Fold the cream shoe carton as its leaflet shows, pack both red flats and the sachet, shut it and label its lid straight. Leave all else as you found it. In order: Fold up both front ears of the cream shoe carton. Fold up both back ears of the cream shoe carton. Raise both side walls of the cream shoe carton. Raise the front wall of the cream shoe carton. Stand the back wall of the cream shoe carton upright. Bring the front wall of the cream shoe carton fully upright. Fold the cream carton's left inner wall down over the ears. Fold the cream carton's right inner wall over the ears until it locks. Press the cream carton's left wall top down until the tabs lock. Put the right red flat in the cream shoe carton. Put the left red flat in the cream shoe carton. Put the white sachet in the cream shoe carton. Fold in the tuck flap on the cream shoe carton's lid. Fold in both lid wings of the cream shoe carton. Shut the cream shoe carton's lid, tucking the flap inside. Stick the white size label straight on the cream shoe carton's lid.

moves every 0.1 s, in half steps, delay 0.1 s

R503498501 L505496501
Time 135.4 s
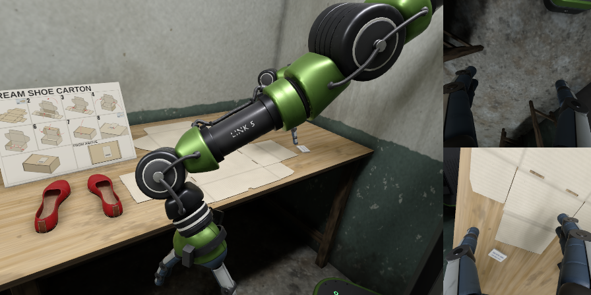C526 R566614526500600500411500546126t500425646i512574647m488574647e624527502 L497615341500600500589500455126t500575645i512426647m488426647e550507366

hold
hold
hold
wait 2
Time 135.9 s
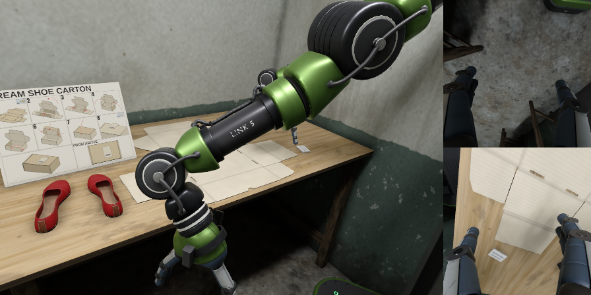C526 R566614526500600500411500546126t500425646i512574647m488574647e624527502 L497615341500600500589500455126t500575645i512426647m488426647e549507366

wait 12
R505500501501502502500t500501500i500499500m500499500 L503496505499498503500t500499500i500501500m500501500e508512505
R518500506507518515500t500509500i500491500m500491500 L496498521498486508500t500491500i500509500m500509500e537546518
R531502509514536527500t500512500i500488500m500488500 L492502540496470516500t500488500i500512500m500512500e558570530
R548500510515552533500t500511500i500489500m500489500 L490502560496456524500t500489500i500511500m500511500e572582538
R561494512513564525500t500510499i500490499m500490499 L492498575494446529500t500489500i500511500m500511500e577578542
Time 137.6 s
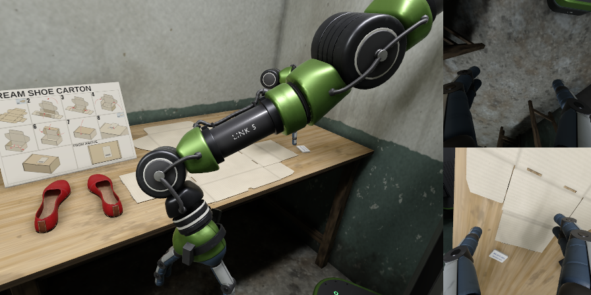C526 R567615526495600503414494551116t500433646i512566647m488566647e630531500 L496615343497600499591502460117t500568646i512434647m488434647e553512368

R569488509505570516500t500511500i500489500m500489500 L498496585497438530500t500489500i500511500m500511500
R573486505500574507500t500511500i500489500m500489500 L507492592500434531500t500489500i500511500m500511500
R576484498495574503500t500512500i500488500m500488500 L517490597502430527500t500489500i500511500m500511500
R580480493491574501500t500511497i500489496m500489496 L531486601506428525500t500489498i500511497m500511497
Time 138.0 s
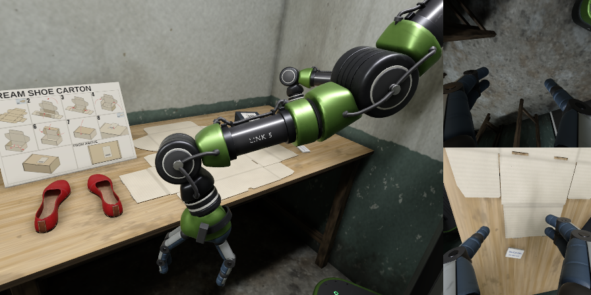C526 R576614528487598512438483577090t500446646i512553647m488553647e647538495 L495615355483598494598516489090t500554646i512447647m488447647e566524374

R584476484490574499500t500511493i500489492m500489492 L546482603509428518500t500489494i500511493m500511493
R589472476486572497500t500512486i500487485m500487485 L565478606513428513500t500488488i500512487m500512487
R591468468485572495500t500512486i500488487m500488487 L579476606515430509500t500488485i500512486m500512486
R590464459484572496500t500504498i500499500m500499500 L591474604516434504500t500492493i500504497m500504497
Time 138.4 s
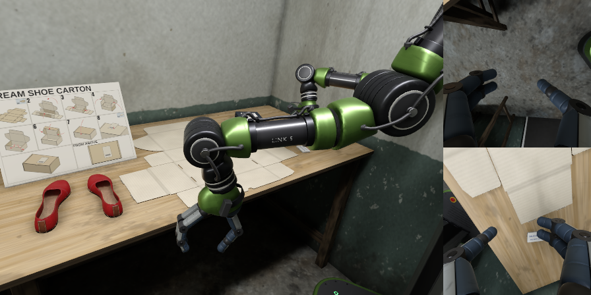C526 R588610526492599511473487595060t500460639i512537639m488537639e660541489 L500613371475596488593527526061t500540640i512462640m488462640e581533380

R589460450482572497500t500507498i500496499m500496499 L599474601519438500500t500494498i500504499m500504499
R587454442480572498500t500502499i500501500m500501500 L605474595520442495500t500497498i500503498m500503498
R587448435477572500500t500507496i500495496m500495496 L609474590521448492500t500496497i500504497m500504497
R584442427474570500500t500510494i500492496m500492496 L613472586520452487500t500490495i500507497m500507497
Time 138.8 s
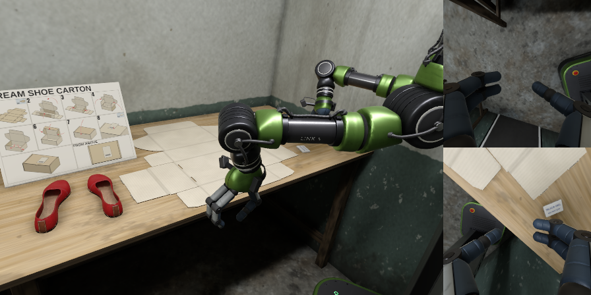C526 R602605519496600504510496599045t500469633i512531634m488531634e673542480 L514609386478597489578525558045t500531633i512469634m488469634e599539383

R572446430477560500500t500514493i500489496m500489496 L615470580521458485500t500500498i500497500m500497500
R547460450484540500500t500497499i500501498m500501498 L617466576520462483500t500503500i500499499m500499499
R526478473i500504500m500504500 L618464571521466480500i500498499m500498499
L621462567520470479500
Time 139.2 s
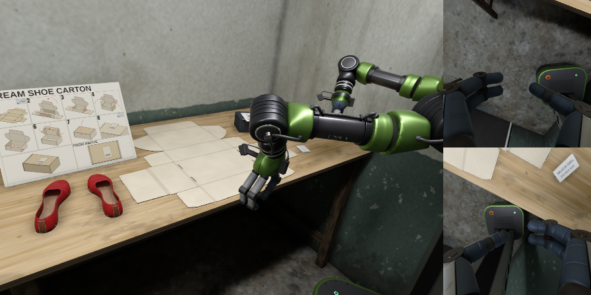C526 R613597509496600494542507590027t500479627i512524630m488524630e685540468 L531605399486599495563513577040t500528629i512471632m488471632e614542384

L622460561520472479500
L623456559519476477500
Ri500501500m500501500 L608458546515480479500
L574470530
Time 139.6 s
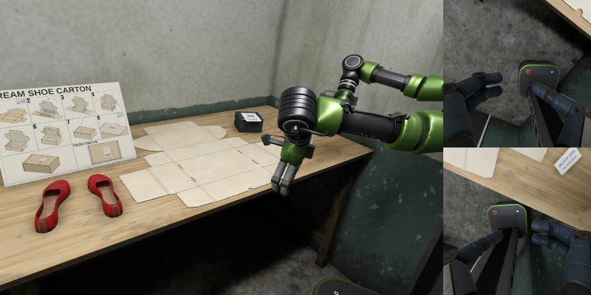C526 R614596508496600492545509589042t500470629i512529631m488529631e686540467 L550599409497600503551499586043t500531630i512471631m488471631e628542382

hold
hold
hold
hold
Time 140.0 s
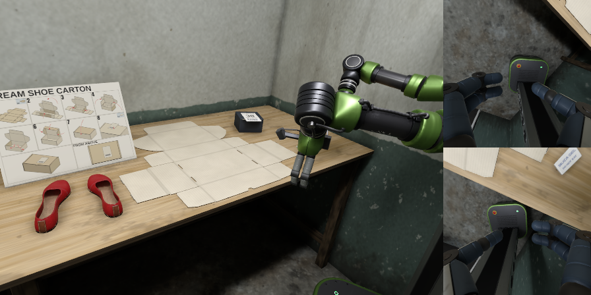C526 R614596507496600492545509589042t500470629i512529631m488529631e686540467 L559595413503600507546492589043t500531630i512471631m488471631e635541381

hold
B501502498
B506507493
B513515484
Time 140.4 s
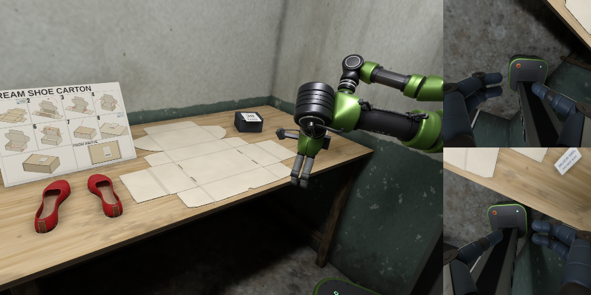C526 R614596508496600492545509589042t500470629i512529631m488529631e686540467 L559596413504600507546492589043t500531630i512471631m488471631e634541381

B520523475
B527531467
R491500496 B534538460
B539543454
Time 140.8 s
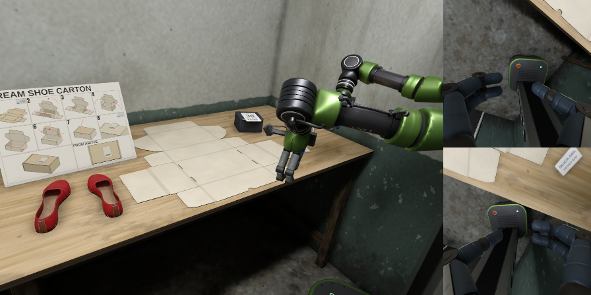C526 R610596506495600493551509586042t500470629i512529631m488529631e678540461 L549595416504600507551492585043t500531630i512471631m488471631e621541379

B542547449
B545549446
B547551444
B547551443
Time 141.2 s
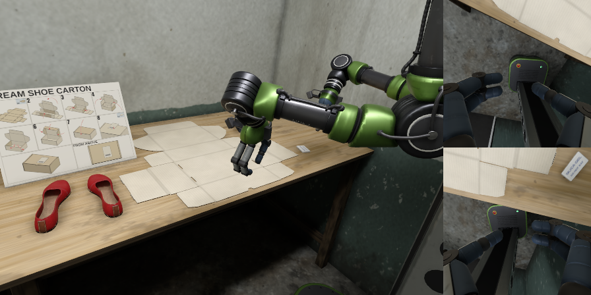C526 R597596505494600494563509578042t500470629i512529631m488529631e659540450 L524595424505600507563492577043t500531630i512471631m488471631e591541377

B546550444
B544547448
B540543453
B534538458
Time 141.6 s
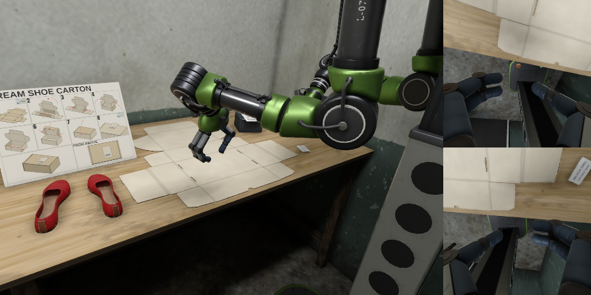C526 R583596505493600495574509566042t500470629i512529631m488529631e636540442 L498596437506600506575491566043t500531630i512471631m488471631e557541380

B528532464
B522526472
B516518481
B508509490
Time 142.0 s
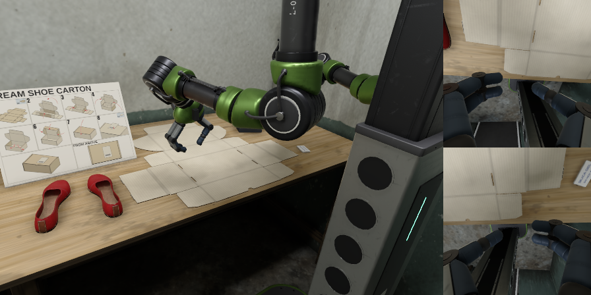C526 R575596507493600495581509558042t500470629i512529631m488529631e621540438 L483596449507600505581491558043t500531630i512471631m488471631e536541385

hold
hold
hold
hold
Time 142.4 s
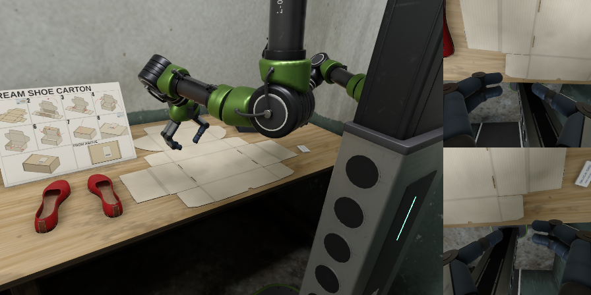C526 R574596507493600495582509557042t500470629i512529631m488529631e618540437 L481596450507600505582492556043t500531630i512471631m488471631e533541386

hold
hold
hold
hold
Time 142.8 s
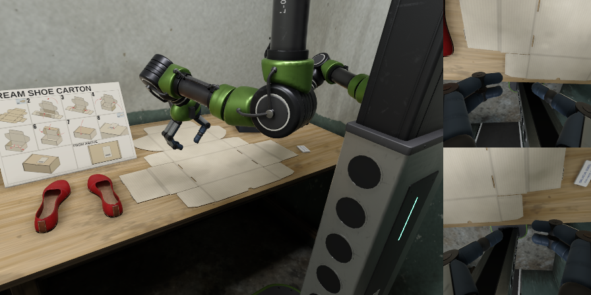C526 R574596507492600495582509557042t500470629i512529631m488529631e618540438 L481596451507600505582492556043t500531630i512471631m488471631e532541387

hold
hold
R502504499 L502504499
R502518499e500518500 L502518499e500518500
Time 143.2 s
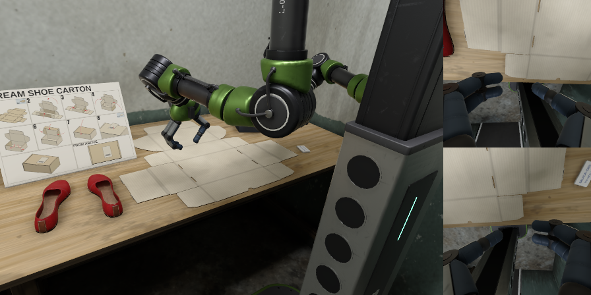C526 R574596507492600495582509557042t500470629i512529631m488529631e618540438 L481596451507600505582492556043t500531630i512471631m488471631e532541387

R499538498e500536500 L499538498e500536500
R501556497e500552500 L499556498e500552500
R501566497e500558500 L502564499e500558500
R502564499e500560500 L502564499e500560500
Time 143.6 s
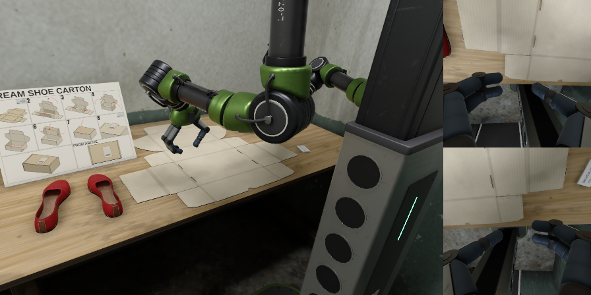C526 R574600507492600495582509557042t500470629i512529631m488529631e618544438 L481600450507600505582492556043t500531630i512471631m488471631e532545387

R502562499e500560500 L502562499e500560500
R502552499e500560500 L502552499e500560500
R502536499e500550500 L501536497e500550500
hold
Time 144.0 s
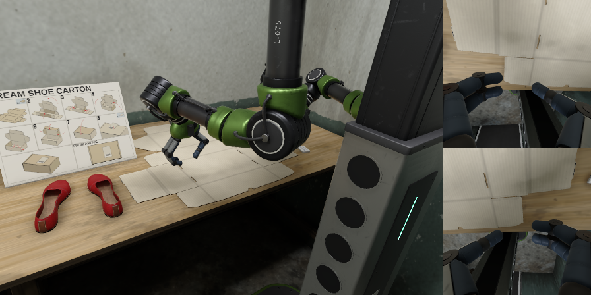C526 R574610507492600495582509557042t500470629i512529631m488529631e618553438 L481610451507600505582492556043t500531630i512471631m488471631e532554387

hold
L502502499
hold
hold
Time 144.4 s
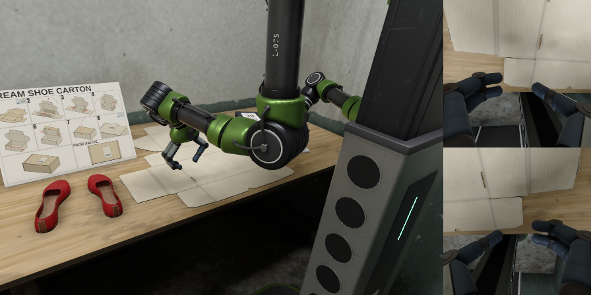C526 R574612507493600495582509557042t500470629i512529631m488529631e618557437 L481612450507600505582492556043t500531630i512471631m488471631e532558387

R499538491 L499540491
R497578483 L497578480
R496610474 L496612474
R498620473 L497622472500498500500
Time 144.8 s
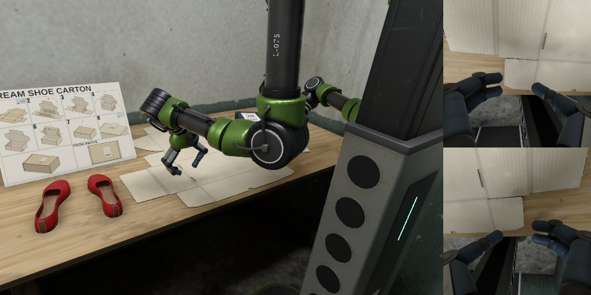C526 R574619506492600495582509557042t500470629i512529631m488529631e618557437 L481619449507600505582492556043t500531630i512471631m488471631e532558387

R498610478 L498610478
R499592487500500500500 L501592486
R500568493 L500568493
R501550497 L501548497
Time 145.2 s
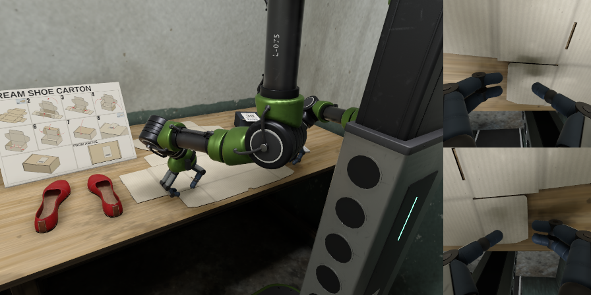C526 R573635503493600495582509557042t500470629i512529631m488529631e619557437 L480635446507600505582491557043t500531630i512471631m488471631e532558388

R502534499 L499532498
R502522499 L502522499
L502516499
Li500499501m500499501
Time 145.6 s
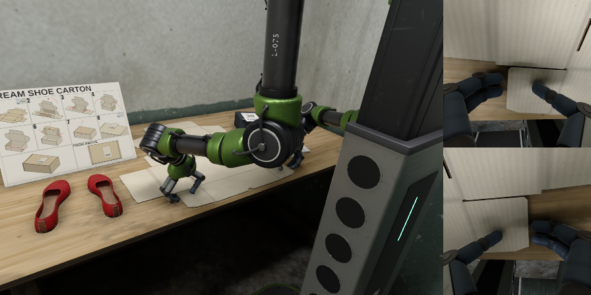C526 R574639503492600495582509557042t500469629i512529629m488529629e618557439 L480639446507600505582492557042t500531629i512471630m488471630e531558389

Rt500500501i500501502m500501502
Lt500499501
Ri500502502 Li500498502m500498502
Rt500500502i500502503m500502503
hold
R494508494i500503503 L507508503t500499502m500498503
R489502490m500503503 L511502507i500498503
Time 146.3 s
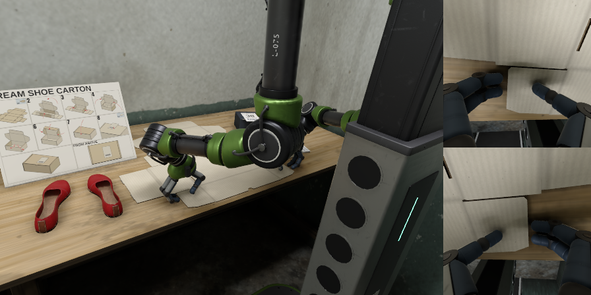C526 R574639503492600496582509557042t500469629i512528630m488528630e618557439 L480639446507600505582492557042t500531629i512471629m488471629e530558389

R485502488 L516502511i500498503m500498503
R484502486 L519502512
R488498488m500501502 L515498509
R492490491m500500502 L510492505
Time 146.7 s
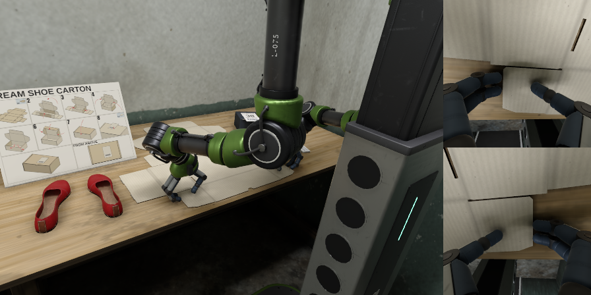C526 R572639502493600496582508557045t500470630i512531631m488531631e619557439 L482639447506600505582492557043t500529630i512469631m488469631e531558388

R496480493t500500499i500499501 L508480502t500501500i500500501
R496470493 L508470502t500501499i500501500m500501500
R493458493m500498499 L509458504i500502499m500502499
R487448489i500497499m500497499 L514448508m500503499
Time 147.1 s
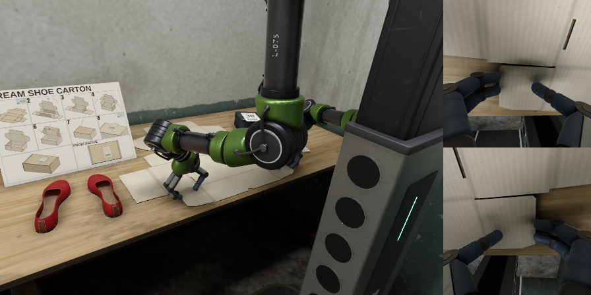C526 R571636501493600495582509557046t500470630i512533633m488533633e620557438 L483636448507600505582492557046t500530630i512468633m488468633e532558387

R479442485i500496498m500496498 L523442511i500504498m500504498
R472438477i500499500m500499500 L530438519t500499500i500501500m500501500
R464440473t500505498i500496499m500496499 L538440524t500495498i500504499m500504499
R459444467t500507498i500494499m500494499 L546444528t500493497i500506499m500506499
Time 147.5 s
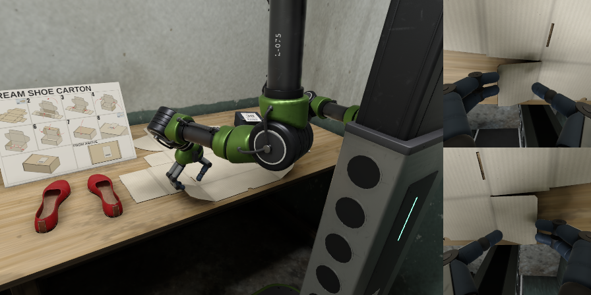C526 R568627500493600495582508556049t500470630i512536633m488536633e622556436 L485627450506600505582492557048t500530630i512465633m488465633e534558385

R452452464t500504499i500494499m500494499 L552452531t500497499i500505499m500505499
R447462460t500501500 L557462536
R442476456t500499500 L562476540
R440488455 L564488540
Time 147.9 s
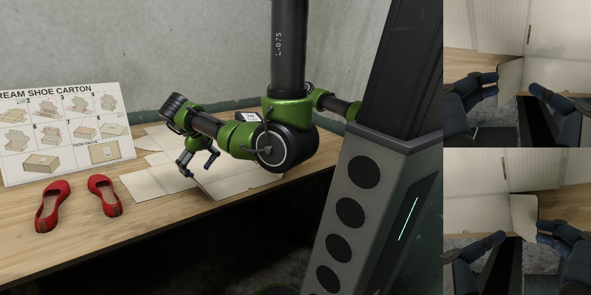C526 R561619495494600496582507557044t500475628i512535632m488535632e626555435 L492619455505600504582493557044t500526628i512465632m488465631e535557382

R441502457t500502500i500493498m500493498 L562502540t500498500i500506499m500506499
R444516459 L558514537t500497499i500506499m500506499
R449530463t500504499i500496500m500496500 L554528535503502493500t500496499m500504500
R453538465494500506500t500505499i500498502m500498502 L550538533505500492500t500495499i500502502m500502502
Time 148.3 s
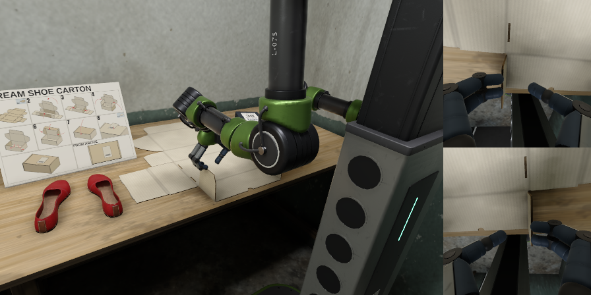C526 R552617489494600496582507557033t500476628i512526627m488526627e629556439 L501617461505600504582493557033t500524628i512474627m488474627e533557378

R456550466492500510500t500505499i500499503m500499503 L549550531507500489500t500495499i500501503m500501503
R456560466489500513500t500506499i500500504m500500504 L547562530509500485500t500495499i500500504m500500504
R458566469489500516500 L544566529513500483500t500496499i500501502m500501502
R463564474490500518500t500501501i500499501m500499501 L536564525513500483500t500499501i500501501m500501501
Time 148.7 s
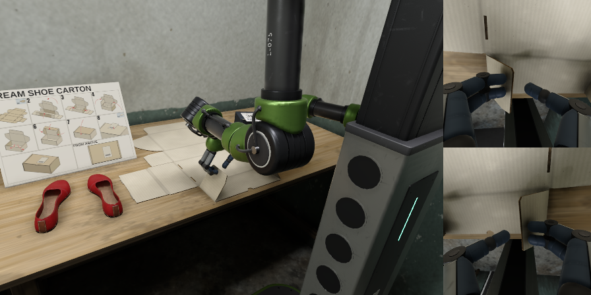C526 R545625484490599493582513556024t500482627i512523629m488523629e630556442 L509625466511599507582487556025t500519627i512477629m488477629e531557378

R473564479488500519500t500500501i500499500m500499500 L529562517513500483500t500500501i500501500m500501500
R482558485489502516500t500501501i500499500m500498500 L521558511511500484500t500499501i500501500m500501500
R490542492491502512500t500502500i500498500 L511542507t500498500i500502500m500502500
Rt500503499i500497500m500497500 Lt500497499
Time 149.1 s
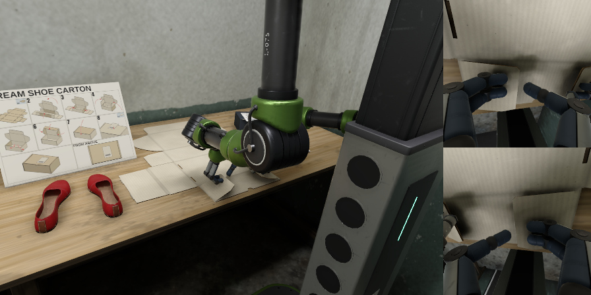C526 R541634481481597487580523555022t500483628i512522629m488522629e628557444 L513634469519597513580477555022t500518628i512478629m488478629e529558380

Rt500503499i500497500m500497500 Lt500497499i500503500m500503500
Rt500503499i500497500m500497500 L502504499502500499500t500497499i500503500m500503500
Rt500503499i500497500m500497500 Lt500497499i500503500m500503500
Rt500504499i500496500m500496500 Lt500496499i500503500m500504500
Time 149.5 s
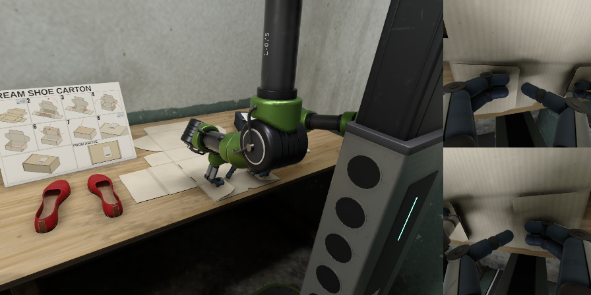C526 R540636480479597486580526554015t500486627i512519629m488519629e627557444 L513636469521597514580475555016t500514627i512481629m488481629e529558381

Rt500504499i500496500 Lt500496499i500504500m500504500
R509480504504498495500t500499501i500499501m500499501 L494480494496500505500t500499500i500502500m500502500
R523440514511498487500t500493504i500500503m500500503 L479440485489500513500i500502501m500501501
R541408529514498480500t500490504i500504503m500505503 L457406472486500520500t500502501i500500501
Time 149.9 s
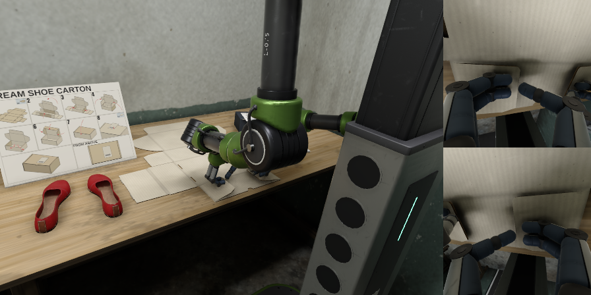C526 R541635481480597486580525555010t500489626i512515629m488516629e627557444 L513635469520597514580476555009t500511626i512485628m488485628e529558381

R556392546515500479500t500492502i500504501 L436390460486500523500t500505502i500498501m500499501
R562400567514502480500t500493501i500506500m500506500 L413398462488500519500t500510503i500494502m500494502
R559418593511502487500t500495500 L391418475491500515500t500511503i500493502m500493502
R539442617509500492500t500495500i500505500m500505499 L376444501497500511500t500510502i500492501m500492501
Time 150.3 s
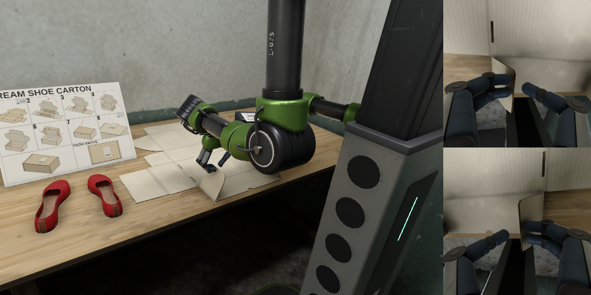C526 R549620488490599493582512556025t500479630i512520631m488521631e629556441 L503620464510599508582488556019t500518628i512482630m488482630e532557379

R512468635508500498500 L366470530501500509500t500507501m500494500
R490488644508500502500t500495500i500505500m500504500 L363488551505500509500t500507500i500494500m500494500
R478498647509500504500m500503500 L364498565508500509500
R473500648510500505500t500495500i500505500m500504500 L366506572510500508500t500504500i500495500m500495500
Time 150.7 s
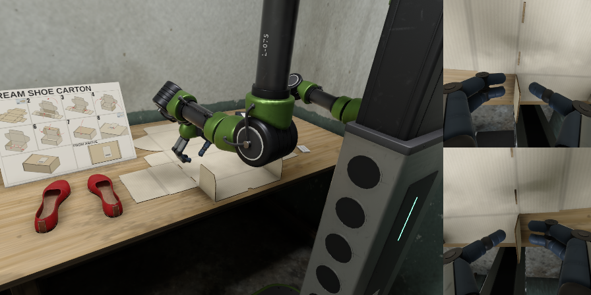C526 R551615508490600497582509557035t500473630i512525631m488525631e620558446 L483615468505600508582491556036t500527630i512474631m488474631e526559389

R473502648510500505500 L373514575510500508500i500497500m500497500
R468508646510500505500 L378526580509500506500
R459522640509500504500 L388540585509500506500t500501500
R451536635508500505500m500501500 L394552591
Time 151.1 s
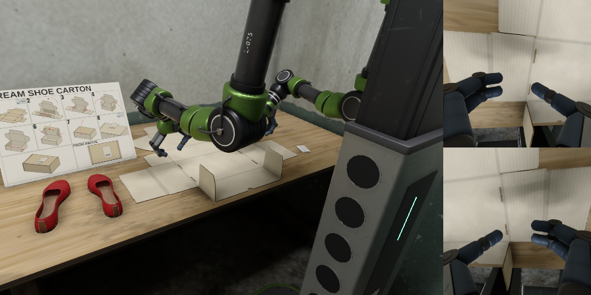C526 R546616531488599502582509557042t500470630i512529631m488528631e610559462 L463618480502599513583491556042t500530630i512471631m488471631e513558403

R444544630 L398558593506500506500
R442550627505500504500 L417550579
R441550625507500503500 L447532551
R451542605
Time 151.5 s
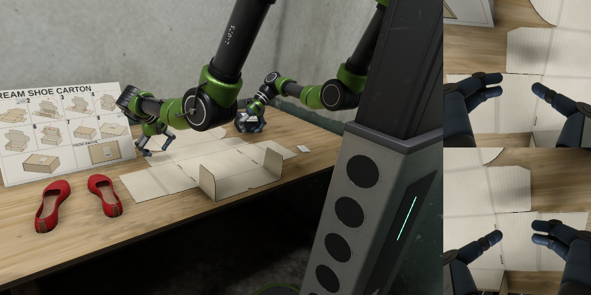C526 R538623551486599504581509557043t500469630i512529631m488529631e600556480 L448626494500599515583491555043t500531629i512471631m488471631e497553417

R471526567 L493504507
R487510532
R496502509
hold
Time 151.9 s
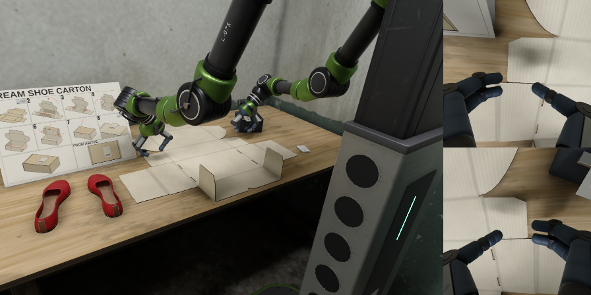C526 R533627562485599506581509558043t500469630i512529631m488529631e593549494 L446627496499599516583492555043t500531629i512471631m488471631e494551420

hold
hold
R500526500 L499526498
R499550498 L499550498
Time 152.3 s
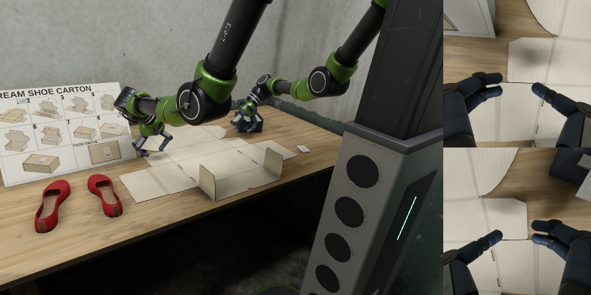C526 R532627563485599507581508558043t500469630i512529631m488529631e593549495 L446627496499599516583492555043t500531629i512471631m488471631e493551420

R499564498 L499562498
R499560498 L501560497
R499544498 L502544499
R500528496 L503530498
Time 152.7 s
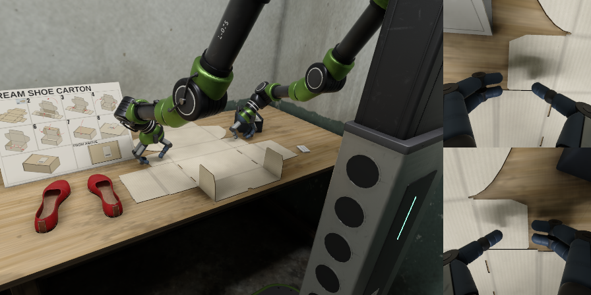C526 R532636563485599506581508558043t500469630i512529631m488529631e591547499 L446636496500599516583491555043t500531629i512471631m488471631e491550423

R496514493 L508514502
R492506491 L512506504
R490504487 L516502507
R487502487 L517502508
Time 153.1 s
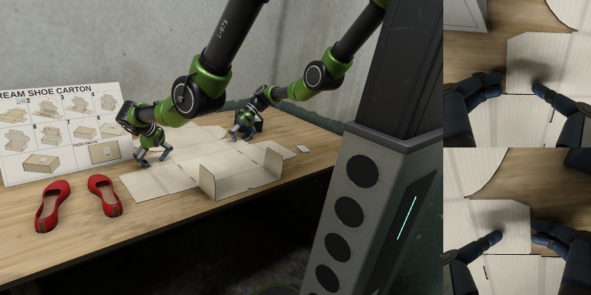C526 R531639562485599507581508558043t500469630i512529631m488529630e590546500 L447639496499599516583492555043t500531629i512471631m488471630e490549424

R491496489 L513496506
R495488491 L509488504
R496478493 L507478503m500501502
R496468493i500498499m500497501 L508468502
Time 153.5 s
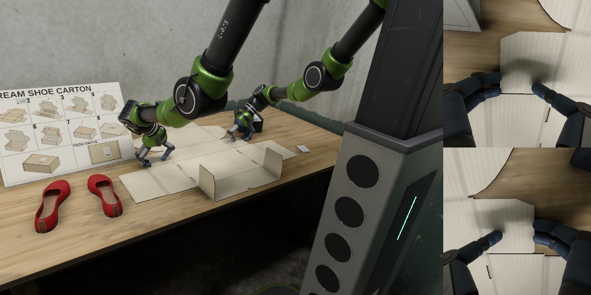C526 R530638561486599507581508558045t500469630i512531631m488531631e589546499 L448638497499599516583492555044t500531629i512469631m488469631e491549424

R492456491 L509456504m500503500
R490446487 L516448507m500504499
R481440481m500495499 L522440513m500505498
R472436477t500501500m500499500 L530436519t500497500i500503500m500501500
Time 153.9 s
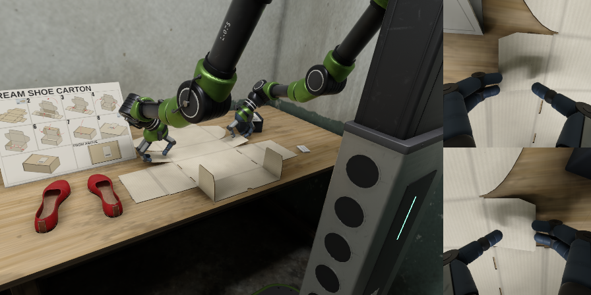C526 R529632560485599507581508558045t500469630i512529631m488534633e591548496 L449632498499599516583492555045t500531629i512470631m488466632e493551422

R464438473t500504498i500497499m500496499 L538438524t500496498i500503499m500504499
R460442468t500506498i500496499m500493499 L543442528t500495498i500504499m500507499
R455450464t500503499i500498500m500493499 L550450533t500498499i500501499m500507499
R448462461i500499500 L555460537
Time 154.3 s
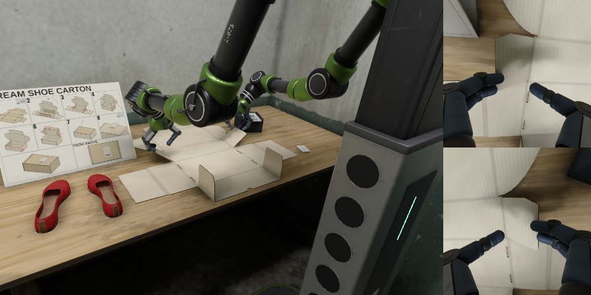C526 R524622557486599507581508558042t500474628i512527630m488538633e591550492 L454623501499599516583492555041t500526628i512473630m488462633e497552420

R443474457 L562472540
R440486455m500492499 L563486541
R441500454t500502500i500498500m500490498 L562500540t500498500i500502500m500509498
R445514456t500503499i500497499 L558514537t500497499i500503500m500508499
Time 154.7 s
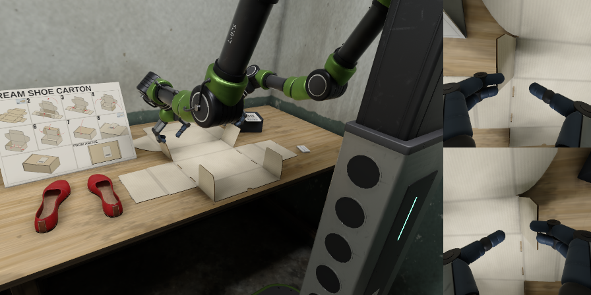C526 R515617551486599508581507558040t500474628i512527630m488535630e589550489 L462617507498599515583493555040t500526628i512473630m488466630e500553421

R451528462496500505500t500504499i500497499m500494500 L553528533504500495500t500496499i500503500m500505501
R456538463t500504498i500496499m500498502 L549538531506500494500t500496499i500504500m500502503
R456550463494500509500t500505499i500497500m500500503 L548550529508500490500t500496499i500502501m500501504
R459560464491500512500t500505499i500497501m500501504 L548560529509502488500t500495499i500502501m500499504
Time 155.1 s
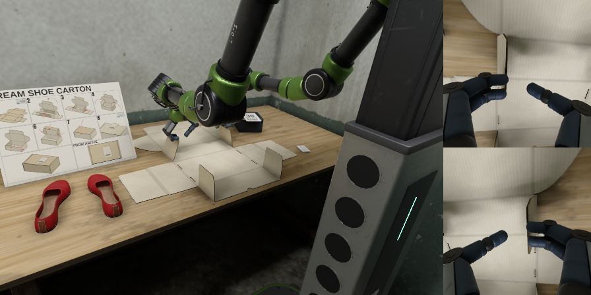C526 R507619546485599506581509558026t500478627i512520628m488521625e586550489 L470619513500599517583491555025t500522627i512480627m488479625e503553422

R460566468489498516500 L543566528511502484500m500500502
R464562473488498519500t500500501i500499501m500500501 L539562525511502484500t500499501i500501501m500500501
R475562478490498518500t500500501i500499501m500499501 L531560516513502483500i500501501m500501501
R485556483490498518500t500500501m500499501 L522556510512502485500t500500501m500501501
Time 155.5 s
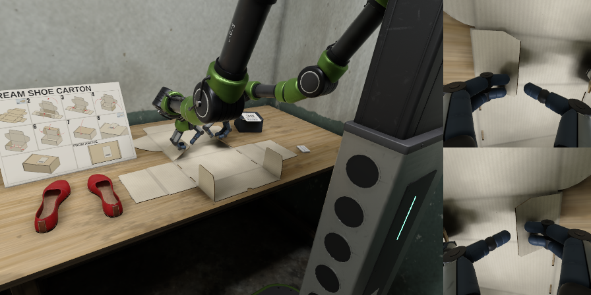C526 R501629541478597500579518558023t500481627i512519629m488524629e582548490 L477629518508597521582482554023t500519627i512481629m488477629e502552425

R492540491t500502500i500498500m500498500 L512540504510502489500t500498500i500502500m500502500
Rt500503500i500498500m500497500 Lt500497500i500502500m500503500
Ri500497500m500497500 Lt500497499i500503499
Rt500503499i500497499m500497500 Lt500496499i500503499m500503500
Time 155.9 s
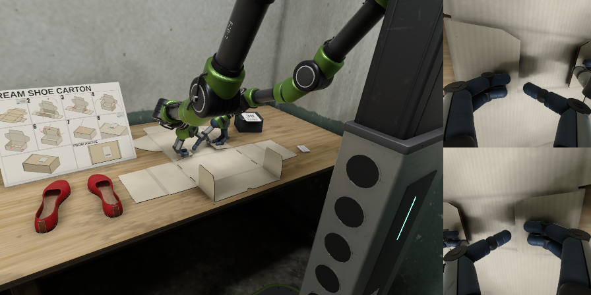C526 R499635540471596497578525558019t500483627i512517629m488522628e579545495 L479635519513596525582475552019t500517627i512482629m488479628e500550429

R500502496t500503499i500497500m500496501 Lt500496499i500504499m500503500
Rt500504498i500497499m500496500 Lt500496499m500504500
Rt500504498i500496499m500496500 Lt500496499i500504499m500504500
R505482501502500496500t500501500i500498500m500499501 L497482495498498504500t500499500i500501500m500502501
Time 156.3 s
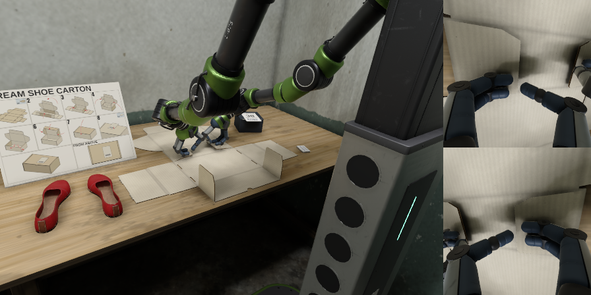C526 R499636540471596497578525558012t500487626i512514629m488518628e579545495 L479636519513596526582475552011t500513626i512486628m488482628e499550429

R521448511507502489500t500500501 L484448486493498511500t500505503i500497502m500501503
R539414521513502483500t500491504i500507502m500503503 L468416475487496517500t500509503i500493502m500497503
R563394530515504479500m500503504 L451396458485496521500t500508503i500494502m500496503
R585396532514504480500t500490502i500509501m500506503 L439398439486496520500t500507501i500493501m500493502
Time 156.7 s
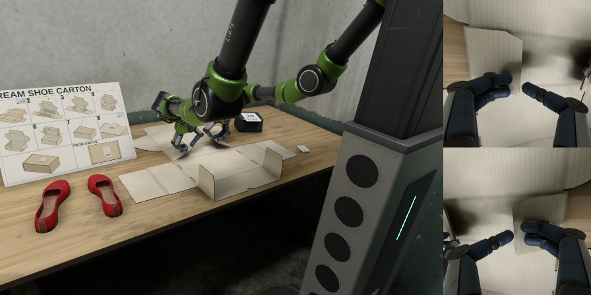C526 R502628542477597500579519558015t500484628i512515629m488518629e582548491 L476628517508597522582481553017t500517628i512483630m488483630e501552426

R609412529508504483500t500494501i500506501m500505501 L433414414488498515500t500505501m500495501
R628438522503502486500t500495500i500506500m500505499 L430436397488498507500t500506500i500494500m500495499
R641464512495502489500t500496500i500505500m500504499 L428462382487498498500t500505500i500495500m500496499
R650486507490500487500t500495500i500505500m500505499 L427484376485500495500t500505500i500495500m500496499
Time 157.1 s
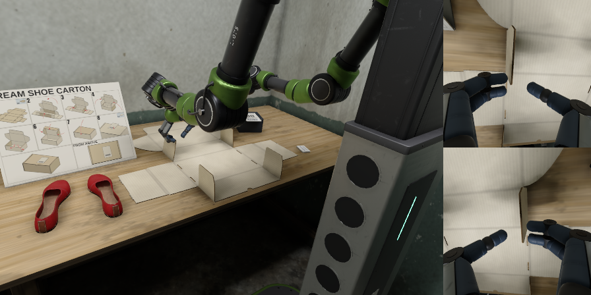C526 R518615547485599505581510558030t500476629i512523630m488524631e591553485 L465616504501599516583490555030t500524629i512477631m488477631e503555418

R655498504485500488500t500495500i500505500 L426498372483500492500t500505500i500495500m500495500
R655508504484500489500t500495500i500504500m500504500 L428508371484500489500t500504500i500496500m500496500
R653520505487500489500t500497500 L430520370485500491500
R650532507 L432534373
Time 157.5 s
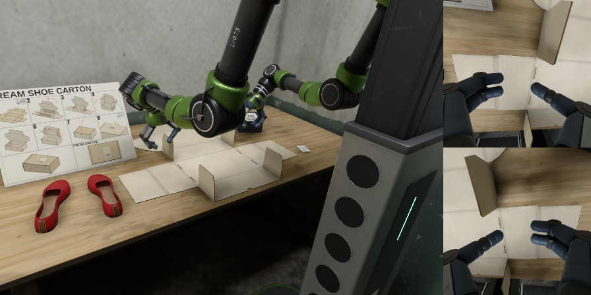C526 R542615547490600498582509557041t500470629i512528630m488528630e599555481 L454615485505600509582491556041t500530629i512472631m488472631e502555413

R646544509494500494500 L434544374
R644552513 L437552374
R644558513 L439556373
R629554512 L446552385
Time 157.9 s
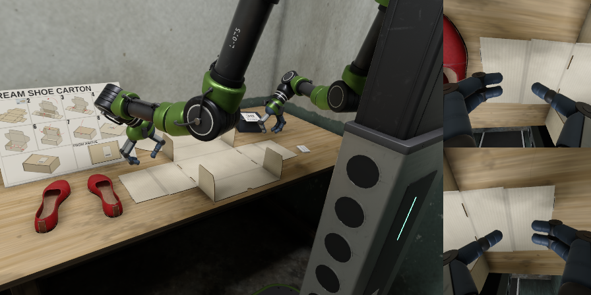C526 R564622549493600495582509556043t500469629i512529630m488529631e605556479 L444622466507600506582491557042t500530629i512471631m488471631e499555409

R592538509 L463538420
R551522504 L479520454
R522508501 L493508481
hold
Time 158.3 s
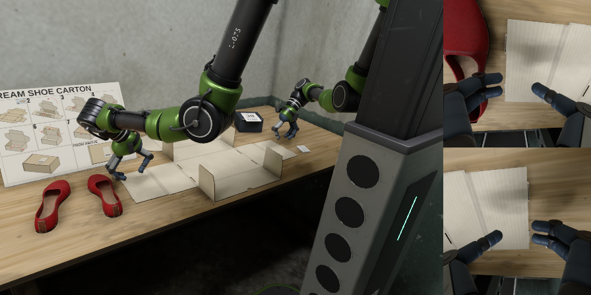C526 R578628550493600495582509556043t500469629i512529630m488529631e609557479 L437628454507600505582491557042t500530629i512471631m488471631e496555406

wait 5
R502498499 L502498499
hold
hold
R501524497 L518522498
R498550497 L531546497
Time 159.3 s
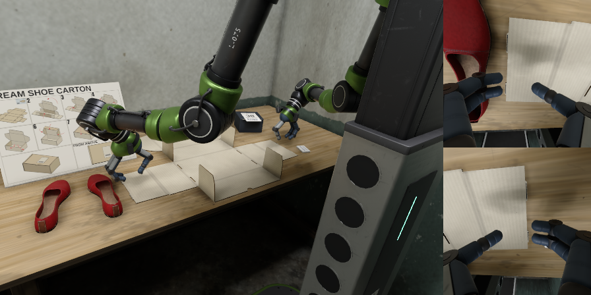C526 R578628550493600495582508556043t500469629i512529630m488529631e609557479 L437628453507600505582492557042t500530629i512471631m488471631e496555406

R498564497 L528560497
R499560498 L514556496
R499544498 L496542490
R499530498 L485526488
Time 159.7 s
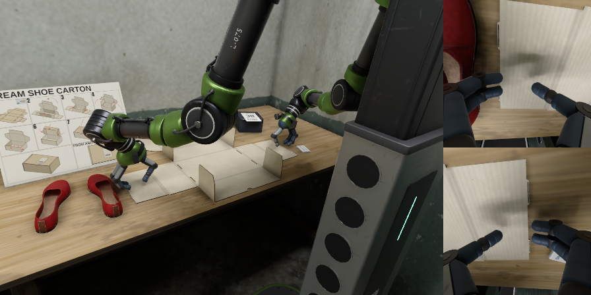C526 R578637550493600495582508556043t500469629i512529630m488529631e608556481 L441636453507600505582492557042t500530629i512471631m488471631e498556406

L485516488
R500506496 L492510491
R497502495 L500506496
R493502493 L505506501
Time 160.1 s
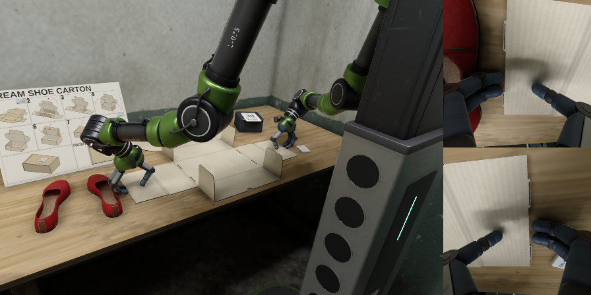C526 R578639550493600495582508556043t500469629i512529630m488529630e608556483 L439639452507600505582492556042t500530629i512472630m488471631e495555406

R489502490 L510504505i500499500
R485500488 L512500509
R489496490i500501501 L513496506
R493488493 L509490504
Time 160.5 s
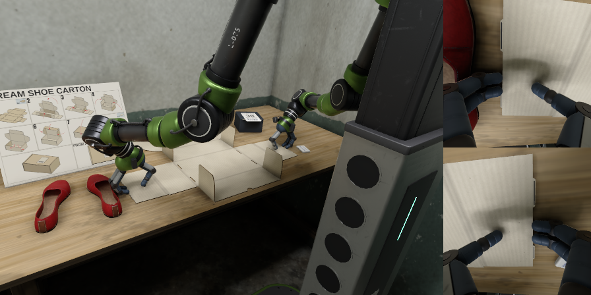C526 R576639549494600495582508556043t500469629i512530630m488530630e608556482 L440639452506600505582492557042t500530629i512471630m488471630e496555406

R496480493 L508480502
R496472493i500498500 L508470502m500501500
R493460493 L509458504
R491448489i500497499m500497499 L513448506i500502500m500502500
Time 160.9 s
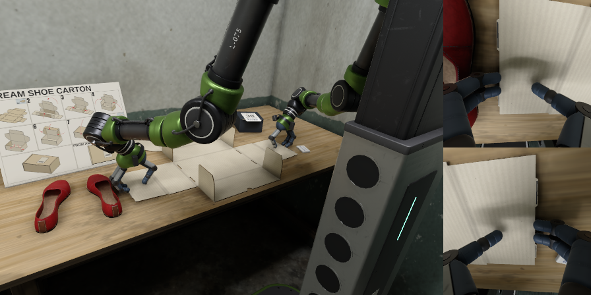C526 R575636549493600495582508556045t500469629i512532632m488532631e608556480 L441636453507600505582492557045t500530629i512468631m488468631e497555406

R483438484i500496499m500496499 L521438511m500504499
R476430480i500495499m500495499 L529432517i500504499
R463428471 L541428524i500505499m500506498
R452428464i500494498m500494498 L550428533i500506498
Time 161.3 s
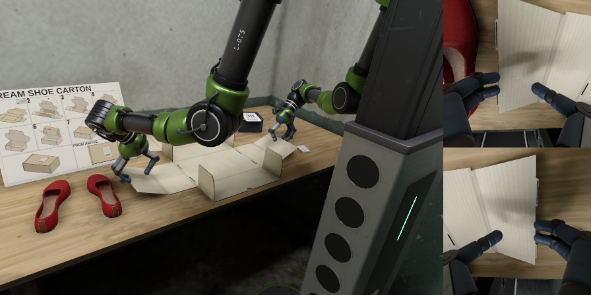C526 R573627547494600496582508556046t500469629i512533632m488533632e608557477 L443627454506600505582492557046t500530629i512467632m488467632e501556405

R443436457i500493498m500493498 L561436538i500507498m500508498
R439446453i500492498m500492498 L566446542i500508498
R435460451i500492498m500492498 L569460544m500509498
R441472454i500493499m500493499 L566470542i500507499
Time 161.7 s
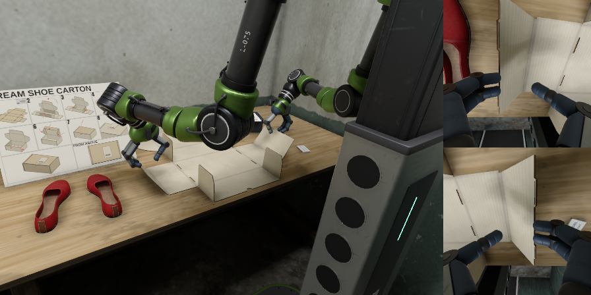C526 R565617542494600496582507556044t500469629i512530630m488530630e608558472 L450617460505600505582493557044t500530629i512469630m488469630e506557403

R472478477m500495500 L533476520
R512482504498500504500i500497501 L492482491502500496500i500503501m500504501
R553500533493500511500i500501501m500501501 L451500462509496492500i500500501m500500501
R578524551490500518500i500504501m500504501 L426524444514494489500i500497501m500496501
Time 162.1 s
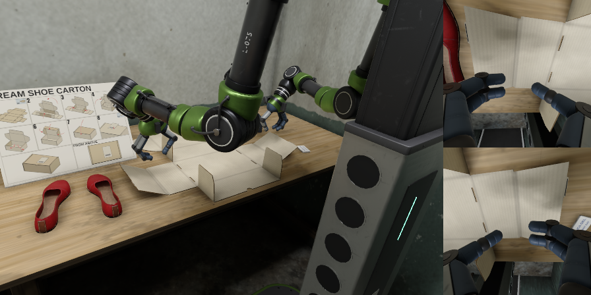C526 R562614539493600495582508556038t500469629i512525629m488525629e608558470 L455613462507600505582492557038t500530629i512475629m488476629e509558403

R586558556485500521500 L419560440517496482500i500496501m500495501
R579584553485500521500m500504501 L424586445515502479500i500496501
R555600537489500516500i500502501 L447602462511504479500
R527604517493500511500t500504500i500496500m500496500 L473602479505504485500t500496500i500504500m500504500
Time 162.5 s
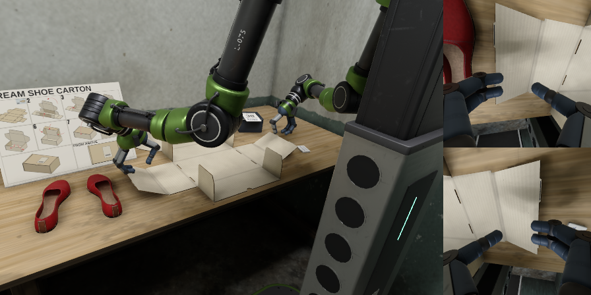C526 R573622547483598488581521555042t500469629i512528630m488529630e609557478 L443622454516598513580479557042t500530629i512471630m488471630e500556404

R496580493t500505500i500495500m500495500 L507580500t500495500
R474548476i500495500 L533548515501502497500t500495500i500505500m500505500
R469510472t500505500i500495500m500495500 L539508521t500495500i500505500m500505500
R473482474t500505500i500495500m500495500 L535480519t500495500i500505500m500504500
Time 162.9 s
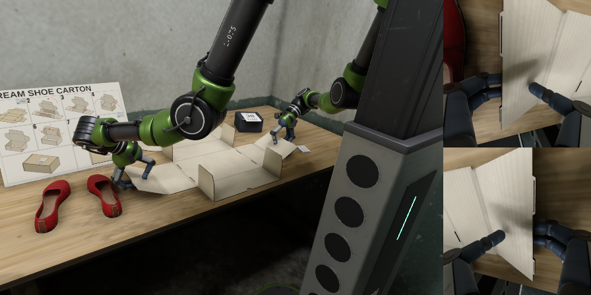C526 R573634547479597485580526555033t500474629i512524630m488525630e609555484 L443634454521597514580474555033t500525629i512476630m488476630e492554406

R477462481i500495500m500495500 L526462515t500495500i500505500m500505500
R479454485503500498500t500505500i500495500m500495500 L523456514498500504500t500495500i500505500m500504500
R478454483504500495500t500505500i500495500m500495500 L523454514497500507500t500495500i500505500m500505500
R477456481505500492500i500495500m500495500 L527456517495500508500t500495500i500505500m500505500
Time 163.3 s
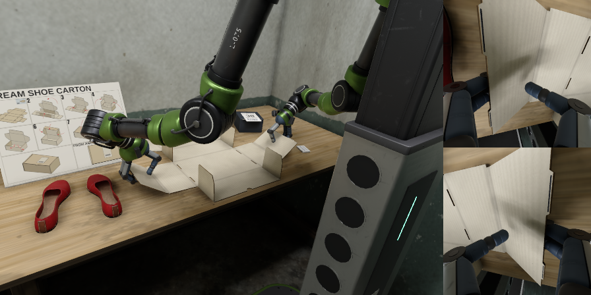C526 R569629544480597486580525555022t500480629i512519630m488519630e608556480 L447629457520597514580475555022t500520629i512481631m488480630e497555406

R476462480505500490500t500505500i500500501m500495500 L528462518494500509500t500495500i500501500m500505500
R476468480507500489500t500504500i500501500m500495500 L529468517492500510500t500495500i500499500m500505500
R475474482508500490500t500505500m500501500 L527474517493500511500t500495500m500499500
R478480483508500490500t500505501 L524480513495500510500t500495500
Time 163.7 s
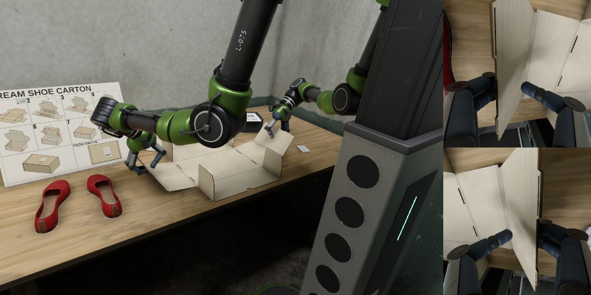C526 R565624542485598489581518556014t500485629i512517631m488515631e608557475 L451624460515598510581481556013t500514629i512483631m488485631e503557404

R484486486 L518486510495500508500t500495500
R490488492t500505500 L512488504t500495500
R493474493502500496500t500505500 L508474505498500504500t500495500
R493456493502500496500t500501499 L510456505498500504500t500499499i500502499m500502499
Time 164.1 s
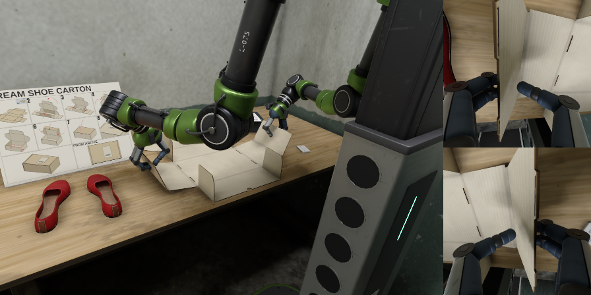C526 R563621540488599492582514556011t500490630i512518631m488518631e608558472 L453621461512599508582486556009t500508629i512481631m488482631e506558404

R485440488503500493500t500501498i500497499m500497499 L515440509497500507500t500498497i500505498m500505498
R481434484505500492500t500504496i500495497m500495497 L524434513495500508500t500495495i500507497m500508497
R469432477t500507494i500492496m500492496 L533432520t500494495i500507497m500507497
R460430468 L544430529t500494497i500507498m500507498
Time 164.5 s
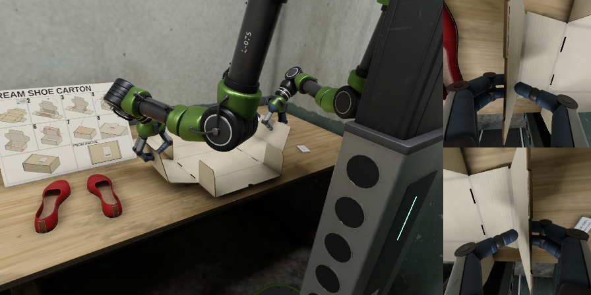C526 R561613539492599494582510556005t500494627i512516630m488516630e608558470 L456613463508599506582490556001t500504626i512485629m488486629e509558403

R443430457502500496500t500505498i500495498m500494498 L559430539498500504500
R428432448502500496500i500496499 L574432548498500504500i500505498
R415440437 L589438558t500495498i500506498m500506498
R406450431t500505498i500495499m500494498 L598448564
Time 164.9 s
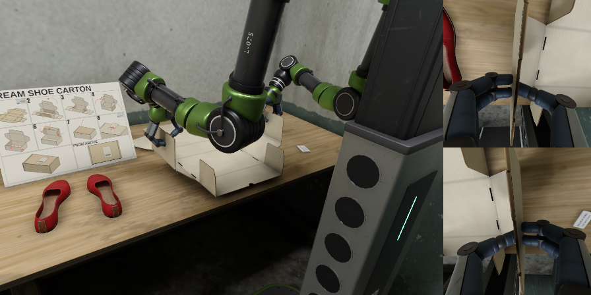C526 R552603533494600496582507557000t500496626i512513629m488513629e607558468 L464603469506600504582493556000t500503626i512487630m488487630e512558402

R400464428t500505497 L603464568t500494496
R399478426 L604480570m500507497
R404492432498500504500t500506496i500494498m500493497 L598492564502500496500t500493495
R415502437 L588502559
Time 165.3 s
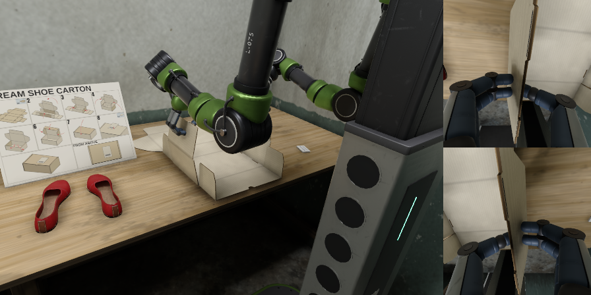C526 R537597522495600496582506557001t500496627i512514629m488514630e606558466 L479597479505600504582494556000t500504628i512487630m488486630e515559401

R428508448497500507500t500507495 L574508548503500493500
R444510459495500508500 L559512539505500492500
R464508473 L538510524
L522504513
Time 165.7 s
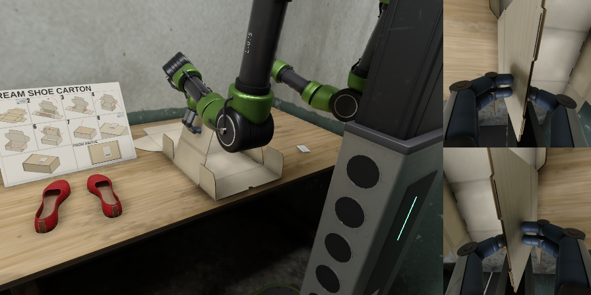C526 R526599515493600495582509557002t500495629i512514630m488514630e604558466 L490599487507600505582491556002t500505629i512486630m488486630e517559402

hold
hold
hold
Rt500509493i500494498 Lt500491493
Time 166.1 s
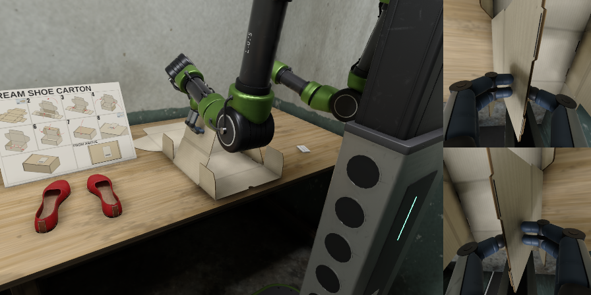C526 R524599513492600494582510557002t500495629i512514630m488514630e603558466 L492599488508600505582490556002t500505629i512486630m488486630e517559402

Rt500507495i500496499m500495498 Lt500493495i500505498m500505498
R504496500t500502498i500498499m500498499 L498498497t500498498i500502499m500502499
R513494506t500499500i500501500m500501500 L489494490t500501500i500499500m500499500
R536484520t500498500i500502500m500502500 L470484474t500502500i500498500m500498500
R558468533t500500499i500501500m500501500 L450468456t500503499i500497500m500497500
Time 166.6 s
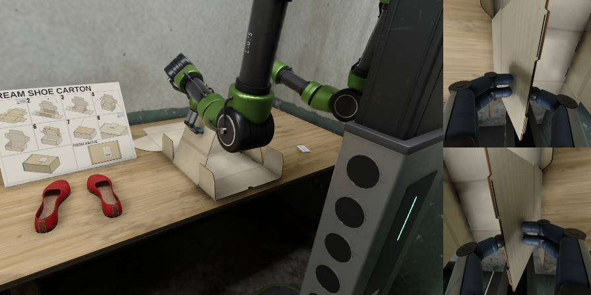C526 R525599514492599494582510557005t500493629i512515630m488515630e604558466 L491599487509599506582490556005t500507629i512485630m488485630e517559402

R570434537t500499499i500501500m500501500 L443434448t500504499i500496500m500496500
R559406527t500491500i500506500m500506500 L454408444t500515500i500489500m500490500
R515416493t500480501i500516500m500514500 L496424432m500492500
R466450460501500497500t500478504i500523510m500522510 L541462414i500493500
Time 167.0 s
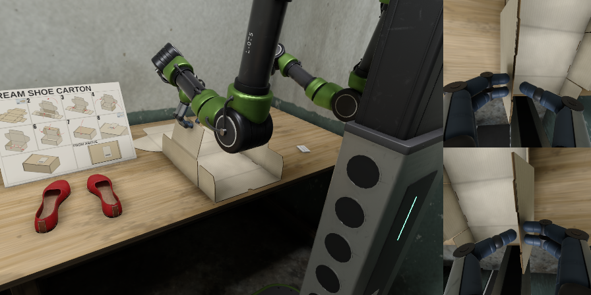C526 R534589519491599494582511556014t500488629i512519630m488519630e605558466 L483589480509599506582489556020t500516629i512478631m488478631e516559401

R435506439503500493500t500472515i500526516m500525516 L575508400498500504500i500499500
R426550433505500490500t500475515i500526514m500526514 L581538394497500507500i500503500
R429580433509500488500i500515507m500516507 L568568400494500513500i500505500
R435596439511500487500t500488504i500505502m500506502 L549594407492500517500
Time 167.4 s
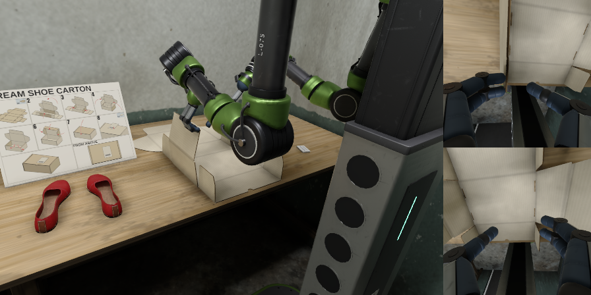C526 R525590511495600496582507557076t500456643i512550646m488549646e603558466 L493590466507600506582491556030t500523629i512475631m488475631e525559390

R445608452 L533614412490500522500i500503500m500502500
R456620463506500494500i500498500m500499500 L523618418489500523500m500504500
R467626473 L516590438491500520500
R474630476
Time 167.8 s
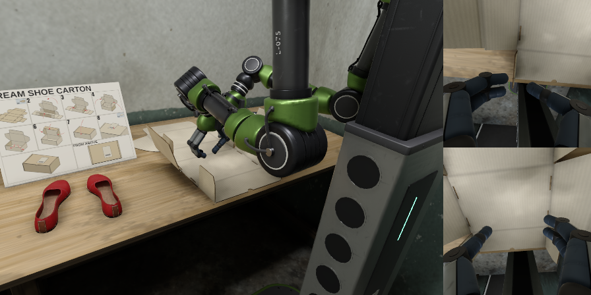C526 R517606504501600499582500557086t500448646i512551646m488552647e602558465 L497606453496600500582503557027t500523629i512479631m488477631e536556375

R478630479
R480624482 L503506493
R485592488
hold
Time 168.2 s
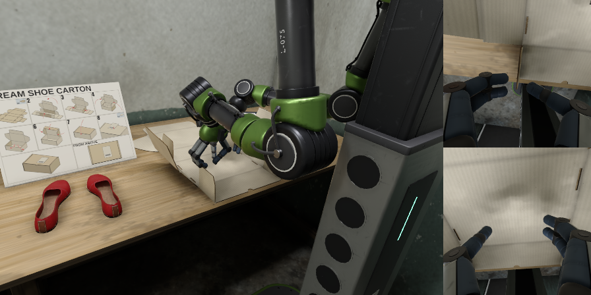C526 R513626501501600500582499557086t500448646i512551646m488551647e600558465 L498611450492600499582507557027t500523629i512479631m488479631e539554370

hold
R501506497
hold
hold
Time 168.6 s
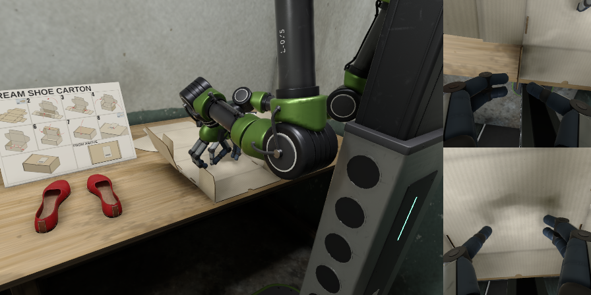C526 R512631500500600500582500557086t500448646i512551646m488551647e598558466 L498611449492600499582507557027t500523629i512479631m488479631e539554370

R503514493 L505528492509500506500
R504528488 L508556486517500513500
R504538488 L508572486517500513500
R504536491 L505570492t500496500i500504500m500504500
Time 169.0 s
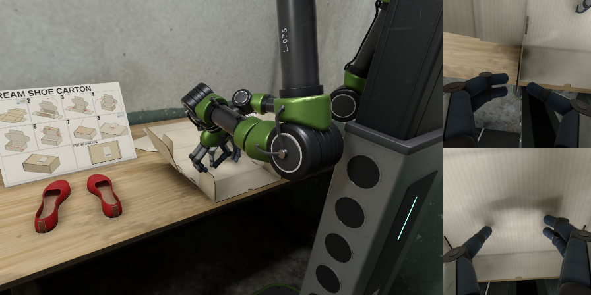C526 R512633500500600500582500557086t500448646i512551646m488551647e598558466 L499615449489599503582507557027t500523629i512479631m488479631e540553368

R502524496 L502552499t500495500i500505500m500505500
L502538503i500505500m500505500
L501522506t500495500i500505500m500505500
Ri500499501m500498501 L504510507t500495500i500505500m500505500
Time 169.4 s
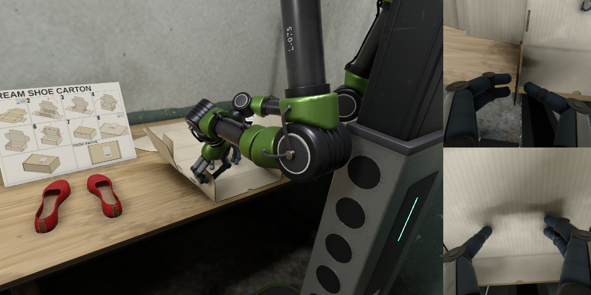C526 R512635499500600500582500557086t500449645i512552646m488552646e598558466 L499623448486599507582507557017t500518629i512484631m488483631e542552366

L504504507i500505500m500505500
Ri500498501 L506500506t500495500i500505500m500505500
Rm500497501 L506500506t500495500i500505500m500505500
Rt500499500 L504498507i500505500m500505500
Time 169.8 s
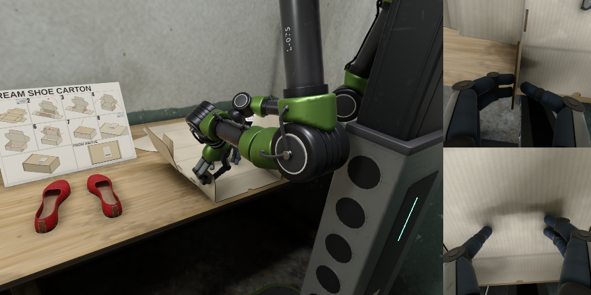C526 R512635499500600501582499557086t500449645i512552646m488552646e598558466 L500624449486599507582507557006t500513629i512489631m488489631e541552366

L495490515494502494500t500495500i500505500m500505500
Rm500496501 L486482523489502490500t500495500i500505500m500505500
Rt500499501i500498501 L476478533483502487500t500498498i500502498m500501498
Ri500497501 L472480538479502485500t500495496i500504497m500503497
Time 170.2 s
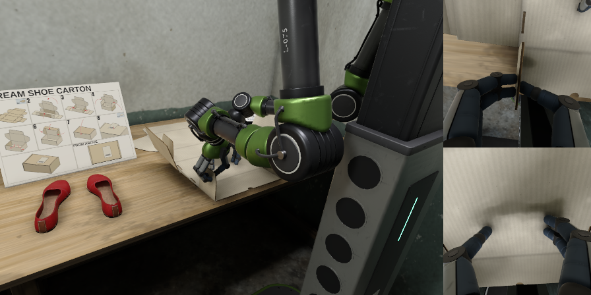C526 R512635499500600501582499557086t500448645i512552646m488552646e598558466 L499623451489599504582507556000t500509630i512493632m488493631e540553368

L469486545479502485500t500493494i500506495m500505496
Rt500498500m500496501 L469490545478504483500i500505496
Rm500496501 L467494546479504485500t500493496i500506497
Rt500499500m500496501 L465496547481502484500
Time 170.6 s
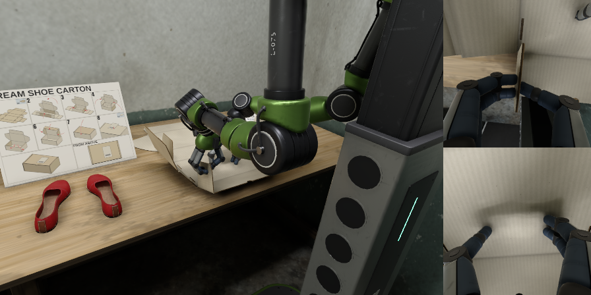C526 R512635499500600501583499556086t500448646i512551647m488551646e598558466 L496621456497600493584506554000t500508628i512493630m488493629e532557378

L465502547481502484500t500494497i500506497
Rm500496501 L465508547480502482500
L467512546478502483500
L469518545478502483500
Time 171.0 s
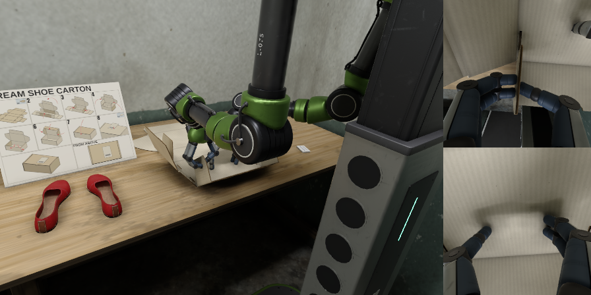C526 R512635499500600501583499556086t500448646i512551647m488551647e598558466 L491620463505598483585505553000t500508627i512493630m488492629e524559391

L469524542480500482500
L473528540480500482500
R505516497498498501500 L474534537480500482500
L476538533480500482500
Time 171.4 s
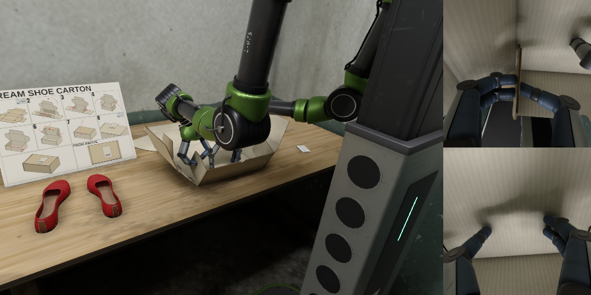C526 R512635499500600501583499556086t500448646i512551647m488551647e598558466 L487622469514595472585503552000t500508627i512493630m488492629e515558404

L478542530480500482500
Rt500500501m500496501 L482542525480500482500
Rt500501500 L488534515
L494522506t500495499i500507496
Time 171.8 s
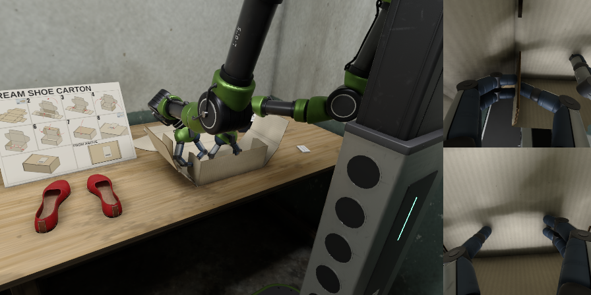C526 R512635499500600501583499556086t500447646i512551647m488551647e598558466 L484627474522590462586500551000t500507627i512493630m488492629e505555417

hold
Rm500495501 L502508496499500498500
hold
hold
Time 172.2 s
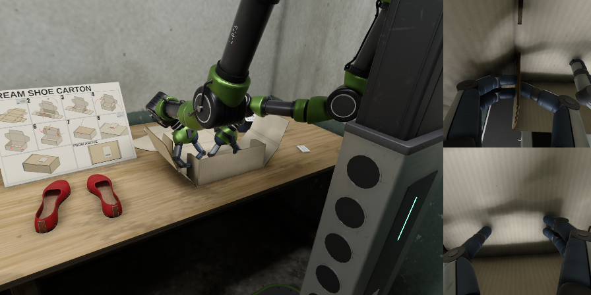C526 R512635499500600501583499556086t500447645i512551647m488551647e598558466 L483628475524588460586500551000t500508628i512493630m488492629e502554421

hold
Lt500496498i500506496m500504499
Lt500499500i500502499m500502500
Lt500501500i500499500m500499500
Lt500502500i500498500m500498500
Rt500502501 Lt500503500i500496500m500496500
Lt500504500i500496500m500496500
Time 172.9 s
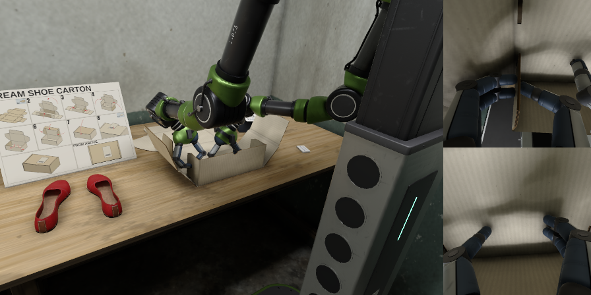C526 R512635499501600501583499556086t500447645i512551647m488551647e598558466 L483629474524588460586500551001t500509628i512491631m488491629e502554421

Lt500512501i500487500m500489501
Li500489500
Li500492500m500492501
hold
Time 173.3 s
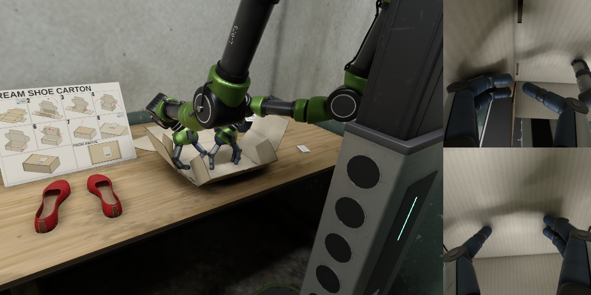C526 R512635499500600501583499556086t500448646i512551647m488551647e598558466 L483629474524588460586500551019t500519629i512482631m488483630e502554421

L500498500503500501500
Rt500502500 L498482504510500505500
L493462507519500512500
L486432516517500513500
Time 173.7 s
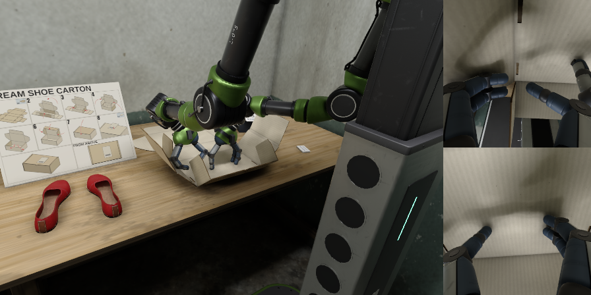C526 R512635499500600501583499556086t500448646i512551647m488551647e598558466 L483629474524589461586499551026t500522629i512479631m488479630e503554420

Rm500494501 L481408523
L476390541509496506500
L471386555509492506500
L460394569509490506500
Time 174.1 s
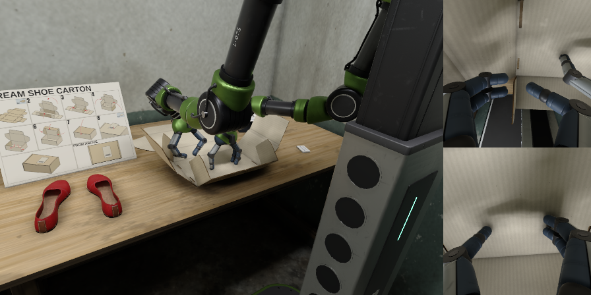C526 R512635499500600501583499556086t500448645i512551647m488551647e598558466 L480617478519593469586500552026t500522629i512479631m488479630e505555417

L449414578507492503500
L430450589499500498500
L417484598492508495500
L413506595495508499500
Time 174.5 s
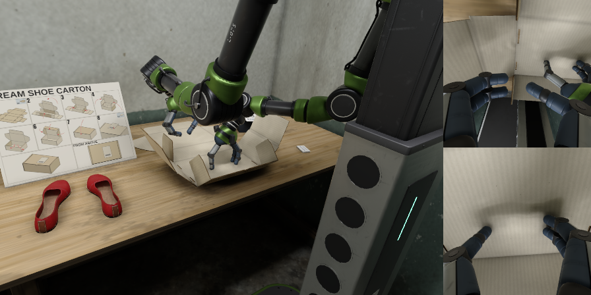C526 R512635499500600501583499556086t500448645i512551647m488551647e598558466 L473603489518594473584500555026t500522629i512479631m488479630e499551425

Rt500503500 L423514585503506505500
L446518561517500516500
L468522540527498526500
Rt500503501 L483524527535496530500
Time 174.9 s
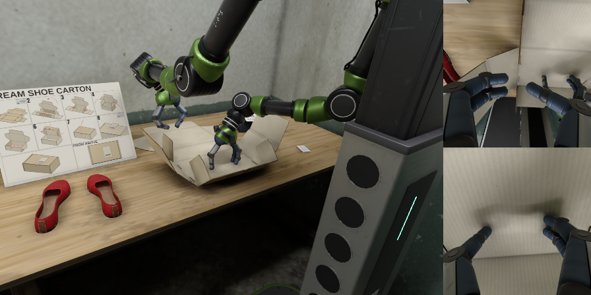C526 R512635499501600501583499556086t500448645i512551647m488551647e598558466 L461605503516594471585501552026t500522629i512479631m488479630e488540440

Rm500493501 L492524521537494534500
Ri500498500 L494524520540494534500
L495522519537494534500
L497516514527496526500
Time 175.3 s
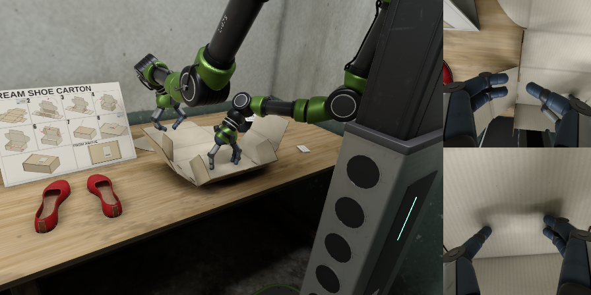C526 R512635499500600501583499556086t500448646i512551647m488551647e598558466 L458608507501599490583505555026t500522629i512479631m488479630e493546433

hold
hold
hold
hold
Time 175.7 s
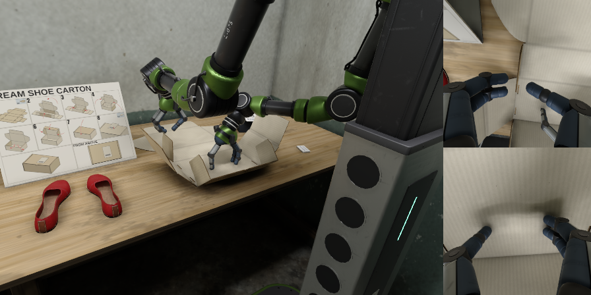C526 R512635499500600501583499556086t500448646i512551646m488551647e598558466 L458610509490600501582507557026t500522629i512479631m488479630e498550428

hold
L496528505498500497500
L492556510495502496500
L490572511495502496500
L494570509496502498500t500496500i500504500m500504500
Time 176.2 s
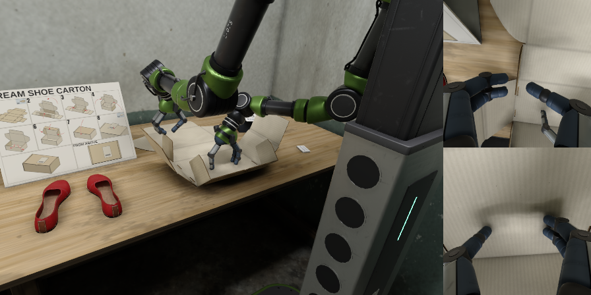C526 R512635499500600501583499556086t500448646i512551646m488551647e598558466 L457614510491600501582507557026t500522629i512479631m488479630e497549429

Rt500504501 L498554504i500505500m500505500
Rm500492501 L501536502t500495500i500505500m500505500
L503520501t500495500i500505500m500505500
Rt500504500i500498501 L503510501t500496500i500505500m500505500
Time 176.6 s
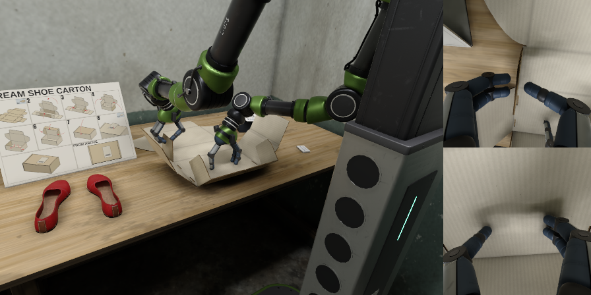C526 R512635499500600500583500556086t500448646i512551646m488551647e598558466 L456623511492600499582507556018t500518629i512483631m488483631e494547433

L504504502t500495500i500505500m500505500
L504502502t500496500i500505500m500505500
Lt500496500i500505500m500505500
L504498500t500495500i500505500m500505500
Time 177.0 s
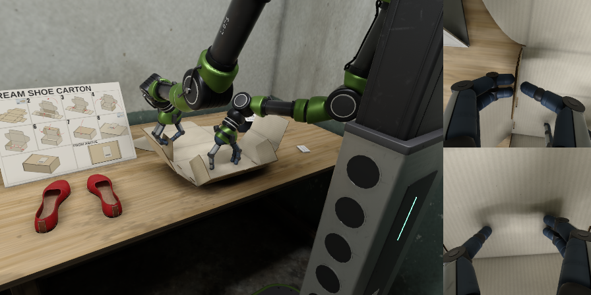C526 R512635499500600501583499556086t500448645i512551647m488551647e598558466 L457624511492600499582507556007t500513629i512488631m488488631e494547433

L509492492505500504500i500505500m500505500
L516486483511498507500t500495500i500505500m500505500
L521482473516498511500t500498498i500502498m500502498
L526482465520498514500t500494495i500505496m500505496
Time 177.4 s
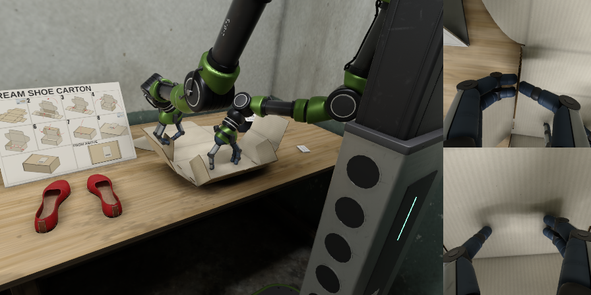C526 R512635499501600501583499556086t500448645i512551647m488551647e598558466 L457624511491600501582507556000t500509630i512493631m488493632e496548431

L528484462520498514500t500490491i500508494m500508493
Rm500491501 L527486460520498514500t500489492
L527488460522498513500t500489493i500508496m500509495
L529492459522498513500i500508496
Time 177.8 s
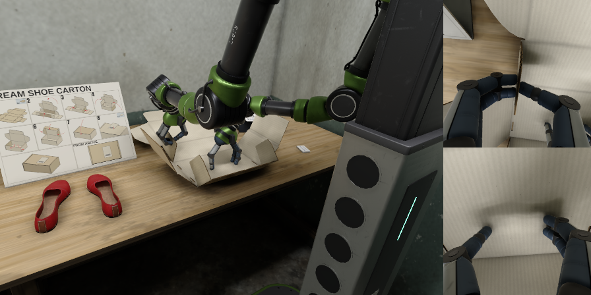C526 R512635499501600501582499557086t500448645i512551647m488551647e598558466 L461621506484598511581507558000t500508628i512493630m488493630e504554419

L530494461522498513500
L532498460520498514500
Ri500499500 L530502461519498512500
L532506460521498511500
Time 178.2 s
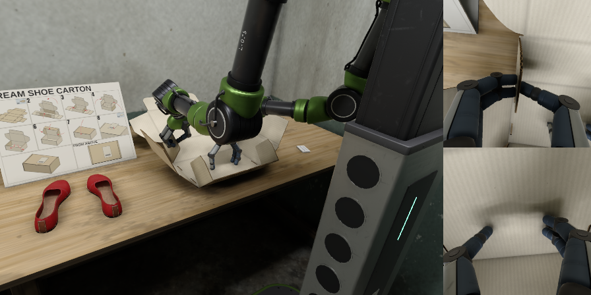C526 R512635499501600501582499557083t500450645i512550647m488550647e598558466 L464620501477595522580506560000t500508629i512493630m488494631e512558408

Rt500501501m500493500 L530510461521498511500
L530514461521500511500
Rt500500501i500500501 L528520462521500511500
Rm500494501 L528524462521500511500
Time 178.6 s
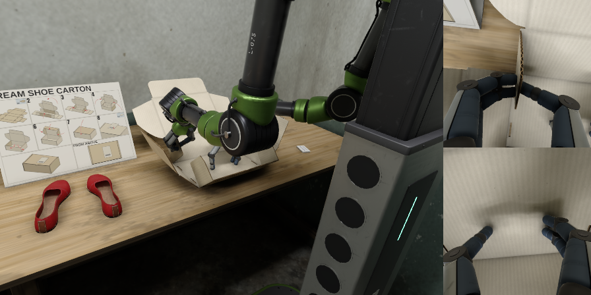C526 R512635499500600500582500557083t500450646i512550646m488550646e598558466 L468621496471590532579504561000t500508629i512493630m488493631e519559397

Ri500501501 L526528463521500511500
Rm500495501 L525530464521500511500
Rt500499500 L524534467521500511500
Rm500496501 L522536470519500512500
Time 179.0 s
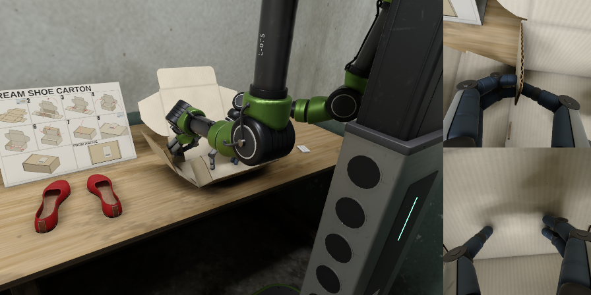C526 R512635499500600500582500557083t500450646i512550647m488549647e598558466 L471624491465584542578502562000t500508629i512493629m488493631e526559389

L517530478514500508500i500508497m500509493
Rt500498500i500502500
Rm500497501
hold
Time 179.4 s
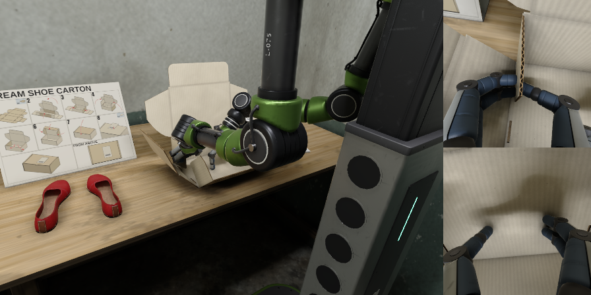C526 R512635499500600501582499557083t500450646i512550647m488549647e598558466 L473627488461578549578500562000t500508628i512493630m488493631e529558383

Rt500497500
Ri500503500
R504510500t500493499i500506500m500501501
R511474507t500483499i500516500m500511501
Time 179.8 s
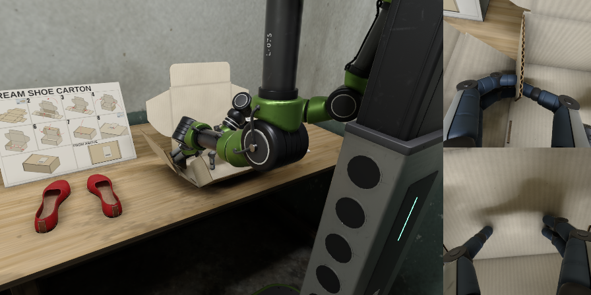C526 R512635499500600500582499557083t500450646i512550647m488549647e598558466 L473627488461577550578500562000t500508628i512493630m488493631e530558383

R520432514t500472497i500523499m500519501
R526388519t500483501i500519500m500523500
R530366522t500493501m500514499
R531366521501498502500t500499501m500508499
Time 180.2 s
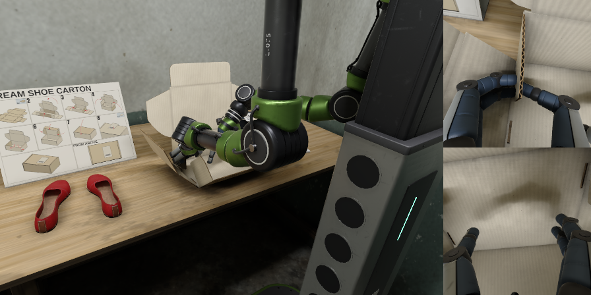C526 R515625501500600500582500557126t500425645i512573646m488570648e601558465 L473628488461578550578500562000t500508628i512493630m488493631e530558383

R531382521502494503500
R529418517505482511500 Lt500490494i500508497m500510493
R528454516507472519500
R529482513509464523500m500499500
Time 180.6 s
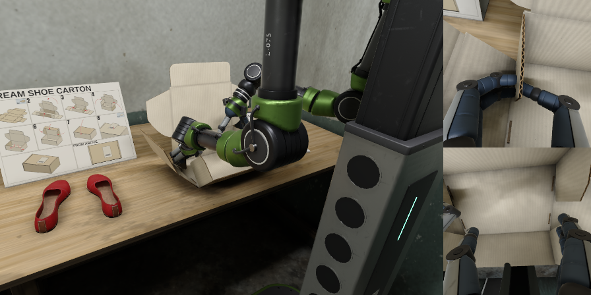C526 R519608504496600502579502561126t500425645i512574647m488575647e604559463 L473628488461577550578500562000t500508628i512493630m488493631e530558383

R528496511511460526500
R528500511511458526500
R528502511512456528500
R528500511512456528500
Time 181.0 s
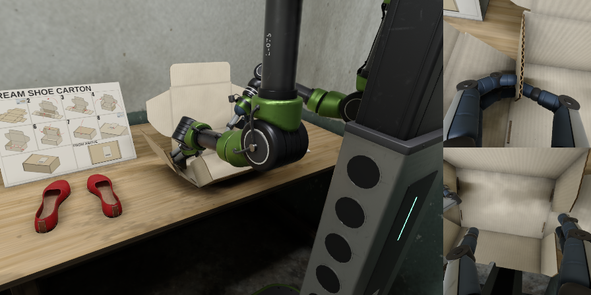C526 R523607506482598505564508576126t500425645i512574647m488574647e608559460 L473628488461577550578500562000t500508628i512493630m488493631e530558383

R527502509511456529500
R527502509511456529500
R528502511511458529500
R528502511511458526500
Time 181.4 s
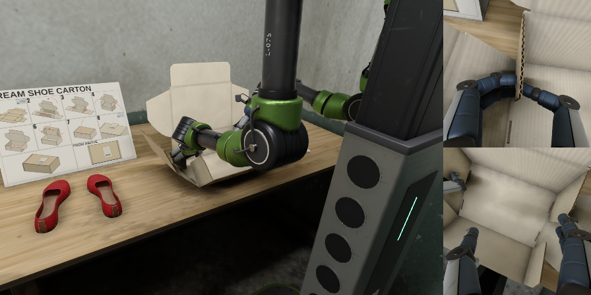C526 R526607508466594505543511589126t500425645i512574647m488574647e611559458 L473628488461577550578500562000t500508628i512493630m488493631e530558383

R528502511511458526500 Lm500511492
R526502512511456526500
R526502512512456528500
R526502512513460529500
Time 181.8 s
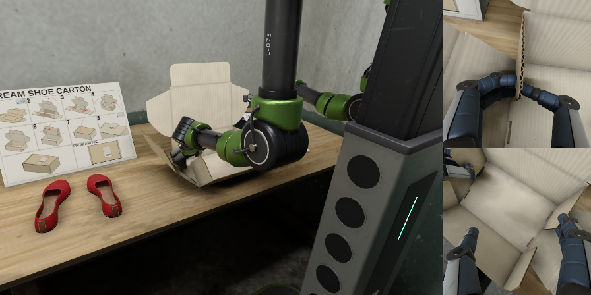C526 R530607510453588501520510597126t500425645i512574647m488574647e612559457 L473628488461577550578500562000t500508628i512493630m488493631e530558383

R528502511515464528500
R520502506513476520500
R513502502507486512500
R504500500
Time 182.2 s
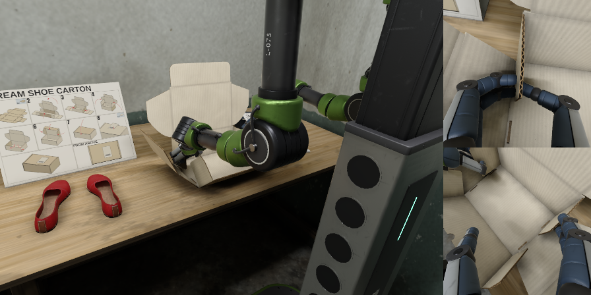C526 R534608511441581497502505600126t500425645i512574647m488574647e612559457 L473628488461577550578500562000t500508628i512493630m488493631e530558383

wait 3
Rm500501500
Rt500496498i500504498m500505498
Rt500486492i500514492m500514492
Rt500478486i500523486m500522486
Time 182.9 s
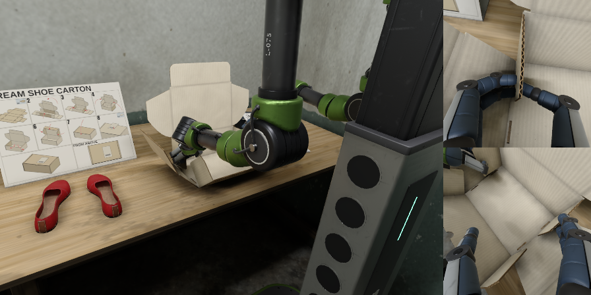C526 R534608512440580497500504600126t500424645i512575647m488575646e612559457 L473628488461577550578500562000t500508628i512493630m488493631e530558383

Rt500477484i500524484m500524484
Rt500484488
Rt500492493m500509493
Ri500503497
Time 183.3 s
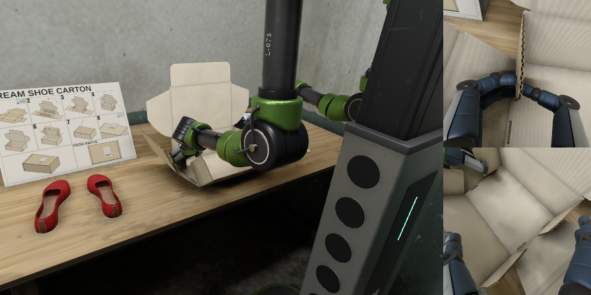C526 R534608512440580497500504600126t500400630i512599632m488599631e612559457 L473628488461577550578500562000t500508628i512493630m488493631e530558383

Lt500491495i500507498m500512491
R502500499t500501500
R501510502498498501500t500503502i500498501m500498501 L504508495
R499520503497496502500t500502501 L505512492
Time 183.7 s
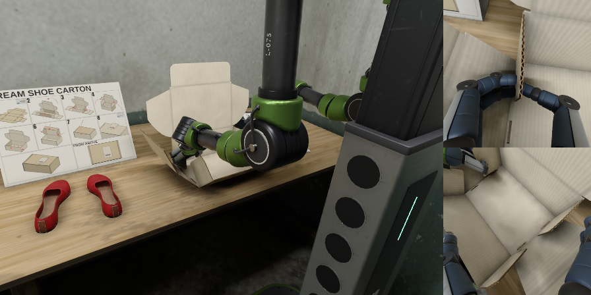C526 R534608512440580497500504600126t500399628i512602629m488602629e612559457 L473628488461577550578500562000t500508628i512493630m488493631e530558383

R493528500495494499500t500502502i500497502m500497502 L506516491
R486530492493492497500t500498499i500499500m500499500 L506516491
R476522484493492497500t500498499 L506514491
R471516480493494497500
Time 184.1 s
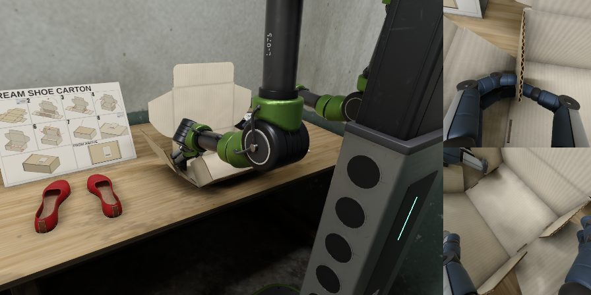C526 R532612511441580493497507600126t500400630i512598631m488598631e611559460 L474629487461577550578500562000t500508628i512493630m488493630e530558382

R478514483492496498500i500502499m500502499
R487514489490498499500
R495512496
hold
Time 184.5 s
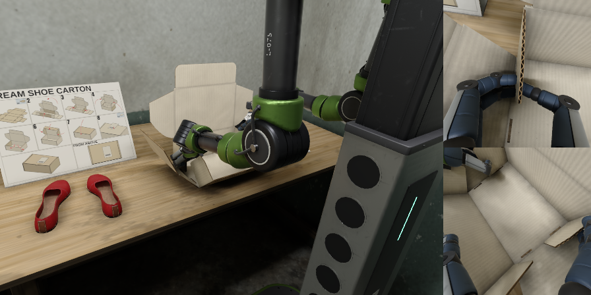C526 R529614509442580489495510599126t500399629i512601630m488600631e609559462 L474630487461577550578500562000t500508628i512493630m488493630e530558382

hold
R501508497495500499500
hold
Ri500497502
R500506500 Lt500493496i500506498m500509493
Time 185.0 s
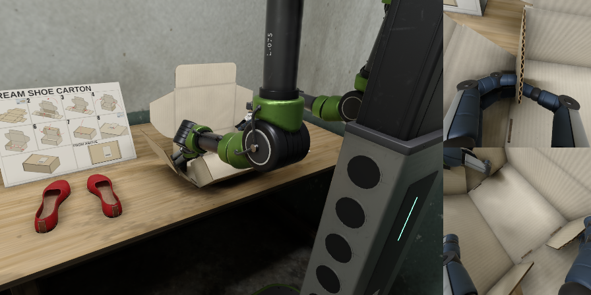C526 R529614509441580489495510599126t500399629i512602629m488600630e609559462 L474630486461577550578500562000t500508628i512493630m488493630e530558382

Ri500496503 Lt500498499i500502500m500503498
Lt500501500i500499500m500499500
Lt500502500i500498500m500498500
Ri500496503 Lt500503500i500497500m500497500
Ri500495503 Lt500504500i500496500m500496500
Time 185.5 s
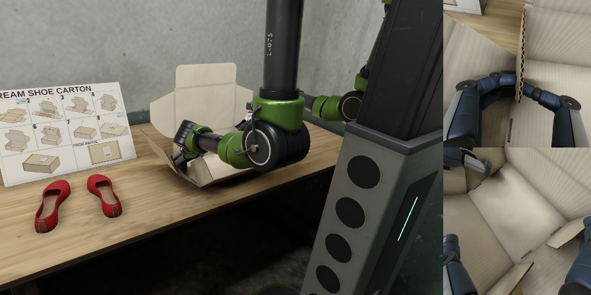C526 R529614509441580490496510599126t500399629i512601629m488600630e609559462 L475630486461578549578500562001t500510629i512491631m488492631e530558382

Lt500513500i500488500m500487500
Lt500511501
hold
Lm500496500
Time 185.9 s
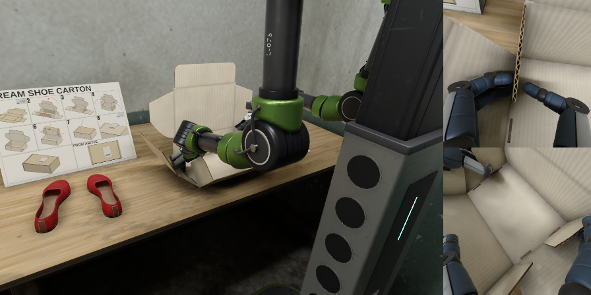C526 R529614510441580490495509599126t500399629i512600630m488600630e609559462 L474630486461578549578500562020t500520629i512483631m488483631e530558382

L500496500
L504474495492498495500
L509450488487494489500
L518424475487494489500
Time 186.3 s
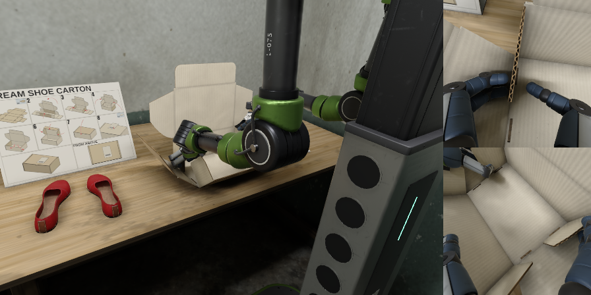C526 R529614510441580490495509599126t500399629i512599630m488600630e609559462 L475630486462578549578500562026t500522629i512479631m488479631e530558382

L525412464489496493500
L528412450483502492500
L527420441476508487500
L526428435468510482500
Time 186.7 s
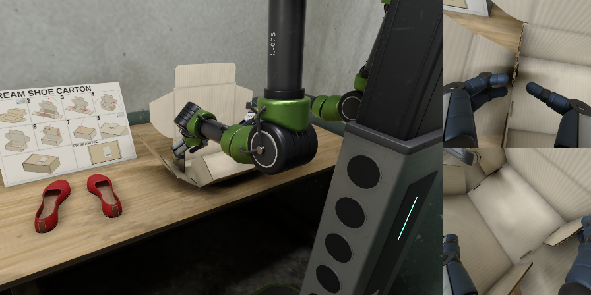C526 R529614509441580490495509599126t500399629i512599631m488600630e609559462 L478618482465583542577501564026t500522629i512479631m488479631e533557378

L526434431461512479500
L526436431461512479500
L528442431460512477500
L545472432463508478500
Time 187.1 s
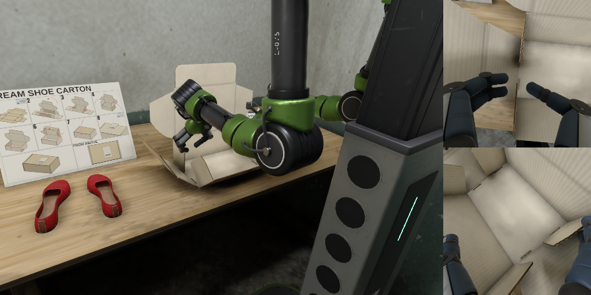C526 R529614509441580490495509599126t500399629i512599631m488600630e609559462 L482607471475592529581504559026t500522629i512479631m488479631e535556377

L559504436464506480500
L552518452473502483500
hold
L515506486
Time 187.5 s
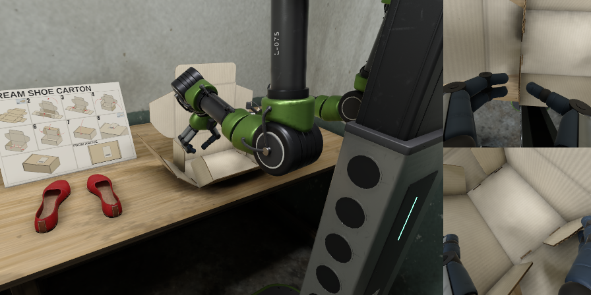C526 R529614509441580490495509599126t500399629i512599631m488600630e609559462 L489605461486598512584505555026t500522629i512479631m488479631e535556377

Ri500498502
hold
hold
hold
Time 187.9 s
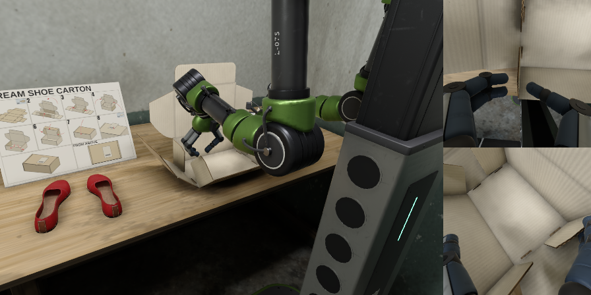C526 R529614509441580490495510599126t500399629i512601629m488600630e609559462 L491606459488599509584505555026t500522629i512479631m488479631e535556376

R502506496i500495504 L505530497520500514500
Ri500494504 L506558494535502523500
L504574495536502525500
Ri500493505 L498568501t500496500i500504500m500504500
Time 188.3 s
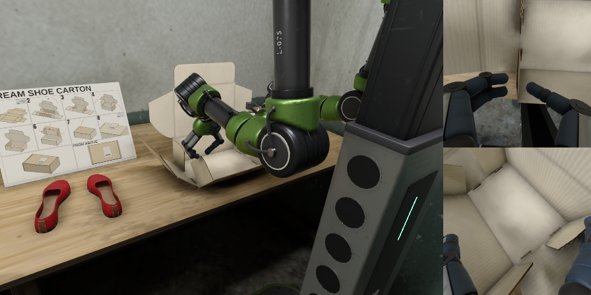C526 R529614509441580489495510599126t500399629i512602629m488600630e609559462 L491609460484598516584505555026t500522629i512479631m488479631e538555373

L494550506t500495500i500505500m500505500
L494536509t500495500i500505500m500505500
Ri500494504 L498522508t500495500i500505500m500505500
L502510508t500495500i500505500m500505500
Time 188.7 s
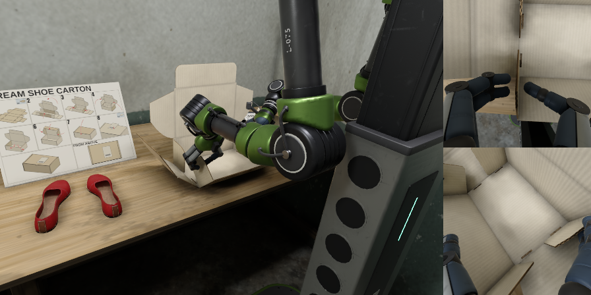C526 R529614509441580489495510599126t500399629i512600630m488600630e609559462 L491618460477594526583505555018t500518629i512483631m488483631e541553369

L506504506t500495500i500505500m500505500
L508500505t500495500i500505500m500505500
L507500503t500495500i500505500m500505500
L505500504499500498500t500495500i500505500m500505500
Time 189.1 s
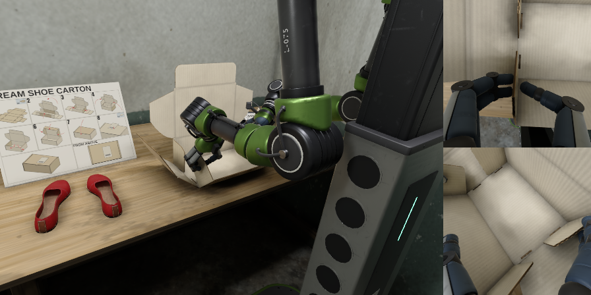C526 R529614509441580490495510599126t500399629i512600630m488600630e609559462 L491620461477594526583505555007t500512629i512488631m488488631e540553369

L496504512492500495500t500495500i500505500m500505500
L487510522487500489500t500499500i500501500m500503500
L480512529481500484500t500497497i500502498m500502498
L477516531477500481500t500495496i500504497m500504497
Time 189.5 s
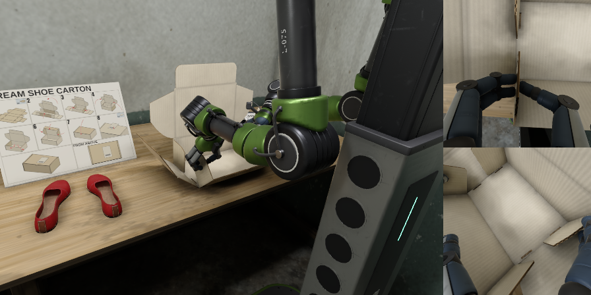C526 R529614509441580490495510599126t500399629i512599630m488600630e609559462 L491620463479595524584505555000t500509630i512492631m488492631e538554371

L475516532476500480500t500492494i500506496m500505496
L477518531474502481500t500493496m500505498
L478520530476502480500
L477524528476502480500
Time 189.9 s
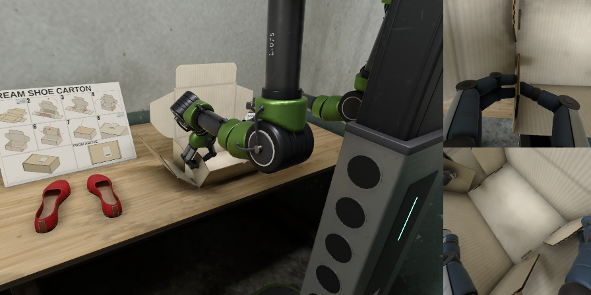C526 R529614509441580490495510599126t500399629i512599631m488600630e609559462 L488622467489599512584503554000t500508628i512492630m488492629e531558382

Ri500495503 L479526527476500480500
R501508497495500499500 L481530526476500480500
R501514495499498498500 L481532523476500480500
R501520490504498500500 L485532521477500481500
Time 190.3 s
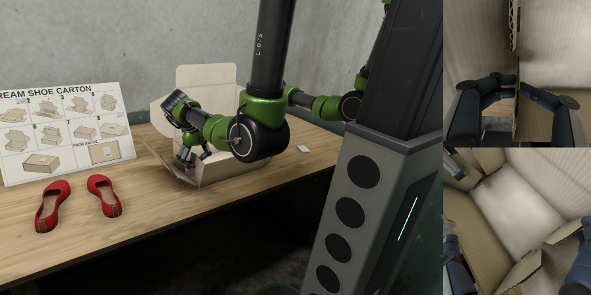C526 R529614509441580490496509599126t500399629i512599631m488600630e609559462 L485625471499600499585501553000t500507628i512492630m488492629e522559394

R503524489509496499500i500497502 L489526513483500487500
R503528489513498499500
R503528493513498499500
R501524495512498500500 L500508500499500498500
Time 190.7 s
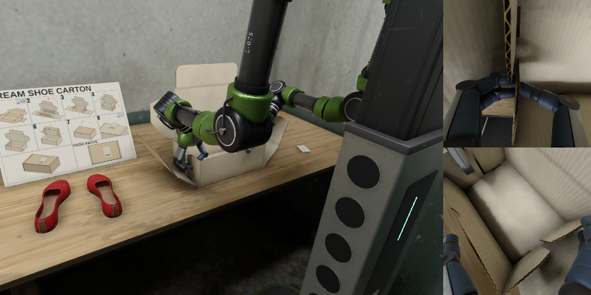C526 R529616509441581495495502600126t500399629i512599631m488600630e610559460 L483629474507599489585500553000t500507627i512492630m488492629e515559403

R501518497
hold
hold
Lt500495498
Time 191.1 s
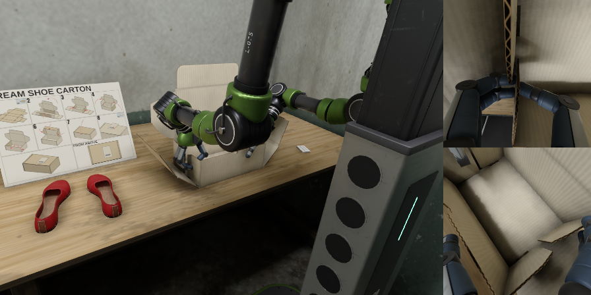C526 R529618508441580501494494600126t500399629i512599631m488600630e612559457 L483629474508599489585500553000t500507627i512492630m488492630e515559403

R501508497495500499500i500497502
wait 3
Lt500498499i500503498m500503499
Lt500500499i500501500m500501500
Lt500502500i500499500m500499500
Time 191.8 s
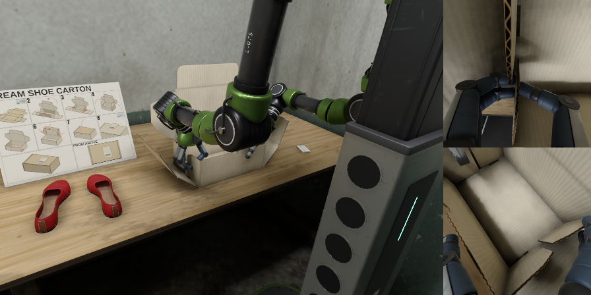C526 R529618508441580502494494600126t500399629i512600630m488600630e612559457 L483629474508599489585500553000t500507627i512492630m488492630e515559403

Lt500503500i500497500m500497500
L500504500t500504500i500496500m500496500
Rt500499499i500497502 Lt500508501i500491500m500491500
Rt500502501m500498501 Lt500511502i500489501m500489501
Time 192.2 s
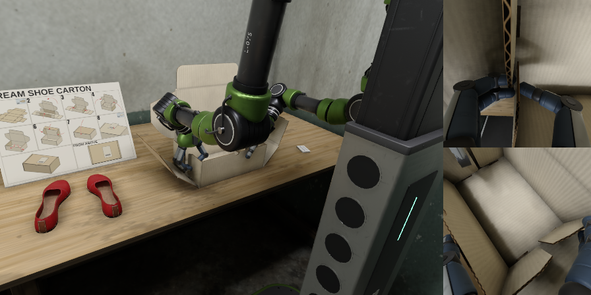C526 R529618508441580502494494600126t500399628i512600630m488600630e612559457 L483630474508599488585500553004t500511627i512490630m488490630e515559403

Rt500503502i500496503m500497502
Rt500504503 Lt500506501
Rt500504503i500494504m500497502
Rt500503502 L500490500504500502500
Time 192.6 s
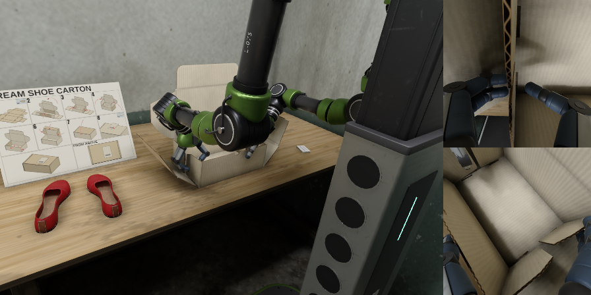C526 R529618508441581501494494600126t500400629i512601630m488598632e612559457 L483630474508599488585499553024t500521629i512479631m488480630e515559403

Rt500502502i500494504m500499501 L499470498508500505500
Rt500500501i500495503 L497444499509500506500
Rt500499500i500496503m500501499 L497416499506500506500
Rm500501499 L498398492507502507500
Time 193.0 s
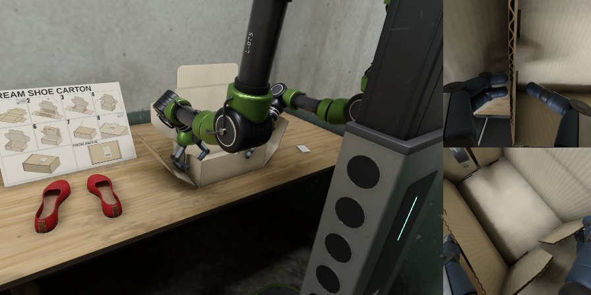C526 R529618508441580502494494600126t500401630i512600630m488596633e612559457 L483626474506599491585499553026t500522629i512479631m488479631e516559401

Rt500502501i500496503 L499392475513506511500
Rt500503502i500494504m500499501 L500394458518510515500
L501394448524512516500
Ri500494504 L502396442525512518500
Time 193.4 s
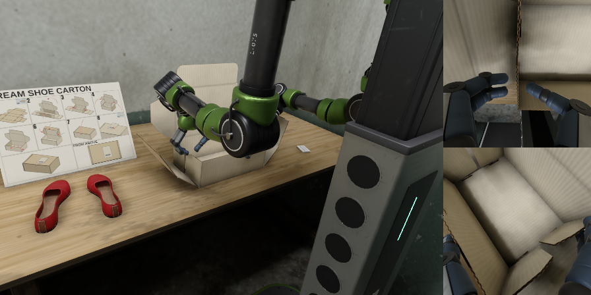C526 R529618508441581501494494600126t500400629i512601629m488597632e612559457 L482611472501600497586500551026t500522629i512479631m488479631e520559396

Rt500501501i500495503 L502396442526512519500
Ri500496503m500501499 L490408450527520526500t500509500i500492500m500491500
L465424465529534536500t500517508i500483508m500483508
Rt500501500i500497502 L443440479532546548500t500523516i500481514m500481514
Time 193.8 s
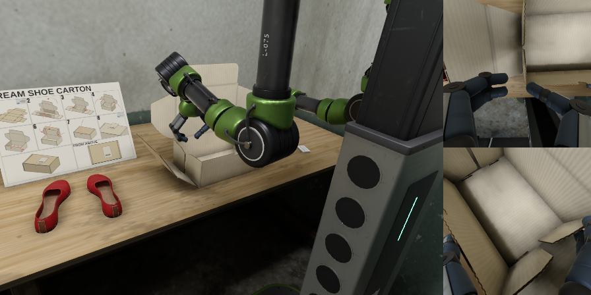C526 R529618508441580502494494600126t500400629i512600630m488596633e612559457 L482595464491599512589503545029t500524629i512477631m488478631e528559387

Rt500500499m500501499 L431448486533554557500i500480514m500480514
Rm500501499 L430450489531558563500
L434448489530560564500t500505502
L439448488526562566500t500503501
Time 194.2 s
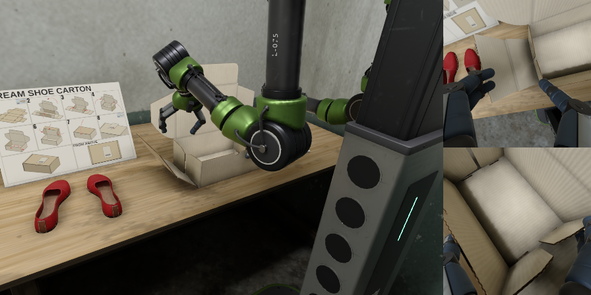C526 R529618508441581501494494600126t500402630i512601630m488597632e612559457 L472586461471590534595521524075t500546645i512454646m488454645e533558384

Rt500497498 L443448488522564566500
L449452489516566565500
L456456489511568564500
L460462489505570562500
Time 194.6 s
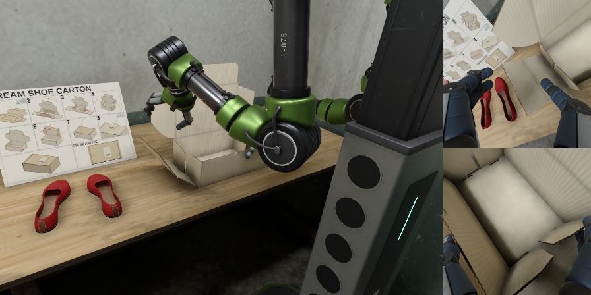C526 R529618508441581501494494600126t500400629i512601630m488597632e612559457 L462578460459572556586551498080t500549646i512452647m488452646e538557384

L465468489500572561500
L468476489496574559500
L472484489491576555500
L474494488488576549500
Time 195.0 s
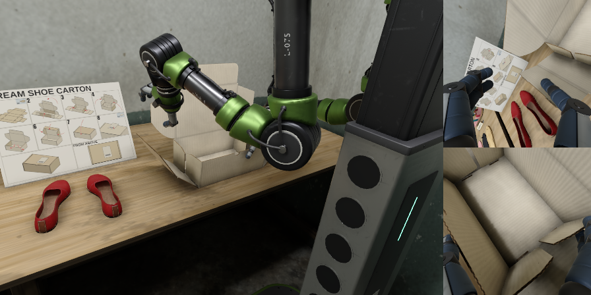C526 R529618508441580501494494600126t500399629i512601630m488597632e612559457 L456572459462557573559576471080t500549646i512452647m488452646e538557386

L476504487483578545500
L474512485480580540500
L475522482477582535500
L475530478475582532500
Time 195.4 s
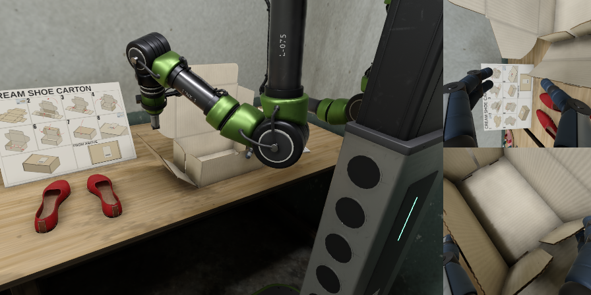C526 R529618508441580501494494600126t500399629i512601630m488597632e612559457 L453572457480555581522583449080t500549646i512452647m488452646e534558390

L474538476472582531500
L472546470471582529500
L470552467471582529500
L469556460469582526500
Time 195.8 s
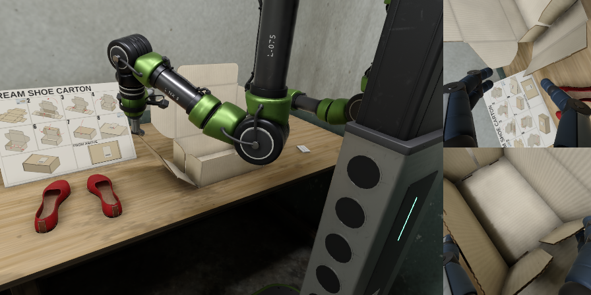C526 R529618508441581501494494600126t500399629i512601630m488597632e612559457 L449577454505564576483576437080t500549646i512452647m488452646e524559394

L465558454468582524500
L462558449466582521500
L457558442464582517500
L459568445468570513500
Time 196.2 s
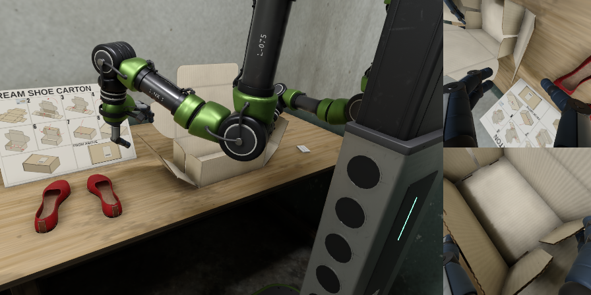C526 R529618508441581501494494600126t500399629i512601630m488597632e612559457 L444586447525577558447561442080t500549646i512452647m488452646e516559397

L465584454
L474600469491524501500
L487610482500510496500
L496596493504504495500
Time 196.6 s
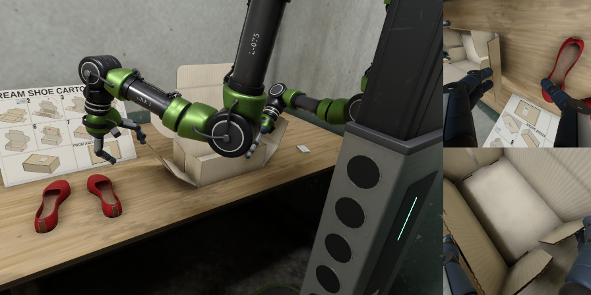C526 R529618508441581502494494600126t500399628i512601630m488597632e612559457 L438598439536585538428552453080t500549646i512452647m488452646e511559398

L499564498
L502532499502500499500
hold
hold
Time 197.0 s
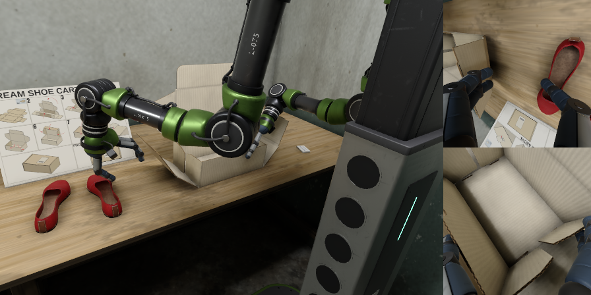C526 R529618508441581502494494600126t500399628i512601630m488597632e612559457 L438610438539583539429554455080t500549646i512452647m488452646e511558398

hold
hold
R499506503
R498504504
R497504507
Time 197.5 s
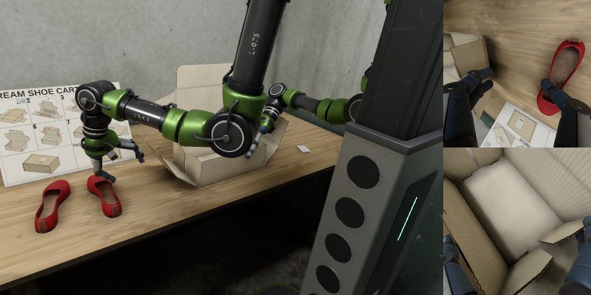C526 R529618508441581502494494600126t500399628i512601630m488597632e612559457 L438611438539583539429554455080t500549646i512452647m488452646e511558398

hold
R498504504
hold
hold
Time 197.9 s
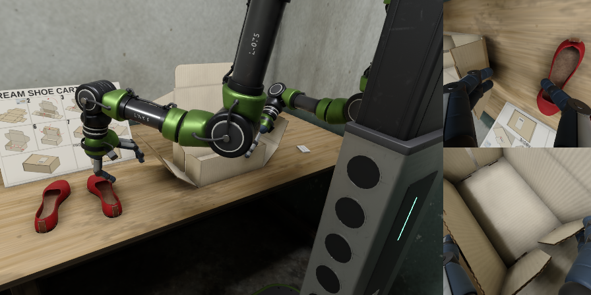C526 R528618509441580502494494600126t500399628i512601630m488597632e612559458 L438611438539583539429554455080t500549646i512452647m488452646e511558398

hold
L520504521505502492500
L541508540512502485500
L559510558515504479500
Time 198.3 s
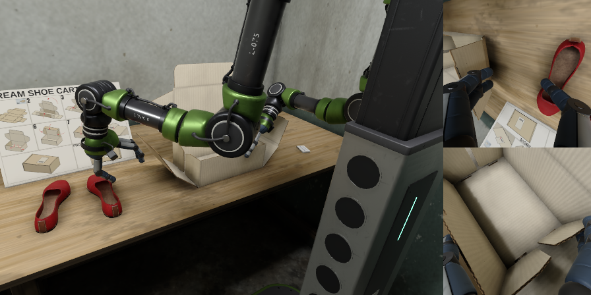C526 R528618509441581502494494600126t500399628i512601630m488597632e612559458 L438611439539583539429555455080t500549646i512452647m488452646e511558398

L569506563515504479500
L574494563512504481500
L576480559
L577468556505502492500
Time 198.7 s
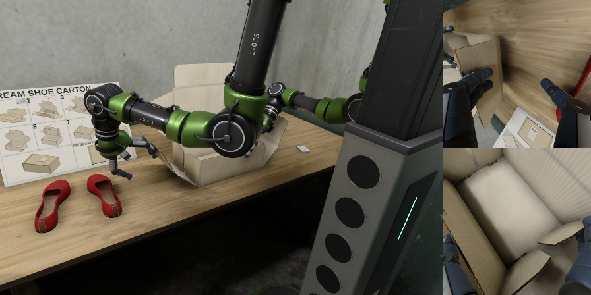C526 R528618509441581502494494600126t500399628i512601630m488597632e612559458 L448612448549575544434565461080t500549646i512452647m488452646e512559398

L577464554503500493500
L577464554501500495500
L577468554500500493500
L578480555502500492500
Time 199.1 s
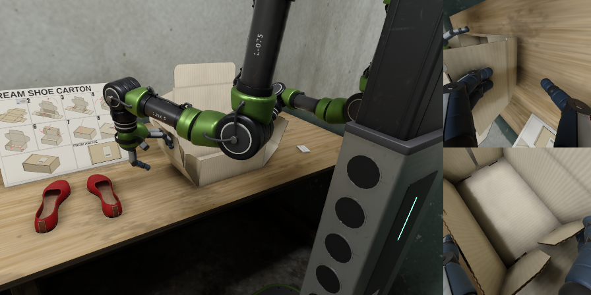C526 R528618509441581502494494600126t500399628i512601630m488597632e612559458 L459607456552573545437568463080t500549646i512452647m488452646e517559397

L581492556503500489500
L582504558500502488500
L583512555498502489500
L580522554
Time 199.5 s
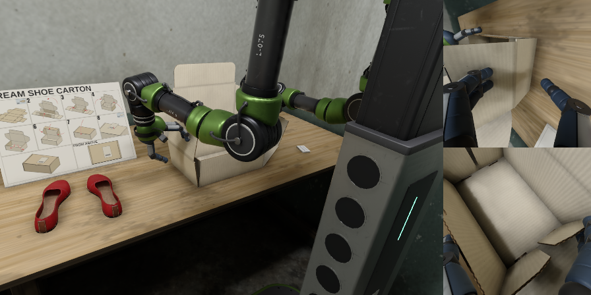C526 R528618509441581502494494600126t500399628i512601630m488597632e612559458 L471605465555570546440571463080t500549646i512452647m488452646e521559395

L576530552495500499500t500501500i500499500m500499500
L565536545489498509500i500498500
L551540534481498519500t500500499i500500501m500501500
L535542523473498526500t500496500i500503500m500504500
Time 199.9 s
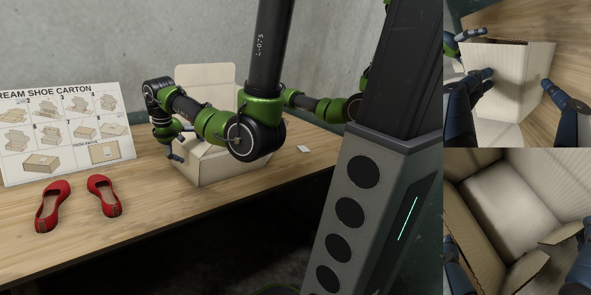C526 R528618509441581502494494600126t500399628i512601630m488597632e612559458 L483609473556571543441571461080t500550646i512453647m488452646e522559394

L523540514471500529500t500491500i500508500m500507500
L513536506471500529500t500484499i500514499m500513500
L507530503473500528500t500485498i500513499m500512499
L505530501473500526500t500494500i500506500m500506500
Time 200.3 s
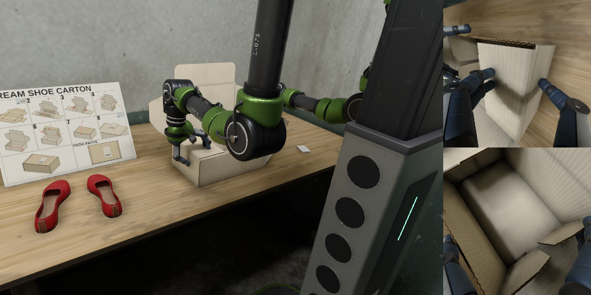C526 R528618509441581501494494600126t500399628i512601630m488597632e612559458 L487615476546583533432556452068t500543645i512457646m488457646e521559394

L507530503477500524500t500500501i500501498m500501499
L507532503478502521500
L505532501478502521500
L503530501476502519500m500500499
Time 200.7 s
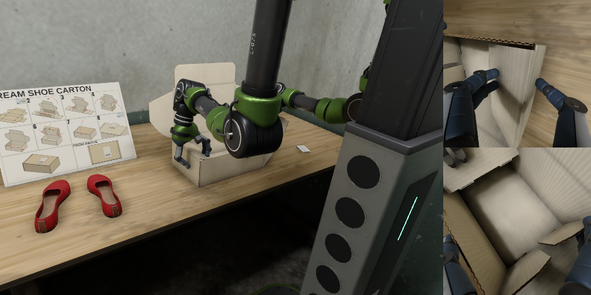C526 R528618509441580501494494600126t500399628i512601630m488597632e611559458 L487620476534592521426540446060t500539645i512463645m488462646e520559397

L500530500476502519500
L499530498478500518500
L498528497480502517500t500499500
L496524498482502516500t500499499
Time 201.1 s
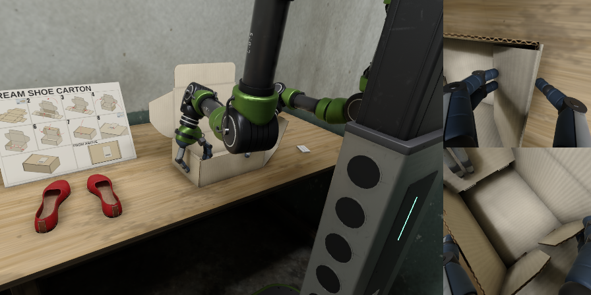C526 R528618509441580501494494600126t500399628i512601630m488597632e612559458 L487625475525596509422525443061t500539646i512462644m488461645e519559401

L495520496481502514500
L495516496482502513500
L494514494482502513500i500501499
L494512494486502511500
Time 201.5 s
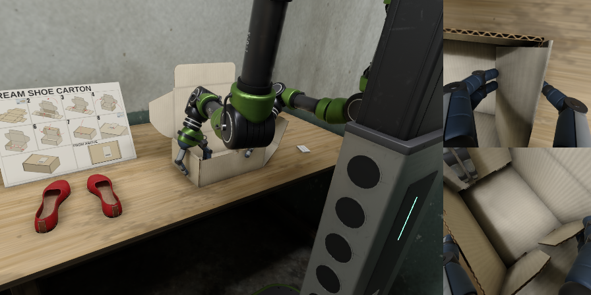C526 R528618509441580501494494600126t500399628i512601630m488597632e612559458 L486628475517599499420513441060t500538645i512462644m488461645e518559405

L494512494486502508500
L491512494488502507500m500501499
L490514492490502506500
L489514490491500505500
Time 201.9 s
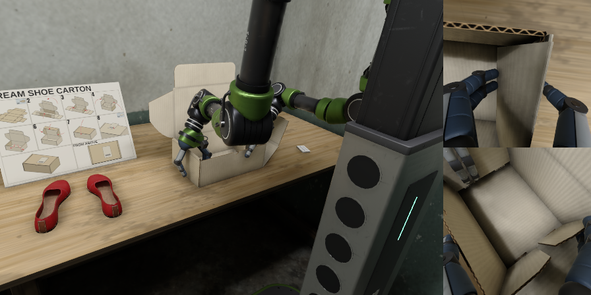C526 R528618509441580501494494600126t500399628i512601630m488597632e612559458 L485630474512599492419505442059t500538645i512463643m488461644e517558408

L489514490493500504500
Lt500500499m500502500
hold
Lt500499499m500503500
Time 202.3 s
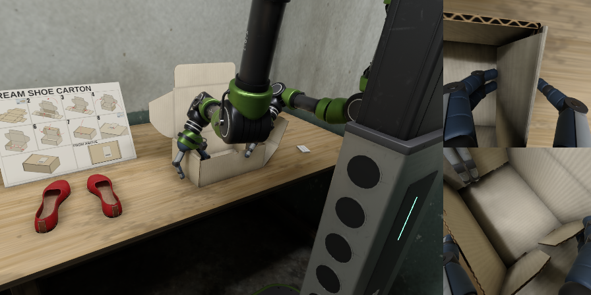C526 R528618509441580501494494600126t500399628i512601630m488597632e612559458 L484632473510599488419501442060t500538644i512461643m488460643e517558409

L498504497t500498499i500503499m500504499
Lt500497499i500504499m500505499
Lt500497499i500505499
Lt500497499i500505499m500506499
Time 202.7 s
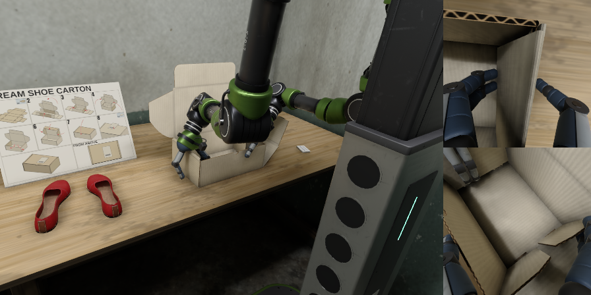C526 R528618509441580501494494600126t500399628i512601630m488597632e612559458 L483632473509599488419500442058t500536643i512462643m488461643e517558409

Lt500496499i500505499m500506499
Lt500496499i500506499m500507499
Lt500496498i500506498
Lt500497498i500506498m500507498
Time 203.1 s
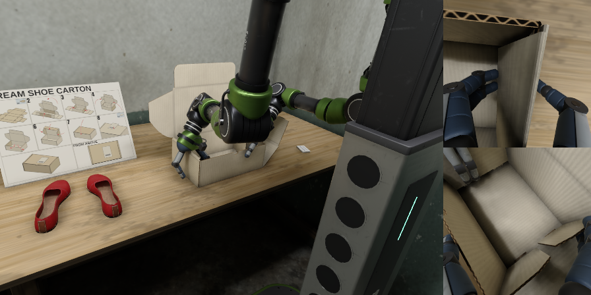C526 R528618509441580502494494600126t500399628i512600630m488597632e612559458 L483632473509599488419500442052t500532642i512463642m488462642e517558409

Lt500497498i500507498m500508498
Lt500497499i500507498m500508498
Lt500497498i500507497m500508497
Lt500497498i500507497m500508497
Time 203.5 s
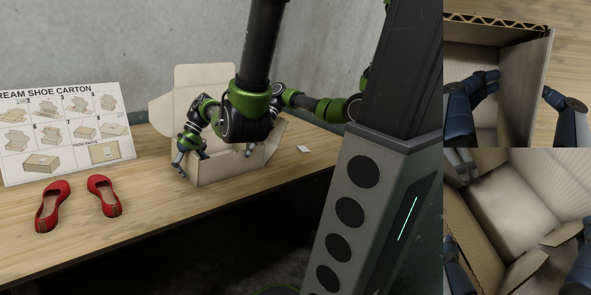C526 R528618509441580502494494600126t500399628i512600630m488597632e612559458 L483633473509599488419500442046t500528640i512466641m488465641e517558409

Lt500497498m500508497
Lt500497497i500506497m500507497
Lt500497497i500506497m500507497
Lt500497497i500506497m500507497
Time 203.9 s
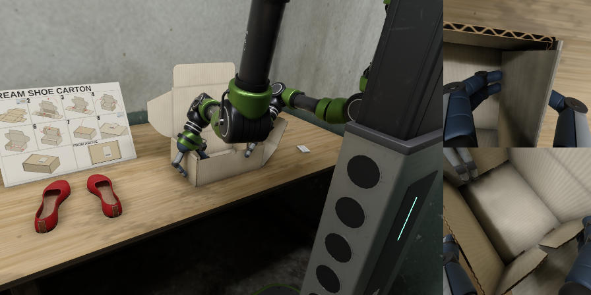C526 R528618509441580502494494600126t500399629i512600630m488597632e612559458 L483633473509599487419500442038t500525637i512470638m488469639e517558409

Lt500497497i500505497m500507496
Lt500488486i500516489m500518488
Lt500488486i500516489
Ri500499500m500503498 Lt500486488i500517491m500518490
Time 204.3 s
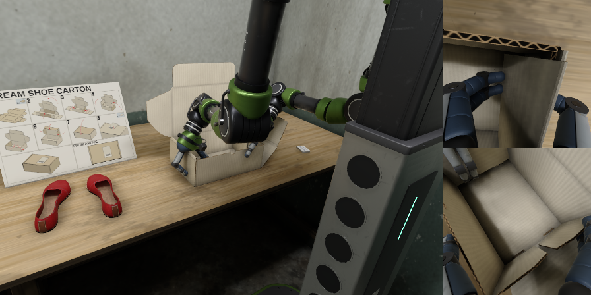C526 R528618509441580502494494600126t500400629i512600630m488597632e612559458 L483633473509599487419500442029t500521632i512475634m488473635e517558409

Lt500485492i500513495m500514495
Ri500499501m500503498 Li500511497
Rm500501499 Lm500509497
hold
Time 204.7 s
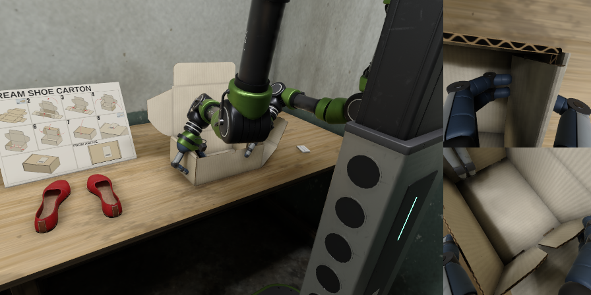C526 R528618510441580502494494600126t500400629i512601630m488599631e612559458 L483633472508599487419499442016t500518628i512485630m488484630e517558409

Ri500497502
hold
Ri500496503
R503506498
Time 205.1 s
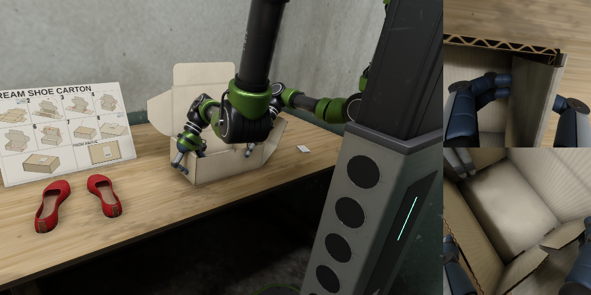C526 R528618509441581501494494600126t500400629i512601629m488599631e611559458 L483633472508599487419499442015t500518628i512486630m488485630e517558409

Ri500496503
Ri500495503m500501499
hold
hold
Ri500495503
Rm500501499
Ri500495503
hold
hold
Ri500495503
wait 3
Ri500494503
hold
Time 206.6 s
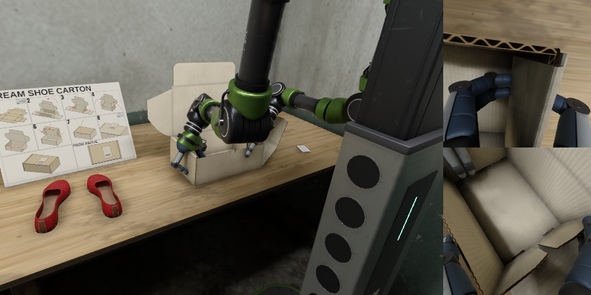C526 R528618510441580502494493600126t500400629i512600630m488598631e611559458 L483633472508599487419499442015t500518628i512486630m488485630e517558409

hold
Li500508495m500507497
hold
Ri500496502
Lm500506497
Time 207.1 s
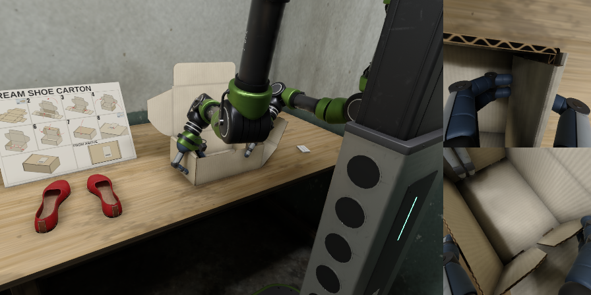C526 R528618510441580502494493600126t500400629i512599631m488598631e612559458 L483633472508599487419499442015t500518628i512486630m488485630e517558409

hold
Ri500497502
hold
hold
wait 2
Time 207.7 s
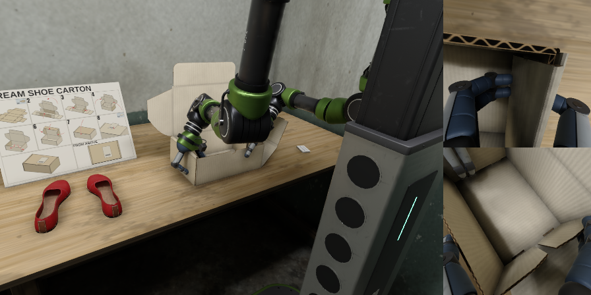C526 R528618510441580502494493600126t500400629i512600630m488598631e612559458 L483633472508599487419499442015t500518628i512486630m488485630e517558409

hold
hold
hold
hold
hold
hold
Ri500495503
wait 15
Ri500495504
hold
hold
Ri500494504
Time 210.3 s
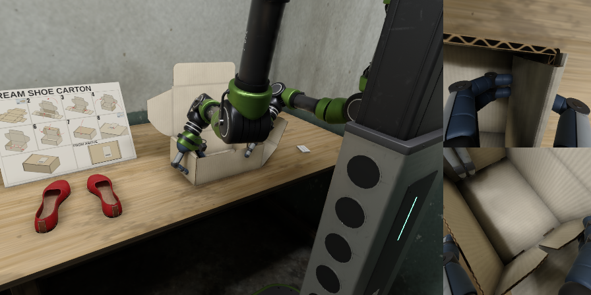C526 R528618510441581501494494600126t500400629i512601630m488599631e611559458 L483633472508599487419499442015t500517628i512486630m488485630e517558409

Ri500493505
Rm500502499 L500500500
L500502500
Ri500493505 L500504500
Rm500499500 L503506501
Ri500492505 L503504501
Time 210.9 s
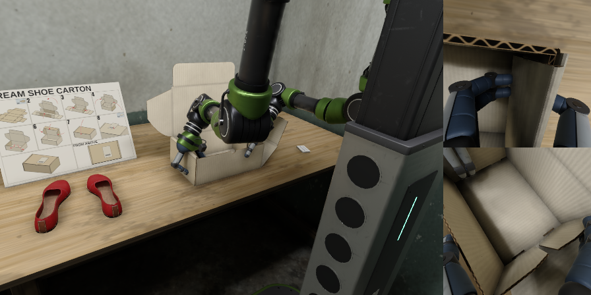C526 R528618510441580502494494600126t500400629i512601630m488601630e611559458 L483633472508599487419499442015t500517628i512486630m488485630e517558409

hold
Lm500505498
hold
hold
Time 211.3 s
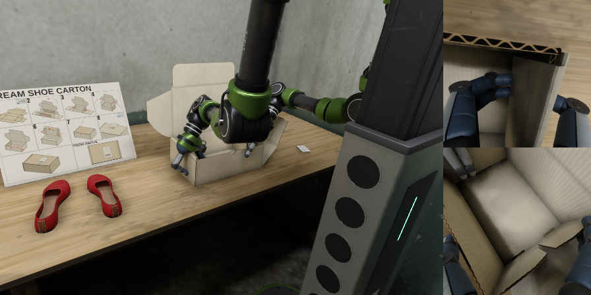C526 R528618510441580502494493600126t500400629i512599631m488598632e611559458 L483634472508599487419499442014t500517628i512486630m488485630e517558409

L501502502
L501504502
L501508502
L503508501
Ri500494504 L503508501
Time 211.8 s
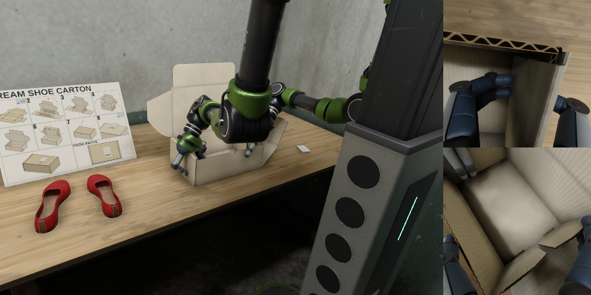C526 R528618510441580502494493600126t500400629i512599631m488597632e611559458 L483634472508599487419499442014t500517628i512487629m488486630e517558409

hold
hold
L503510501
Ri500495504 L503514501
L503516501
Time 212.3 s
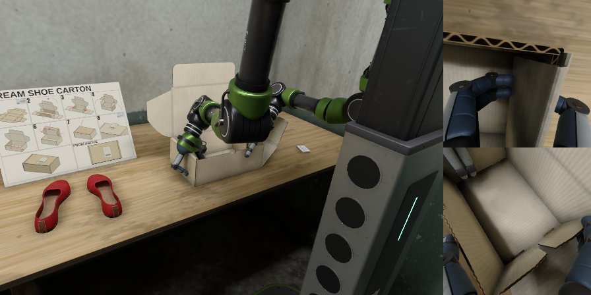C526 R528618510441580502494493600126t500400629i512599631m488598632e611559458 L483634472508599488419499442013t500517628i512487629m488486630e517558410

L503518501
Ri500494504m500502498 Lm500507495
Rm500503498 L503518501
Lt500488493
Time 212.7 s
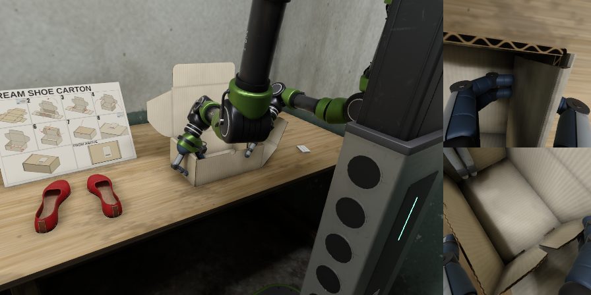C526 R528618509441580501494494600126t500400629i512600630m488598631e611559459 L483634472507599488419498442012t500517628i512488628m488487630e517558410

hold
Rm500501500
Ri500493504m500499500
hold
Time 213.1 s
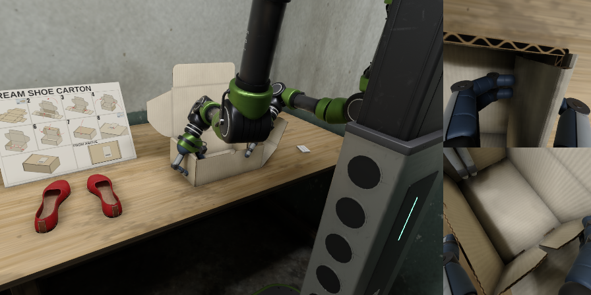C526 R528618509441580501494494600126t500400629i512600630m488601630e611559459 L483635472506599488419498442011t500517628i512489628m488488628e517558410

hold
Ri500494504
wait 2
L503520501
Ri500495504m500503498 L503524501
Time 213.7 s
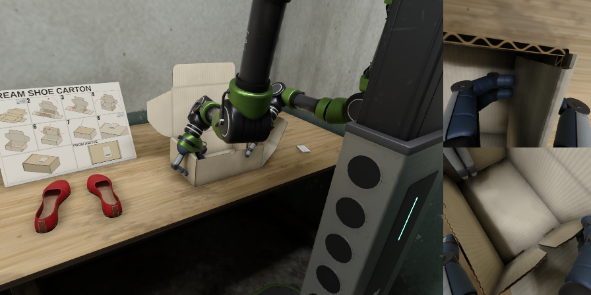C526 R528618510441580501494493600126t500400629i512599631m488597632e611559459 L483635472506599488419498442011t500517627i512489628m488488628e517558410

L503528501
Rm500503498 L503532501
Rm500502498 Li500504498
Rm500502499
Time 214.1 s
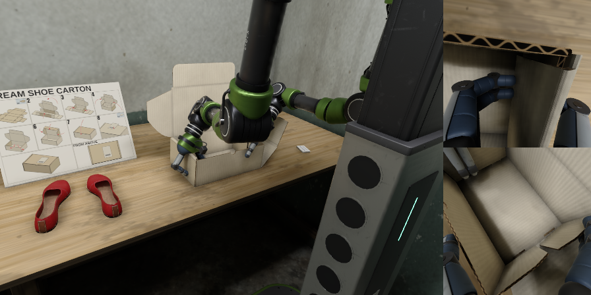C526 R528618509441580501493494600126t500400629i512601630m488600630e611559459 L483635472505599488419497442010t500517627i512490627m488490628e517558410

Ri500493505
hold
Ri500492505m500499501 Lm500502499
Rm500498501
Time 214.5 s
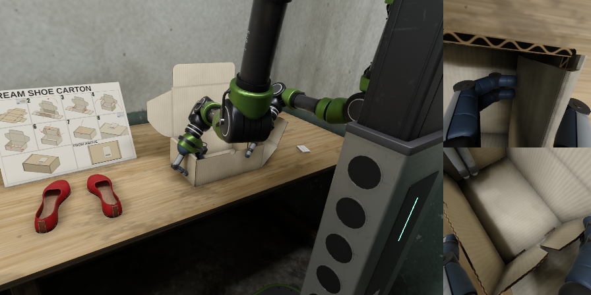C526 R528618509441580501493494600126t500400629i512601630m488602629e611559459 L483635472505599488419497442008t500517627i512492627m488491627e517558410

Ri500492505
Li500501499
hold
L503534498
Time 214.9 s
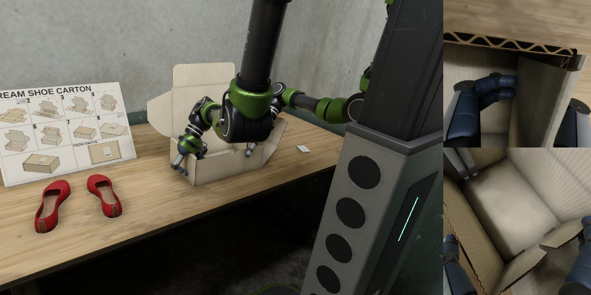C526 R528618509441580501494494600126t500400629i512599631m488600630e611559459 L483635472504599488419497442007t500517627i512492626m488492626e517558410

L503536498
L503538498
hold
Ri500494504
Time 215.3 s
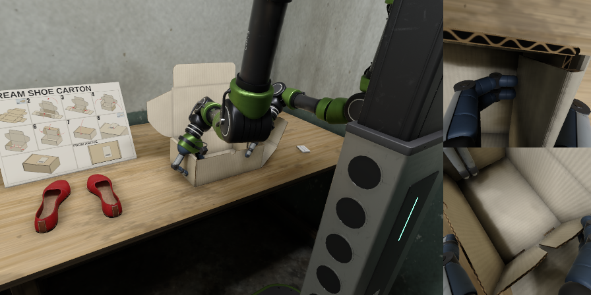C526 R529618509440580501494494600126t500400629i512599631m488599631e611559459 L483635472504599488419496442007t500517627i512493626m488492626e517558410

hold
hold
Ri500495504
hold
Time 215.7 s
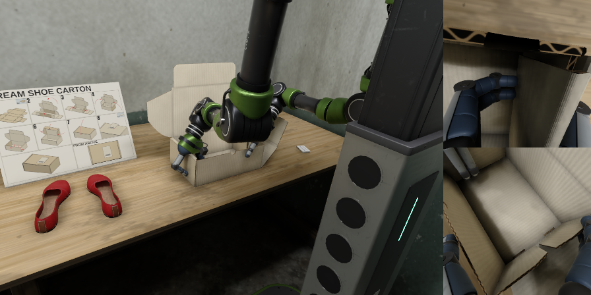C526 R529618509440580501494494600126t500400629i512599631m488599631e611559459 L483635472503599488419495442007t500517626i512493626m488492626e517558410

Ri500495504
Ri500494504
L501534497
L500534496
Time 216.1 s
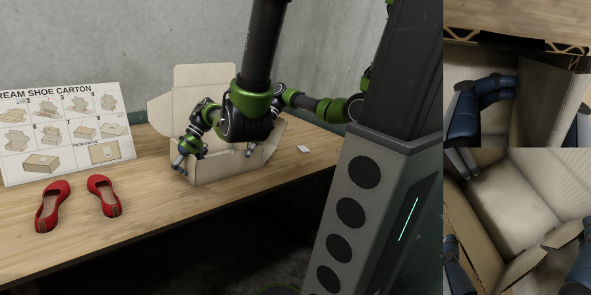C526 R529618509441580501494494600126t500400629i512600630m488599631e611559459 L482635472503599487419495442007t500517626i512493626m488492626e517558410

L496534493
hold
hold
hold
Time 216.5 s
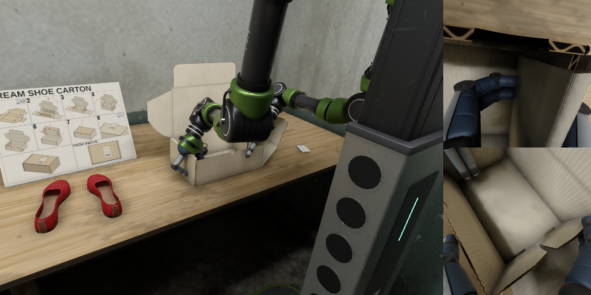C526 R529618509440580501494494600126t500400629i512599631m488599631e611559459 L482636472502599487418495442007t500517626i512493626m488492626e517558410

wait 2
L503532493t500492497
L504532495t500498499
Lt500501500i500499500m500499500
Ri500495503 Lt500504503i500499505m500495505
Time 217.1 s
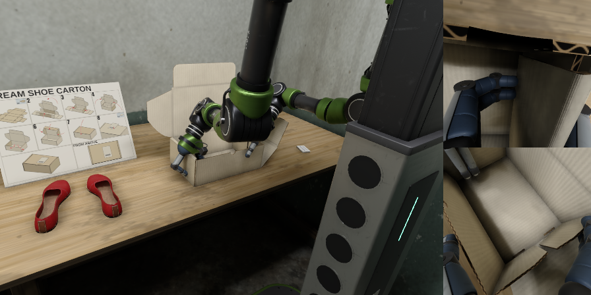C526 R529618509440580501494494600126t500400629i512599631m488599631e611559459 L482636473502599487418494443008t500517626i512493626m488492626e517558411

Ri500496503 Lt500503503i500500505
L501528490t500502502
Li500504501m500498501
Lt500497499i500501499m500502499
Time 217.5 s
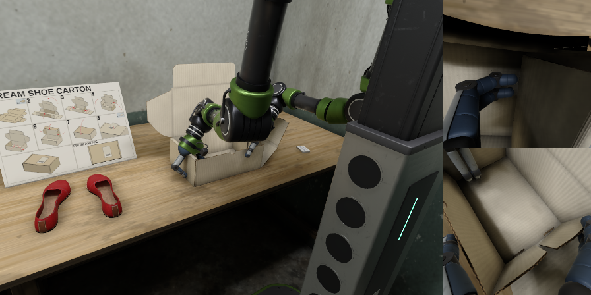C526 R529618509440580501494494600126t500400629i512599631m488599631e611559458 L483637474504599488418496442016t500523629i512492630m488488631e517558411

Lt500490496i500504497m500507497
Lt500485492i500507495m500510495
Ri500496503 Lt500484491i500508495m500509495
Lt500484491i500507496m500507496
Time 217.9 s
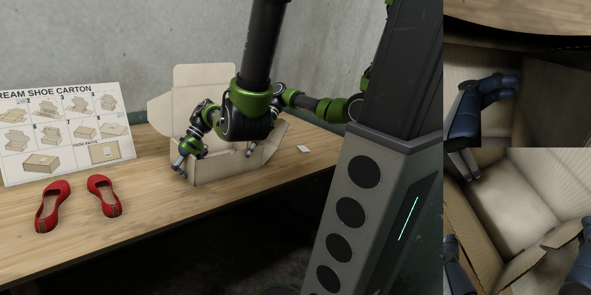C526 R529618509440580501493494600126t500400629i512599631m488599631e611559458 L483637473503599487418495443010t500522629i512496628m488493628e517558411

Lm500504498
hold
hold
Ri500496503
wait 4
Ri500497503
hold
hold
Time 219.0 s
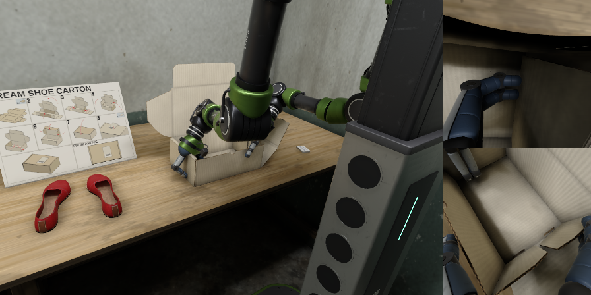C526 R529618509441580501494494600126t500400629i512600630m488599631e611559458 L483637473503599487418495443006t500521629i512498628m488497626e517558411

Ri500496503
L498520489
L498518489
L497516488
L497514488
L497512488
L497510488
L497508488
hold
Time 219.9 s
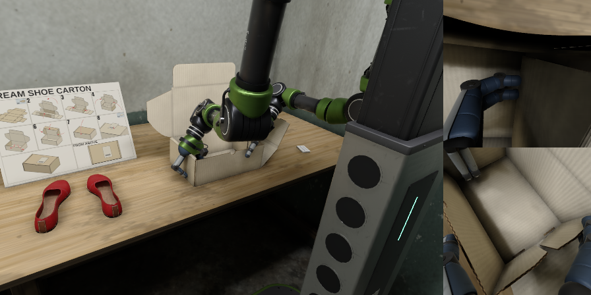C526 R528618509441580501493494600126t500400629i512600631m488599631e611559458 L483637473503599487418495443006t500520629i512498628m488497626e517558411

Ri500496502 Li500505497m500502499
hold
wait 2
L498512492501498490500
L499516494501498495500
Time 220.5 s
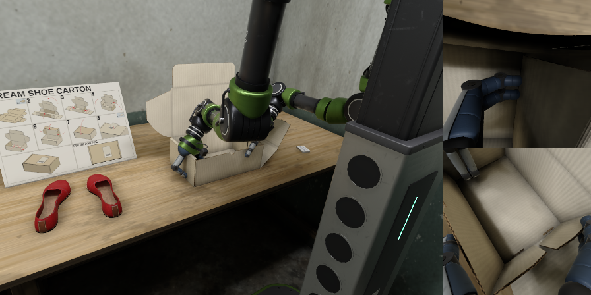C526 R528618510440580501493493600126t500400629i512599631m488599631e611559458 L483637473503599486418495443005t500520629i512499627m488498626e517558411

L499522494
Ri500498501 L499526494
L499526494m500503499
hold
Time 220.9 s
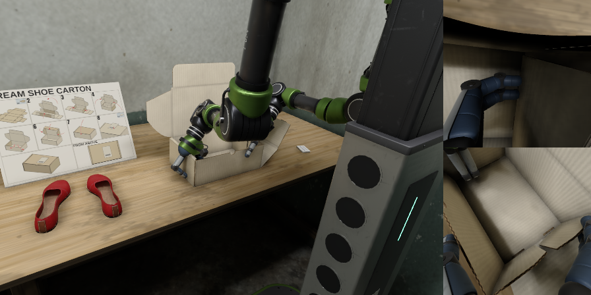C526 R528618510440580501494493600126t500400629i512599631m488599631e611559458 L482637473501599486418493443005t500520629i512498627m488497626e517558411

Ri500498501
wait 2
Ri500498501 L501526490497498488500t500489494i500503499m500501500
L503528489493498485500t500491496i500502500m500499501
L503530486492498484500t500493497i500501501m500498502
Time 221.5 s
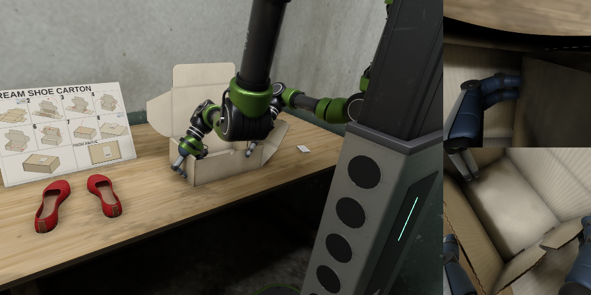C526 R528618509440580501493494600126t500400629i512599631m488599631e611559459 L482637473501599486418493443005t500520628i512498627m488497626e517558411

Ri500499501 L505532485490498483500t500494498i500500501m500497502
L505536485t500495498i500499501
L506538487m500498501
Lt500496499m500498501
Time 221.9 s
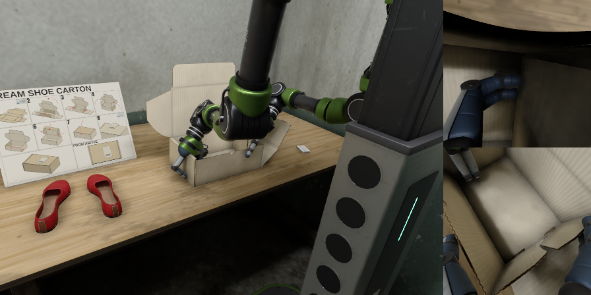C526 R528618509441580501493494600126t500400629i512600630m488599631e611559459 L483638472502599484418492443007t500520628i512498628m488495628e516557413

L504536488
Ri500497502 Lt500496499i500499501
hold
Lt500496499
Ri500496502 Li500499500
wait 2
Ri500497502
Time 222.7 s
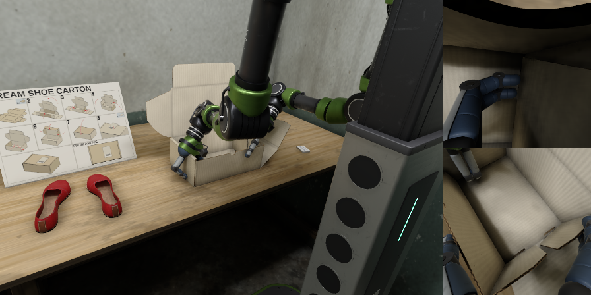C526 R528618509440580501493494600126t500399629i512599630m488599631e611559459 L483638472503599483418493443009t500521629i512496629m488493629e516557413

Lt500496499
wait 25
Rt500501501
hold
hold
hold
hold
hold
hold
hold
hold
hold
hold
hold
hold
hold
hold
hold
hold
Rt500501500
hold
hold
hold
Ri500497502
Rt500497498
hold
Rt500497498
hold
Rt500499499
Rt500501500
Rt500501501
hold
hold
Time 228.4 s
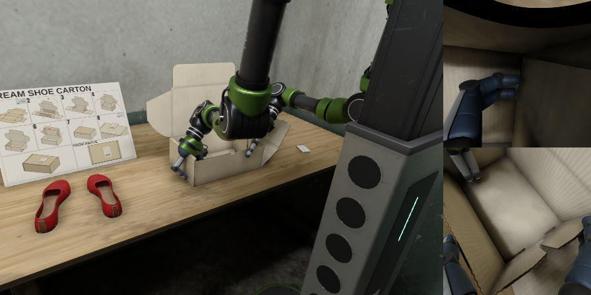C526 R529618509441580501493494600126t500400629i512600630m488599631e611559459 L483638472503599483418493443009t500521629i512496629m488493629e516557413

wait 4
Rt500501501
hold
hold
Rt500502501 Lt500492496i500503498m500502499
Lt500487493i500507496m500506497
Lt500485491i500508495m500507495
Lm500506496
Rt500500499 L504530491495498489500t500485492m500504498
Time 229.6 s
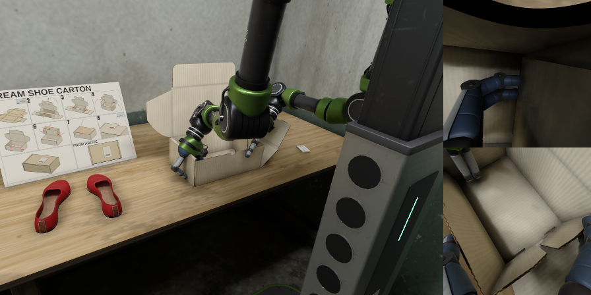C526 R529618509441580501493494600126t500401630i512600630m488599631e611559459 L483638472503599483418493443005t500520628i512498628m488497627e516557413

Rt500499499 L503524493498498492500
L504516495500500496500
Rt500497497 L502510496501500497500
R500498500t500494495i500500501m500503498 L503510498i500507496
R500486500t500493495i500500501 L503510498501498497500
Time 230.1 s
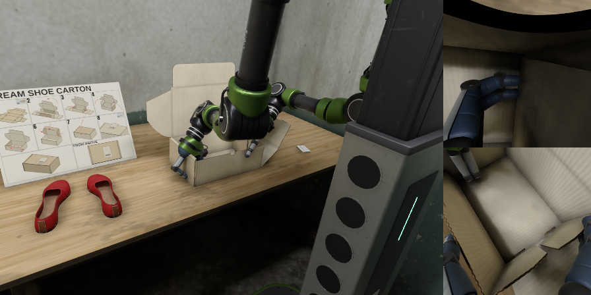C526 R528618509441581501493494600126t500402630i512600630m488599630e611559458 L483638472502599483418492444005t500519628i512498628m488497627e516557413

R500462500t500492494i500501500
R501432502t500496496
R502402499498504501500t500501500i500501498
R501380497502506503500t500503502i500501498 L502510496
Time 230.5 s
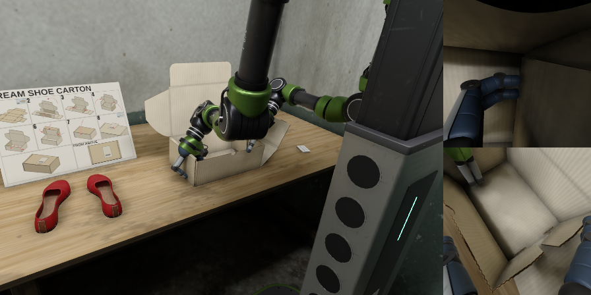C526 R528612509441581499494496600126t500394624i512601630m488602628e611559458 L483638473502599483418492443005t500519628i512498628m488497627e516557412

R502394496503506505500
R501430497
hold
hold
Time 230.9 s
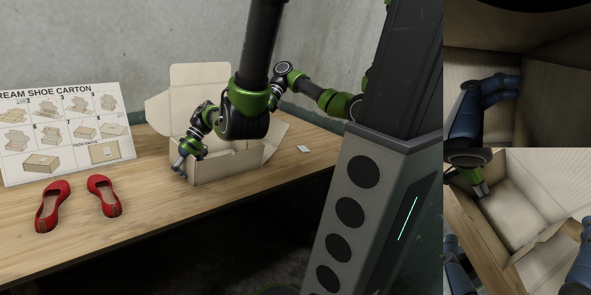C526 R528597509440580502497495600126t500399628i512600630m488602628e613559457 L483638473502599483418492443005t500519628i512498628m488497627e516557413

hold
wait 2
Rt500500501i500501500m500498502
Rt500507506i500493506m500490508
Rt500518514i500482513m500480514
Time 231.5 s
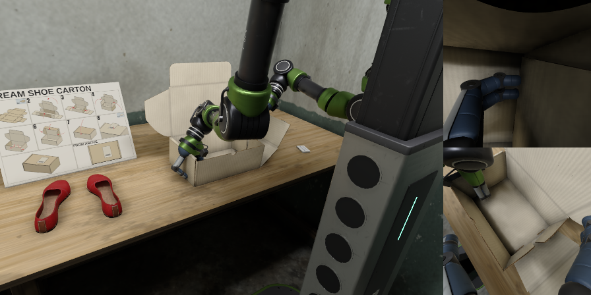C526 R528596509439579502497495600126t500398628i512600630m488602629e613559457 L483638473502599483418492443005t500519628i512498628m488497627e516557413

Rt500524515i500475515m500475515
Rt500520512i500479512m500480512
Rt500512506i500488506m500488506
hold
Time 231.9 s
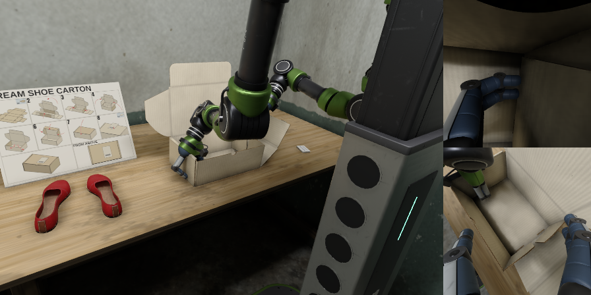C526 R528596509439579502497495600126t500420643i512579644m488579644e613559457 L483638473502599483418492443005t500519628i512498628m488497627e516557413

hold
R509478523525490510500t500502500i500497500m500498500
R521456546550478524500t500510500i500489500m500490500
R531438563570466530500t500512500i500488500m500488500
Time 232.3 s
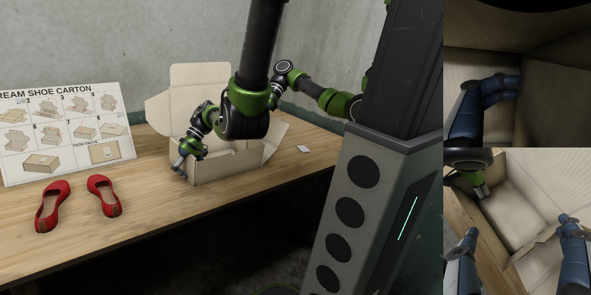C526 R528596510439579503496493600126t500425645i512574646m488574647e613559456 L483638473502599483418492443005t500519628i512498628m488497627e516557413

R541432567580458531500t500511500i500488500m500488500
R548432562583452524500t500511500i500488500m500489500
R553438559584448519500t500511500i500488500m500489500
R558448553583444510500t500511500i500489500m500489500
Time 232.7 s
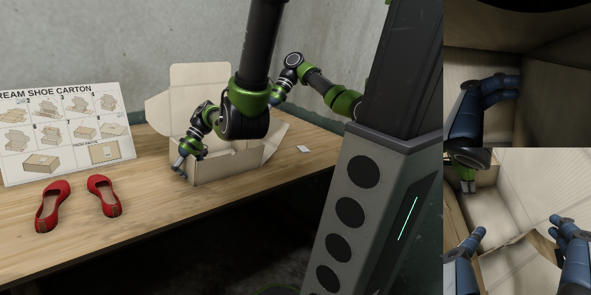C526 R534586520425564518482454587103t500439646i512559647m488559647e615559453 L483638473502599483418492443005t500519628i512498628m488497627e516557413

R564458550581440502500t500502500i500498500m500498500
R570472546576434494500t500510500i500492500m500492500
R577486545569430486500t500501500i500499500m500499500
R581504544562426479500t500509500i500492500m500492500
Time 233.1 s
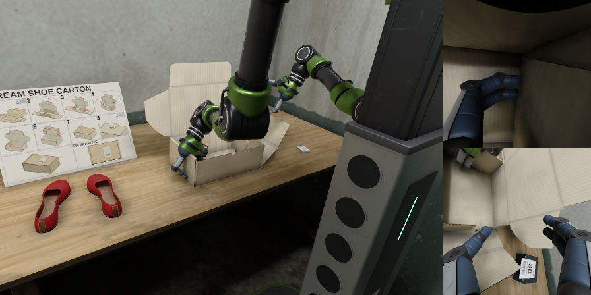C526 R543578528417553518462423551086t500448646i512550647m488551647e615559451 L483638473502599483418492443005t500519628i512498628m488497627e516557413

R586516546555424471500t500500499i500501500m500499500
R595532545550422467500i500501500
R604542547545420463500m500502500
R613554546540422459500
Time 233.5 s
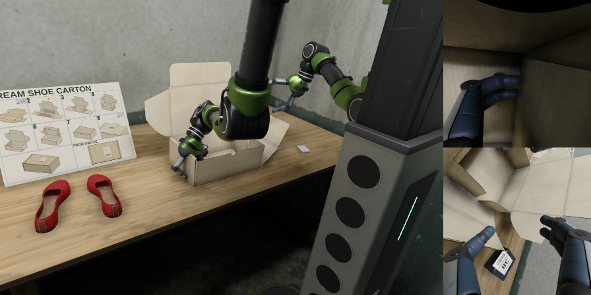C526 R556580535420559503441420507077t500453645i512547647m488546647e612559456 L483638473502599483418492443005t500519628i512498628m488497627e516557413

R617558546536422455500
R623560544527426453500
R621560541520432453500
R597574532513450464500
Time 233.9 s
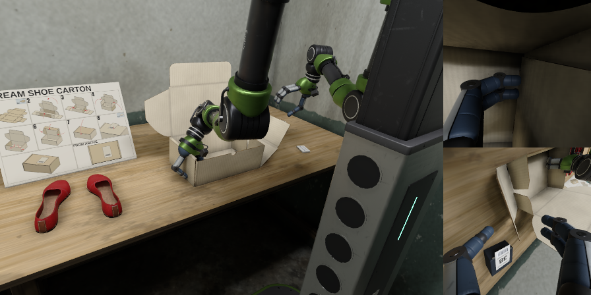C526 R573589542437576487431437465079t500451645i512548647m488548647e611559462 L483638473502599483418492443005t500519628i512498628m488497627e516557413

R567592525506470480500
R536608513500486496500
R516610507498494504500
R505584501496498505500
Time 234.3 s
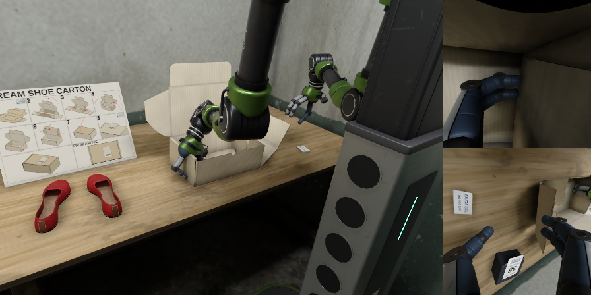C526 R586602547452585478432448448079t500451645i512548647m488548647e611559465 L483638473502599483418492443005t500519628i512498628m488497627e516557413

hold
hold
hold
hold
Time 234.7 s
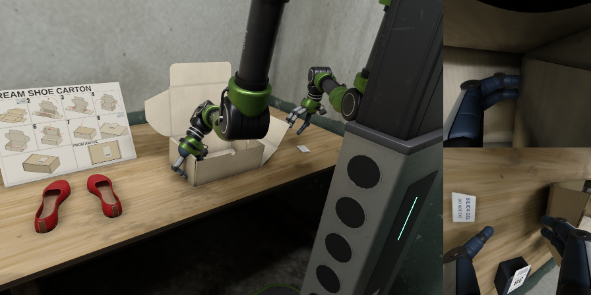C526 R587612547450583476434446448079t500451645i512548647m488548647e611559465 L483638473502599483418492443005t500519628i512498628m488497627e516557413

hold
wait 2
R475500482495500508500
R451502466491498515500
R430502454486498520500
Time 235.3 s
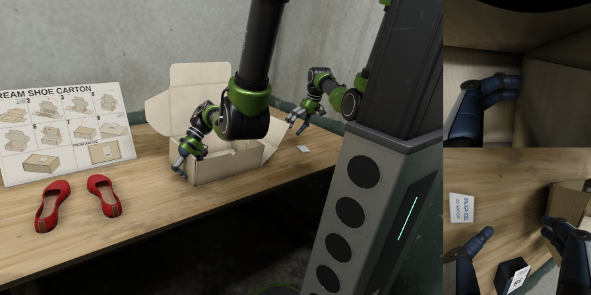C526 R586612546449582475435444449079t500451645i512548647m488548647e611559465 L483638473502599483418492443005t500519628i512498628m488497627e516557413

R423500446486498523500
R420488446487498517500
R422478445491498512500
R423468446493500507500
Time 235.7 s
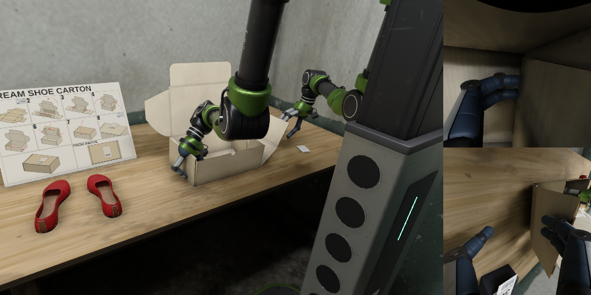C526 R574612538441575469442435452079t500451645i512548647m488548647e611559462 L483638473502599483418492443005t500519628i512498628m488497627e516557413

R423464444494500506500
R423464444493500504500
R423468444
R422480445493498504500
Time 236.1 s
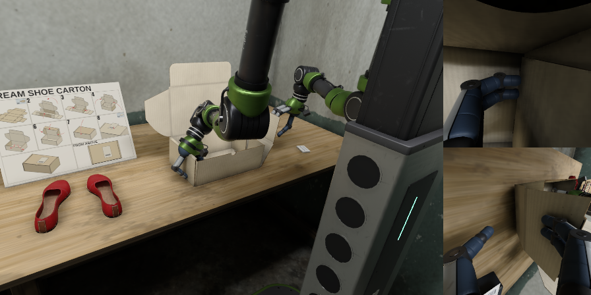C526 R562606530439572467443432454079t500451645i512548647m488548647e612559459 L483638473502599483418492443005t500519628i512498628m488497627e516557413

R421492443490498504500
R421504443489500505500
R420512441490500504500
R422522442493500500500
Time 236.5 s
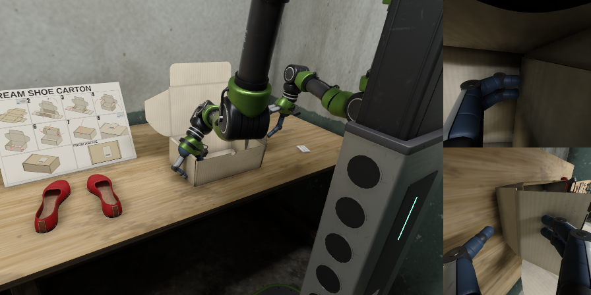C526 R550605522438570463445429457079t500451645i512548647m488548647e612559457 L483638473502599483418492443005t500519628i512498628m488497627e516557413

R426530444497500495500t500499501i500501500m500501500
R437538454503500486500
R450540465510502475500t500502500i500499500m500500499
R467542476515500467500t500506500i500497500m500497500
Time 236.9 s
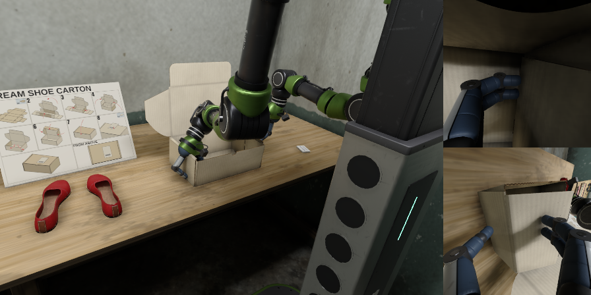C526 R539610514441571462442430458080t500450646i512548647m488548647e612559457 L483638473502599483418492443005t500519628i512498628m488497627e516557413

R481540484519500462500t500511499i500493500m500493500
R489536490519500462500t500517499i500487500m500487500
R493530493518500463500t500516498i500486499m500487499
R497528495515500467500t500507500i500493500m500493500
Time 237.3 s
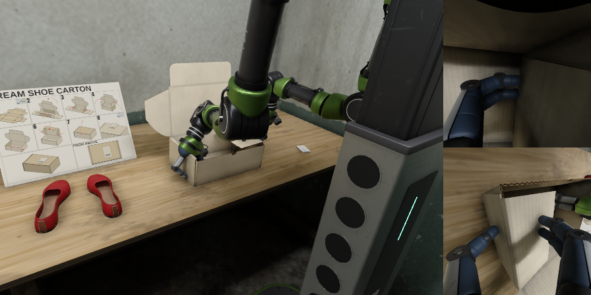C526 R536616512456584470430446452062t500462645i512541647m488541647e610559460 L483638473502599483418492443005t500519628i512498628m488497627e516557413

R497530495515500470500t500500499i500499500m500499500
R496532493513500471500t500496499i500502500m500502500
R497532495511498472500t500497499
R498532497510498470500
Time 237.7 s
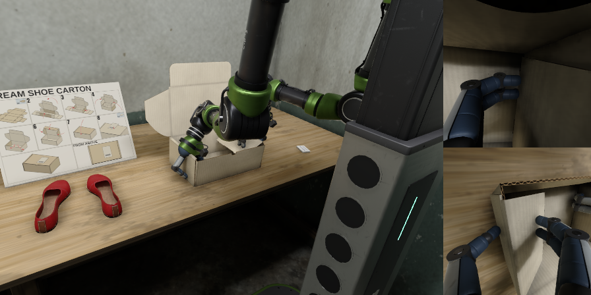C526 R536620511470593476423462449059t500463644i512539646m488539646e607559462 L483638473502599483418492443005t500519628i512498628m488497627e516557413

R500530500509498473500t500500499i500500499
R503530501509500473500m500499500
R503528501509498476500
R504524502509498476500
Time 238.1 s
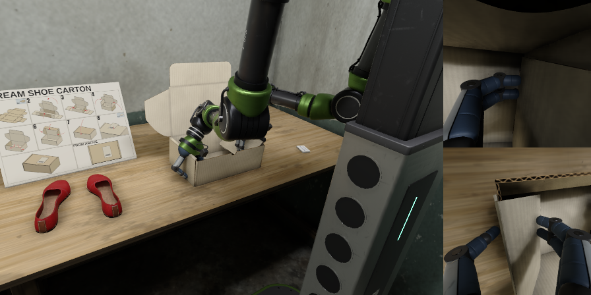C526 R536625512484597481419476447060t500463643i512539645m488540646e602558464 L483638473502599483418492443005t500519628i512498628m488497627e516557413

R505520501507498477500i500499499
R507516503506498480500
R508514505506498480500t500500499
R508512505506498482500m500498499
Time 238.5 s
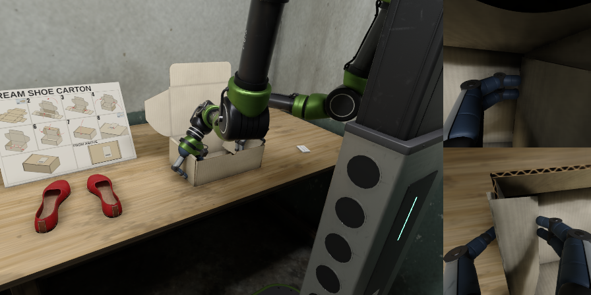C526 R537629512496599484417488445060t500463643i512538644m488540646e598558466 L483638473502599483418492443005t500519628i512498628m488497627e516557413

R508512505504498484500
R510512505503498486500t500501500
R511514507503498489500t500501499
R514516508503498489500
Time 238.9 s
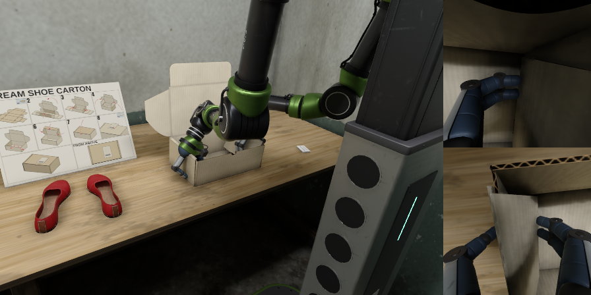C526 R538630513504599486417496444059t500463642i512539644m488540645e594557468 L483638473502599483418492443005t500519628i512497628m488497627e516557413

R514516508
hold
Ri500498499
R505506501501500497500t500501500i500497499m500496499
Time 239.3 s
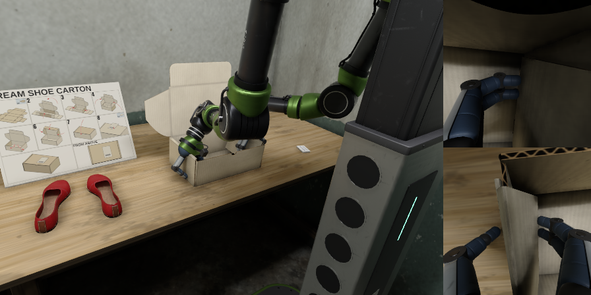C526 R540632514508599487417499444060t500464641i512540644m488541645e593557469 L483638473502599483418492443005t500519628i512497628m488497627e516557413

R503504501t500502499i500496499m500495499
Rt500503499i500495499m500494499
Rt500504499i500495499m500494499
Rt500504499i500494499m500493499
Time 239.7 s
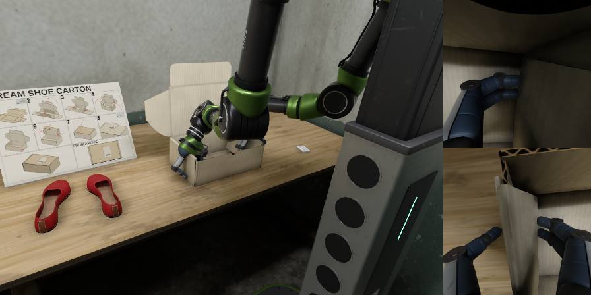C526 R540632514509599487417500444056t500466640i512539643m488540644e593556469 L483638473502599483418492443005t500519628i512497628m488497627e516557413

Rt500504499i500494499m500493499
Rt500503498i500493498m500492498
Rt500503498
Rt500503498i500493498m500492498
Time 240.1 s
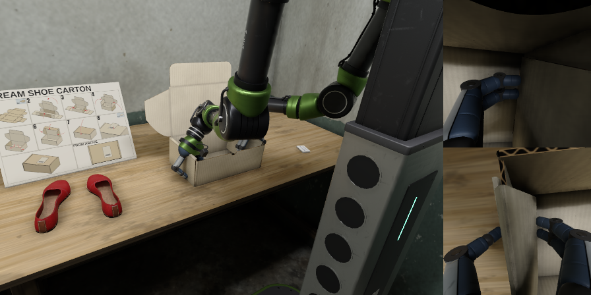C526 R540632514509599487417500444050t500470639i512537642m488538643e593556469 L483638473502599483418492443005t500519628i512497628m488497627e516557413

Rt500503498i500493498m500492498
Rt500503498i500492497m500491497
Rt500503498i500492497m500491497
Rt500503498i500492497m500491497
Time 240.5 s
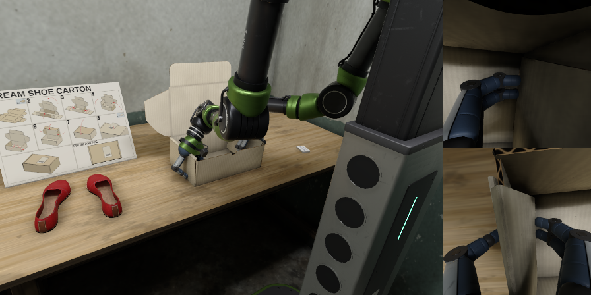C526 R540632514509599487417500444044t500474636i512534641m488536642e593556469 L483638473503599483418493443005t500519628i512497628m488497627e516557413

Rt500503498i500492497m500491497
Rt500503498i500492497m500491497
Rt500511488i500483486m500482485
Rt500511488i500483486m500482485
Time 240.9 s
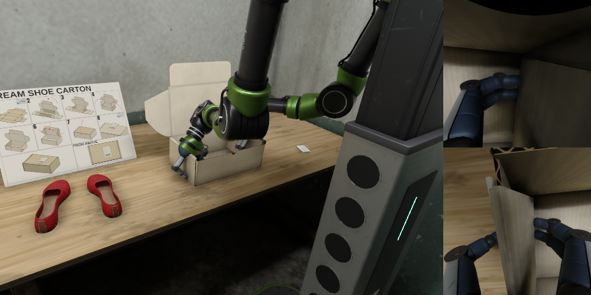C526 R540633514509599487417500444038t500477634i512532639m488533640e592556469 L483638473503599484418493443005t500519628i512497628m488497627e516557413

hold
Rt500509496i500485494m500485493
Rt500506499i500489497m500489497
Rt500506499i500489497m500489497
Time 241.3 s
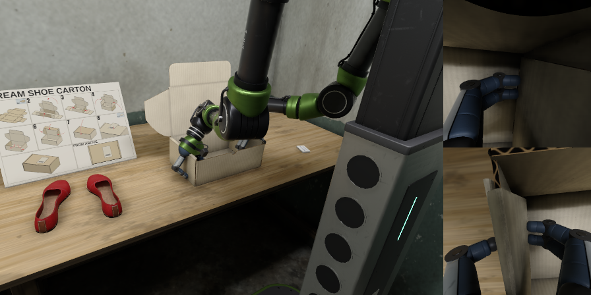C526 R540633514509599487418500443016t500487624i512520630m488520630e592556469 L483638473503599484418493443005t500519628i512497628m488496627e516557413

Ri500492497m500492498
Rt500504499i500492497
Rt500501501i500494498m500495498
R503498501t500499502i500496499m500497499
R505496501t500498502i500497499m500498499
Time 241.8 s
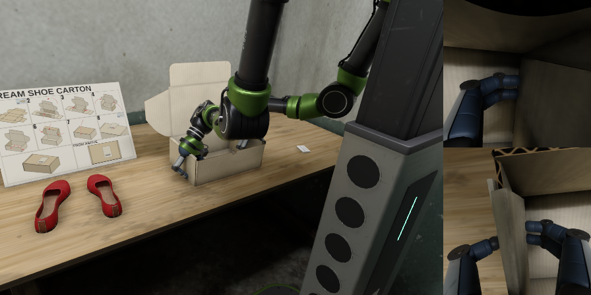C526 R540633514509599487417500444014t500488626i512519631m488519631e593556469 L483638473503599484418493443005t500519628i512497628m488496627e516557413

R507496503t500498502i500498499
R508498505t500498501m500499499
R507502503t500497502m500497499
R507508503t500496502m500496499
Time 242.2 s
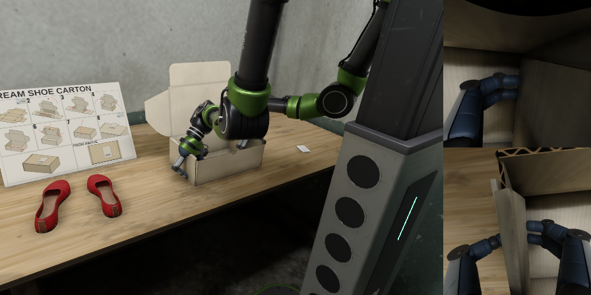C526 R540632514509599487417500444018t500485628i512520631m488521631e593556469 L483638473503599484418493443005t500519628i512497628m488496627e516557413

R505512501i500495499m500494499
R504514502
R503512501i500494498m500493498 L500510493501498497500
Ri500494498m500493498
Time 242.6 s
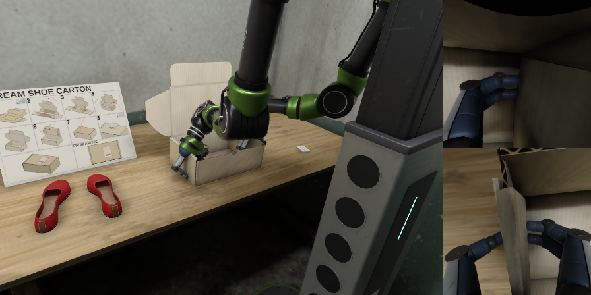C526 R541633515509599487418500443021t500482630i512520631m488520631e593556469 L483638473502599483418492443005t500519628i512497628m488496627e516557413

hold
Rm500495499
Ri500496499
hold
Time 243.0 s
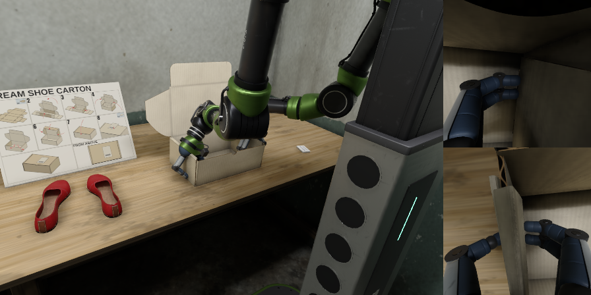C526 R541634515509599487417500444018t500482630i512517630m488517631e593556469 L483638473502599483418492443005t500519628i512497628m488496627e516557413

Ri500497499
hold
hold
R504510500
R505512501i500498500m500497499
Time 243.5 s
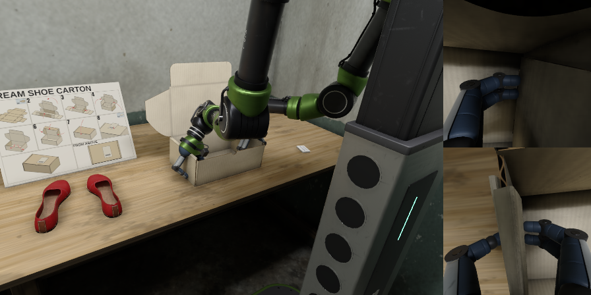C526 R541634515509599488417500444018t500482630i512516630m488516631e593556469 L483638473502599483418492443005t500519628i512497628m488496627e516557413

R505516501
R504518500i500499500m500498499
R504518500
hold
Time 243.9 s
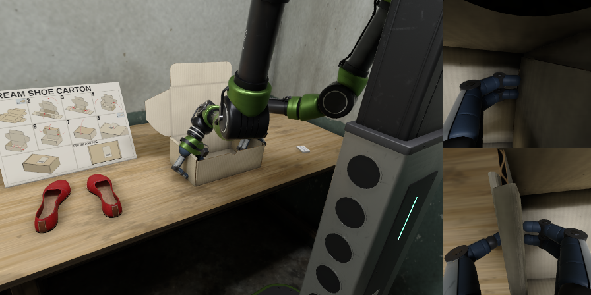C526 R541634515508599489417500444017t500482630i512516630m488516630e593556469 L483638473502599483418492443005t500519628i512497628m488496627e516557413

hold
Ri500500499m500499500
hold
Ri500501500m500500499
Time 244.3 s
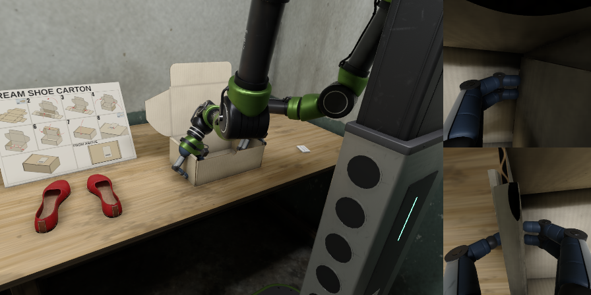C526 R541634515508599489417500444017t500482630i512516630m488516630e593556469 L483638473502599483418492443005t500519628i512497628m488496627e516557413

Rm500501500
hold
hold
Rt500505500i500496501
hold
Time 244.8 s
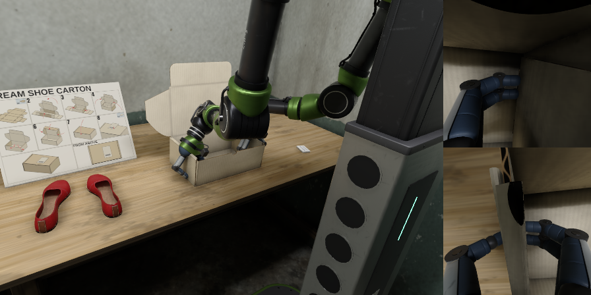C526 R541635515508599489417500444018t500482630i512517630m488517630e593556469 L483638473502599483418492443005t500519628i512497628m488496627e516557413

Rt500505500i500500501
Rt500505500i500502500
Rt500505500
Rt500505500
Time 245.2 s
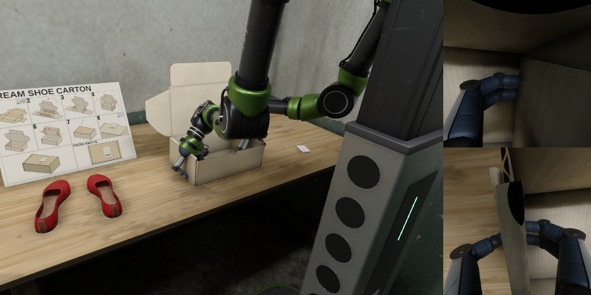C526 R541635515507599489417500444012t500487630i512516631m488517630e593556469 L483638473502599483418492443005t500519628i512497628m488496627e516557413

Rt500505500
Rt500503498i500497498m500498499
Rt500507494i500492496m500494497
Rt500512490i500489494m500490495
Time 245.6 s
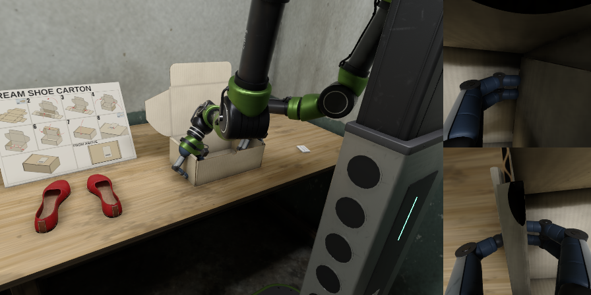C526 R541635515508599489417500444008t500492630i512517631m488517630e593556469 L483638473502599483418492443005t500519628i512497628m488496627e516557413

Rt500512490i500489495m500490495
Rt500512491
Rm500491496
Ri500490495
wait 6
R501518495t500511493i500491496m500492497 Lt500487493i500507497m500503499
R501522495t500508495i500493497m500494498 Lt500490495i500505499m500501500
R501526495t500507496i500494498m500495498 Lt500492496i500503499m500500501
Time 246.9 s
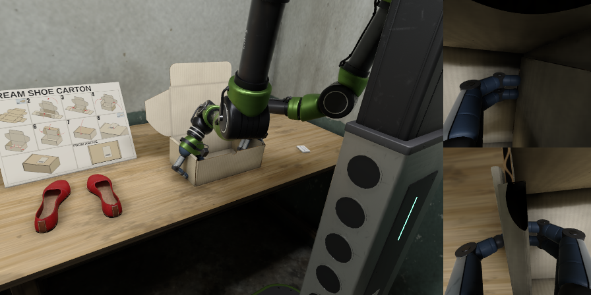C526 R541635515507599489417500444004t500493628i512514630m488514629e593556469 L483638473502599483418492443005t500519628i512497628m488496627e516557413

R501532495t500506497i500495499m500496499 Lt500493497i500502500m500499501
R501536495t500505497i500496499m500497499 Lt500494497
R501538495t500504498i500497499 Lt500495498i500501500m500499501
Rm500498500 Lm500499501
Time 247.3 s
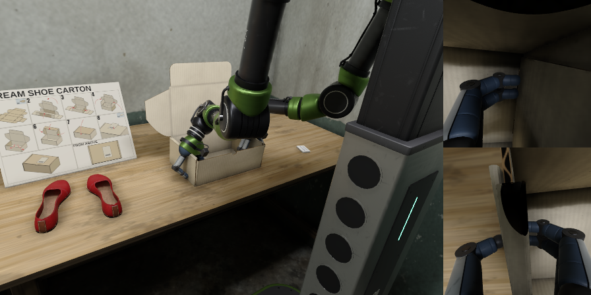C526 R541635515507599489417499444004t500492629i512514630m488514630e593556469 L483638473502598483418492443006t500519629i512497629m488496628e516557414

R503538493t500504498 Lt500496498m500499501
Rt500503498
Ri500498499m500499499 Lm500499500
hold
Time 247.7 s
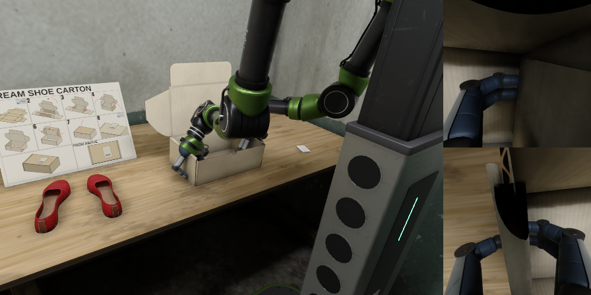C526 R540635515506599490417499444005t500492628i512514630m488514630e593556469 L483638473502598483418492443006t500519629i512497629m488495629e516557414

Rt500503499 Lt500496498m500499500
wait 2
R503540493 L500516493t500497498
R503542493m500499500 L500522493
R505544492 L500528493
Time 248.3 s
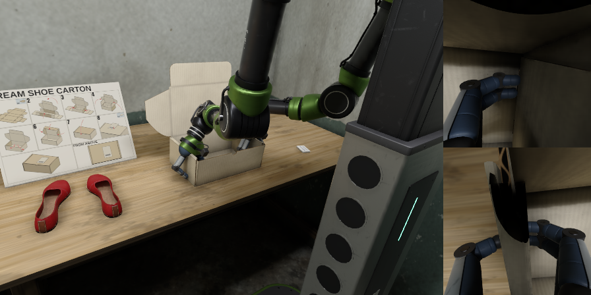C526 R540635516506599490417499444006t500491629i512514630m488514630e593556469 L483638473502598483418492443007t500519629i512497629m488494629e516557414

R505546492 L500532493i500500501
L500532493t500497499
L500532493
L500532493500500496500
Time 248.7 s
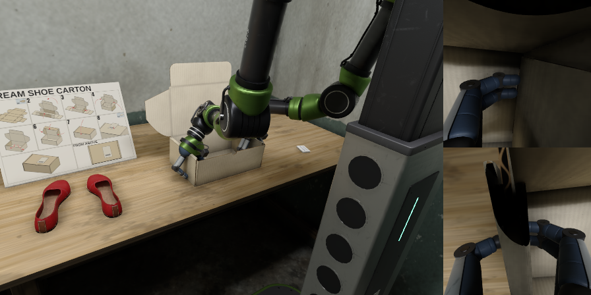C526 R540635516505599490417499444006t500491629i512514630m488515630e593556469 L483638473501599484418491443007t500519628i512496630m488494629e516557414

hold
hold
Li500501499
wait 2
R505532492 L502528492
R505518492492498491500 L502526492
R503506493 L502522492
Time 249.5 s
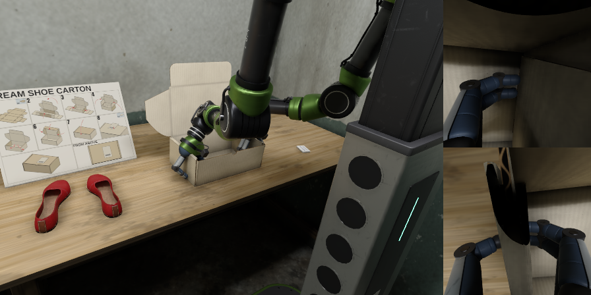C526 R540635516505599490417499444006t500491629i512514630m488515630e593556469 L483638473501599484418491443007t500520629i512496630m488494629e516557414

R501496495 L502520492
R499490494
R496488493497498495500
R491490494
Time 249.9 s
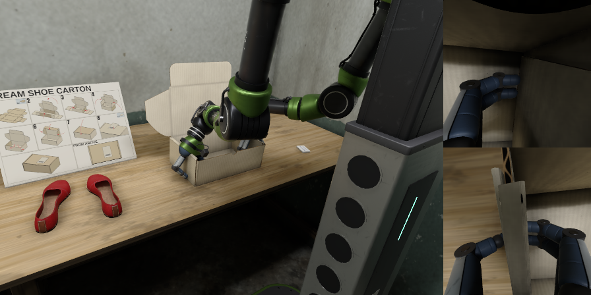C526 R541634515508599488417500444006t500491629i512514630m488515630e593557469 L483638473501599484418491443007t500520629i512496630m488494629e517558413

hold
R492502495i500498499 L502520492
R492510495
R492516495
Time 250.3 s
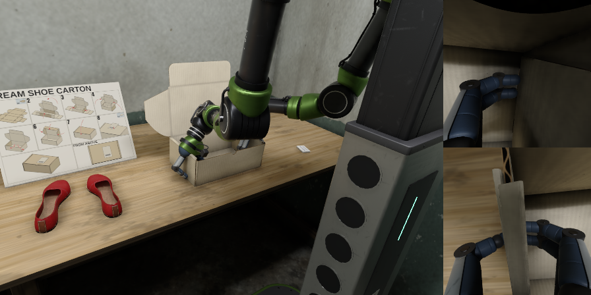C526 R540634515508599488418500443006t500491630i512514630m488514630e593556469 L483638473502599484418492443007t500520629i512496630m488494629e516557413

R492518495
hold
R494512494
hold
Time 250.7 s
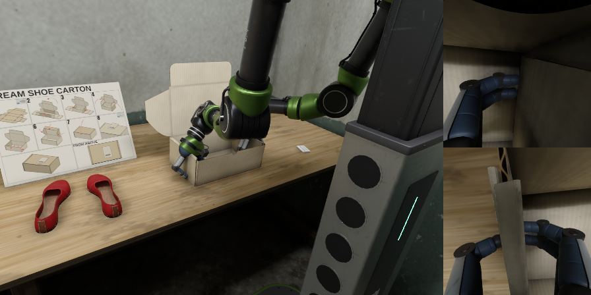C526 R540635515507599488417499444006t500491629i512513630m488514630e592556469 L483638473501599484418492443008t500520629i512496629m488494629e516557413

hold
R498504497
R501496497
R502492499501498495500
R501488497502498492500
R499490498505500490500i500498499
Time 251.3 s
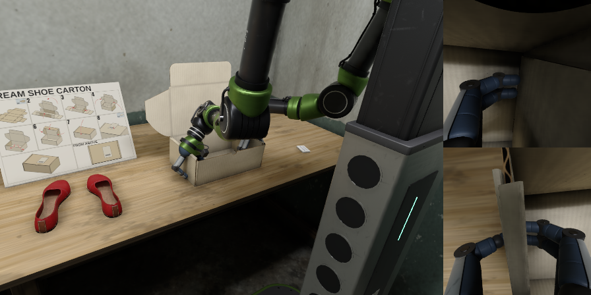C526 R541634515508599488418500443006t500491629i512514630m488514630e593556469 L483638473501599484418492443007t500520629i512496630m488494629e516557413

R499494498507500489500
R499504498i500497499m500498499 Lt500497499
R499512498
R498518497
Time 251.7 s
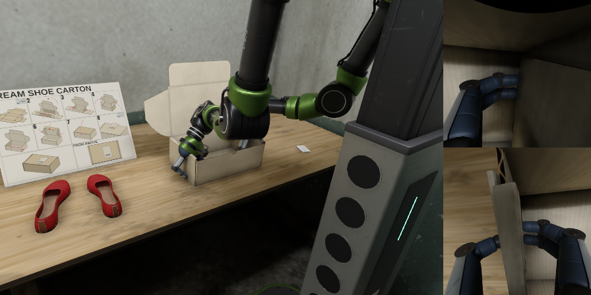C526 R541633515513599490418505443006t500492629i512515631m488515630e591556469 L483638473501599485418492443007t500519629i512496630m488494629e516557413

R498520497
hold
hold
hold
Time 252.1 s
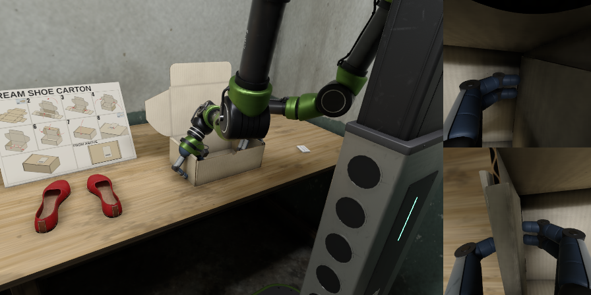C526 R541634515512599491418505444006t500492629i512514630m488515630e591556469 L483638473501599484418491443007t500519629i512496629m488494629e516557413

hold
R500520496
R500528496
R500534496
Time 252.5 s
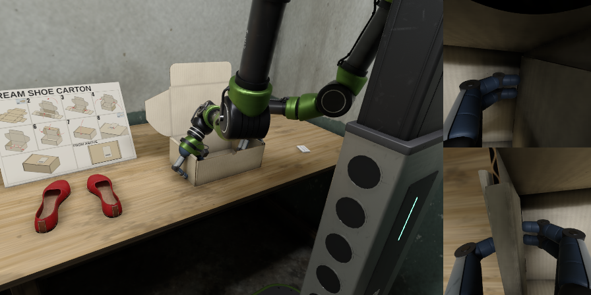C526 R541634515512599491418505444006t500492629i512514630m488515630e591556469 L483638473501599484418491443007t500519629i512496629m488494629e516557413

R500540496
hold
R501538495
hold
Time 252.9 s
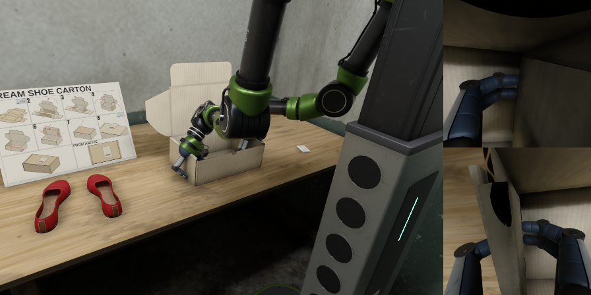C526 R540635516511599493417505444006t500491629i512514630m488514630e591556469 L483638473501599484418492443007t500519629i512496629m488494629e516557414

hold
hold
R503542493495498489500
R503546493
hold
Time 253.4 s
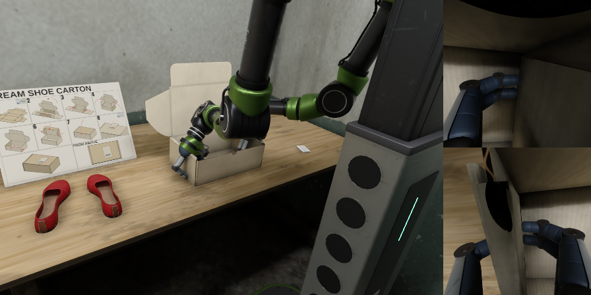C526 R540635516510599493417505444006t500491629i512514630m488514630e591556469 L483638473501599484418492443007t500519629i512496629m488494629e516557414

R504546491495498489500
hold
R504546491
hold
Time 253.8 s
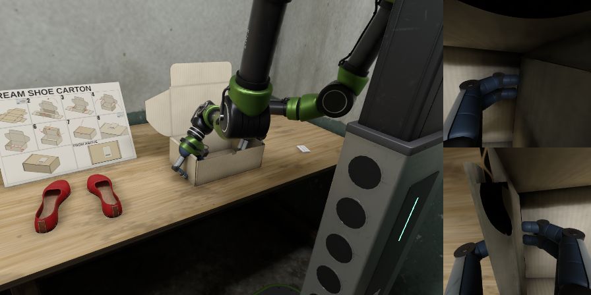C526 R540635516510599494418505444006t500491629i512514630m488514630e591556469 L483638473501599484418492443007t500519629i512496629m488494629e516557414

hold
R504534491
R504524491494498490500
R504514491492498491500
R504506491
R504500491
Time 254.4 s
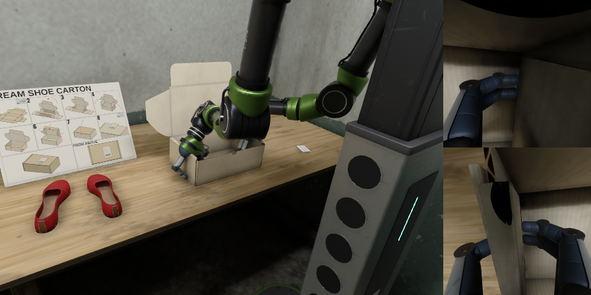C526 R540635515510599492418504443006t500491629i512514630m488514630e591556469 L483638473501599484418491443007t500519629i512496629m488494629e516557413

R502496492496500493500
hold
R500498496498500497500
hold
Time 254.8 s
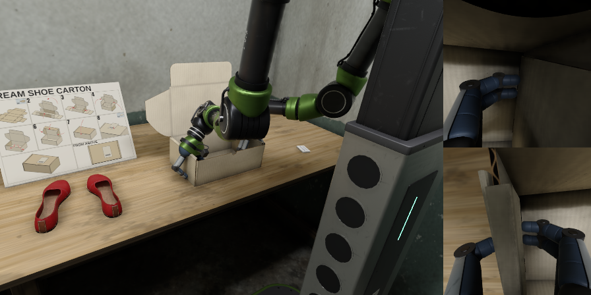C526 R541634515512599491418505443006t500491630i512514630m488514630e591556469 L483638473501599484418491443007t500519629i512496629m488494629e517557413

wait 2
Rt500503498i500498499m500499500
Rt500501500i500499500
Rt500499500i500501500m500501500
Rt500498500i500502500m500502500
Rt500496500i500504500m500504500
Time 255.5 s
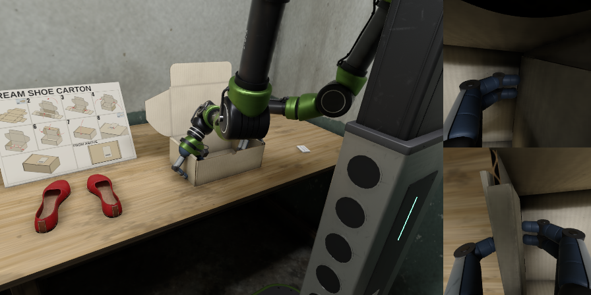C526 R541634515513599490418505443008t500490630i512515631m488515630e591556469 L483638473501599484418491443007t500519629i512496629m488494629e516557413

Rt500496500i500505500m500505500
Rt500486500i500511500m500511500
Ri500507499m500508500
Rm500504500
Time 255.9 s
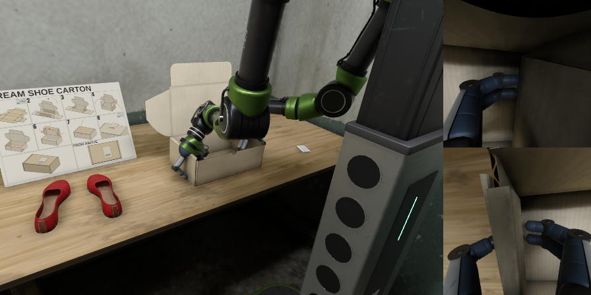C526 R541634515513599490418505443024t500481630i512522631m488522630e591556469 L483638473501599484418491443007t500519629i512496629m488494629e516557413

Ri500501500
R499500498500500500500
R497498499498500504500
R494494501495500508500
R494488501495500508500
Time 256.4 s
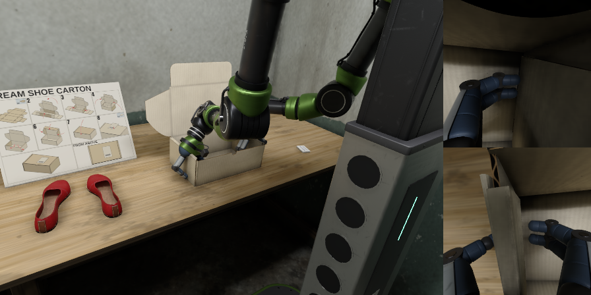C526 R541634515512599490418504443033t500475630i512525631m488524630e591556469 L483638473501599484418491443007t500519629i512496629m488494629e516557413

R496478500
R497454499
R499432498499498503500
R499408498504494507500
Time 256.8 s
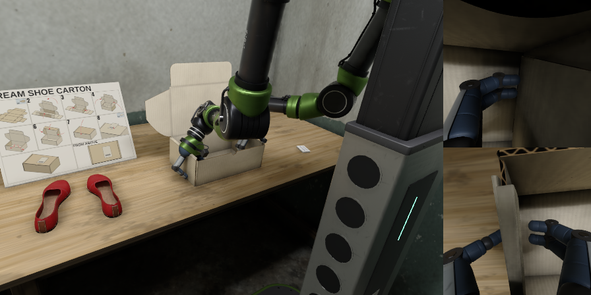C526 R540631515509599488418501443033t500475630i512525631m488524630e592556469 L483638473501599484418491443007t500519629i512496629m488494629e516557413

R501398497507490515500t500501499
R501404497506492525500t500504498i500498499m500498499
R496420498501500532500t500503500i500497500m500497501
R484436496494506536500t500503499i500498499m500498500
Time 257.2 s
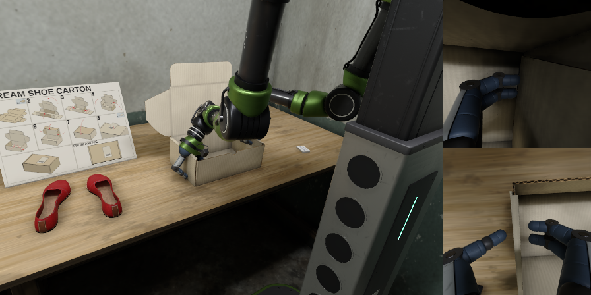C526 R540617515503599490420497440031t500476629i512524631m488524630e598558466 L483638473501599484418491443007t500519629i512496629m488494629e516557413

R468450494487510536500t500502501i500497501m500498501
R441462492481508538500t500502499i500498499m500499499
R418472489476506538500t500506498i500496499m500496499
R403482487476504538500t500504500i500495500m500495500
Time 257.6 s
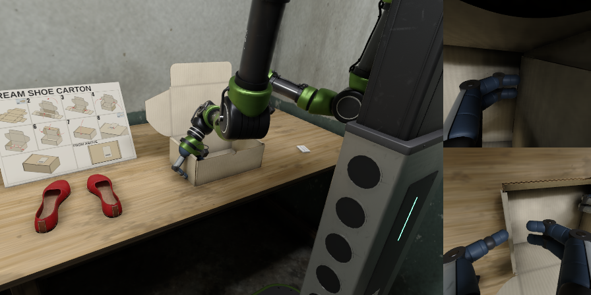C526 R536608514484598486420479444026t500479629i512521631m488522631e602558464 L483638473501599484418491443007t500519629i512496629m488494629e516557413

R396494484476502538500t500504501
R400524479479502534500t500503502i500496501m500496501
R409556474483500529500t500503501i500496500m500495500
R421586471487500522500t500503499i500498499m500498499
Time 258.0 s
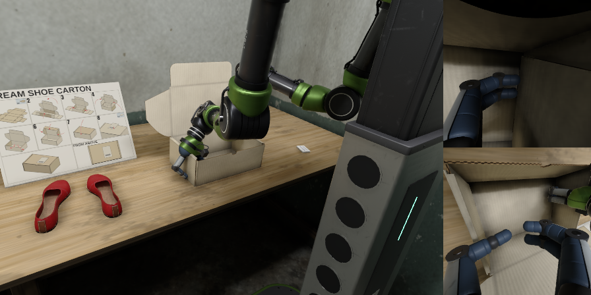C526 R520607511465590475426457449016t500484629i512517631m488517631e597557468 L483638473501599484418491443007t500519629i512496629m488494629e516557413

R433602471491500515500t500501500i500498500m500497500
R445614475t500503498i500498499m500498499
R458618477499502503500t500500501i500499501m500499501
R472602484
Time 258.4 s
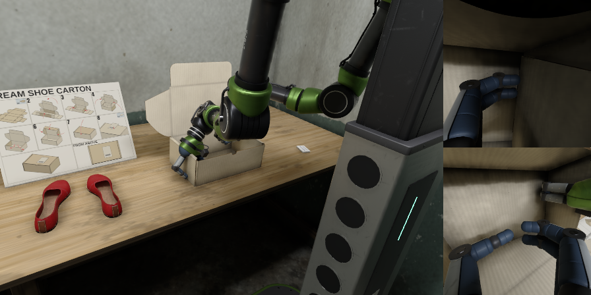C526 R509620507457585469430447452010t500486629i512514630m488514630e593556470 L483638473501599484418491443007t500519629i512496629m488494629e516557413

R485580491t500499501
R495556496
R499542498
R501526497
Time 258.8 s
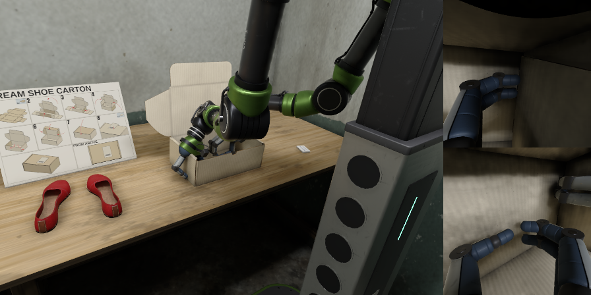C526 R505634506456585470430447452010t500486630i512514631m488513631e589555471 L483638473501599484418491443007t500519629i512496629m488494629e516557413

hold
hold
hold
Rt500498501
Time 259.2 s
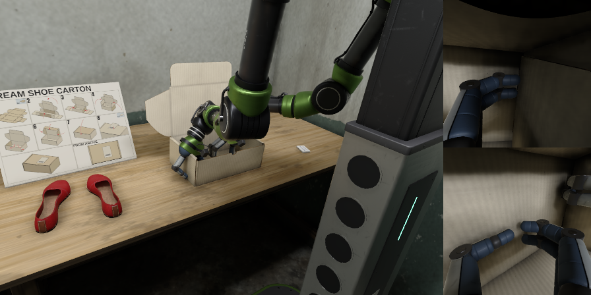C526 R505637505456585470430447452010t500487629i512514631m488513631e588555472 L483638473501599484418491443007t500519629i512496629m488494629e516557413

hold
R499504498
R499506498 L501516495497500495500
R499510498t500497502 L502510496496500498500
R499514498 L502504496
R499516498 L502498496
L502486496
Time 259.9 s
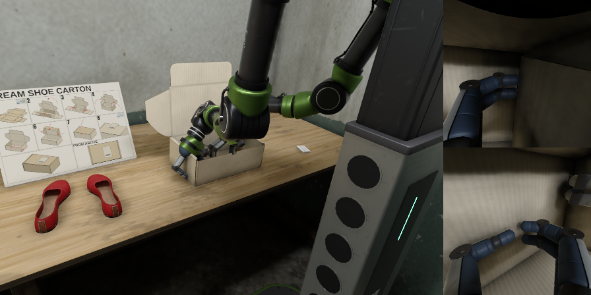C526 R505638506456585470430447452008t500488627i512514631m488513631e588555472 L483638473500599483418491443007t500519629i512496629m488494629e516557413

Rt500494505 L502476499
Rt500492506 L502464499
L500458500501500497500
Rt500489508 L502464499506500491500
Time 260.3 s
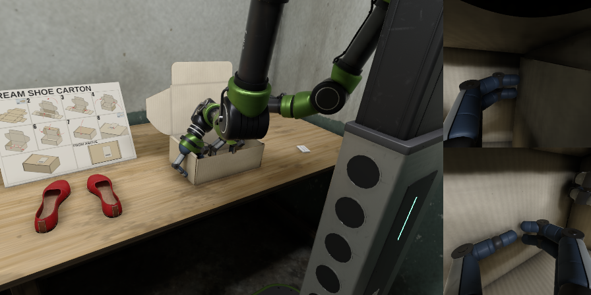C526 R505638506457585471430448452005t500491625i512514631m488513631e588555472 L483635473501598482418491444009t500521630i512496630m488494629e517557413

R502516496t500487509 L500472500513498483500
Rt500485509 L499482498517498478500t500493497
Rt500486508 L500492500516498476500
Rt500485508 L500498500511500484500
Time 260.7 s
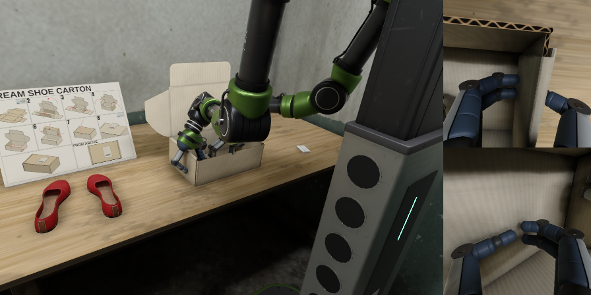C526 R505638506457585471430448452007t500490627i512514631m488513631e588555472 L483631473509599487418500443008t500520630i512495630m488494629e517558410

Rt500485508 Lt500496498
Rt500484509
Rt500483509 L503498501
hold
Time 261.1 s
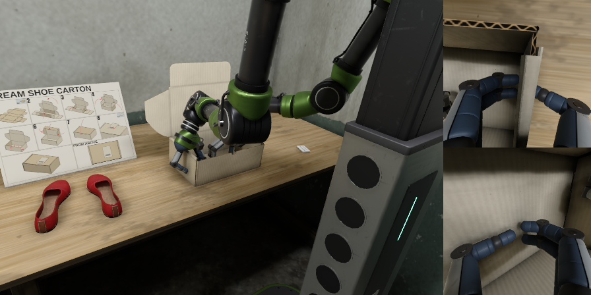C526 R505638506457585471430448452007t500489627i512514631m488513631e587555472 L483631473514599491418507443007t500519629i512495630m488494629e516558408

Rt500482509
Rt500482509 L503500501500500500500
Rt500481509 L503506501
Rt500480509 L503512501501500497500
L503518501
Rt500480510 L503522501i500502499
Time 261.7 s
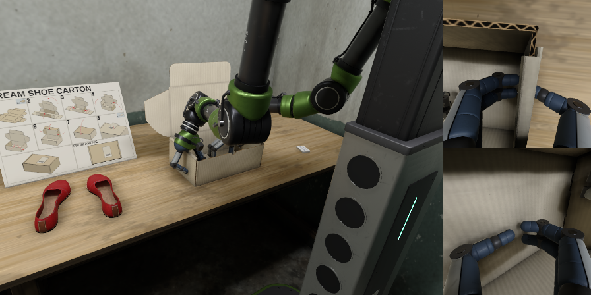C526 R505637506456585471430448452009t500488628i512514631m488513631e587555472 L483632473515598492418508443007t500518629i512495630m488494629e516558408

Rt500480510 L503526501
Rt500479510 L501524502
Rt500479509 L503520501
hold
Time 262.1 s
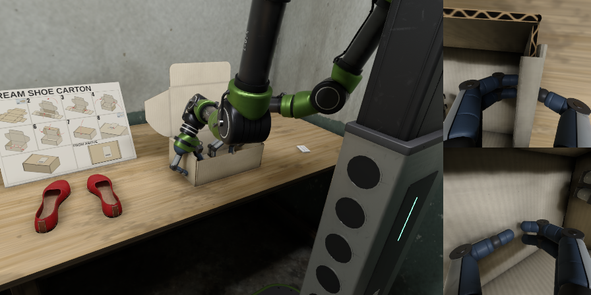C526 R505637505456585471430448451010t500487629i512514631m488513631e587555472 L483634473515598492418508443006t500518628i512495629m488494629e516558409

L503516501
Rt500479509
hold
hold
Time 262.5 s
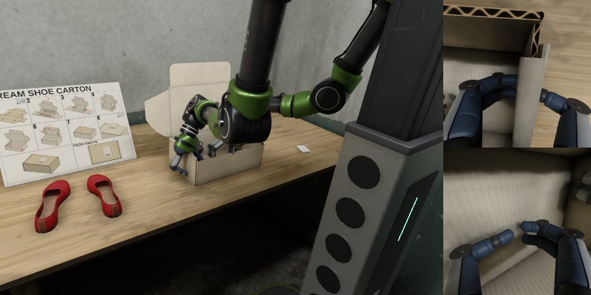C526 R505637505456585471430448451010t500487629i512514631m488513631e587555472 L483634473515599493418508443006t500518628i512495629m488494629e516558409

Rt500478509
L503518501
L503524501497500499500
L503532501
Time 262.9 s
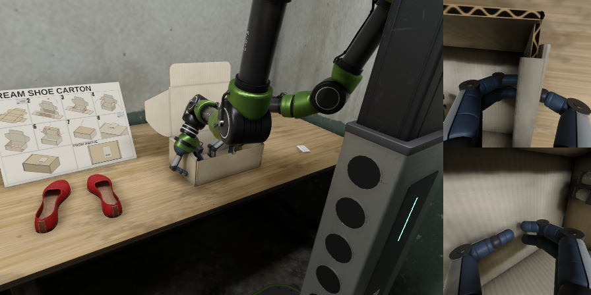C526 R505637505456585471430448451010t500487629i512514631m488513631e587555472 L483634473515599493418508443006t500518628i512495629m488494629e516558409

Rt500478509 L504540500
L504542500
hold
Rt500478508 L505540497493502497500i500502500
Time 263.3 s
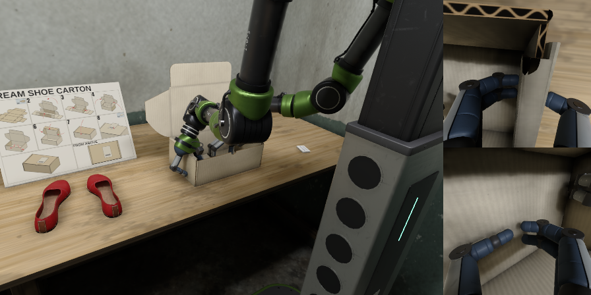C526 R505637505456585471430447451011t500486630i512514631m488513631e587554472 L482635473513599494418507443007t500518628i512496629m488494629e516558409

L507540496492502495500
hold
hold
hold
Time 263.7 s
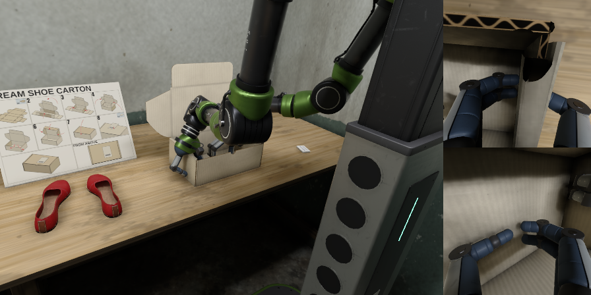C526 R504637505456585471430447451011t500485630i512514631m488513631e587554472 L482635474512599495418507443007t500518628i512496630m488494629e516558408

R504500502 L506528494t500498499i500501499
R503476505t500479508 L506516494t500499500i500501500
R511438510 L506506494491500496500t500501500i500499500m500499500
R518404515t500483505 L505496497490500499500t500503500i500497500m500497500
R533378520t500493501 L496484500488500503500t500504500i500496500m500495500
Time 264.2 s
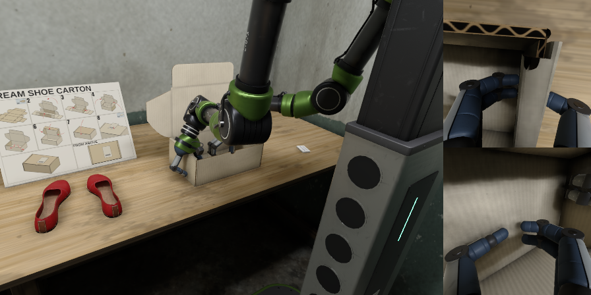C526 R505634506457585471430448452023t500473636i512514631m488513631e588555471 L482635473512599494418507443008t500519629i512495630m488494629e517558408

R550368521501498497500t500491500i500502499m500502499 L486470504488502507500t500506500i500491500m500490501
R569372526505498492500t500502499i500498498m500499498 L484446505t500508500i500485500m500485501
R585384528509500485500t500504493i500506500m500507500 L489424502494500506500t500505500i500485500m500487501
R605410530518500480500t500511492 L496408500497500502500t500500501i500489500
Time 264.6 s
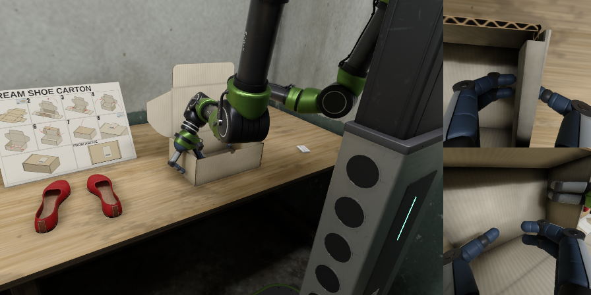C526 R511615509457586471430448451035t500462637i512514630m488514630e594557469 L481631474510599489418502443022t500525629i512487630m488485630e516558410

R621436529524502474500t500509494i500510501m500510501 L499398498500500500500
R634458528529502471500t500498502i500505499m500504499 L498394497518498496500
R633470526531502470500t500503499i500505500m500504500 L496394493537498491500t500499500
R602480517523500476500 L492402491548498487500
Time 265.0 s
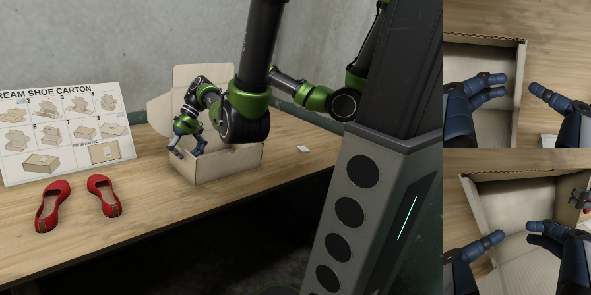C526 R527604514468593480424462447033t500472631i512522631m488522631e601558465 L480617474509599490418502443032t500526630i512476630m488476630e517558408

R562488509515500486500 L491416489550498486500
L492442491536500490500
L494468494522500494500
hold
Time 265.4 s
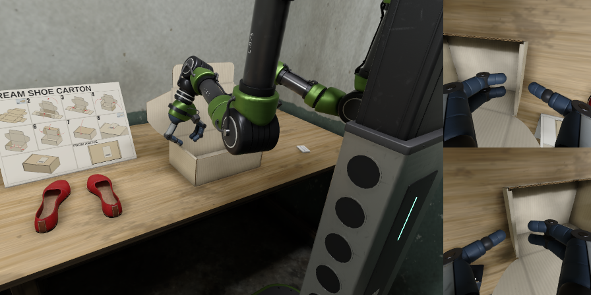C526 R540601517477597490421475444032t500474629i512524631m488524631e607559461 L479603474516598514419521445032t500525630i512476630m488476630e519559398

hold
L502498499
hold
hold
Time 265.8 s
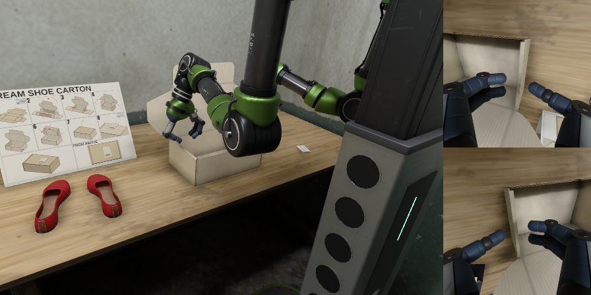C526 R540601517477597490421476444032t500475629i512524631m488524631e607559461 L478601474517597518420525446032t500525630i512476630m488476630e520559397

hold
Lt500503503i500496503m500496503
Lt500522511i500479511m500479511
Lt500548511i500450511m500449511
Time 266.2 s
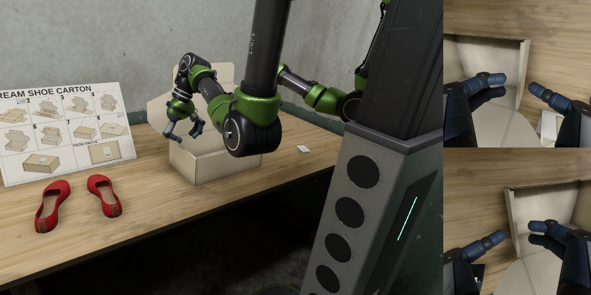C526 R540601517477597490421476444032t500475629i512524631m488524631e607559461 L479601474517597518420525446033t500526630i512476631m488476631e520559397

Lt500565499i500432498m500432498
Lt500555488i500442487m500442487
Li500466485
Lt500515490
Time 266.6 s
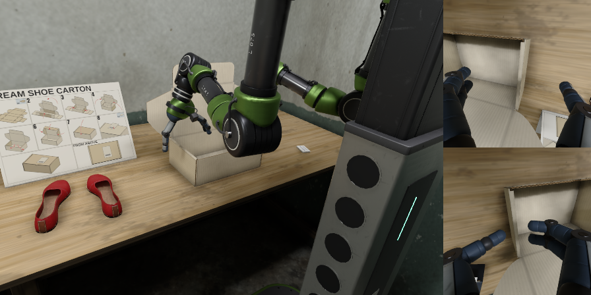C526 R540601517477597490421476444032t500475629i512524631m488524631e607559461 L478601474517597518420524446126t500588637i512411637m488411637e520559397

hold
hold
Rt500497503i500504503m500504503
Rt500478511i500521511m500521511
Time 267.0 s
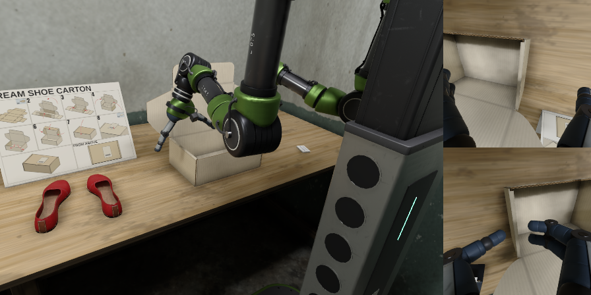C526 R540601517477597490421476444032t500475629i512524631m488524631e607559461 L478601474517597518420524446126t500603627i512398629m488399629e520559397

Rt500452511i500550511m500551511
Rt500435499i500567498m500568498
Rt500445489i500558487m500558487
hold
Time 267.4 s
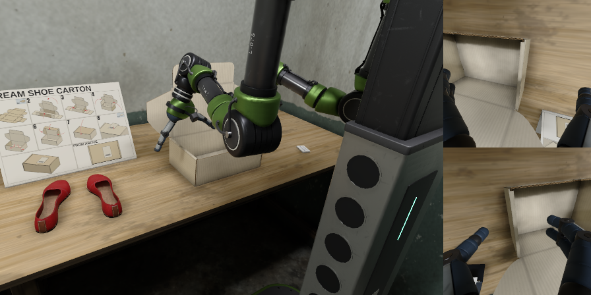C526 R540601517477597490421476444120t500432642i512568644m488569644e607559461 L478601474517597518420524446126t500603627i512398629m488399629e520559397

Rt500485490m500513491
hold
hold
R542506519501506495500t500509506i500491505m500491505 L459504471494500509500t500491507i500510506m500510506
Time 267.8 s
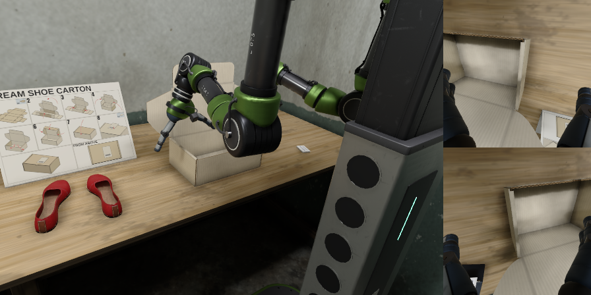C526 R540601517477597490421476444126t500398628i512602629m488602629e607559461 L478601474517597518420524446126t500603627i512398629m488399629e520559397

R582514542502514492500t500513509i500487508m500487508 L414508444488498515500t500487509i500513508m500513508
R616520560503520486500t500513509i500487508m500487508 L378512420482498520500t500488508i500513508m500513508
R631520568503522486500t500511508i500488508m500488508 L362512409479498522500t500490507i500512508m500511508
R636522569504522484500t500512508i500487508m500488508 L357514404478500525500t500489508i500512508m500512508
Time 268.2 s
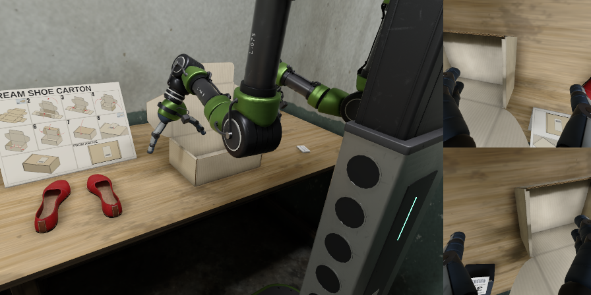C526 R549603522480598492417479448126t500409635i512591636m488591636e609559460 L469602468512598514419518444126t500592635i512409636m488410636e520559397

R639522570504524484500t500512508i500488508m500488508 L354514404478500525500t500488508i500511508m500512508
R639522570504524484500t500512506i500489507m500488507 L353514402478498525500t500487507i500512506m500513506
R640522572504524484500t500512503i500489504m500488504 L353514402478498525500t500486504i500512504m500513504
R640522572506522482500t500512501i500487502m500488502 L353514402478498525500t500488502i500513502m500512502
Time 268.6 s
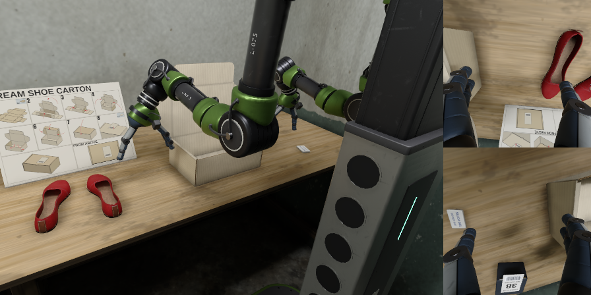C526 R570606533487599495410486458126t500422644i512578645m488578645e612559458 L447605454500600503418502443126t500579643i512422645m488423645e518559398

R638522573506522482500t500512500i500489500m500488500 L361514407478498525500t500488501i500512501m500513501
R640522572506522482500t500512500i500489500m500488500 L398510429484500519500t500488500i500512500m500511500
R631520568504522484500t500512500i500489500m500488500 L440504455t500488500i500511500m500511500
R599514550t500512500i500488500m500488500 Lt500489500i500511500m500510500
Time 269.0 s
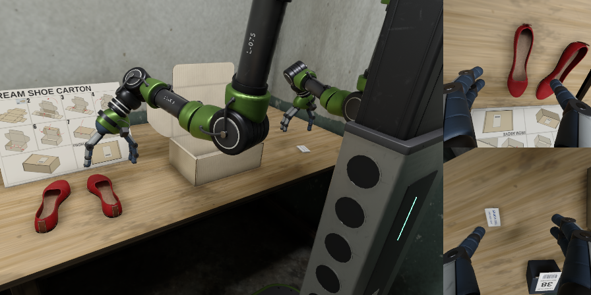C526 R591610544494600498405494469108t500438646i512563647m488562647e611559460 L425607440489599492419486443108t500564646i512438647m488439647e514559401

R560508529502510492500t500512500i500489500m500488500 L493500493498500504500t500489500i500511500m500511500
Rt500511500i500489500m500488500 Lt500489500i500511500m500510500
Rt500505500i500490500m500495500 Lt500494500i500504500m500503500
Rt500504500i500495500m500495500 Lt500498500i500502500m500501500
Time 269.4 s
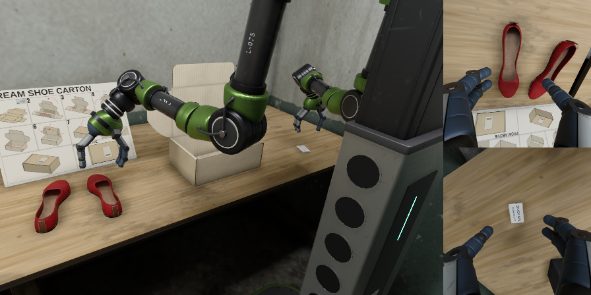C526 R603612550499600499403499476080t500452646i512550647m488548647e610559463 L422607437486599490419483443081t500550646i512451647m488451647e513559401

Rt500501500i500500499m500499500 L499498498t500495500i500504500m500503500
Rt500506500i500498500m500495500 L500504500t500498500i500502500m500502500
Rt500502500i500498500m500498500 L495538510t500495500i500504500m500504500
Rt500507500i500494500m500495500 L491576520t500501500i500501500m500501500
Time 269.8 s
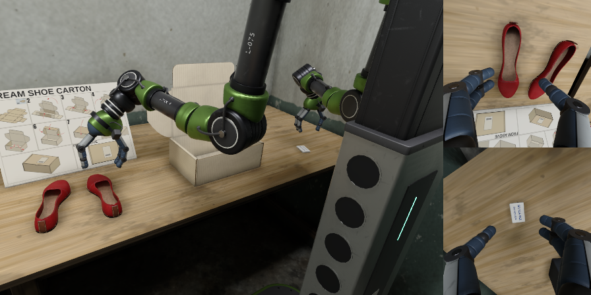C526 R604612550500600500403500476072t500456646i512545646m488544647e610559463 L422607437486598490419483443073t500545646i512455647m488454647e513559401

Rt500499500i500499500m500500501 L490610522
Rm500501500 L493622516i500499500
L500610507
Rt500498500 L501584502
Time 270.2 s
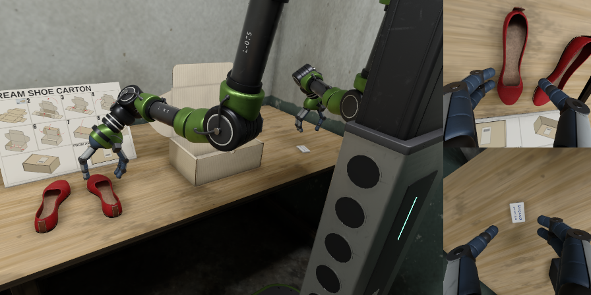C526 R604612550500600500403500476067t500458646i512542646m488542647e610559463 L420621440486598490419483443072t500545646i512456647m488455647e510558404

L502556499
L502536499
hold
L501508497
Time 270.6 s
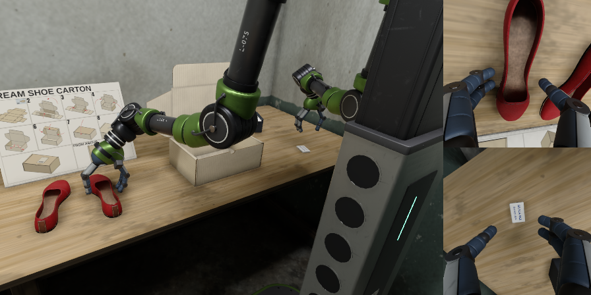C526 R604612550500600500403500476069t500457646i512542646m488543647e610559463 L420632441486598490419483443073t500546646i512455647m488455647e508558405

hold
Lt500496500i500504500m500504500
Lt500488500i500512500m500512500
hold
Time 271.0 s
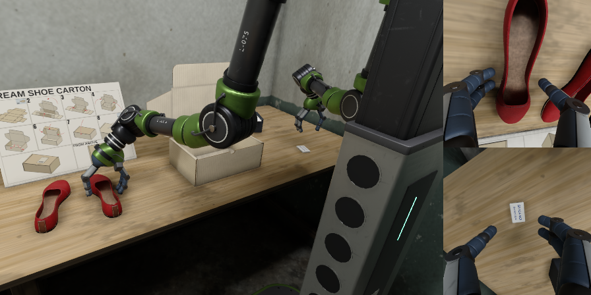C526 R604612550500600500403500476069t500456646i512542646m488543647e610559463 L420633441486599490419483443070t500544646i512457647m488456647e508558405

Lt500488500i500512500m500512500
Lt500488500i500512500m500512500
Lt500488500i500512500m500500499
Lm500501500
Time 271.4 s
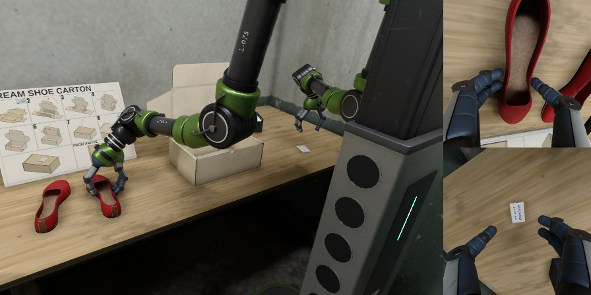C526 R604612550500600500403500476069t500456646i512542646m488543647e610559463 L420634441486598490419483443043t500530646i512471647m488469647e508558405

Lt500495498i500503499m500506498
Lt500490496i500508497m500513497
Lt500486495i500512496m500515497
Lt500486495
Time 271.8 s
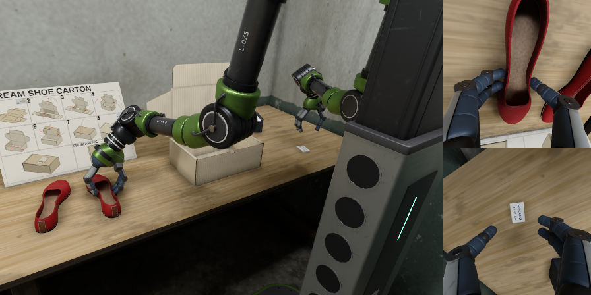C526 R604612550500600500403500476069t500456646i512542646m488543647e610559463 L420634441486599490419483443040t500528645i512472647m488469646e508558405

Lt500485495i500512496m500514497
Li500512497
Lt500486496
hold
hold
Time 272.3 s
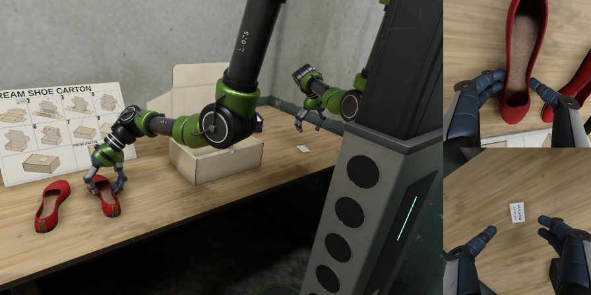C526 R604612550500600500403500476069t500456646i512542646m488543647e610559463 L420634441486598490419483443037t500526644i512474646m488471646e508558405

L502478499
L502452499
L502420499
L508398502500504500500
L543402513501518502500
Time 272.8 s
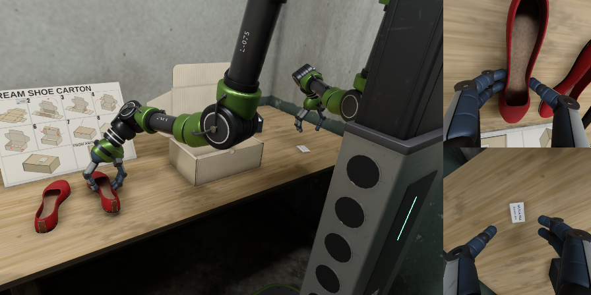C526 R604612550500600500403500476069t500456646i512542646m488543647e610559463 L420628441486598490419483443036t500526644i512474646m488471646e509558404

L582418527500536504500
L617436538501552506500
L631446546500560507500
L636450550502562508500
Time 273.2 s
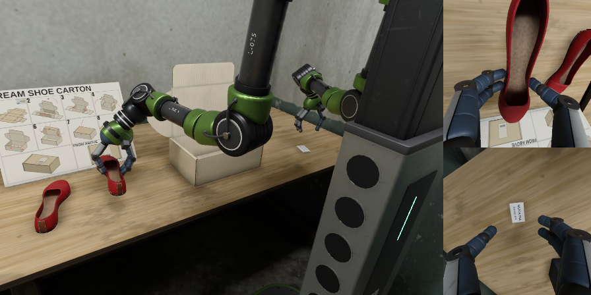C526 R604612550500600500403500476069t500456646i512542646m488543647e610559463 L429615444483598493413481455036t500526644i512474646m488471646e518559398

L635454556502564508500
L634460561502564508500
L632462567502566508500
L629468573501566506500
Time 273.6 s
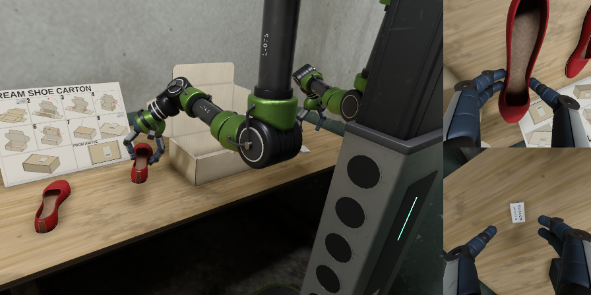C526 R604612550500600500403500476069t500456646i512542646m488543647e610559463 L450608453477597500404477486036t500526644i512474646m488471646e528558384

L626470580501568506500
L621476588501568506500
L618482594502568508500
L613488600504568507500
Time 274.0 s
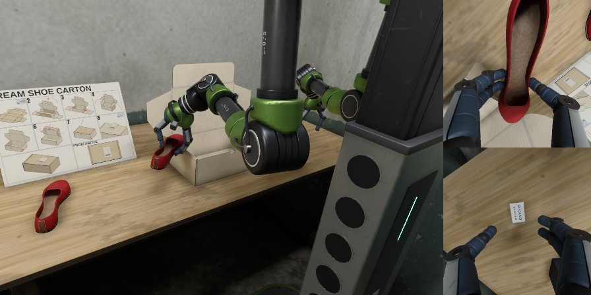C526 R604612550500600500403500476069t500456646i512542646m488543647e610559463 L469603464474596508406473520036t500526644i512474646m488471646e528557375

L610490606504568507500
L606494611503568505500
L601498616501568506500
L598500618501566506500
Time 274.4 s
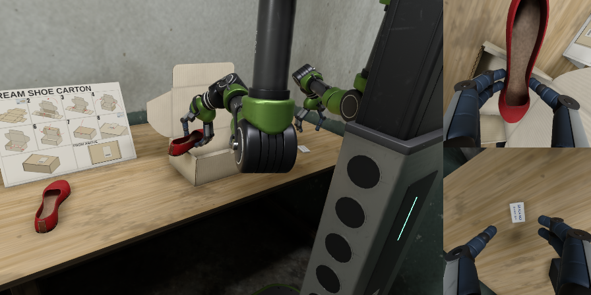C526 R604612550500600500403500476069t500456646i512542646m488543647e610559463 L485601480475595518419469551036t500526644i512474646m488471646e523557375

L591502615503564505500
L567502586503548505500
L540500550
hold
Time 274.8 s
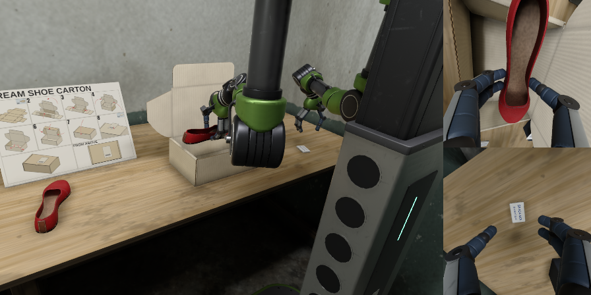C526 R604612550500600500403500476069t500456646i512542646m488543647e610559463 L499602497479594526441467574036t500526644i512474646m488471646e521558383

L507500507
hold
hold
L492526514
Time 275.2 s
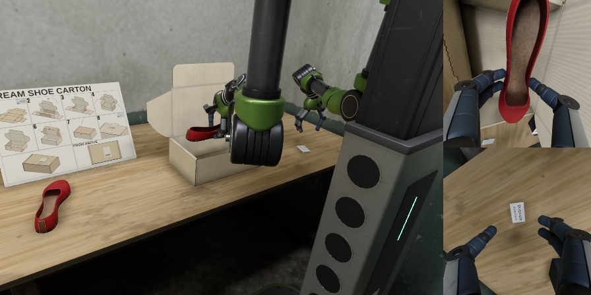C526 R604612550500600500403500476069t500456646i512542646m488543647e610559463 L501602500480594528446466577036t500526644i512474646m488471646e521559385

L486554527
L480580533
L481594530
L482600525
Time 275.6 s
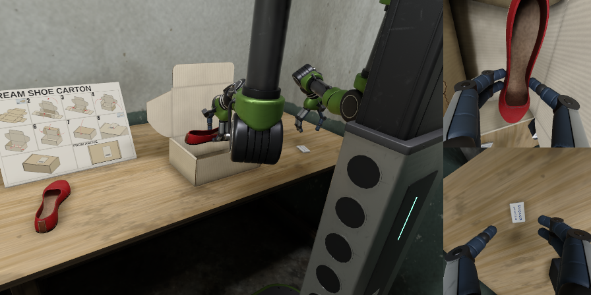C526 R604612550500600500403500476069t500456646i512542646m488543647e610559463 L500608504480594528446466577036t500526644i512474646m488471646e521559388

L486600520
L491588512
L494574506
L498554501
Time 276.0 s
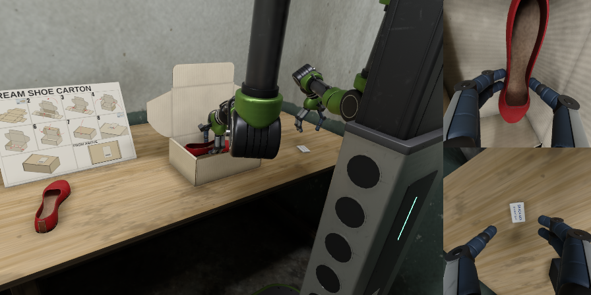C526 R604612550500600500403500476069t500456646i512542646m488543647e610559463 L497623508480594528446466577036t500526644i512474646m488471646e521559394

L500538500
Lt500488497i500512496
hold
hold
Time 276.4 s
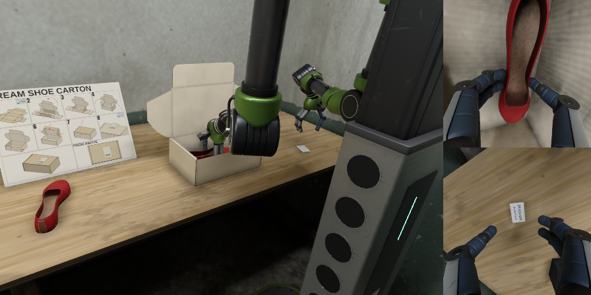C526 R604612550500600500403500476069t500456646i512542646m488543647e610559463 L497631508480594528446466577036t500526644i512474646m488471646e521559396

hold
hold
L499500498t500493499i500506499m500506499
Lt500499500i500500501m500501500
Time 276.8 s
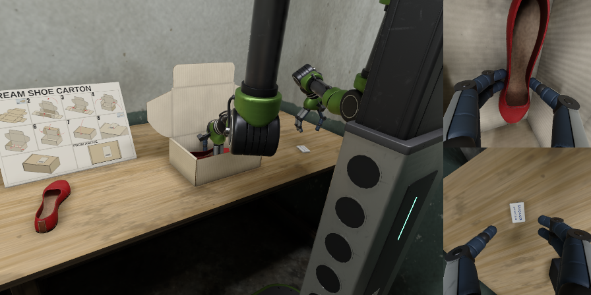C526 R604612550500600500403500476069t500456646i512542646m488543647e610559463 L497631508480594528446466577036t500526645i512474646m488471646e521559396

Lt500501500i500498500m500498500
Lt500502500i500497500m500497500
Lt500504500i500497499m500497500
Lt500509500i500492500m500493500
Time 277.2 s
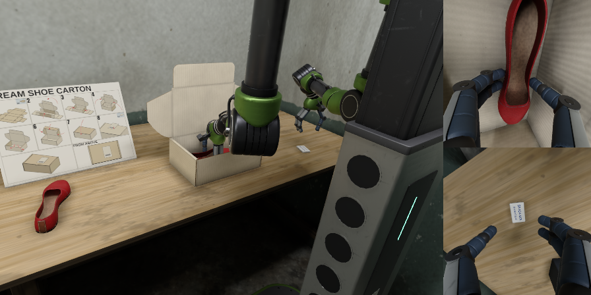C526 R604612550500600500403500476069t500456646i512542646m488543647e610559463 L497631508480594528446466577042t500529645i512471647m488468647e521559397

hold
Lm500497500
hold
hold
L503484493i500499500
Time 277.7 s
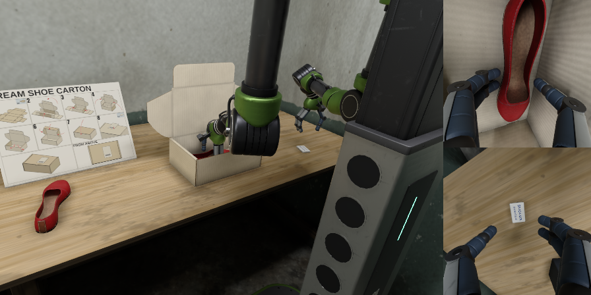C526 R604612550500600500403500476069t500456646i512542646m488543647e610559463 L497631508480594528446466577056t500537645i512464647m488463647e521559397

L509458485
L515424479
L518394475
L515372479
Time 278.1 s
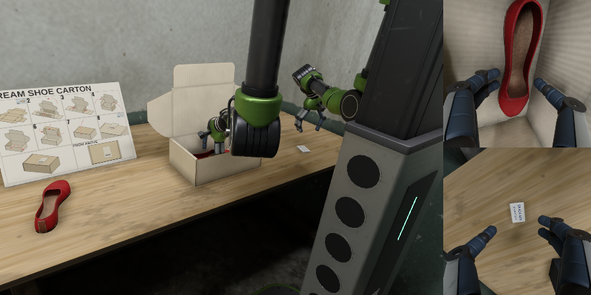C526 R604612550500600500403500476069t500456646i512542646m488543647e610559463 L498627507480594528446466577056t500537645i512464647m488463647e521559394

L510358482
L483370473498492497500t500509500i500492500m500492500
L439404446496480490500
L397438420495466484500t500507500i500493500
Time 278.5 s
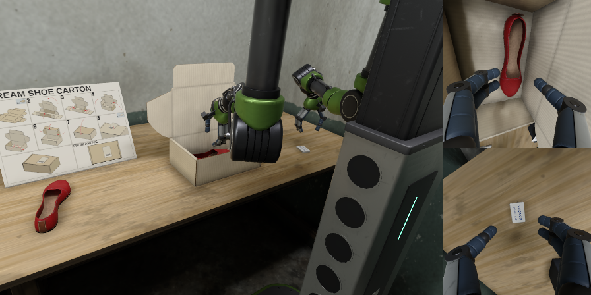C526 R604612550500600500403500476069t500456646i512542646m488543647e610559463 L499607504480594528445466576059t500539645i512463647m488462647e521559388

L370460399494458483500
L359470392493456481500
L355474389493454481500
L355480389493454481500
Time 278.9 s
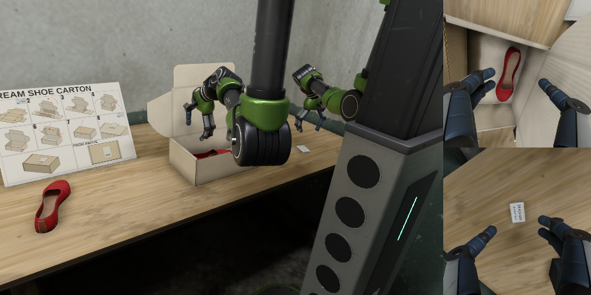C526 R604612550500600500403500476069t500456646i512542646m488543647e610559463 L482599491484596522429473565072t500545645i512456647m488456647e524558384

L355484389493454481500
L352488389493454481500
L352494389491452482500
L351500387491452482500
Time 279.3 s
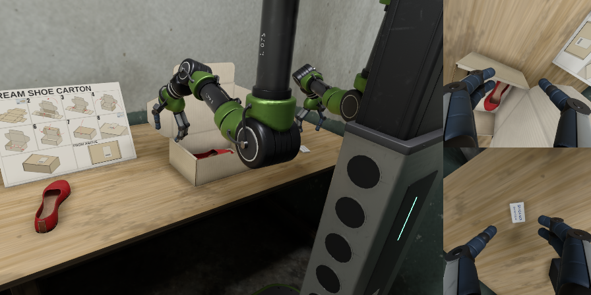C526 R604612550500600500403500476069t500456646i512542646m488543647e610559463 L460596475490598515413484547072t500545645i512456647m488456647e527558386

L351506387491452482500
L351512387493452481500
L351516387493454481500
L351520387491454482500
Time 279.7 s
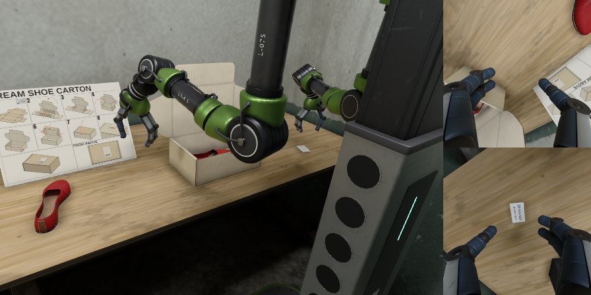C526 R604612550500600500403500476069t500456646i512542646m488543647e610559463 L438596458498599510403495525072t500545645i512456647m488456647e522559394

L351526387491454482500
L351530387491454482500
L352534389491454482500
L352536389491454482500
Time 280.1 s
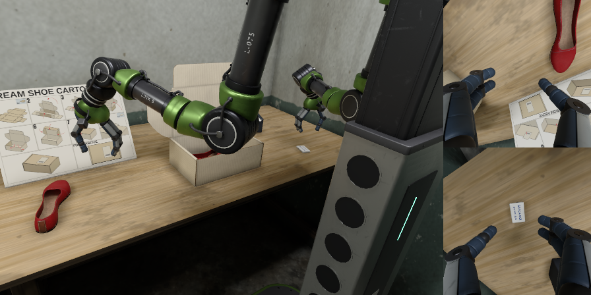C526 R604612550500600500403500476069t500456646i512542646m488543647e610559463 L416600441506600507400506501072t500545645i512456647m488456647e507558401

L352538389491454482500
L377532406493460485500
L419520437
L460508466
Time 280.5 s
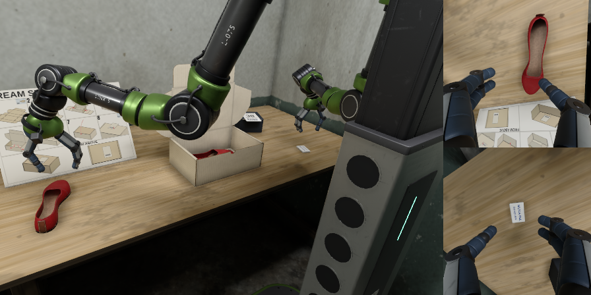C526 R604612550500600500403500476069t500456646i512542646m488543647e610559463 L394606425515599505404516478072t500545645i512456647m488456647e486552404

hold
L499498494498498501500
hold
hold
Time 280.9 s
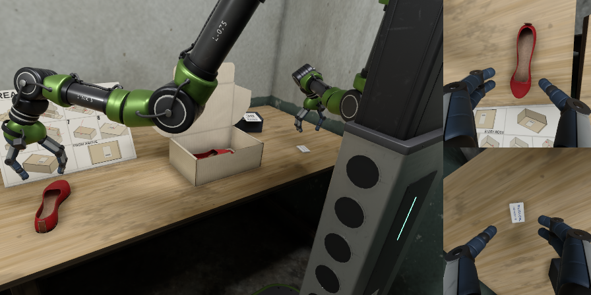C526 R604612550500600500403500476069t500456646i512542646m488543647e610559463 L389607421517598505406518472072t500545645i512456647m488456647e480549404

L495538508
L491578515
R502500499 L491614515
L494624513
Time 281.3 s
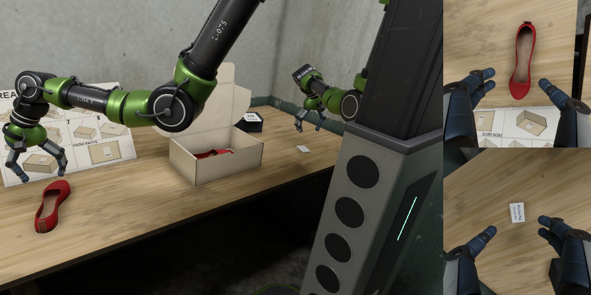C526 R604612550500600500403500476069t500456646i512542646m488543647e610559463 L388612422517598505406517472072t500545645i512456647m488456647e479549405

L499608505
L501582502
L504554500
L503534501
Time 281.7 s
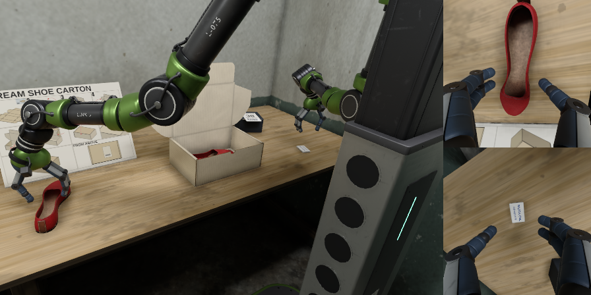C526 R603612550500600500403500476069t500456646i512542646m488543647e610559463 L387629423517598505406518472072t500545645i512456647m488456647e475546406

hold
L502508499
hold
Lt500496500i500504500m500504500
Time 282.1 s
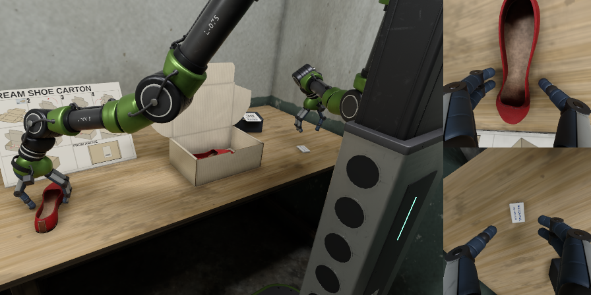C526 R604612550500600500403500476069t500456646i512542646m488543647e610559463 L387633424517598505406517472072t500545645i512456647m488456647e473545407

Lt500488500i500512500m500512500
Lt500488500i500512500
Lt500488500i500512500m500512500
Lt500488500i500512500m500512500
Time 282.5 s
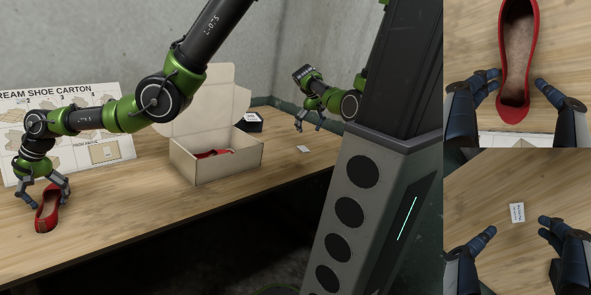C526 R604612550500600500403500476069t500456646i512542646m488543647e610559463 L387634423516599505406517472055t500537645i512464647m488464647e473545407

Lt500488500i500512500m500504500
Lt500494500i500501500m500501500
Lt500495498i500503498m500505498
Lt500490496i500508497m500510497
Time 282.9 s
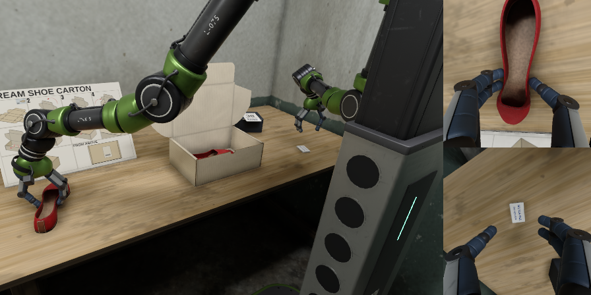C526 R604612550500600500403500476069t500456646i512542646m488543647e610559463 L387633423516599505406517472041t500528646i512471647m488469647e473545407

Lt500487495i500513496m500514496
Li500511497m500512497
Lt500486496i500512497m500513497
hold
Li500511498m500512498
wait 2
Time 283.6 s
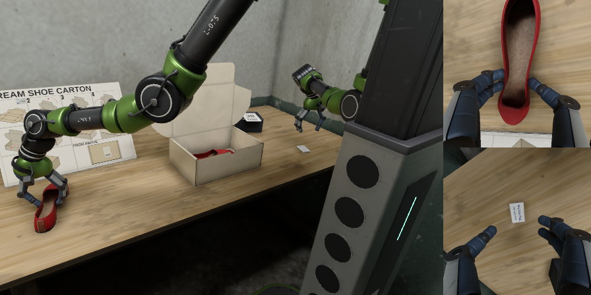C526 R604612550500600500403500476069t500456646i512542646m488543647e610559463 L387634423517599505406517472037t500527645i512474646m488472646e473545407

hold
hold
L503496501
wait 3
L502474499
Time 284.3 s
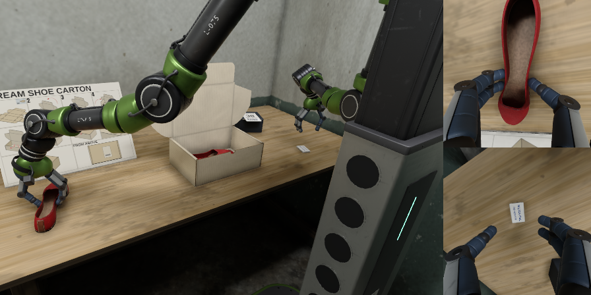C526 R604612550500600500403500476069t500456646i512542646m488543647e610559463 L387634424517599505406517472036t500527645i512474646m488472646e473545407

L502450499
L502418499
L510398501500502500500
L546404514500512500500
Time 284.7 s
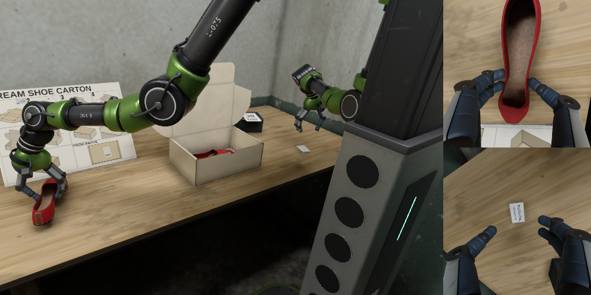C526 R603612550500600500403500476069t500456646i512542646m488543647e610559463 L387626424516599505406517471036t500527645i512474646m488472646e475547406

L588424528500522500500
L621444541500532500500
L639456547502536499500
L643460551501538497500
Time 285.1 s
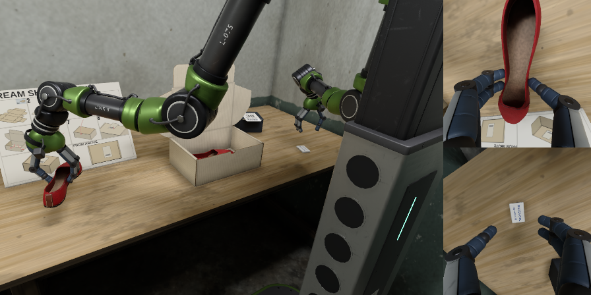C526 R603612550500600500403500476069t500456646i512542646m488543647e610559463 L399615428516599503403517482036t500527645i512474646m488472646e487552405

L644462552501538497500
L643464553499538498500
L642466556500538500500
L641470559502538499500
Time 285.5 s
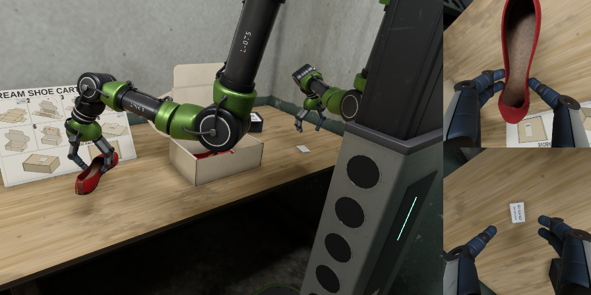C526 R604612550500600500403500476069t500456646i512542646m488543647e610559463 L420609436517599499401517502036t500527645i512474646m488472646e505558402

L641472562502538499500
L638474565501538497500
L638476568501538497500
L635478575501540497500
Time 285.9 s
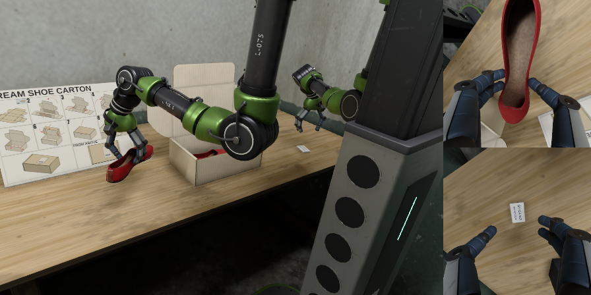C526 R604612550500600500403500476069t500456646i512542646m488543647e610559463 L442605445516599496404517521036t500527645i512474646m488472646e519559396

L634480577502540499500
L631484584502540499500
L630486587502540499500
L628490591502540499500
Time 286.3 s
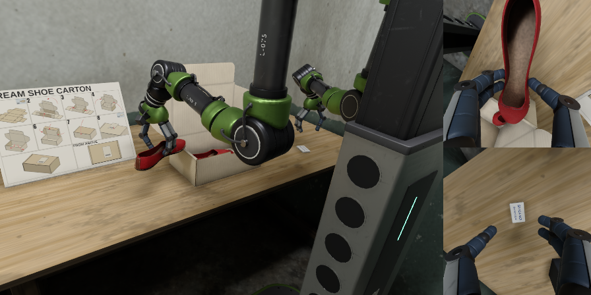C526 R604612550500600500403500476069t500456646i512542646m488543647e610559463 L462602457515599492410517541036t500527645i512474646m488472646e525559390

L626492594501540497500
L622496596501538497500
L620498600501538497500
L619500603502538499500
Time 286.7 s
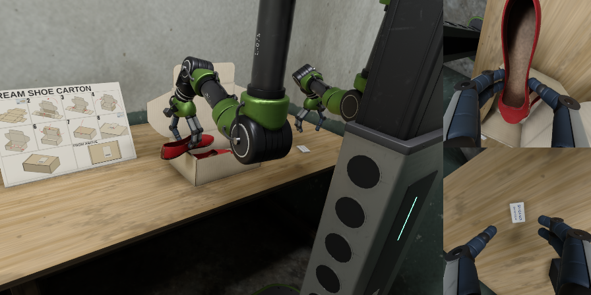C526 R604612550500600500403500476069t500456646i512542646m488543647e610559463 L481601471513598489421517559036t500527645i512474646m488472646e524559389

L619500606502540499500
L617500607502540499500
L610502604502538499500
L582502577502528499500
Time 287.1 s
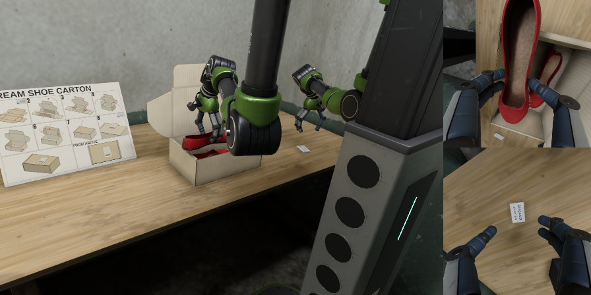C526 R604612550500600500403500476069t500456646i512542646m488543647e610559463 L499602487511598486435517574036t500527645i512474646m488472646e521559396

L550500547
hold
hold
hold
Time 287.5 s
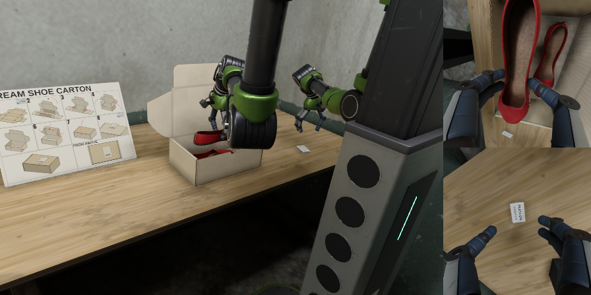C526 R604612550500600500403500476069t500456646i512542646m488543647e610559463 L507602494510598486442517580036t500527645i512474646m488472646e520559403

hold
hold
L499498498
L496500498
hold
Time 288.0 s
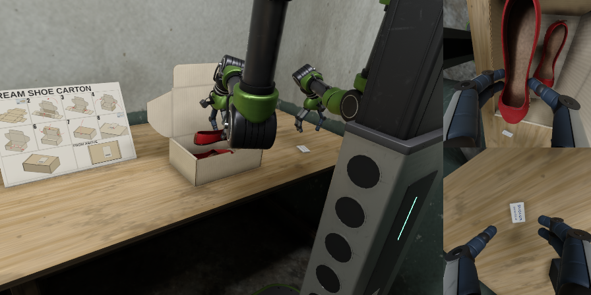C526 R604612550500600500403500476069t500456646i512542646m488543647e610559463 L507602495510599486442517580036t500527645i512474646m488472646e520559404

hold
hold
hold
L501530497
L500562496
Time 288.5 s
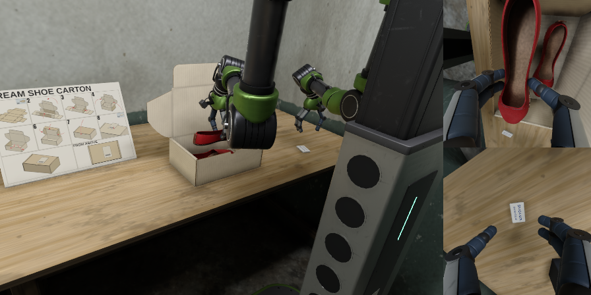C526 R604612550500600500403500476069t500456646i512542646m488543647e610559463 L506602495510599486442517580036t500527645i512474646m488472646e520559404

L501592495
L501602495
L501606495
L501604495
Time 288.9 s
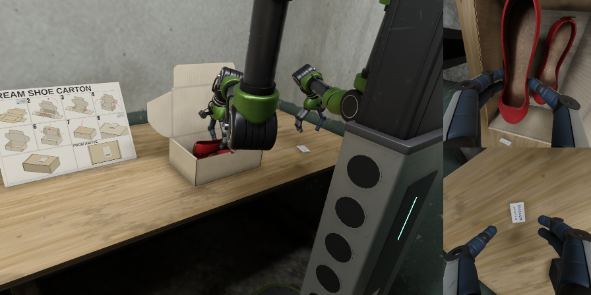C526 R604612550500600500403500476069t500456646i512542646m488543647e610559463 L506613494510598486442517580036t500526645i512474646m488472646e520559402

L501590495
L501570497
L501550497
L501534497
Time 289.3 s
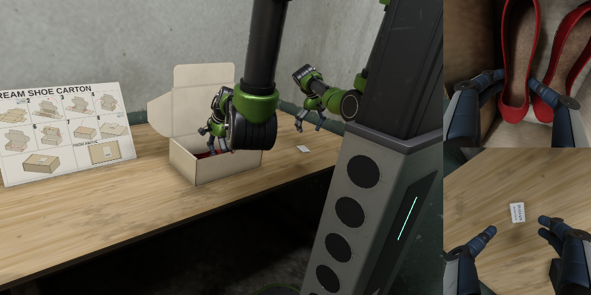C526 R604612550500600500403500476069t500456646i512542646m488543647e610559463 L507628494510598486442517580036t500526645i512474646m488472646e520559403

hold
L499508498
hold
hold
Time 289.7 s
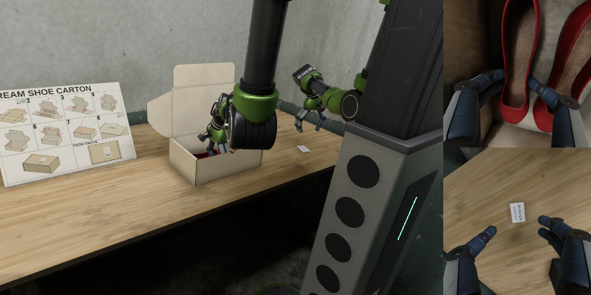C526 R604612550500600500403500476069t500456646i512542646m488543647e610559463 L507633494510598486442517580036t500526645i512474646m488472646e520559403

hold
R498532508500496500500 Lt500490497i500507498m500508498
R497568514500494500500 L500494500t500497499i500503499m500503499
R497600514 L499470503t500501500i500499500m500499500
R498610508 L495440508t500502500i500498500m500498500
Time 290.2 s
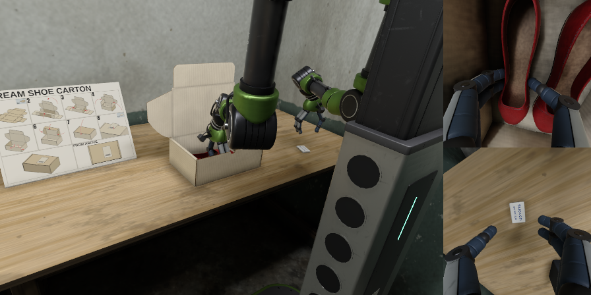C526 R604616551500600500403500475069t500456646i512542646m488543647e610559464 L506633494510599486442517580037t500527645i512474646m488472646e520559403

R499596503 L494404509t500503500i500497500m500497500
R500576500 L492378510t500504500i500496500m500496500
R501552497 L494360506t500508500i500492500m500493500
R501534497t500504500i500496500m500496500 L492358498500496500500t500497501i500504500m500504500
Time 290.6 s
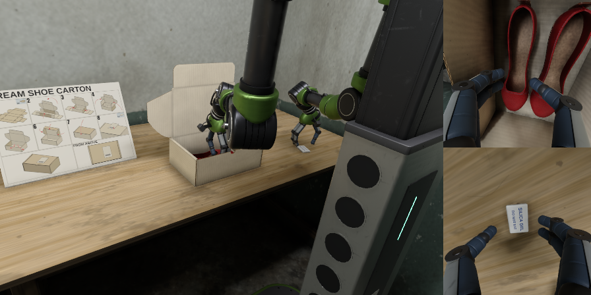C526 R603631553500600499404500473069t500456646i512542646m488543647e609559467 L506621495510599486442517580043t500530645i512471646m488469646e520559403

R501520497t500512500i500488500m500488500 L469390472499476503500t500489501i500511500m500512500
Ri500488500m500488500 L442430444500452504500t500489500i500511500m500512500
Rt500512500i500488500m500488500 L418466419500430507500t500499500i500501500m500501500
Rt500512500i500488500m500488500 L409482408501420509500t500496499i500503500m500503500
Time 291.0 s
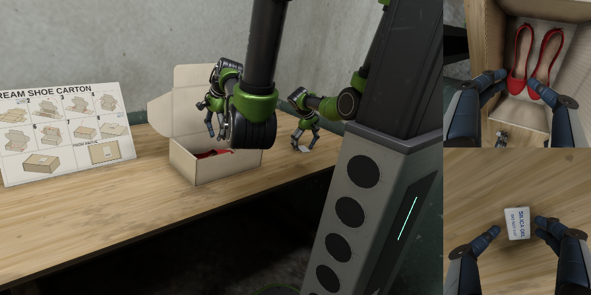C526 R603635553500600500404500473053t500465646i512534647m488536647e609559467 L502603493510599488435516574031t500525646i512476646m488476647e520559402

Rt500512500i500488500m500488500 L405486406500416512500t500497500m500503500
Rt500502500i500499500m500499500 L404488404500416512500t500497500i500502500m500503500
Rt500504498i500498499m500499499 L404488404500416512500t500495499i500504499m500505499
Rt500508497i500496498m500497498 L404490404500416512500t500499500i500501500m500501500
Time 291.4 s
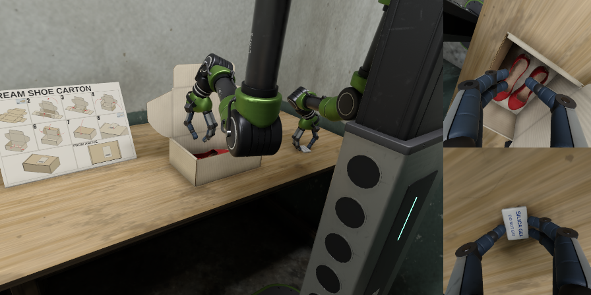C526 R603635553500600500404500473037t500472646i512525647m488526647e609559467 L488600480510599493409512541026t500522645i512479646m488478647e521559395

Rt500509497i500494498m500495498 L404490404500416512500t500497499i500503499m500503499
Rt500509498i500493499m500494499 L404490404500416512500t500500501i500500501m500501500
R501500497t500508498 L404488404500414512500t500497499i500502499m500503499
L404488404500414512500t500500501i500499500m500500501
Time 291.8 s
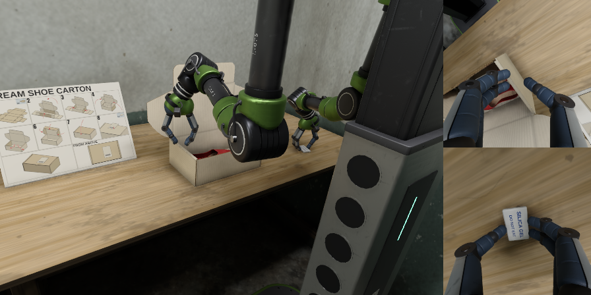C526 R603636553500600500404500473034t500474645i512525646m488526646e609559467 L473599466507600497400507498022t500519645i512481646m488481646e523559391

L404490404500414512500t500501501i500500501
L408490411500420512500t500502501
L431492432501440509500i500500501
L459496460499464505500
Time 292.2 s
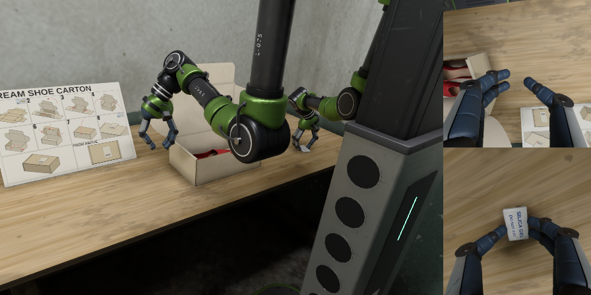C526 R603635553500600500404500473033t500475645i512525646m488526646e609559467 L458597452502600500411502455022t500520646i512480647m488481647e523559392

hold
hold
hold
hold
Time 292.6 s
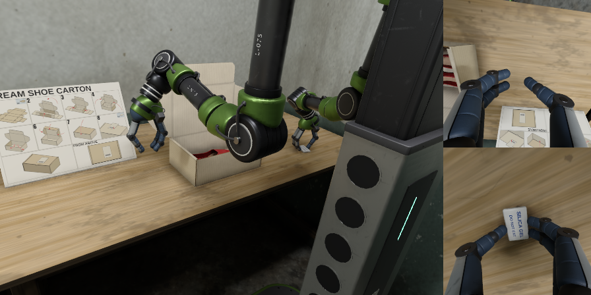C526 R603635553500600500404500473033t500475645i512525646m488526646e609559467 L453597447500600500419500442023t500520646i512480647m488480647e522559393

hold
hold
hold
L503498498
L504498500
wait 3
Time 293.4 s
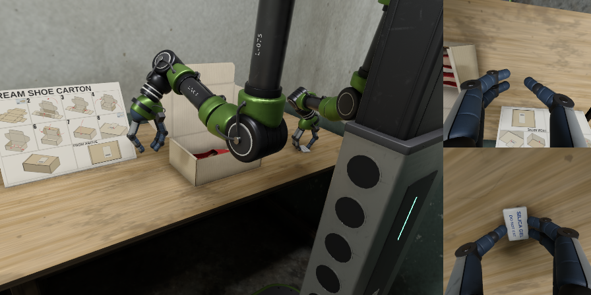C526 R603635553500600500404500473033t500475645i512525646m488526646e609559467 L453597447500600500419500441023t500520646i512480647m488480647e522559393

R501482497
R501458497
R502424499
R495400496502498499500 L501500497
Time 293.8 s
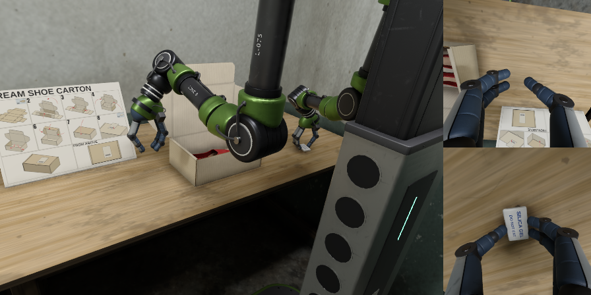C526 R603632553500600500404500473033t500475645i512525647m488526646e609559467 L453597447500600500419500441023t500520646i512480647m488480647e522559393

R467394480500488500500
R430400463500476500500
R403410449500468500500
R388416440500464500500
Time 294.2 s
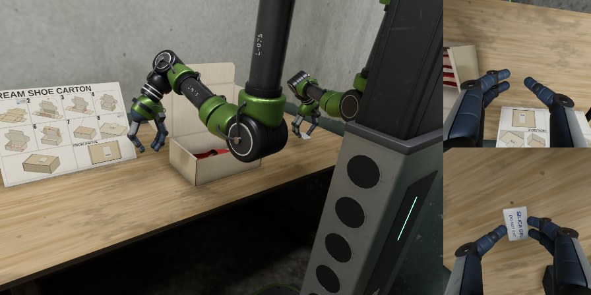C526 R598617550500600500406500467033t500475645i512525647m488526646e610559463 L453597447500600500419500441023t500520646i512480647m488480647e522559393

R383420438500462500500
R379426436498460501500
R378432434498458501500t500506499i500493498
R375438433498458501500
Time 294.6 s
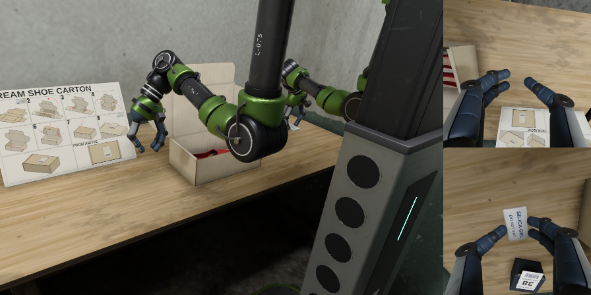C526 R580605541501600501414501449033t500475645i512525647m488526646e611559460 L453597447500600500419500441023t500520646i512480647m488480647e522559393

R371444431498458501500
R368452430498456501500
R366462430498456501500
R363474429498454501500
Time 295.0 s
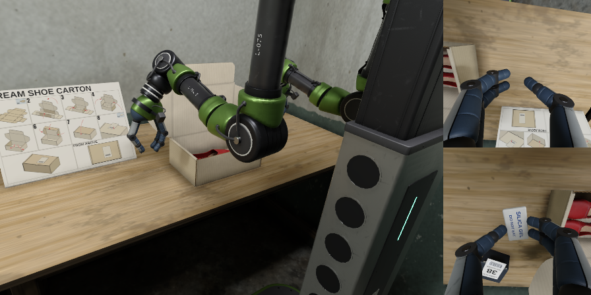C526 R560597531501600500428501431033t500474645i512524646m488525646e609559460 L453597447500600500419500441023t500520646i512480647m488480647e522559393

R363486429499454503500
R362500427499454503500
R363510429499454503500
R363520429498456501500
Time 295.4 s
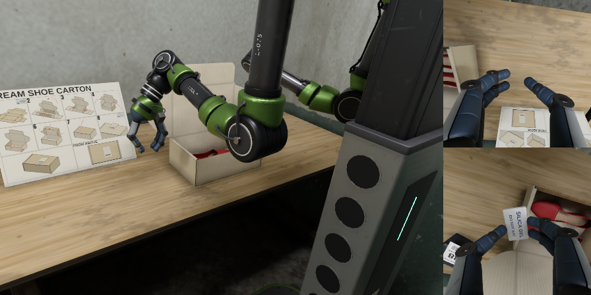C526 R539595520501600501447501416033t500474645i512524646m488525646e603559463 L453597447500600500419500441023t500520646i512480647m488480647e522559393

R366528430498456501500
R366536430498456501500
R368542430499456503500
R375542433499458503500
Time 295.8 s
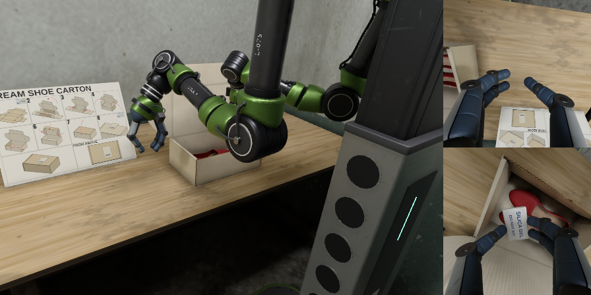C526 R518599510501600500468501405033t500474645i512524646m488525646e593557464 L453597447500600500419500441023t500520646i512480647m488480647e522559393

R409532450499470503500 L502498499
hold
R480508486
hold
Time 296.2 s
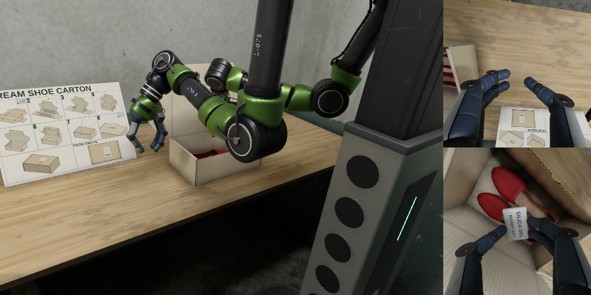C526 R504604503501600500483500402033t500474645i512524646m488525646e585555464 L453597447500600500419500441023t500520646i512480647m488480647e522559393

hold
hold
R500534500500498500500
R497570499
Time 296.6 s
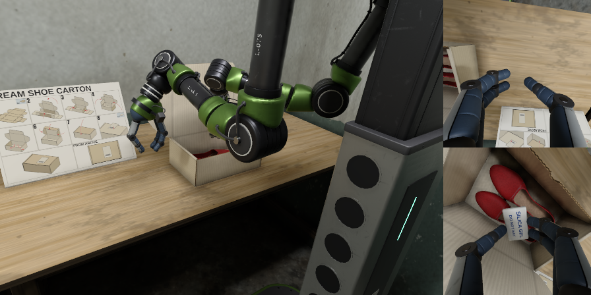C526 R503604503500600500483500401033t500474645i512524646m488525646e584555464 L453597447500600500419500441023t500520646i512480647m488480647e522559393

R495600499
R495608499
R497598499
R501580497
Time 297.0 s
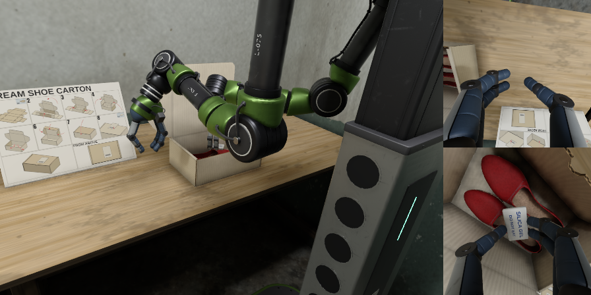C526 R502619503501600500484500401033t500474645i512524646m488525646e583554465 L453597447500600500419500441023t500520646i512480647m488480647e522559393

R502552499
hold
hold
hold
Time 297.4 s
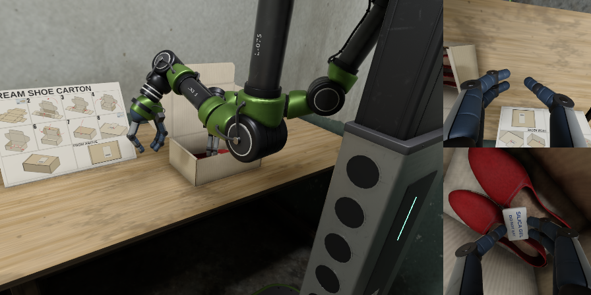C526 R502627502500600500484500401033t500474645i512524646m488525646e581554465 L453597447500600500419500441023t500520646i512480647m488480647e522559393

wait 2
Rt500503499i500497499m500498499
Rt500499500i500499500m500499500
Rt500498500i500502500m500502500
Rt500498500i500503500m500503500
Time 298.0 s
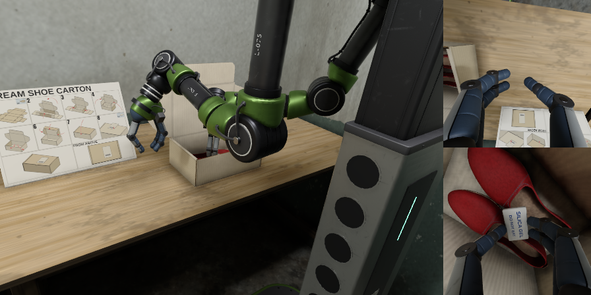C526 R502627503500600500484500401034t500473645i512524646m488526646e581554465 L453597447500600500419500441023t500520646i512480647m488480647e522559393

Rt500497500i500504500m500504500
Rt500492500i500509500m500508500
Rt500490500i500510500m500509500
hold
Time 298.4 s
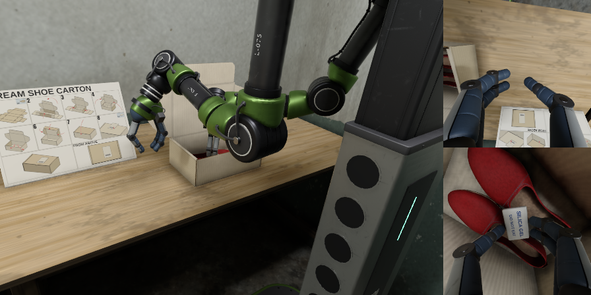C526 R502627503500600500484500401043t500469645i512529646m488530646e581554465 L453597447500600500419500441023t500520646i512480647m488480647e522559393

R502500499i500505500
hold
R502482499
R502448499
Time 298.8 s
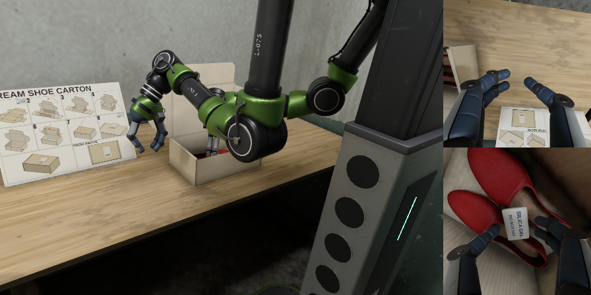C526 R502627503500600500484500401058t500462645i512537646m488537646e581554465 L453597447500600500419500441023t500520646i512480647m488480647e522559393

R502410499
R502382499
R503388498
R503422498
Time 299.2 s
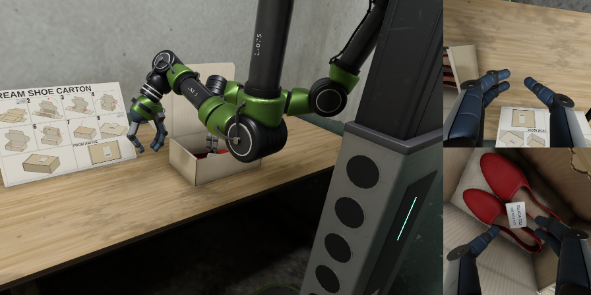C526 R502615503500600500484500401058t500462645i512537646m488537646e583554465 L453597447500600500419500441023t500520646i512480647m488480647e522559393

hold
hold
R503494501
hold
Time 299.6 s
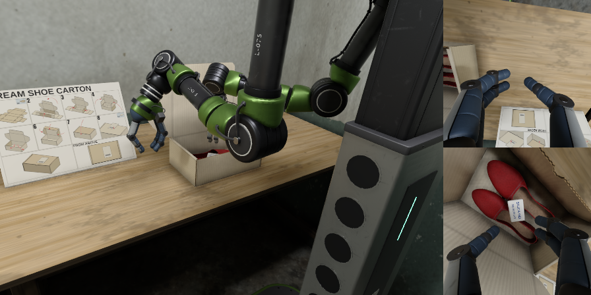C526 R502607502500600500484500401058t500462645i512537646m488537646e583554464 L453597447500600500419500441023t500520646i512480647m488480647e522559393

hold
R502494499 L502494499
R502480499e500482500 L502480499e500482500
R502462499e500464500 L502462499e500464500
R502446499e500448500 L502446499e500448500
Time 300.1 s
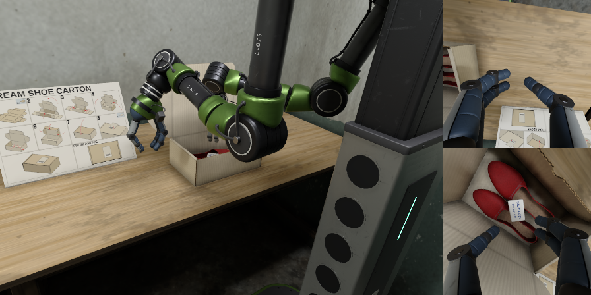C526 R502606503500600500484500401058t500462645i512537646m488537646e583554464 L453595447500600500419500441023t500520646i512480647m488480647e522559393

R503440498e500442500 L504440500e500442500
R503446498e500442500 L504444500e500442500
R504462500e500456500 L504460500e500456500
R503480501
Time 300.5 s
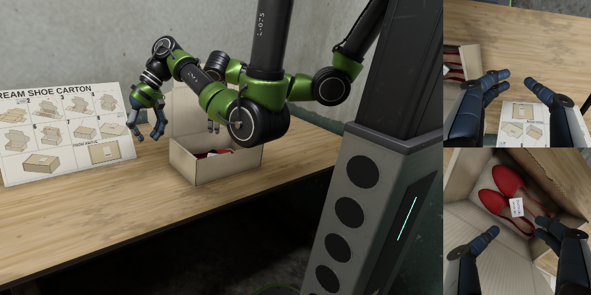C526 R502597502500600500484500401058t500462645i512537646m488537646e583546464 L453587447500600500419500441023t500520646i512480647m488480647e522551393

L502492499
hold
R502496499
hold
hold
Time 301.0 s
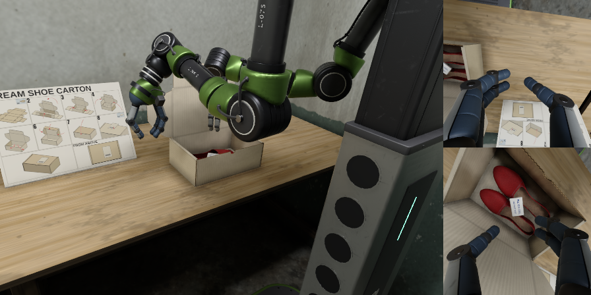C526 R502596503500600500484500401058t500462645i512537646m488537646e583543464 L453585447500600500419500441023t500520646i512480647m488480647e522547393

hold
B494502501
B481505503
B465509506
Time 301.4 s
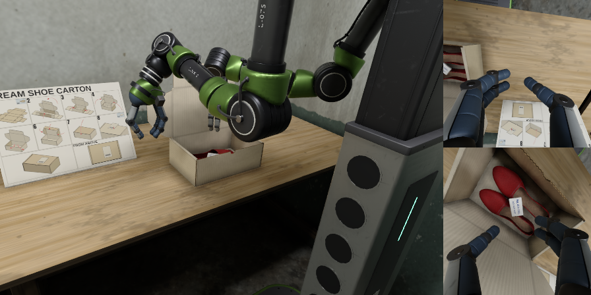C526 R502596502500600500484500401058t500462645i512537646m488537646e583543464 L453586446500600499419500441023t500520646i512480647m488480647e523547393

B456511507
B456511507
B467509506
B484505503
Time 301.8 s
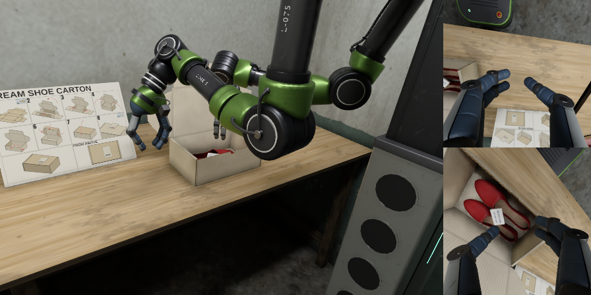C526 R508595481500600501486501401058t500462645i512537646m488537646e589543448 L460585424500600500420500440023t500520646i512480647m488480647e529547375

hold
hold
hold
hold
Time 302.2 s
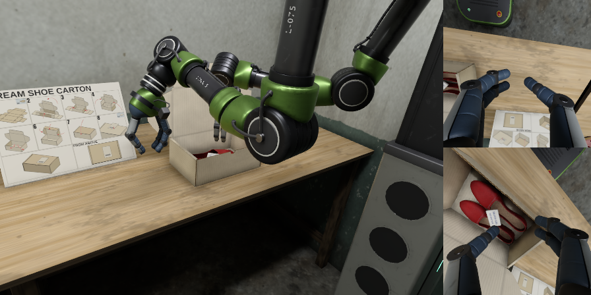C526 R507597482500600500486500401058t500462645i512537646m488537646e589543445 L459586425500600500420500440023t500520646i512480647m488480647e530547372

hold
hold
hold
hold
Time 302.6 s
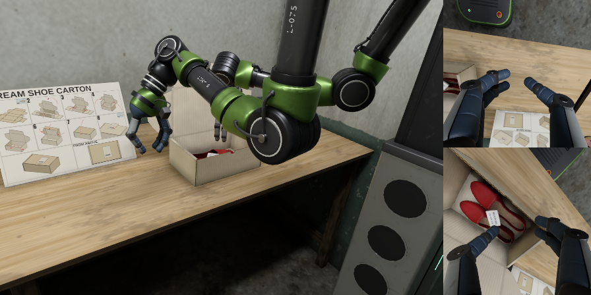C526 R508595480500600500487500401058t500462645i512537646m488537646e589543445 L460585423500600500420500440023t500520646i512480647m488480647e530547372

hold
hold
hold
hold
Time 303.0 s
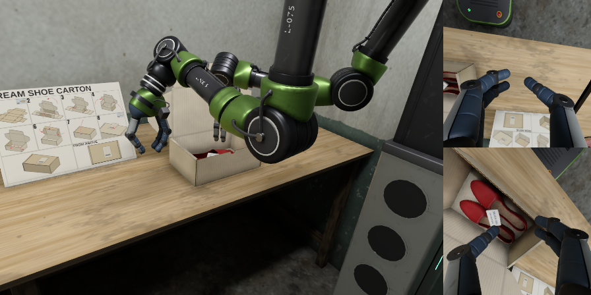C526 R507596481500600500486500401058t500462645i512537646m488537646e589543445 L459586424500600500420500440023t500520646i512480647m488480647e530547372

hold
R488478496498518515500t500503500i500497500m500497500 L511524519518492487500t500503500i500498500m500497500
R474460495495534531500t500505500i500495500m500495500 L520550540534484472500t500511500i500489500m500489500
R460442496492550545500 L529566555548474459500t500512500i500488500m500488500
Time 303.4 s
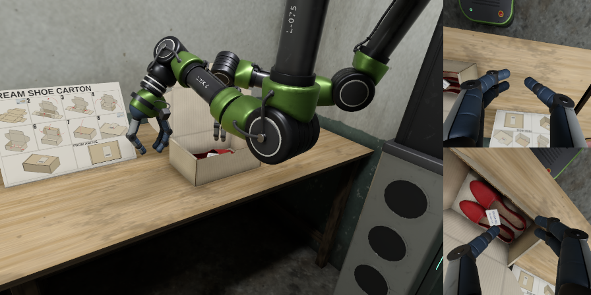C526 R506595480497600500483499401056t500463645i512536646m488536646e589543445 L460587425503600503421504438025t500522646i512479647m488479647e530547372

R457432498491556547500t500505500i500495500m500496500 L537564560552470454500
R458426500491558550500t500505500i500495500m500496500 L543554558550464451500
R458422504490560548500i500495500m500496500 L546542556547460450500
R462420511490560548500t500502500i500498500m500499500 L548532555543456448500
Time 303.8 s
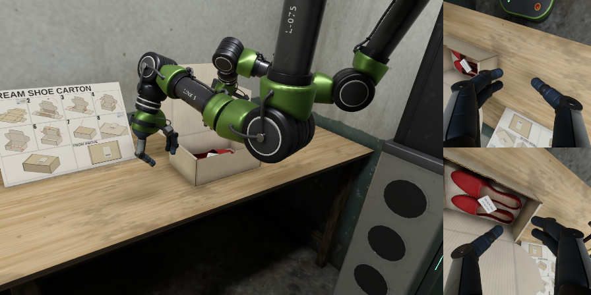C526 R499585480472596500457488411045t500469645i512530647m488531646e590543445 L466597435523592531437538433047t500533646i512468647m488469647e529547373

R464418517490562548500t500505499i500496499m500496499 L548522555540454447500
R466418525489562547500t500501500i500499500m500499500 L548516552537454445500
R469418530489562547500t500504500i500497500m500497500 L548510552531452443500
R472418538486562546500t500500501i500500501m500500501 L547504551528452443500
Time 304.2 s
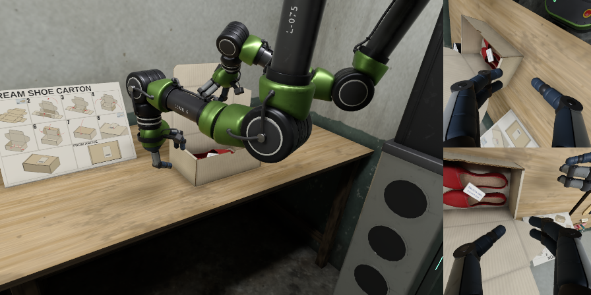C526 R492572483450586508436469429039t500472645i512527646m488528646e590543445 L473600444537574556469566432047t500533646i512468647m488468647e528547374

R476420541486564546500t500499501 L545500550526450442500
R480420547485564544500i500501500 L544496548522450440500
R483422553487564543500t500499500 L543494547519450439500
R486424558487564543500 L540492546515452440500
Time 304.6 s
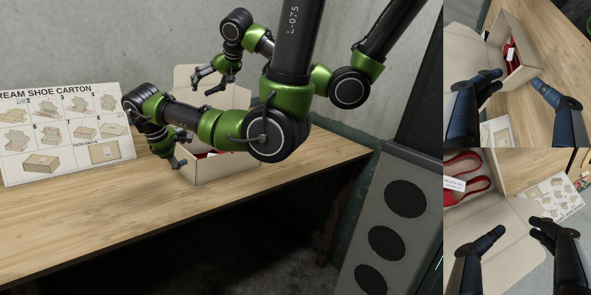C526 R488560490436573522426449456039t500471646i512527647m488528647e588542447 L480600452539554575509579439047t500533646i512468647m488468647e528547374

R489428563486564542500 L537492545512452439500
R494432567483564541500 L534492545511452437500
R496436570483566541500 L533494543510452435500
R500440573482566539500 L531494542507454435500
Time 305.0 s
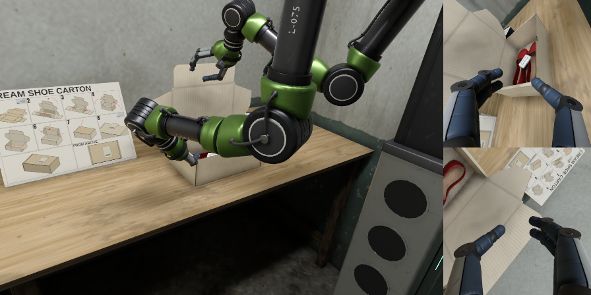C526 R486549500431561539430430485039t500471646i512528647m488528647e585541449 L485599459533537587548573451047t500533646i512468647m488468647e529547373

R504444575482566539500 L528496539506456433500
R509448576479566539500 L526496538503456432500
R512454577479566539500 L525498537503458432500
R516458577478566537500 L523500533502460431500
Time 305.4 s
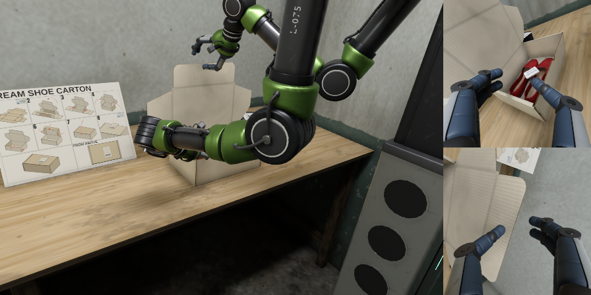C526 R486540512437552557446417515040t500471646i512528647m488528647e582539453 L489598466522525594580551468047t500533646i512468647m488468647e530547373

R518462571479562534500 L522504531502460431500
R515472552483546527500 L518506529501462429500
R512482530491528515500 L516506526500464432500
L510504517500474451500
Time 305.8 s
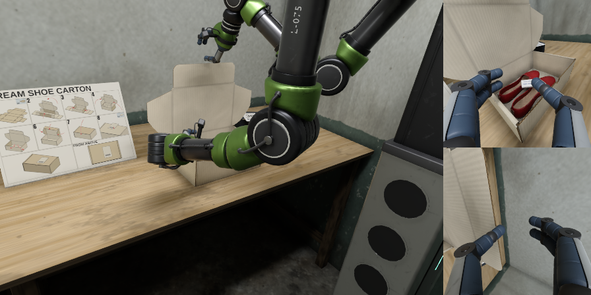C526 R488535523447549570469413537040t500471646i512528647m488528647e579537457 L492598471509518598598517488047t500533646i512468647m488468647e531547372

hold
L504500502500494488500
hold
R502500499
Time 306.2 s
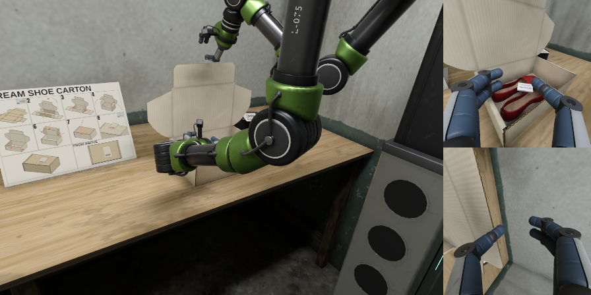C526 R489534523449549571471413539040t500471646i512528647m488528647e578536458 L492599473504517598600501496047t500533646i512468647m488468647e532547371

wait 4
L503498498
hold
hold
hold
R509518495496500498500 L508520516
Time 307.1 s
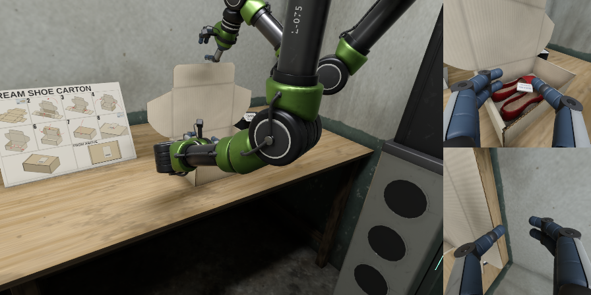C526 R489535524449549571471413539040t500471646i512528647m488528647e578536458 L492599473504517598600500496047t500533646i512468647m488468647e532547371

R511540491492502495500 L513540532500502500500
R513562490488502491500t500504499i500497499m500497499 L513550532
R510572494485502491500t500504500i500497500m500496500 L510548520
R507568496485500491500t500505500i500496500m500495500 L505540509
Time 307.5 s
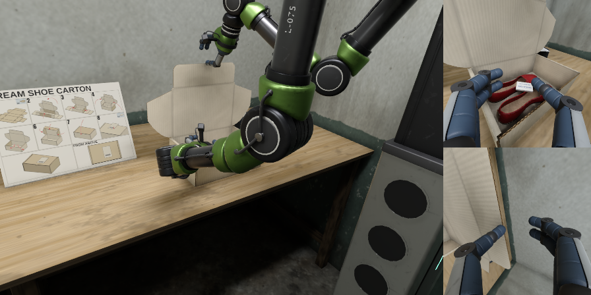C526 R490541522451553569469415543037t500473645i512527646m488527646e580537457 L494604477504517598600500496047t500533646i512468647m488468647e528547374

R505556497488500491500t500504500i500496500m500496500 L504534502
R503538498t500503500i500496500m500496500
R503524498495500496500t500503499i500498499
Rt500509497i500494498m500493498 L502504499
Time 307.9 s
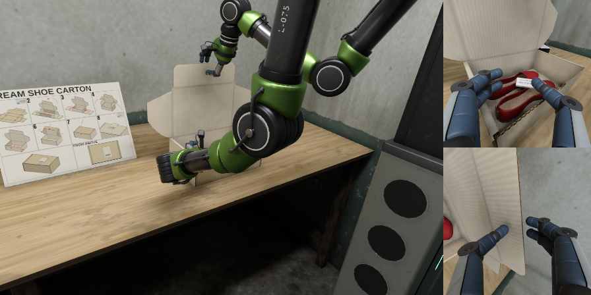C526 R490549522453559566466419548028t500477645i512522646m488522646e580537458 L494609478504517598600500495047t500533646i512468647m488468647e525547377

R502506499t500504500i500496500m500495500
Ri500493501
Rt500501502i500498502m500497501 L502502499501500497500
Rt500503501i500497501m500496501
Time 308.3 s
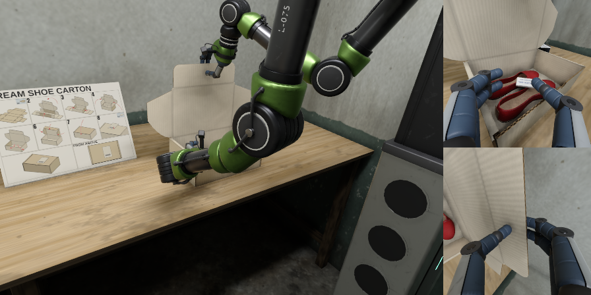C526 R490551522454560565465420549018t500482645i512517646m488517646e580537458 L494609478504517598600501495047t500533646i512468647m488468647e525547377

Rt500503499i500498499m500498499
Rt500505498i500496498m500496498
R504500495t500506498i500494498m500494498 Lm500500499
R516502481502500503500t500507498
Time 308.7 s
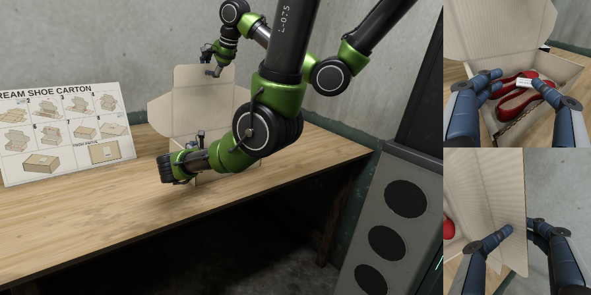C526 R490551522454560565465420549013t500485645i512515646m488515646e580537458 L494609478504517598600501495047t500533646i512468647m488468647e525547377

R529504463506500506500t500507498i500495499
R539506448509500506500t500507498i500495499m500494499
R544508442509500506500t500507497i500494498m500494498
R539514445511500507500t500507498i500493498m500493498
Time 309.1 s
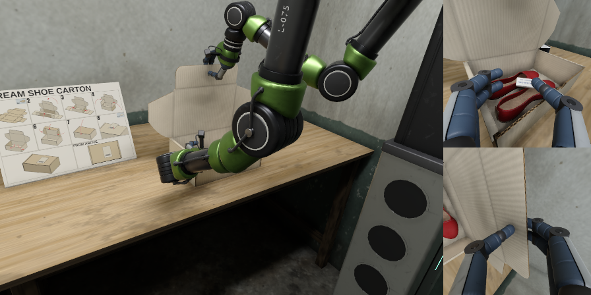C526 R494552517453557567467418547008t500488644i512513646m488513646e585540455 L494609478505517598600501495047t500533646i512468647m488469646e525547377

R535522453512500509500t500507497i500492497m500492497
R523526469513500511500t500507497m500492497 Lm500499501
R516532481516500511500t500507498i500491497m500491497
R508536490520500514500i500490496m500490496 Lm500499501
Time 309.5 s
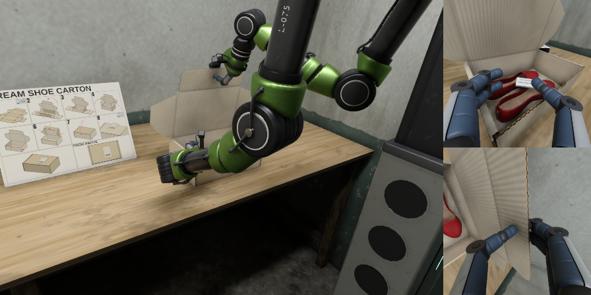C526 R499554510450551570471414542002t500493642i512512646m488511646e594544449 L494609478505517598600501495047t500533646i512468647m488468646e525547377

R504544495524500516500t500504499i500488495m500488495
R501552502528500518500i500486494m500486494
R497560507529500520500i500484493m500484493
R495566510530500522500
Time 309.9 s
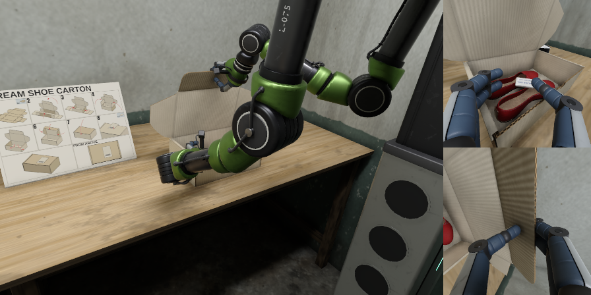C526 R499558509447537576479407530000t500497640i512513646m488513646e601546445 L494609477505517598600501495048t500533646i512468647m488467647e524547378

R493568511531500523500t500501500i500484493m500483492
R495572510532498522500 Lm500501500
R498576508532498522500
R498578508532498522500t500506497i500487495m500487495
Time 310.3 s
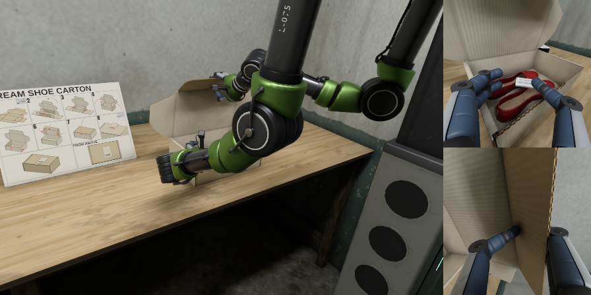C526 R498566511443517581491401514000t500497640i512512645m488512646e608547442 L494609477505517598600501495048t500533646i512468647m488468647e524547378

R498576508531500521500
R498574508528500518500
R498568508520500514500t500502499 Lm500502499
R506536499503500501500i500479492m500479492 L498504501
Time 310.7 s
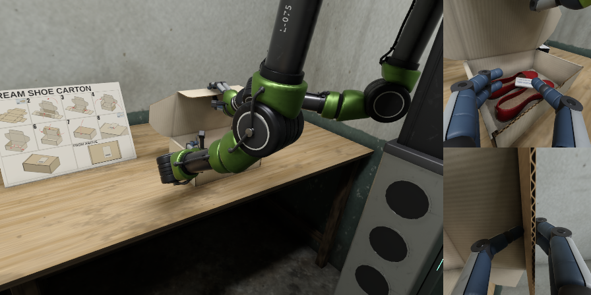C526 R497572512443495582504400496001t500502638i512520648m488520648e611547441 L494609477505517598600501495048t500533646i512468647m488468647e524547378

R513500487484500486500t500501500i500482494m500482494
R521470478468500475500t500502499i500492498m500492498
R524448474458500469500t500501499i500500499m500500499
R523440472456498471500t500499499i500502500m500503500 Lm500499500
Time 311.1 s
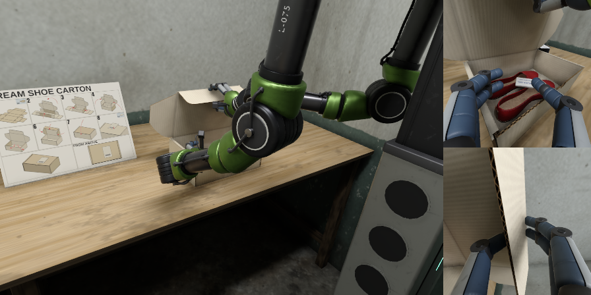C526 R499571510443502582499400501002t500501639i512520648m488520648e612547440 L494609477505517598600500495046t500533646i512468647m488470646e524547378

R522436470460498473500t500501499i500501500m500501500 L502500499
R530440453471498480500t500499500i500502500m500502500 L502490499
R543448443479500489500t500496500i500504500m500504500 L497476495m500498501
R556468457473502509500t500484505i500506499m500506499 L469462479m500498501
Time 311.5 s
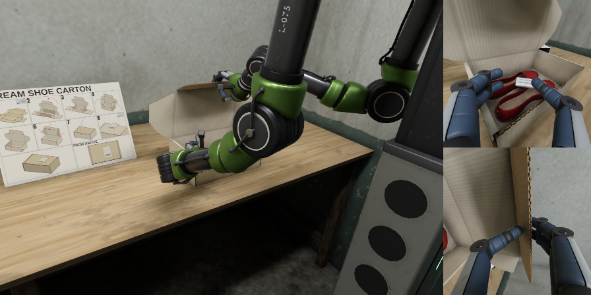C526 R502563505444526579485403521004t500501638i512522648m488522648e612547440 L494609478504517598600500495047t500533646i512468647m488470646e525547377

R562488483462506530500t500486505i500500499m500500499 L438450460
R567504510453508545500t500482506i500502499m500502499 L413446445
R567512525448510553500t500487503i500500499m500500499 L399444442
R567514529446510557500t500489502 L389446453498498501500
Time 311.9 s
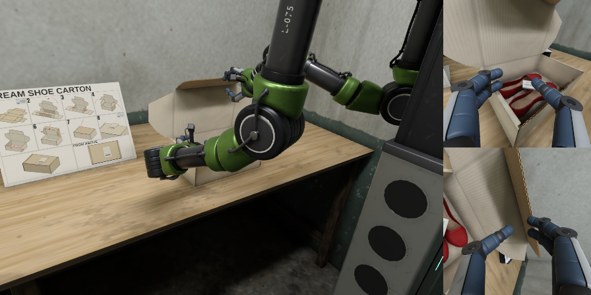C526 R511561502442533575499408540025t500483644i512525647m488525647e620547438 L485602472505517598600500495048t500533646i512468647m488468647e525547376

R565516530445510559500t500493501i500501499 L384446468498496501500
R565516530445510559500t500495501i500501500m500501500 L379448487498494501500
R567514529445512559500t500496501i500502500m500502500 L378450504497492499500
R567514529445512559500 L376450515497492499500
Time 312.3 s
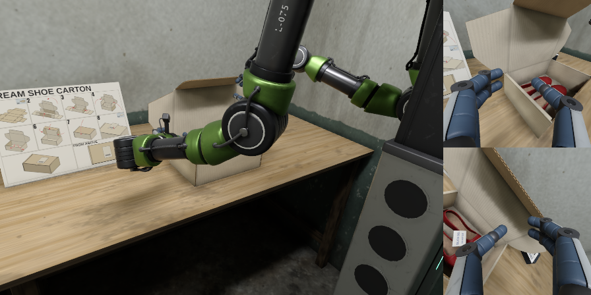C526 R521564507435535568527428563035t500474645i512526646m488526647e630546430 L467594468503518598600500497048t500533646i512468647m488468647e519547378

R567516529445512559500t500496500i500504500m500504500 L374450521496490500500
R568516531445512559500t500495500i500505500m500505500 L375450522496490500500
R566516532445512559500 L381452524496490500500
R566514532445512559500 L412464516
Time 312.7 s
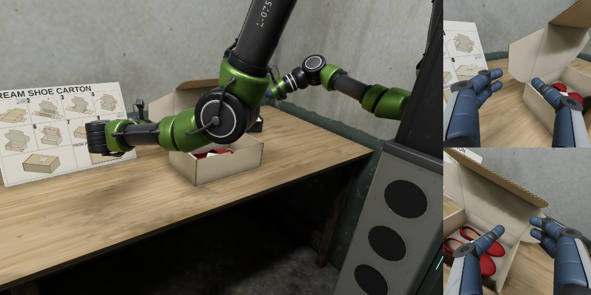C526 R531567511429533562549461578044t500469646i512530647m488530647e631545422 L448587471498520598600500502048t500533646i512468647m488468647e506544383

R566516535448510557500 L450478510
R569526556462500545500
R572540580481490530500
R574550602495480519500
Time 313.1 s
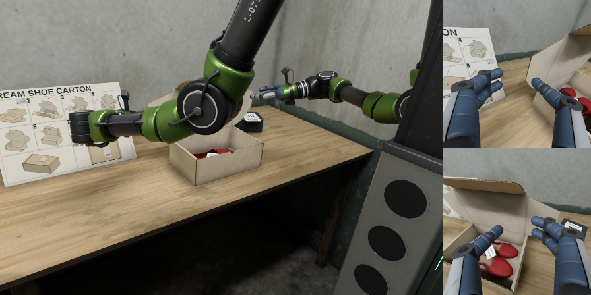C526 R541571517422528556557496582047t500468646i512531647m488531647e626545419 L439583473496521598600499504048t500533646i512468647m488468647e498542386

R574554614501476513500
R565550622504476510500
R552544628503476505500
R535536633502478503500
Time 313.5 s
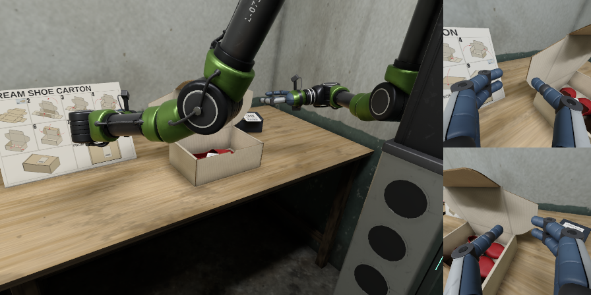C526 R551579534414521546547500588047t500468646i512531647m488532647e618547437 L439583473496521598600500504048t500533646i512468647m488468647e498541386

R518528632501478502500
R507516599500484500500
R503506559
hold
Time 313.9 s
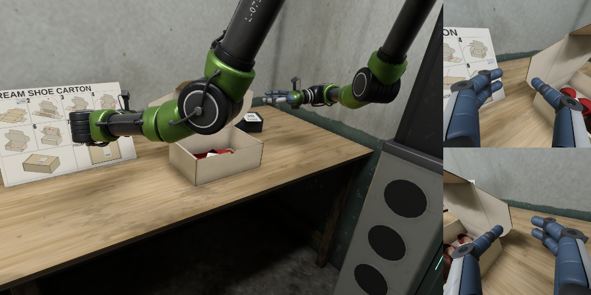C526 R554583553409520537537500593047t500468646i512531647m488532647e616543466 L439583473496521598600500504048t500533646i512468647m488468647e498542386

hold
hold
hold
hold
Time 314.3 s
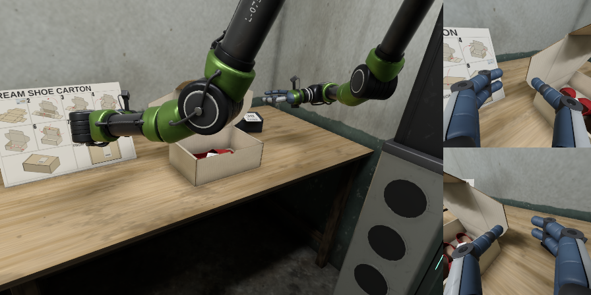C526 R554583555409520536537500593047t500468646i512531647m488532647e616542470 L439583473496521598600500504048t500533646i512468647m488468647e498542386

hold
L500500500
L500500500
hold
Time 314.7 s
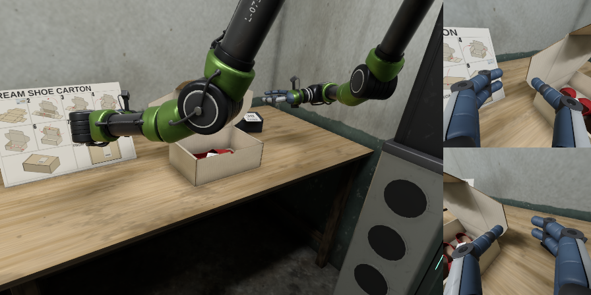C526 R554583555409520536537500593047t500468646i512531647m488532647e616542470 L439583473496521598600500504048t500533646i512468647m488468647e498542386

hold
hold
R468500489499490494500 L524500528496510500500
R434502480496478490500t500504500i500496500m500496500 L545500559491520501500t500495500i500505500m500505500
R406502473496470486500t500505500i500495500m500495500 L562502582487528501500i500506500
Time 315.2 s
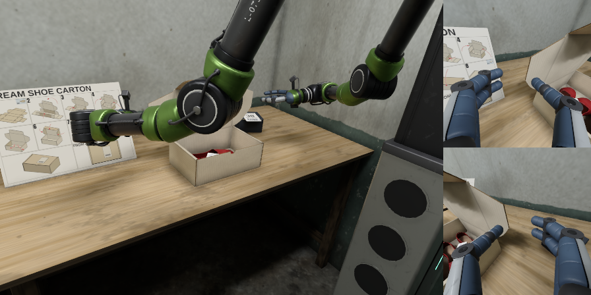C526 R552583554408522534535500594047t500468646i512531647m488532647e616542470 L440584475498522598600500502047t500533646i512468647m488468647e498541387

R401504472496470486500t500505500i500495500m500495500 L560502587485530502500t500495500m500505500
R414502478497474488500t500505500i500495500m500495500 L551502576487526501500t500494500i500506500m500506500
R434502480498480489500t500505500i500495500m500495500 L540500558489520502500t500494500i500506500m500506500
R458498486t500505500i500495500m500495500 L528498534t500494500i500506500m500506500
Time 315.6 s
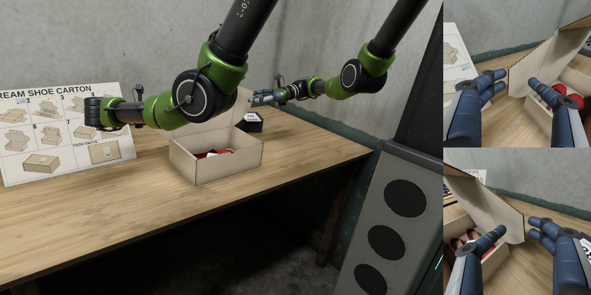C526 R537584550406529520520500598035t500474646i512526647m488526647e611539476 L449584487512529595599500488034t500526646i512475647m488475647e495539393

Rt500505500i500495500m500495500 Lt500494500i500506500m500506500
Rt500505500i500495500m500495500 L508498505t500494500i500506500m500506500
Rt500505500i500495500m500495500 Lt500494500i500506500m500506500
Rt500505500i500495500m500495500 Lt500494500i500506500m500506500
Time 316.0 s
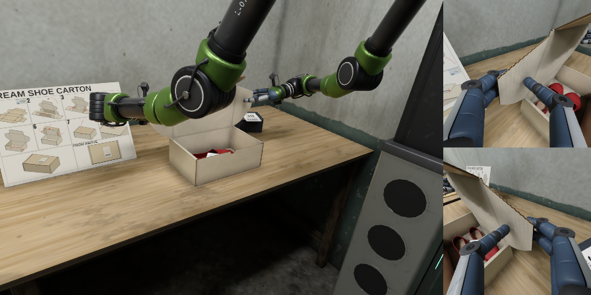C526 R534584549406531516517500599023t500480646i512520647m488520647e608538478 L451584491515531594599500484020t500519646i512482647m488481647e494538396

Rt500505500i500495500m500495500 Lt500494500i500506500m500506500
Rt500505500i500495500m500495500 Lt500494500i500506500m500506500
Rt500505500i500495500m500495500 Lt500500499i500506500m500501500
Rt500505500i500495500m500494500 Li500506499m500500499
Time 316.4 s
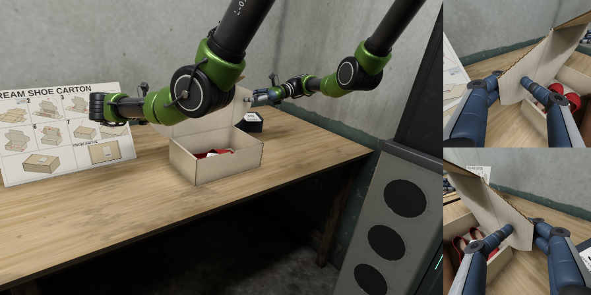C526 R533584549406531516517500599012t500486646i512514647m488515647e608538478 L451585491515531594599500484009t500514646i512489647m488486648e494538396

R503500493t500503500i500495500m500499500 L504498495t500498499i500501499m500503499
R513502478500504500500t500500499i500495500m500500499 L517500482500494500500t500489497i500505498m500508498
R520502460500512500500i500495500 L534502467500488500500t500483494i500509496m500513496
R525504440500522504500t500504498i500498499m500495498 L549504458503478498500t500480491i500513494m500516493
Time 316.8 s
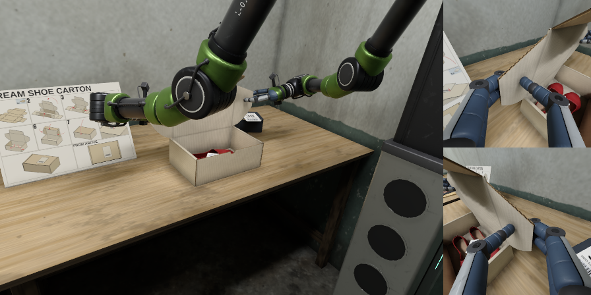C526 R534585548406531517517500598007t500488646i512509647m488515647e609538477 L452585490514531594599500485004t500511645i512492646m488488647e494538396

R523504430502530508500t500511496i500494497m500490497 L560506456509470499500m500517492
R515508425503536512500t500517493i500490495m500485495 L568508461512464500500i500511495m500518492
R507508423504538514500t500517492i500487494m500482493 L572508468513462499500t500486493
R495510423504540514500t500513493i500486493m500482492 L575510480513460499500i500512495
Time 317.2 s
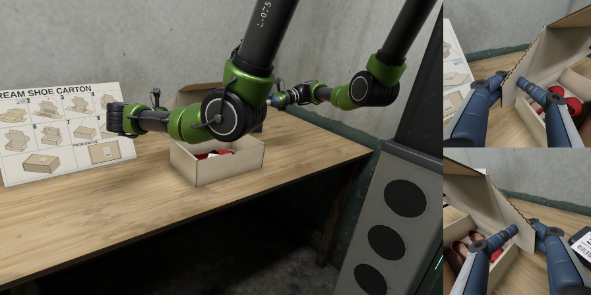C526 R537585539409528531532500595000t500494643i512507646m488513647e613545460 L460586484500527596600500500000t500507643i512494645m488489646e509545386

R485512425506540513500 L575510489514460501500
R476512430506538513500m500485494 L574512499514462501500m500514494
R470514436507534512500t500512494m500487495 L570514507514464503500
R466512444507530512500 L565514514514470503500t500486493i500513494m500511495
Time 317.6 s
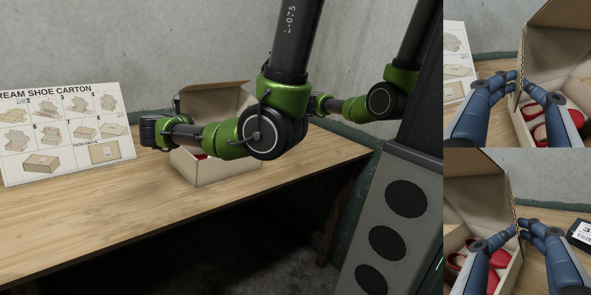C526 R535587528416520550551500586000t500494643i512508646m488509645e617547440 L470587482480521596598500520000t500508644i512494646m488493645e526547375

R465514451506524510500 L557514517512476504500
R478520457505520509500t500514493i500485493m500491497 L548520506508480502500t500485492m500509496
R494528464505516504500 L539530490504484502500
R509540464503514501500 L536540478500488500500
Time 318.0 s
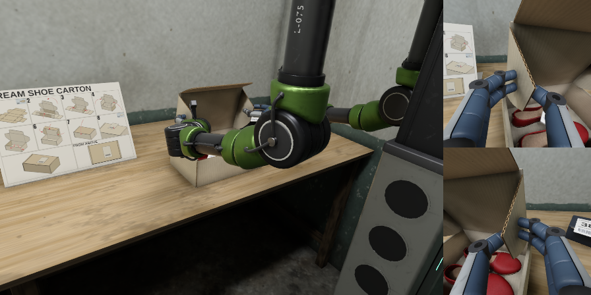C526 R531589522423514562562501578000t500492644i512509646m488507645e622547431 L478588484466514593594499534000t500509645i512492645m488494644e534547368

R516548465502512499500i500486494m500493497 L534550472498490501500i500514495m500508497
R517556466499512498500 L533556473497490499500
R516560469499512498500 L528562473497490499500
R516560476499512498500t500516492i500484494 L523562476497490499500i500517493
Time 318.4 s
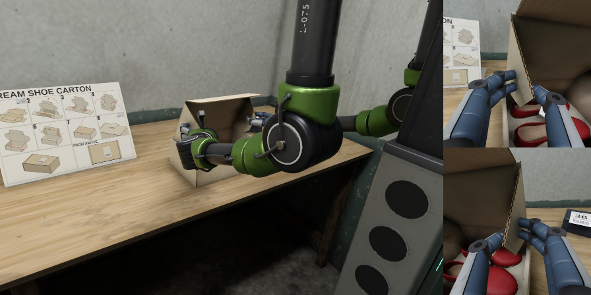C526 R534595516427513568568500573000t500492644i512509645m488507645e625547427 L482595479459513590591499541000t500509645i512491646m488494645e537547364

R516558483499510498500 L515558479497490499500
R515550491 L507552481
R514542496499504498500 L502542485498496501500
R509528499 L501530490
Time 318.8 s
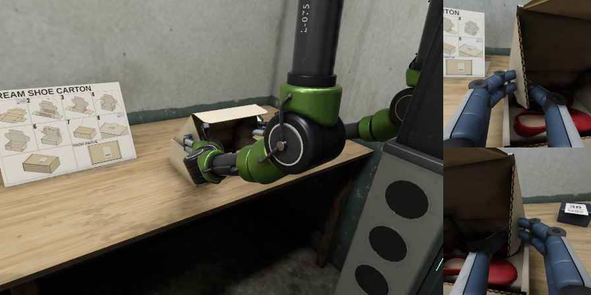C526 R537603514431513571572501569000t500493644i512508645m488507645e626546426 L484603476454513588589499546000t500508644i512492645m488494645e537546363

hold
hold
hold
Rt500516491i500486495m500492497 Li500514494
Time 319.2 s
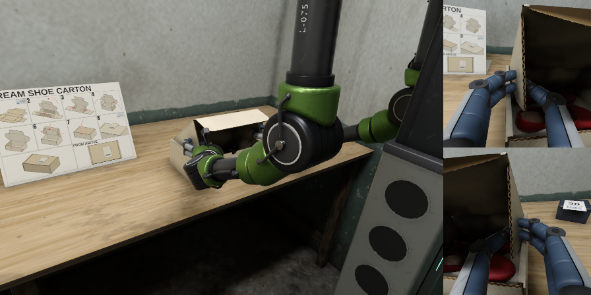C526 R538605514432513572573501569000t500493644i512508645m488508645e625547427 L483605475454513588588500547000t500508644i512492645m488494645e537547363

hold
Lt500489495i500511496m500507497
Lt500496498i500504499m500502499
Lt500501500i500499500m500499500
Lt500502500i500498500m500498500
Lt500503500i500497500m500497500
Lt500504500i500497500m500496500
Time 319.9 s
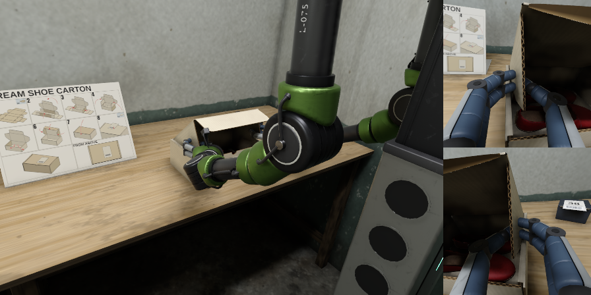C526 R538605514432513572573501569000t500493644i512508645m488508646e625547427 L484606475454513588589500547002t500510645i512490645m488491646e537547364

hold
hold
L501498497500502500500t500504500i500496500m500495500
L508492479499518498500t500505500i500494500m500493500
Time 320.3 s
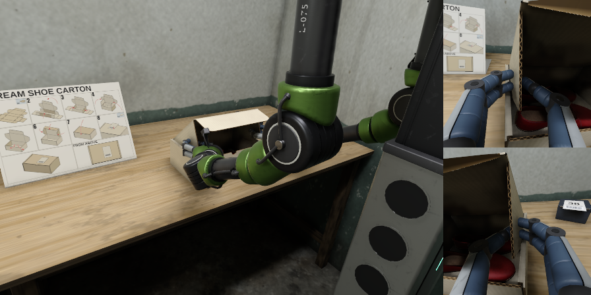C526 R538605514432513572573501569000t500493644i512508645m488508646e625547427 L484606475454514588589500546010t500514645i512486646m488487646e537547364

L519486458496534498500t500505501i500493501m500492501
L526488435495550499500i500495501
L526492423492558498500t500497501i500502501m500502501
L495490419485564498500i500504500m500504500
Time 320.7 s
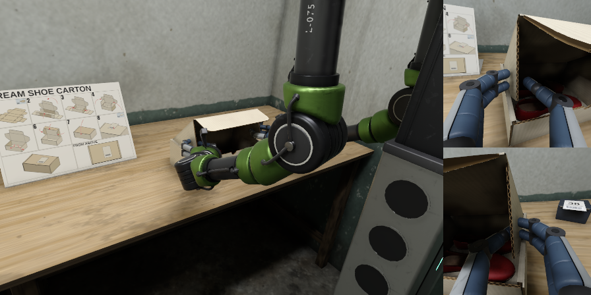C526 R538605514432513572573501569000t500493644i512508645m488508646e625546427 L487604469470515594595500531022t500519645i512480647m488480647e539546364

L460478426476564496500t500495500i500505500m500505500
L440446448457552496500t500494500i500505500m500506500
L439412476441534496500t500494500i500505500m500505500
L451388509429514499500t500495500i500505500m500505500
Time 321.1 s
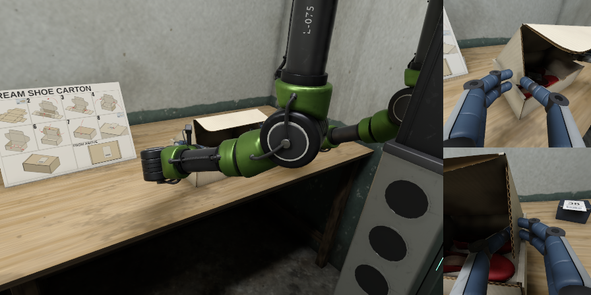C526 R538605514432513572573501569000t500493644i512508645m488508646e625547427 L483600459500528596600500500010t500512646i512485647m488486647e535547370

L464378534426500501500t500494500i500505500m500506500
Ri500487495m500491496 L476382552427486500500i500505500m500505500
L484392570429476499500i500505500m500506500
L500426596437468496500i500506500m500505500
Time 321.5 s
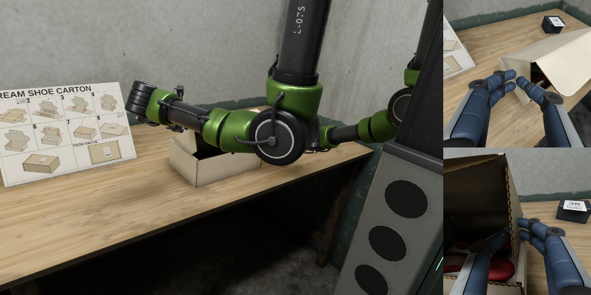C526 R538605514432513572573501569000t500493644i512508645m488508646e625547427 L477583464501563578600500499000t500506646i512491647m488492647e531547372

L518460622445466494500t500497499i500502499m500502499
L535492638451466493500t500491496i500506497m500506497
L544510644458468493500t500488494i500508496m500508496
L552532639468472494500t500485492i500511495m500512495
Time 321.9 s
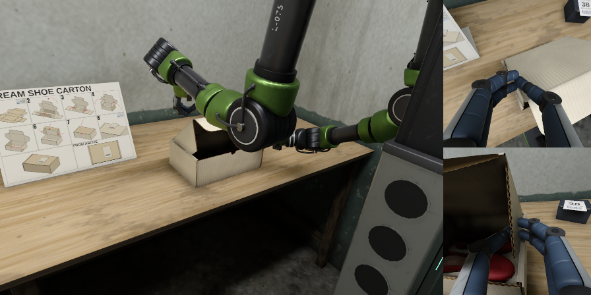C526 R538605514432513572573501569000t500493644i512508645m488508646e625547427 L479578481491583555599499516000t500503645i512495646m488495646e522547381

L558550633476478496500t500493496i500506497m500507497
L561566627484484496500t500501500i500501500m500501500
L562574621488486496500i500500501
L563578619490488495500i500499500
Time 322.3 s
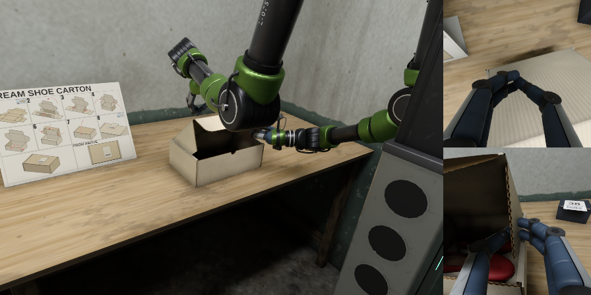C526 R538605514432513572573501569000t500493644i512508645m488508646e625546427 L487585502488590541596500528000t500503644i512495646m488496646e517544396

L561576611490488495500i500500499m500501499
L550566575t500498499i500501499
L537554534
L525542499
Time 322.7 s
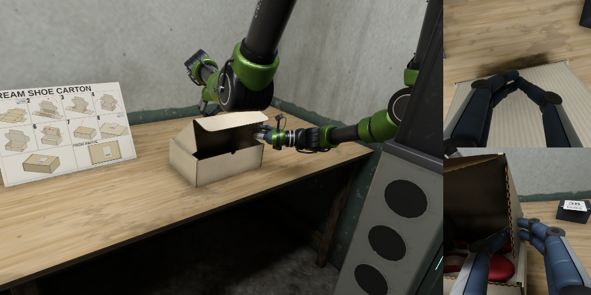C526 R538605514432513572573501569000t500493644i512507645m488508646e625546427 L496596518488593536594500533000t500504644i512494646m488495646e515539410

L517530485500498500500
hold
Rt500513493i500491497m500493497
Rt500504498i500497499m500498499
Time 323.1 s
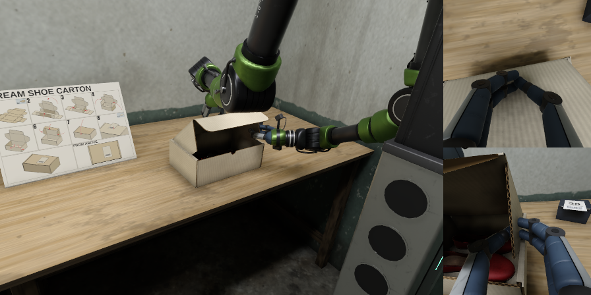C526 R538605514432513572573501569000t500493644i512507645m488508646e625547427 L498600517487593536594500534000t500504644i512494646m488495646e516540410

Rt500499500i500501500m500501500
Rt500498500i500502500m500502500
Rt500497500i500503500m500503500 L501504495
Rt500496500i500504500m500504500
hold
Rt500497500m500503500
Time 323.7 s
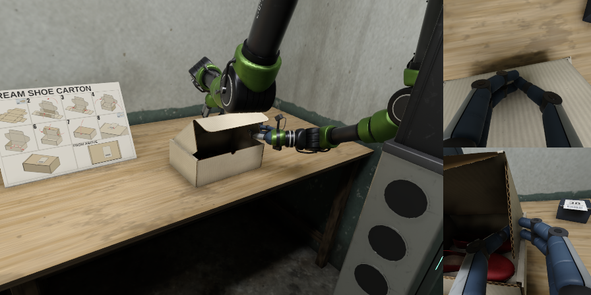C526 R538606514432514572573500569006t500488644i512512645m488512646e625547427 L498600517487593535594500534000t500503644i512494646m488495646e517540409

R504498495500496500500t500494501i500505501m500505501
R518492484499482498500t500494501i500505501
R536486471498464497500t500495501
R554486458497450495500i500503501m500502500
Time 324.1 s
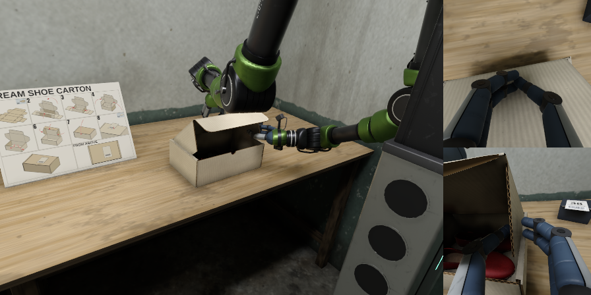C526 R539605513429514569569500572017t500483645i512516646m488517647e625546427 L498600517487593536594500534000t500503644i512494646m488495646e517540409

R565490453496440493500t500504500i500497500m500495500
R577488481494436487500i500496500
R583478513489436478500t500505500i500495500
R572450533484448463500t500499500i500496500m500495500
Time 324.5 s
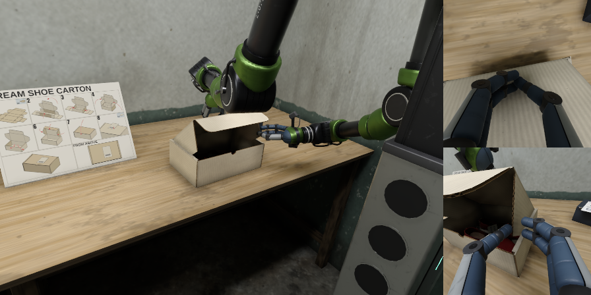C526 R548603507412518544545500589013t500484646i512515646m488513647e621547426 L498600517487593536594500534000t500503644i512494646m488495646e517540409

R550422535481464450500t500498500i500496500m500495500
R522398521481482442500i500495500m500495500
R498386504480498437500i500495500m500494500
R474382481481510439500i500495500m500495500
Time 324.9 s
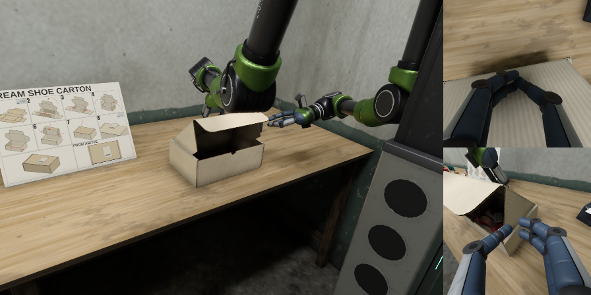C526 R555593512413543524527500596009t500483645i512510647m488508647e619547432 L498601517487593535594500534000t500503644i512494646m488495646e517540409

R454386463482520443500i500495500
R431404444481528450500t500504499i500498499m500498499
R413424431483534457500t500510497i500495498m500494497
R403448421483536464500t500505500i500499500m500499500
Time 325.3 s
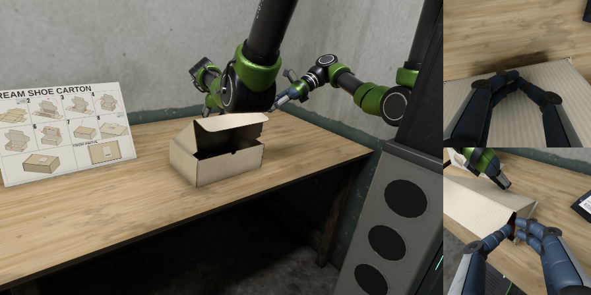C526 R548578507433570526536500593003t500485645i512505646m488504646e621547428 L498601517487593536594500534000t500503644i512494646m488495646e517540409

R402468412484534470500t500503501m500501501
R405490406486530478500t500501501
R411510400490526483500t500503501
R415526395489524486500t500504500
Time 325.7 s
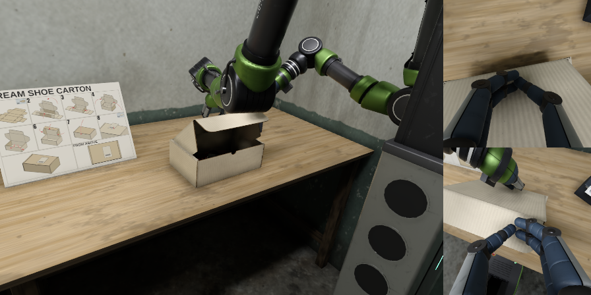C526 R534573494451582530552500585000t500490645i512505646m488504647e626547429 L498601517487593535594500534000t500503644i512494646m488495646e517540409

R421530398490522487500t500504500
R441524423t500506497i500495498m500495498
Rt500512494i500489496m500490495
Rt500517490i500485493m500485492
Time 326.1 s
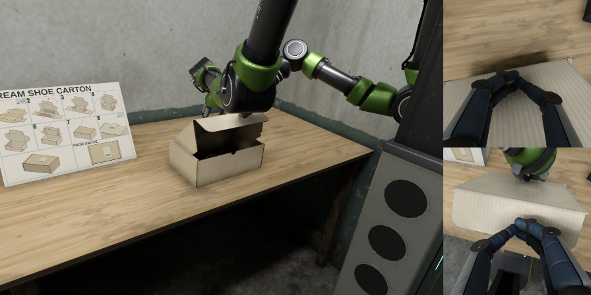C526 R522577481460586531561499579000t500494645i512503646m488503647e627547432 L498601517487593536594500534000t500503644i512494646m488495646e517540409

R498502492t500510495i500491496m500491496
Rt500503499i500497499m500497499
Rt500499501i500501500m500501500
R501502497t500498500 L501502495
R497508495 L502502487
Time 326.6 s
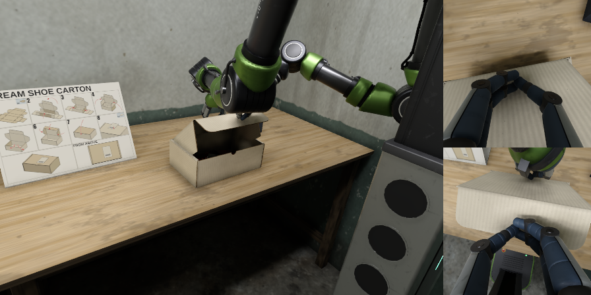C526 R521578479460586531561500579000t500495644i512503646m488503646e627547433 L498601517487593536594500534000t500503644i512494646m488495646e517540409

R494520494 L503502477
R494548494t500501500 L503504477
R495574496i500499500m500499500 Lm500501500
R496580498 L502504487
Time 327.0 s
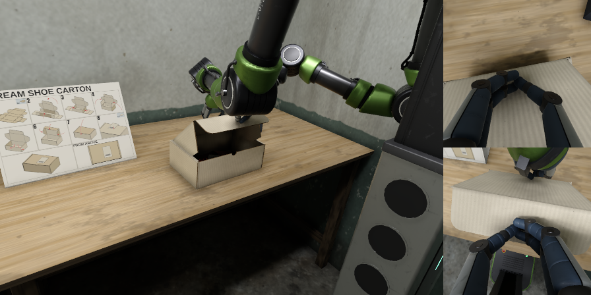C526 R521582479460586531561500579000t500494644i512503646m488502646e628547433 L498601515487593536594500534000t500504644i512494646m488496645e517540407

R497572502
R494558506 L500504493
R492548510 L501504495
R488542515
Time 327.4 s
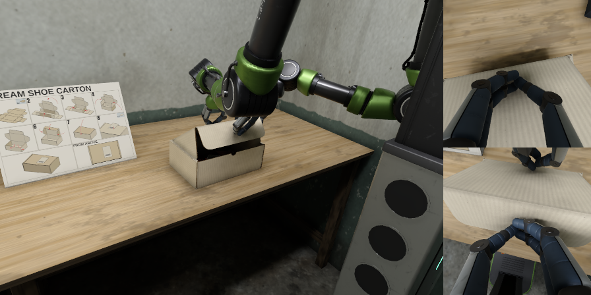C526 R520592479460586531561500579000t500494645i512501645m488503646e628547433 L499601513487593535594500534000t500503644i512494646m488495646e517541407

R487538517 L502504496
R491540512i500502501 L504506495
R496544505 L505508492
R502550496t500501499 L508512490
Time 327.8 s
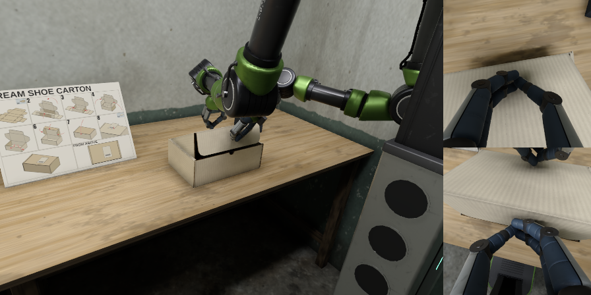C526 R519599481460586531561500579000t500493645i512500644m488502646e626547434 L499602513487593535594500534000t500503644i512494646m488495646e517541406

R506556491 L507514489
R508556490 L508516490
R509552488 L506516491
R515536479i500503501 L506516491
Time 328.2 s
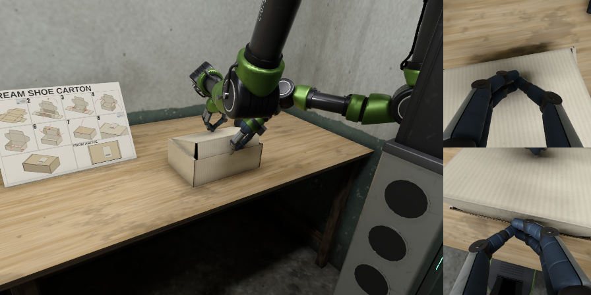C526 R520607479460586531561500579000t500493644i512500645m488502646e627547433 L500604512487593535594500534000t500503644i512494646m488495646e518541405

R525518468t500501500 L506516491
R540498459 L506520491
R557482456 L508524490
R582462473 L508526490
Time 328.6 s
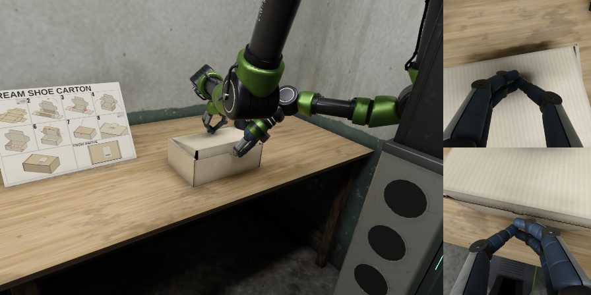C526 R524610475460586531561500579000t500493644i512503646m488502646e630546432 L500606512487593536594500534000t500503644i512494646m488495646e518542405

R597448494 L506528491
R580456505i500499500 L505528492
R551472506 L502526496
hold
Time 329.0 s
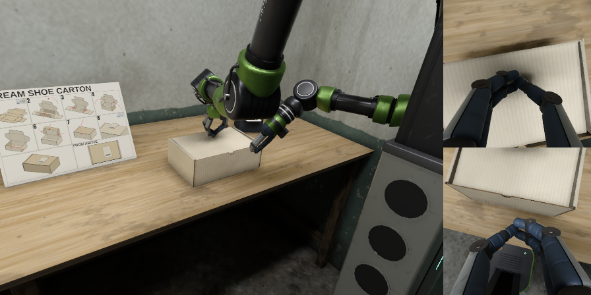C526 R536604473460586531561500579000t500493644i512503646m488502646e641544424 L501609511487593536594500534000t500503644i512494646m488495645e518542404

R505496501t500501500
hold
hold
Ri500499500
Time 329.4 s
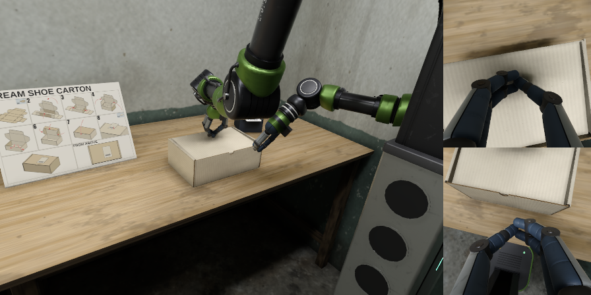C526 R538603473460586531561500579000t500493645i512502646m488502646e642543422 L500609511487593536594500534000t500504644i512495646m488497644e518541405

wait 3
R501500502 Lt500499500m500500502
R500500504
hold
hold
Rt500502500
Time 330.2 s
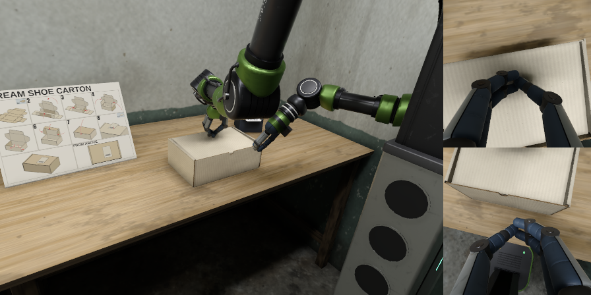C526 R538603474460586531561500579000t500493645i512502646m488502646e641543422 L500609511487593535594500534000t500504645i512495646m488496644e518542405

Lm500499502
hold
hold
hold
hold
hold
hold
Lt500499499
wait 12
Lt500499500
hold
R504500510503498498500t500501500 L505512497
R510498550516492488500t500497500i500504500m500503500 L505492497
R519496596529484478500t500491500i500510500m500510500 L500466488499500498500t500500499m500499502
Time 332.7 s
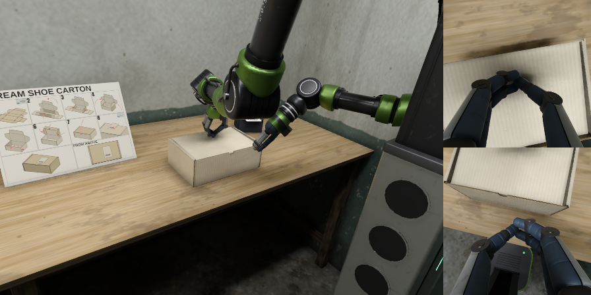C526 R538603474461586531561499579000t500494645i512503646m488503646e641543422 L500609511487593535594500534000t500504644i512495646m488496644e518542405

R525494633540478469500t500488500i500513500m500513500 L477440455492502495500
R531494647545474463500i500512501m500512501 L452414421487504494500
R533494651549474461500 L433404391480506494500t500499500
R533494651549474461500m500504500 L432408385477506493500
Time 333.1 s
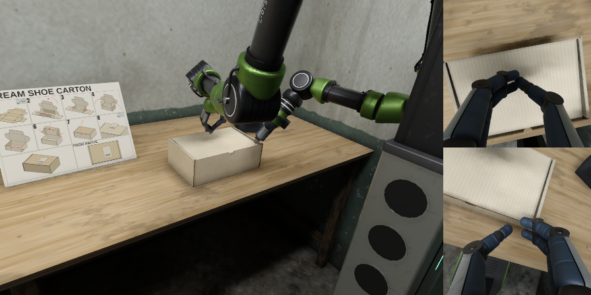C526 R542602494469584544550475583015t500483645i512515646m488515647e633545425 L497601504490594532594499533000t500505644i512495646m488495646e518543401

R533494653550474463500 L449432412
R534494655550474463500i500501500 L470460448
R535496657551474462500 Lm500501500
R535494657550474460500 Lt500498500
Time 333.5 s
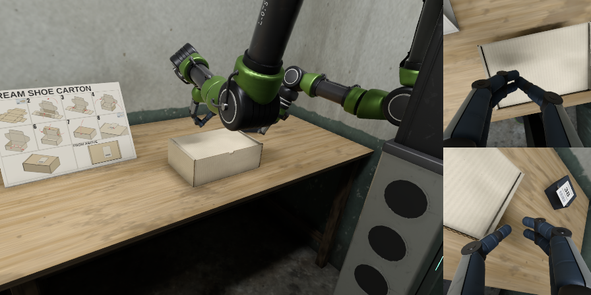C526 R547601518477576561530446578018t500482645i512517647m488517646e624547432 L489591491493597524595499531000t500504644i512495646m488495646e517544396

R535494657550474460500
R534494655549474461500
R534494655550474463500
R532496644546474465500
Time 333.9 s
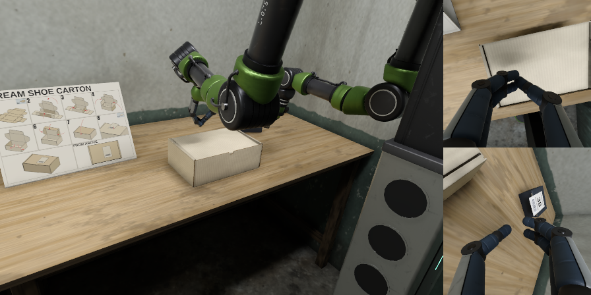C526 R552601542482562576507424564019t500482645i512518647m488518646e616547441 L489590491493597523595500531000t500504645i512495646m488495646e517544396

R524496605535482474500 L501500497
hold
hold
hold
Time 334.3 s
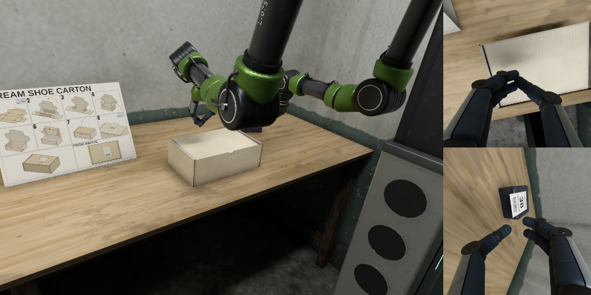C526 R556600558482551584491414550019t500482645i512518647m488518646e612547448 L489591491493597523595500531000t500504645i512495646m488495646e517544396

Lt500498499m500502500
hold
hold
hold
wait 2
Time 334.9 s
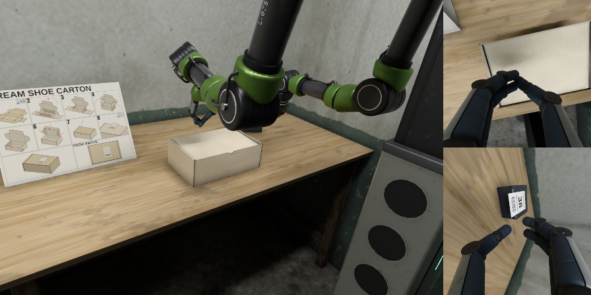C526 R556600559482550585490413549019t500482645i512518647m488518646e612547448 L489591491493597523595500531000t500504645i512495646m488495647e517544396

B502500500
B509500499
B521501497
B531501496
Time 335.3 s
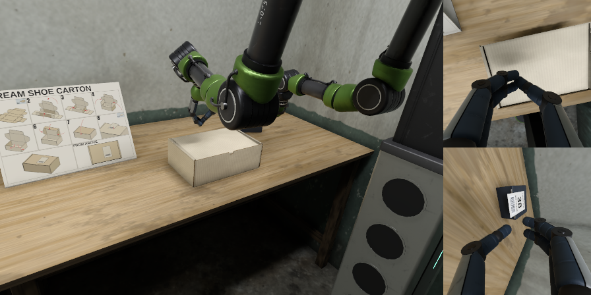C526 R556599560482550585490413549019t500482645i512518647m488518646e611547449 L488590492492597524595500531000t500504645i512495646m488495647e516544397

B533501496
B525500497
R499500498
hold
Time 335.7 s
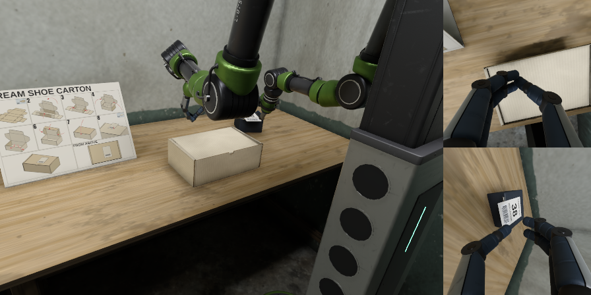C526 R548601572483550585490414550019t500482645i512518647m488518646e604547459 L480592505493597523595500530000t500504645i512495646m488495647e508544408

hold
hold
hold
hold
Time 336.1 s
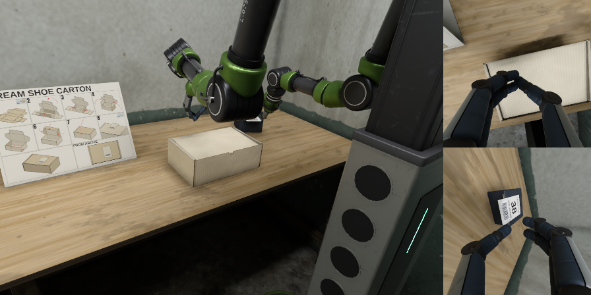C526 R551599568483549585491413548019t500482645i512518647m488518646e605547458 L483590501492597524595500530000t500504645i512495646m488495647e509544407

hold
hold
hold
R506494491
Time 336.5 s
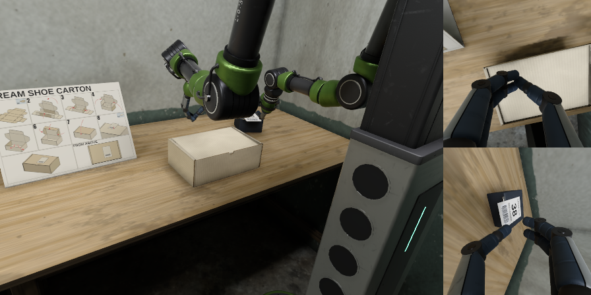C526 R549600571483550585491413549019t500482645i512518647m488518646e604547459 L481591504493597523595500530000t500504645i512495646m488495647e508544408

hold
hold
hold
R502526503513500502500
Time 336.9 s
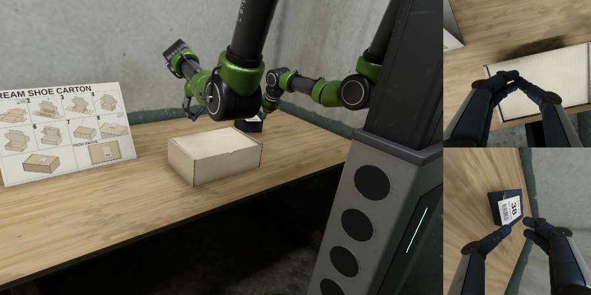C526 R550600569483550585491413549019t500482645i512518647m488518646e604547458 L482590503493597523595500530000t500504645i512495646m488495647e509544408

R508552502525500503500
R513574502536500506500 L502498496
R513582502540500508500
R507586512537500508500
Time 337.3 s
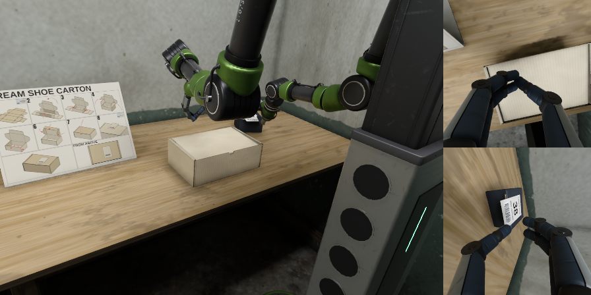C526 R551607571483539591492408538019t500482645i512518647m488518646e605547457 L482591503493597523595500530000t500504645i512495646m488495647e509544408

R500586523535500507500
R492566540
R486540551514498503500t500503500i500495500m500496500
R487518552t500504500m500495500
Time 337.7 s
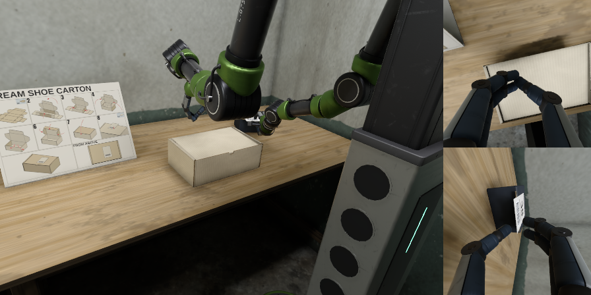C526 R551619575482522596495402522019t500482645i512518647m488518646e602546462 L482591503493597523595500530000t500504645i512495646m488495647e509544408

R491504543t500504500i500494500
R496500528t500504500i500494500m500495500
Rt500504500i500494500m500495500
Rt500504500i500494499m500495500
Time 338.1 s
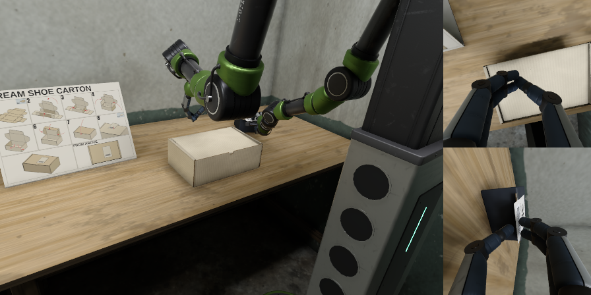C526 R550620582481520596496402520008t500487645i512511647m488512647e598544470 L482591503493597523595500530000t500504645i512495646m488495647e509544408

Rt500504500i500494499m500495500
Rt500504500i500496500m500495500
Rt500504500i500499500m500496500
Rt500503500m500499500
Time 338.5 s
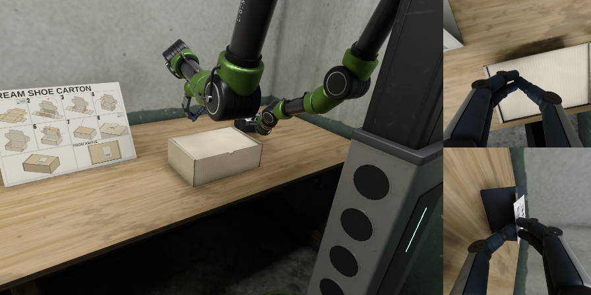C526 R550620582481521596496402520000t500490646i512507647m488507647e597544471 L482591503493597523595500530000t500504645i512495646m488495647e509544408

R500498500t500504498i500496498m500497498
Rt500507496i500492497m500493497
Rt500510495i500490496m500491496
hold
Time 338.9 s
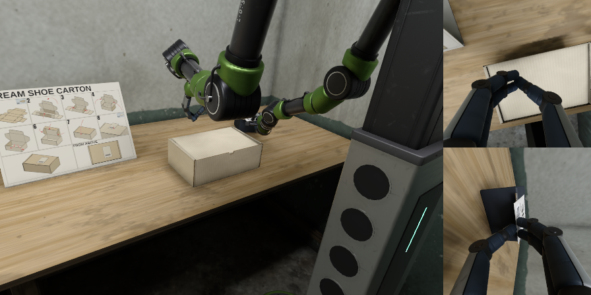C526 R550620582481521596496402520000t500492645i512506647m488506647e597544471 L482591503493597523595500530000t500504645i512495646m488495647e509544408

hold
R501492497
R501486495
R502478492
R503472486
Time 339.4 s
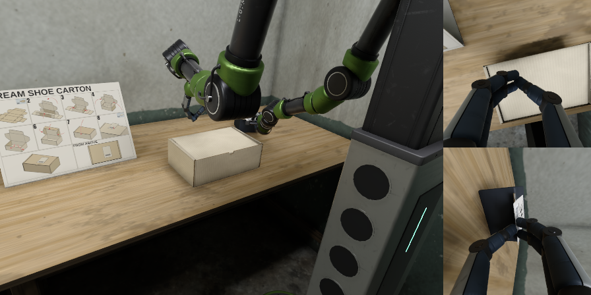C526 R549619582481521596496402520000t500492645i512506647m488506646e597544470 L482591503493597523595500530000t500504645i512495646m488495647e509544408

R506464475496500500500
R507452465492500498500
R507432458485500498500
R510414452481500495500t500506497i500494497m500493497
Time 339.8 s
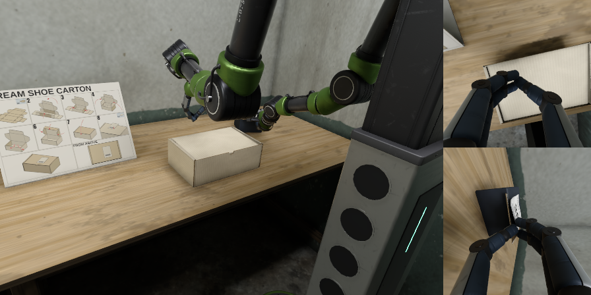C526 R550614579481523595495403523000t500493644i512505646m488506646e601546465 L482591503493597523595500530000t500504645i512495646m488495647e509544408

R509392450476500496500t500504498i500495498m500494497
R506380445476498496500t500505497i500494497
R485400425482492497500t500507497m500493497
R462434396490486499500t500508497i500493497m500493497
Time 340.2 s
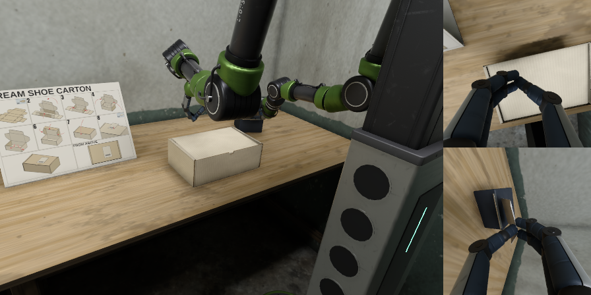C526 R551599572482535592493406534000t500492644i512504646m488505646e606547456 L482591503493597523595500530000t500504645i512495646m488495647e509544408

R444464375497482499500
R435480364500480500500
R431484360502478499500
R431486360500478500500
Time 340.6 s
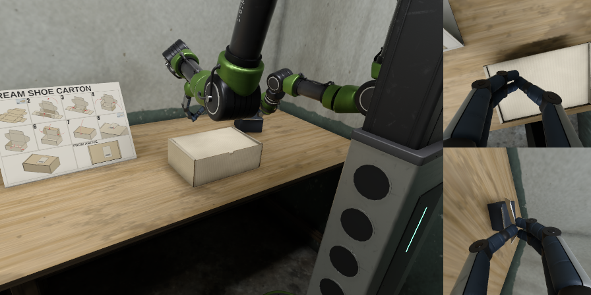C526 R543592553474538589489407536000t500493644i512505646m488505646e612547447 L482591503493597523595500530000t500504645i512495646m488495647e509544408

R429486361500478500500
R429488361501476502500
R431488360501476502500
R431488360501476502500
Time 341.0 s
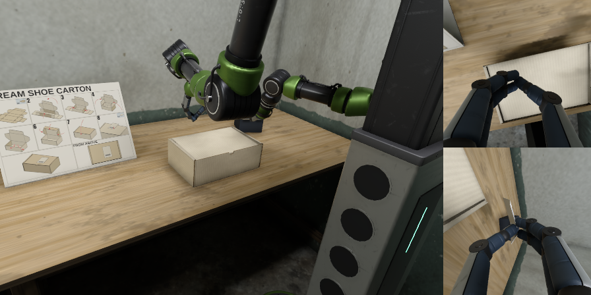C526 R531591532464538585485407535000t500493644i512505646m488505646e619547442 L482591503493597523595500530000t500504645i512495646m488495647e509544408

R431488360500476500500
R431488360500476500500
R428488359500476500500
R432488366500478500500
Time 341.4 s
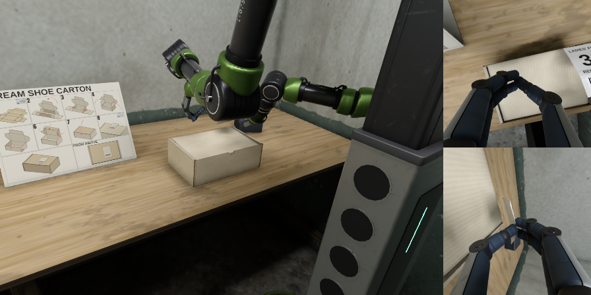C526 R520589511454537580481407532000t500493644i512505646m488505646e624546444 L482591503493597523595500530000t500504645i512495646m488495647e509544408

R450490399
R471494441498490501500
R489498474
Rt500504498i500495498m500494497
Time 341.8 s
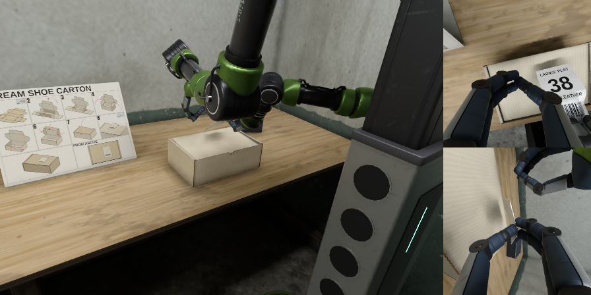C526 R513588496448538577479407531000t500493644i512505646m488505646e624547447 L482591503493597523595500530000t500504645i512495646m488495647e509544408

hold
hold
R501526502t500505498m500495498 L523510511
R502550503502500499500 L548522525
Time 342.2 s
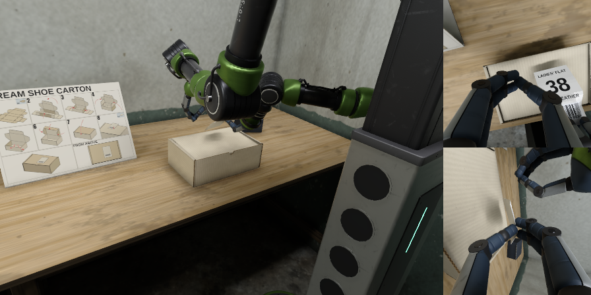C526 R512588496447538576479407531000t500492644i512504646m488505646e624547447 L482591503493597523595500530000t500504645i512495646m488495647e509544408

R502560503 L568532538
R502552503499500498500 L573534540
R503544498489500493500 L557526531
R506540494477500486500
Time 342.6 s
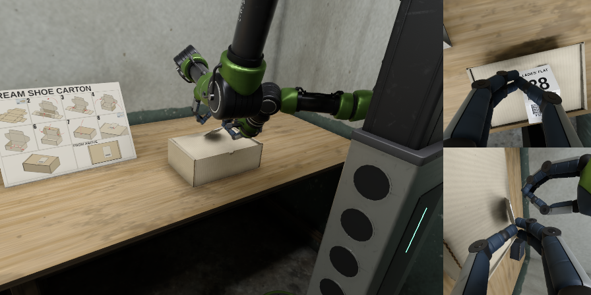C526 R512596496447538576478407531000t500492644i512504646m488505646e623547447 L491595508493597523595500530000t500504645i512495646m488495647e510544410

R507538489468500478500 L515506505
R507538489463500474500
R505534490462500472500
R503530493460500473500 L505504501
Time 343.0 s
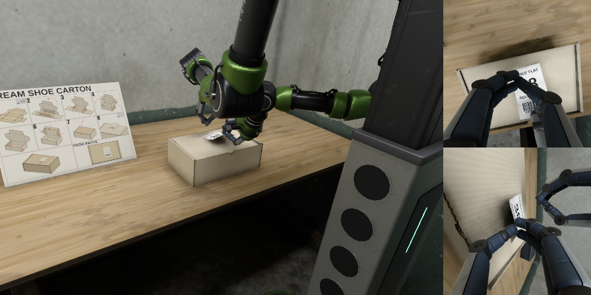C526 R513602495452555569469416545000t500492644i512504646m488505646e619547447 L494597510493597523595500530000t500504645i512495646m488495647e511544410

R502524496463500474500 L531530516
R500518500465500477500 L556556534
R498510501475500482500 L559568532
L546562521
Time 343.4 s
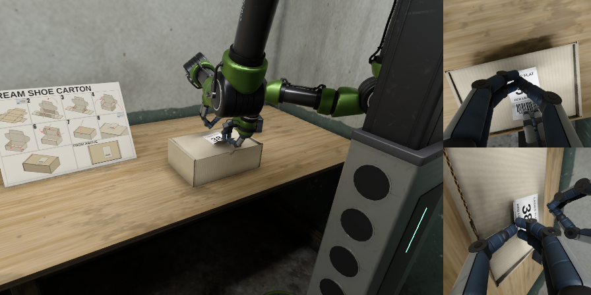C526 R514607494461573556458431560000t500492644i512505647m488506646e612547448 L499602513493597523595500530000t500504645i512495646m488495647e512543412

Rt500507498i500494497m500493497 L525548510
Rt500508497i500493497 L511534503
Rt500509496i500492496m500492496 L504520500
L501512497500502500500
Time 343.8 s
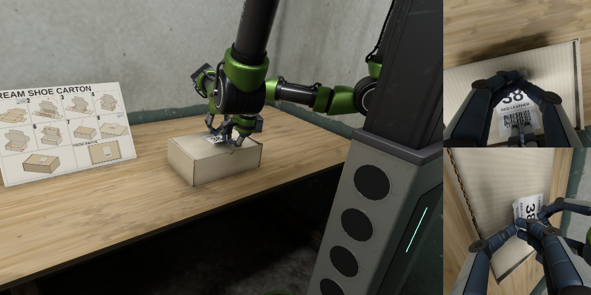C526 R514607494463577553456436563000t500492645i512505646m488506646e609547449 L503609515493597523595500530000t500504645i512495646m488496646e512543414

Lm500501500
hold
hold
R498498501504500502500t500507497i500494497m500494497 L502514496
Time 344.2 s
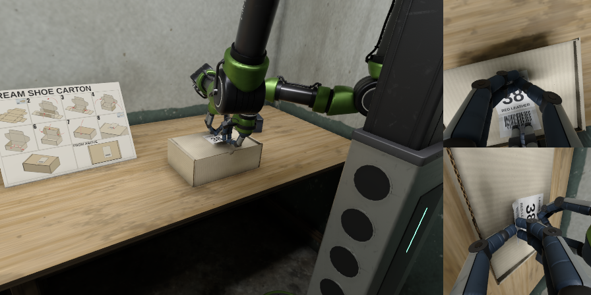C526 R514607494464577553456436563000t500492645i512505646m488505646e608547449 L503609515493597523596500529000t500504645i512495646m488496645e512542414

R497496502506500506500t500502499i500498499m500498499 L502516496
R496494505509500506500t500499500i500501500m500501500
R494492506512500509500 Lm500500501
R494492506512500509500t500498500i500502500m500502500 L503516498
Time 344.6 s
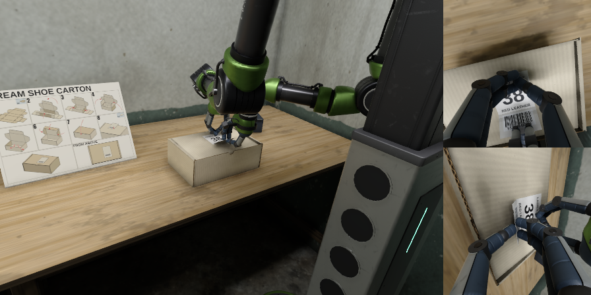C526 R514607495462574555457433561000t500491645i512506646m488506646e609547449 L502609515493597523596500529000t500504645i512495646m488496644e512542415

R494492506513500511500t500499500i500501500m500501500
R496492505513498511500t500494500i500506500m500506500 Lt500496498i500503499m500502501
R498490504513500511500t500483500i500515500m500515500 Lt500489494i500508496m500508498
R500494500t500479500i500516500m500515500 Lt500483491i500513494m500512496
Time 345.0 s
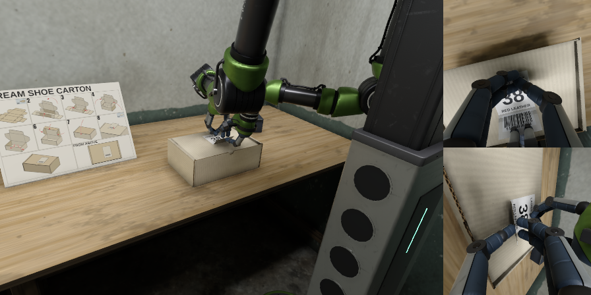C526 R513605496458569560461427556004t500488644i512509646m488509646e611547449 L502609515493597523596500529000t500503644i512495646m488496644e512542415

R504496495t500480500 Lt500484491
R506500491t500487500
R509500488t500493500 L505514497
R511500484t500497500
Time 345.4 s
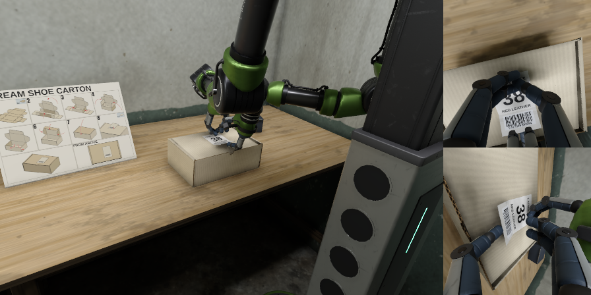C526 R513605496457565562463424554038t500467645i512523646m488522646e613547448 L502609515493597523596500529000t500500643i512496645m488497643e512542415

R514498480t500500501
R515498479t500501501
R513496483t500503501
R511498487t500507500
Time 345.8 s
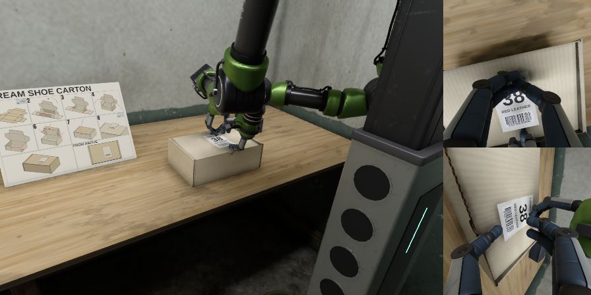C526 R514605493457565562463424554039t500467646i512524646m488523646e615547448 L503609515493597523596500529000t500500643i512496645m488498643e512542415

R511496487t500507500
R514494484
R515492482t500503500
R519492477
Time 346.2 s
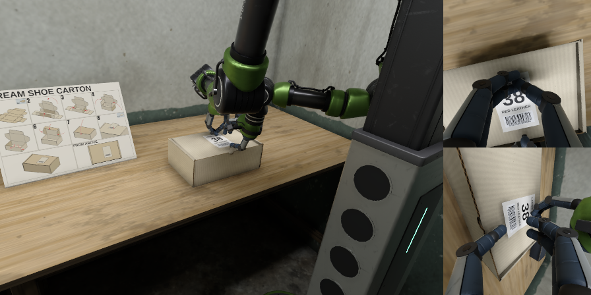C526 R516604491457566562463425554032t500474646i512524646m488523646e617547447 L503609515493597523596500529000t500500643i512496645m488498643e512542415

R519492474
R516494481 Lt500492496i500507497m500506499
Lt500499499i500502499m500500501
R504498495 Lt500502501i500499501m500497503
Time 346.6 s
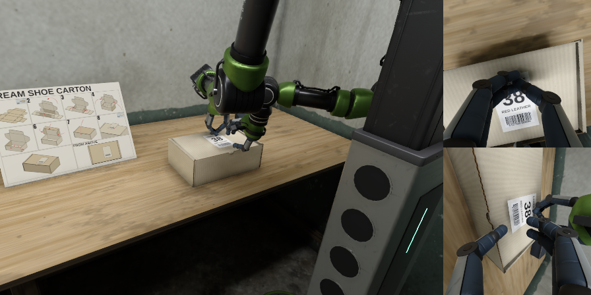C526 R519603487457566562463424554031t500475646i512524646m488523646e620547447 L503609515493597523596500529000t500501643i512496645m488498643e512542415

Lt500495497i500504498m500502500
Lt500488493i500510495m500508498
Lt500485492i500512494m500510497
R503498498 L502510496i500512494
R517488485 L506496491i500511495
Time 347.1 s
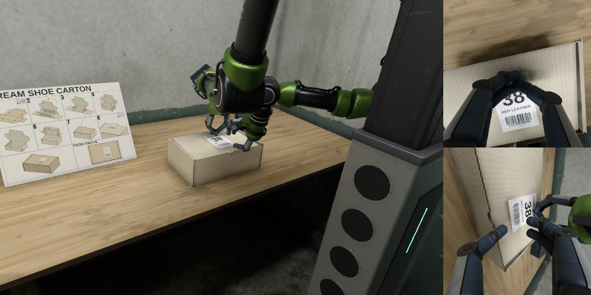C526 R519603487457566562463424554031t500475646i512524646m488523646e621547447 L503610515493597523596500529000t500501643i512497645m488498643e512542415

R534476472500502500500 L514482484500502500500
R570466462 L528482462m500510497
R603460461 L540488443
R631462469 L537504445m500511495
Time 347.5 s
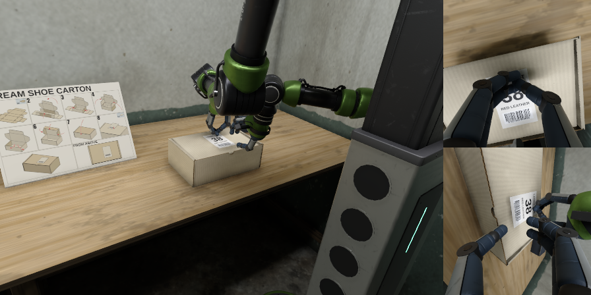C526 R523600484457566562463425554031t500475646i512524646m488523646e626546447 L504608513493597523596500528000t500500643i512497645m488498644e513543412

R637466482 L529518459
R604476493 L514518480t500492496i500507497m500506497
R560486498 L506512491t500498499i500501499m500501500
L501496495t500502501i500498501m500497502
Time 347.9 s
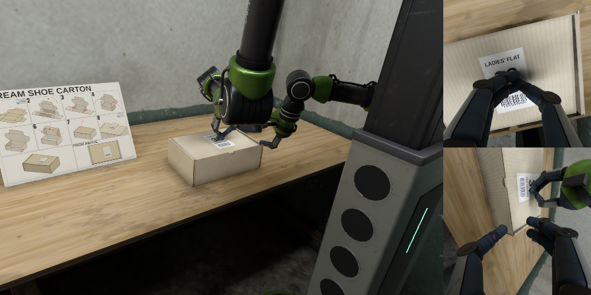C526 R542595480457566562463425554031t500475646i512524646m488523646e645541445 L509609506493597523596500528000t500501643i512497645m488498644e516545405

L506486487t500502500
R502500499 L521486466i500499500m500497501
L536490448
L535506446t500501500
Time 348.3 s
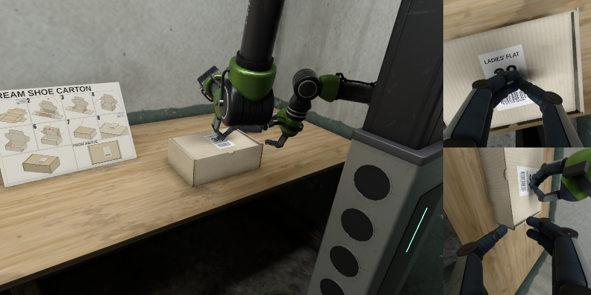C526 R545594481457566562463425554031t500475646i512524646m488523646e647540444 L510608505493597523596500528000t500503644i512495646m488497646e516546403

L525518461
L514520480m500498501
hold
hold
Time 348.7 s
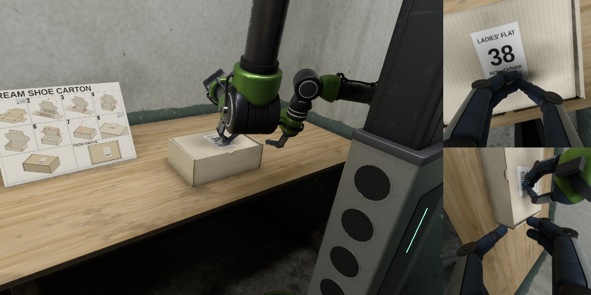C526 R545594480457566562463424554031t500475646i512524646m488523646e648540444 L514610498493597523596500528000t500504644i512495646m488496645e518547396

hold
hold
Lt500501500m500497502
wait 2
L497484495t500503501i500498501m500495502
L488460488t500512502i500491501m500488503
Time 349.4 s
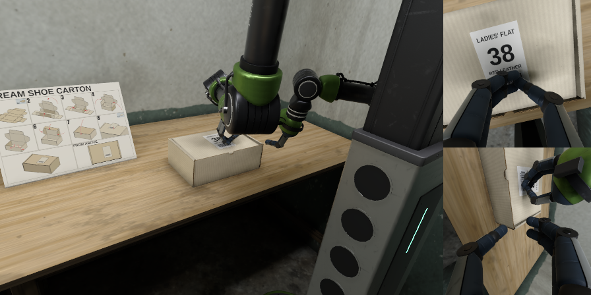C526 R545594480457566562463425554031t500475646i512524646m488523646e647540444 L514610498493597523596500528000t500504643i512495645m488496644e518547396

L467430476t500520502i500485501m500481503
L442412458t500520501i500483501m500482501
L416416439t500513500
L399428426i500493500m500494500
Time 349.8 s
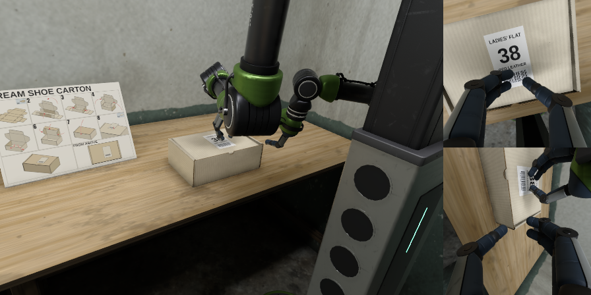C526 R545595481457566562463425554031t500475646i512524646m488523646e647540444 L511602496493597523596500528022t500521645i512483647m488481647e518547394

L387450419t500501500m500498500
L387468419
L415482437
Lt500499500m500501500
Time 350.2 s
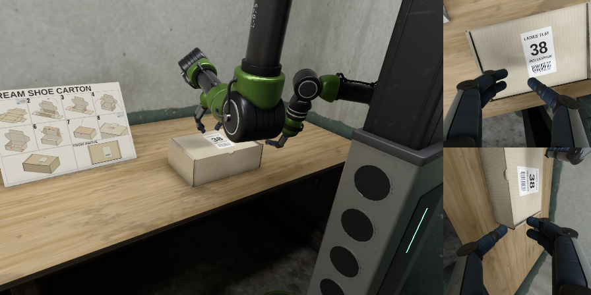C526 R545594480457566562463425554031t500475646i512524646m488523646e647540444 L495593485494597524596500528033t500526645i512476647m488475647e518547389

hold
hold
L498500497
hold
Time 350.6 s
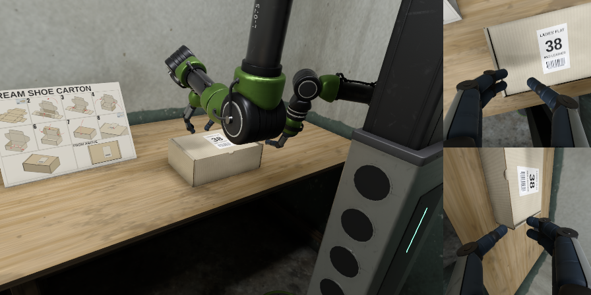C526 R545594480458566562463425554031t500475646i512524646m488523646e647540444 L488592480493597523596500528032t500525645i512476647m488476647e518547388

hold
hold
hold
hold
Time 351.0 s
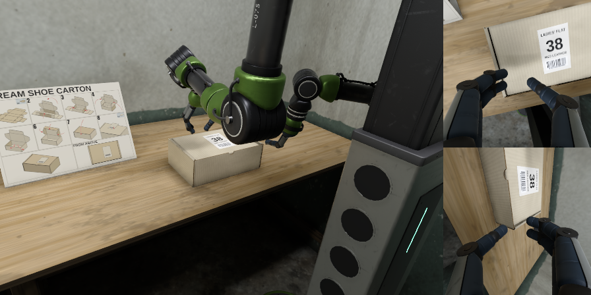C526 R545594480458566562463425554031t500475646i512524646m488523646e647540444 L488592480493597523596500528032t500525645i512476647m488476647e518547388

hold
hold
hold
hold
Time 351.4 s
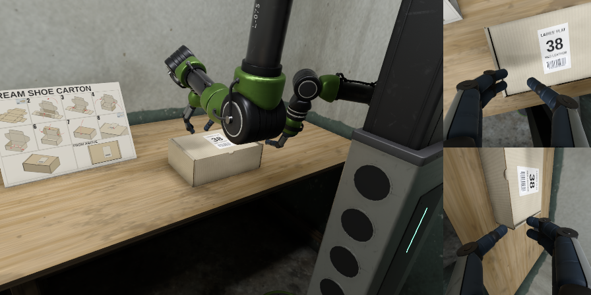C526 R545594480458566562463425554031t500475646i512524646m488523646e647540444 L488592480493597523596500528032t500525645i512476647m488476647e518547388

done
